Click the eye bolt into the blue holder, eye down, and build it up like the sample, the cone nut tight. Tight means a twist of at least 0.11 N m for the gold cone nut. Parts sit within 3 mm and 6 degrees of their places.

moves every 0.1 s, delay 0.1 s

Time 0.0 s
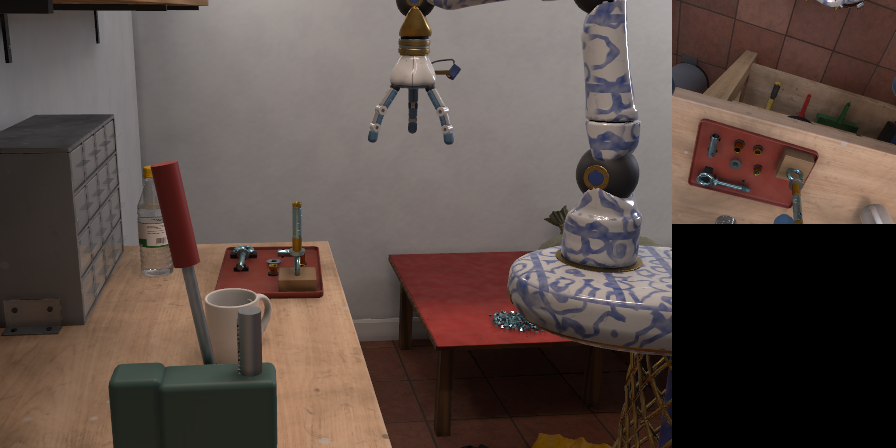C516 R534561618499600500487500401142t500418647i571541647m429541647e614493604

hold
R500500500500495500500
R500500500500487500500
R500500500500479500500
R500499500500474500500
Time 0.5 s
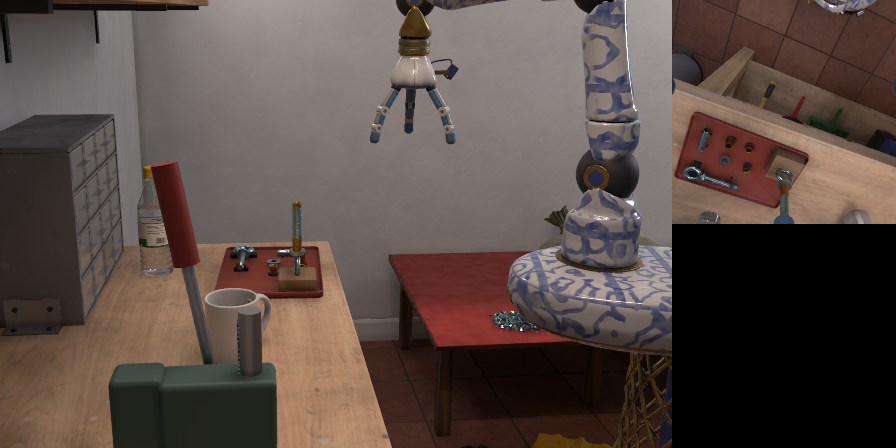C516 R534561618499600500501500400142t500418647i571541647m429541647e614493604

R500499500500475500500
R500500500500480500500
R500500500500487500500
hold
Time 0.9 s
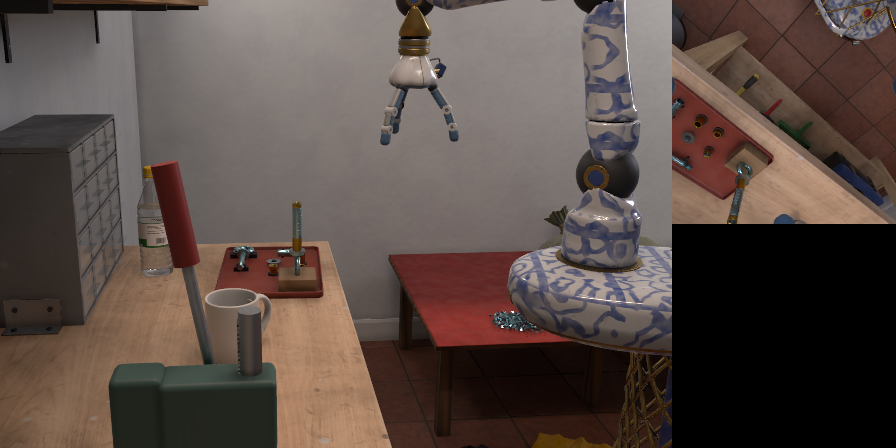C516 R534561618499600500534500406142t500418647i571541647m429541647e614493604

hold
hold
B502503500
B508509500
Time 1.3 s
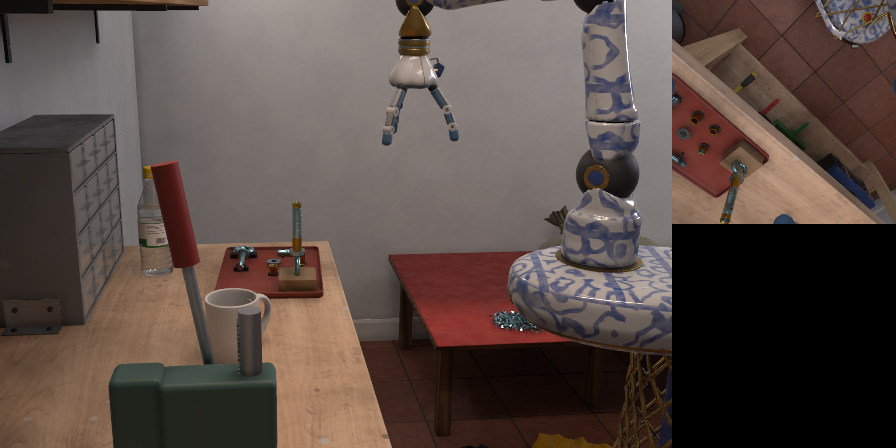C516 R534561618499600500536500407142t500418647i571541647m429541647e614493603

B516518500
B524527500
B530535500
B534540500
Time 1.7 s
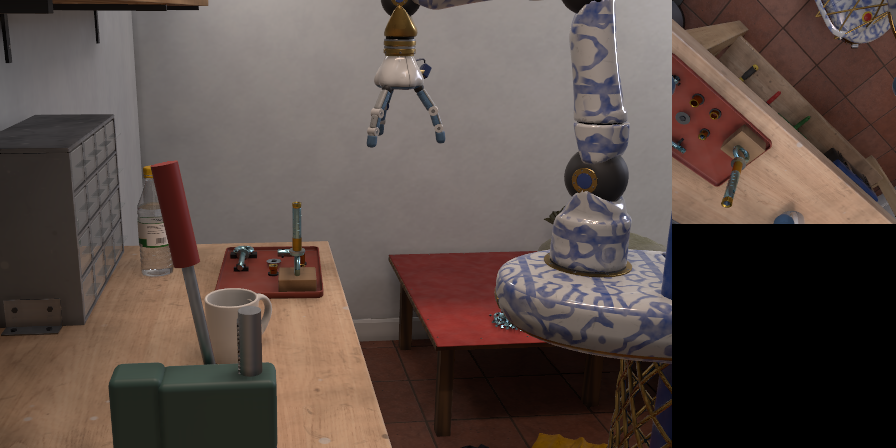C516 R524561610499600500536500407142t500418647i571541647m429541647e607493597

R500500500 B539545500
B541547500
B542548500
B540546500
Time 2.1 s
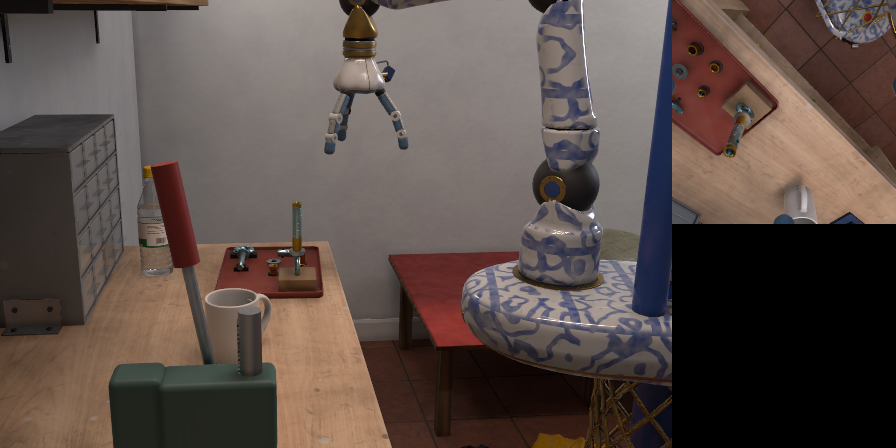C516 R502561590500600500536501407142t500418647i571541647m429541647e583493576

B537544500
B533539500
B528532500
B521523500
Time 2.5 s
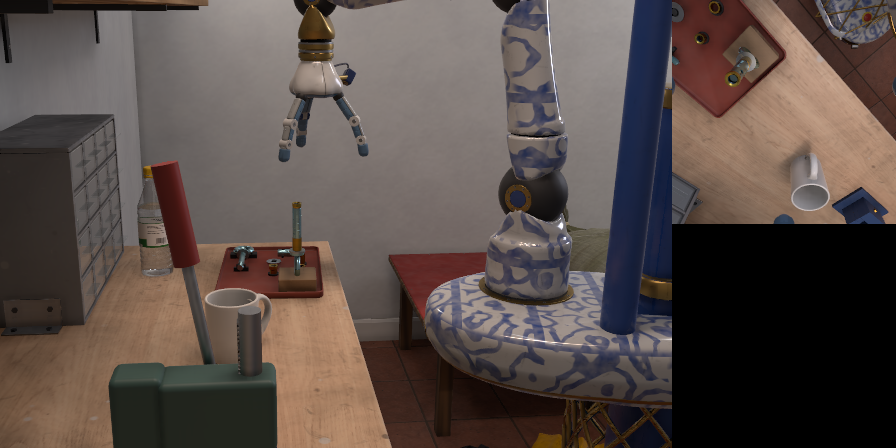C516 R487561576500600501536501407142t500418647i571541647m429541647e569493563

B512514500
B505506500
hold
hold
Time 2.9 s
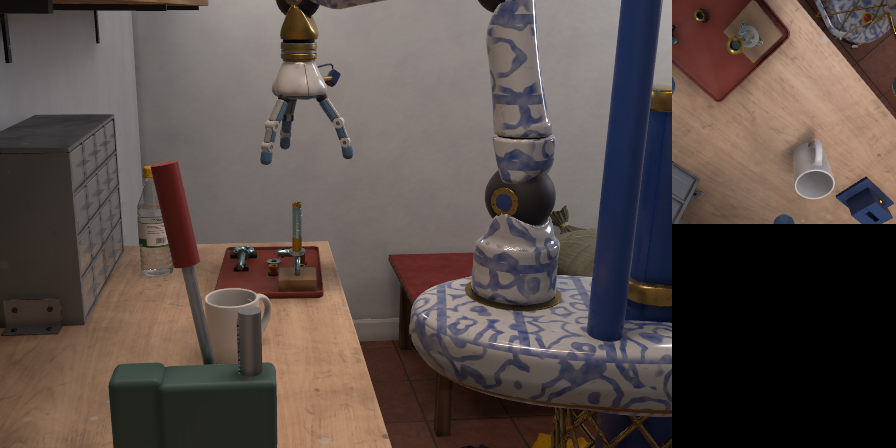C516 R482561571500600500536501407142t500418647i571541647m429541647e562493557

hold
hold
hold
hold
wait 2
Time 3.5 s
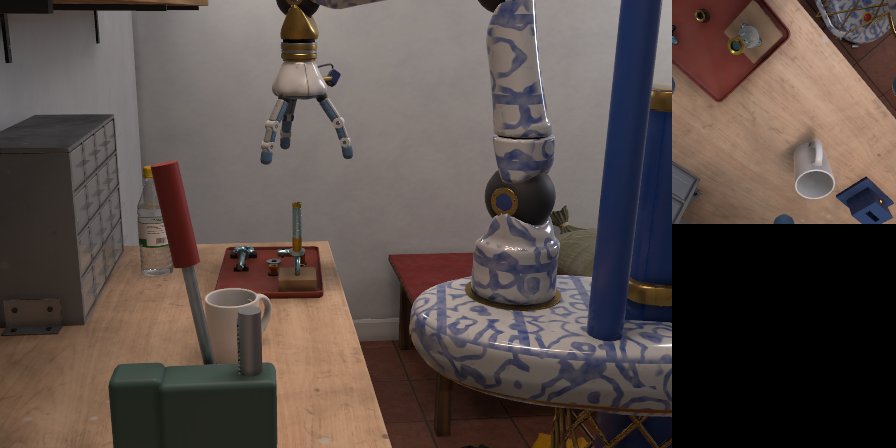C516 R482561572499600500536501407142t500418647i571541647m429541647e562493557

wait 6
R495504506500509500500t500503500i497499500m503498500
R490508513500519500500t500509500i493496500m507496500
R485512520500526500500t500512500i490494500m510494500
R483514523500531500500t500510500i491494500m509495500
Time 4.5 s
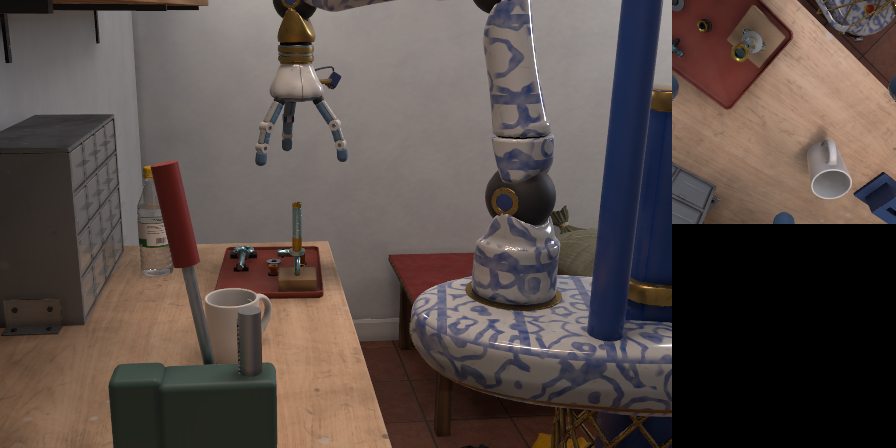C516 R480563574500600500523500403139t500422647i567539647m433539647e560494560

R482516525500534500500t500507500i491495500m509495500
R482516524500534500500t500505500i491495500m509495500
R483517523501535500500t500505500i491495500m509495500
R483520522501534500500t500506500i491495500m509495500
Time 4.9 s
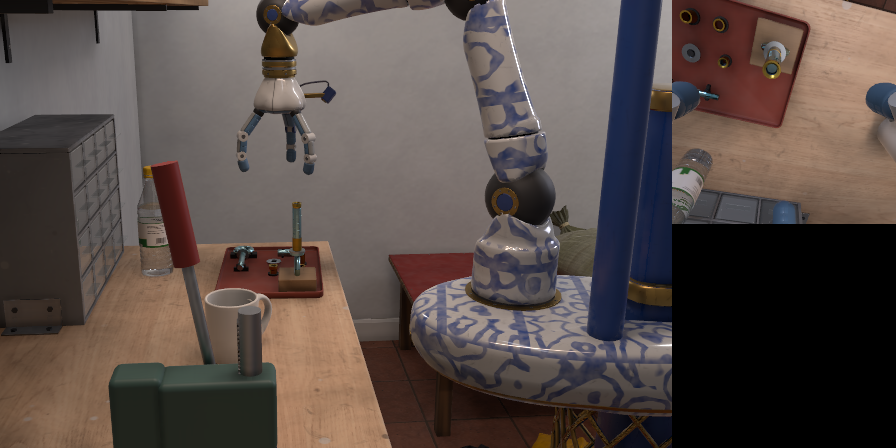C516 R472569585500600500473500404113t500434647i555532647m445532647e551496567

R482526524501534500500t500507500i491495500m509495500
R481532526500535501500t500508500i491494500m509494500
R480539526500535501500t500508500i490494500m510494500
R481544525501534500500t500508500i490494500m510494500
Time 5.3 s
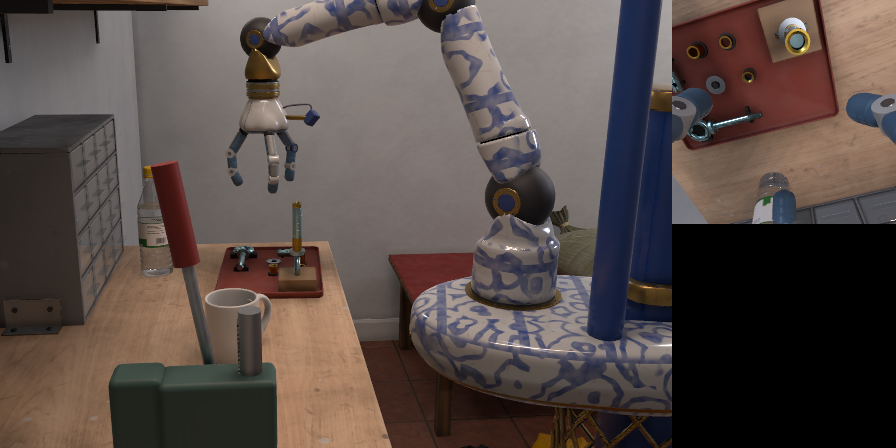C516 R464581596501600500428500431091t500442647i544526647m456526647e540502574

R481547525501534501500t500508500i489494500m511494500
R482546524501533501500t500508500i489494500m511494500
R486537520501527501500t500511500i489494500m511494500
R490526513501519501500t500512499i495497499m505497499
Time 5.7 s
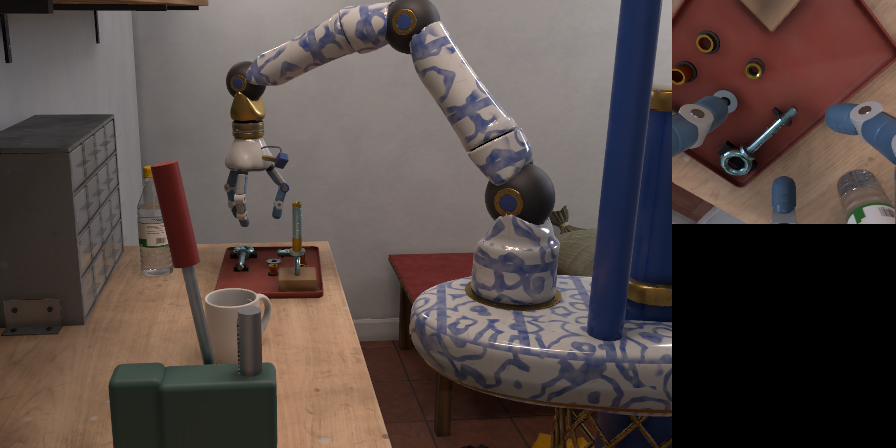C516 R456601607501600500403501476065t500453647i532518647m468518647e527511581

R495513506500510501500t500513499i496497499m504497499
R499504502500503501500t500509500i499499500m501499500
Rt500506498i489494496m511494496
R500499500t500501500i499500500m501500500
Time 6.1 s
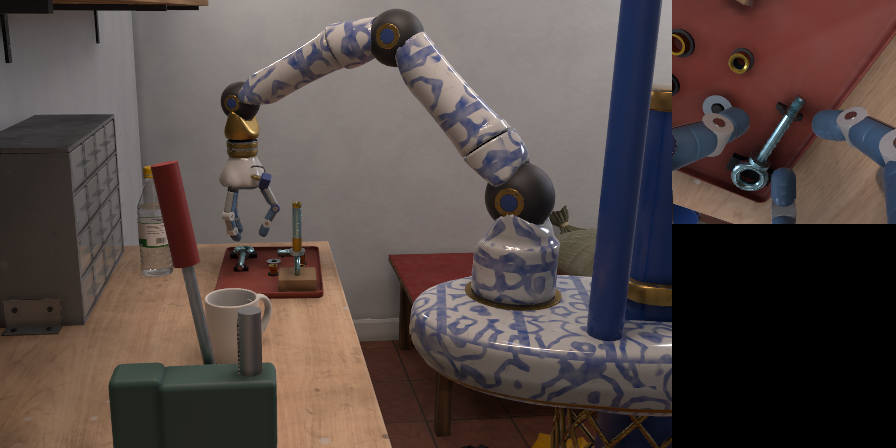C516 R453608611500600500400500494045t500468646i525514646m475514646e523515583

R499501501t500501500i499499500m501499500
R497509505t500511497i489494496m511494496
R494517508500501500500t500501501i502501501m498501501
R492521510t500501500i499500500m501500500
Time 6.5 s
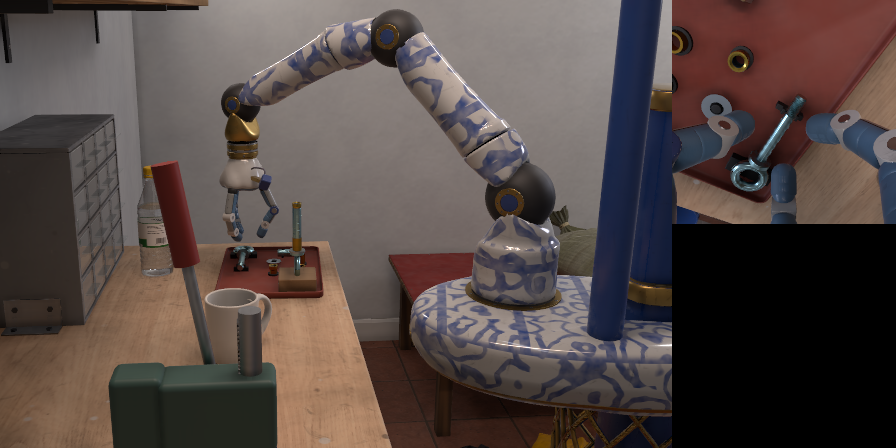C516 R453610612500600500400500494033t500472645i520511645m480511645e522516584

R493520509t500497502i508505503m492505503
R496512506
Ri504502501m496502501
R500500500
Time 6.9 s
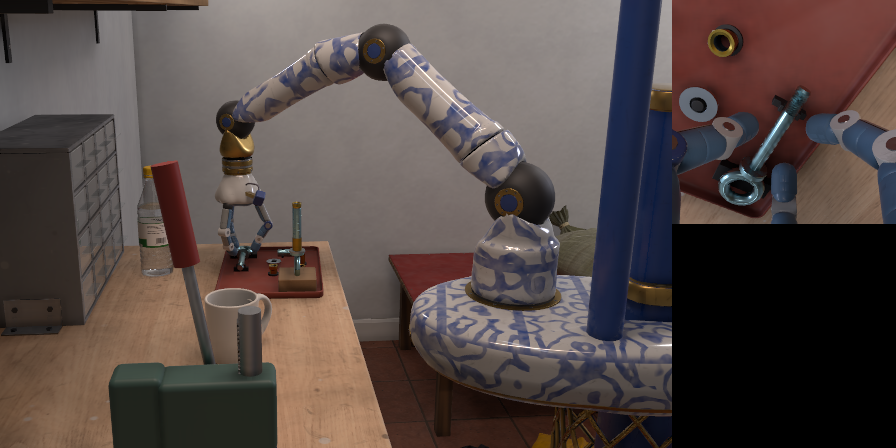C516 R450618615500600500400500495037t500473646i523513646m477513646e518522587

hold
R500500501
R499501504
R497503508
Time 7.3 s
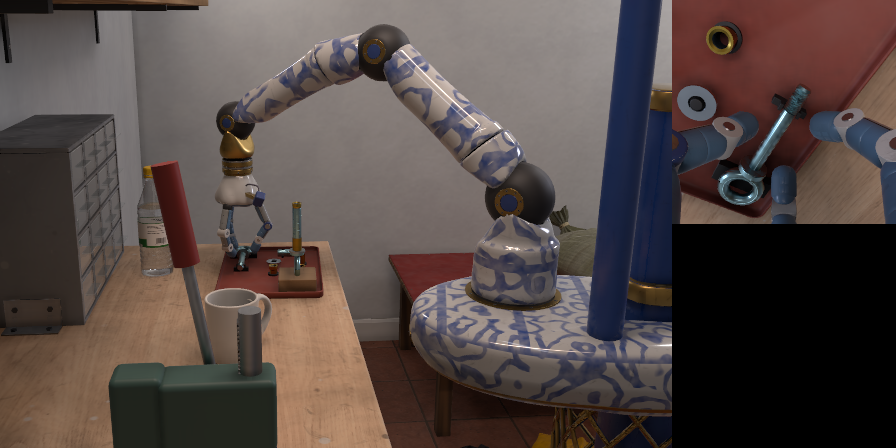C516 R450618616500600500400500495040t500472647i524514647m476514647e518522587

R495505512
R495507513
R497509509
R499511503
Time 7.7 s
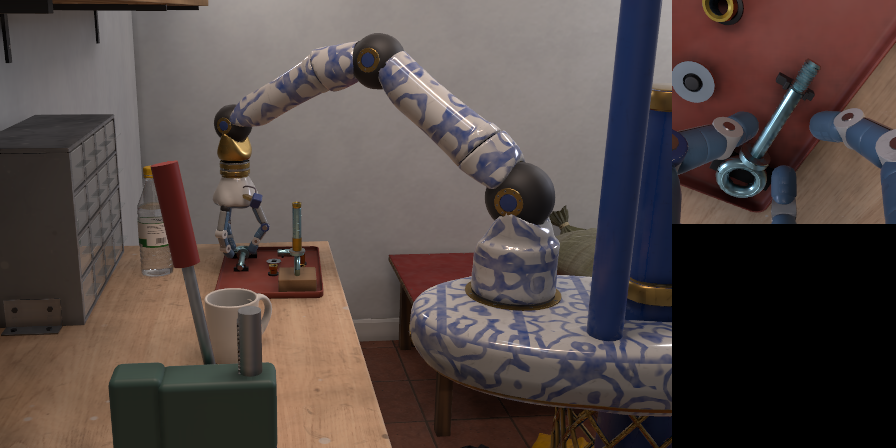C516 R448620620500600500400500495040t500472647i524514647m476514647e516525589

R499511501
R500511500
R500509500
R500506500
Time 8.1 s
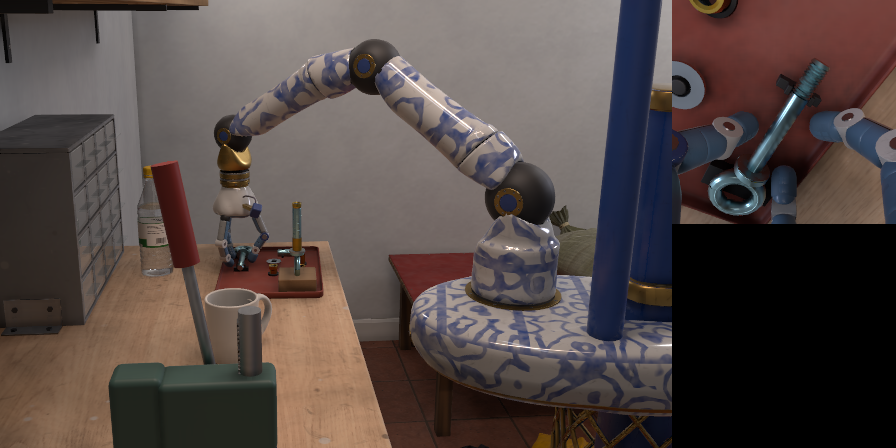C516 R448625621500600500400500495040t500472647i524514647m476514647e514528590

hold
hold
Rt500503500i498499500m502499500
Rt500508500i493496500m507496500
Rt500512500i490494500m510494500
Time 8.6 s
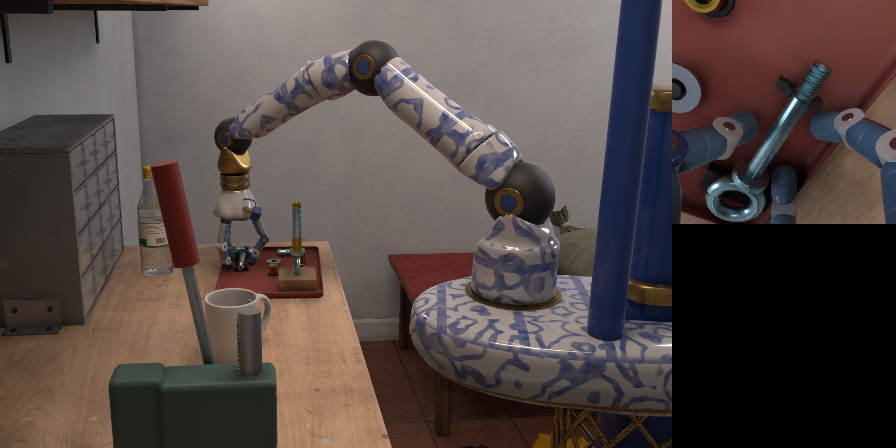C516 R448626621500600500400500495039t500473647i524514647m476514646e514528591

Rt500512500i489494500m510494500
Rt500501499i498499499m501499499
Rt500502497i497499497m502499497
Rt500504496i495497495m505497496
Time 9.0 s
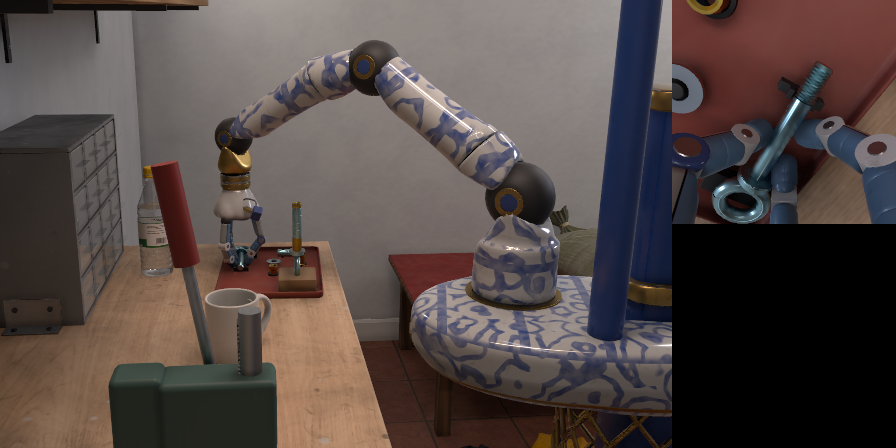C516 R448626621500600500400500495017t500483647i514508647m486509646e514528591

hold
Rt500506498i495497498m505497498
Ri498498500
R501499500
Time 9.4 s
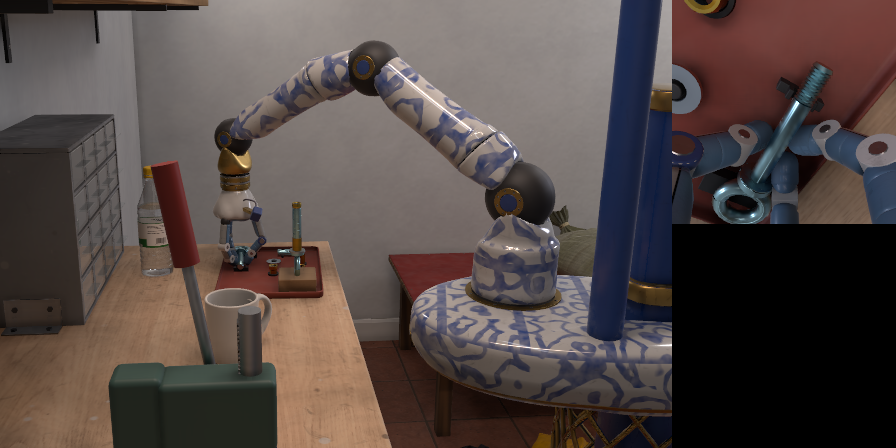C516 R448627621500600500400500495011t500484645i510506642m490507643e514529591

R502499500t500506498i498498500
R502500500i498498499m502497500
R502500500t500506498i497497498m502496499
R503499500
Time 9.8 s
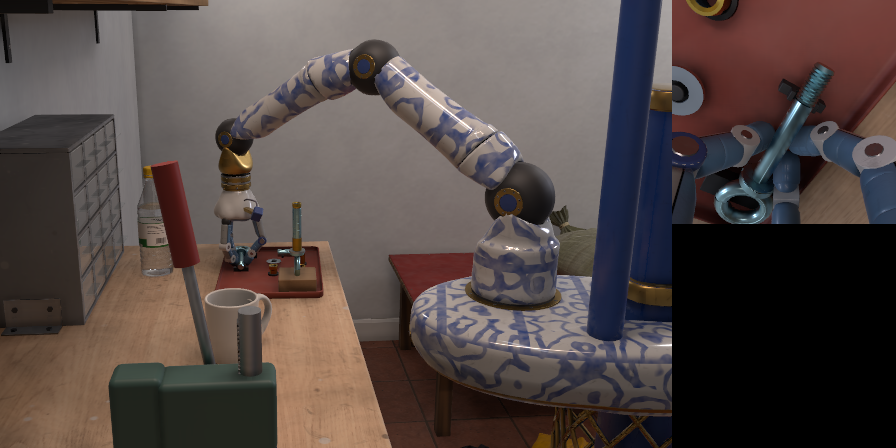C516 R448627621500600500400500495009t500485645i509506643m491507643e515528591

Rt500506498i497496498
hold
hold
R500496500500498500500i499498500
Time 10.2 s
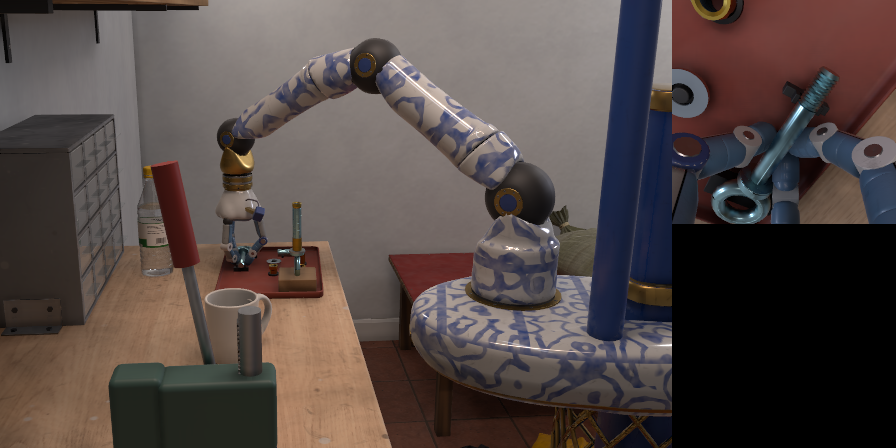C516 R449627621500600500400500495006t500487645i507505643m492506643e515528591

R501491501500496500500i500499501m501498500
R501487502500492500500t500503499
R500485503500487500500
R500484504500481500500m501499500
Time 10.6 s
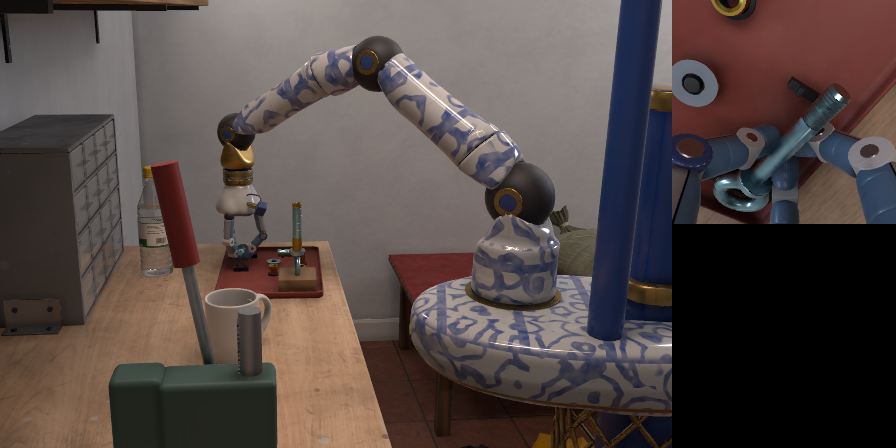C516 R449623621500600500401500488004t500489644i507505643m491506644e516526591

R500484505500478500500t500500501i502501501m499499501
R500485507500479500500m498500501
R500487509500481500500t500499501i503501502
R500488509500485500500
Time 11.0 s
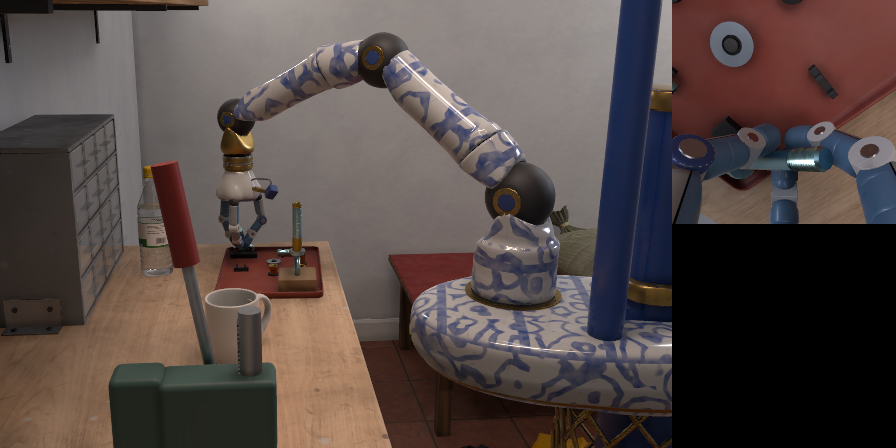C516 R449617624500600500409500459006t500489646i508505644m490506645e518525593

R500488510500489500500i502501501m499500501
R500491508500492500500
R500494506500496500500
R500497504
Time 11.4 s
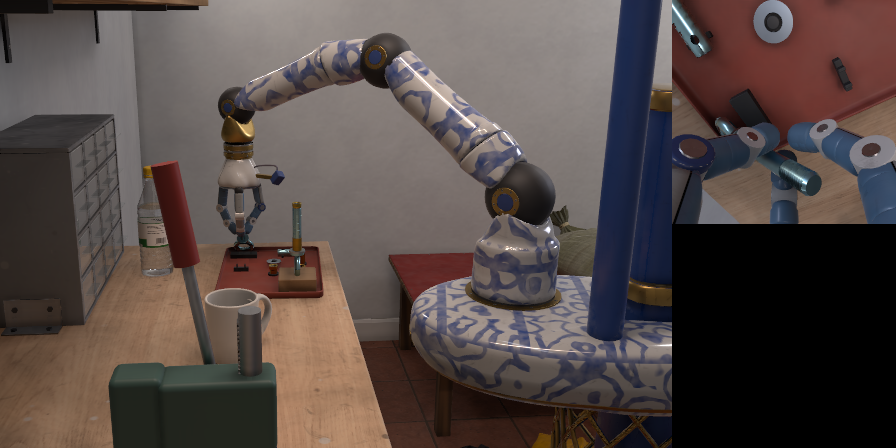C516 R449612628500600500418500442009t500488646i511506646m489507646e519526595

hold
R500500500500500500500m499500500
hold
R500500500500499500500
R500499501500496500500t500498500i501501500m499500500
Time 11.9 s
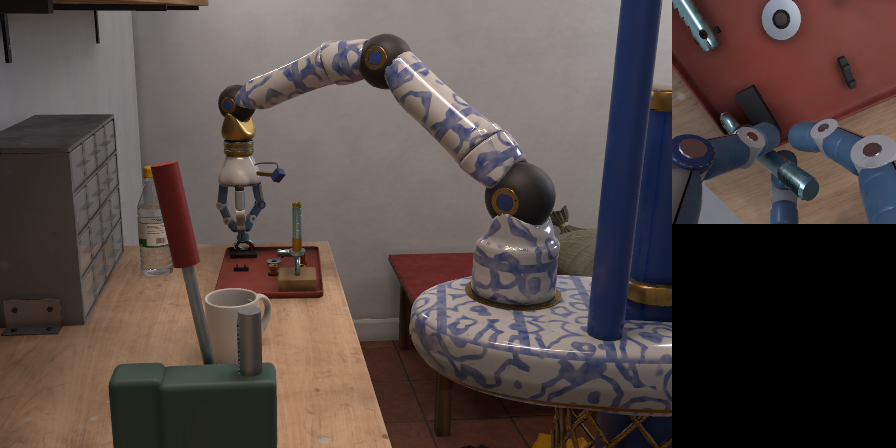C516 R449611629500600500419500441010t500488646i511506646m488507646e520526595

R500499501500494500500t500498501i502501501
R500500500500499500500t500497501i502501501m499500500
R500500499500505500500
hold
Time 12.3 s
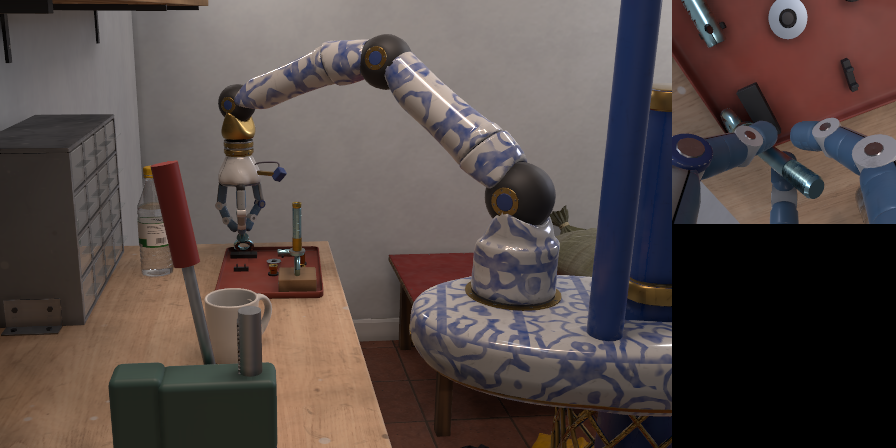C516 R449611629500600500422500438013t500486647i512507646m487508646e520526595

R500500500500502500500
hold
hold
Rt500503500m502499500
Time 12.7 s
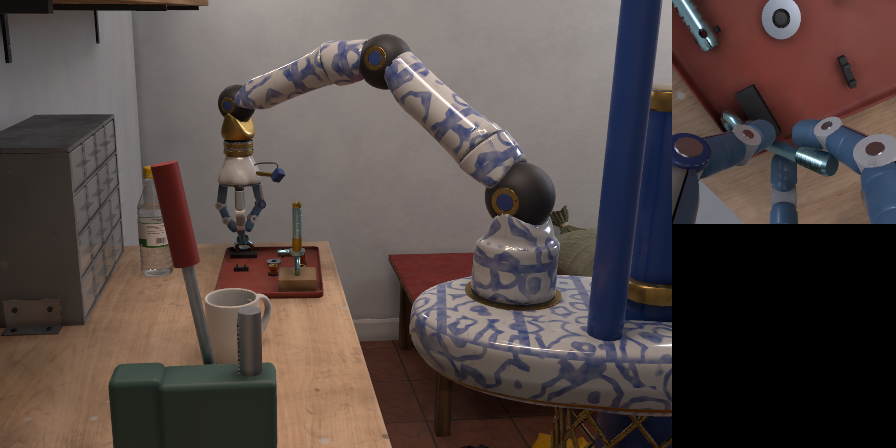C516 R449611629500600500419500441014t500486647i513507647m487507646e519526595

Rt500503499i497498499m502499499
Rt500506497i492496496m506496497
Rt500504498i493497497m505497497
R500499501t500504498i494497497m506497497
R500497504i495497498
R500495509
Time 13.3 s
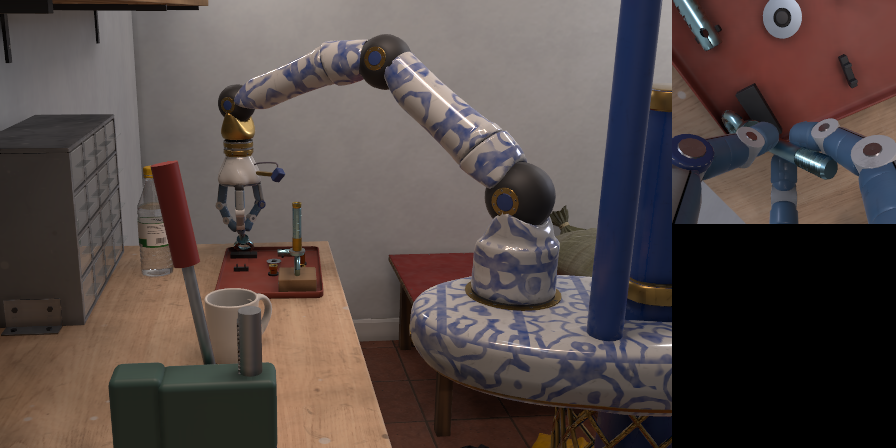C516 R449611629500600500419500441011t500487646i511506646m488507646e519526595

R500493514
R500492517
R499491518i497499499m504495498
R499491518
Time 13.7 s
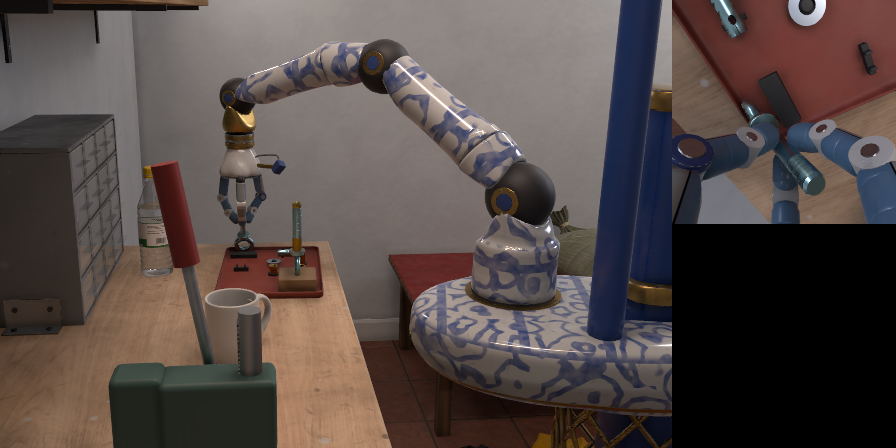C516 R449607636500600500419500441009t500487646i510506646m490507645e519529598

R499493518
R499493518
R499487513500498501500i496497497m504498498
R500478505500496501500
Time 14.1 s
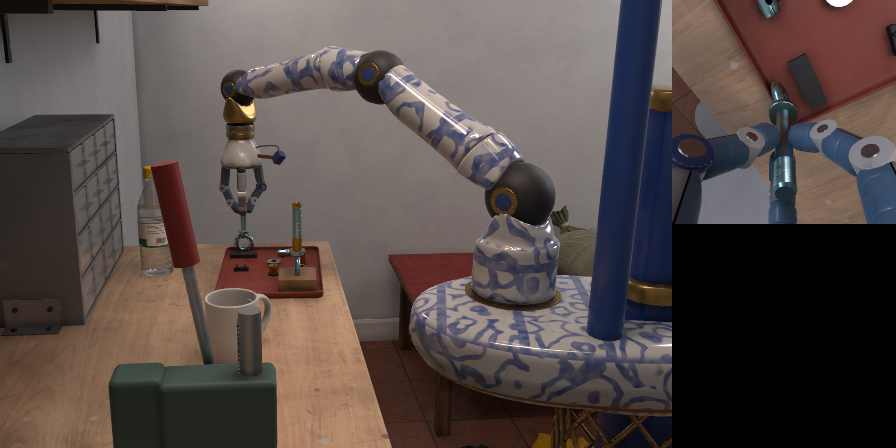C516 R448604643500600500419500441009t500488646i510506646m489505646e518533600

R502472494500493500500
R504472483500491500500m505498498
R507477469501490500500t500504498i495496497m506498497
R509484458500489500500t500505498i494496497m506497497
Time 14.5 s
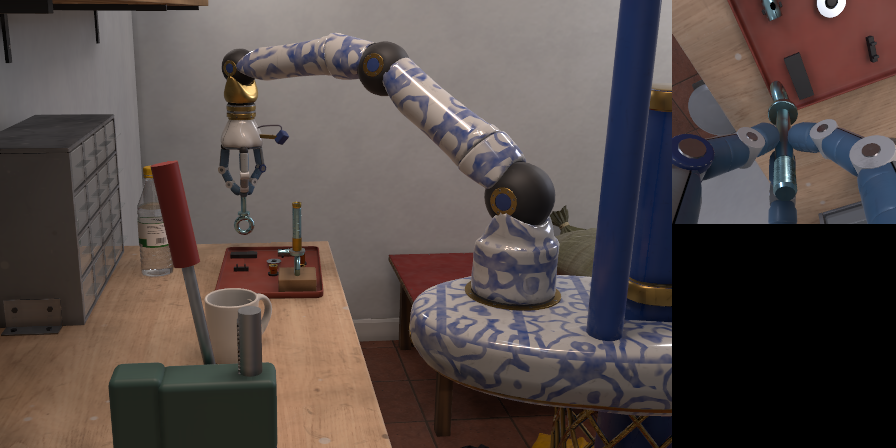C516 R450593639499600500426500432008t500488646i510506646m489505646e519529599

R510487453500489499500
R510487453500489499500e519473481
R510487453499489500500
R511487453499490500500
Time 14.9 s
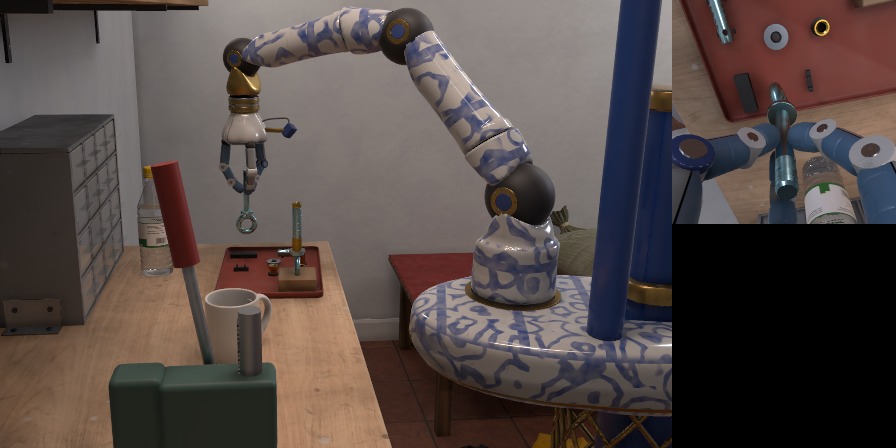C516 R454587616499600501441500420008t500488646i510506646m489505646e530512587

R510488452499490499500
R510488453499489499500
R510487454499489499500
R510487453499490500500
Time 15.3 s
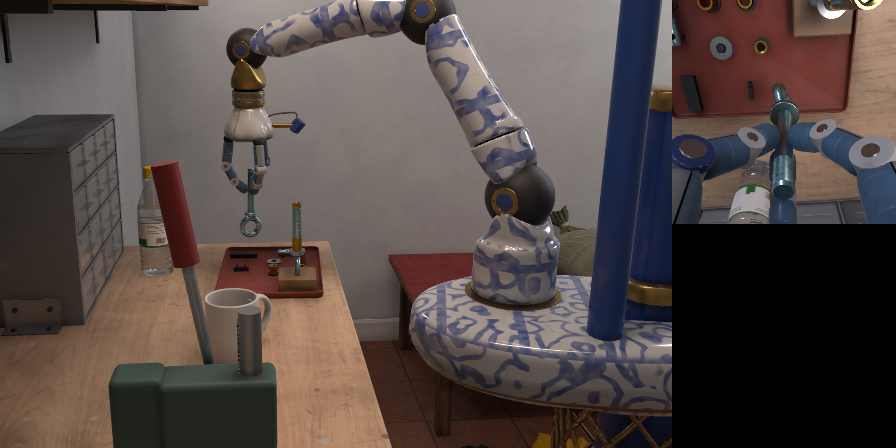C516 R458583597499600501453500412008t500488646i510506646m489505646e535506580

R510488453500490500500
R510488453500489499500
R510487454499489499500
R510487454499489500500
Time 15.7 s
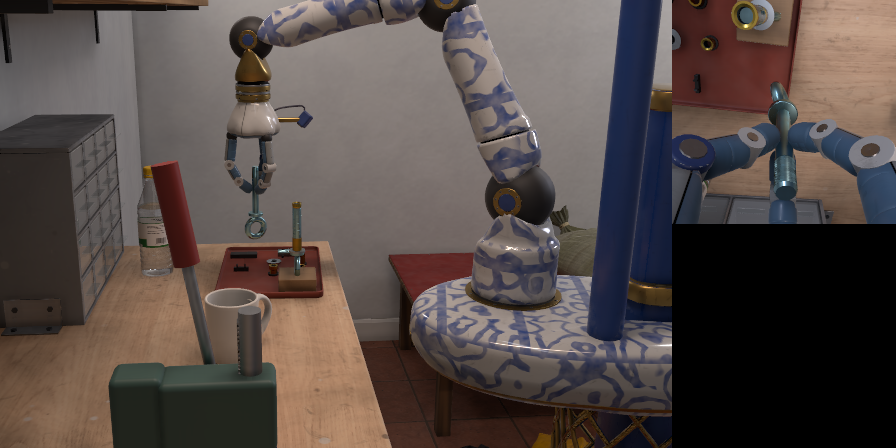C516 R462578577500600501468501405008t500488646i510506646m489505646e542500571

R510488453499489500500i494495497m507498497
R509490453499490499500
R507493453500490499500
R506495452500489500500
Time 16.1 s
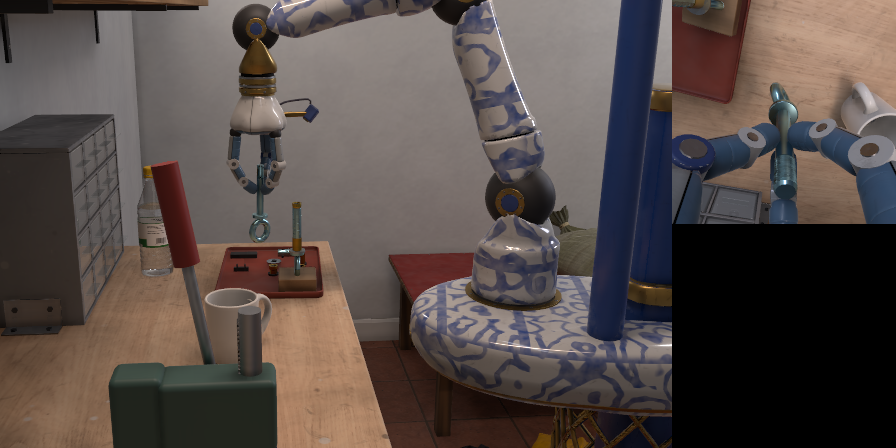C516 R466573556500600500483500401008t500488646i511505646m490506646e546497564

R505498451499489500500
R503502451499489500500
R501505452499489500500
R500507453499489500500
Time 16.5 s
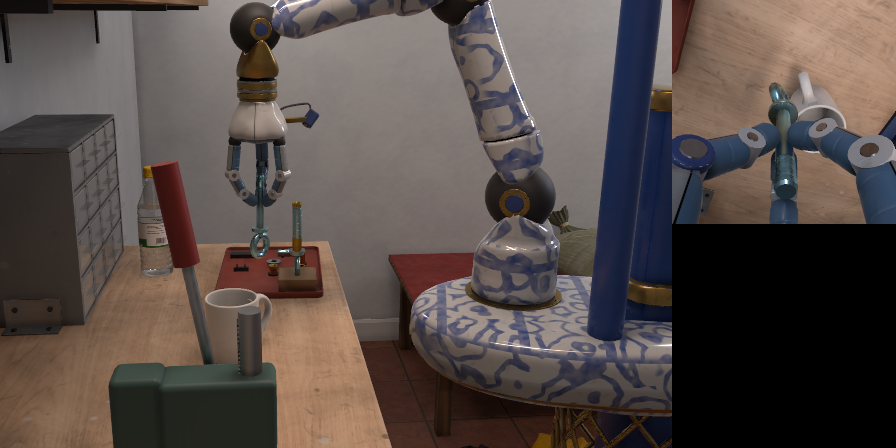C516 R468573534499600500500500400008t500488646i511505646m490506646e545497560

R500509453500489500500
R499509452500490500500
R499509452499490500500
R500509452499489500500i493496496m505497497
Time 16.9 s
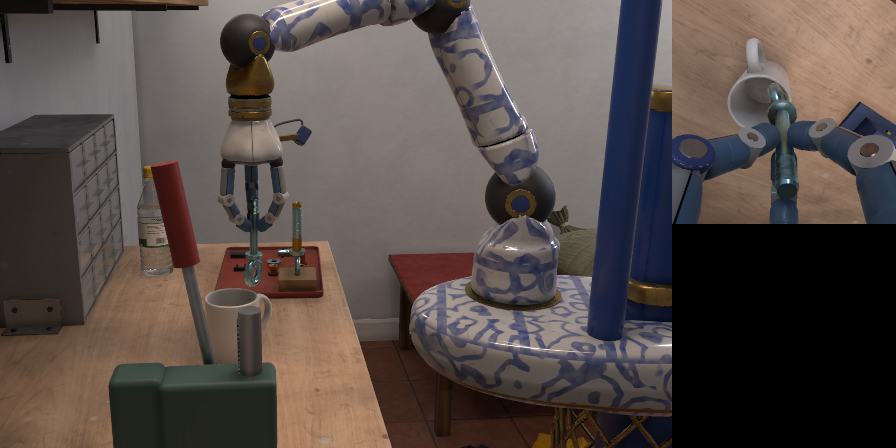C516 R467577513500600501516501401008t500488646i511505646m490506646e537501555

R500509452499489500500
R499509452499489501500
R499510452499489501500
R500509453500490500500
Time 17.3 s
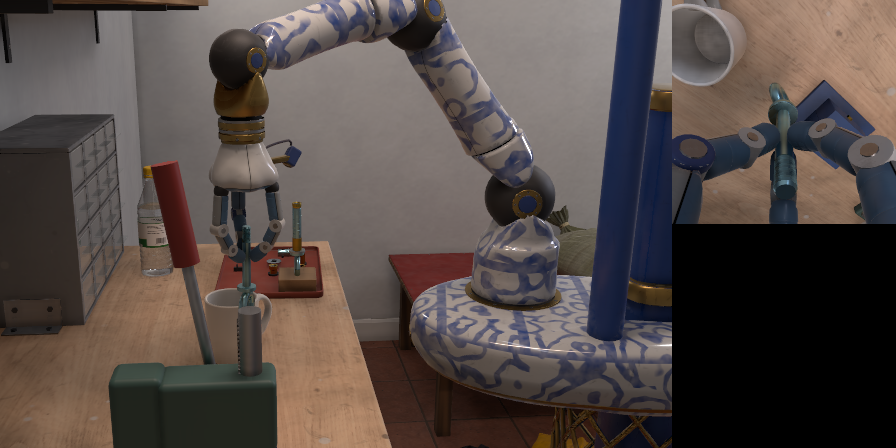C516 R467582491500600500533500406008t500488646i511505646m490505646e526507548

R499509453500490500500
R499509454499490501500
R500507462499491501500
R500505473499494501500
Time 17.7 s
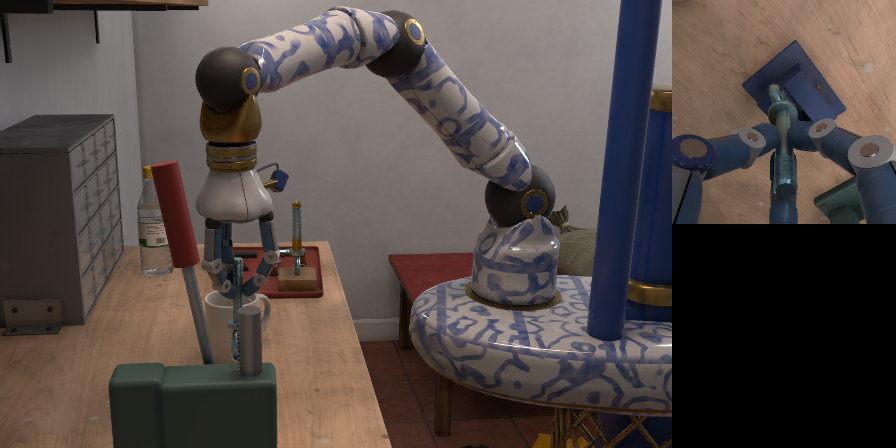C516 R467586470500600500547500412008t500488646i511505646m490505646e518516535

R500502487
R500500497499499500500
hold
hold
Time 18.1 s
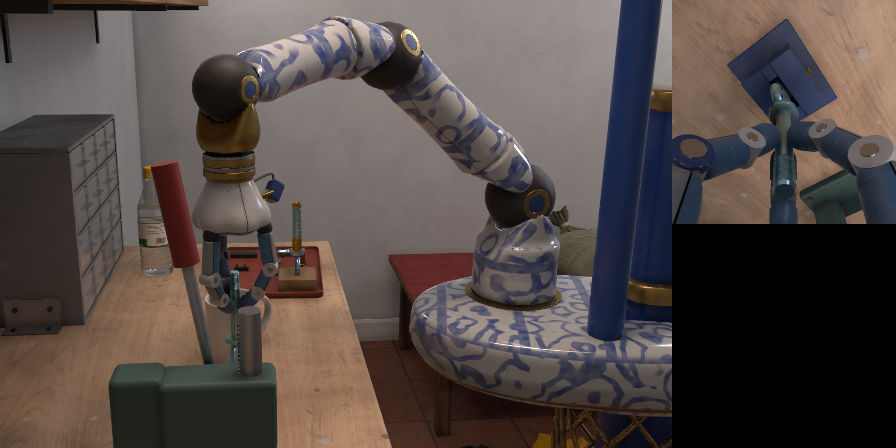C516 R467587465500600500551500414008t500488646i511505646m490505646e516520530

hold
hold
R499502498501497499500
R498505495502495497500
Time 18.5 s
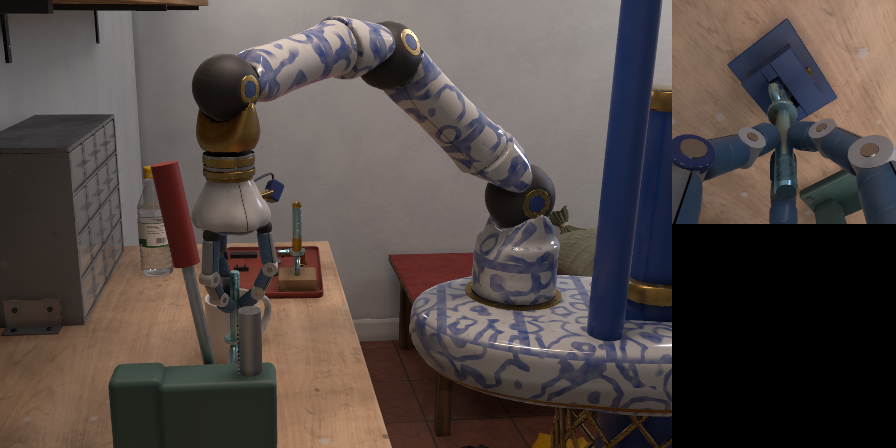C516 R466587465500600500551500414008t500488646i511505646m490505646e516520530

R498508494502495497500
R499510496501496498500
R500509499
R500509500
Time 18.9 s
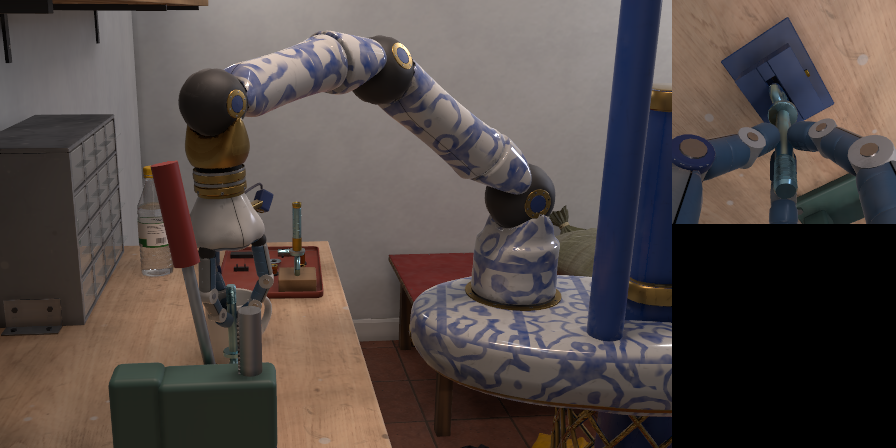C516 R466592463504600502557499418008t500488646i511505646m490505646e513525526

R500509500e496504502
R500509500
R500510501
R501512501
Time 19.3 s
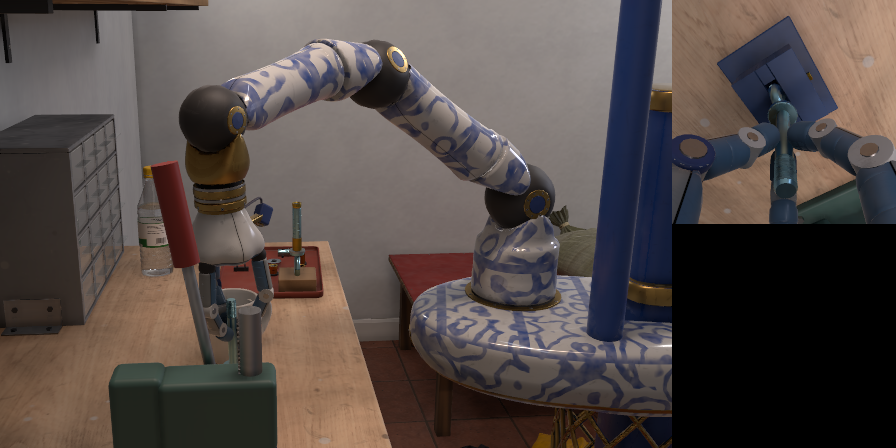C516 R466596463504600502557499418008t500488646i511505646m490505646e511526527

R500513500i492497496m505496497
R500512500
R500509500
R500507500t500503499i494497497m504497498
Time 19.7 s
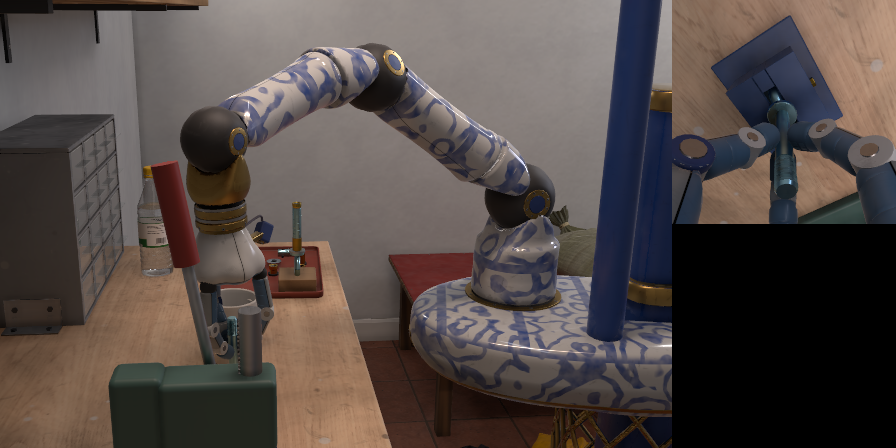C516 R466602463504600502557500418008t500488646i510505646m490505646e510527527

R500504500t500501500i498499499m501499499
Rt500499500i501500500m499500500
Ri501501500m499501500
Rt500498500i502501500m498501500
Rt500497500i502501500m498501500
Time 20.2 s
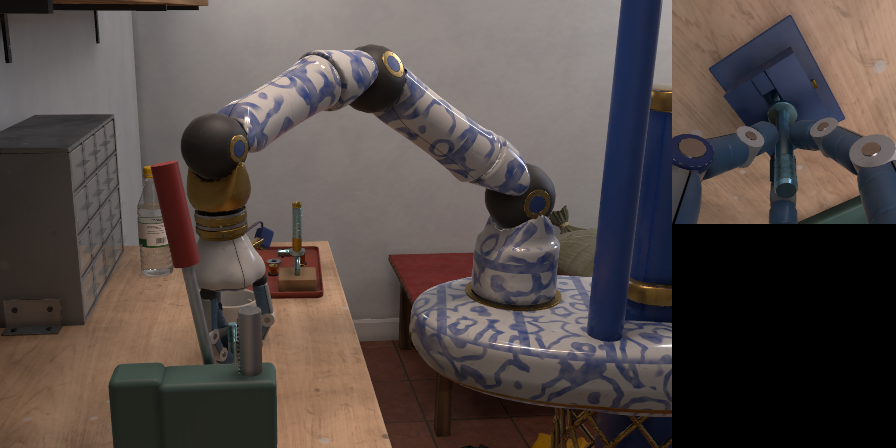C516 R466603463504600502557499418011t500487646i512506646m488506646e510528527

Rt500494500i505503500m495503500
Ri505504500m495503500
Rt500496500m496503501
hold
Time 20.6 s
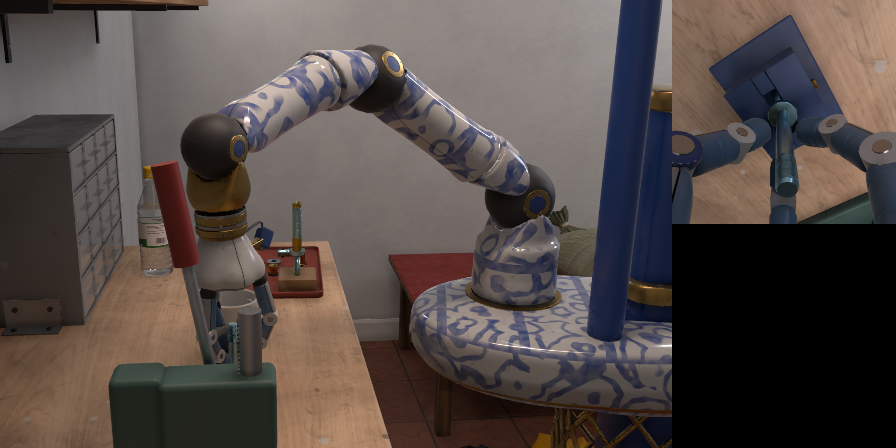C516 R466603463504600502557499418022t500481646i517509646m484509646e510528527

hold
Rm499501500
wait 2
R500505501499500502500
R501508502498500504500t500502500i498499500m502499500
R501505501498500503500t500504500i496498500m504498500
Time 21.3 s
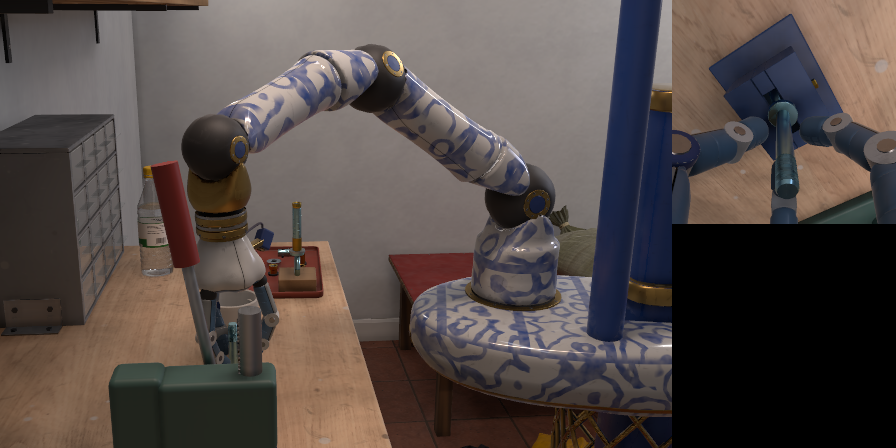C516 R466604463503600502557500418025t500480646i518510646m482510646e510527528

R500501500t500504500
Rt500504500i496498500m504498500
Rt500504500i496498500m504497500
Rt500504500i496498500m504497500
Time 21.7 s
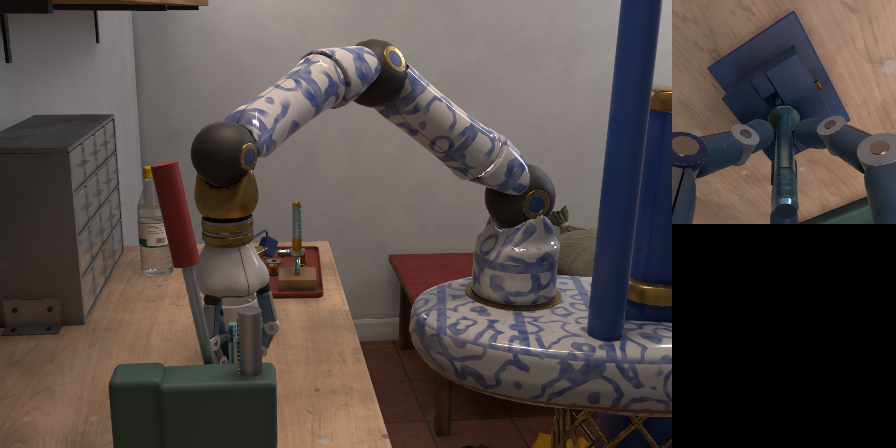C516 R466606463500600500557500418017t500484646i514508646m486508647e511526529

Rt500504500i496498500m504497500
Rt500504500i496497500m505498500
Rt500501500i498499499m502499499
Rt500507496i490494494m510495494
Rt500513492i482490488m518490488
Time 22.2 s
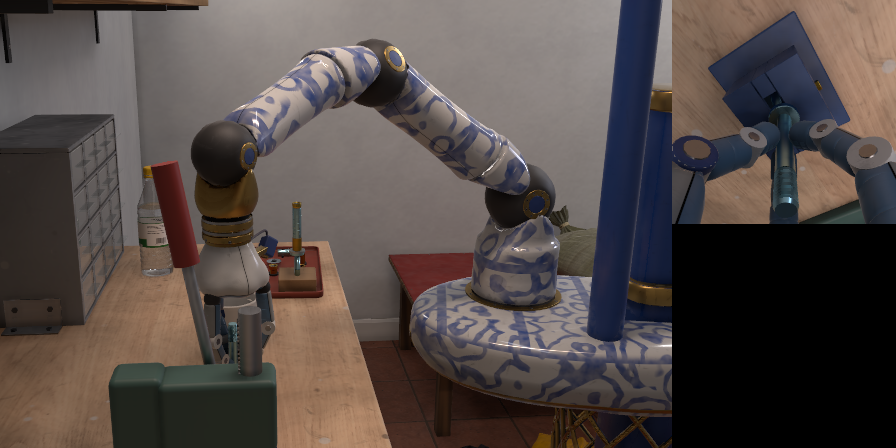C516 R466605463500600500557500418009t500488647i511506647m489506648e511526529

Rt500517490i478487484m522487484
R500500501
R500502501
R500504500i479488485
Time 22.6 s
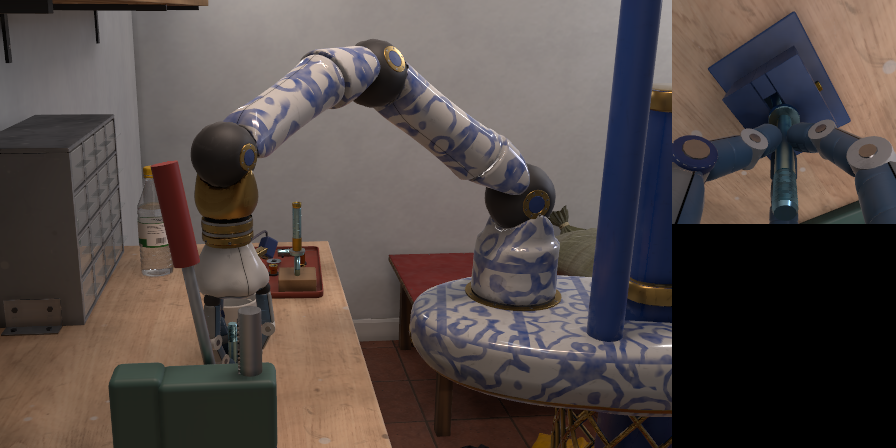C516 R466606464500600500557500418006t500490646i510505646m491505646e511526529

R500506500
R500507500
R500509501
R500510501
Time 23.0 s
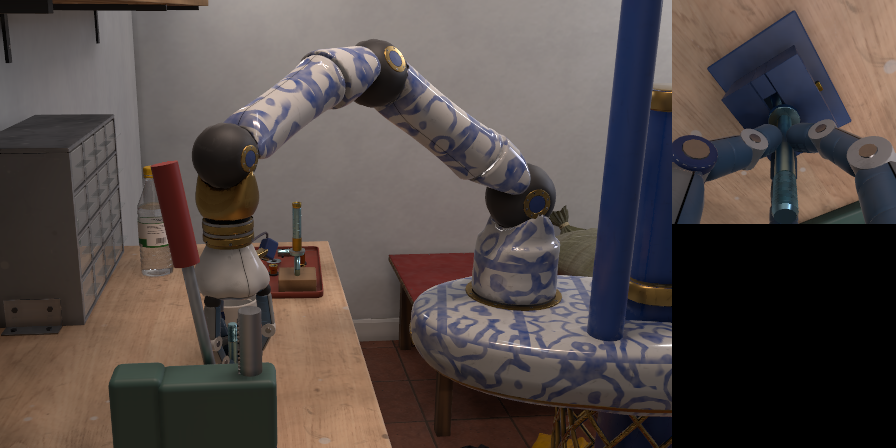C516 R466606463500600499557500418005t500490645i509505645m491505646e511526529

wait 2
R500506500
R500502500
R500500501
R500497501
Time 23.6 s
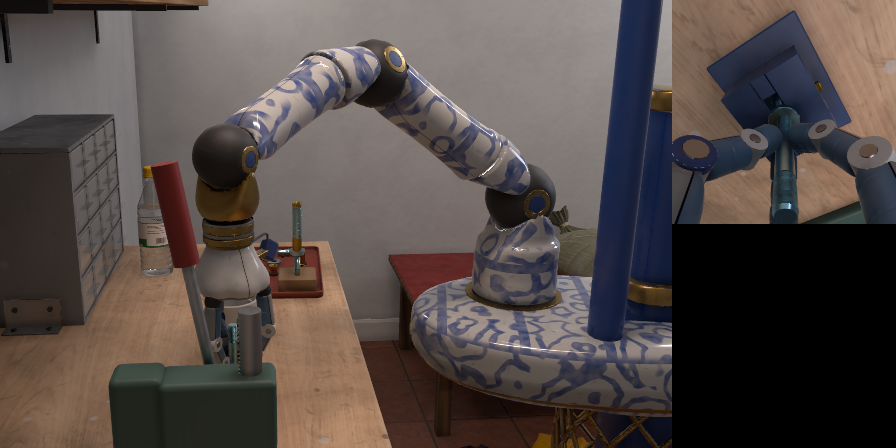C516 R466606463500600500557500418005t500490645i509505645m491505646e511526529

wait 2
R500499501
R500500500t500512493i484491489m517491489
Rt500504498i494497497m506497497
Rt500499500i501500500m499500500
R500500501t500499500i501500500m499500500
Rt500498500i501501500m499501500
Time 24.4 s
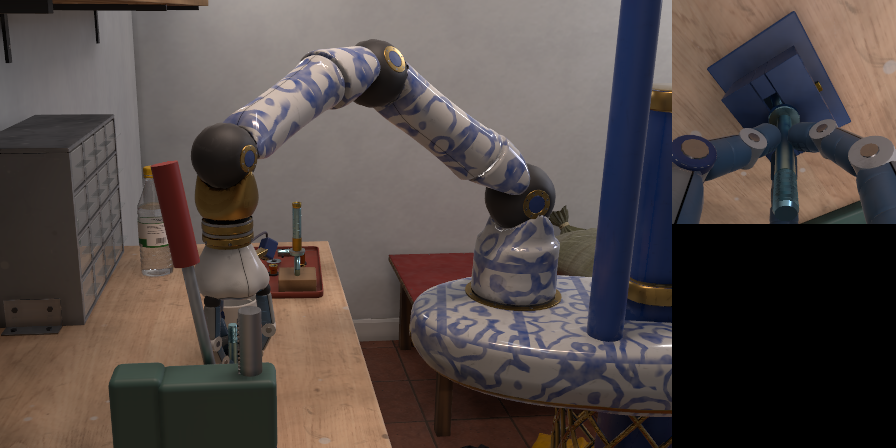C516 R466606463500600500557500418009t500488646i511506646m489506646e511526529

Rt500498500i501501500m498501500
Rt500494500i505503500m495503500
Rt500491501i508504500m491505500
R500500500i507504500m493504500
hold
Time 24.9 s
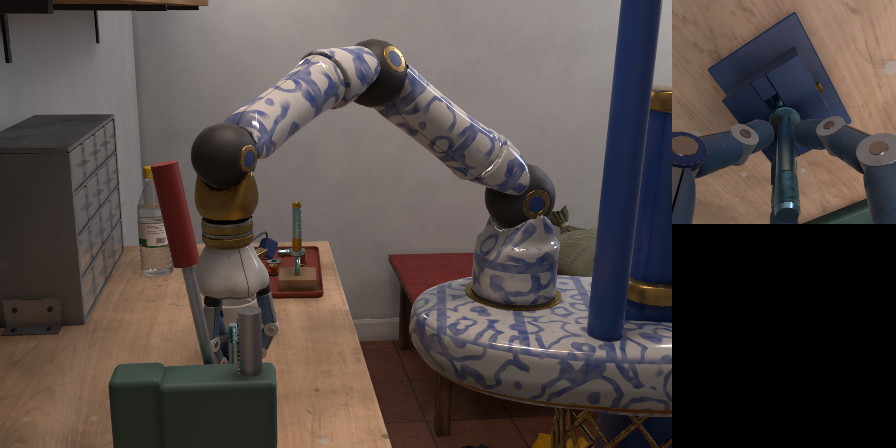C516 R466606464500600500557500418024t500480646i517510646m483510646e511526529

Rt500498500
hold
hold
hold
R500488500t500497500i502501500m498501500
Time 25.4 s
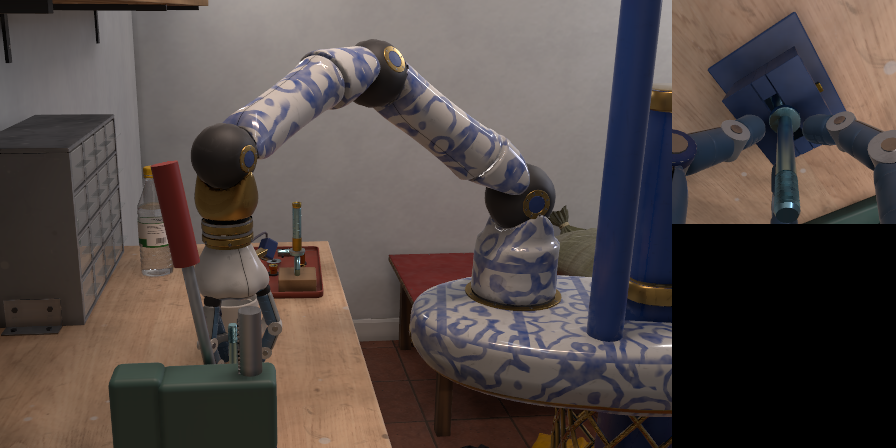C516 R466606464500600500557500418030t500477647i520511646m480512647e511526529

R500475500
R500465500500501500500t500498500i502501500
R499459502500502500500
R496459512500504500500
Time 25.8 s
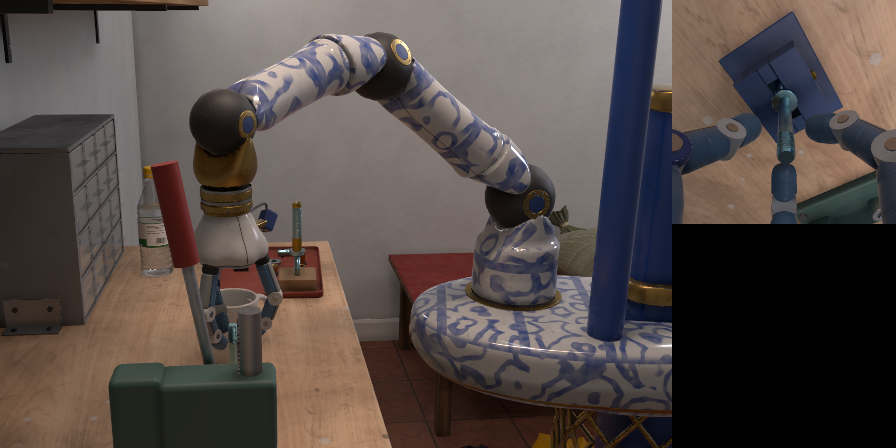C516 R466594464500600500556500417035t500475647i522512646m478513647e513523529

R491466525500505500500
R485484539500506500500
R481501549501508500500
R480510554501509500500
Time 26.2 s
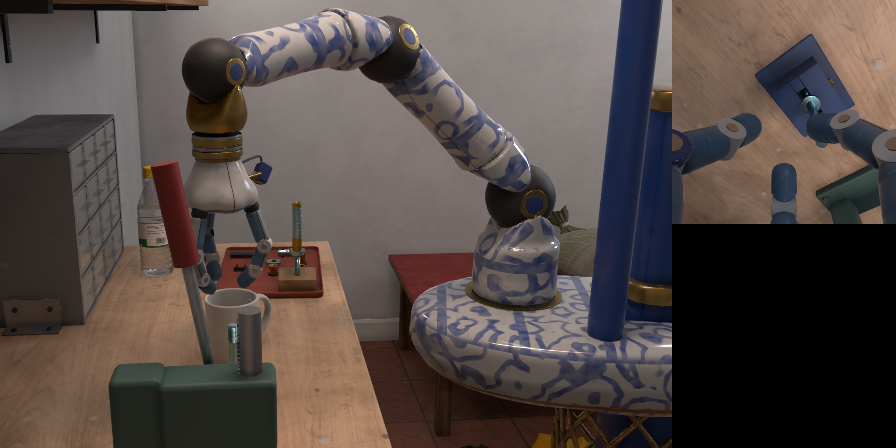C516 R460584480499600500547500412035t500475647i522512646m478513647e516517539

R480513555500508500500
R480513554500508499500e497498530
R479513554500508499500
R479513554500508500500
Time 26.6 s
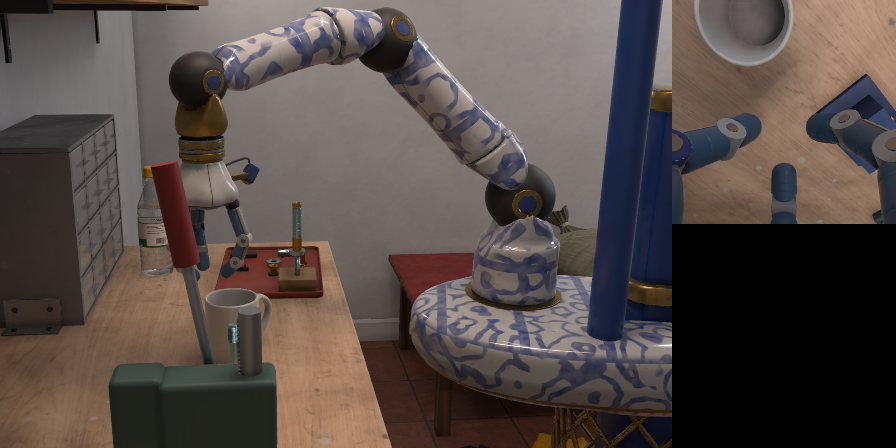C516 R451590504500600499536499407035t500475647i522512646m478513647e515515552

R480513554501508500500
R480513554501508500500
R480513554500508500500
R481513554500508501500
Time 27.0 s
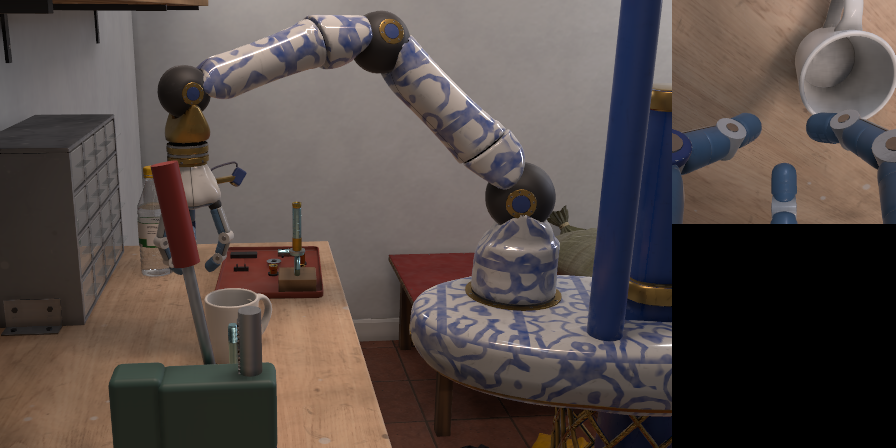C516 R443595525500600500525499403035t500475647i522512646m478513647e515516559

R483512554501508501500
R490512556501508500500
R497510557500508500500
R507508556500509500500
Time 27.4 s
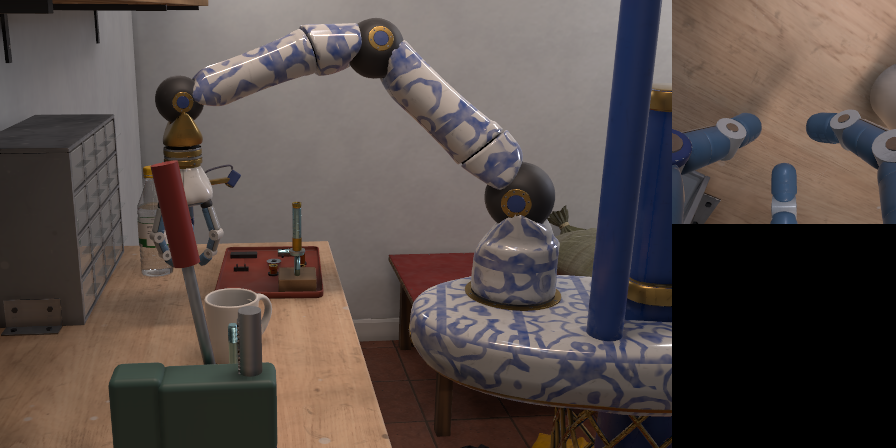C516 R437601553500600499512499401035t500475647i522512646m478513647e514519571

R515506556501509500500
R521505555501508500500
R524504554500508500500
R524504553500508500500
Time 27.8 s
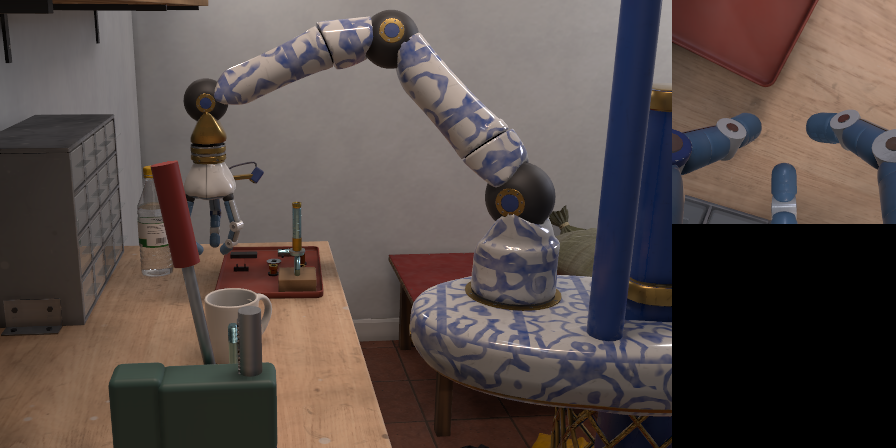C516 R446604577500600500499500400035t500475647i522512646m478513647e523514581

R524504554500508500500e520494521
R524504554500508500500e519497520
R524504553501508499500e517498517
R524505553501508499500
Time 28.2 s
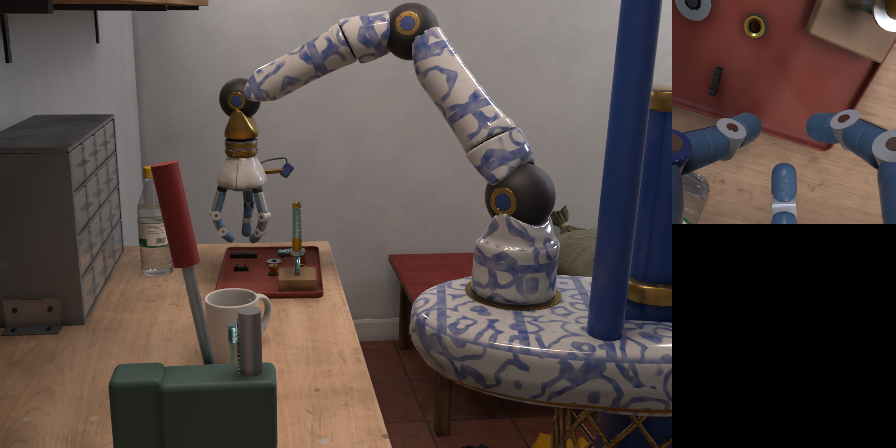C516 R455605598499600499488499401035t500475647i522512646m478513647e530513587

R523506552500508500500
R520513543500507500500
R515520532500506500500
R508521518501504500500
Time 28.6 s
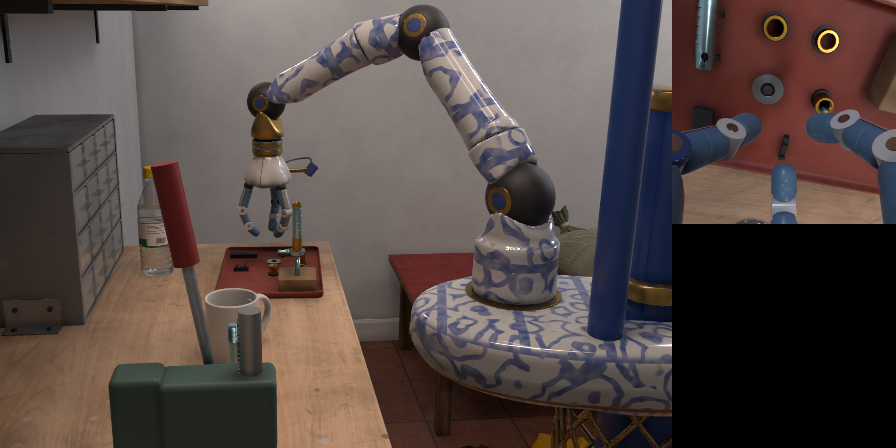C516 R465610619500600499477499403035t500475647i522512646m478513647e535513595

R503517505501502500500
R500510500
hold
hold
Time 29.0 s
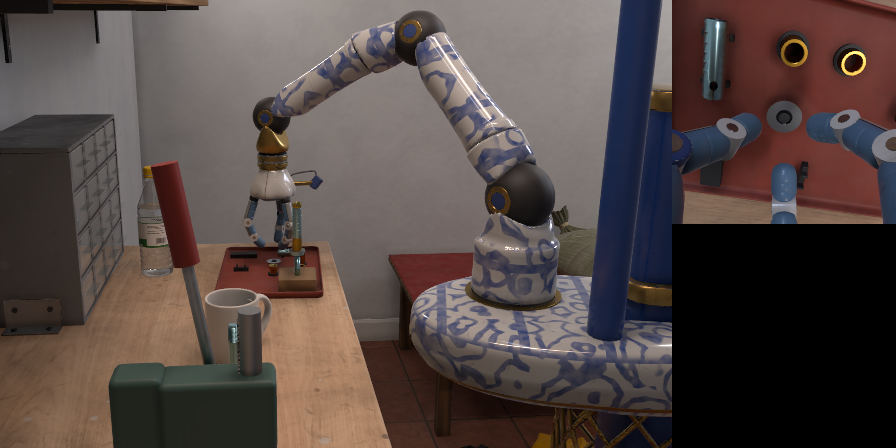C516 R466616622499600500474500403035t500475647i522512646m478513647e534516598

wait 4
R500499499
hold
hold
hold
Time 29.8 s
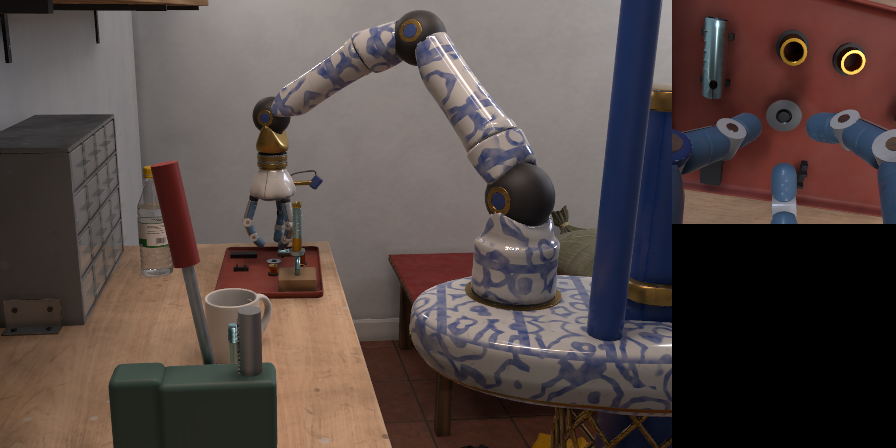C516 R466616621499600500474500403035t500475647i522512646m478513647e534516598

R499506500
R499511500
R500513500
R501512500
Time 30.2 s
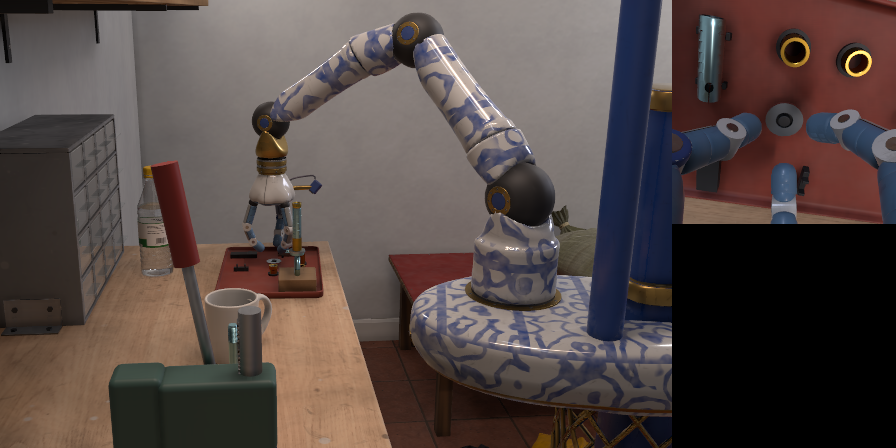C516 R466619622499600500474500403035t500475647i522512646m478513647e533517598

R500511500
R500511500
hold
hold
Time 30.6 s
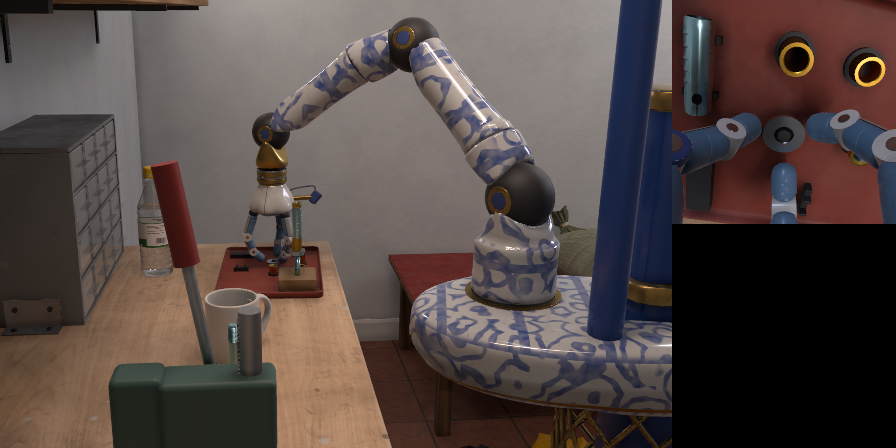C516 R466624621500600500474500403035t500475647i522512646m478513647e532519599

hold
R500500501t500505500i496498500m504498500
hold
Rt500505500i496498500m504497500
Rt500505500i496498500m504497500
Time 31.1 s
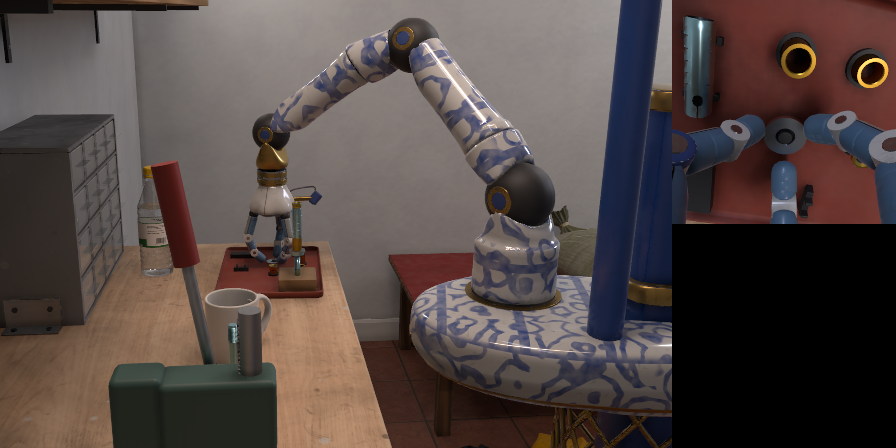C516 R466624622499600500474500403029t500478647i520511646m480511647e532519600

Rt500505500i496498500m504497500
Rt500505500i496498500m505498500
Rt500505500i496498500m505498500
Rt500505500i496498500m505498500
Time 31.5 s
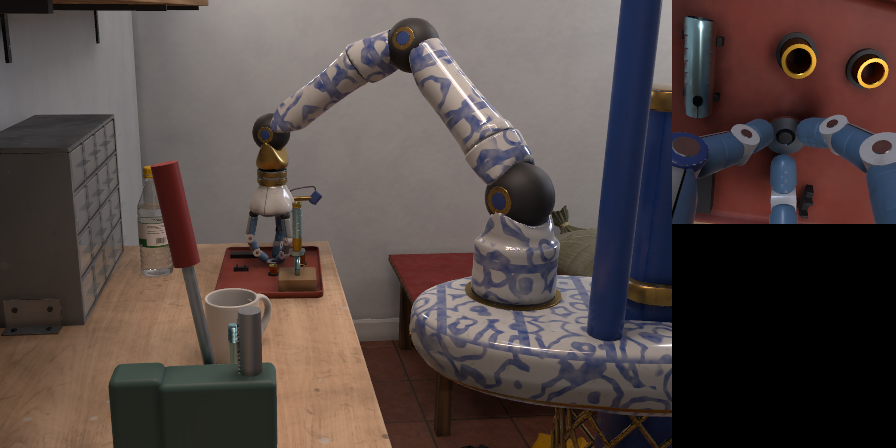C516 R466624622499600500474500403018t500484647i515509647m485508647e532519600

Rt500505500i500499500m501500500
Rt500502499i497498498m503498498
Rt500505497i493496496m507495496
Rt500506496i490494495m510494495
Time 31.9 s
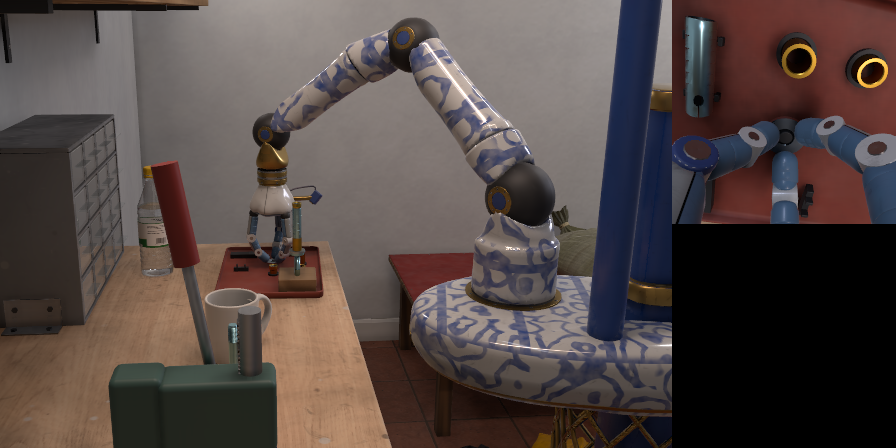C516 R466624622499600500474500403014t500487647i515508647m487509647e532519600

hold
hold
R500497500
R500493500
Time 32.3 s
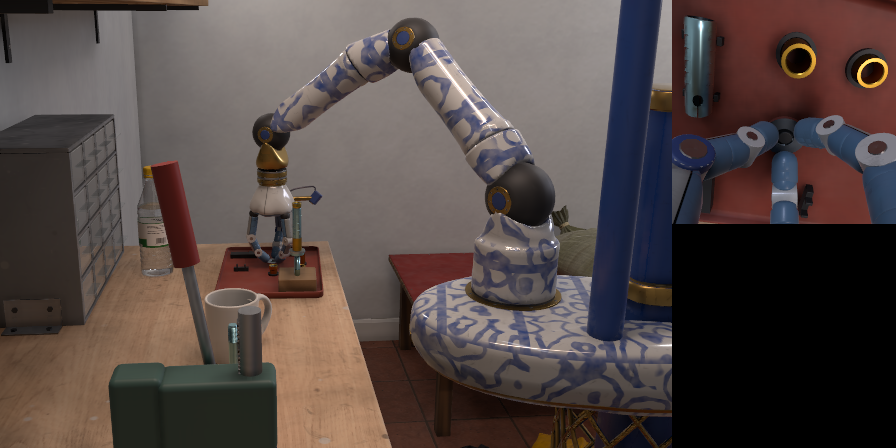C516 R466624622499600500474500403014t500487647i515508647m487508647e532519600

R500486500500501499500
R500479498
R496471488500503500500
R490467477500504500500
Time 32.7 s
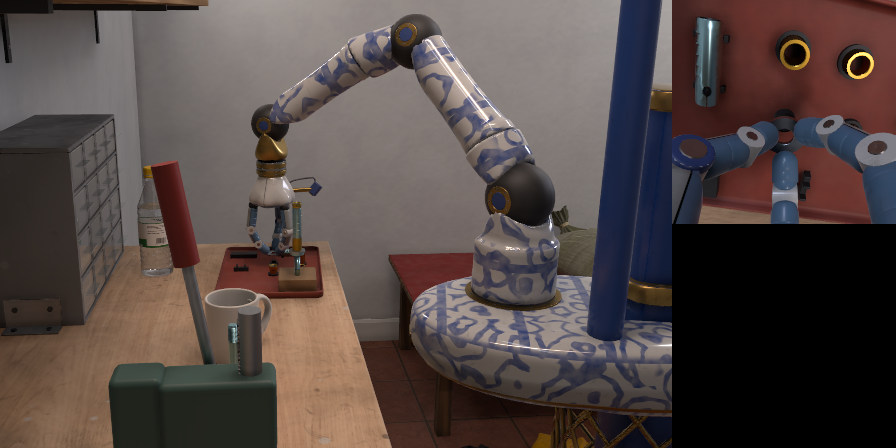C516 R466617621500600500473500404014t500487647i515508647m487508647e534515596

R484472464500504500500
R480478454499505500500
R480480450500505499500
R480481450500504499500
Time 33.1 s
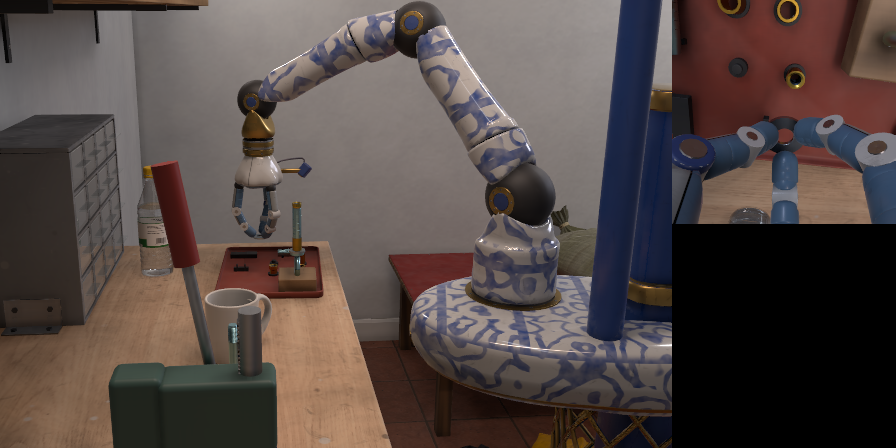C516 R459606606499600500466500406014t500487647i515508647m487508647e532512589

R480482449499504500500
R481482449499505500500
R486483448500505500500
R491485446500505500500
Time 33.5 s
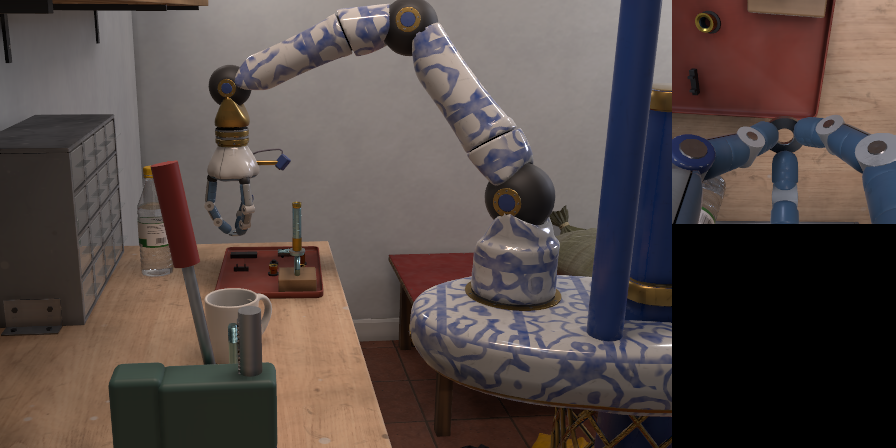C516 R450597581500600500459500409014t500487647i515508647m487508647e527510577

R497487444500506500500
R503490444500506500500
R508492444500506500500
R510493444499506500500
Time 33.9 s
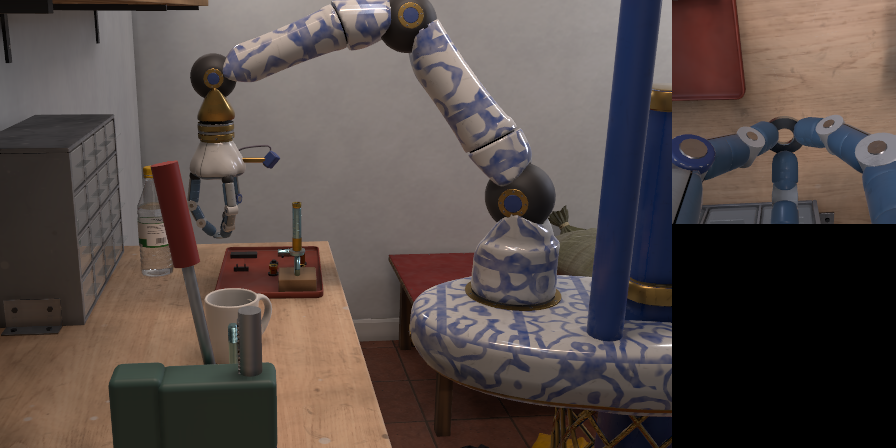C516 R449592559500600501452501412014t500487647i515508647m487508647e526508569

R510494444499506500500
R510493445500506500500e500498483
R511493444500506500500
R511493444500506500500
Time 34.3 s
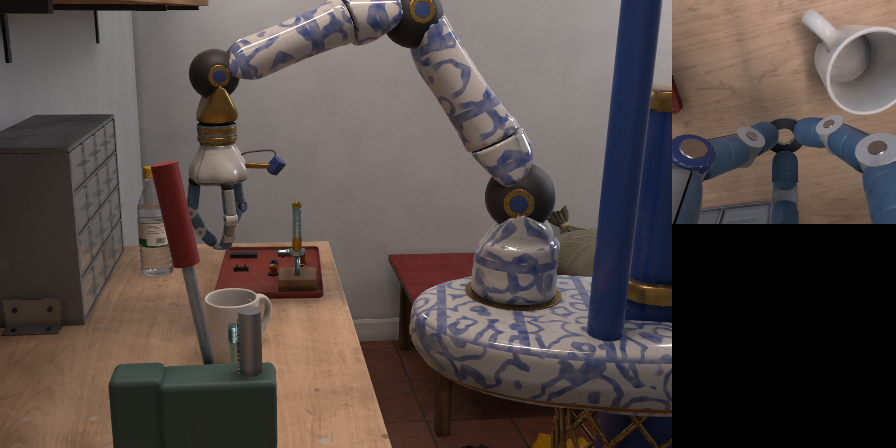C516 R453589534500600500444500417014t500487647i515508647m487508647e527506560

R510493443499506500500
R510494443499506500500
R511493444500506500500
R511493444500506500500
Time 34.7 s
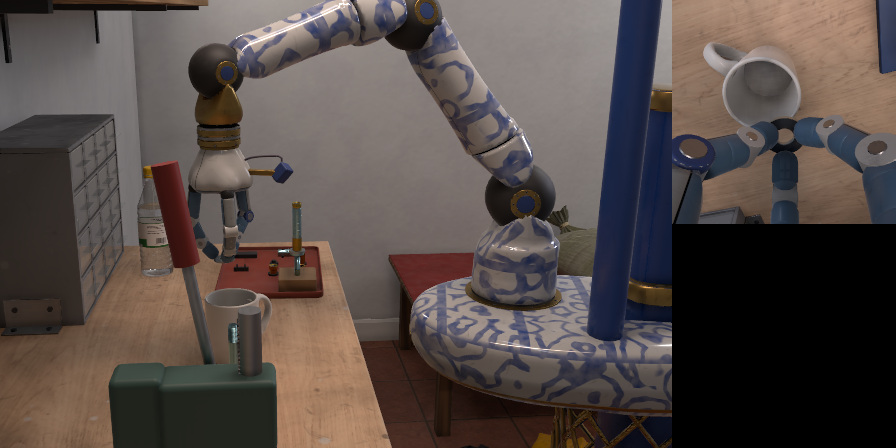C516 R457586509500600500436500423014t500487647i515508647m487508647e525507550

R510494444499506500500
R510494444499506500500
R510493444500506500500
R510493446500506500500
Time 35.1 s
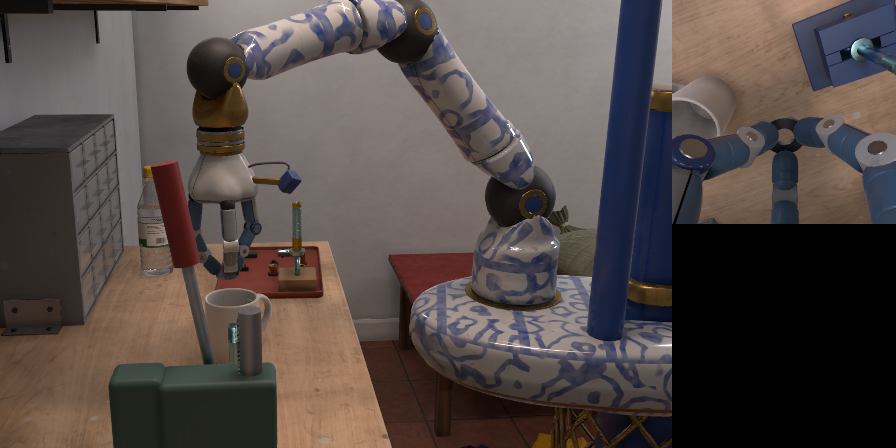C516 R462583484500600500429500430014t500487647i515508647m487508647e522512538

R508495456499504501500
R506497470499503501500
R503498484
hold
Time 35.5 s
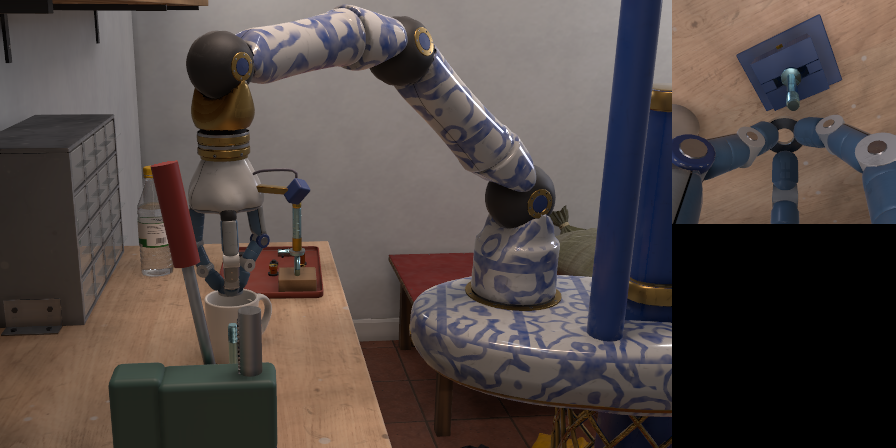C516 R466581464500600500424500435014t500487647i515508647m487508647e520518525

hold
hold
R500508501
R500517501
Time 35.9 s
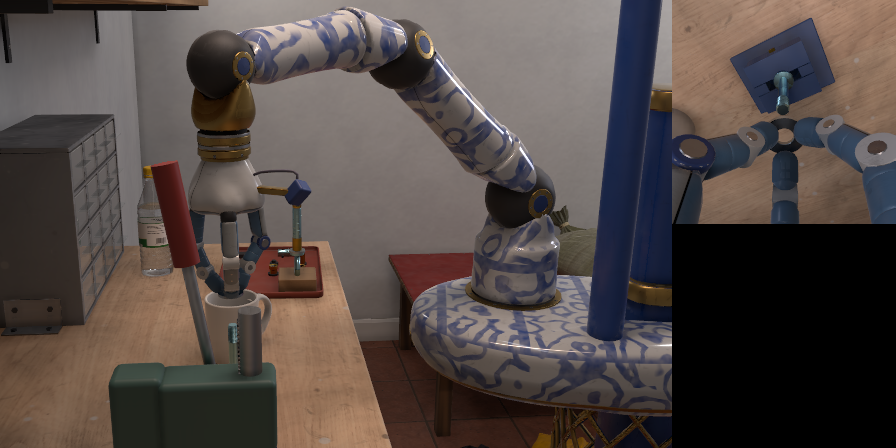C516 R466581463500600500424500435014t500487647i515508647m487508647e519519524

R500520502
R500518502499500501500
R500512501
R500507501
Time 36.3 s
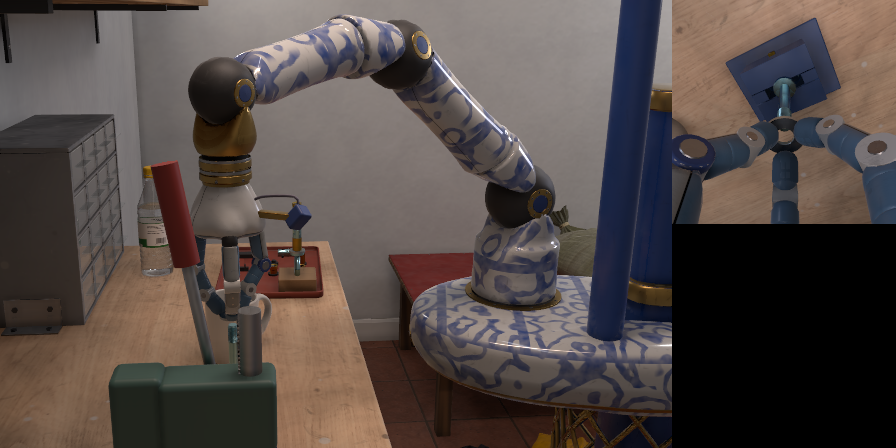C516 R466589464499600500424499435014t500487647i515508647m487508647e519519525

R500505500
R500505500
R501509500
R500515500
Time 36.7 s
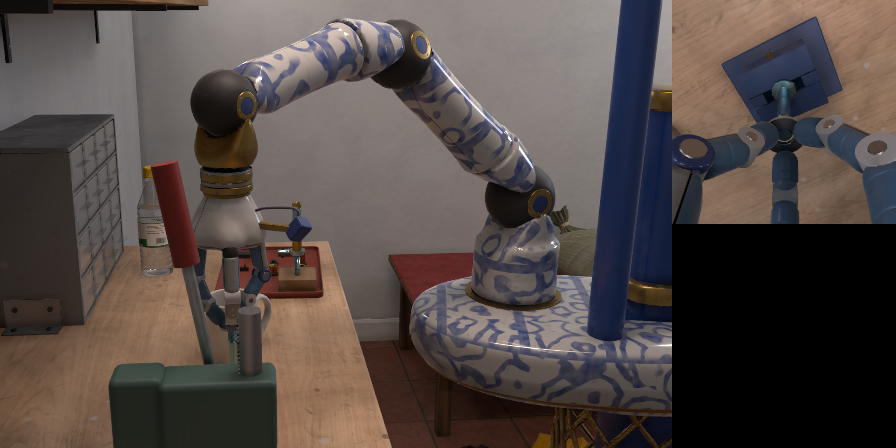C516 R466592464499600499424499435014t500487647i515508647m487508647e518519525

R500521500
R500526500
R500528500
R500527501e492508500
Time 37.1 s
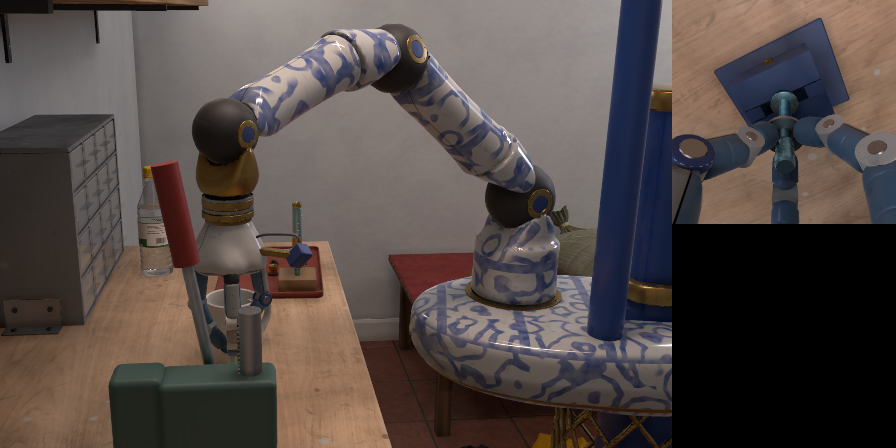C516 R466601464499600499424499435014t500487647i515507647m488508647e517521525

R500521501500500500500
R500514500
R500507500
hold
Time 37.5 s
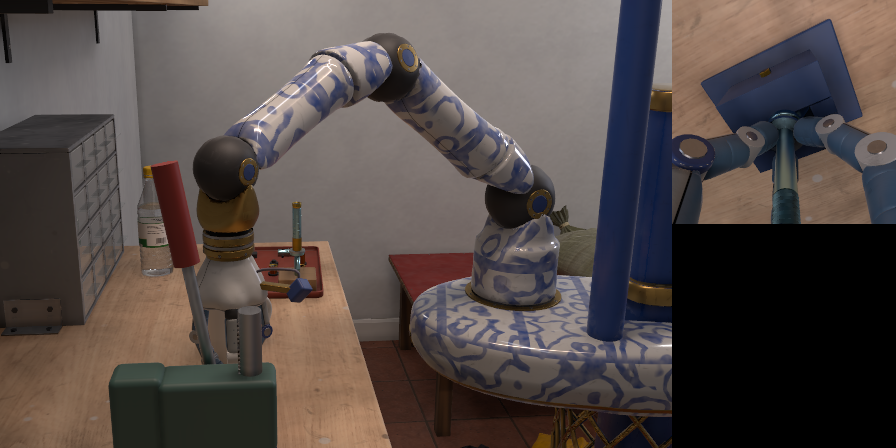C516 R466610464499600499424499435014t500487647i515507647m488508647e515524525

hold
R500500500
Rm509494495
Rt500502498i494498497m504496497
Rt500494499i501502498m496501498
Rt500489500i506505499m491504499
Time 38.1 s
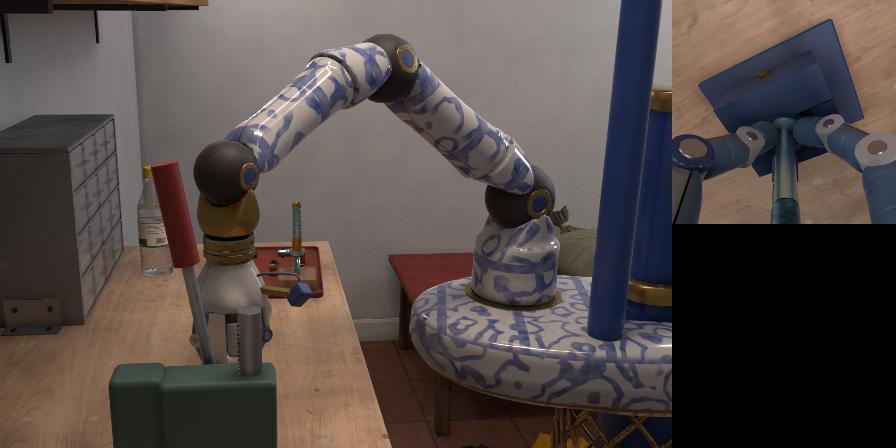C516 R466611464499600499424499435014t500487647i515507647m487508647e514524525

Rt500489501i508506500m490506500
Ri506504501m493504501
hold
hold
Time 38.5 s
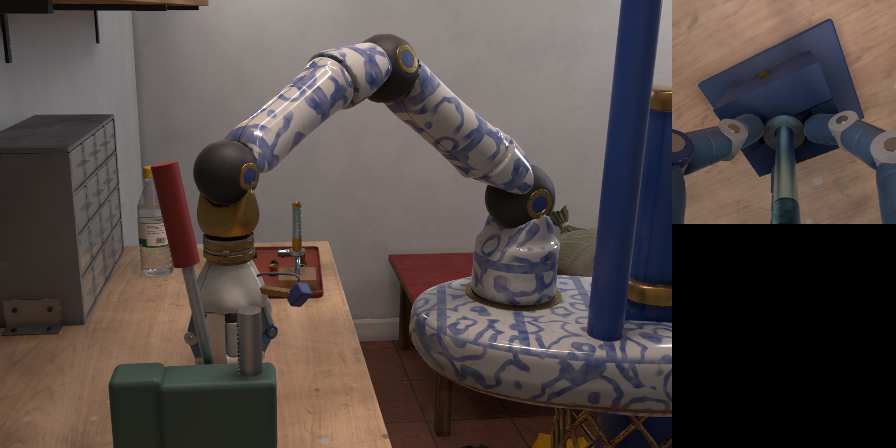C516 R465611464499600499424499435034t500475647i521512646m479512646e514524525

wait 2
R500489500t500501500i499499500m501500500
R500476500500501500500
R500466501
R500460501500501500500
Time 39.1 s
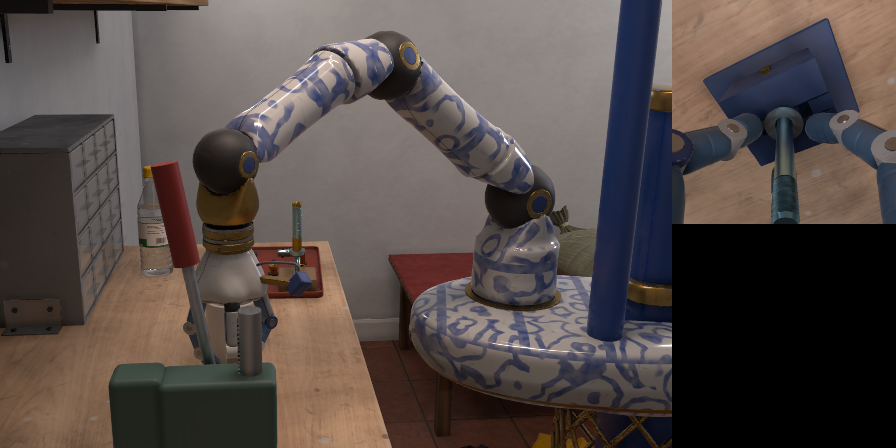C516 R466604464499600499423499436033t500475647i521512646m479513646e517521525

R499457503
R498459508500502500500
R495464520501503499500
R491470533501505499500
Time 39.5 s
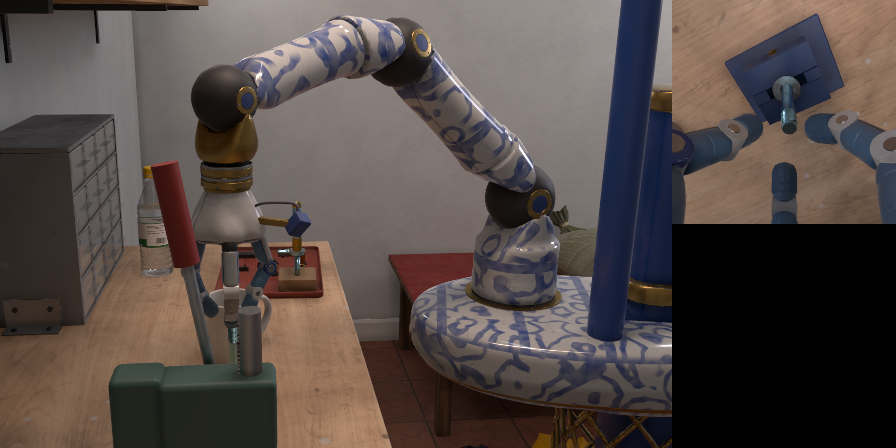C516 R465588465499600499422498437033t500476647i521512646m479513646e519518527

R487480544500506500500
R486490552500506500500
R485495555500506499500
R484497554500506499500
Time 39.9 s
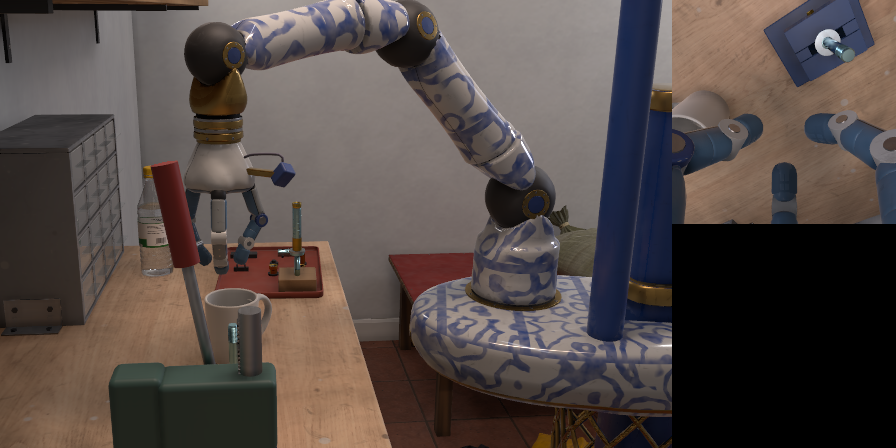C516 R460579484499600499417498444033t500476647i521512646m479513646e523511537

R485497554501506500500
R485497553501506500500
R485497554501506500500
R485498554501507500500
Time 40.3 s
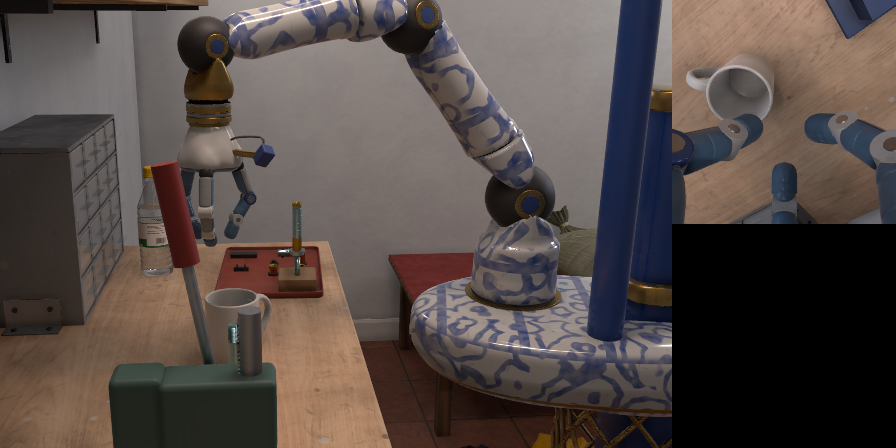C516 R454577508499600499413499451033t500476647i521512646m479513646e525508547

R485497554500507500500
R485497554500506500500e496502521
R486498554501506500500
R488499554501506500500
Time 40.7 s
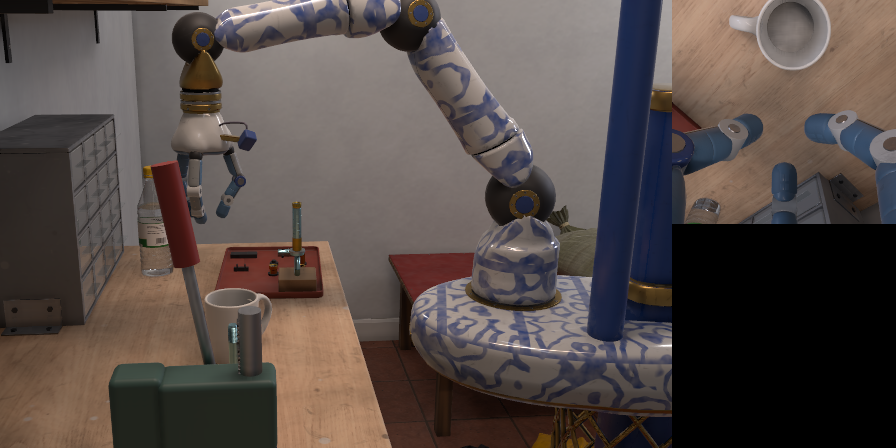C516 R447576532499600499408499460033t500476647i521512646m479513646e525507556

R495503554500506500500
R501508555500506500500
R510512553501506500500
R517516550501506500500
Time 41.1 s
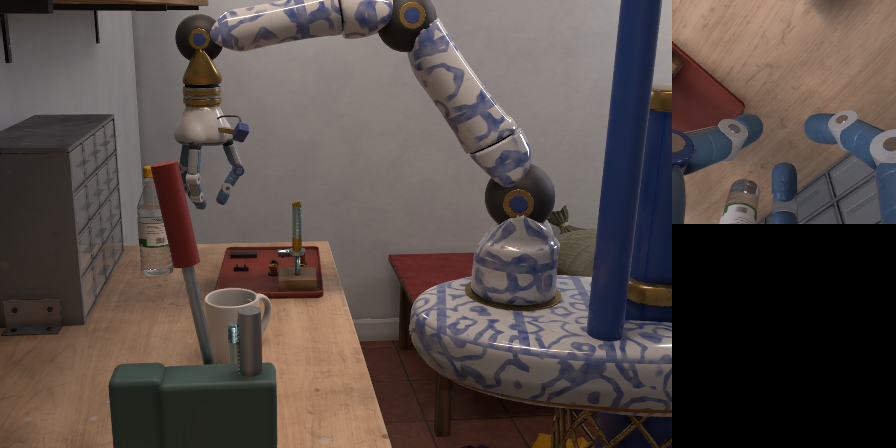C516 R445578556499600499405499469033t500476647i521512646m479513646e526508564

R522519547500506500500
R524520546500506500500
R525520545501506499500
R525520545501506499500
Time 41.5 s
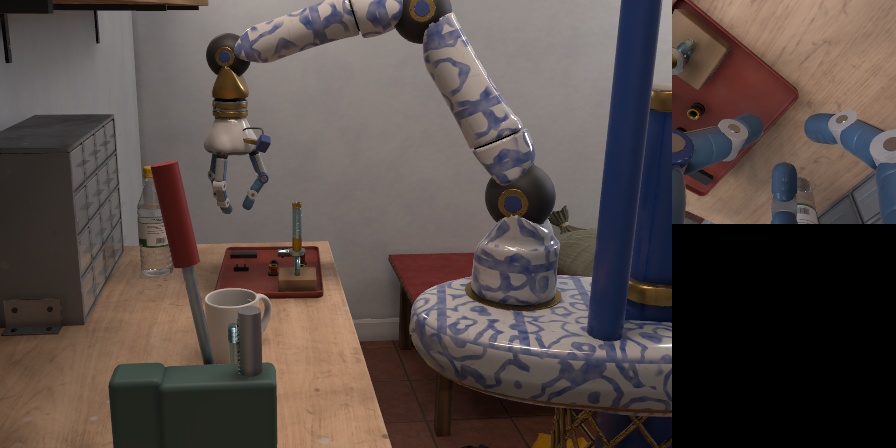C516 R454586577499600499403499478033t500476647i521512646m479513646e533504570

R525521545500506500500
R525521545500505500500
R525521545500505500500
R525521545501506500500
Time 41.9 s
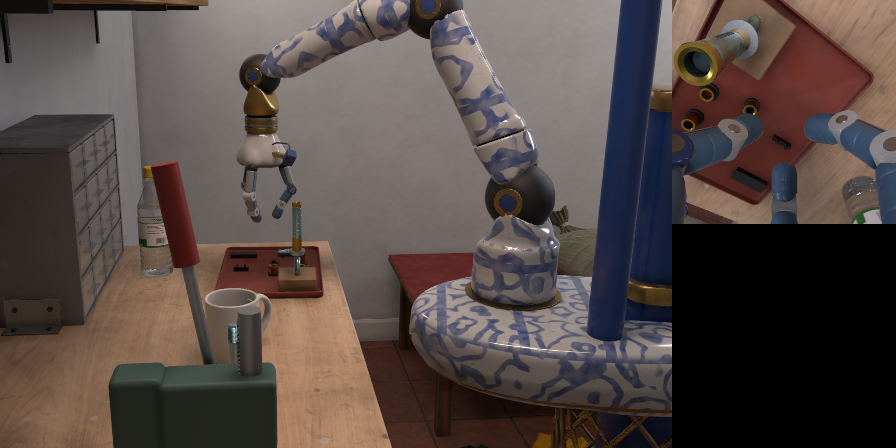C516 R465596597499600499401499486033t500476647i521512646m479513646e538503576

R525520545501506499500
R524521543500505499500
R519526534500505500500
R513528523501504500500
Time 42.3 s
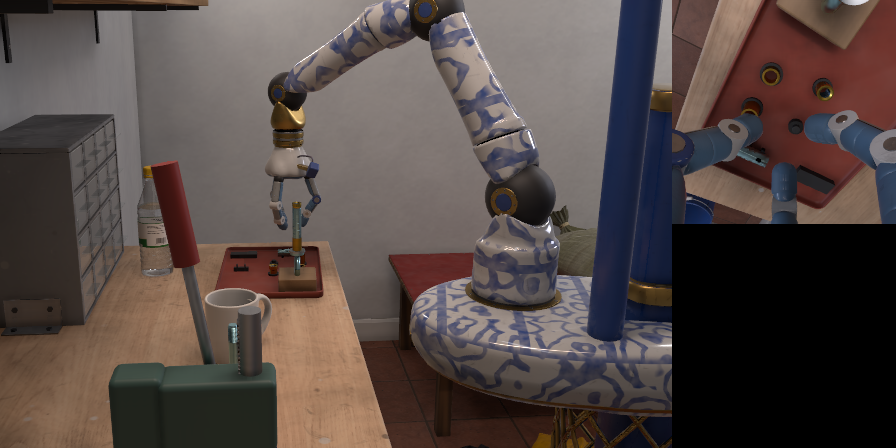C516 R476605617500600499400500494033t500476647i521512646m479513646e539505583

R507524511501503500500e496507513
R502518503
R500510500
hold
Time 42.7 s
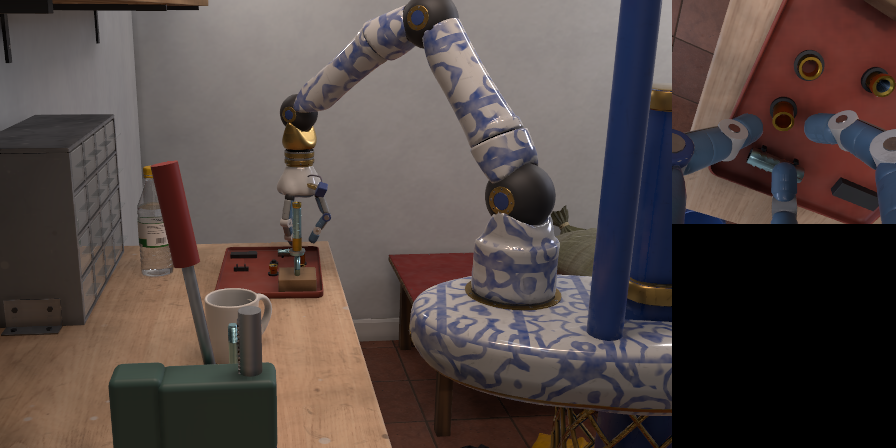C516 R480616624500600500400500499033t500476647i521512646m479513646e538508589

hold
hold
R501505500
R501511500
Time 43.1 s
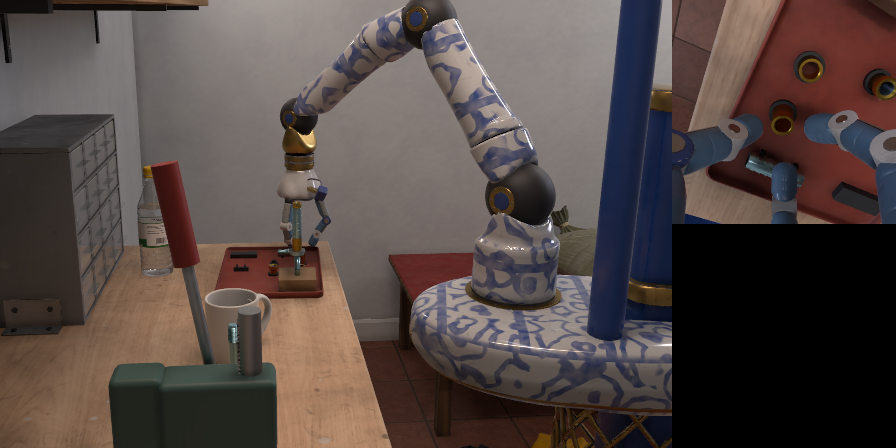C516 R479617624500600500400500499033t500476647i521512646m479513646e537508589

R500512500
R500511500
R500511500
R500511500
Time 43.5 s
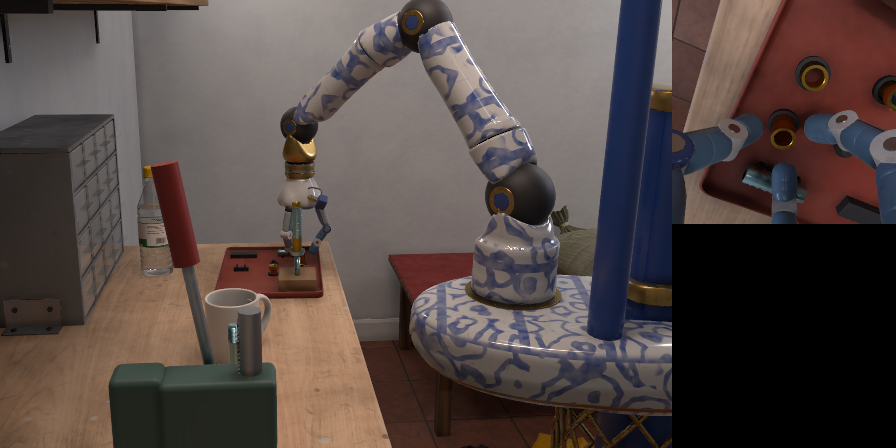C516 R480622623500600500400500499033t500476647i521512646m479513646e536510590

hold
R500502500
hold
R500500500t500506500i496498500m504498500
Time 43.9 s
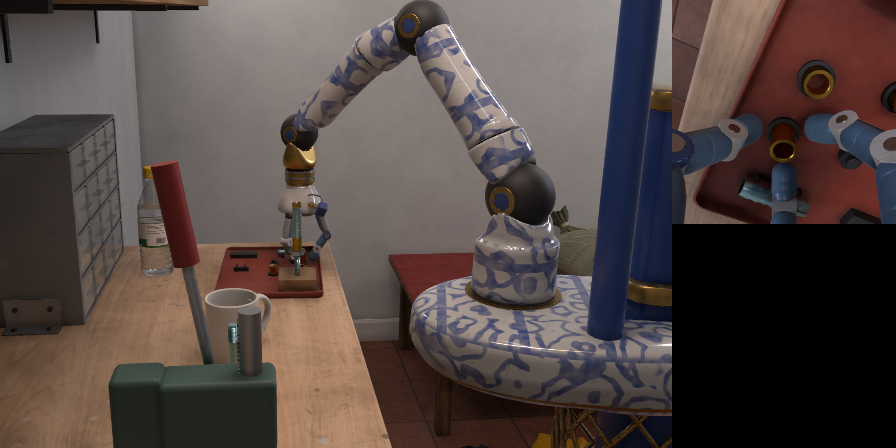C516 R480625624500600500400500499033t500476647i521512646m479513646e534511591

hold
Rt500506500i496498500m504497500
Rt500506500i496498500m504497500
Rt500506500i496498500m504497500
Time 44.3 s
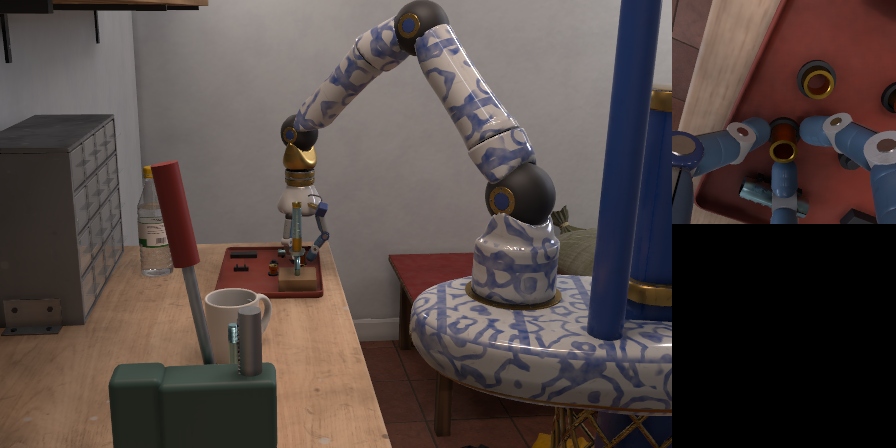C516 R480625624500600500400500499024t500482647i518510646m482511646e534511591

Rt500506500i496498500m504498500
Rt500500499i496498500m504498500
Ri499500500m502499500
Rt500505498i496498498m504498498
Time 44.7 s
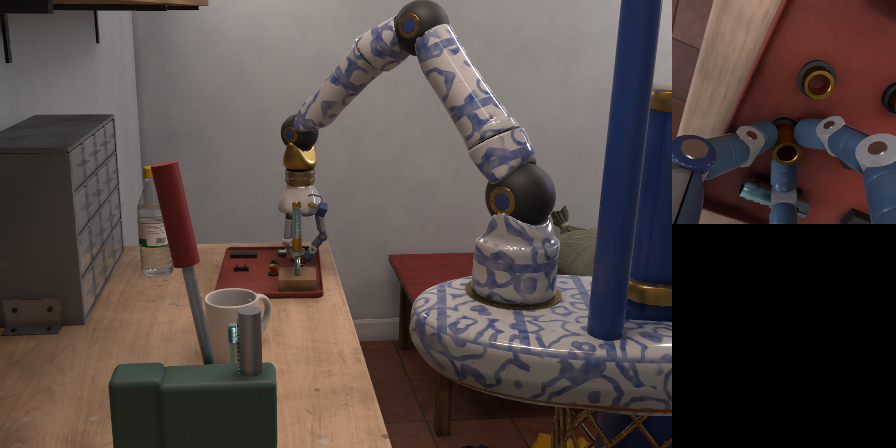C516 R480625624500600500400500499015t500486647i514508647m486508647e534511591

Rt500510497i492495496m507496496
Rt500511496i489493494m511494494
hold
hold
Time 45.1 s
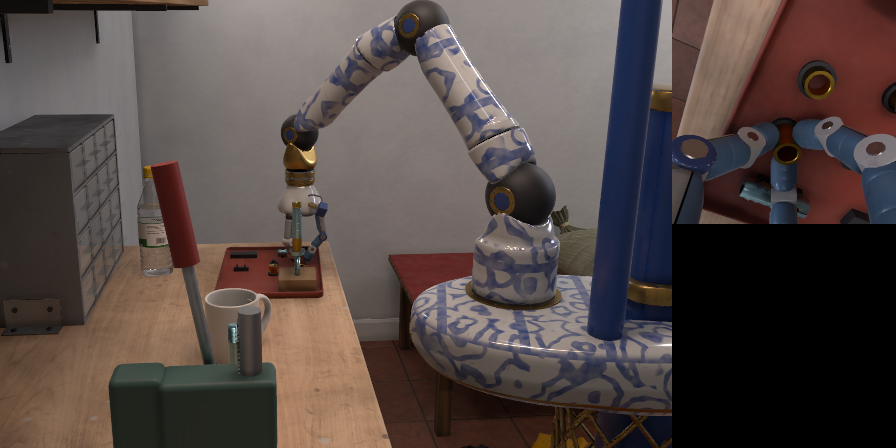C516 R480625624500600500400500499013t500488647i513508647m487508646e534511591

hold
R500497500
R500493500
R500485500
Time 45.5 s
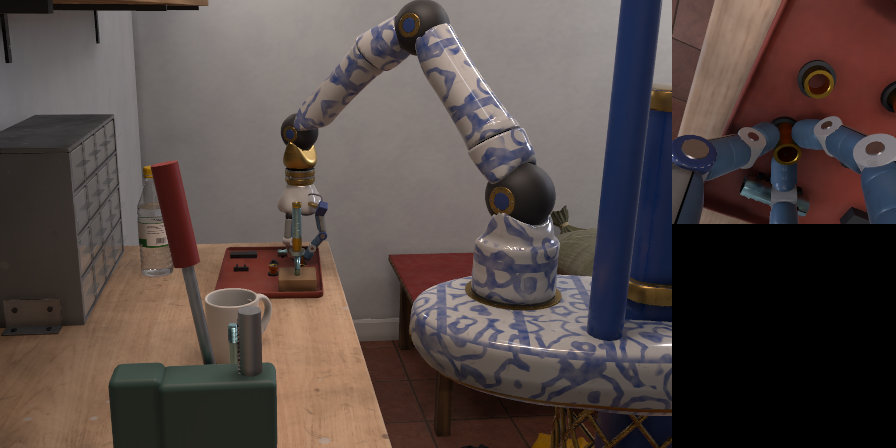C516 R480623623500600500400500499012t500488647i513507646m487508646e535511591

R499477500500501500500
R498467498
R495462494i489495494m510493494
R484468479500501500500
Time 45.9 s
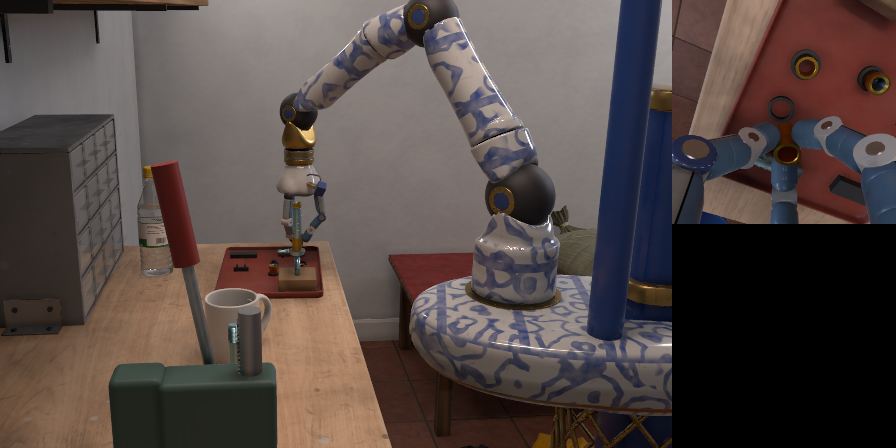C516 R479612623500600500400500500012t500488647i513507646m487508646e538508588

R472479465
R466487458500501499500
R464491456500502499500
R464493456500502500500
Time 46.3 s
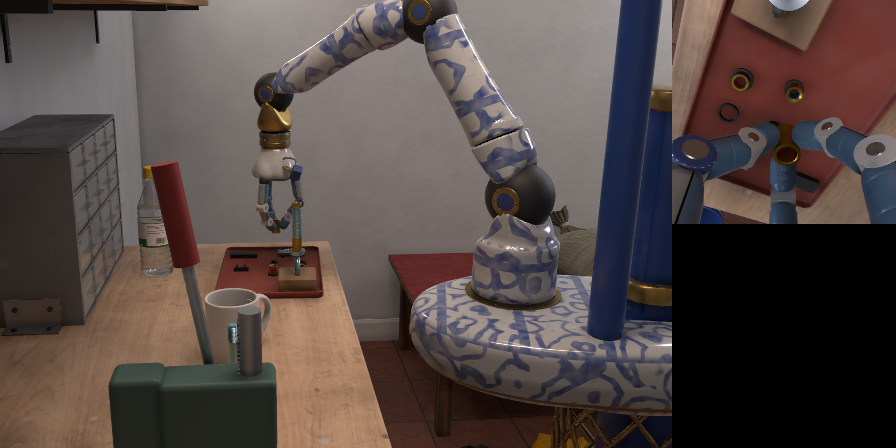C516 R467603608500600500400500502012t500488647i513508646m486507646e536506581

R464493454
R466493453500501500500
R470493452500502501500
R478492448499502501500
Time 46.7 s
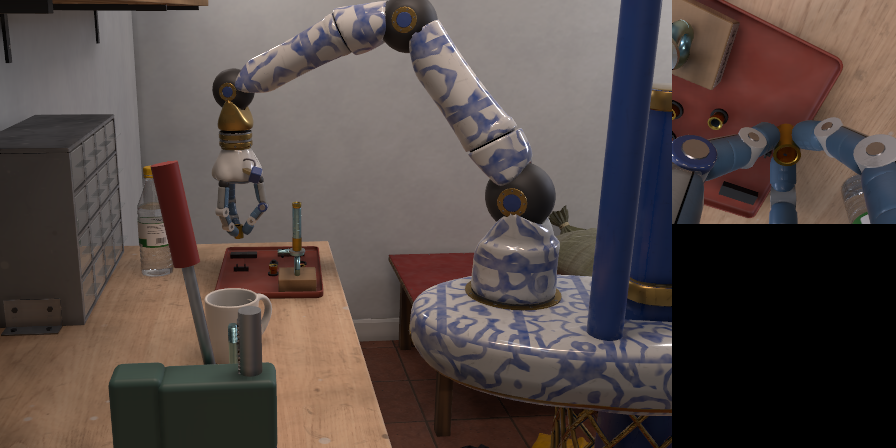C516 R450600584500600501400500505012t500488647i513508646m486507646e525510573

R486492445499502500500
R496492444500502500500
R504491444t500508496m512494493
R510491444500502501500
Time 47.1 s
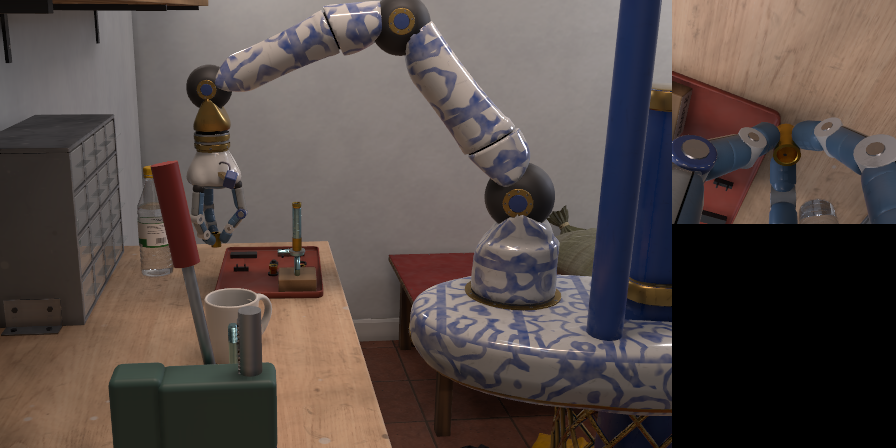C516 R446597563500600501400500507012t500488647i513508646m486507646e523509566

R511491444
R511491444499502500500
R512492444499502499500
R512492444500502499500m511495494
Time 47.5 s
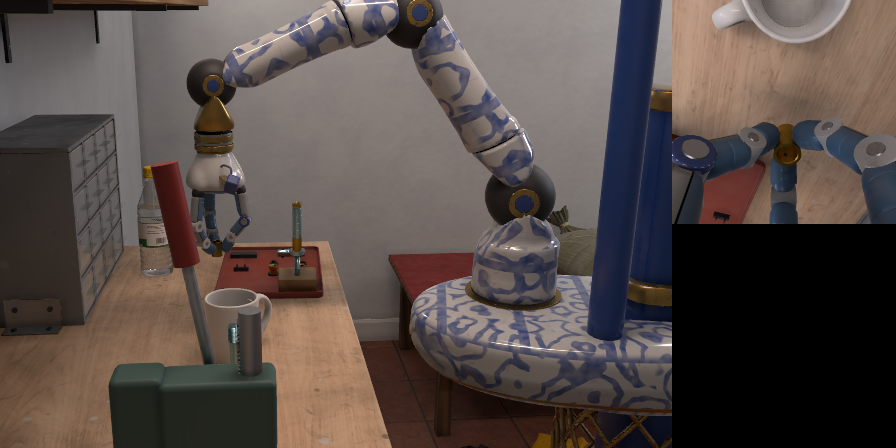C516 R451593538500600500401500510012t500488647i513508646m487507646e527506556

R511491444500502500500e501501484
R511491444
R512492445499502500500
R512492444
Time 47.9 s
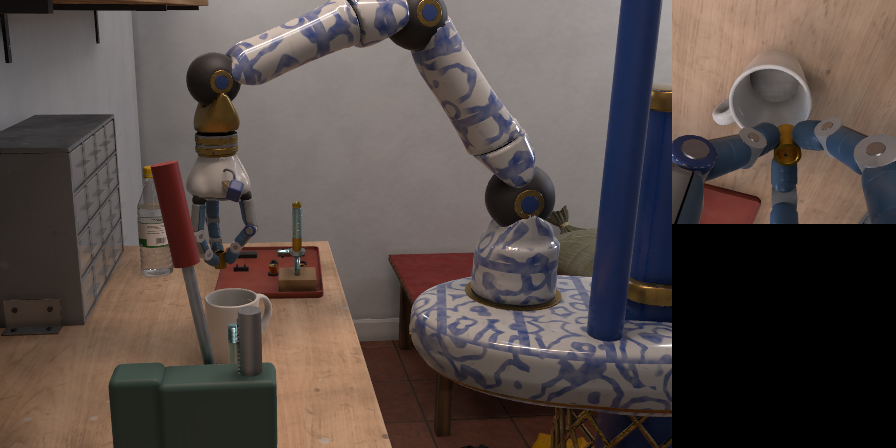C516 R457589509500600500401500514012t500488646i513508646m487508646e527507546

R511492444500502500500
R511492444500502500500
R511492444500502500500
R511492445499502500500
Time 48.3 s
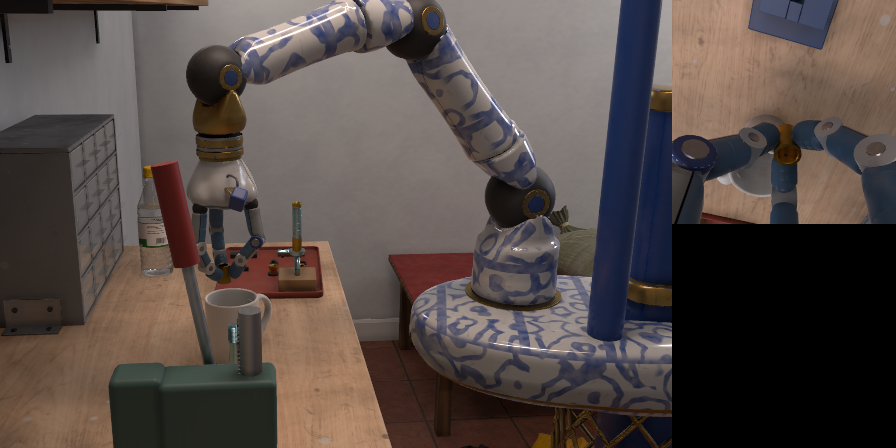C516 R461585484500600501401500517012t500488646i513508646m487508646e524511534

R511492445499502500500
R509494456
R507496469
R504497484
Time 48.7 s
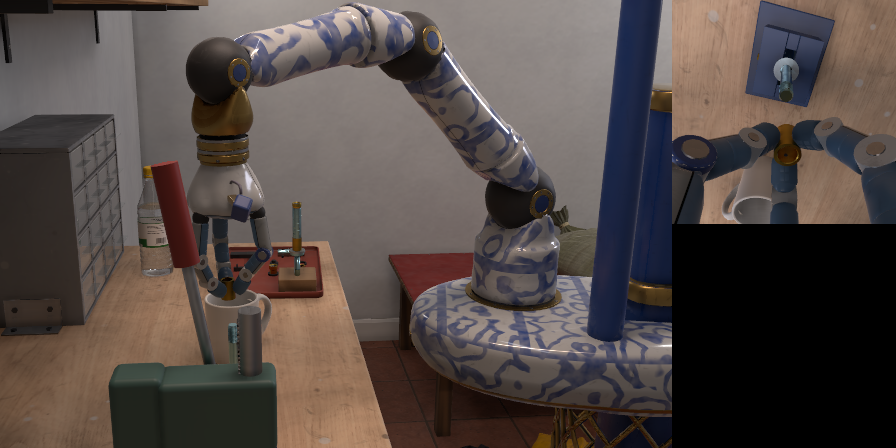C516 R465583466500600501402500519012t500488646i513508646m487508646e522516524

hold
hold
hold
R500500500500501500500
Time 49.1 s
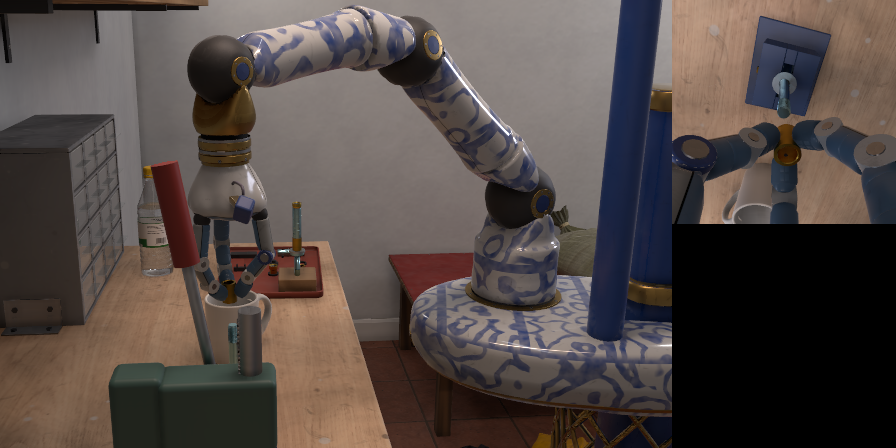C516 R466582464500600500402500519012t500488646i513508646m487508646e522518522

hold
R500503501
R500509501499500501500
R501513500
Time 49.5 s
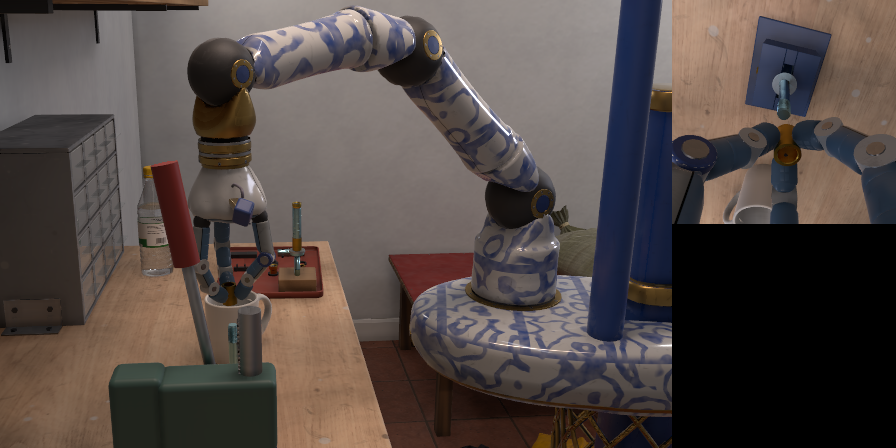C516 R466584464500600500402500519012t500488646i513508646m487508646e522517522

R502514500498500501500
R502513500
R501508500
R500505500
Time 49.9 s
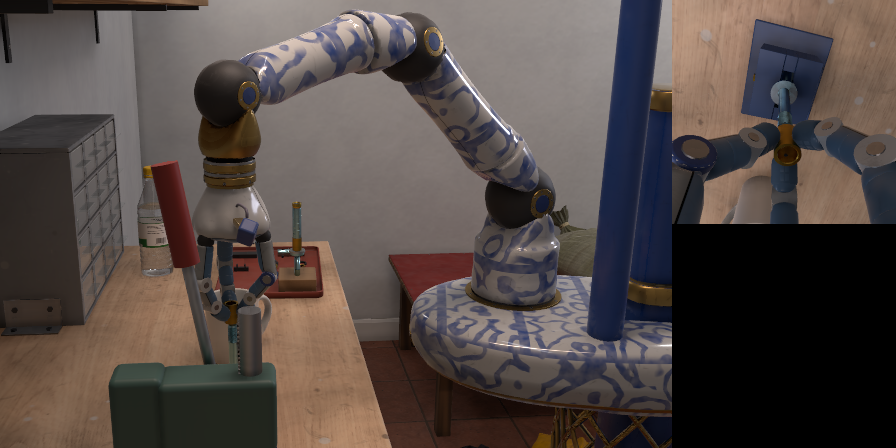C516 R466589463499600498402499519012t500488646i513508646m487508646e523516523

R500505500
hold
R500501500
hold
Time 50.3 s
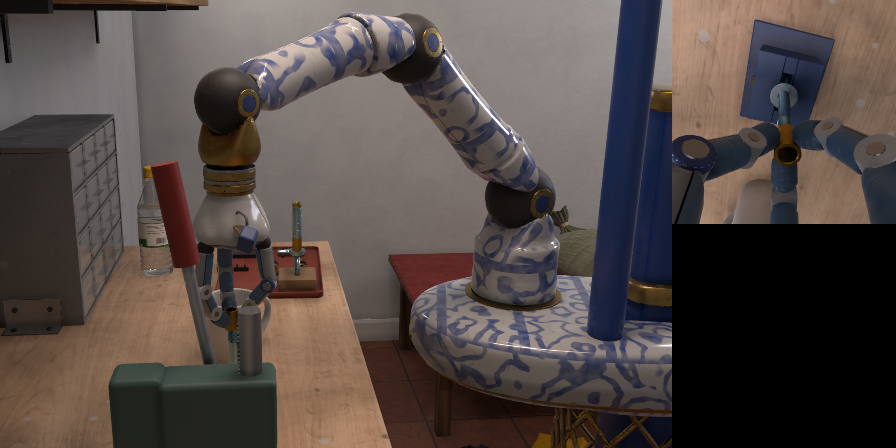C516 R466591463499600498402499519012t500488646i513508646m487508646e522517523

Rt500507497i488495494m511493494
hold
R500503500
R500510500
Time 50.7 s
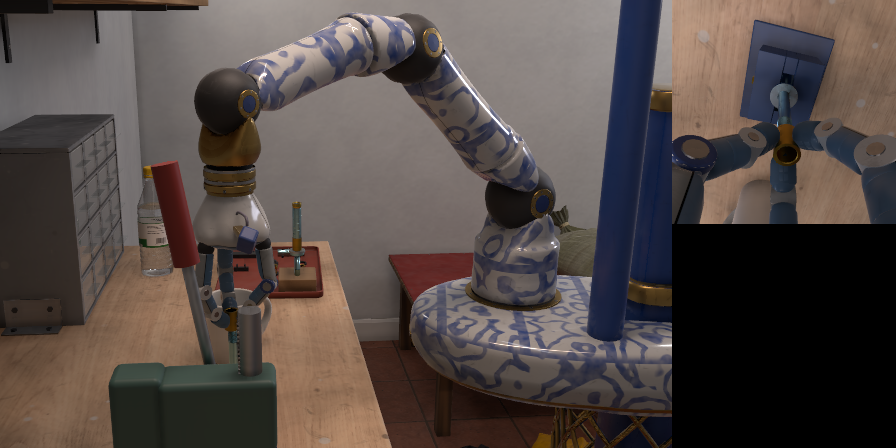C516 R466591463499600498402499519012t500488647i513508646m486507646e522517523

R500518501
R500523501
R500526500
R500527500
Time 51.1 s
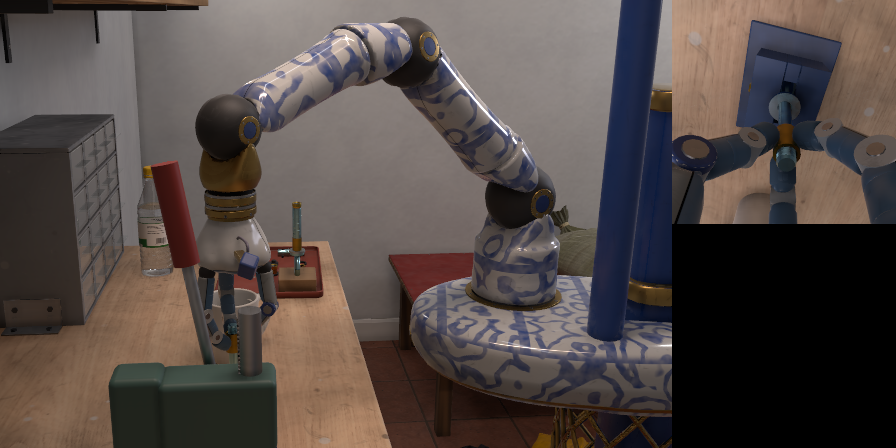C516 R466600463499600498402499519012t500488647i513508646m486507646e521518523

R500524501
R500517501m512495494
R500511501
Ri489494493
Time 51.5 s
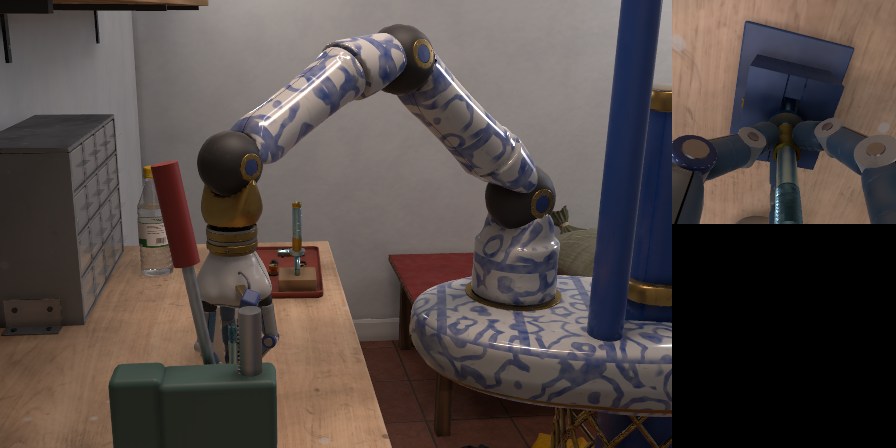C516 R466609463499600498402499519012t500488647i513508646m486507646e519520522

hold
hold
Rt500504498i494497497m506498497
Rt500501500i500500501m499500500
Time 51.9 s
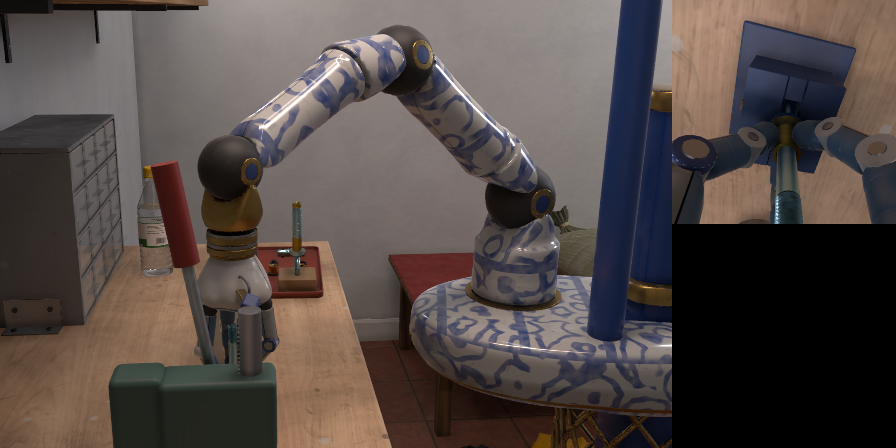C516 R466610463499600498402499519012t500488647i513508646m487507646e519521521

R500500500t500499500i500501500
Rt500498500i501501500m498501500
Rt500498500m498501500
Rt500497500i502501500m498501500
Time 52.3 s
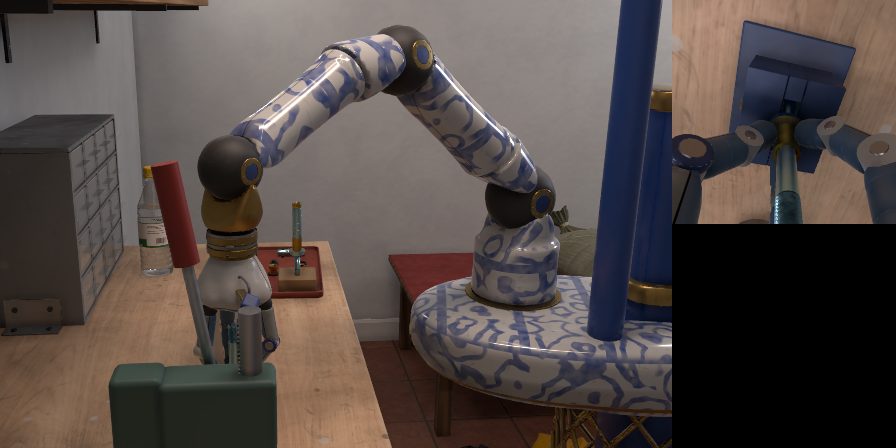C516 R466610463499600498402499519017t500485647i515509646m485508646e519521521

Rt500490499i507504500m493504500
Rt500491499m494504500
Ri504502500m497503500
hold
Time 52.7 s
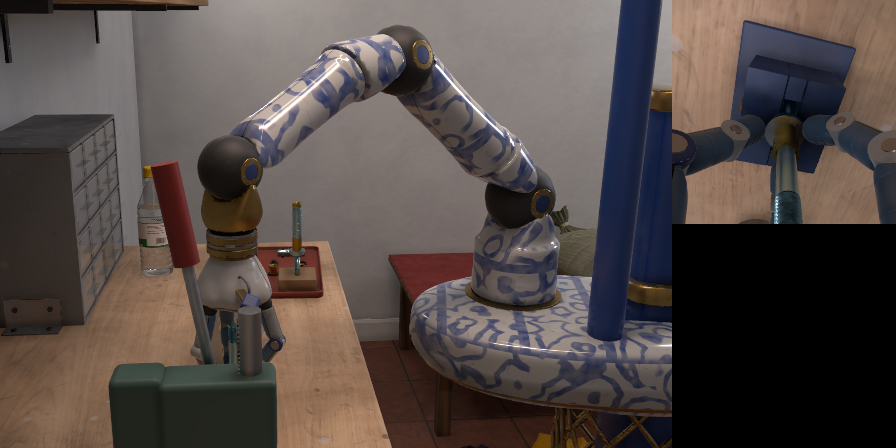C516 R466610463499600498402499519032t500476646i520512646m479512646e519521521

hold
hold
R500488500t500494500i506503500m494503500
R500476500500501500500
R500466501500502500500i505503500
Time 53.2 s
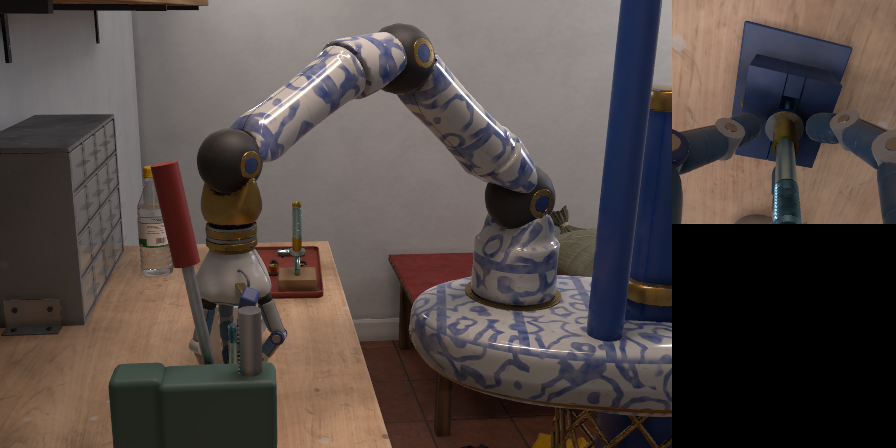C516 R466606463499600498402499520039t500472646i523513646m477514646e520520522

R499460503500503500500
R496462514501506500500
R492469527501508500500
R488484540500509499500
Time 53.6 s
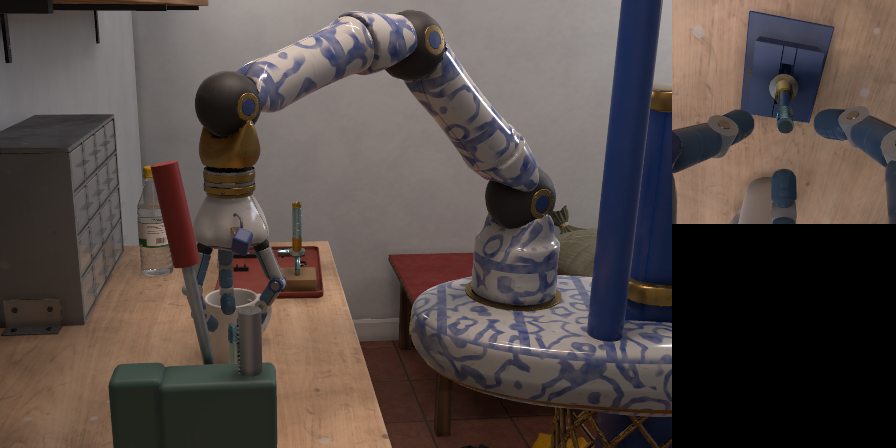C516 R465590468498600498404498527045t500469646i527515646m473515646e523516524

R486499549500510499500e501489527
R484506553500511499500
R484507554500511500500
R485506553501511500500
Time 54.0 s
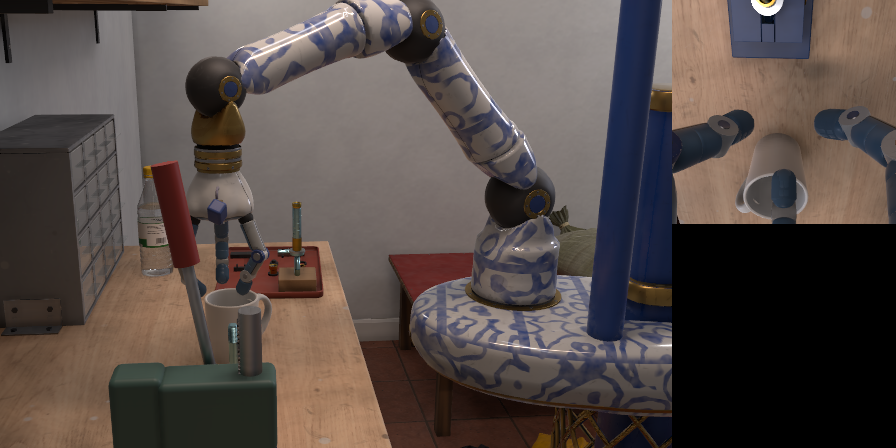C516 R459590489499600498409500541046t500469646i527515646m473515646e524510535

R485506553501510499500
R484507554501510500500
R484507553501511500500
R484507553500511500500
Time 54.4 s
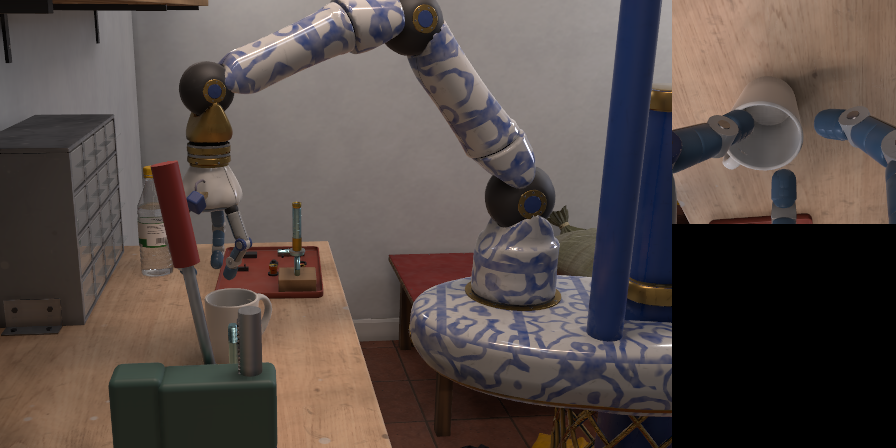C516 R452593513498600499417499555046t500469646i527515646m473515646e525508544

R484507553500511500500
R485507554501510500500
R485507553501510500500
R486507553500511500500
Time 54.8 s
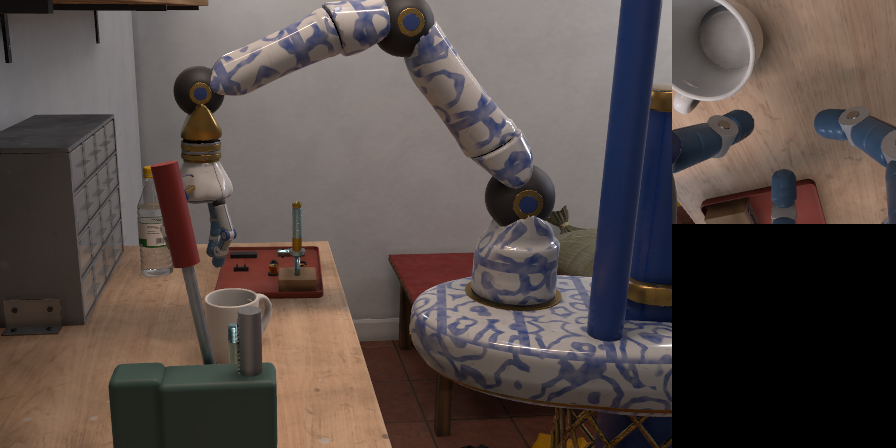C516 R445596537499600499427500568046t500469646i527515646m473515646e523509551

R488507554500511500500
R493507554501511500500
R500507555501511500500
R509507554500511500500
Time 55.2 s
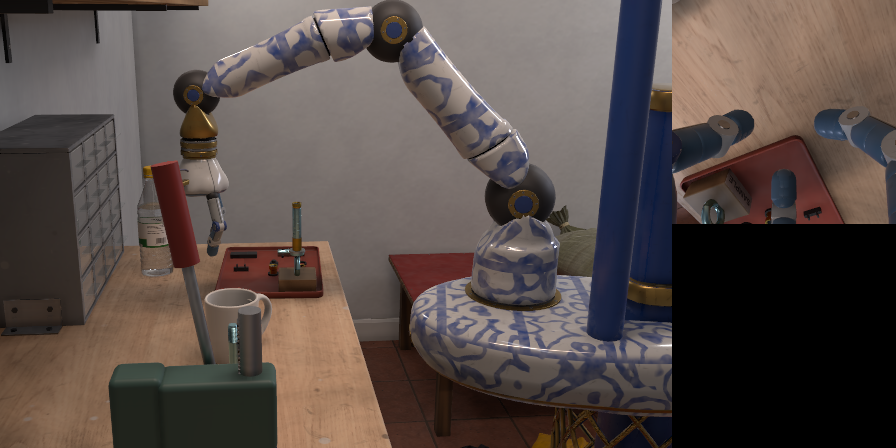C516 R441599561499600499439500580046t500469646i527515646m473515646e519512559

R515507554500511500500
R519506551501510500500
R522506550501510500500
R523506550500511499500
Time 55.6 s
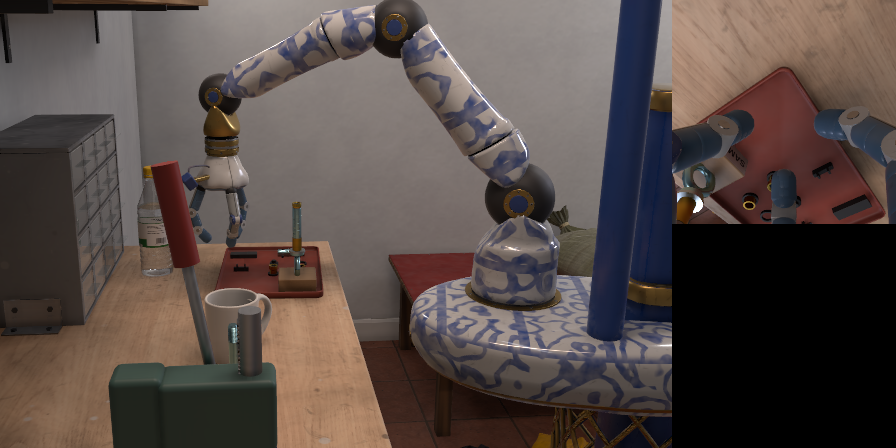C516 R448602584499600500453500588046t500469646i527515646m473515646e522511567

R523507550500510499500e509499520
R523507550501510500500
R523507550501511500500
R522506550500511500500
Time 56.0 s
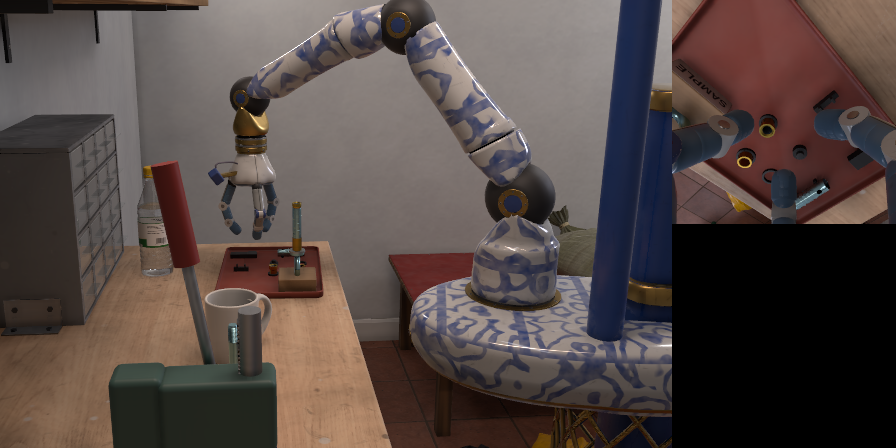C516 R459605607499600500468500595046t500469646i527515646m473515646e527510575

R523507551500510499500
R523507551501510499500
R522508549501510500500
R518515540500509500500
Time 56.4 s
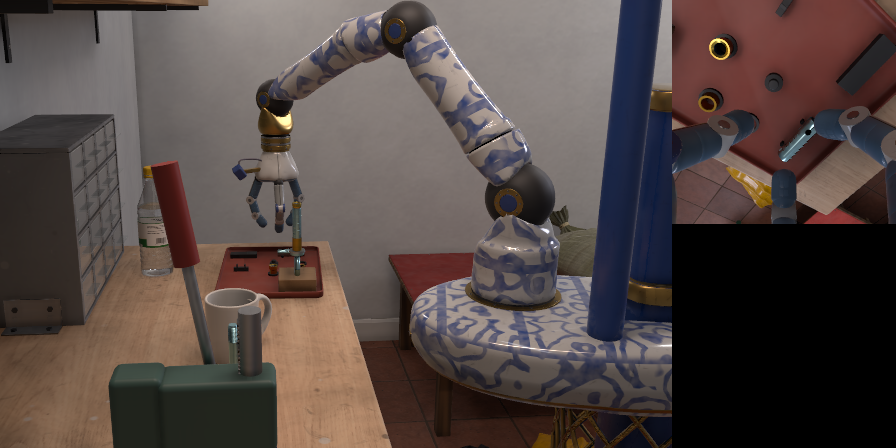C516 R469609629500600500484500599046t500469646i527515646m473515646e528512584

R513521528500508500500
R507521514501506500500
R502517504501503500500
R500509500
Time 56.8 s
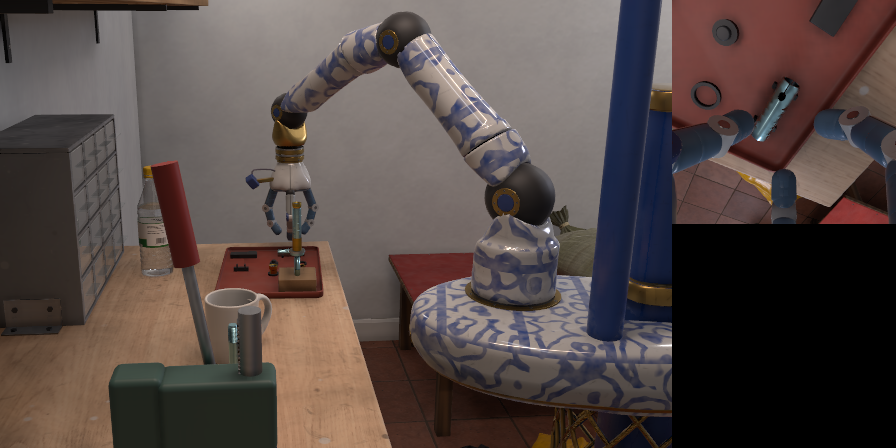C516 R474617640500600500494500600046t500469646i527515646m473515646e527516591

hold
R500500499
hold
R500501500500501500500
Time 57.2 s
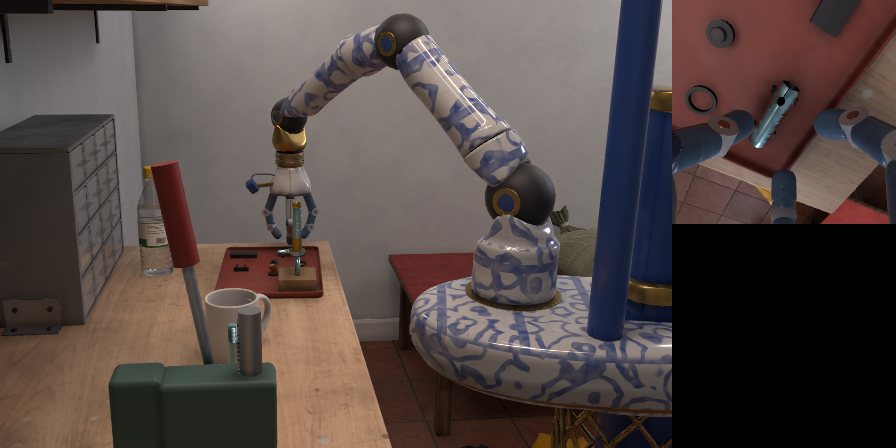C516 R474619640500600500494500600046t500469646i527515646m473515646e526517591

R500505500
R501510499
R500512499
R500512500
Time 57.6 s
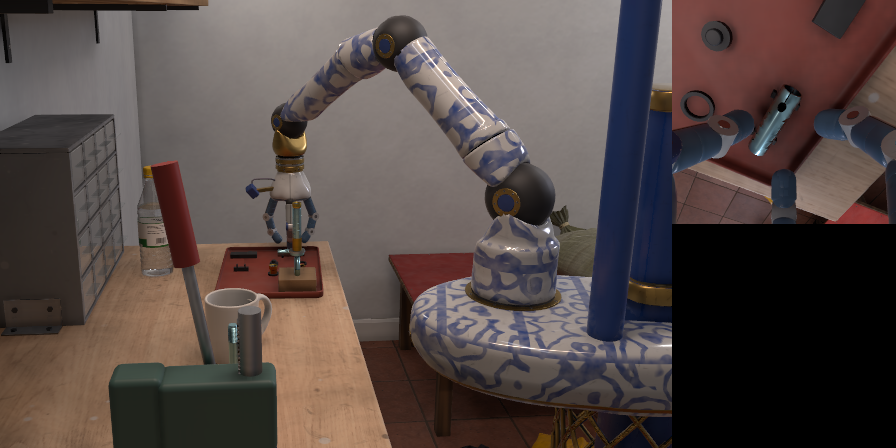C516 R474622639500600500495500600046t500469646i527515646m473515646e525518592

R500511500
R500510500
R500506500
hold
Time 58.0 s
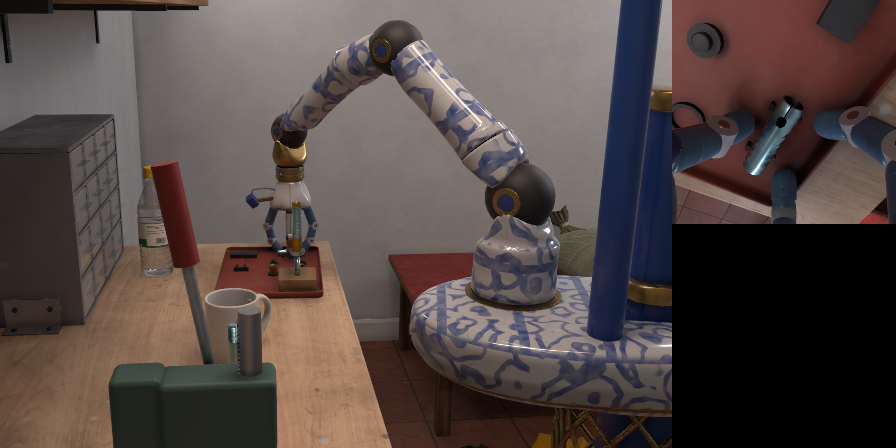C516 R474626639500600500495500600045t500469646i527515646m473515646e524520592

hold
Rt500502500i498499500m502499500
Rt500504500i496498500m503498500
Rt500504500m503498500
Rt500504500i496498500m503498500
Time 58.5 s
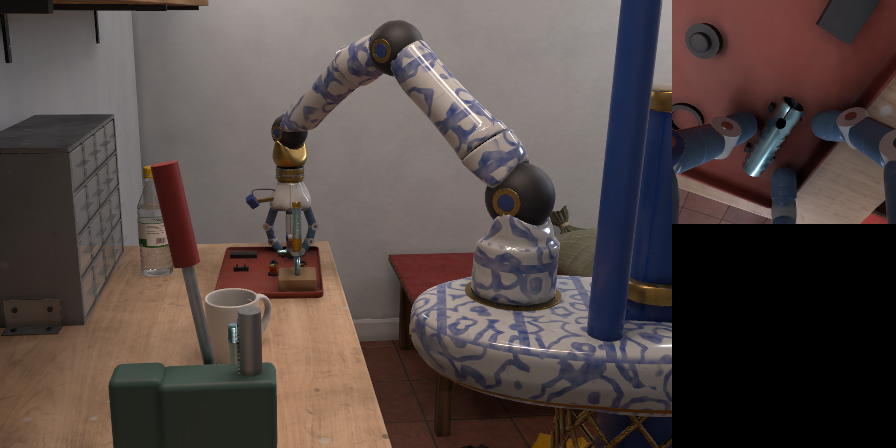C516 R474626639500600500495500600041t500472646i525514646m475514646e524520593

Rt500504500i497498500m503498500
Rt500504500i497498500m503498500
Rt500504500i497498500m503498500
Rt500499500i497498500m504498500
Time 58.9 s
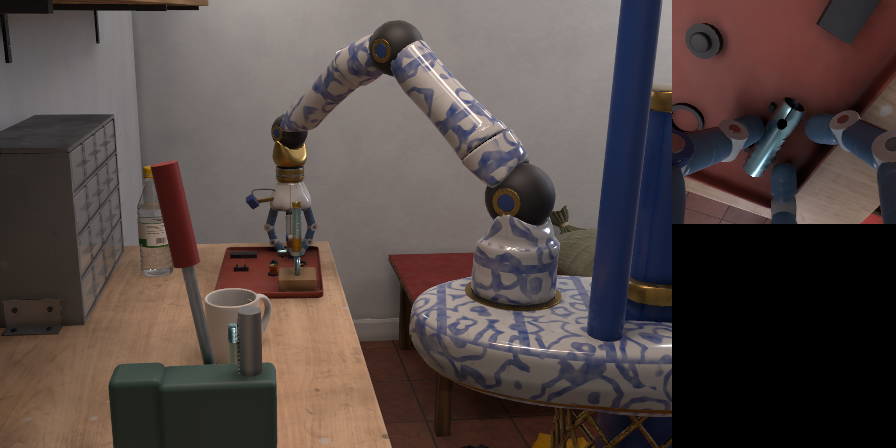C516 R474626639500600500495500600032t500476647i521512646m479512646e524520593

Rt500499500i497498500
Ri497498500m504498500
Ri497498500m504498500
Ri497498500
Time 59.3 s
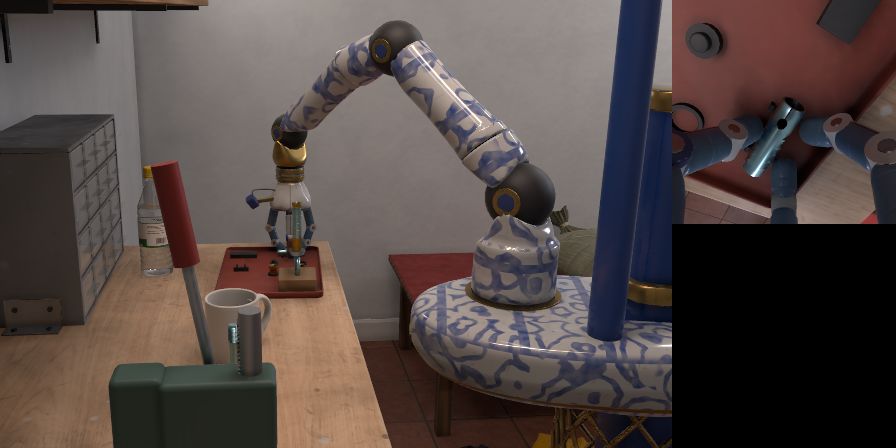C516 R474626639500600500495500600027t500476647i517510646m483510646e524520593

Ri497498500m504498500
Ri497498500
Ri496498500m504498500
Rm504497500
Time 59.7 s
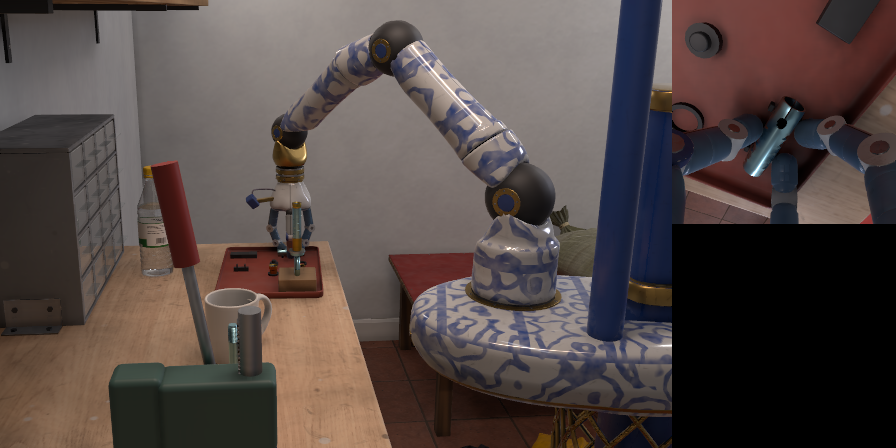C516 R474626639500600500495500600021t500475647i514508646m487508646e524520593

Ri496498500m504497500
Ri496497500m504497500
Ri496497500m504497500
Ri496497500m504497500
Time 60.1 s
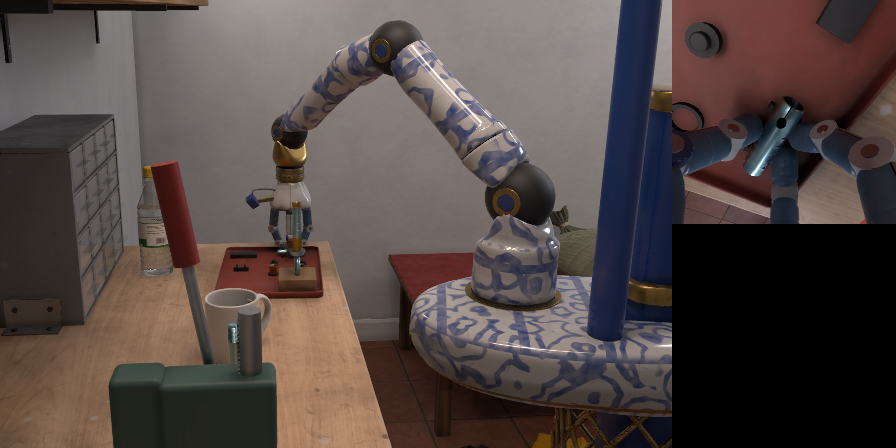C516 R474626639500600500495500600015t500475647i510506647m491506647e524520593

Ri496497500m504497500
Rt500502499i499499499m501499499
Rt500506498i495497496m505496496
Rt500510496i491494493m510494493
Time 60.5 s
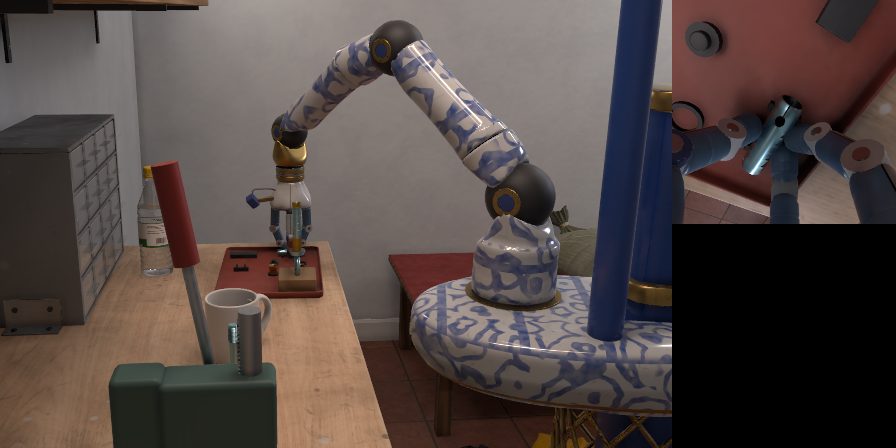C516 R474626639500600500495500600012t500476647i507505646m493505646e524520593

Rt500511496i489493493m512493492
Rm511493493
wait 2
R500496500
R500490500
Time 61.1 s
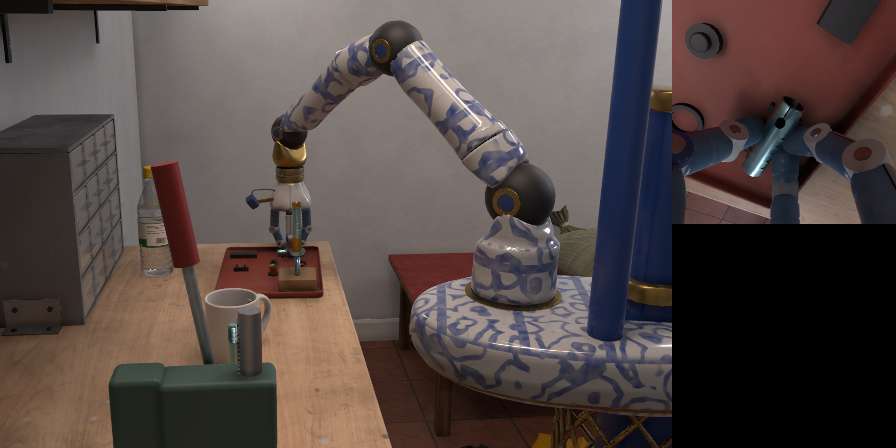C516 R474626639500600500495500600009t500477646i506504645m494504646e524520592

R500480498498498503500
R498471494496496506500
R491471478495495509500
R484476461493495510500
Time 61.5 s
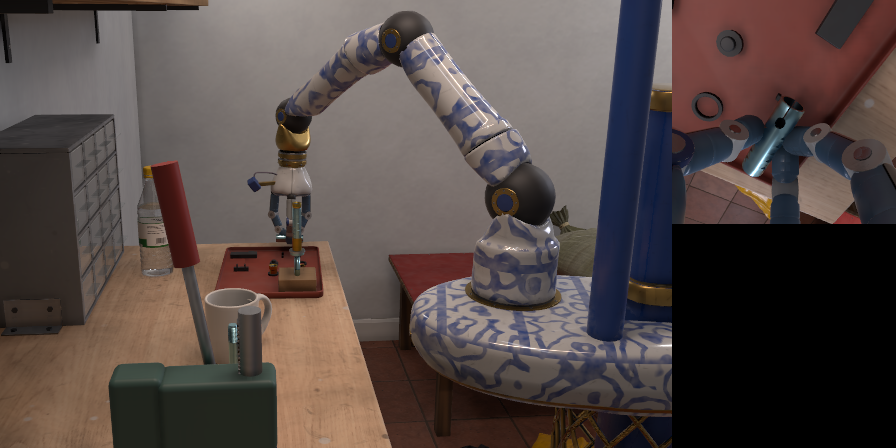C516 R473617637494600496491503600009t500477646i506504645m494504646e528516591

R480480453493495510500
R479481452493494510500
R479482452493494510500
R479482452493494510500
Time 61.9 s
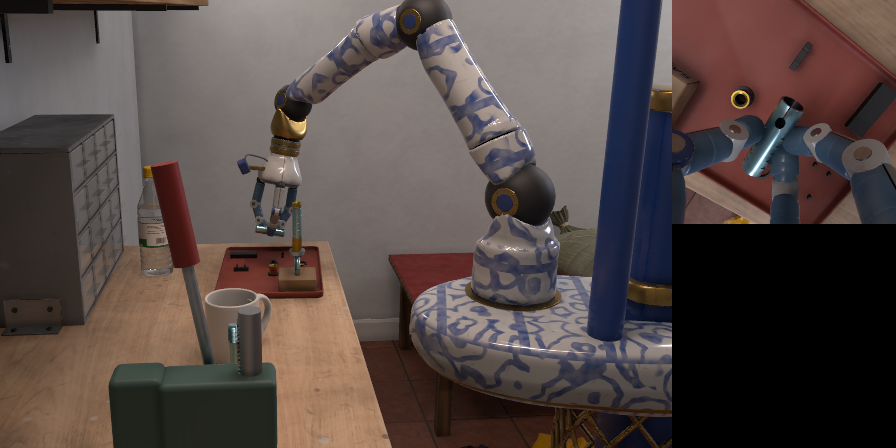C516 R464608616479597486482510598009t500477646i506504645m494504646e535509585

R480482451493494510500
R482483450493494510500
R486485449492494511500e513491494
R491486448492494511500
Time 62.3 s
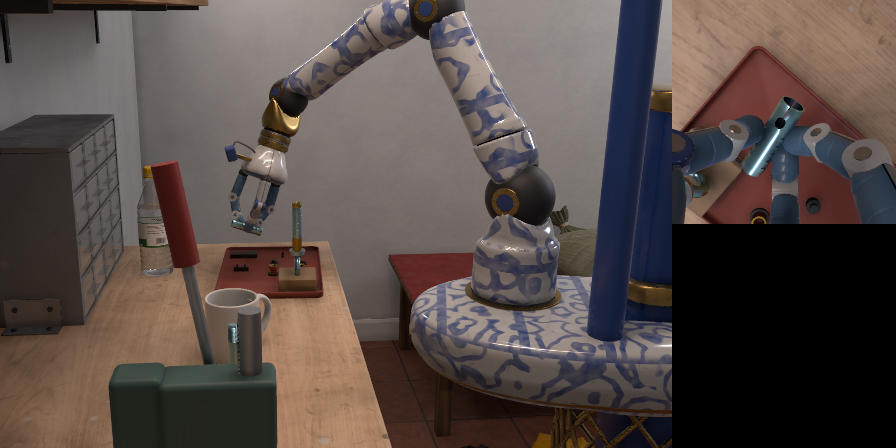C516 R454599591465590473469516594009t500477646i506504645m494504646e540503579

R496488446491493512500
R500491444491492513500
R504493446491493513500
R506493446491493513500
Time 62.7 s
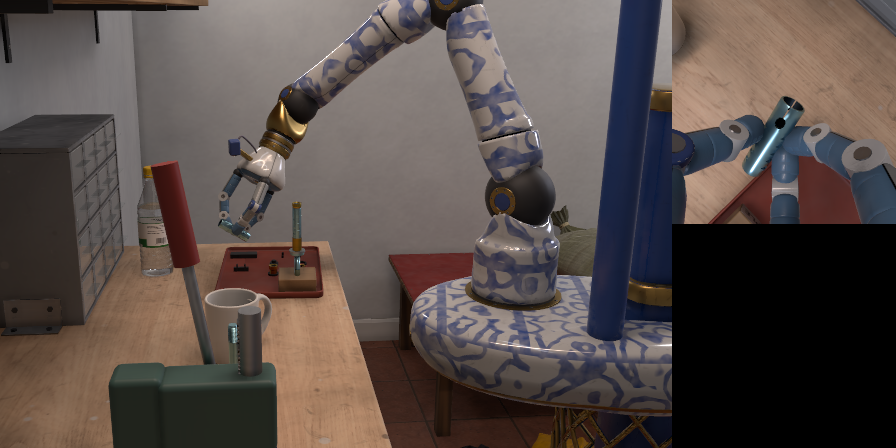C516 R453595570455580461458520589009t500477646i506504645m494504646e545500576

R507493445491492513500
R507494445491492513500
R507494446491493514500
R507494445491493513500
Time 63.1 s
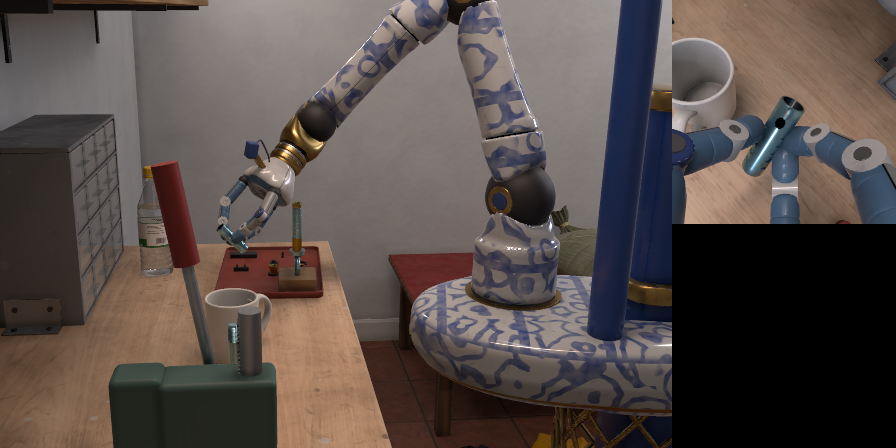C516 R456592545446565446444520581009t500477646i506504645m494504646e550498573

R507494445491492513500
R507494445491492513500
R507494445491492513500
R506494446491493513500
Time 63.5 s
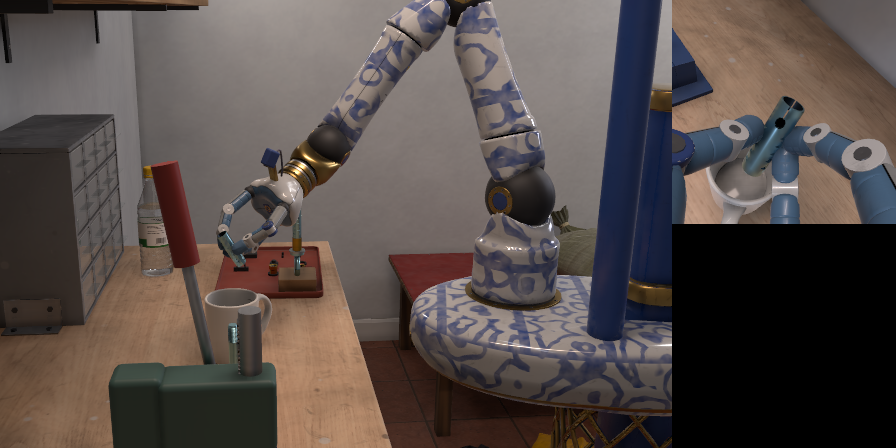C516 R458589520442546433432518571009t500477646i506504645m494504646e548498573

R506494445491493513500e472513506
R506494445491493513500
R506494446491493513500
R507495445491493513500
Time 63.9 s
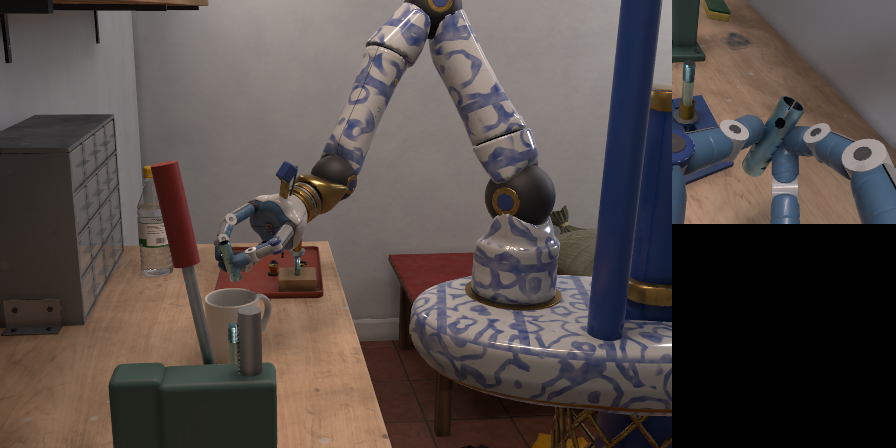C516 R461585493444523421421511560009t500477646i506504645m494504646e533505574

R506495445491493513500
R506495447492493513500e460527487
R505496456494494511500e468524488
R504497469495496507500
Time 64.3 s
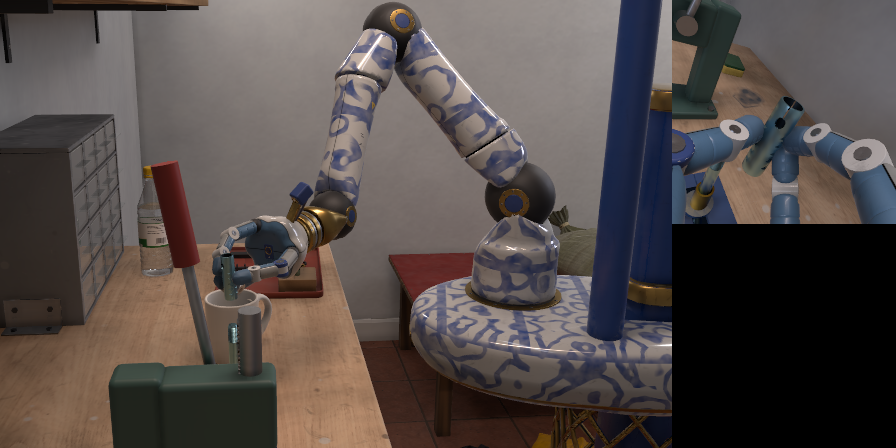C516 R463583472449506414414503551009t500477646i506504645m494504646e520513569

R502498483497497504500
hold
R500500500499500500500
hold
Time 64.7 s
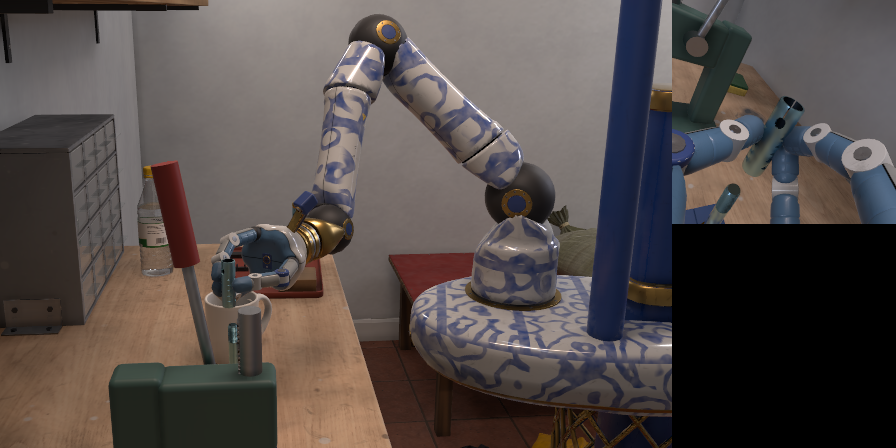C516 R464582466451500413413500549009t500477646i506504645m494504646e514517566

hold
R502508501
R504516501500500499500
R503514500
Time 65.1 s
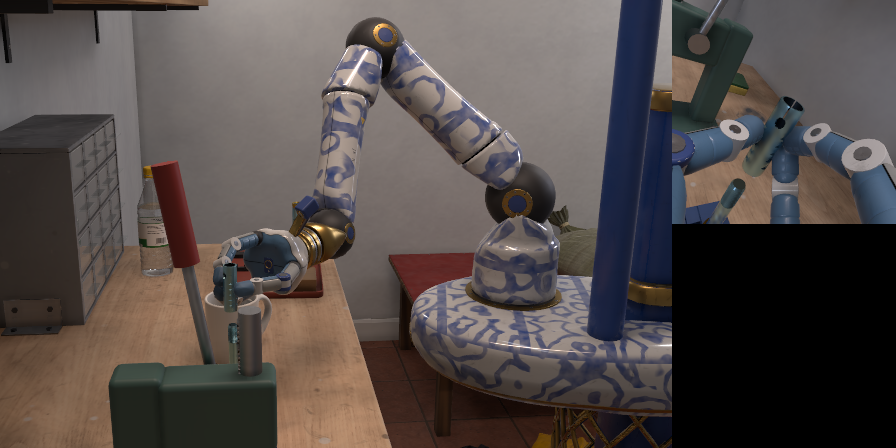C516 R465585466451500413413500549009t500477646i506504645m494504646e513519566

R501507501
R501503501
hold
R500501499
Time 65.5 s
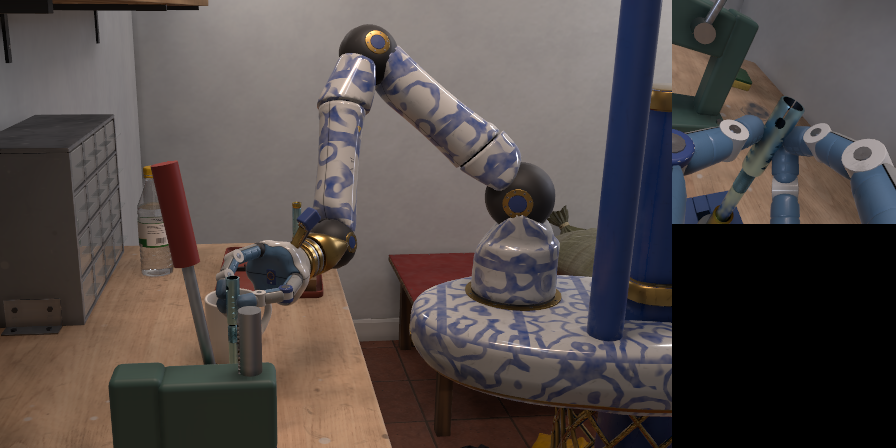C516 R465588466451500413413501549009t500477646i506504645m494504646e510521566

R499501499
R499502500
R500503500
R501508500
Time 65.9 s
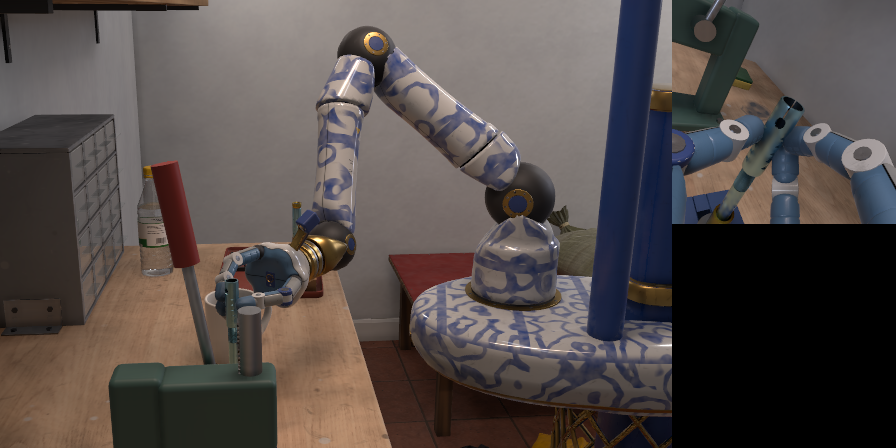C516 R465589466451500413413501549009t500477646i506504645m494504646e510522566

R500514501
R500520501
R500524500e483523500
R500522500
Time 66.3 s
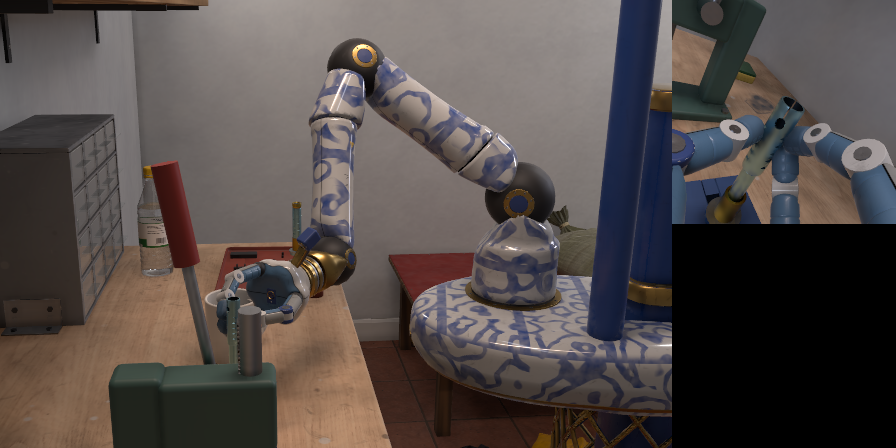C516 R465596466451500413413501549009t500477646i506504645m494504646e506527565

R500515500
R501508500
hold
hold
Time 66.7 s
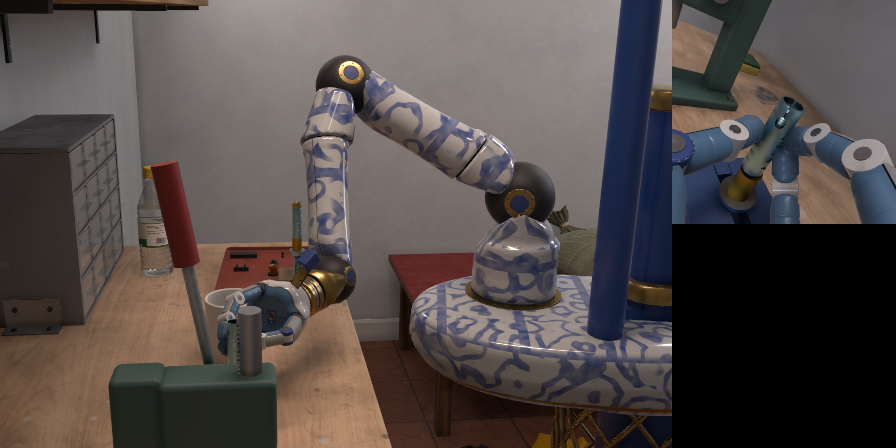C516 R465602466451500413413501549009t500477646i506504645m494504646e501534565

hold
Rt500505498i495497497m505496497
Rt500499500i499500500m501500500
Ri501500500m499500500
Rt500499500i501501500m499501500
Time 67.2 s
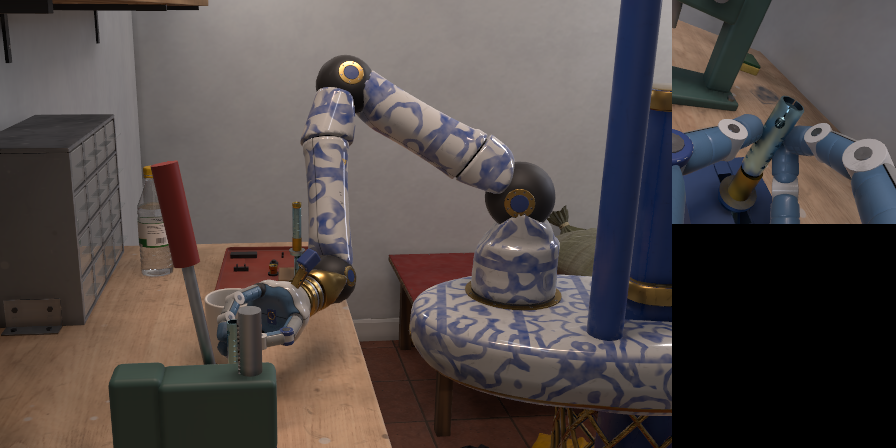C516 R465602466451500413413501549012t500475646i507505646m494505646e501533565

Rt500498499i502501499m498501499
Rt500498500i502501500
Rt500492500i512506500m488506500
Rt500489501i517509501m482510501
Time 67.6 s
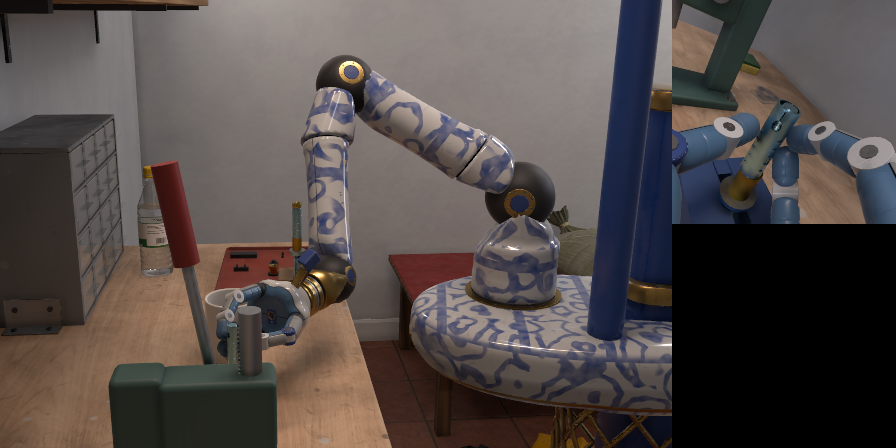C516 R465602466451500413413501549017t500473646i509506646m492506645e501533565

Rt500492500i515508501
Rt500498500i510505501m490505501
Rt500502500
Rt500504500i502501500
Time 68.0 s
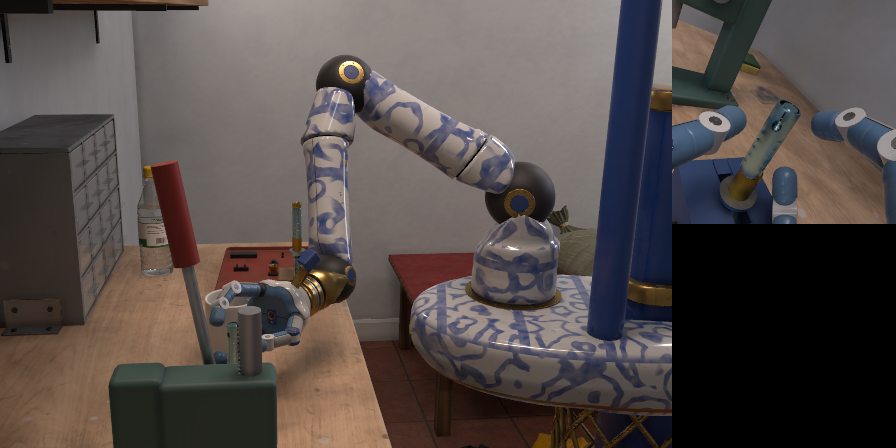C516 R465602466451500413413501549047t500465647i526515647m474515647e501533565

Rt500504500
hold
hold
hold
R504496508t500505500i495498500m505497500
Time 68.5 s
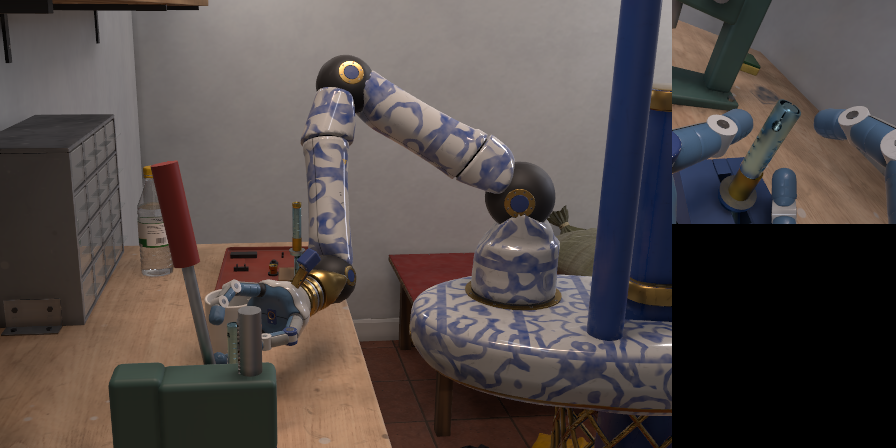C516 R465602466451500413413501549046t500469647i527515647m474515647e501533565

R508491518
R509485529502497502500t500505500i495497500
R505480536505494504500t500502500i498498499m503498499
R497475542510489506500t500505498i494496497m507496497
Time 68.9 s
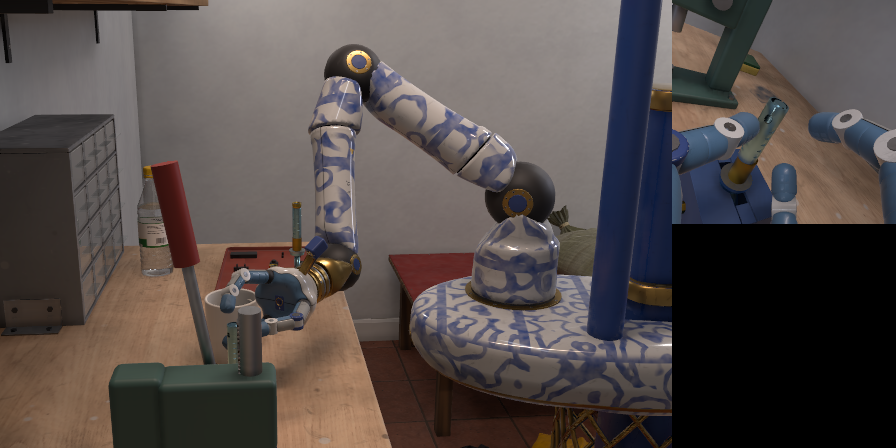C516 R468597476454502411411498546035t500474647i522513647m478513647e510524572

R489471545514484509500t500501499i498499499m502499499
R485470547516483510500t500504499i495497499m505497499
R484471548516483510500t500506498i492496497m508495497
R485473549517483510500t500508498i490494496m510494496
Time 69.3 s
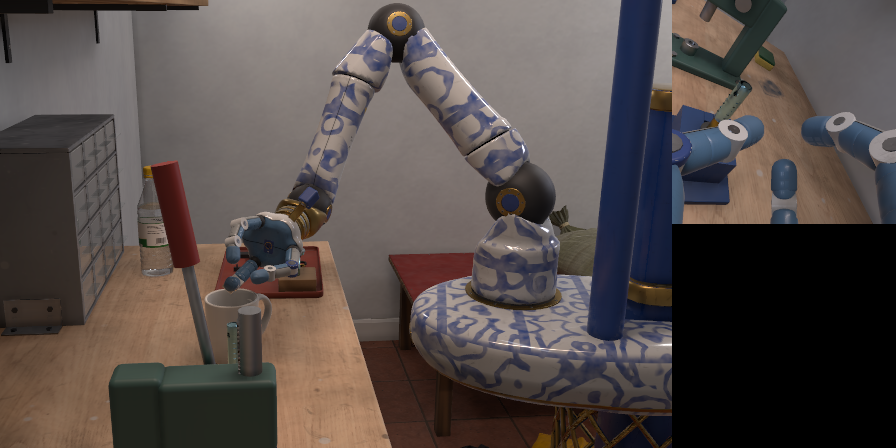C516 R465586493470514406406482527027t500477645i518511645m482510645e524511577

R488476550517482510500t500497502i505503502m494503502
R491481553518481511500
R493487555519481512500
R497494556519481511500
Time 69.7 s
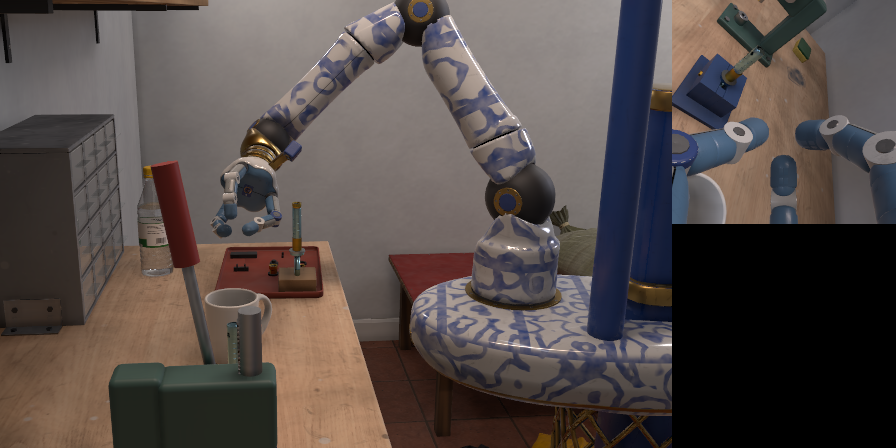C516 R461576515491536407407463495025t500478646i517510645m483509645e532506577

R500500555519480511500
R502503555519480511500
R503504556519481511500
R503505555518481511500
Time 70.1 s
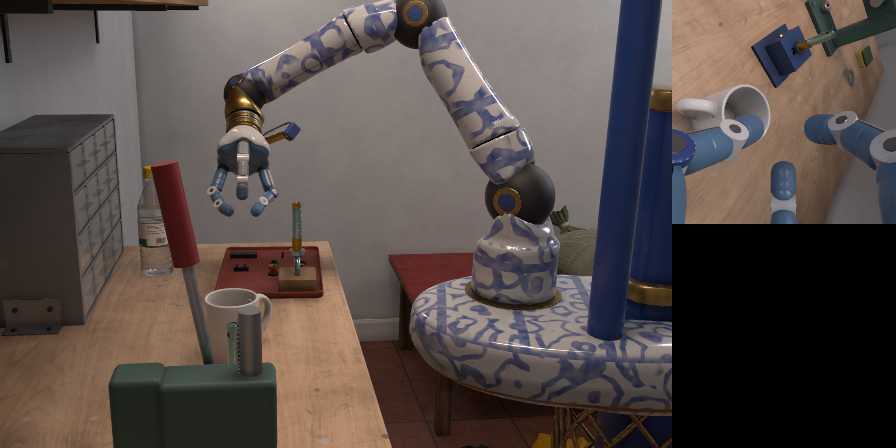C516 R461576540507561421421455458031t500476647i521512646m479511646e531508579

R503506554518481511500
R504505555519481511500
R504505555520480511500
R504505555520480511500
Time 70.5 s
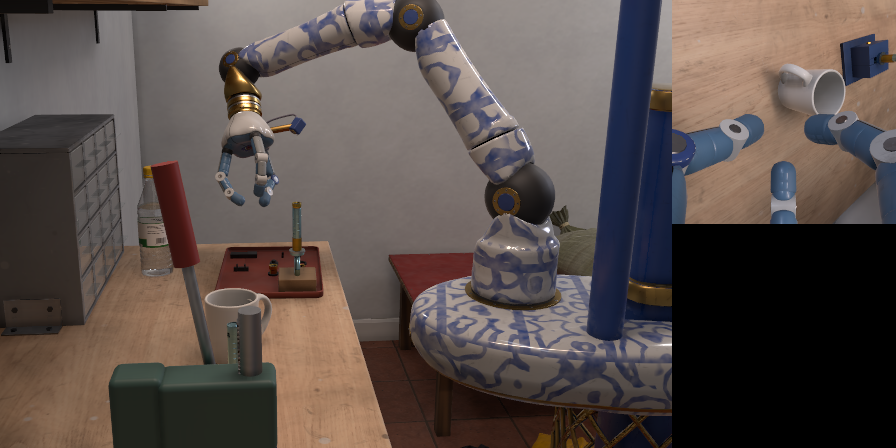C516 R463579565514581443444459428032t500476647i521512646m479511646e531509581

R504506555520481512500
R505507554520481512500
R505509552519481511500
R504516545518482510500
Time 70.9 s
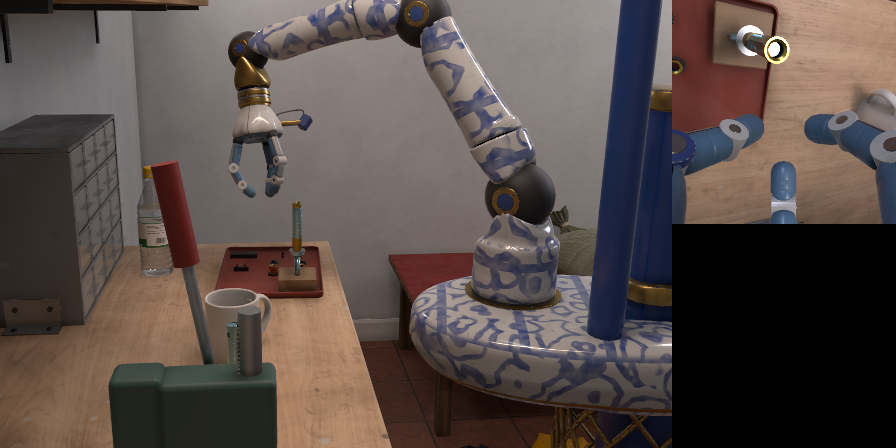C516 R466582590511596473474477406032t500476647i521512646m479511646e534507581

R503524535516485509500
R502529523510491506500
R501532513505496503500
R500534506503497502500
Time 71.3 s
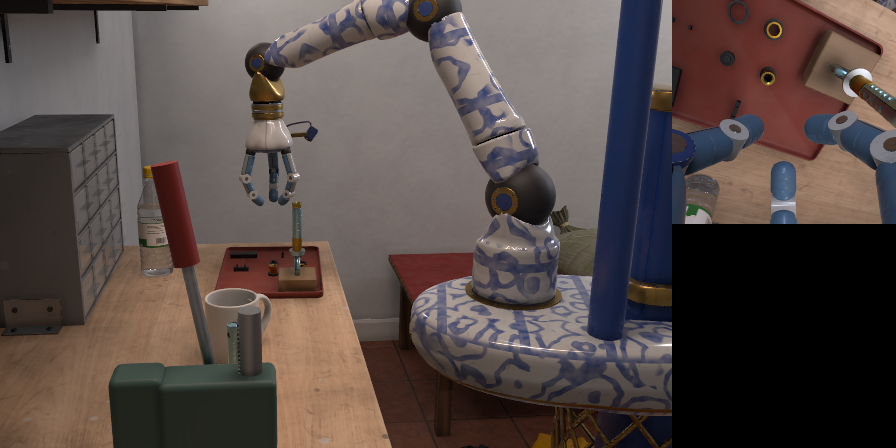C516 R467592606503600495497495400032t500476647i521512646m479511646e538505582

R500534501503498501500
R500534500502499501500
R500534500502499501500
R501527500502499501500
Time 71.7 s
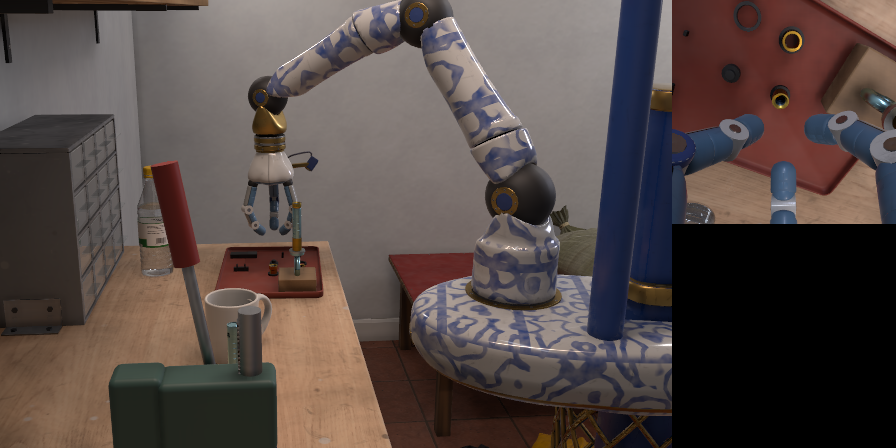C516 R467609608501600498500498400032t500476647i521512646m479511646e533509585

R500519499501499501500
R500509500
hold
hold
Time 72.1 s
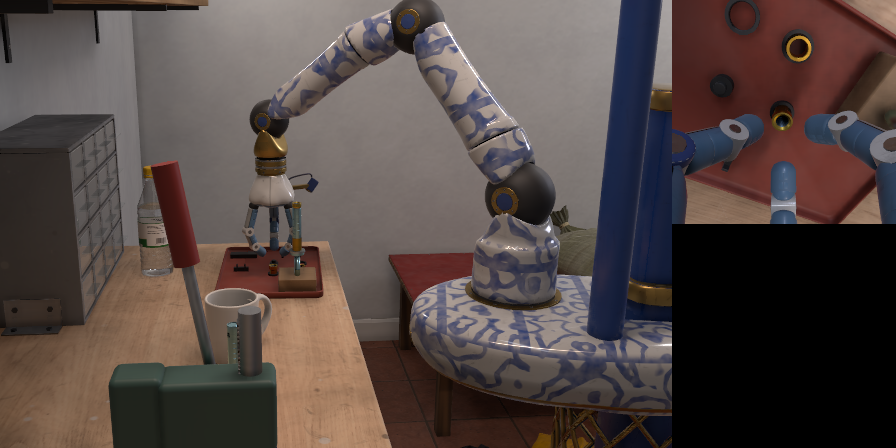C516 R467616608501600500501500400032t500476647i521512646m479511646e532510586

hold
R500506500
R499511500
R499512500
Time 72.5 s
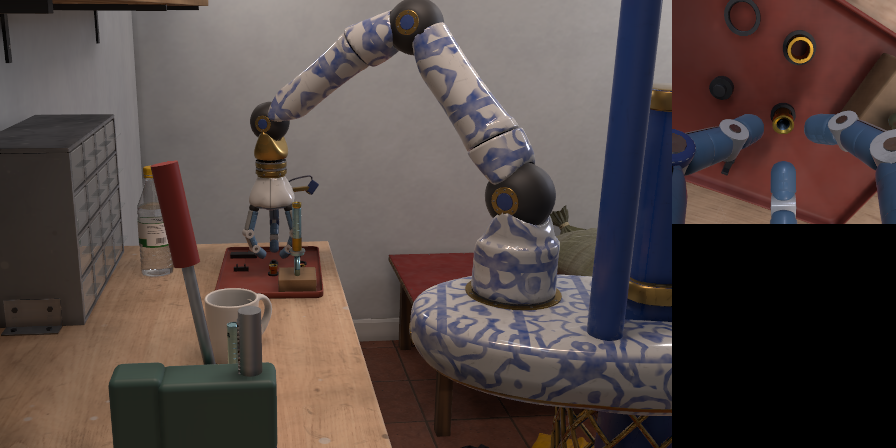C516 R467618608500600500501500400032t500476647i521512646m479511646e531510586

R500512500
R500512500
R500510500
R500506499
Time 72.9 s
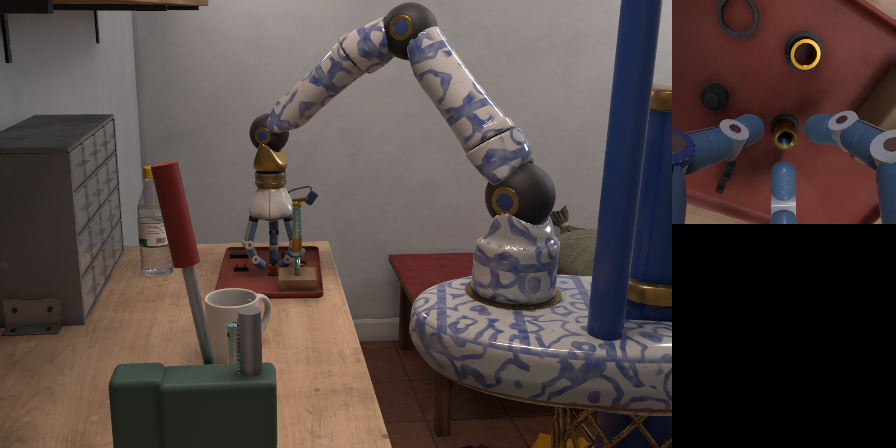C516 R466623608500600500501500400032t500476647i521512646m479511646e529513587

hold
hold
Rt500503500i498499500m502499500
Rt500506500i496498500m504498500
Rm504498500
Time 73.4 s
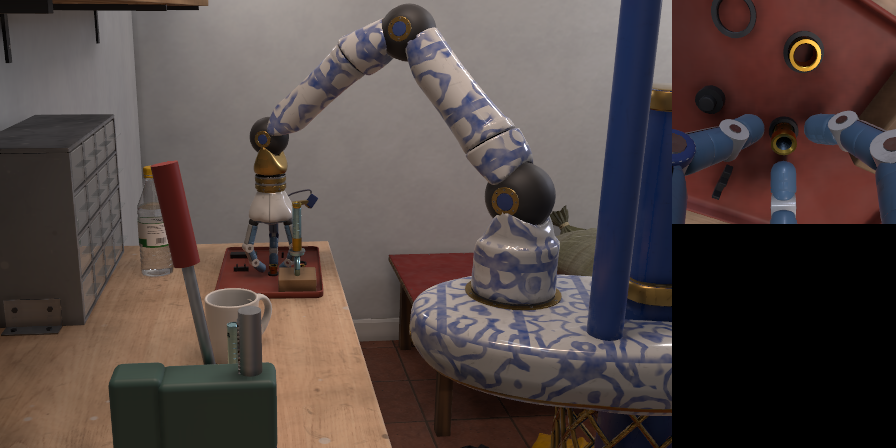C516 R466624608500600500501500400031t500477647i520512646m480511646e528513587

Rt500506500i496498500m504498500
Rt500505500i496498500m504498500
Rt500505500i496498500m504498500
Rt500506500i496498500m504498500
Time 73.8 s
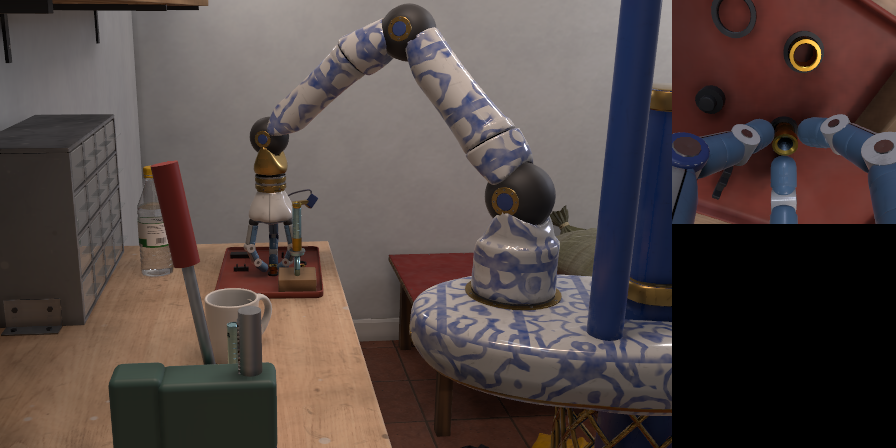C516 R466624608500600500501500400019t500485647i516509646m484509647e528513587

Rt500501500i501500500m505498500
Rt500503498i497498498m503498498
Rt500506496i492495496m507496496
Rm506496496
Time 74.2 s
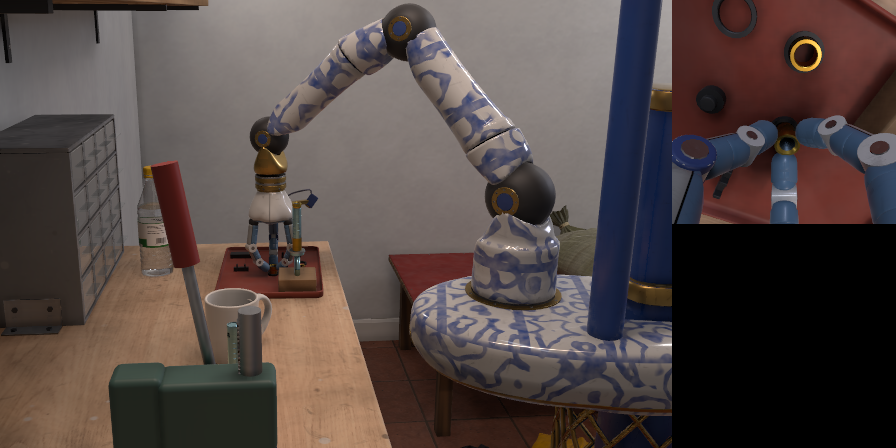C516 R466624608500600500501500400015t500487647i515509646m487508647e528513587

Ri493496497
hold
hold
R500497500
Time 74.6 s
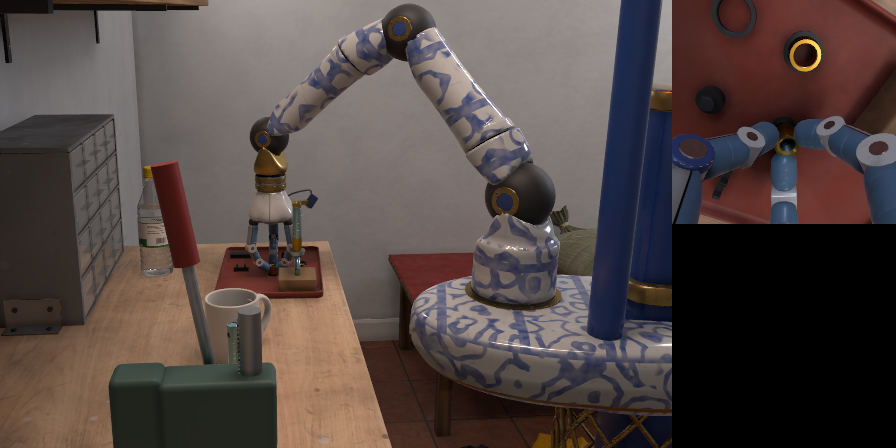C516 R466624608500600500501500400014t500487646i514508646m487507646e528513587

R500493500i492496496m507496496
R500486500
R500478500t500506497i492495496
R500468501
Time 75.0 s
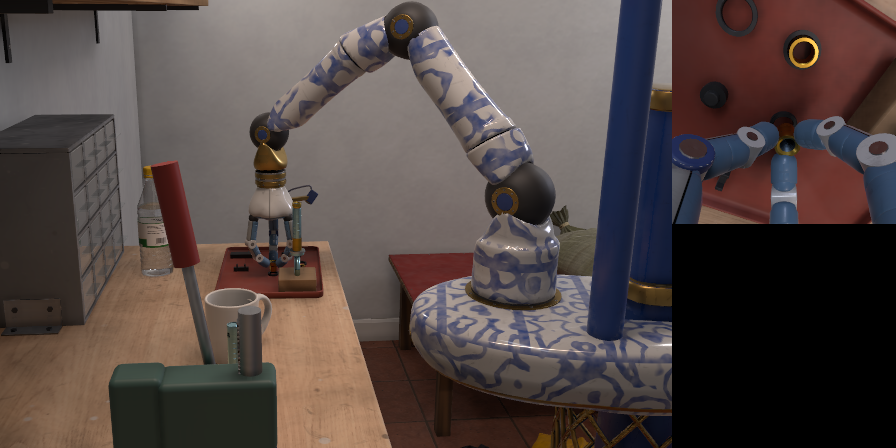C516 R466621608500600500501500400013t500487646i514508646m487507646e530512587

R500460500500499500500
R500457500t500507497i491495495m508495496
R500457498500499500500i490495495
R498458493
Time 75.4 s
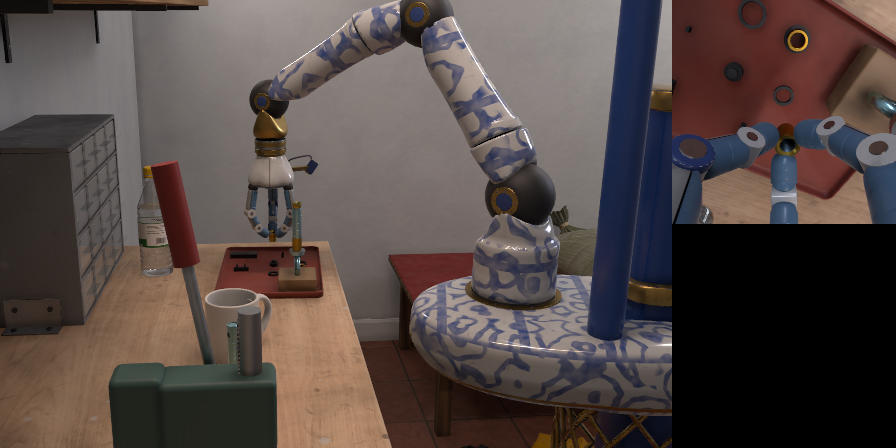C516 R467604608500600500502500400013t500487646i514508646m487507646e536507583

R496460486500499500500m509495496
R493464473500497499500
R491469461499496499500
R489477452499496500500
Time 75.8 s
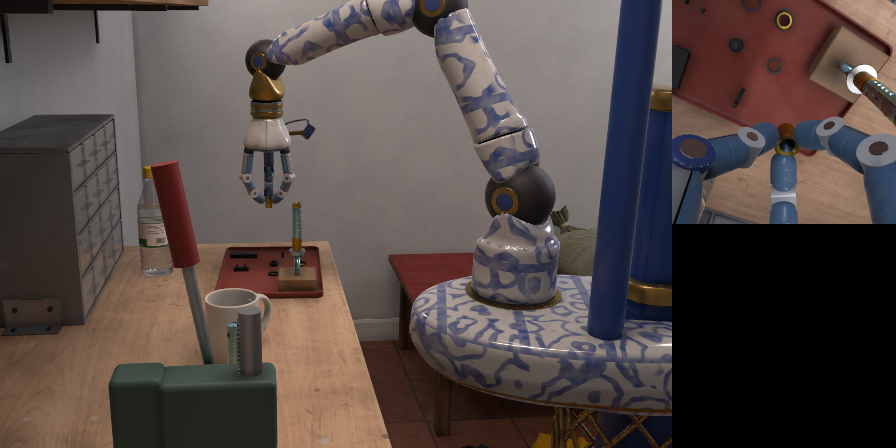C516 R465587601500600501505501400013t500487646i514508646m487507646e540502577

R488484447500495500500
R488487446500495500500
R490489446500496499500
R494492445499496499500
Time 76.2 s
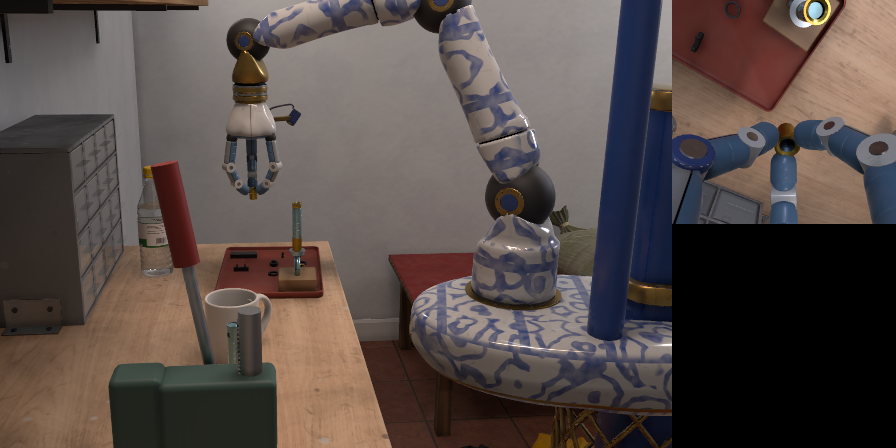C516 R460578578499600501512501401013t500487646i514508646m487507646e539501570

R496495443499495500500
R499497444500495500500
R502500444500495500500
R505502444499495500500
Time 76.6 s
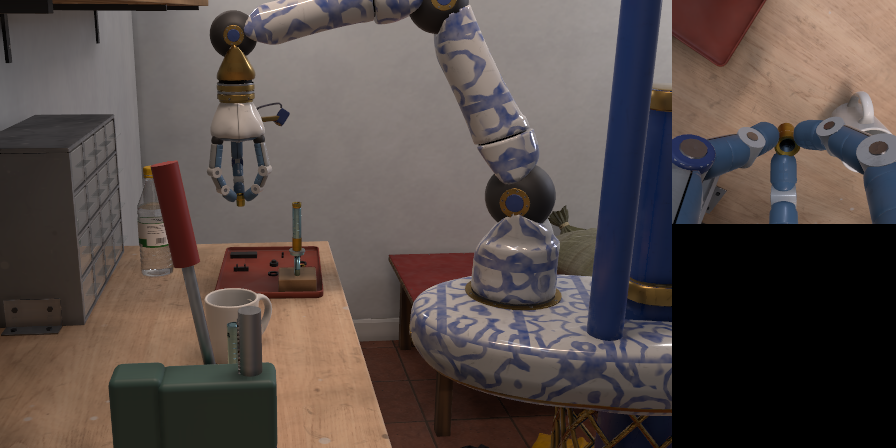C516 R458576553500600501518501402013t500487646i514508646m487507646e537501563

R506502444499494500500
R506502444499494500500
R505503444499495500500
R505503444500495500500
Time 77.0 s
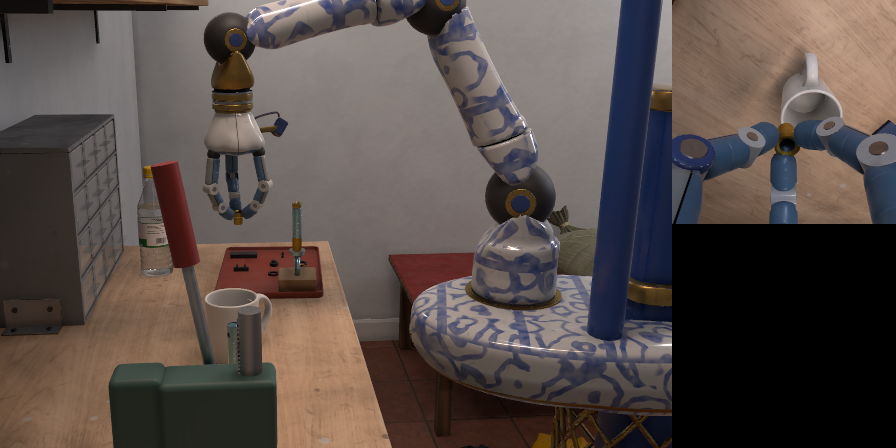C516 R460577528500600500527500404013t500487646i514508646m487507646e535501557

R506503444500495500500
R506502444499495501500
R506502444499495501500
R506503444499495500500
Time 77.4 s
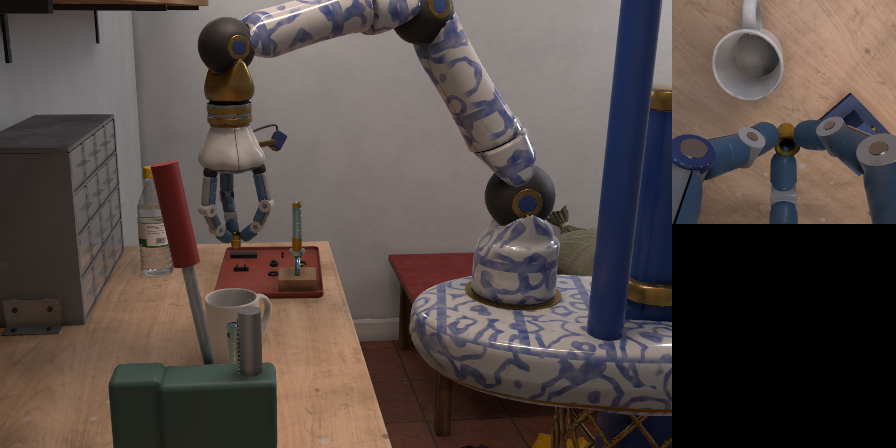C516 R462578503500600501534501406013t500487646i514508646m487507646e529505548

R505503443499494500500
R505503444500494500500
R506503446500495500500
R505503456499496501500
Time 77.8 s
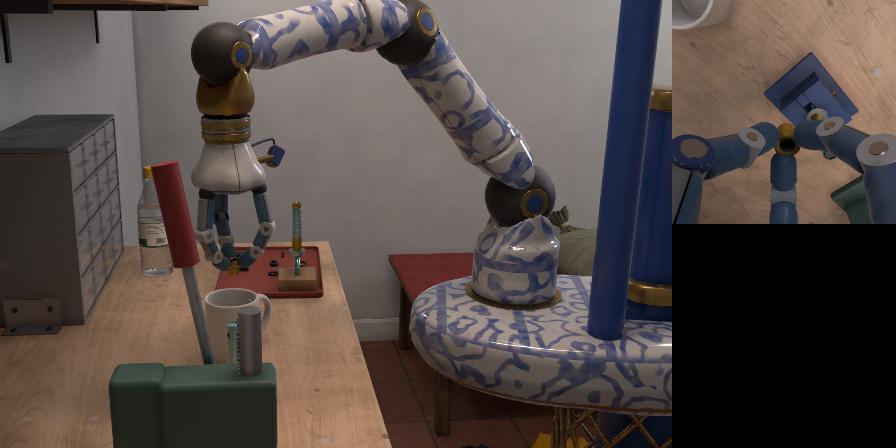C516 R464579478501600501542501409013t500487646i514508646m487507646e521513535

R503502469499497501500m510496495
R501500485
R500500495
hold
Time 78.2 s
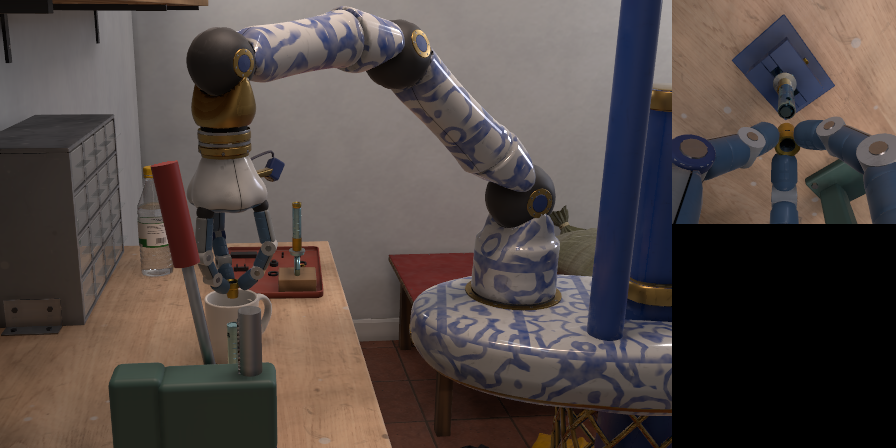C516 R466580464500600501546501411013t500487646i514508646m487508646e518519525

hold
hold
R500500500499487500500
R500501500499473500500
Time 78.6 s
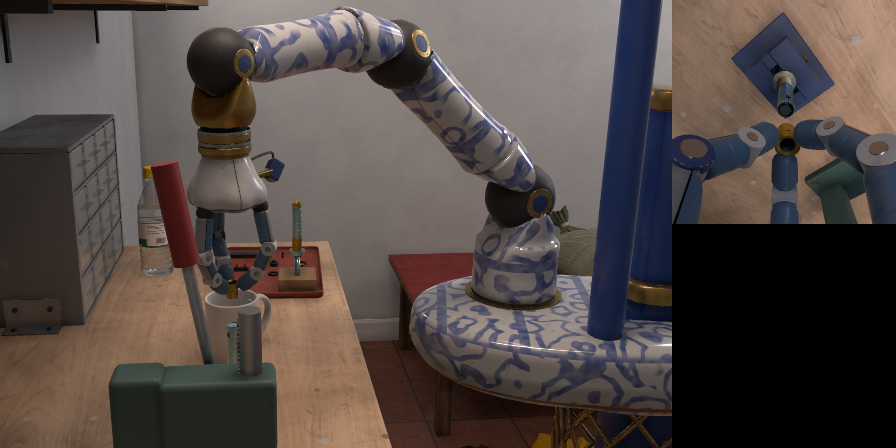C516 R466580464500600500546500411013t500487646i514508646m487508646e519519525

R500502500500463500500
R500503500500455500500
R500503500500451500500
R500503500500451500500
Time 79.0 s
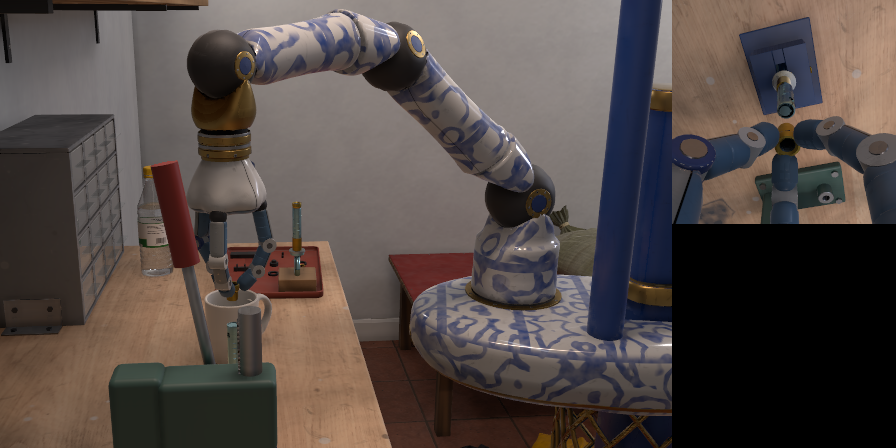C516 R466581463500600500585500447013t500487646i514508646m487508646e517520527

R500502500499452500500m509494495
R500502500499453500500
R500502500500459500500
R500502500500469500500
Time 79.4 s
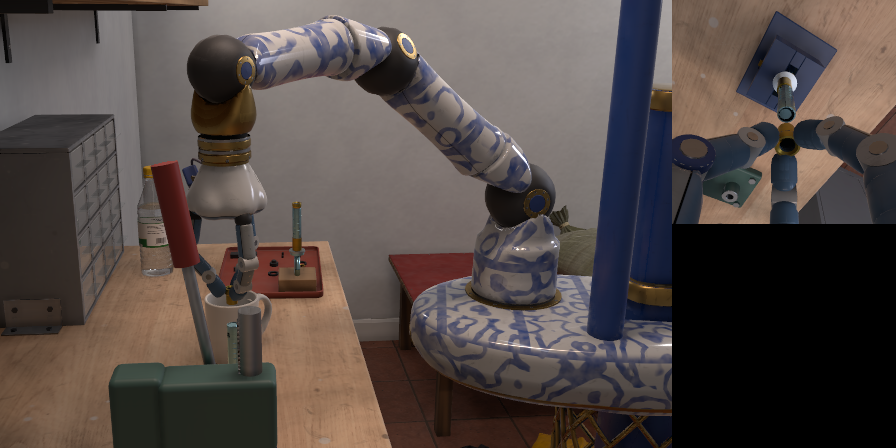C516 R466582463500600500598500519013t500487646i514508646m487507646e514522529

R500501500500483500500
R500500500500495500500
R500500500500499500500
hold
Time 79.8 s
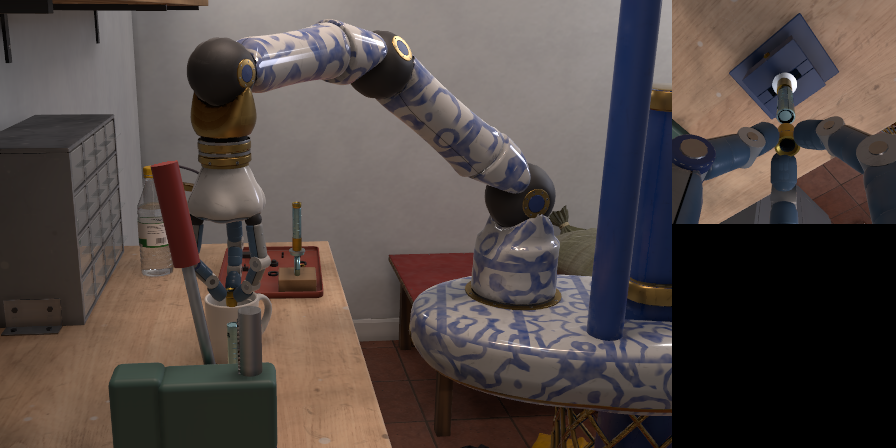C516 R466583463500600500589500547013t500487646i514508646m487507646e513523529

hold
R500505500e496504502
R500510500
R500512499
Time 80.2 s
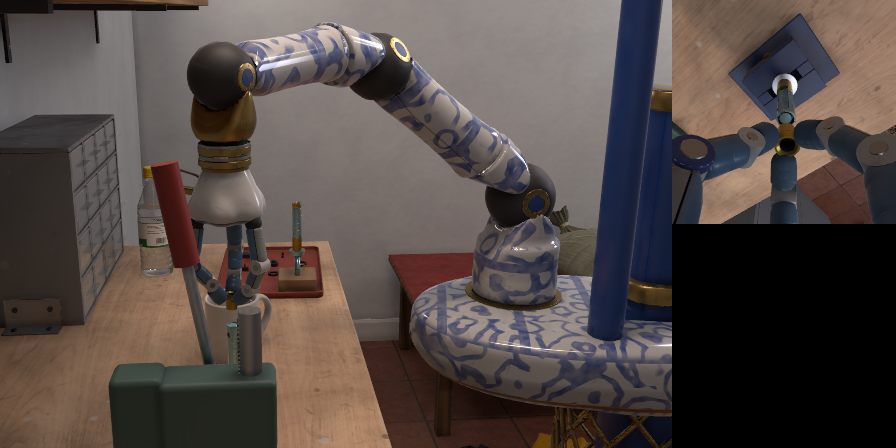C516 R466585463500600500588500547013t500487646i514508646m487507646e512524530

R501511500
R500508500
R500505500
R499502500
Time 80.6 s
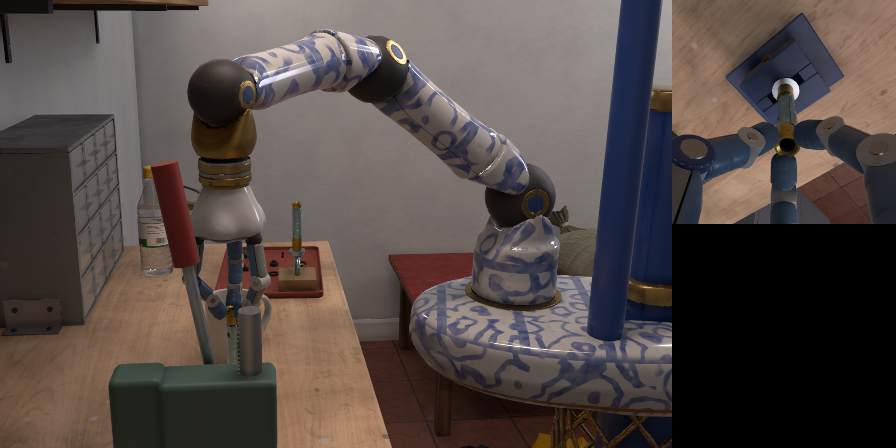C516 R466589463500600500588500547013t500487646i514508646m487507646e511524530

hold
R499500500
R501500499
R502501499
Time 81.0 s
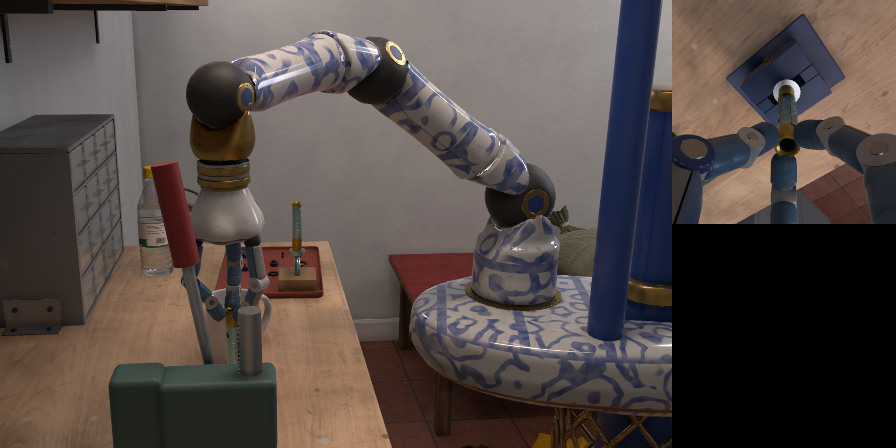C516 R465589463500600500588500547013t500487646i514508646m487507646e511525530

R502501500
R501500501
R500500502
hold
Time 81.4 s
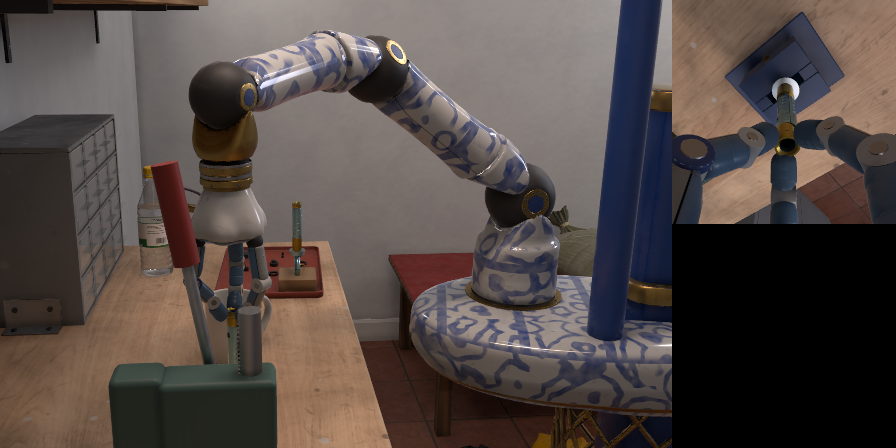C516 R466589463500600500588500547013t500487646i514508646m487507646e511524531

R499501501
R498501500
R498501499
R499502499
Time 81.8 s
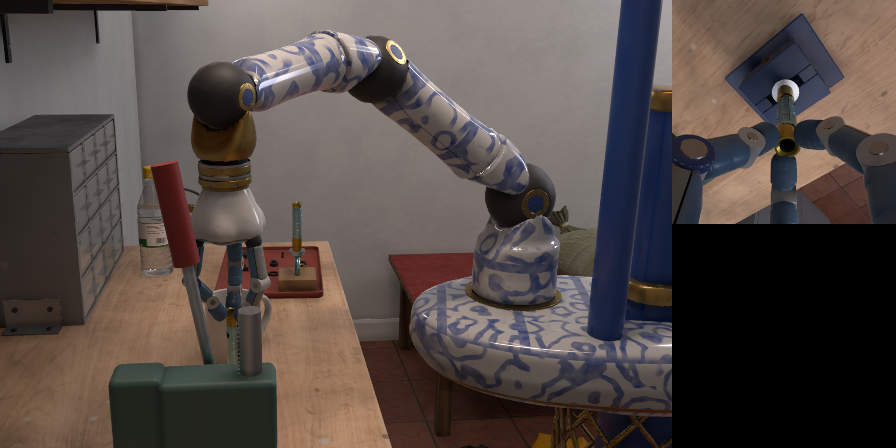C516 R465589463500600500588500547013t500488646i514508646m487507646e511525530

R500502500500502500500
R500502500500514500500
R500502500500528500500
R500502500500541500500
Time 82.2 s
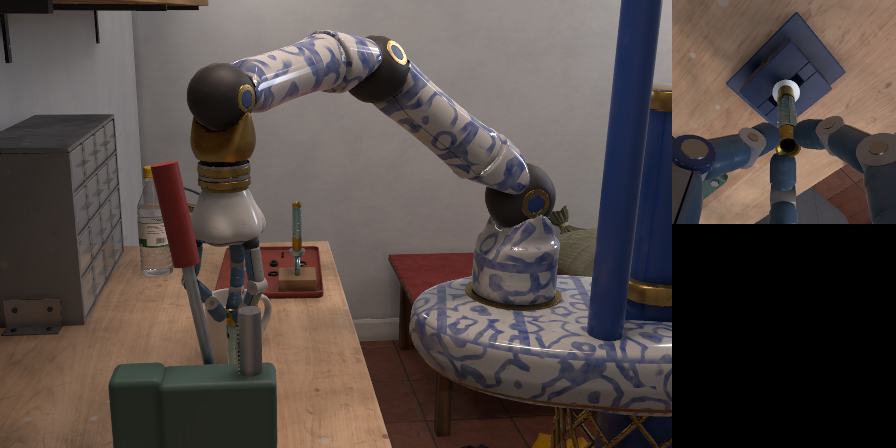C516 R465590463500600500594500533012t500488646i514508646m487507646e511525530

R500500501500551500500
R499500501500554500500
R500500501501550500500t501505498i489497496m509495495
R500499501501531500500
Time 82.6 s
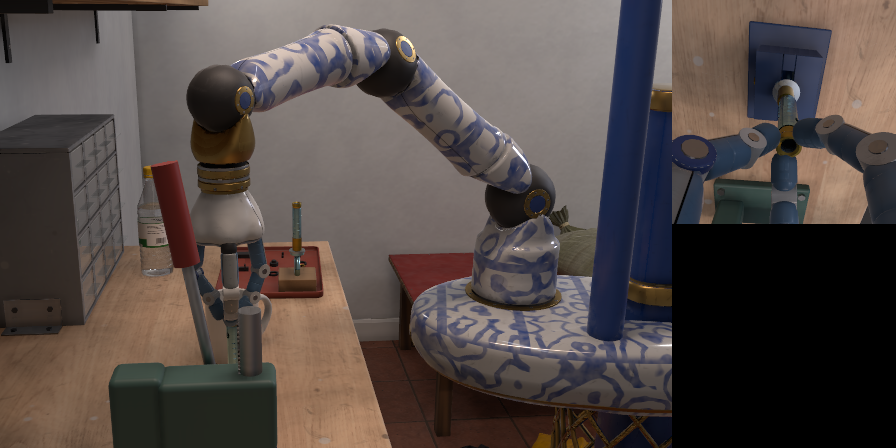C516 R465590463500600499591500459012t500488646i515507646m488507646e514522528

R500500500500511500500
R500500500
hold
R500500500500504500500
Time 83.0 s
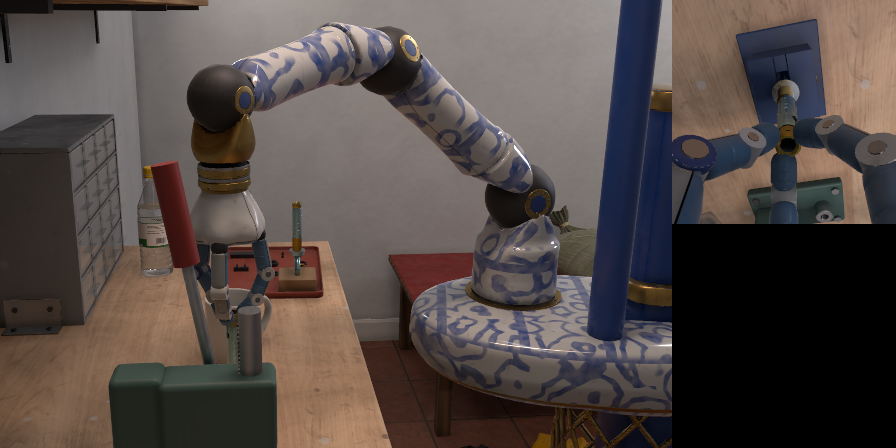C516 R465590464500600500582500443012t500488646i514507646m488507646e515521528

R500500501500523500500t501506497i488498495
R500500501500543500500
R501500501501553500500
R501500501501555500500
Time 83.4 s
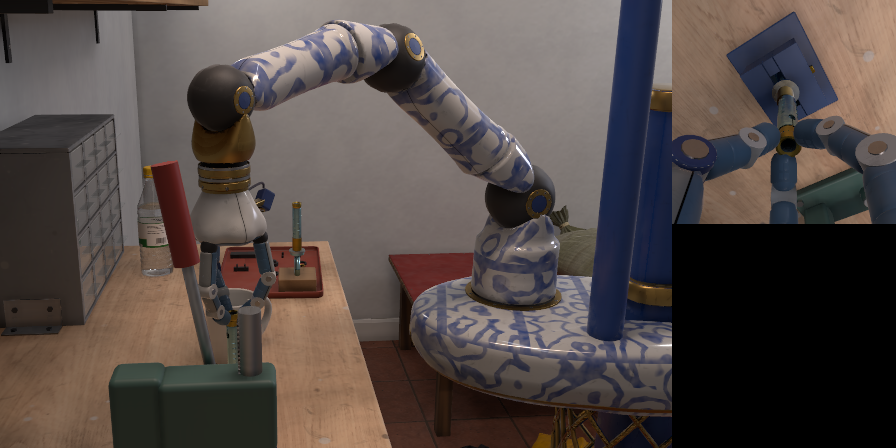C516 R465590464500600500550500413012t500488646i514508646m488507646e517520527

R501500500500555500500
R501500500500554501500
R501500500501555500500
R501500500501555500500
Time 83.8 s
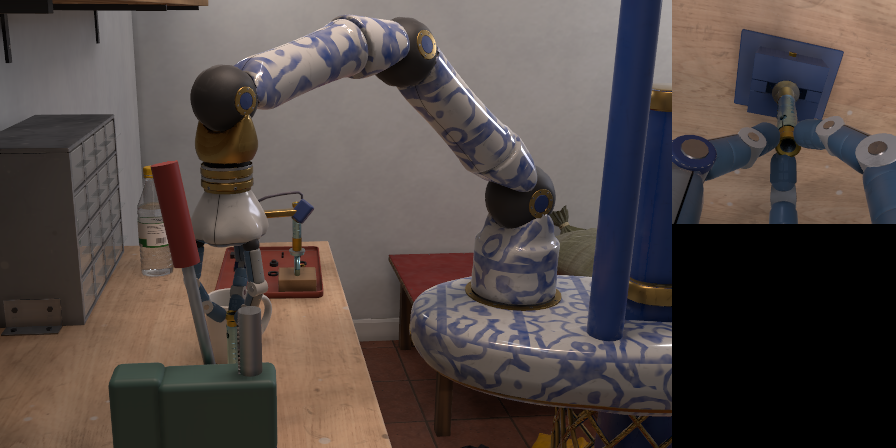C516 R466590464500600500469500405012t500488646i514508646m487507646e520518524

R500500500500555500500
R501500499500554500500
R501500499501555500500
R500500499501555501500t501505497i488497494m509496495
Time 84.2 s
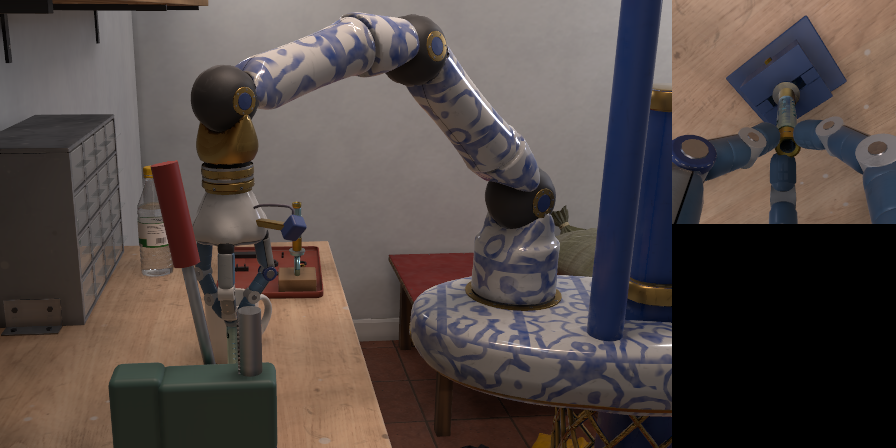C516 R466590464500600500408500461012t500488646i514508646m487507646e523517521

R500500499501554501500
R500500499500554500500
R500500499500555500500
R500499499500555501500t501505498i490497495
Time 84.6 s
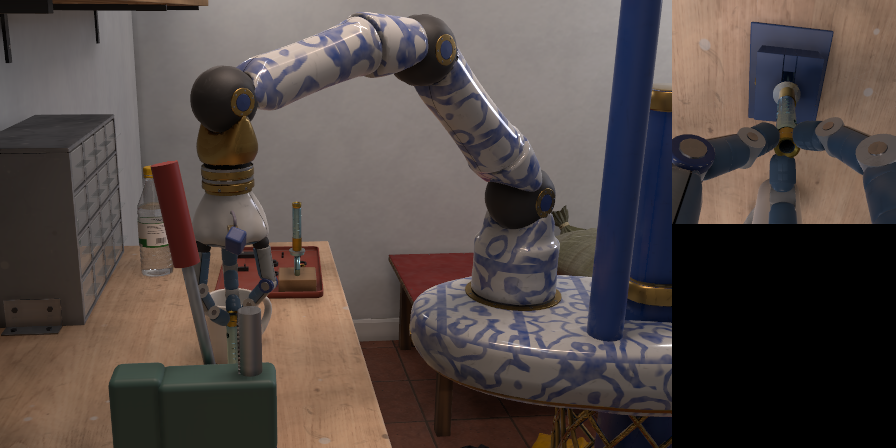C516 R467590463500600500409500542012t500488646i513508646m487507646e526517517

R500499499501554501500
R499499500501554500500
R499500499500555500500
R499500500500555501500t501505498i489496495m510497495
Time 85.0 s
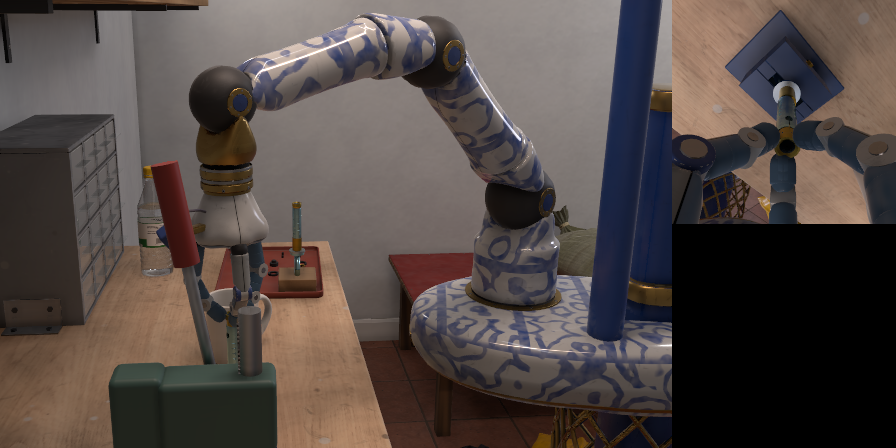C516 R466590463500600500470500595013t500488646i513508646m486507646e529517514

R499499500501555500500
R499499500501554500500
R499499500500545501500
R500499500500534501500
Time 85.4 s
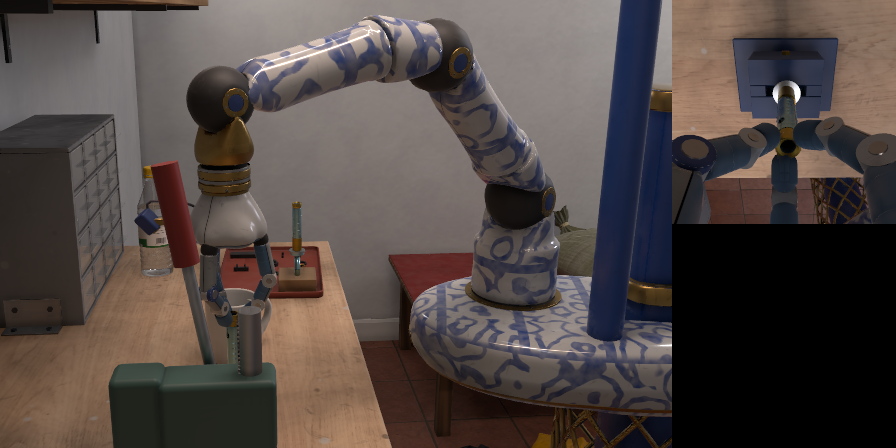C516 R466590463500600500549500587013t500488646i513508646m487508646e531518510

R500499500500519500500t501505498i489497495m510495495
R500500500500507500500
R500499500500501500500
hold
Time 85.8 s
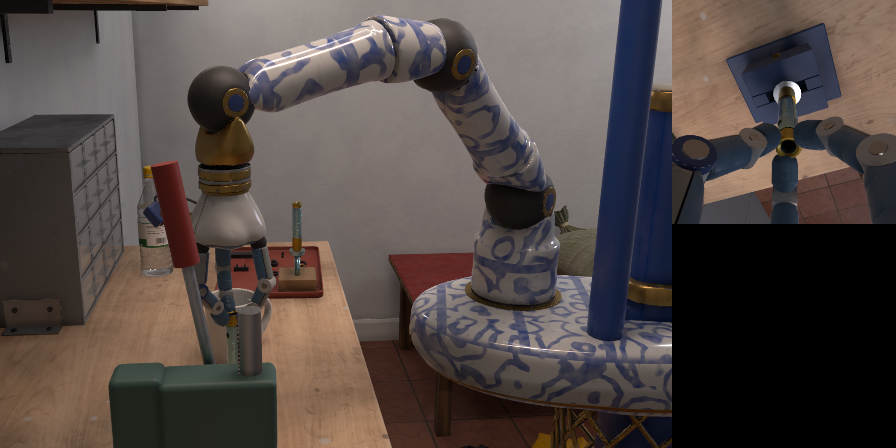C516 R466590463500600500569500572012t500489646i514508646m487508646e532518509

hold
Rt501503498i491498496m508496496
Rt500501500i497499499m503499499
Rt500499500i501500500m499500500
Rt500499500i501501500m499501500
Rt500498500i501501500m498501500
Rt500497500i501501500
Rt500493500i504503500m496502500
Rt500493500
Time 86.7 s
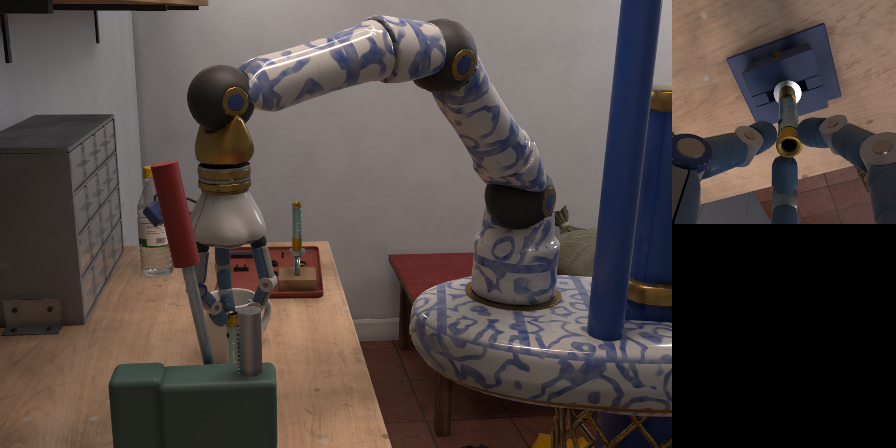C516 R466590463500600500569500573019t500485647i516509646m484510646e532518509

Ri503501500m498501500
Ri500499500
R500500501500498500500t500499500i499499500
R501501502500486500500
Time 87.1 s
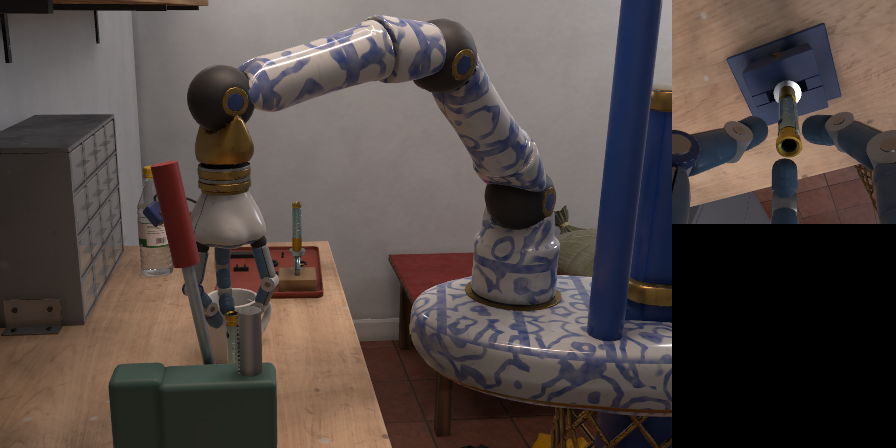C516 R466590463500600500568500573027t500479647i519511646m482511646e532518509

R501501502500471500500
R501500502500457500500
R500500501500448499500
R500500500499445499500
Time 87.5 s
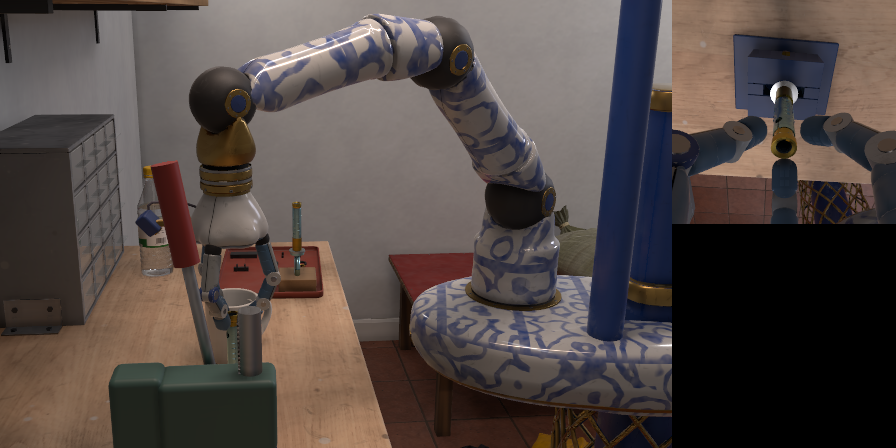C516 R466590463500600500514500599027t500479647i518510646m482511646e530518512

R500500500499443500500
R500499501499443500500
R500500500500443500500
R500500500500443500500
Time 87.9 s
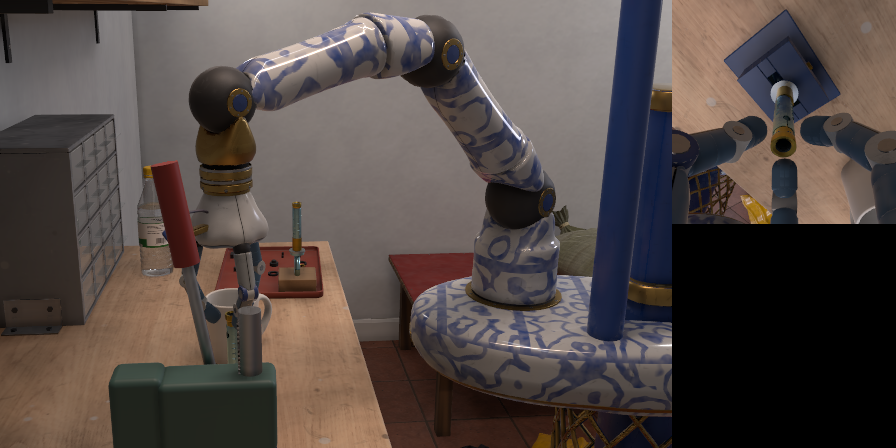C516 R466590463500600500441500581027t500479647i518510646m482511646e528517514

R500500500499444499500
R500500501499444499500
R500500500500444500500
R500499500500443500500
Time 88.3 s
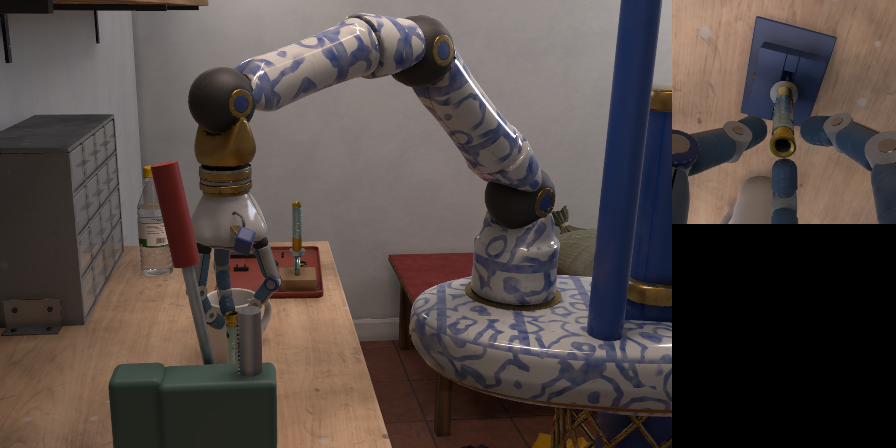C516 R466591463500600500400500496027t500479647i518510646m482511646e525517518

R500499500499443499500
R500500500499443499500
R500500500500444500500
R500500501500444500500e491502510
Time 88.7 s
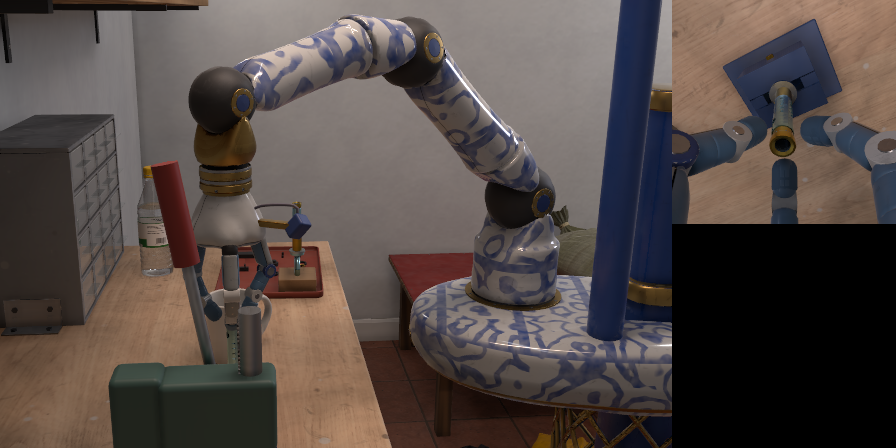C516 R466591463500600500430500428027t500479647i518510646m482511646e523518521

R501500501499444500500
R500500500499443499500
R500499499500443500500
R500500500500444500500
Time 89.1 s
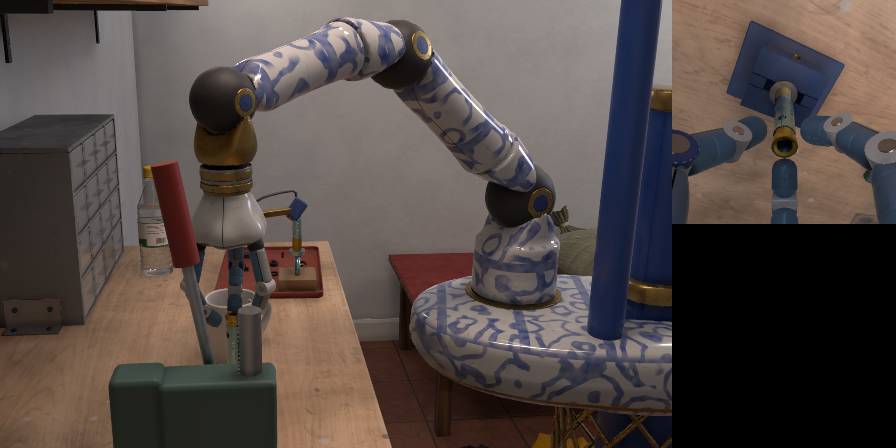C516 R466591463500600500510500400027t500479647i518510646m482511646e519519525

R500500501500443500500
R500500500499443500500
R500500500499444500500
R500499501500443500500
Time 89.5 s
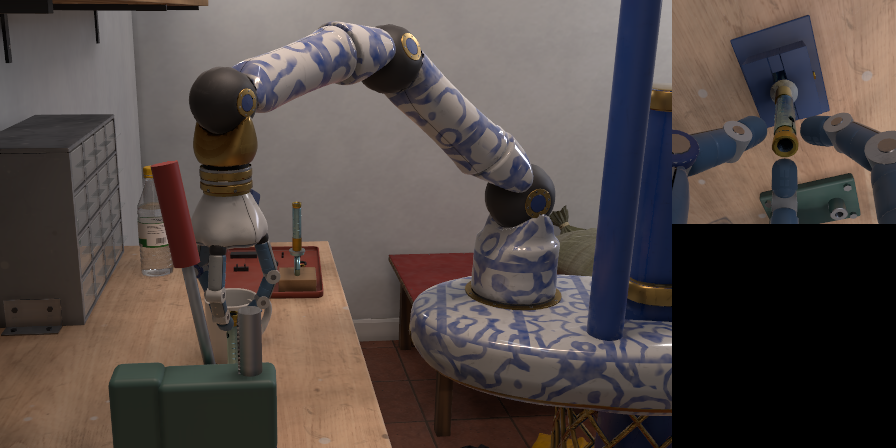C516 R466591463500600499582500443027t500479647i518510646m482511646e516521527

R501499500500443500500
R500500499500443499500
R500500500500445499500
R500500500499453500500
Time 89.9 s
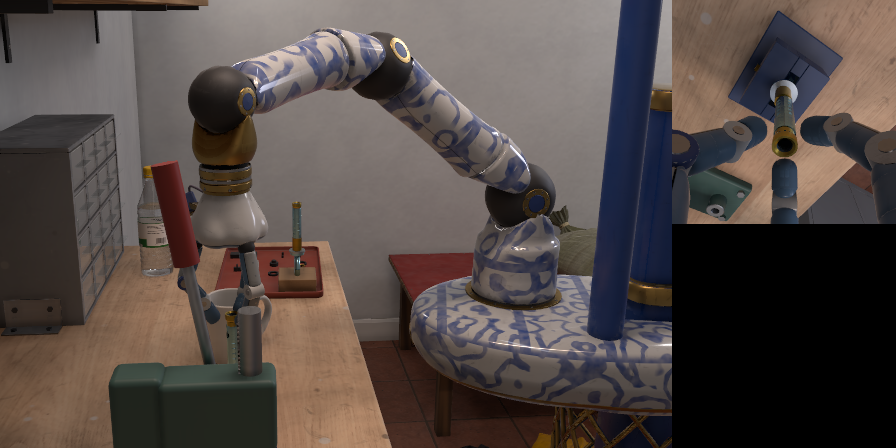C516 R466590463501600500593499536027t500479647i518510646m482511646e511524530

R501500501499464500500t500503500i498499500m502499500
R500500501500480500500t500505500i496498500m504497500
R500500500500494500500t500505500i496498500
Rt500505500i496498500m504497500
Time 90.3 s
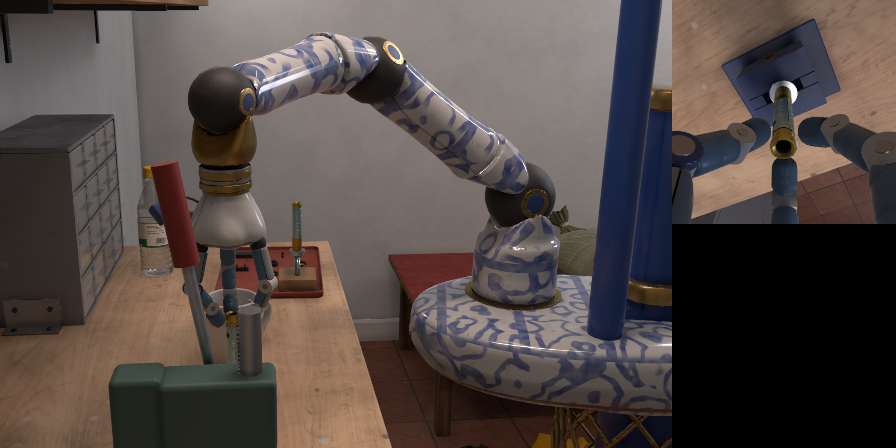C516 R466591463500600500576500565021t500482647i516509646m484509646e510525531

Rt500505500i496498500m504498500
R500500500500500500500t500503500i496498500m504498500
Rt500502499i499499499m502499499
Rt500505498i495497497m506496497
R500500500t500508496i491494494m510494494
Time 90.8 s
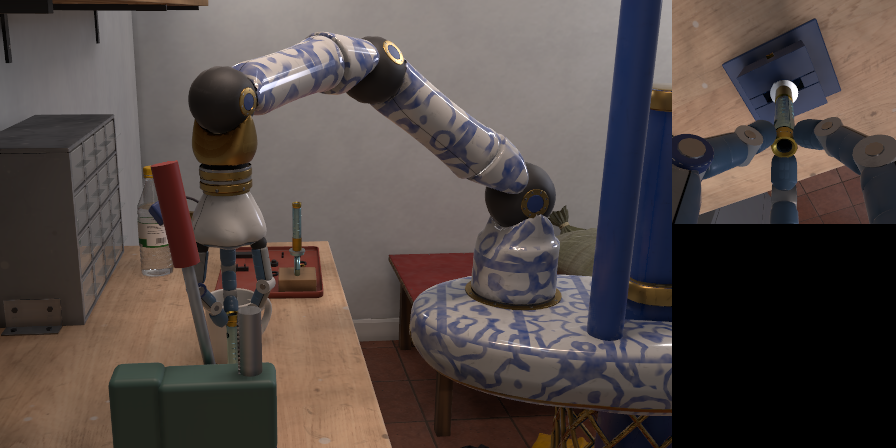C516 R466591463500600500576500565014t500486647i513508646m487508647e510525531

Rt500509496i489493494m511493494
hold
Rt500508496i489494495
Rm511494494
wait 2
R500499500500514500500
R500499500500531500500
R500500500500544500500
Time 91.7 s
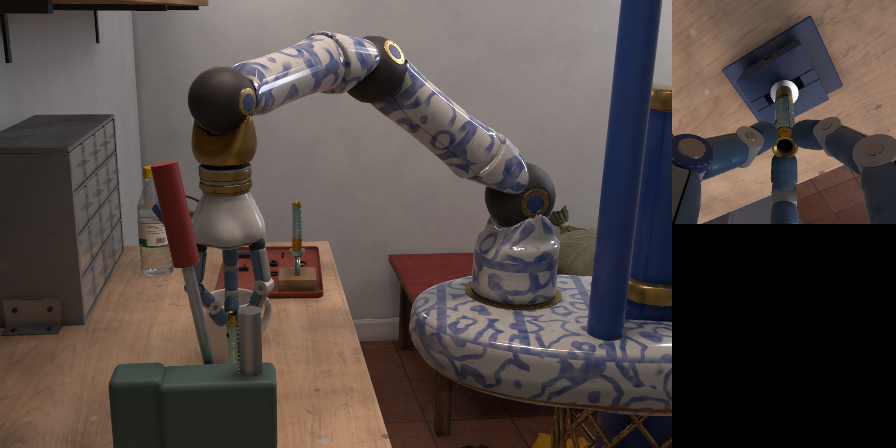C516 R466591463500600500585500553013t500486646i513507647m488508646e511525531

R500500500501552500500
R500499500501556500500
R500500500500557501500i488495494m510493494e506495496
R500500500500558501500
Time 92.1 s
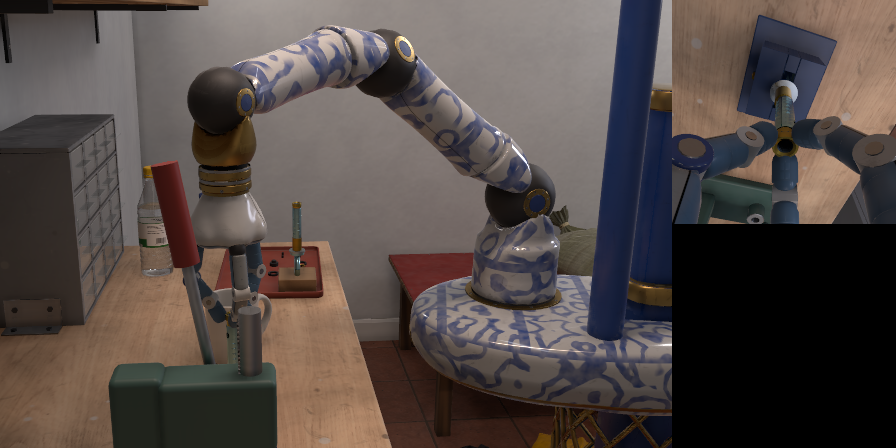C516 R466591463500600500597500477013t500486646i513507647m488508646e514522529

R500499500501557500500
R500500500501557500500
R500500500500557500500
R500500500500558500500
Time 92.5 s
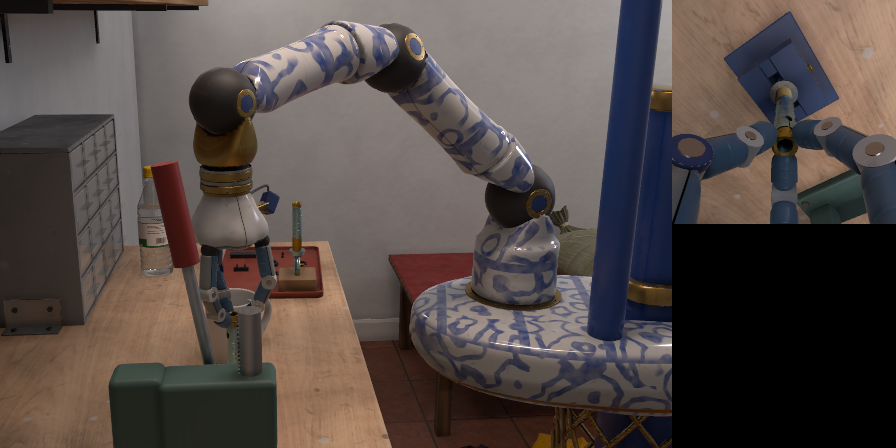C516 R466591463500600500544500410013t500486647i513507647m488507646e517520526

R500500500500557500500
R500499500501557500500
R500500500501557500500
R500500500500557500500
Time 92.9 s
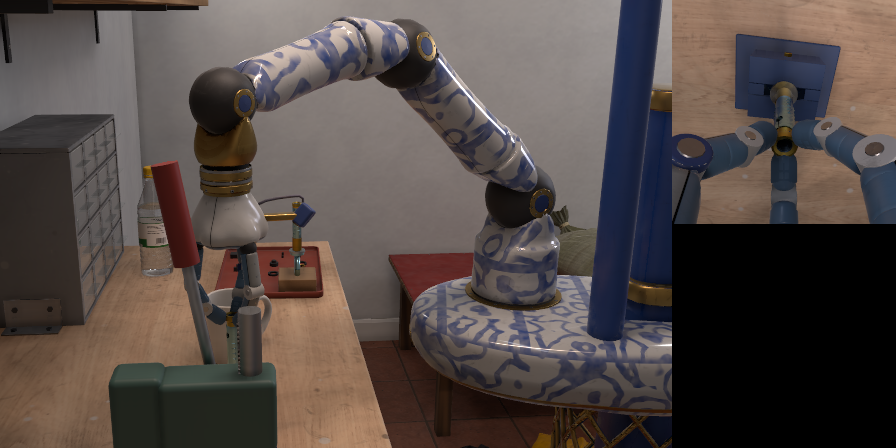C516 R466591463500600500460500408013t500486647i513507647m488507646e520519523

R500500500500557501500m509494495
R500500500501557500500
R500499500501557500500
R500500500501557501500
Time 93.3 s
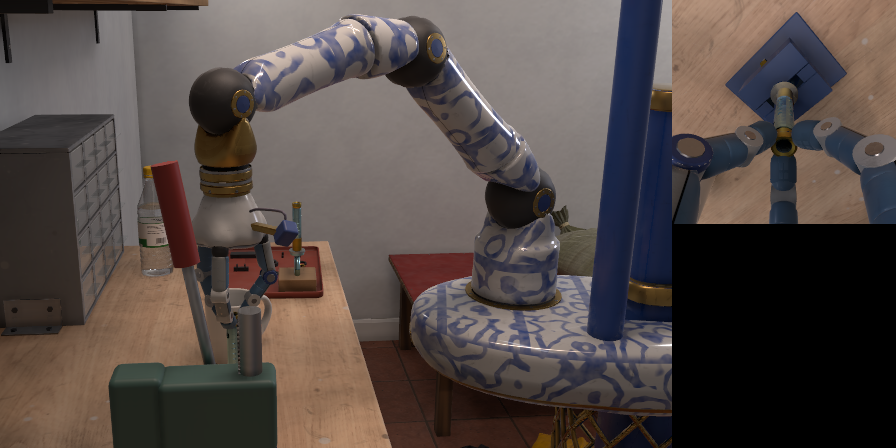C516 R466591463500600500404500472013t500486647i513507646m487507646e523518520

R500500500500557501500
R500500500500557500500
R499500500500557500500
R500500500501557500500
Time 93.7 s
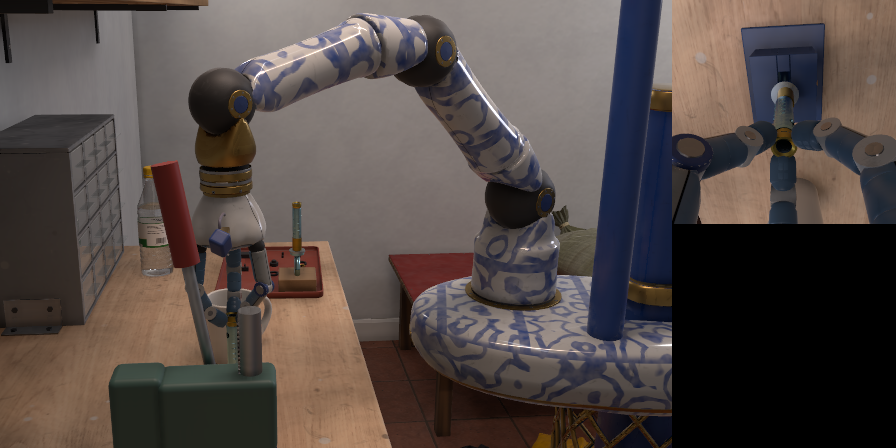C516 R466591463500600500417500556013t500486647i512507646m487507646e526517517

R500500500501557500500
R500500500501557501500
R500500501501557501500
R500500500500557500500
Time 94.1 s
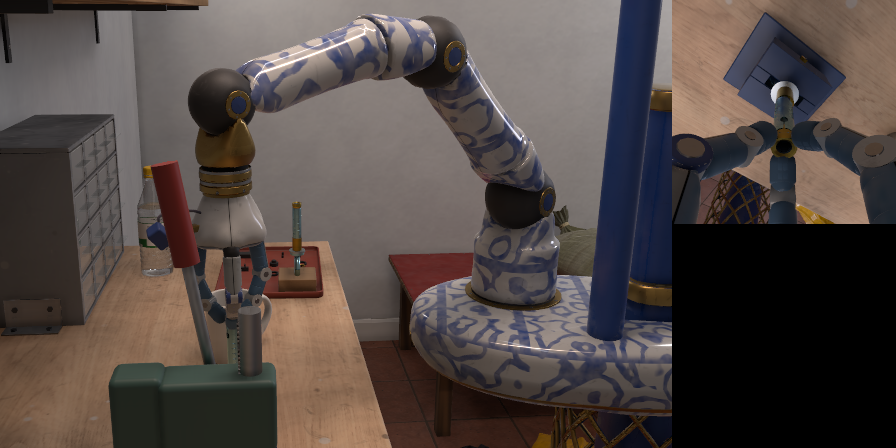C516 R466591463500600500489500599013t500486646i512507646m487507646e529517513

R500500500500556500500
R500500500501547500500
R500500500501536500500
R500499500500520500500
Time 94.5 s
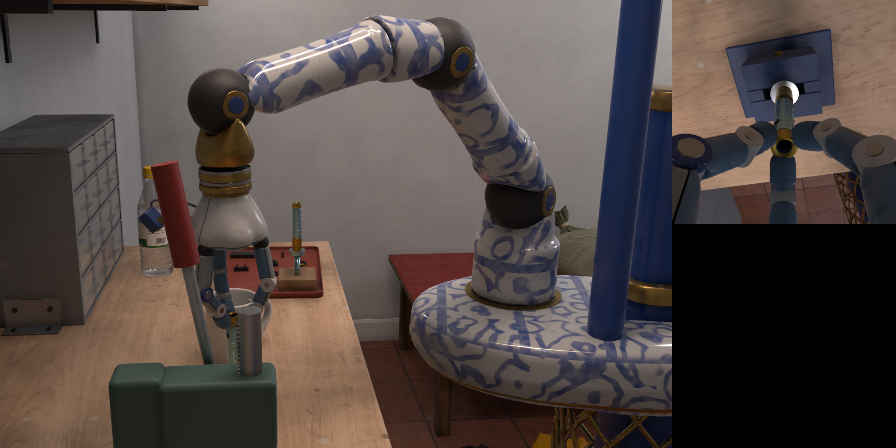C516 R466591463501600500561500579013t500486646i512507646m487507646e531518510

R500499500500507500500i490494494m511495495
Rt500506498i493496496m508497497
hold
Rt500504498i494497497m506497497
Rt500501499i498499499m502499499
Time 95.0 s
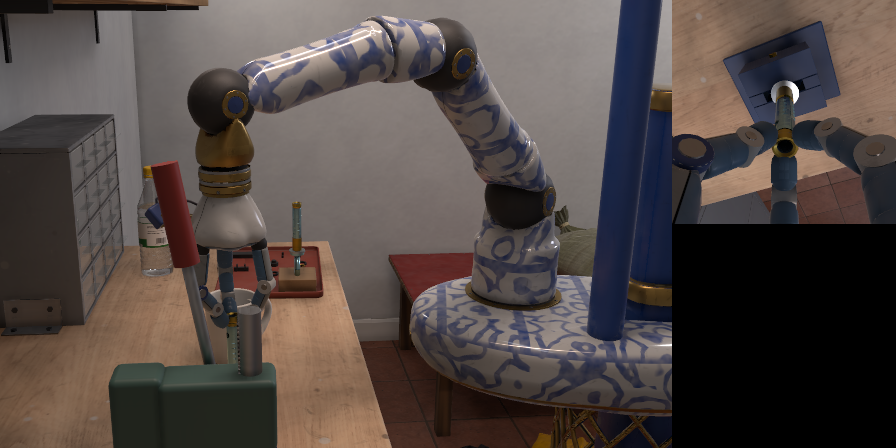C516 R466591463501600500570500571014t500486647i513508646m487508647e532518509

Rt500499500i500500499m499500500
Rt500499500i501500500
Rt500498500i501501500m498501500
Rt500498500i502501500
Rt500495500i504502500m496502500
Rt500495500
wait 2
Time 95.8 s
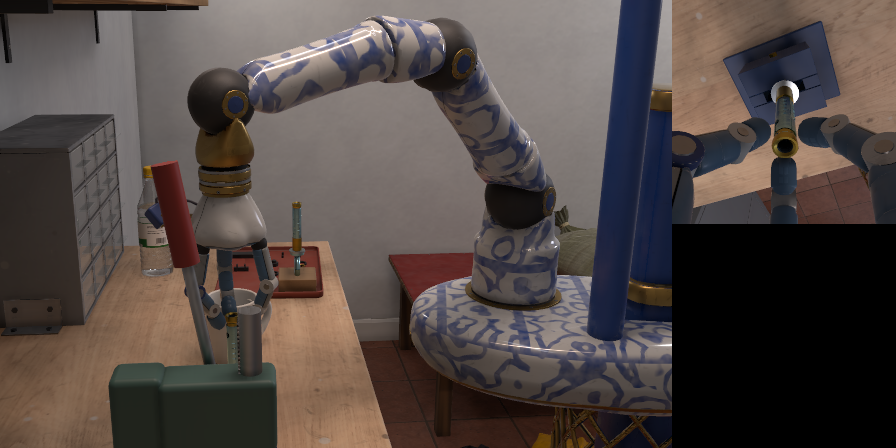C516 R466591463501600500570500571024t500480647i517510647m483510647e532518509

R500500500500498500500
R500500501500486500500
R500500501500471500500
R500500501500457500500
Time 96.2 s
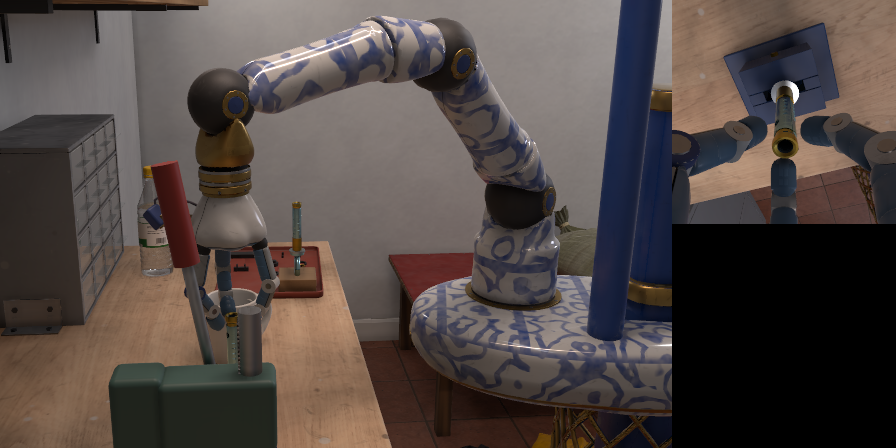C516 R466591463501600500563500578026t500479647i518511647m482510647e532518510

R500500500499448500500
R500499500499444500500
R500499500499443500500
R500500500499443500500
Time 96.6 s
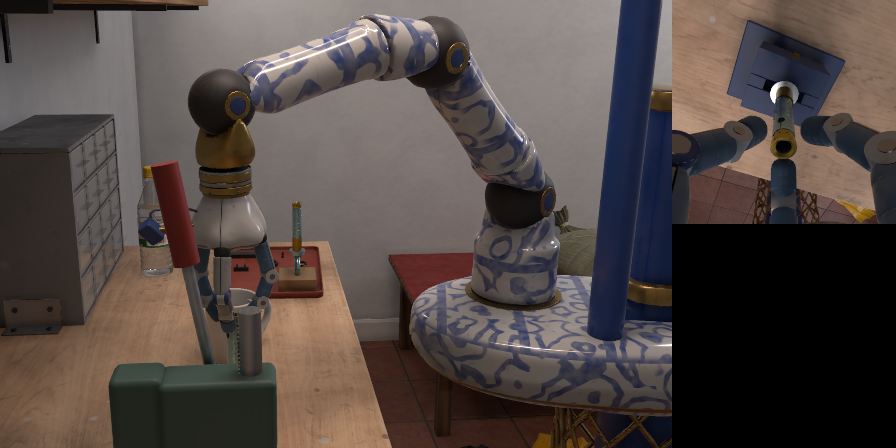C516 R466591463500600500494500600027t500479647i518511647m482510647e529517513

R500500500500444500500
R500499500500443500500
R500500500499443499500
R500500501499443499500
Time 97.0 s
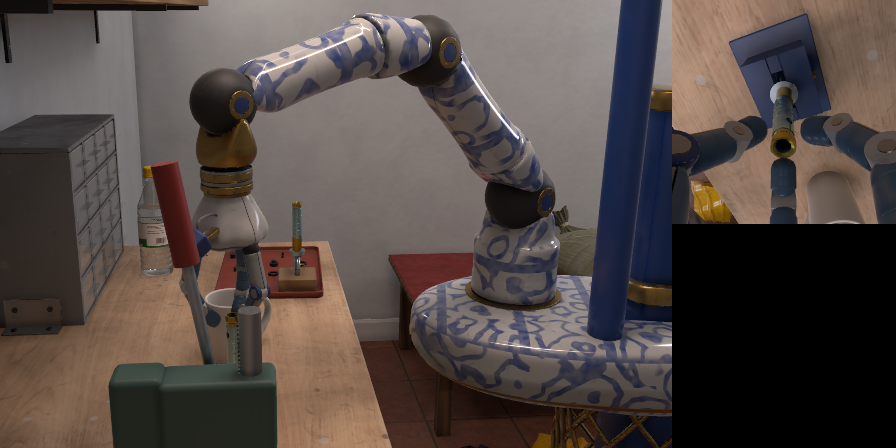C516 R466591463500600500420499560027t500479647i518511647m481510647e527517516

R500500501500443500500
R500499500500443500500
R500500500500443499500
R500500500499444499500
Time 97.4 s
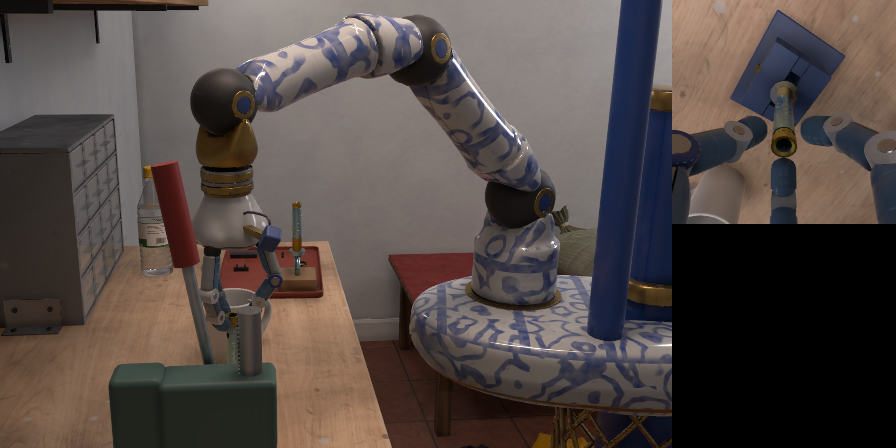C516 R466591463500600500403500476027t500479647i518511647m481510647e524517519

R500500500499444500500
R500499500499443500500
R500499500500443500500
R500500500500444500500
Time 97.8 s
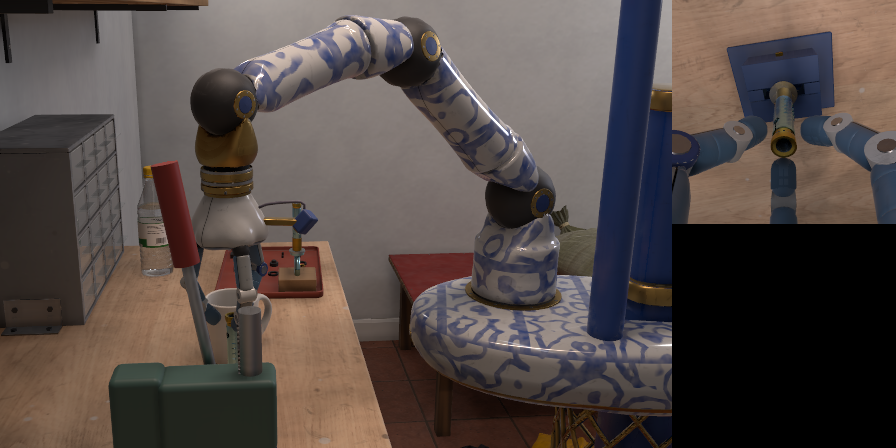C516 R466591463500600500455500411027t500479647i518511647m481510647e521518522

R500500500500443500500e490505509
R500500501500443500500
R500500501500443499500
R501500500500443499500
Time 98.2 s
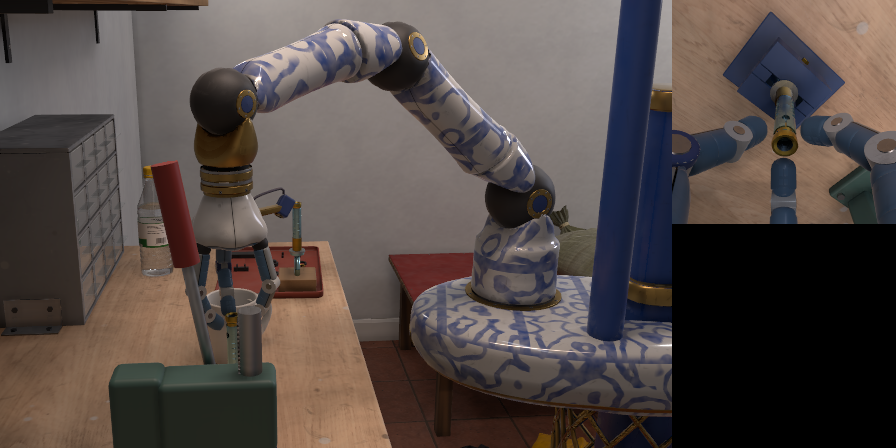C516 R466591464499600500539500408027t500479647i518511647m481510647e517520526

R500500499499443500500
R500500500499443500500
R500500500500443500500
R500499500500443500500
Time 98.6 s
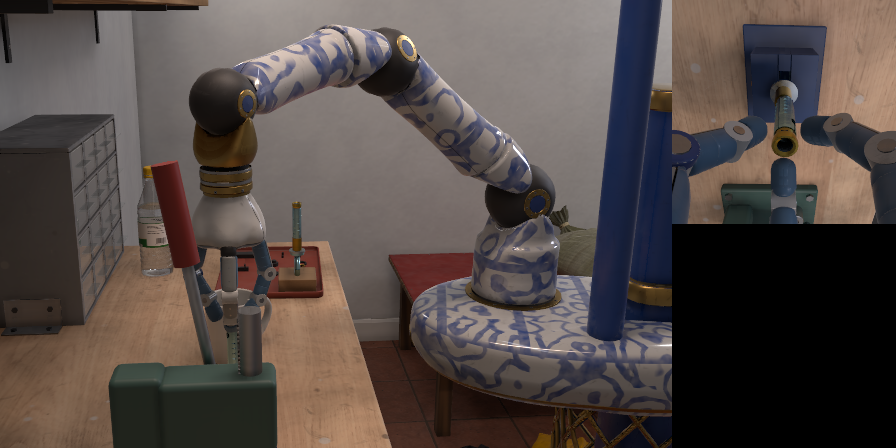C516 R466591463500600500596500471027t500479647i518511647m481510647e514522529

R501499501499445499500
R501500500499453499500
R500500500500464500500t500503500i498499500m504498500
R500500500500480500500t500506500i496497500m505497500
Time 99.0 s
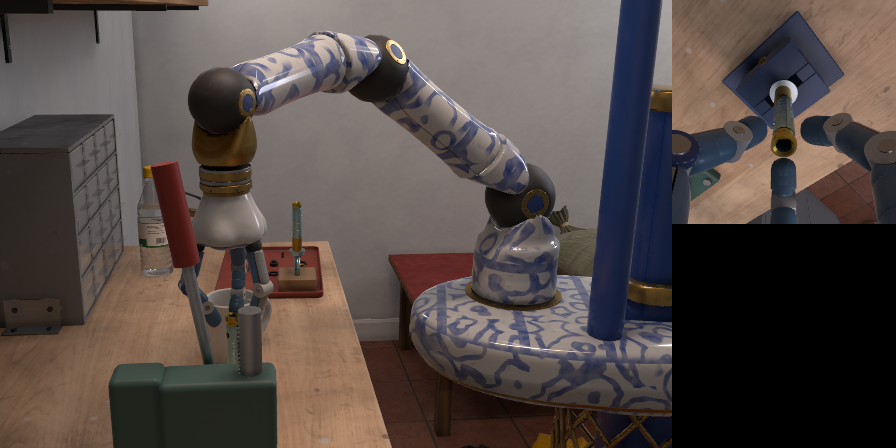C516 R466591463501600500587500549027t500479647i518511647m481510647e511525531

R500500500500494500500i496497500m506497500
Rt500506500i495497500m506497500
Rt500506500i495498500m506497499
Rt500501500i499500500m503499499
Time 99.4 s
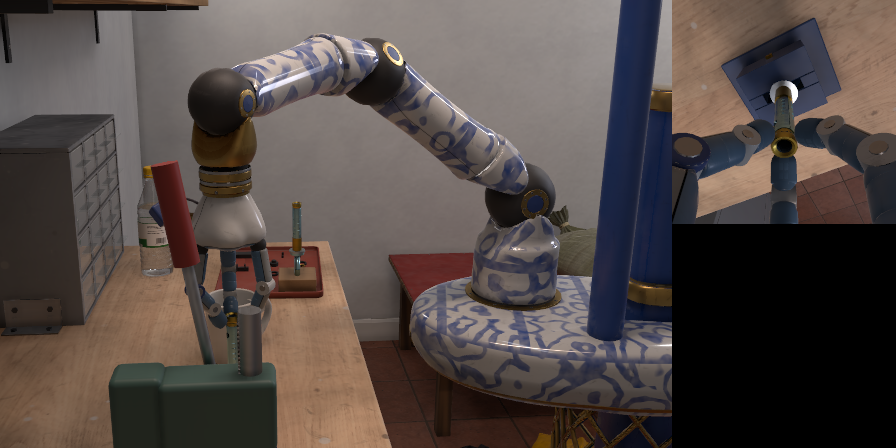C516 R466591463500600500577499564015t500485647i514508647m487508648e510525531

Rt500504497i495497497m507496496
Rt500507495i491495494m511493493
Rt500510495i488493493m513492492
Rt500509496i489494494
Rt500507497i491495496m510494495
Rt500506497i492496496m509495495
hold
R500499501500502500500
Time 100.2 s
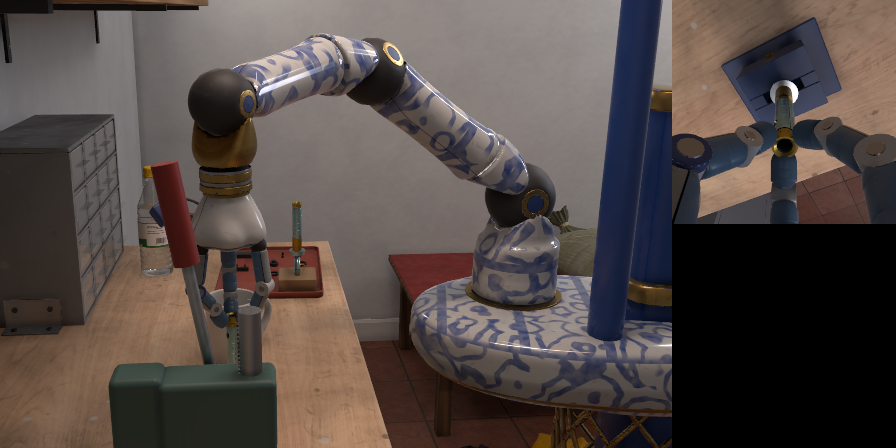C516 R466591463500600500577499564013t500486646i513507646m488507647e510525531

R500499501500514500500
R500500501500529500500
R500500500500543501500t500507497i492495496m510494495
R500499500500553501500t500508496i490494495m511493494
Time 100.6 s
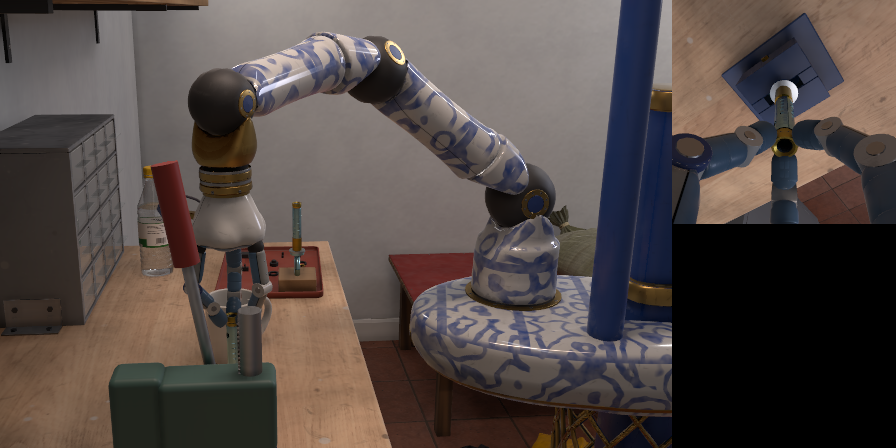C516 R466591463501600500589500545013t500486646i513507646m488507647e511524531

R500499501500557500500t500509496i489494494m512492493
R500500501501557500500
R500499500501557500500
R500499500500557500500
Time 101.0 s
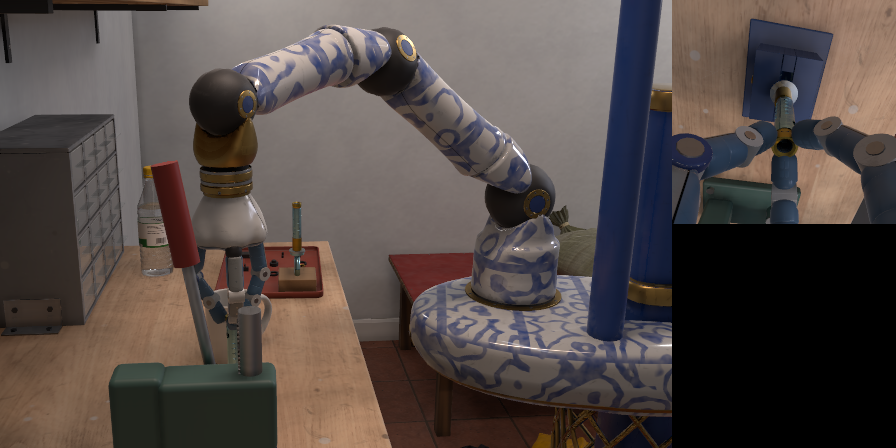C516 R466591463500600500593500464013t500486646i513507646m488507647e515521528

R500500501500557500500
R500500501501557500500e505498495
R500499500501557500500
R500500500500557500500
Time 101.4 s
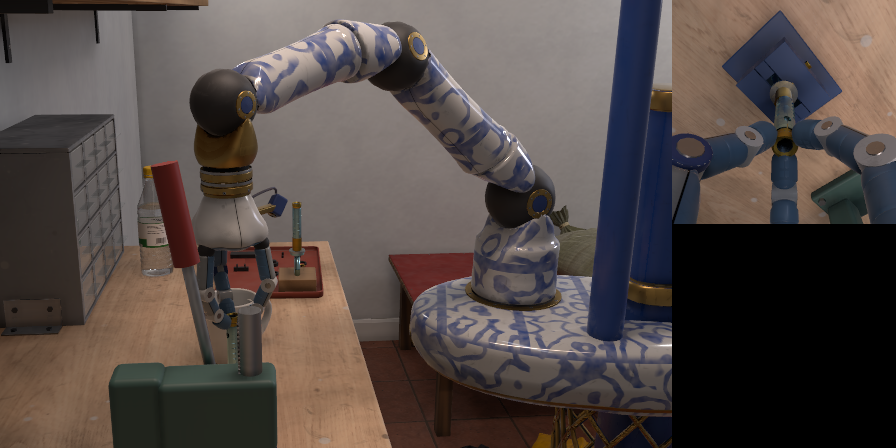C516 R466591463500600500533500405013t500486646i513507646m488507647e518520526

R501500500500557500500m510493494
R501499500501557500500
R500499500501557500500
R500500500500556500500
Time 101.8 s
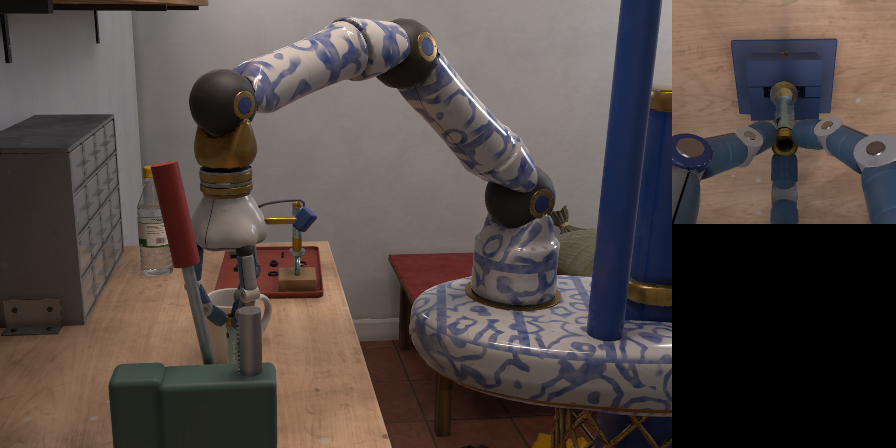C516 R466591463500600500448500415013t500486647i513507646m488507647e521518522

R500500500500557500500
R500499500501557500500
R500500499501557501500
R500500500501556501500
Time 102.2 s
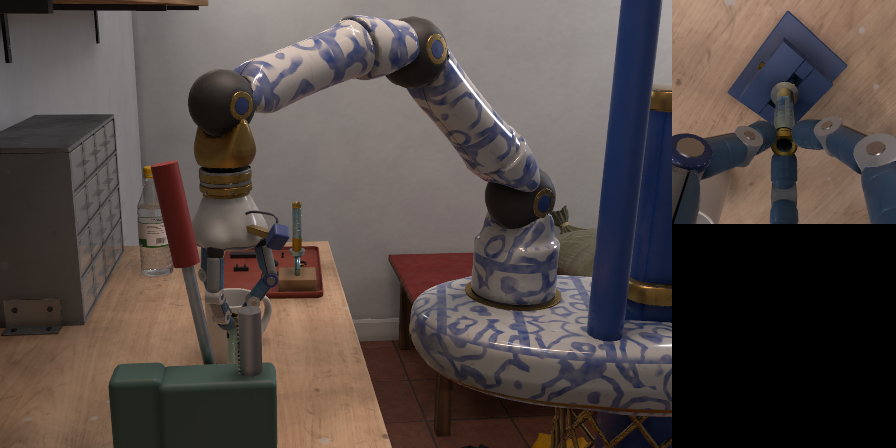C516 R466591464501600500401501485013t500486647i513507646m488507647e524518519

R500499500500556501500
R500500500500557500500
R500500500500557500500
R499500500501557500500
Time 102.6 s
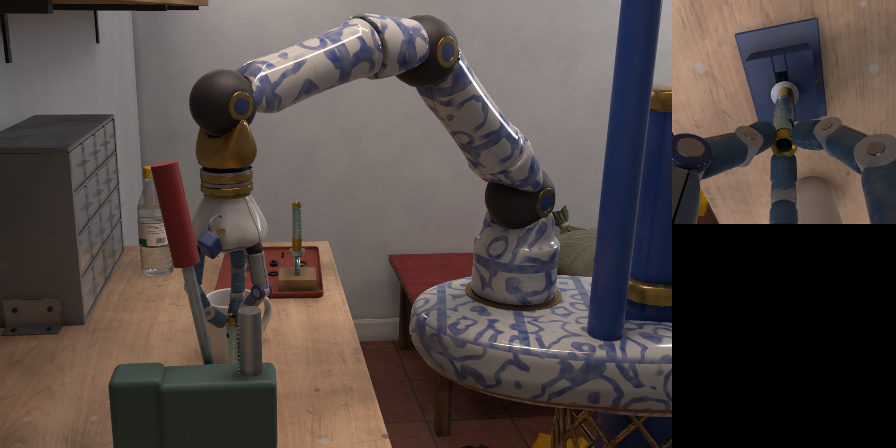C516 R466591464500600500425500566013t500486647i513507646m488507647e527517516

R499500500501557501500
R499500500501557501500
R500499500500557500500
R500500500500555500500
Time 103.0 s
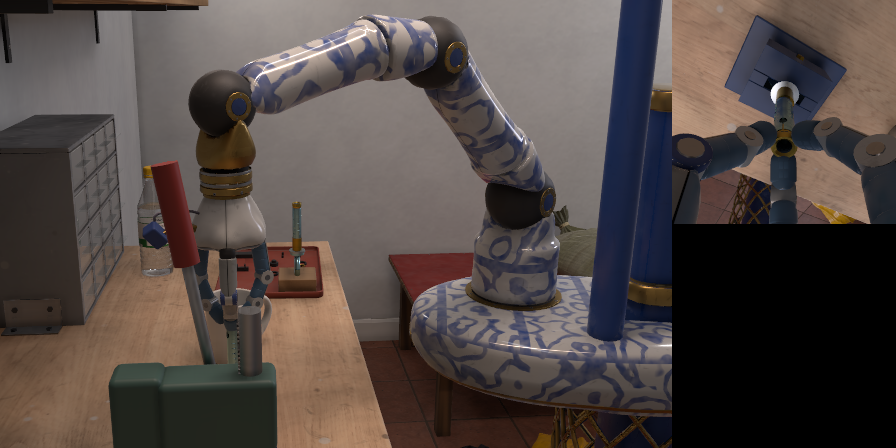C516 R466591463500600500502500600013t500486647i513507646m488507647e530518512

R500500500501547500500
R500499500501536500500
R499499500501520501500
R500500501500507501500
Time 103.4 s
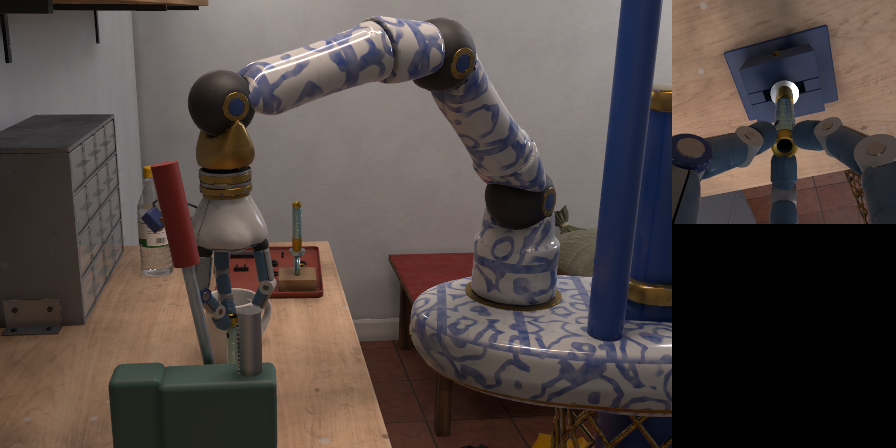C516 R466591463501600500567500574013t500486646i513507646m488507647e532518510

R500500500500501500500
Rt500508496i492494495m509493495
Rt500506497i493494496m508494496
Rt500505498i495496497m506496497
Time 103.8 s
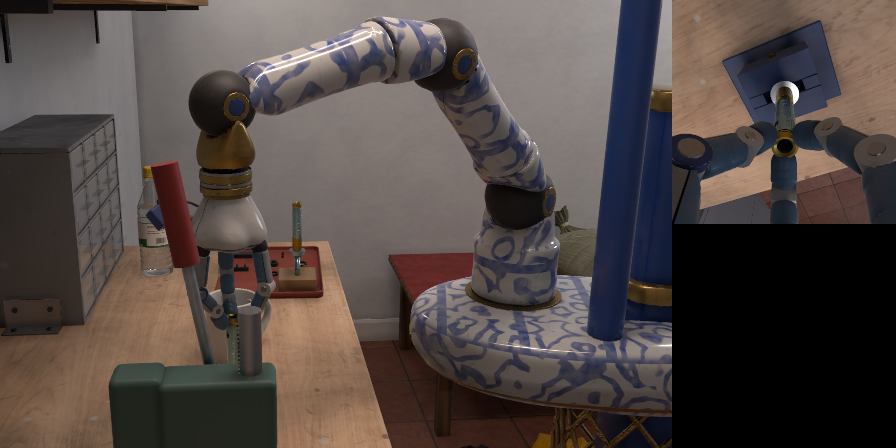C516 R466591463500600500571500570014t500486647i514508646m487508647e532518509

Rt500502499i498499499m502499499
Rt500499500i500501500m500501500
Rt500499500i500501500m499500500
Rt500498500i501501500m498500500
Rt500498500i502501500m498501500
Rt500495500i505502500m495503500
Ri504502500m496503499
Ri502501500
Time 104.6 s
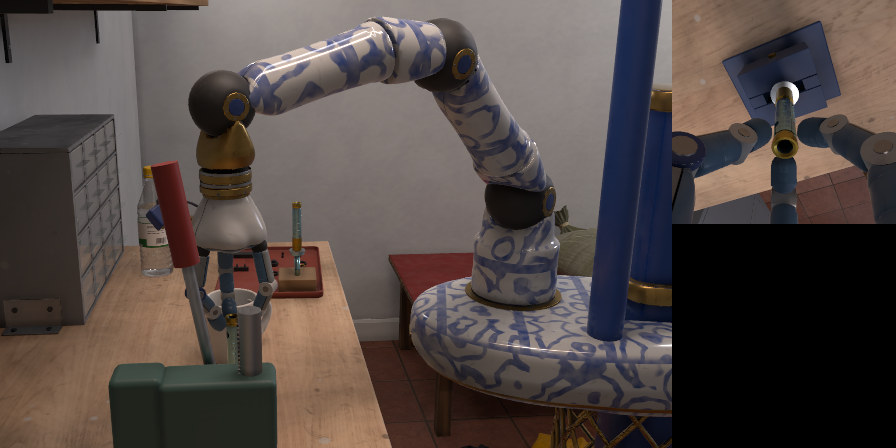C516 R466591463500600500571500570023t500481647i517510646m483510647e532518509

Rt500498500
R500499501500498500500t500499500
R500499501500486500500
R500500500500471500500
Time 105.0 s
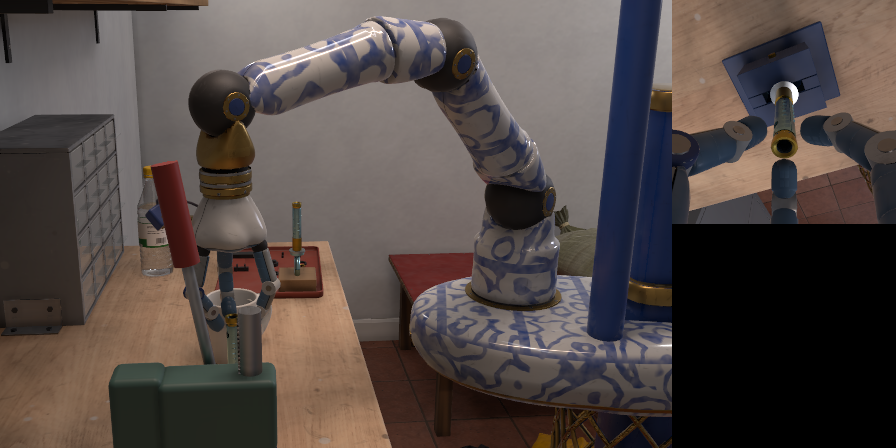C516 R466591463500600500568500573027t500479647i518510646m481511646e532518509

R500500500499457500500
R500499500499448500500
R500499500499444500500
R500500500500443500500
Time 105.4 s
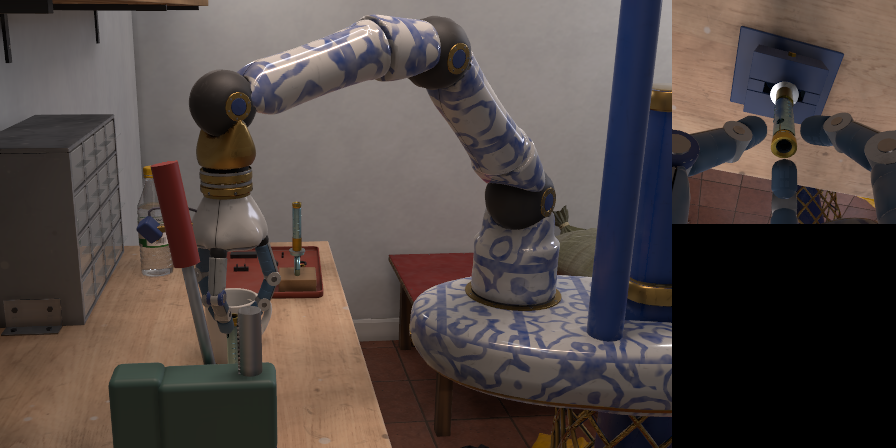C516 R466591463500600500506500600027t500479647i518510646m481511646e530518512

R500500501500443500500
R500500501499443499500
R500500500499443499500
R500500500500444500500
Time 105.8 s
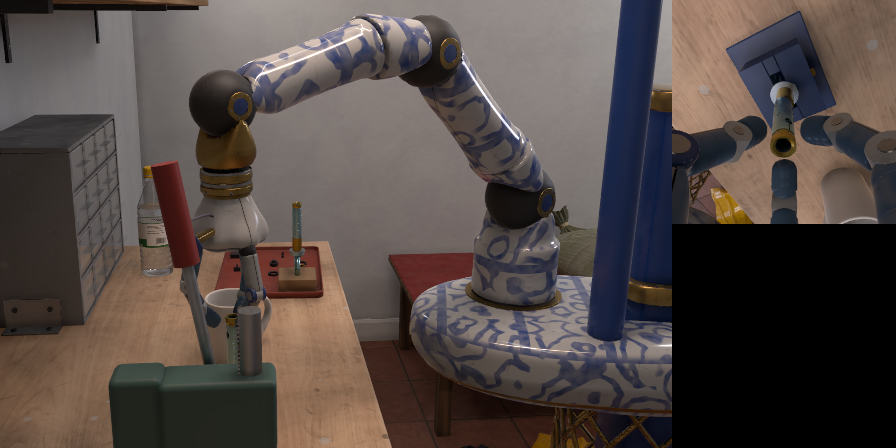C516 R466591463500600500420500561027t500479647i518510646m481511646e527517516

R500499500500444500500
R500499500500443500500
R500500500499443499500
R500500500499443499500
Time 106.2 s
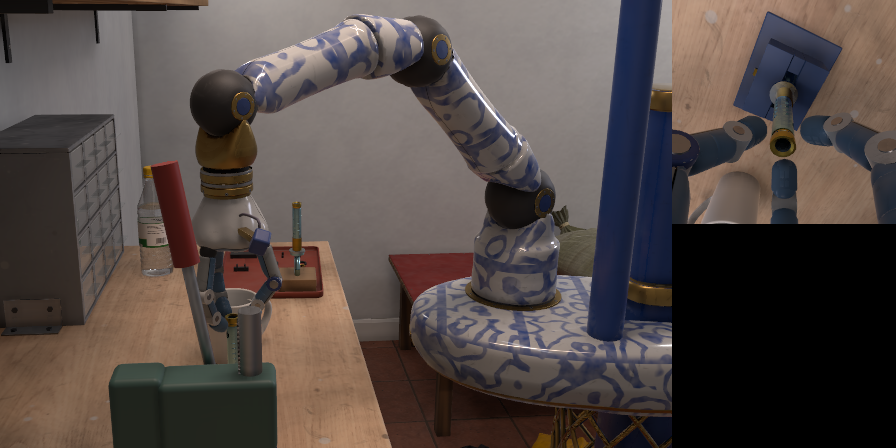C516 R466591463499600500401500489027t500479647i518510646m481511646e525517518

R500500500500443500500
R500500501500443500500
R500499501499443499500
R500500500499443499500
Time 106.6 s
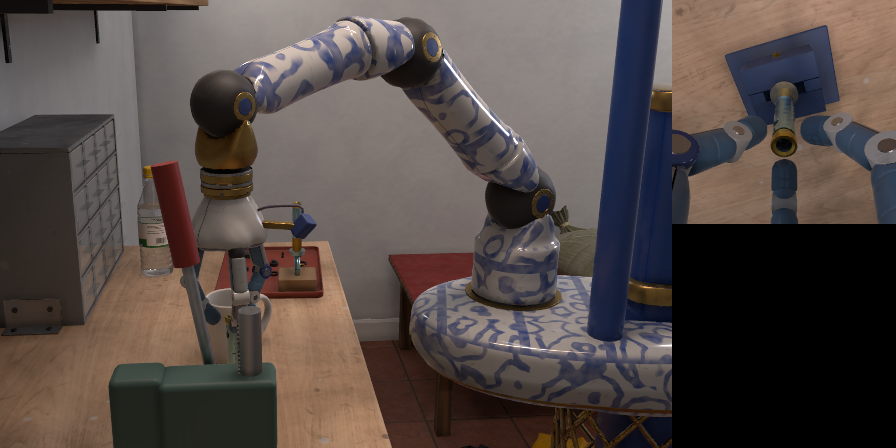C516 R466591463500600500445500417027t500479647i518510646m481511646e522518521

R500500500500444500500
R500500500500444500500
R500499500499444500500
R500500500499443500500
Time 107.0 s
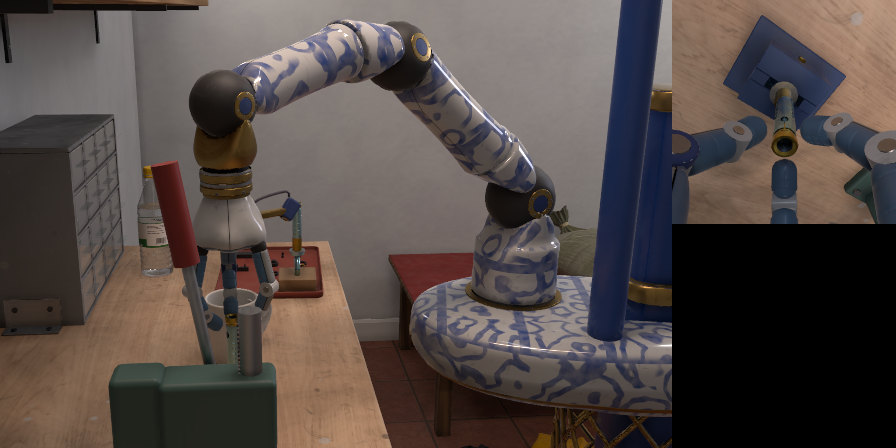C516 R466591463500600500528500404027t500479647i518510646m481511646e519519525

R501500500500443500500e490506509
R500500500500443500500
R499499501500444500500
R500500500499443500500
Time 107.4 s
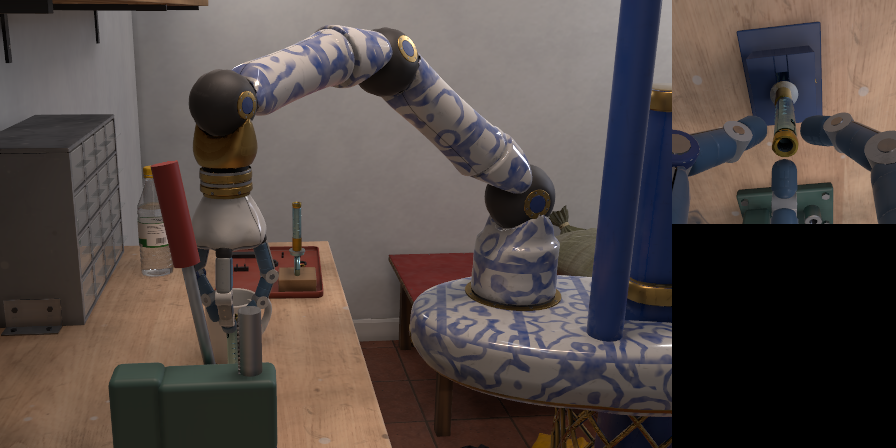C516 R466591463500600500591500459027t500479647i518510646m481511646e515522528

R501500500499443500500
R500500501500445500500
R500500500500453500500
R500500500500464500500t500503500i498499500m502499500
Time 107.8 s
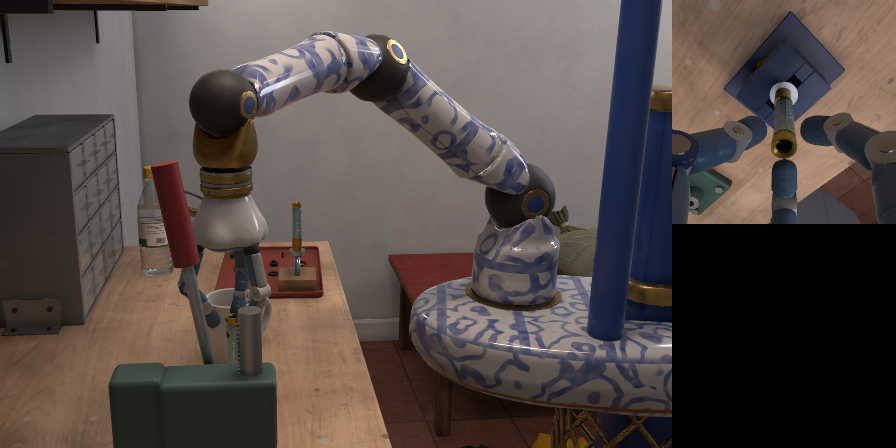C516 R466591463500600500591500541027t500479647i518510646m481511646e511524531

R501500500500480500500t500505500i496498500m504498500
Rt500505500i496498500
Rt500505500i496498500m504497500
R500499500500500500500t500505500i496498500m504497500
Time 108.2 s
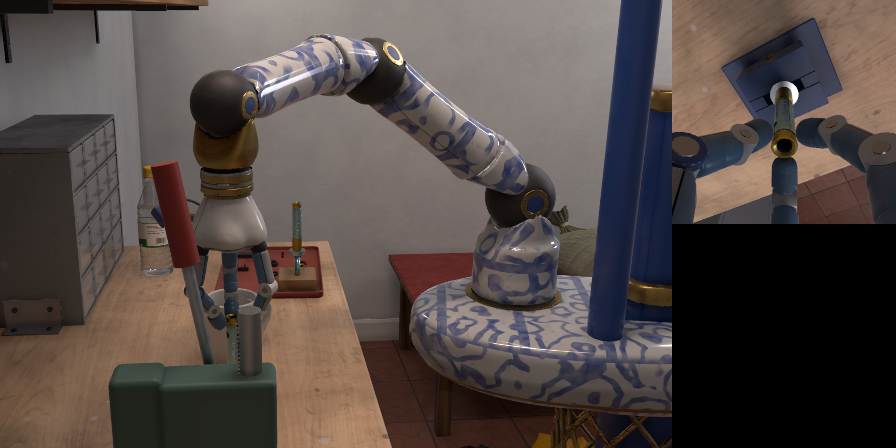C516 R466591463500600500578500563019t500484647i515509647m485509646e510525532

Rt500501500i496498500m504497500
Rt500502500i499499500m501500500
R500500501t500505497i495497497m504497497
Rt500509496i491495495m508495495
Rt500510495i489493494m511494494
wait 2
R500499500500515500500
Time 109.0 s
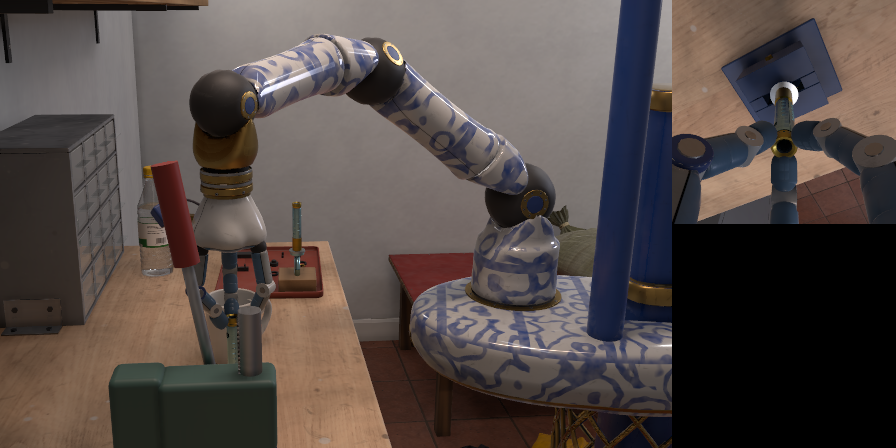C516 R466591463500600500578500563013t500486647i512507646m487508646e510525532

R500499500500531500500
R500500500500543500500
R500500500500552500500i489496494m509491494
R500499500500556500500
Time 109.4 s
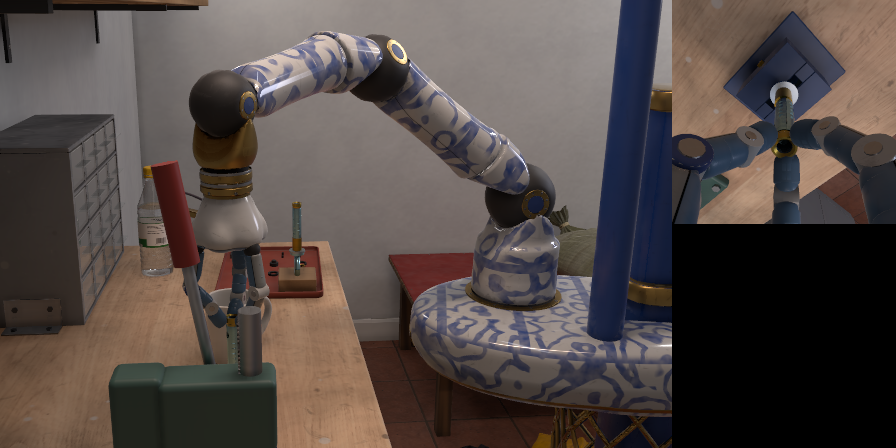C516 R466592463500600500597500526013t500486646i513506646m488509646e512524530

R500500500501557500500
R500500500501557500500
R500499500500557500500
R500499500500557500500
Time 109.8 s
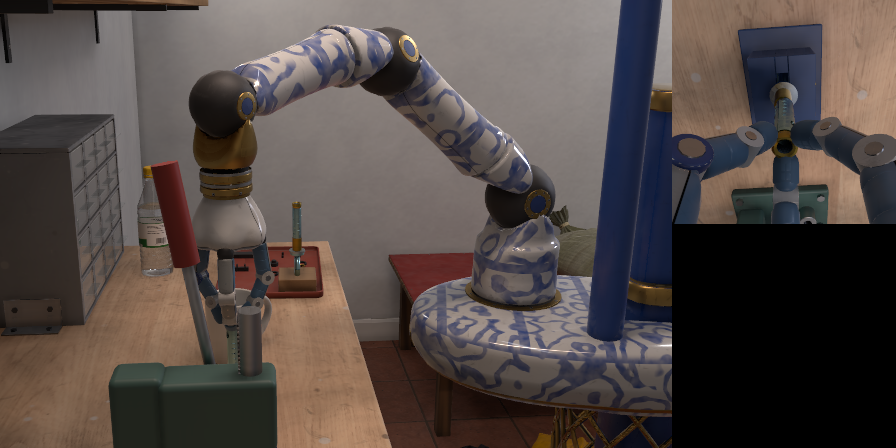C516 R466592463500600500582500443013t500486646i513507646m488509646e515521527

R500500500501557500500m508491495
R500500500501557500500
R500500500501557500500
R499500500501557501500
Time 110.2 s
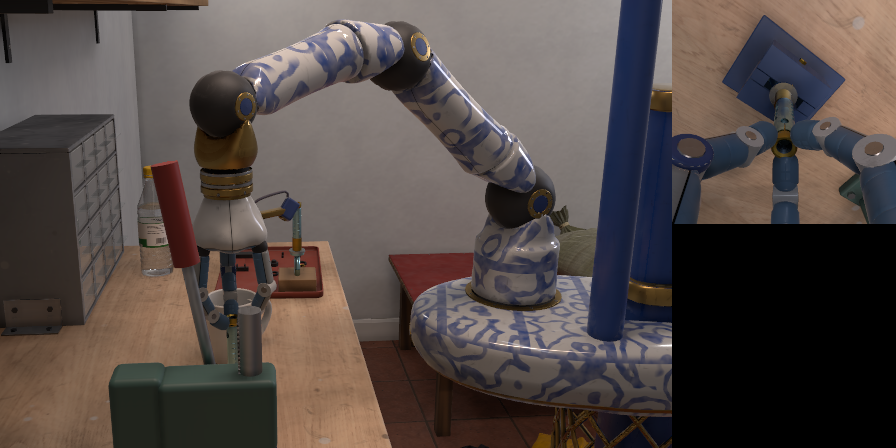C516 R466592463500600500510500400013t500486647i512507646m488508646e519519524

R499500500500557501500
R499500500500558500500
R499500500500557500500
R499500500501557500500i489497495m508490495
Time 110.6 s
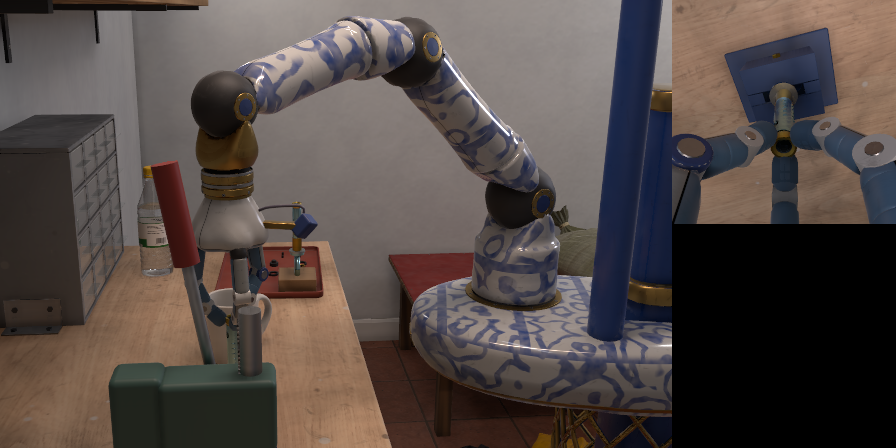C516 R466592463500600500430500429013t500486647i512506646m488508646e522518521

R500499501501557500500
R500500501500557501500
R500500501500557501500
R500500501501556500500e503500495
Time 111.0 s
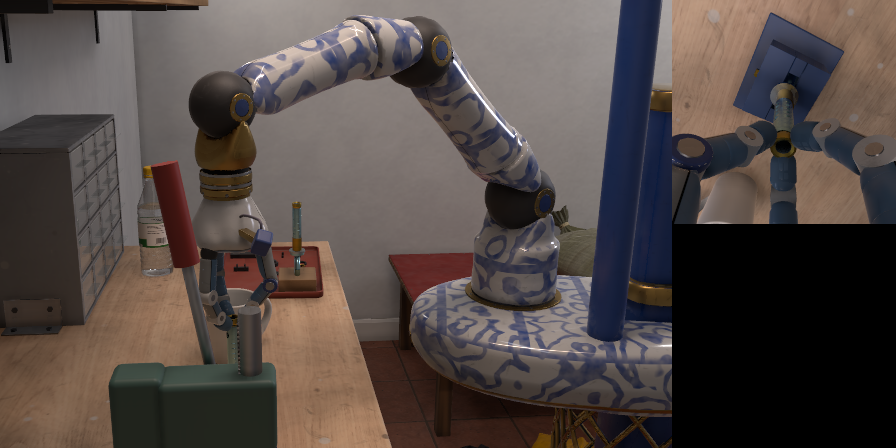C516 R466592463500600500400500508013t500486647i512507646m487507646e525517518

R500500500501556500500
R500500501500557500500
R500500501500557500500
R500500501501557500500
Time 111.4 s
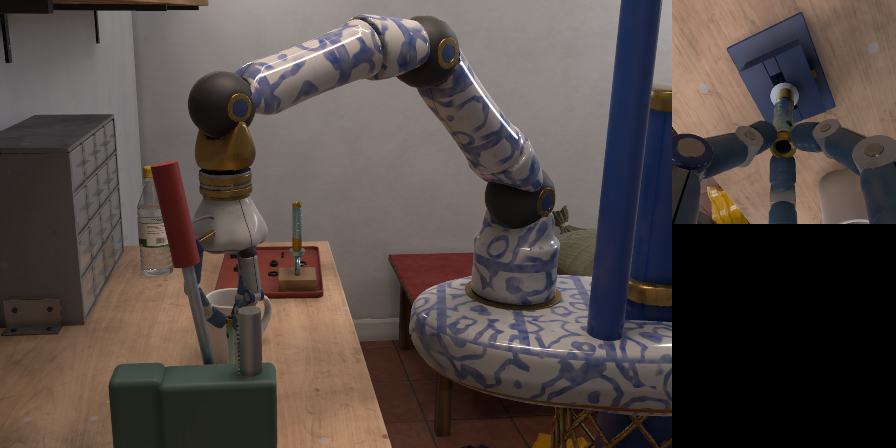C516 R466592463500600500442500581013t500486647i511507646m487507646e527517515

R500500500501557500500
R501500500501557501500i492495496m510492494
R501500500501555501500
R500500500500548500500
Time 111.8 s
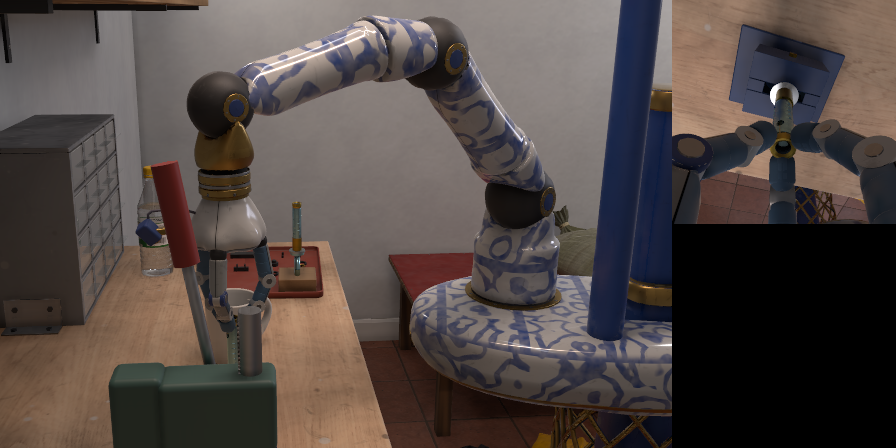C516 R466592463500600500525500597013t500486647i511507646m486507647e530518512

R500500500500536500500
R500500500501520500500
R500500500500507500500
hold
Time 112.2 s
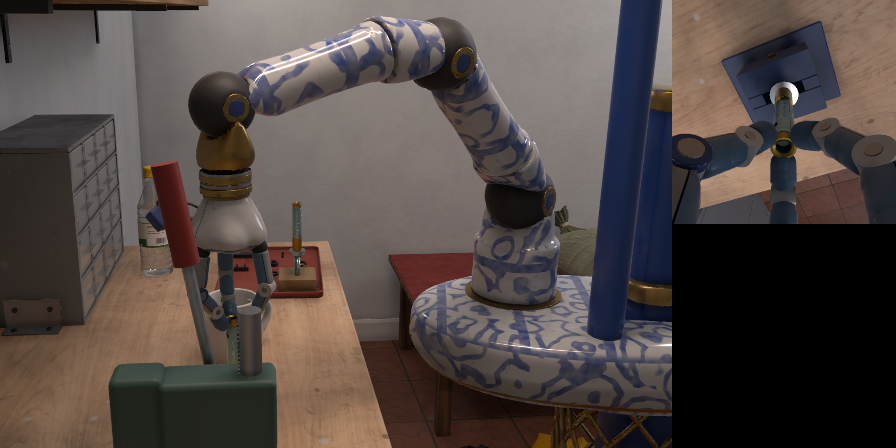C516 R466592464501600500572500569013t500486647i512507646m487507646e532518510

hold
Rt500507497i493497497m507493496
Rt500502499i498499499m503498499
Rt500499500i501500500m499500500
Rt500499500i501501500m499500500
Rt500498500i501501500m498501500
Rt500498500i502501500m498501500
Rt500495500i504503500m495502500
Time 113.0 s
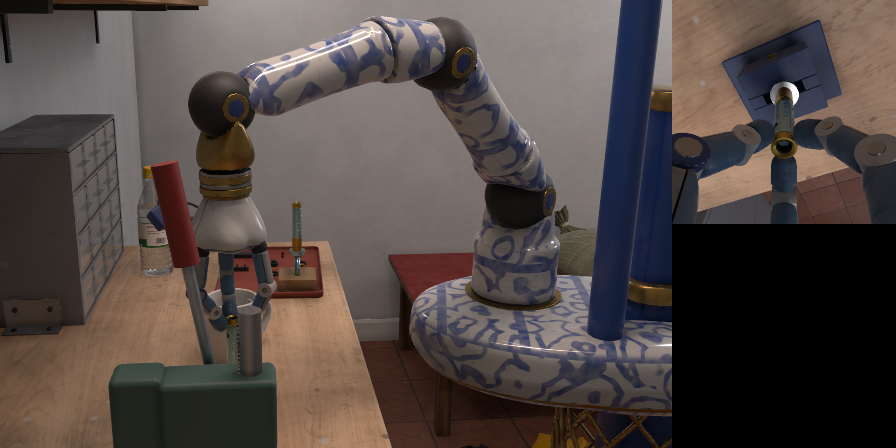C516 R466592463500600500573500569017t500484647i514508647m485508647e532518510

Rm497502500
R500499500i503502500
hold
R500500500500498500500
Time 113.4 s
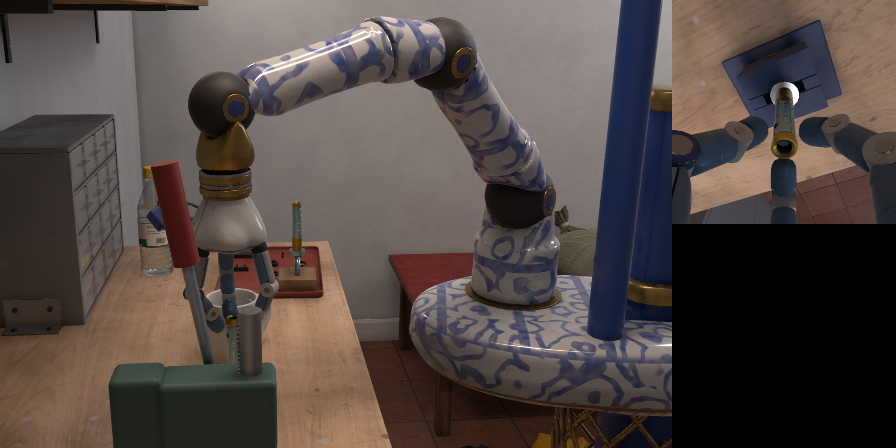C516 R466592463500600500573500569026t500479647i517510647m482510647e532518510

R500500500500487500500
R500500500500473500500
R500499500500461500500
R500499501500452500500
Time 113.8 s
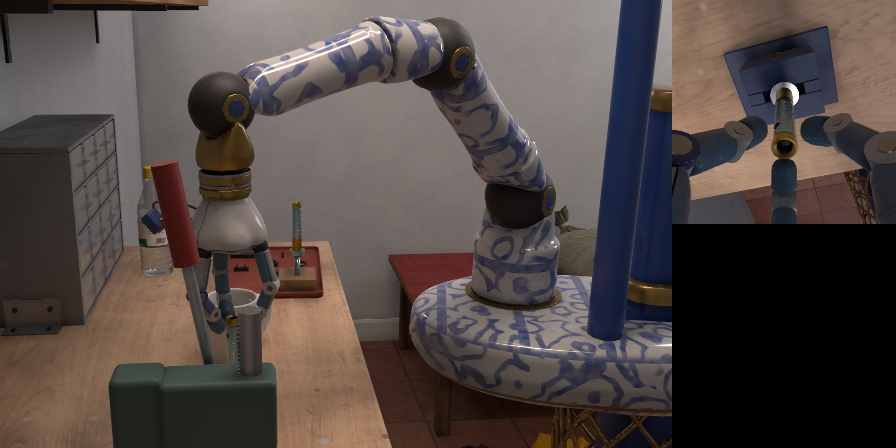C516 R466592463500600500557500582026t500479647i518511647m482511647e531518510

R500500501499448500500
R501500500499447500500
R501499500499448500500
R500500500500448500500
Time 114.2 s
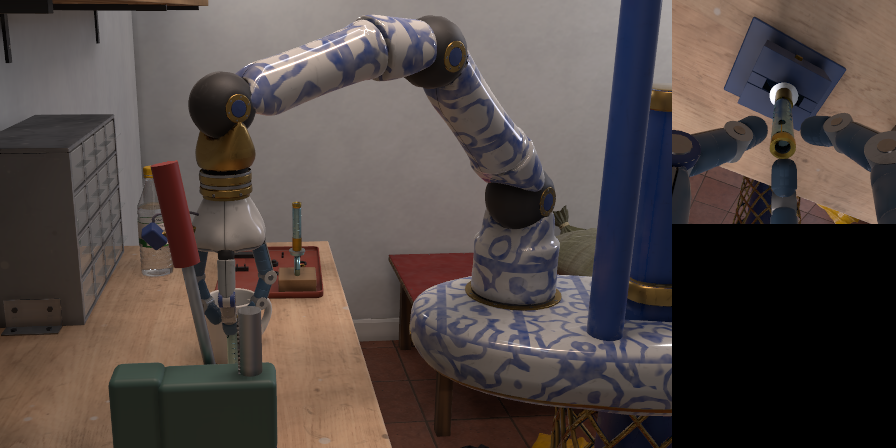C516 R466592463500600500474500597026t500479647i518511647m482511647e528517514

R500500500500448500500
R500500500500448499500
R500500501500448499500
R500500500499449500500
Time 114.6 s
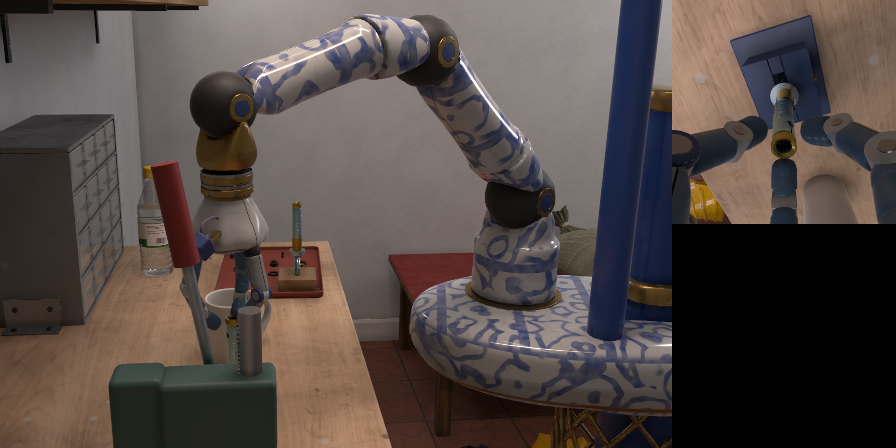C516 R466592463500600501412500548026t500479647i518511647m482511647e526517517

R500499500499449500500
R500499501500448499500
R500500500500448499500
R500500500499448500500
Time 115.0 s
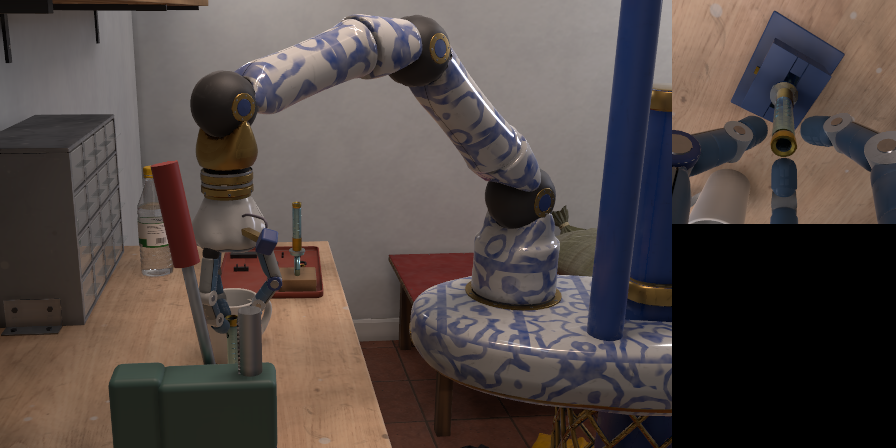C516 R466592463500600500404500471026t500479647i518511647m482511647e523518520

R500500500499448500500
R500500500500449500500
R500500500500457500500
R500500500500468500500
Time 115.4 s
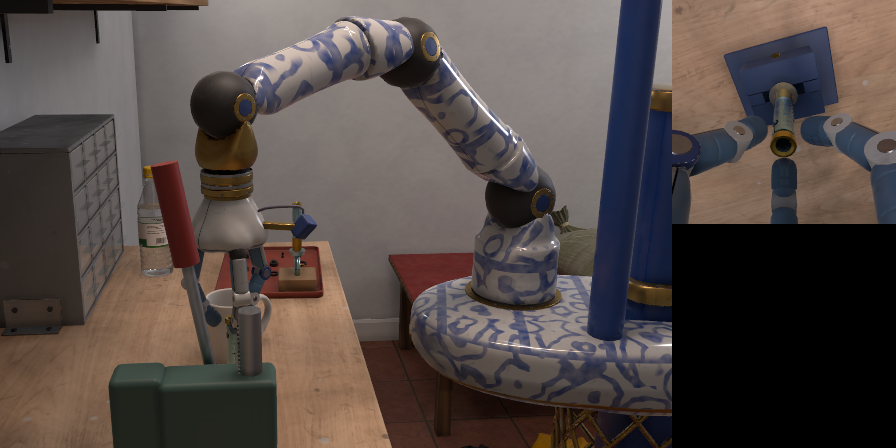C516 R466592463499600500445500417026t500479647i518511647m482511647e521518522

R500500501500482500500
hold
hold
R501499500500500499500
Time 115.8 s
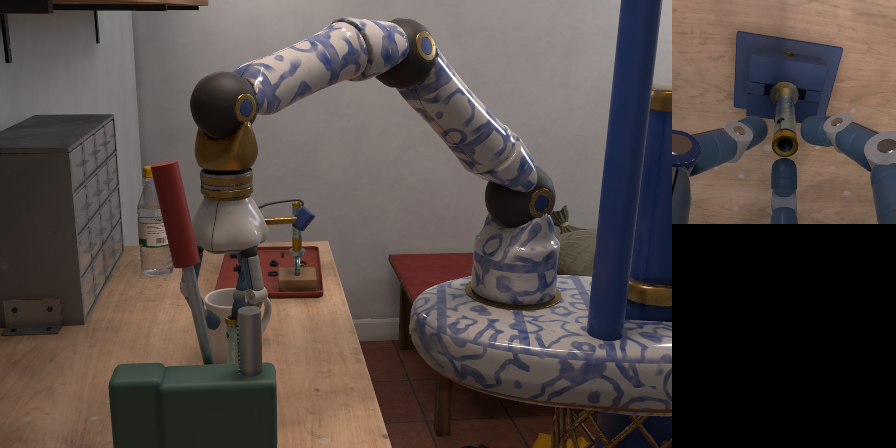C516 R466592464499600500473500404026t500479647i518511647m482511647e520518523

R501498499t500504500i498498500m503498500
Rt500506500i496497500m505497500
R500499500t500506500i496497500
Rt500506500i495498500m505497500
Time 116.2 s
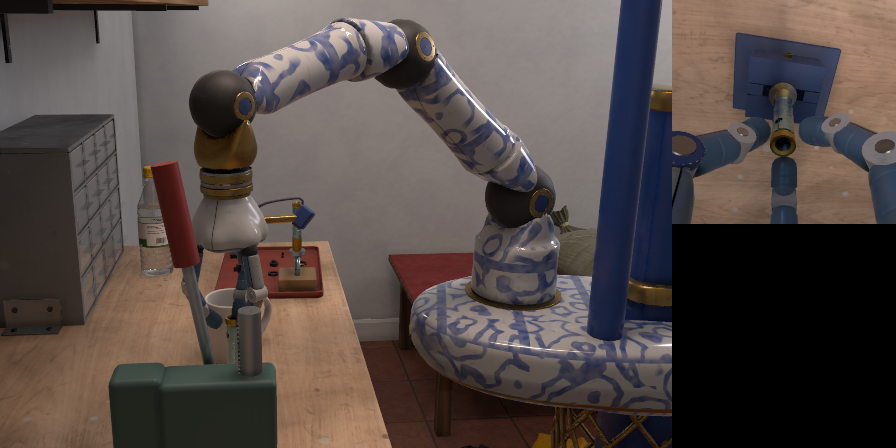C516 R466591463500600500473500404021t500482647i517509647m484509647e520519523

Rt500501500i495498500m505497500
Rt500500499i495498500m501499499
Rt500509496i492496496m509495495
Rt500521489i479488485m522487484
Rt500529482i470482474m532481473
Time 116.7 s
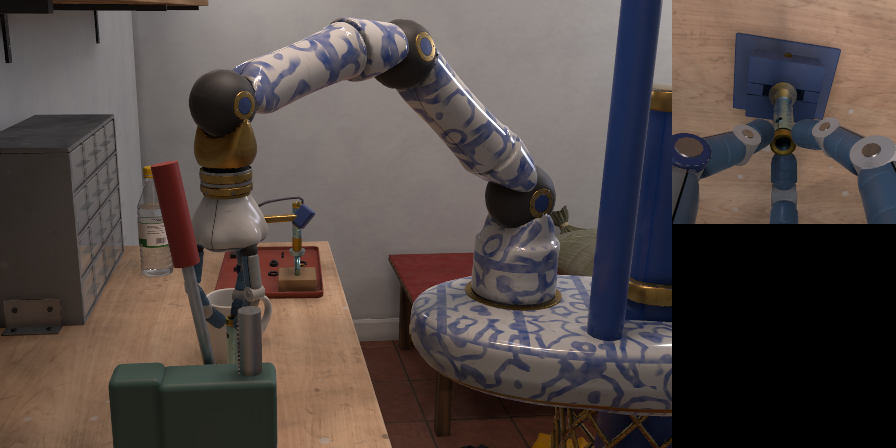C516 R466591463500600500473500404013t500485647i512507647m487508647e520519523

Rt500523487i476485481m527483480
R500499500500502501500i476486482m526483481
R500499500500510501500t500525485i473485479m528481478
R499499500500520500500t500523487i476487482m525482481
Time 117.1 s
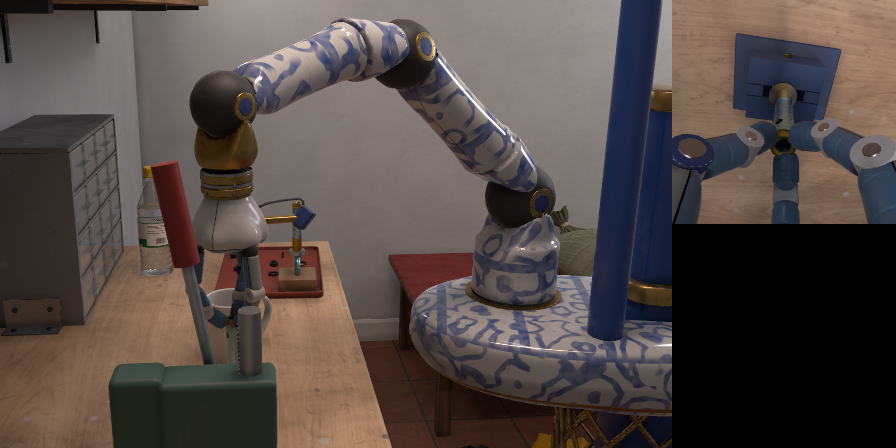C516 R466592463500600500469500405011t500487647i511506646m489508646e521518523

R499499500500530500500
R500499501500537500500t500524486i474486481m526481479
R500499501500539500500t500527483i471484476m529479475
R500499500500539500500t500529481i468483473m532477471
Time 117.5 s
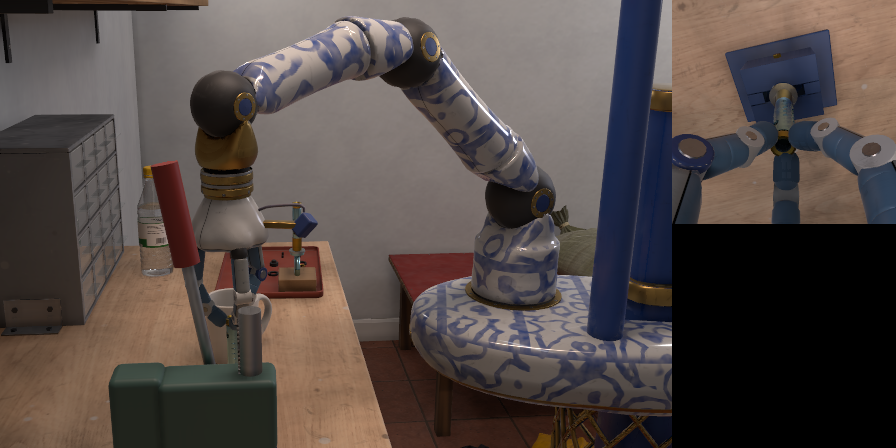C516 R466592463500600500434500425011t500487647i511506646m489508646e522518522

R500499500500533500500t500530480i467482471m533476470
R500499501500527500500
R500499501500523501500m532476470
R500499501500521501500
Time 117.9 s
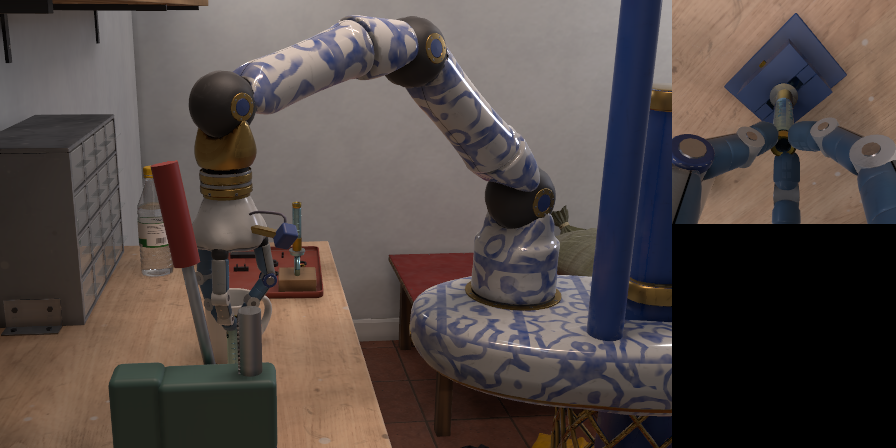C516 R466592463500600500406500466010t500487647i511505646m489509646e523518520

R500499501500520500500
R501499501501520500500t500528482i468485474m528476473
R501499501501520500500t500525484i471487478m525477477
R501499501500520500500t500524486i472489480m523477480
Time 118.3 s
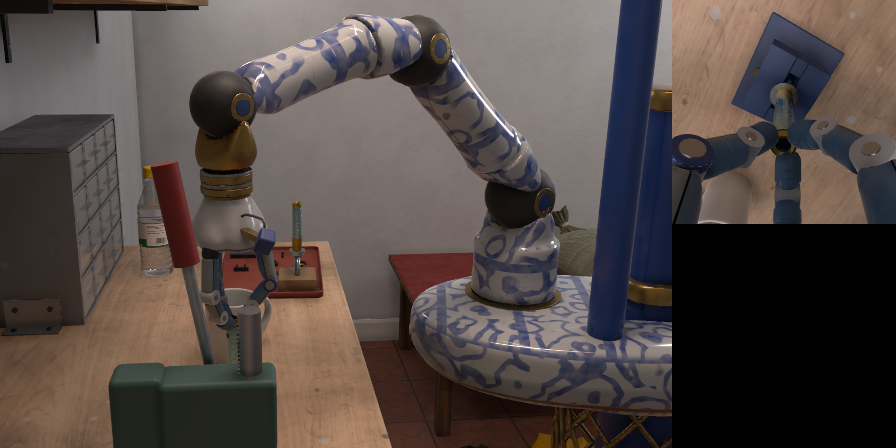C516 R466592463500600500400500501011t500487647i512505646m490509646e525517518

R501499501500520500500t500526484i469487477m526475476
R501499501500521500500t500529481i467485473m529474472
R501499501500521500500t500530480i465484471m530473470
R502499501500520500500i465485471
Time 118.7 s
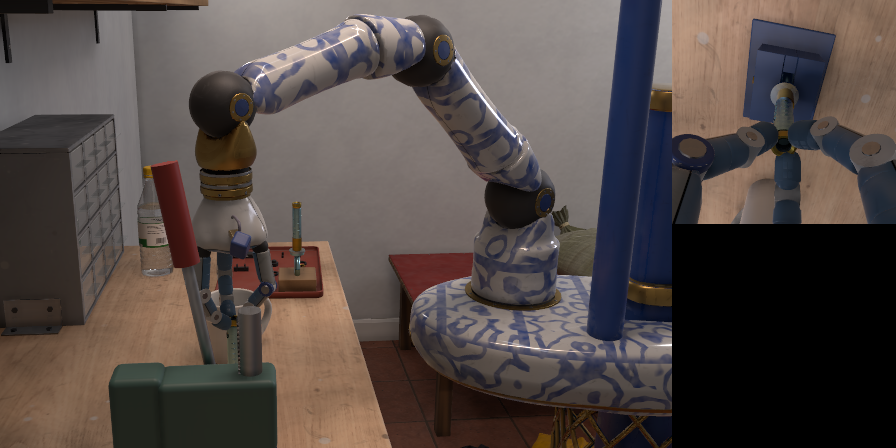C516 R466592463500600500404500528011t500487646i512505646m490509646e526517517

R502499501500520500500m529472470
R501499500500521500500i463487470m531477470
R501499500500521500500
R500500501501520500500t500521484i477485478m529494478
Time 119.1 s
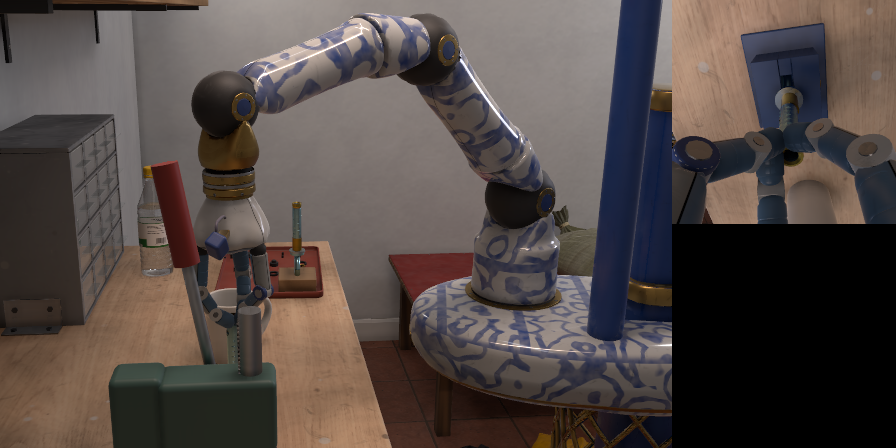C516 R467591463500600500418500557000t500495643i502503641m493493640e527517516

R500500500501520500500t500521485i489485487
R501500499500520500500t500497504i515500512m502513507
R501500500500520500500t500496505i515499512
R501500500500520500500t500490505i514498511m505513505
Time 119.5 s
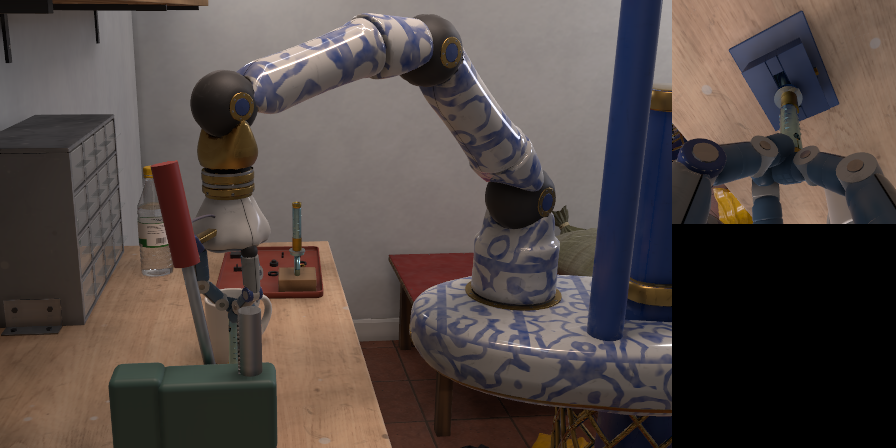C516 R467591463500600500439500579001t500499642i490505636m490491642e528517515

R500502499500521500500t500498502i511498506m508509500
R499504499501519500500t500515493i495490494m524497487
R499504500501511500500t500527483i483484482m535488473
Rt500530478i477481475m540485465
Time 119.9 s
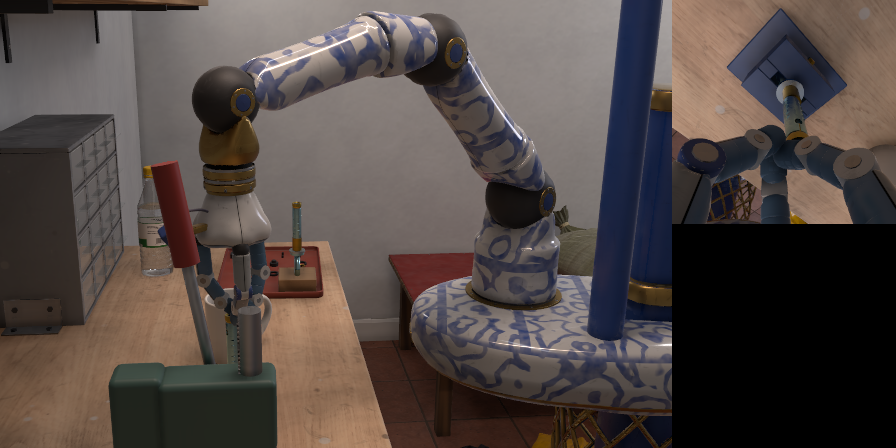C516 R467590463500600500466500594000t500494647i496504641m488498647e529517514

hold
Rt500524481i481479477m538490468
R500500500t500516487i491479484m528500478
R500500500500500500500t500513489i492482486m524498481
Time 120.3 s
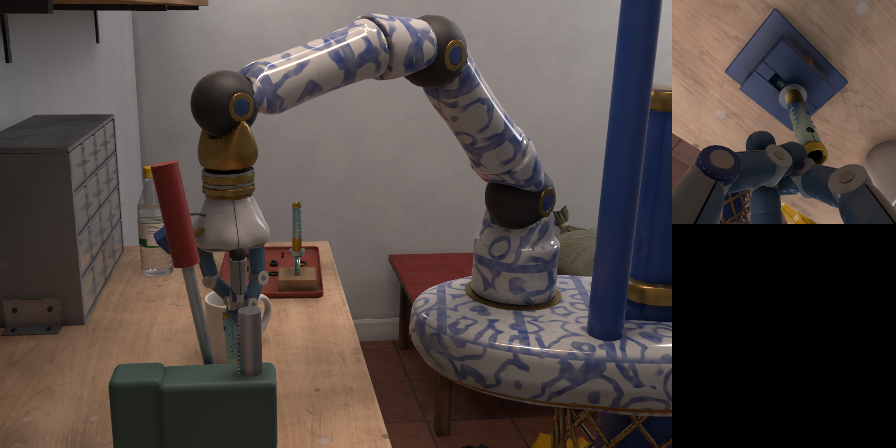C516 R467591463500600501469500595013t500508638i481507634m500484637e529517513

Rt500506494i496484490m520500485
Rt500487503i512492503m506508496
Rt500469510i531503512m488518505
Rt500469510i536507514m482523507
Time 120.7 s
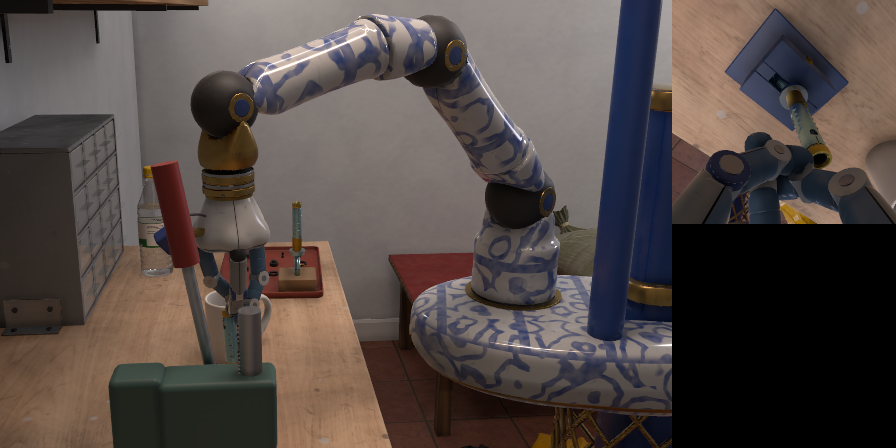C516 R467592463500600501469500595017t500511636i480508632m496484640e529517513

Rt500475509i532509513m487521506
Rt500485504i525510509m494514502
R497501501t500494501i527510510m499508501
R496501501t500498498i530511510
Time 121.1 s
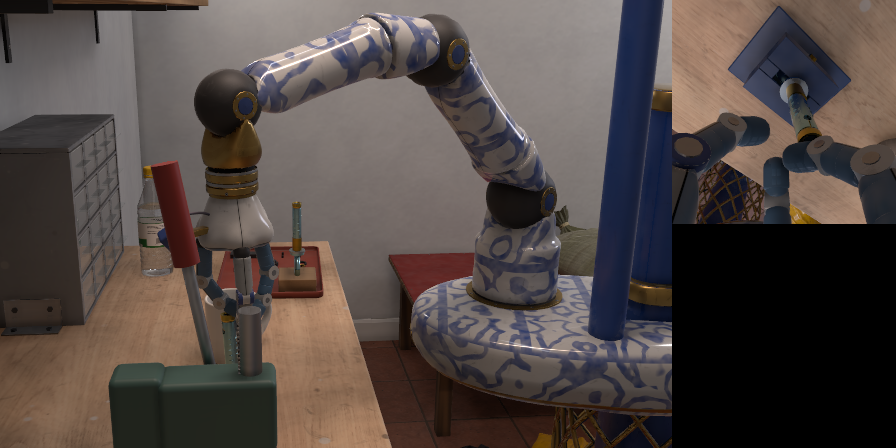C516 R468591463501600501469500595018t500479648i499509638m480507646e529517513

Ri533511511m500502500
Ri536511511
Ri538511510
Ri540511510
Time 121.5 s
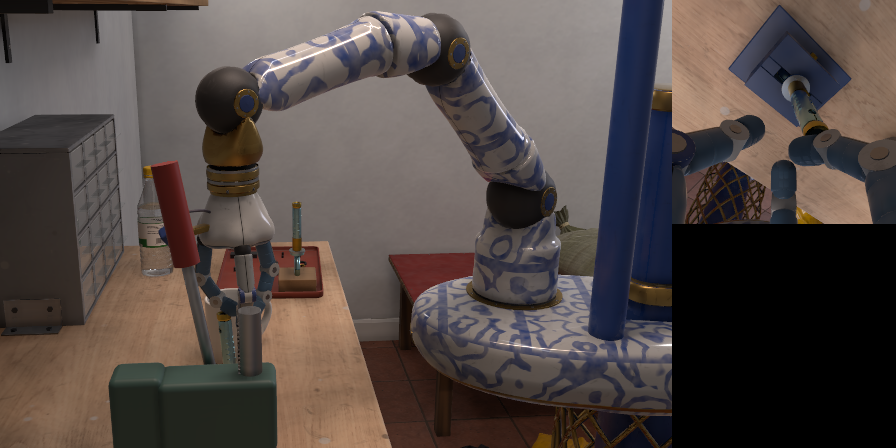C516 R468590463501600501469500595022t500477646i505510640m480511647e530517513

Ri542511509
Ri543511509
Ri544510508
Ri544511508
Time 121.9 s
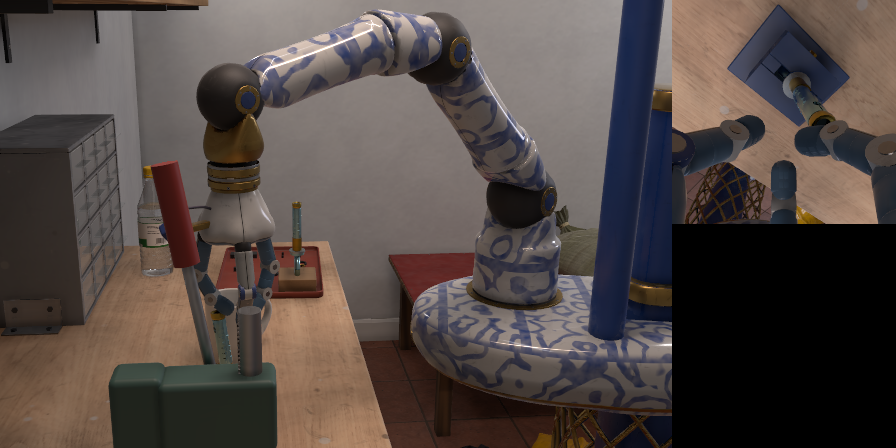C516 R468589463500600501469499595025t500477646i513510642m480511647e530516514

Ri544511507
R495508499t500496500i546514505m497502500
R495503499t500490500i550518501m492505500
R495496500t500486500i552523497m488507500
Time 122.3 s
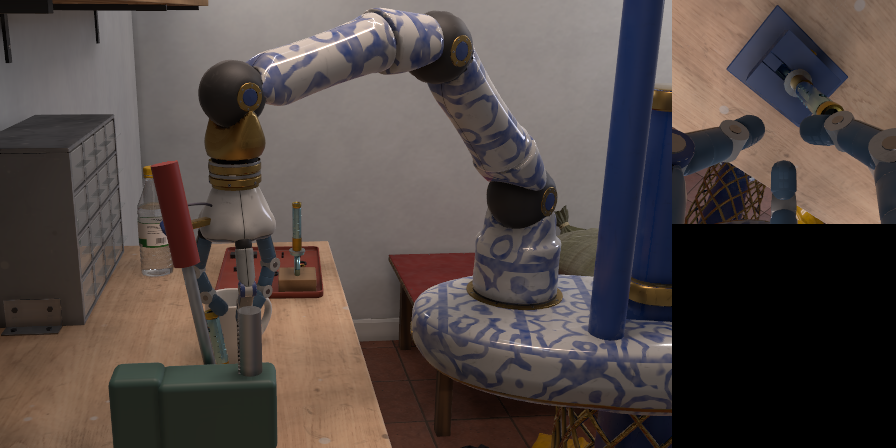C516 R468589463499600500469499595032t500476646i522509646m480512647e530516514

R495490501i540521494m490506500
R497485502i524517494
R498490503i512512496
R499497501499500500500i475494503
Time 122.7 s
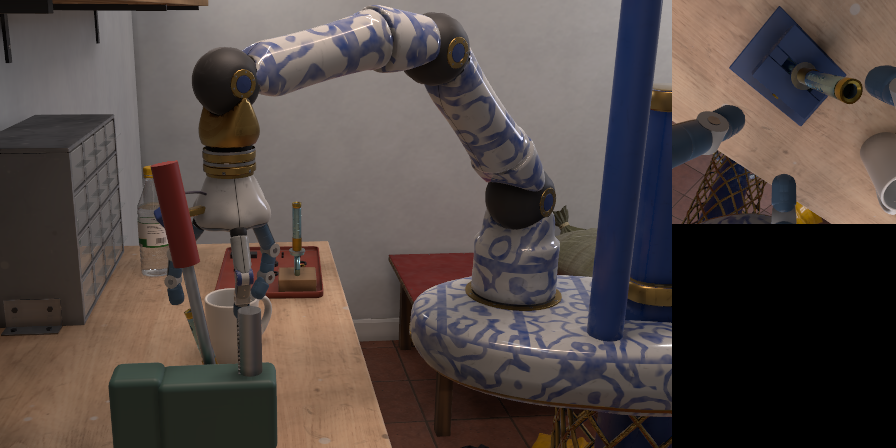C516 R467584463500600500469500595085t500462646i570530644m468519647e530516514

Ri465489504
Ri469489502
hold
hold
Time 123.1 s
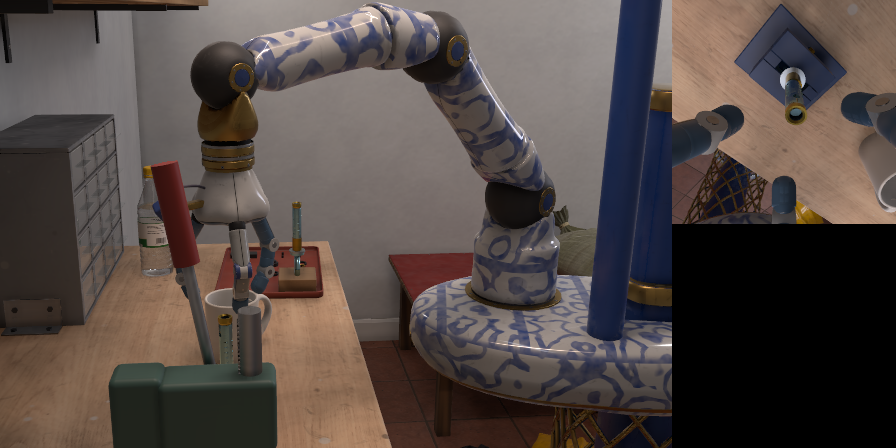C516 R467584463500600500469500595065t500462646i540522647m467519647e530516514

R501500500i497499500
hold
hold
hold
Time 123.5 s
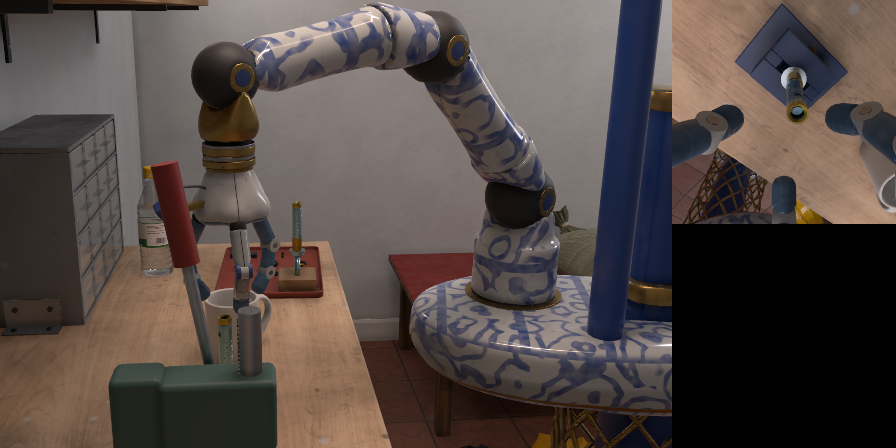C516 R467584463500600500469500595060t500462646i533519647m467519647e530516514

R494507501t500505500i495497500m505497500
R489512502t500510500i490494500m510494500
R491509501t500511500i489494500m510494500
Rt500511500i489494500m511494500
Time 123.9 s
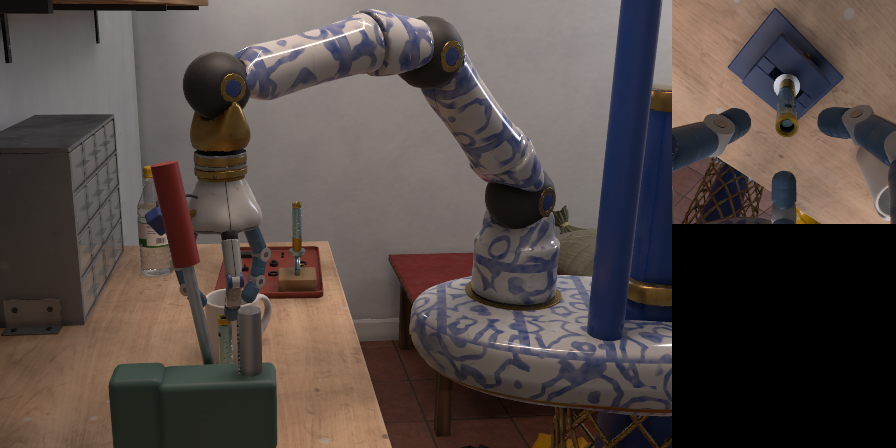C516 R464587464500600500469500595046t500469646i527516647m473515647e528518514

Rt500511501i489494500m511494500
Rt500511501i489493500m511494500
Rt500511500i493496500m509494500
Rt500508497i489494495m511494495
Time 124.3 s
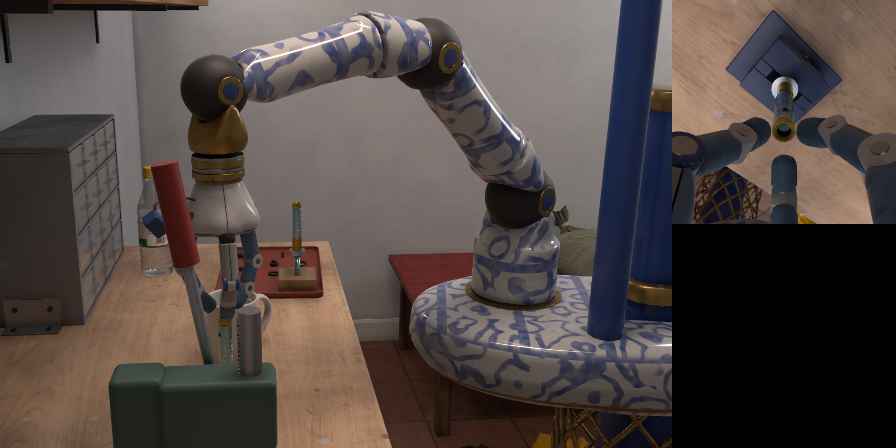C516 R464587464500600500469500595017t500483647i514508647m486508647e528518514

Rt500503499i497498499m502499499
Rt500506497i492495496m508496496
R500503500t500499501i502501502m498501502
R500506500t500503499i496498498m504498498
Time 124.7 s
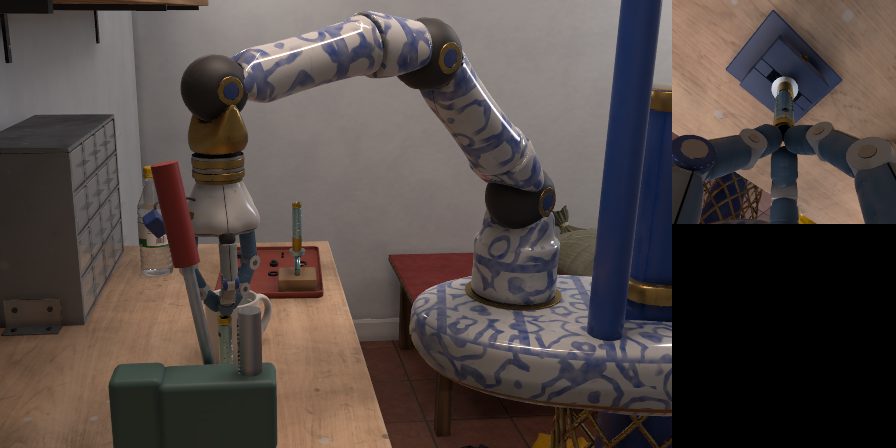C516 R464587464500600500469500595001t500491645i507504644m493504644e528518514

R500507500t500510495i487493492m513493492
R500507500t500500501i499500500m501500500
R501507500t500503498i495497497m505497497
R500510500t500505497i493496496m507496496
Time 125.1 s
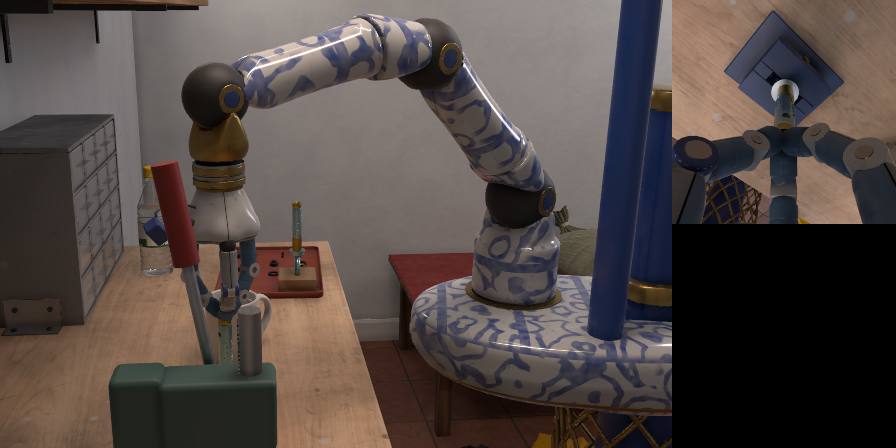C516 R464589464500600499469500595000t500491645i506503644m494503644e527518513

Rt500505498i493497497m507497497
R500509500501500499500t500507497i491496496m509496496
Rt500509495i488494493m512494493
Rt500509496i489494494m511494494
R500508501t500507497i490495495m510495495
R500502501m509495495
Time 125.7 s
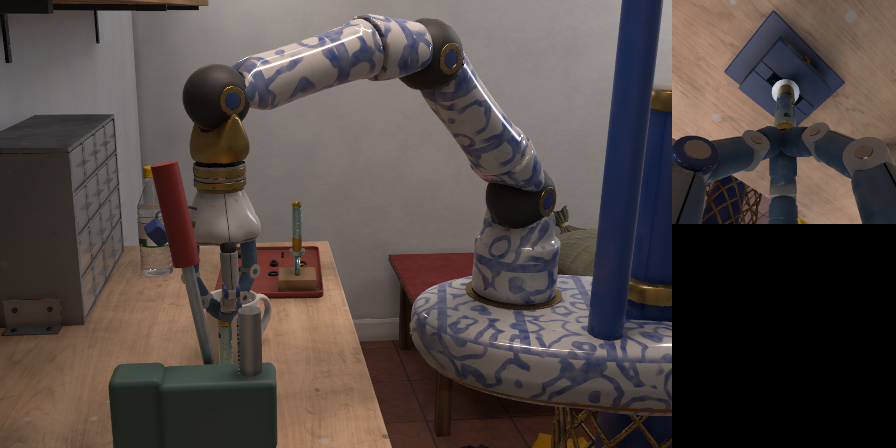C516 R464590463500600499469500595000t500492645i506502643m495502643e527518513

R500496501i491496495m509496495
R500496500t500502498i496499497m504499497
R500497500t500494500i505504501m495504501
Rt500488501i512508502m488508502
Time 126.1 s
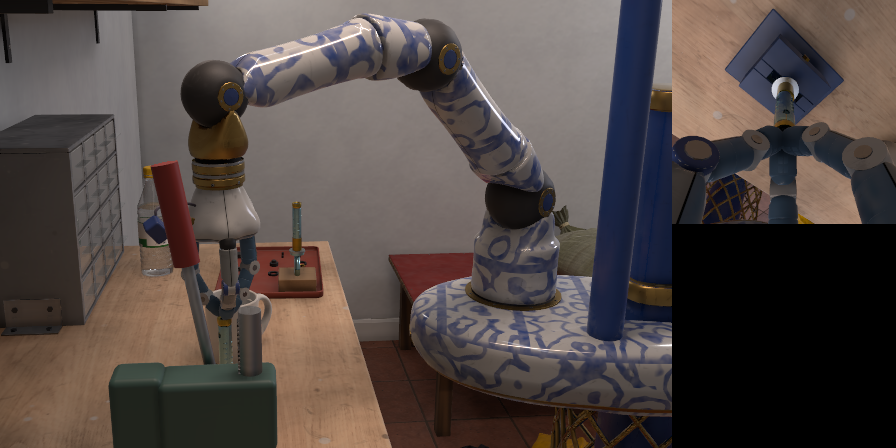C516 R464589464500600500469500595000t500491645i507503644m494503644e528518513

Rt500489502m488507503
Ri508505502
Rm496502501
hold
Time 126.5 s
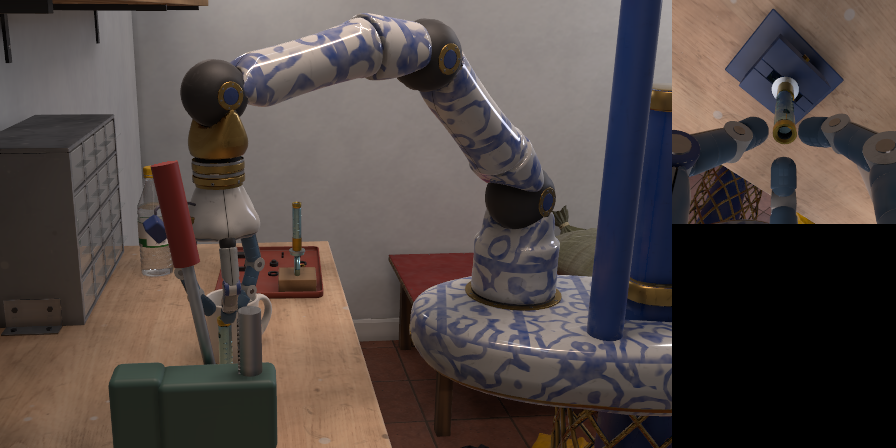C516 R464589464500600500469500595025t500479647i518510646m482510647e527518513

hold
R500503500
R500506500
R500507500
R500506500
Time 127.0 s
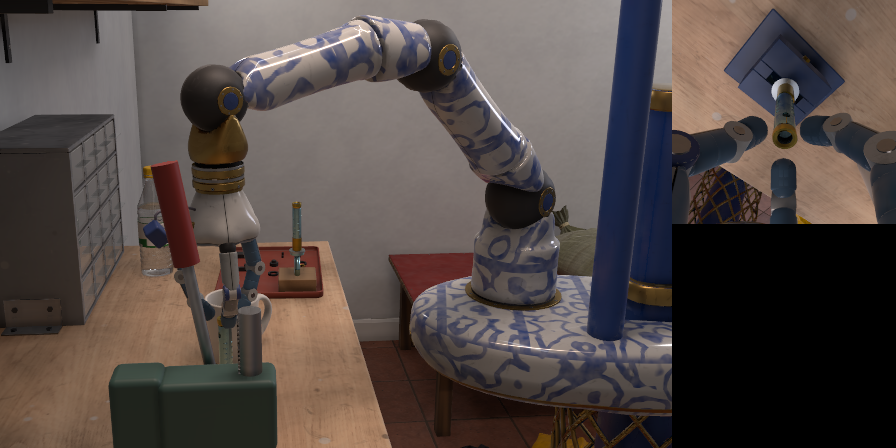C516 R464590464500600500469500595026t500479647i518510647m481510647e527519513

hold
hold
R500500501
hold
hold
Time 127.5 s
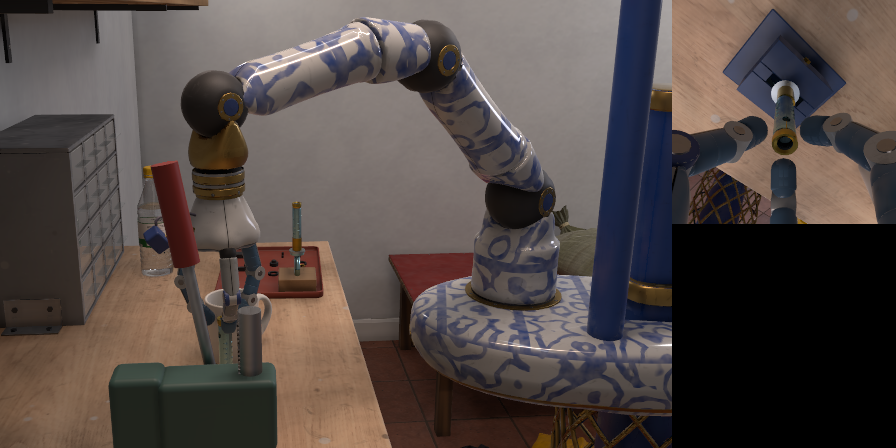C516 R464592464500600500469500595026t500479647i518510647m481510647e527519513

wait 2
R500499500t500503500i497499500m503499500
Rt500505500i496498500m505498500
R500500500t500505500i495497500
Rt500505500i495497500m505497500
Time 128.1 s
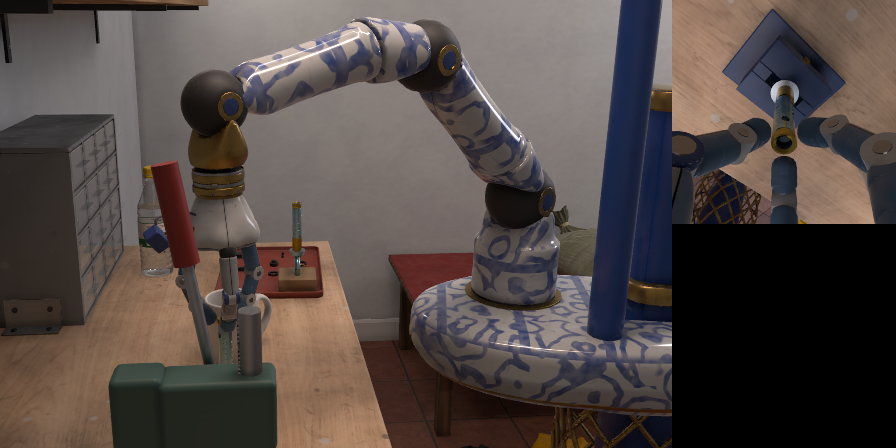C516 R464591464500600500469500595020t500483647i516509647m484509647e527519513

Rt500503500i495497500m505497500
Rt500500499i500500499m505497500
Rt500502499i497498499m502499499
Rt500514493i483490490m515491490
Rt500523488i473484481m524485481
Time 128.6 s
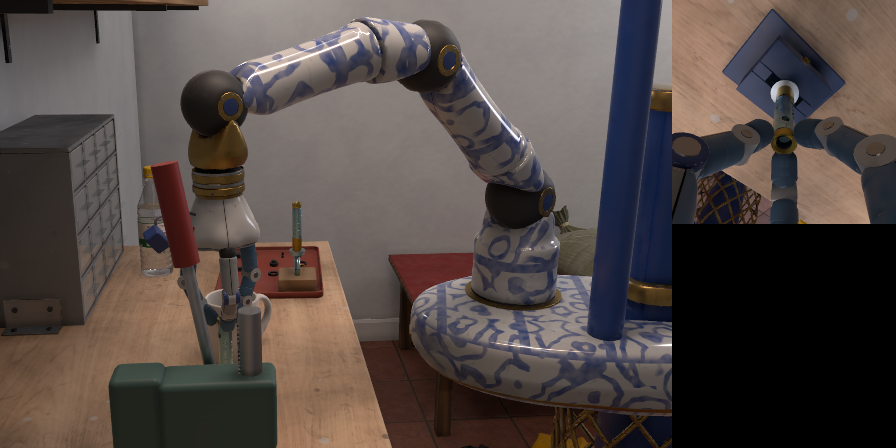C516 R464592464500600500469500595012t500485646i512507647m489507646e527519513

Rt500523487i473484479m525485480
R500499500500501500500i473484480m524485481
R500499500500507500500t500524486i470482477m527484479
R500499500500513500500t500527483i468481473m529482475
R500499499500515500500t500529481i465479469m532480471
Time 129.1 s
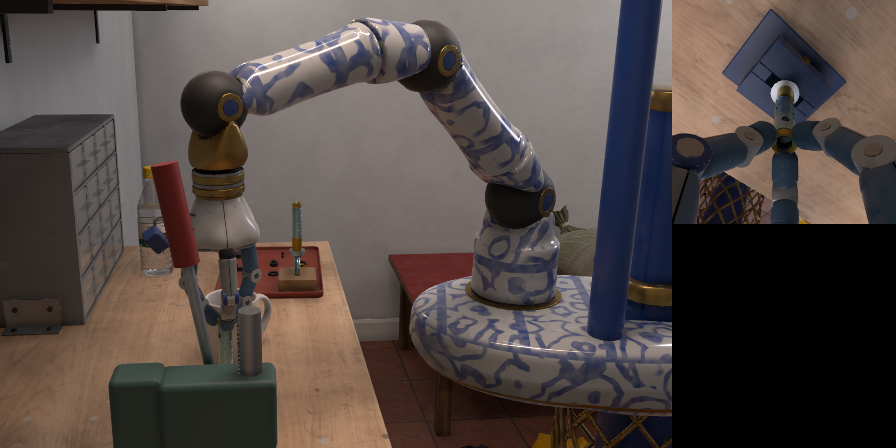C516 R464592464500600500473500596011t500486646i512507646m490507646e527519513

R501499499500516500500t500524485i470483476m526482478
R501499500500516500500t500521488i473486481m522482482
R501499499500514500500t500523486i469485477m524479479
R501499499500509500500t500525484i467485474m526478476
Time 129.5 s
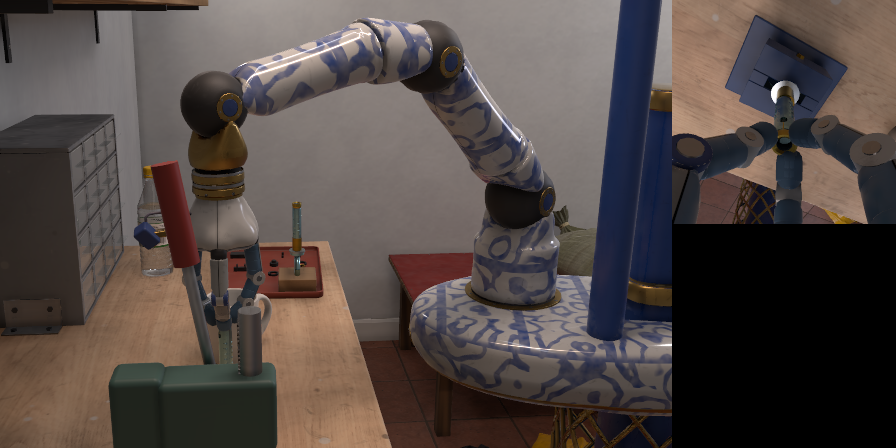C516 R464592463500600500497500600011t500486646i513505646m491509646e528519512

Rt500526483i465485472m527476474
Rt500528481i462484469m528474471
Ri462485469
Rt500522487i470487479m524482480
Rt500508497i489496495m508492495
Rt500499500i501500500m499500500
Rt500499500i501500500
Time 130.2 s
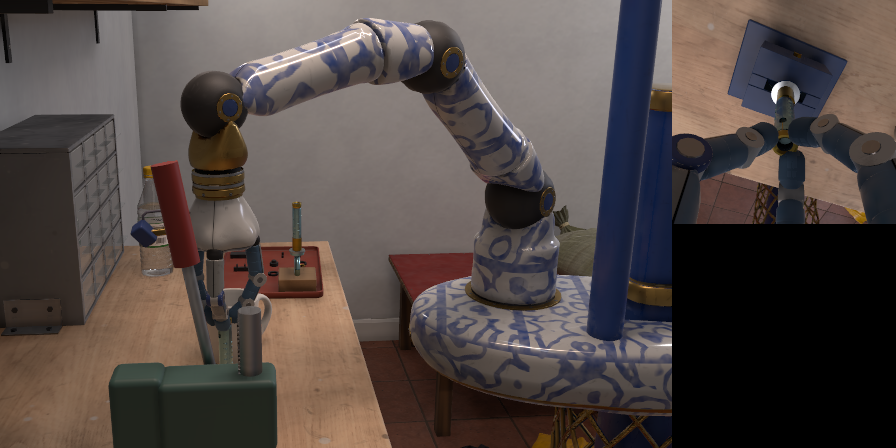C516 R464592463500600500505500600012t500487646i514504647m492511646e528519512

Rt500498499i501500499m498500499
Rt500498499i500500499m498500499
Rt500494500i504503499m494502500
Rt500494501i505505500m490501501
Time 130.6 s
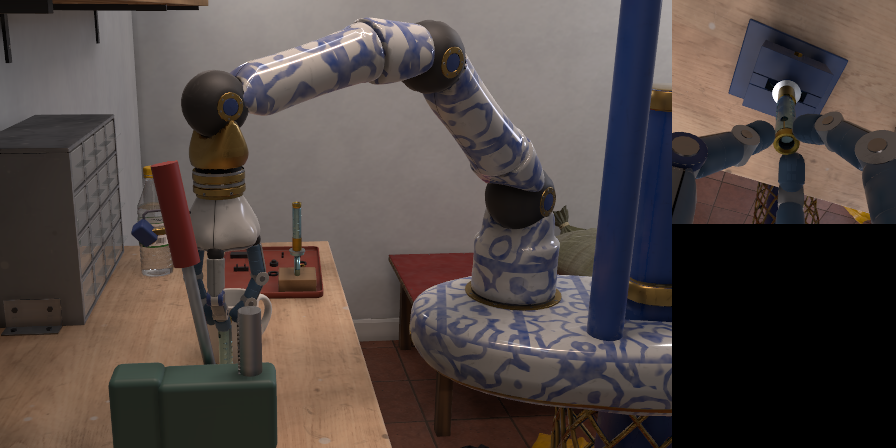C516 R464591463500600500505500600017t500484646i517506647m490512645e528519512

Rt500495501i504506500m492500501
Ri501504500
Rm498499500
Rt500499500i499500500
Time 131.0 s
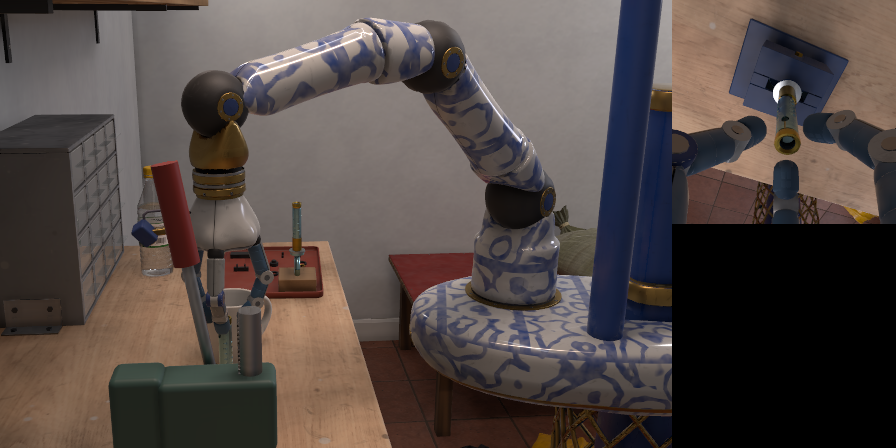C516 R464591463500600500505500600030t500478646i521511647m481512646e528519512

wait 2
R499500501t500502499i498499499m501499499
R498500502t500507498i492495497m508495497
Rt500504500i496498500m503498500
Rt500503501i498499501m502499501
Rt500502502i499499502m501500502
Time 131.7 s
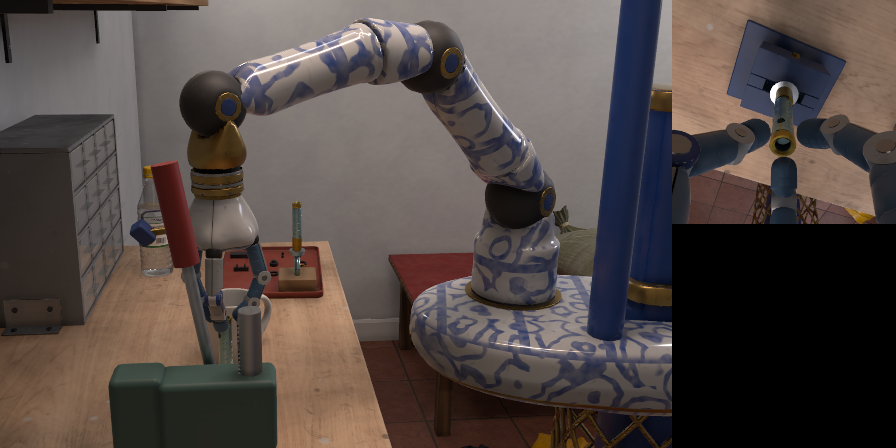C516 R463592464500600500505500600020t500482646i515509646m484509645e528519512

Rt500504501i497498501m502499501
Rt500505500i496498500m504498500
Rt500501500i495497500m504497500
Rt500500499i499499499m504497500
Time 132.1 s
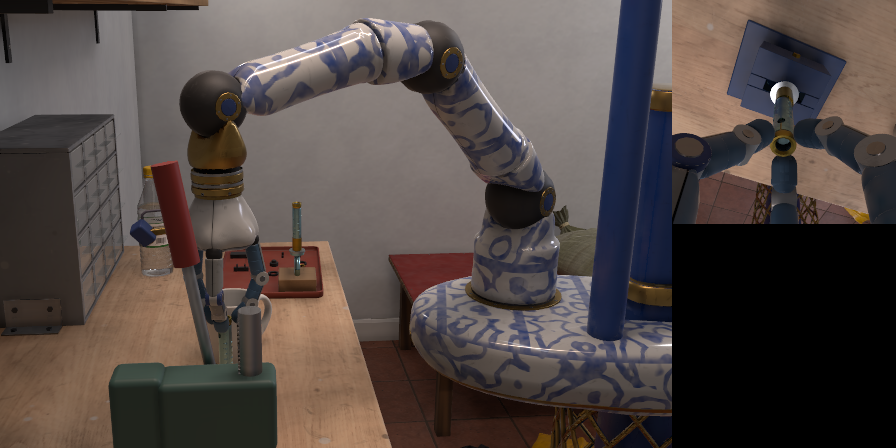C516 R464592463500600500505500600016t500484647i514508647m486508647e528519512

Rt500511495i488493493m510494494
Rt500523488i475486482m523487483
Rt500531480i466481470m533481470
Rt500530480i465480469m533481470
R500499501501501500500m533482471
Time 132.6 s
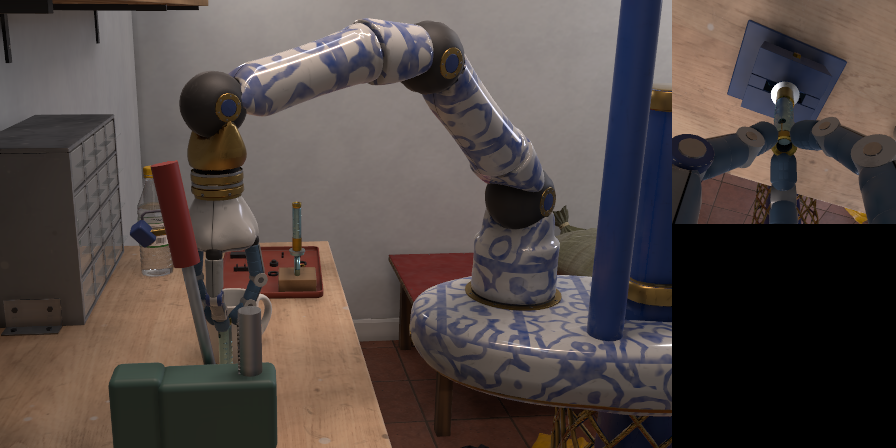C516 R464592463500600500505500600011t500487646i512506646m488506646e528519512

R501498501501508500500t500528481i465482470
R501498500500515501500
R501499500500518501500
R501498501500518500500
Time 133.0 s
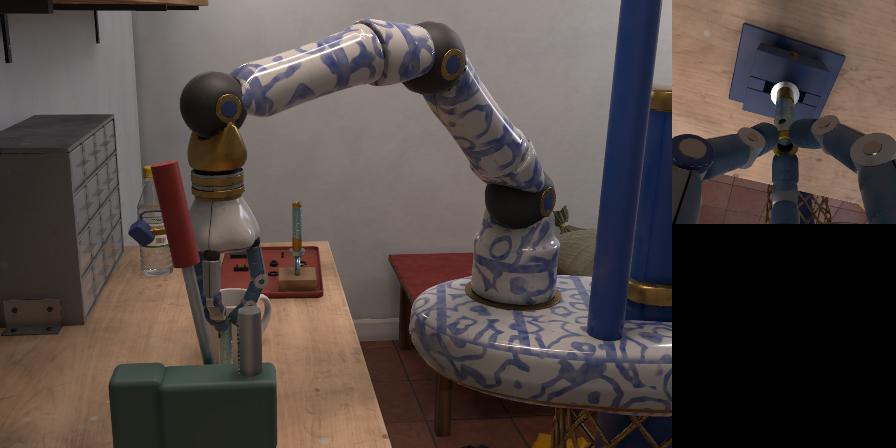C516 R464592463500600500516500599010t500488646i513504646m489508646e529519511

R500498500500518500500i462486470m530478472
R500498501500517500500i461489470
R500498501500511500500i460492470m527475473
hold
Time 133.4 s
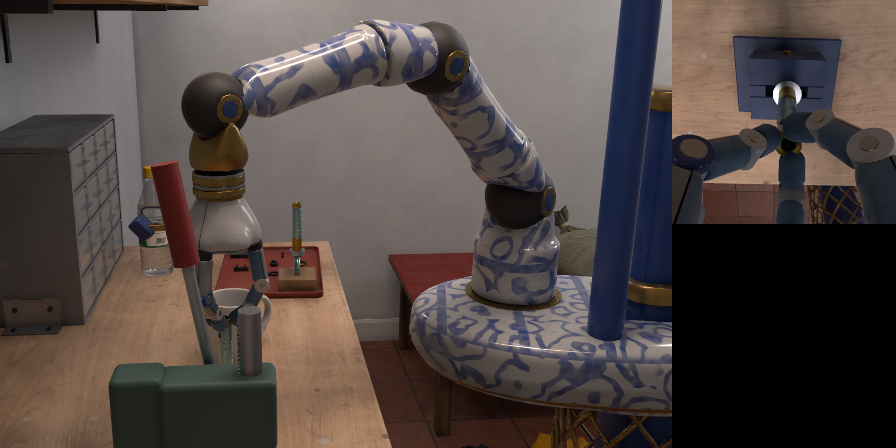C516 R464592463500600500541500591010t500489645i515499645m492511645e530519510

R501498502500501500500i460494471m526472472
R501498501t501526482i460496471
hold
R502498501500504500500t501526483i461498472m526470471
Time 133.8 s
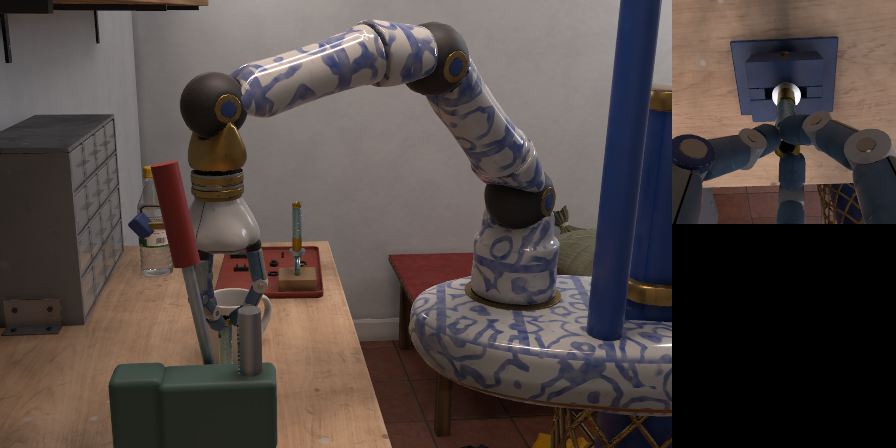C516 R463592463500600500545500589010t500489645i513498645m491512645e529519510

R502498501500508500500
R502498500t501526483i460499472m526469470
R502498500500502500500
Rt501526483i460501472m526468470
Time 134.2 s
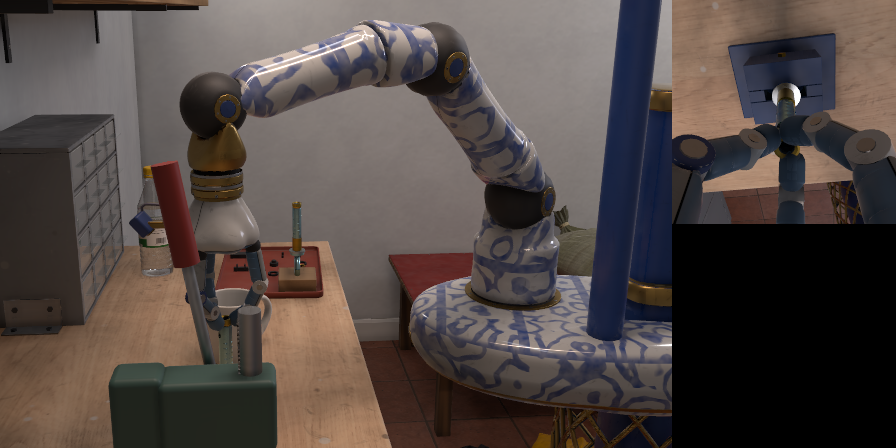C516 R463592463500600500552500586010t500489645i512499645m491512645e530520510

Rt501526483m526467470
Rt502525483i460502473m525466469
R503498500500503500500t502525483
R503498499500507500500t502525483i460503472m526466468
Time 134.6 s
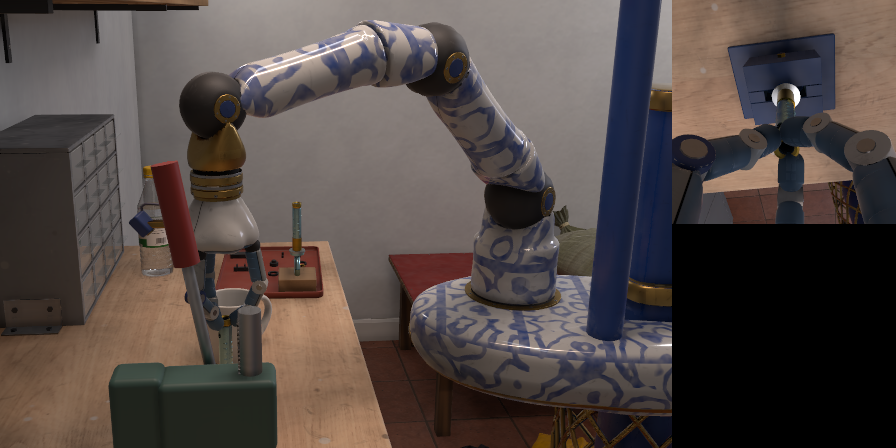C516 R463592463500600500552500585009t500489645i512499645m490511646e530520510

R503498499t502525483i459504473m526466468
R503498499500502500500t502525483m526465468
Rt502525484i459505473
Rt502525484
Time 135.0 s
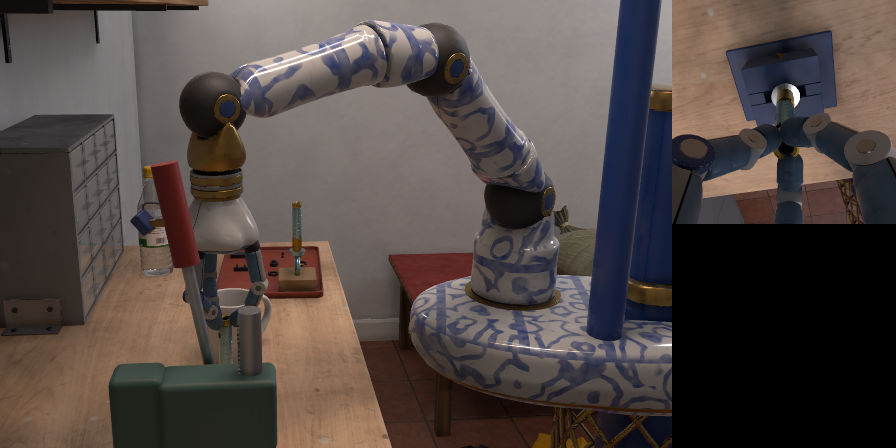C516 R463592463500600500557500582009t500489645i512499645m490511646e530520509

Rt502520488i465498477m523471475
Rt500507497i487501495m509491495
Rt500499500i501500500m500500501
Ri501501500m499500500
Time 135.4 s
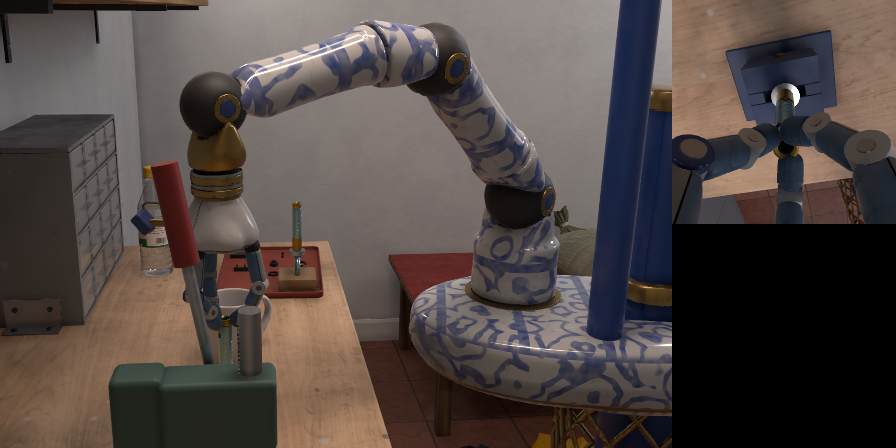C516 R463592463500600500558500582011t500488646i513499645m490512646e530520509

Rt500499499i500502499m498500499
Rt500499499i500502499m497500499
Rt500495500i503506500m494502500
Rt500491501i506508501m493501501
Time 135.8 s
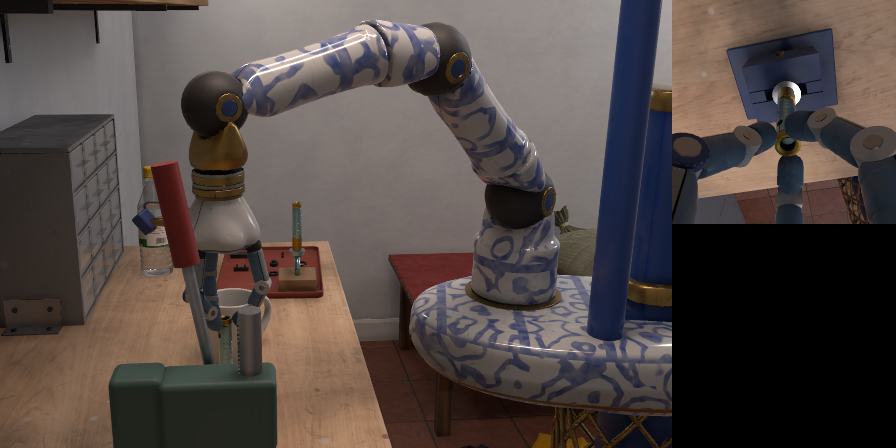C516 R464592463500600500558500582017t500485645i517500645m487512646e530520509

Ri504511501m494500501
Ri502509501m497499501
Rt500499500i500505500m498499500
Ri499501500
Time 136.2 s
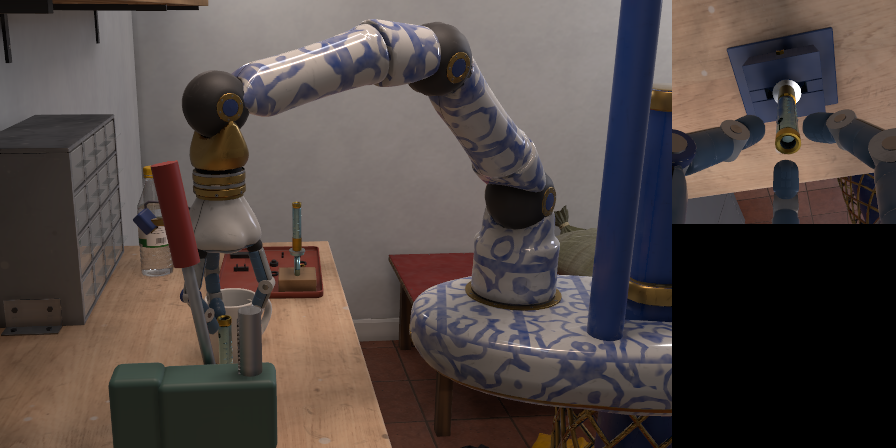C516 R464591463500600500558500582031t500477647i521511646m481512647e530519509

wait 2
R500492500t500495500i504502500m495502500
R500483501
R501476502
R504471503
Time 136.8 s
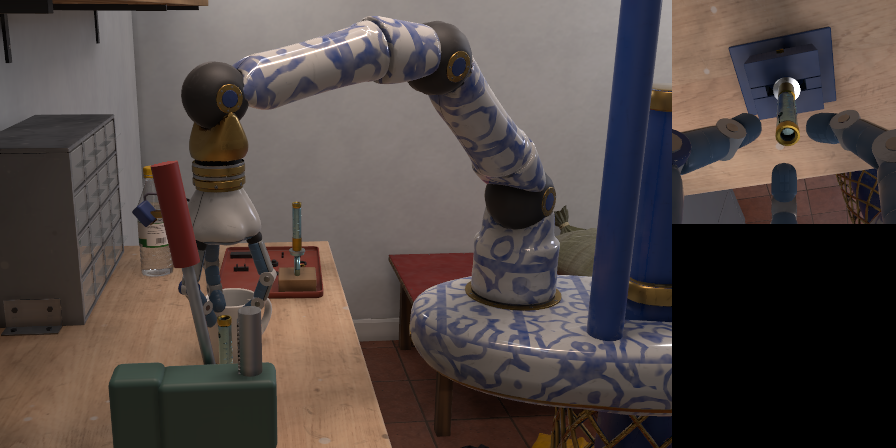C516 R464588463500600500558500582037t500473646i523513646m477513646e530519510

R511467507
R517466512
R517473513
R513481510
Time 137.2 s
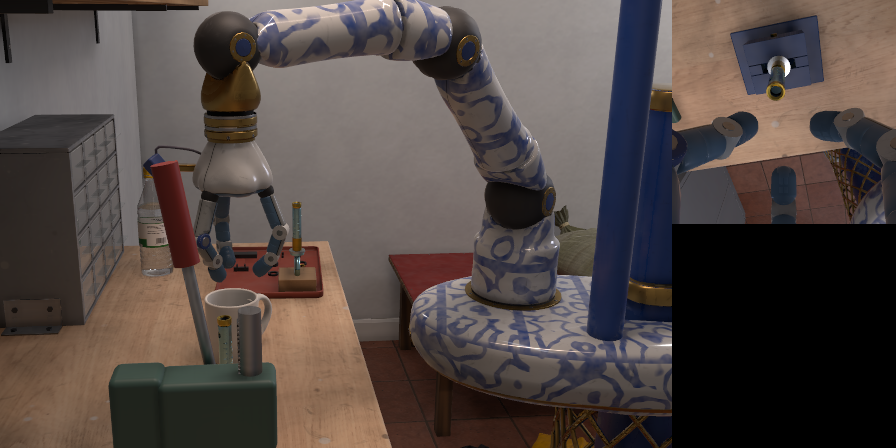C516 R468574466499600500558501582040t500472646i524514646m476514646e535513514

R507490505
hold
hold
hold
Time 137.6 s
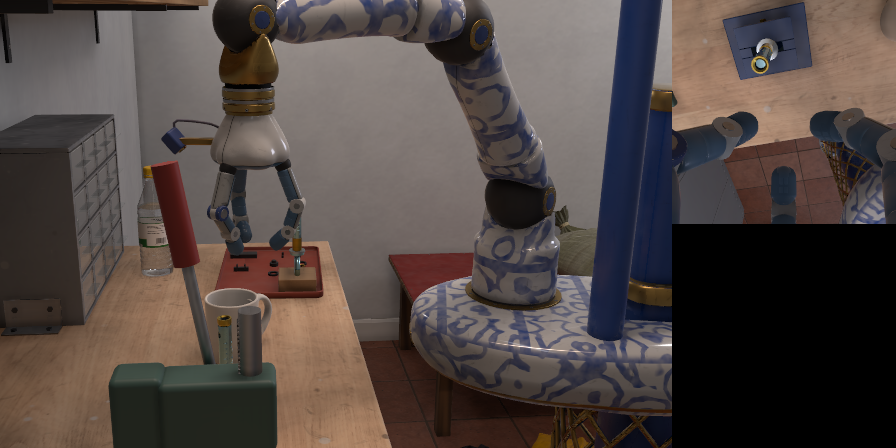C516 R472569469500600500558501582040t500472646i524514646m476514646e538510516

hold
hold
hold
hold
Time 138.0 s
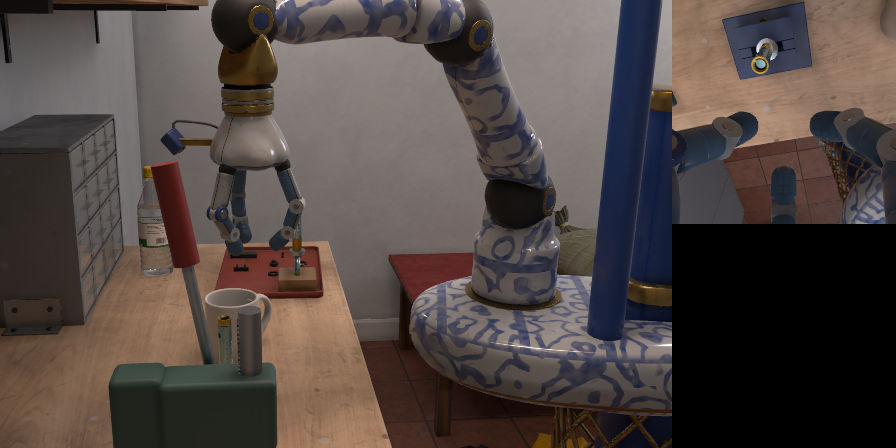C516 R472569469500600500558500582040t500472646i524514646m476514646e538510516

hold
hold
hold
hold
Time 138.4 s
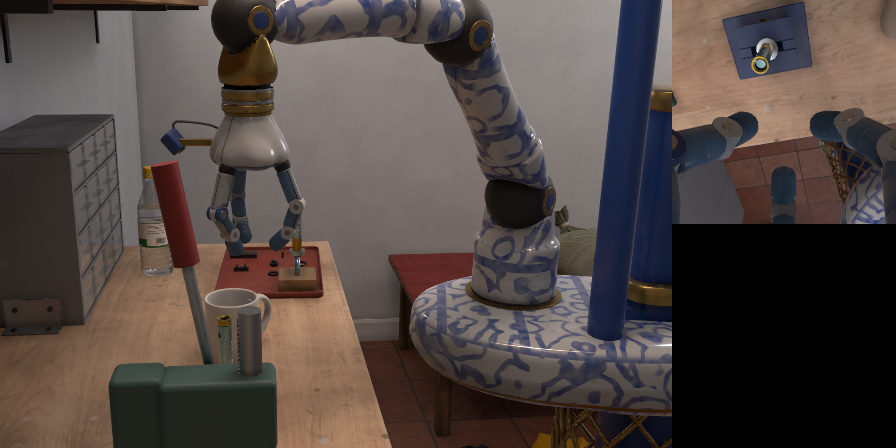C516 R472569469500600500558500582040t500472646i524514646m476514646e538510516

done
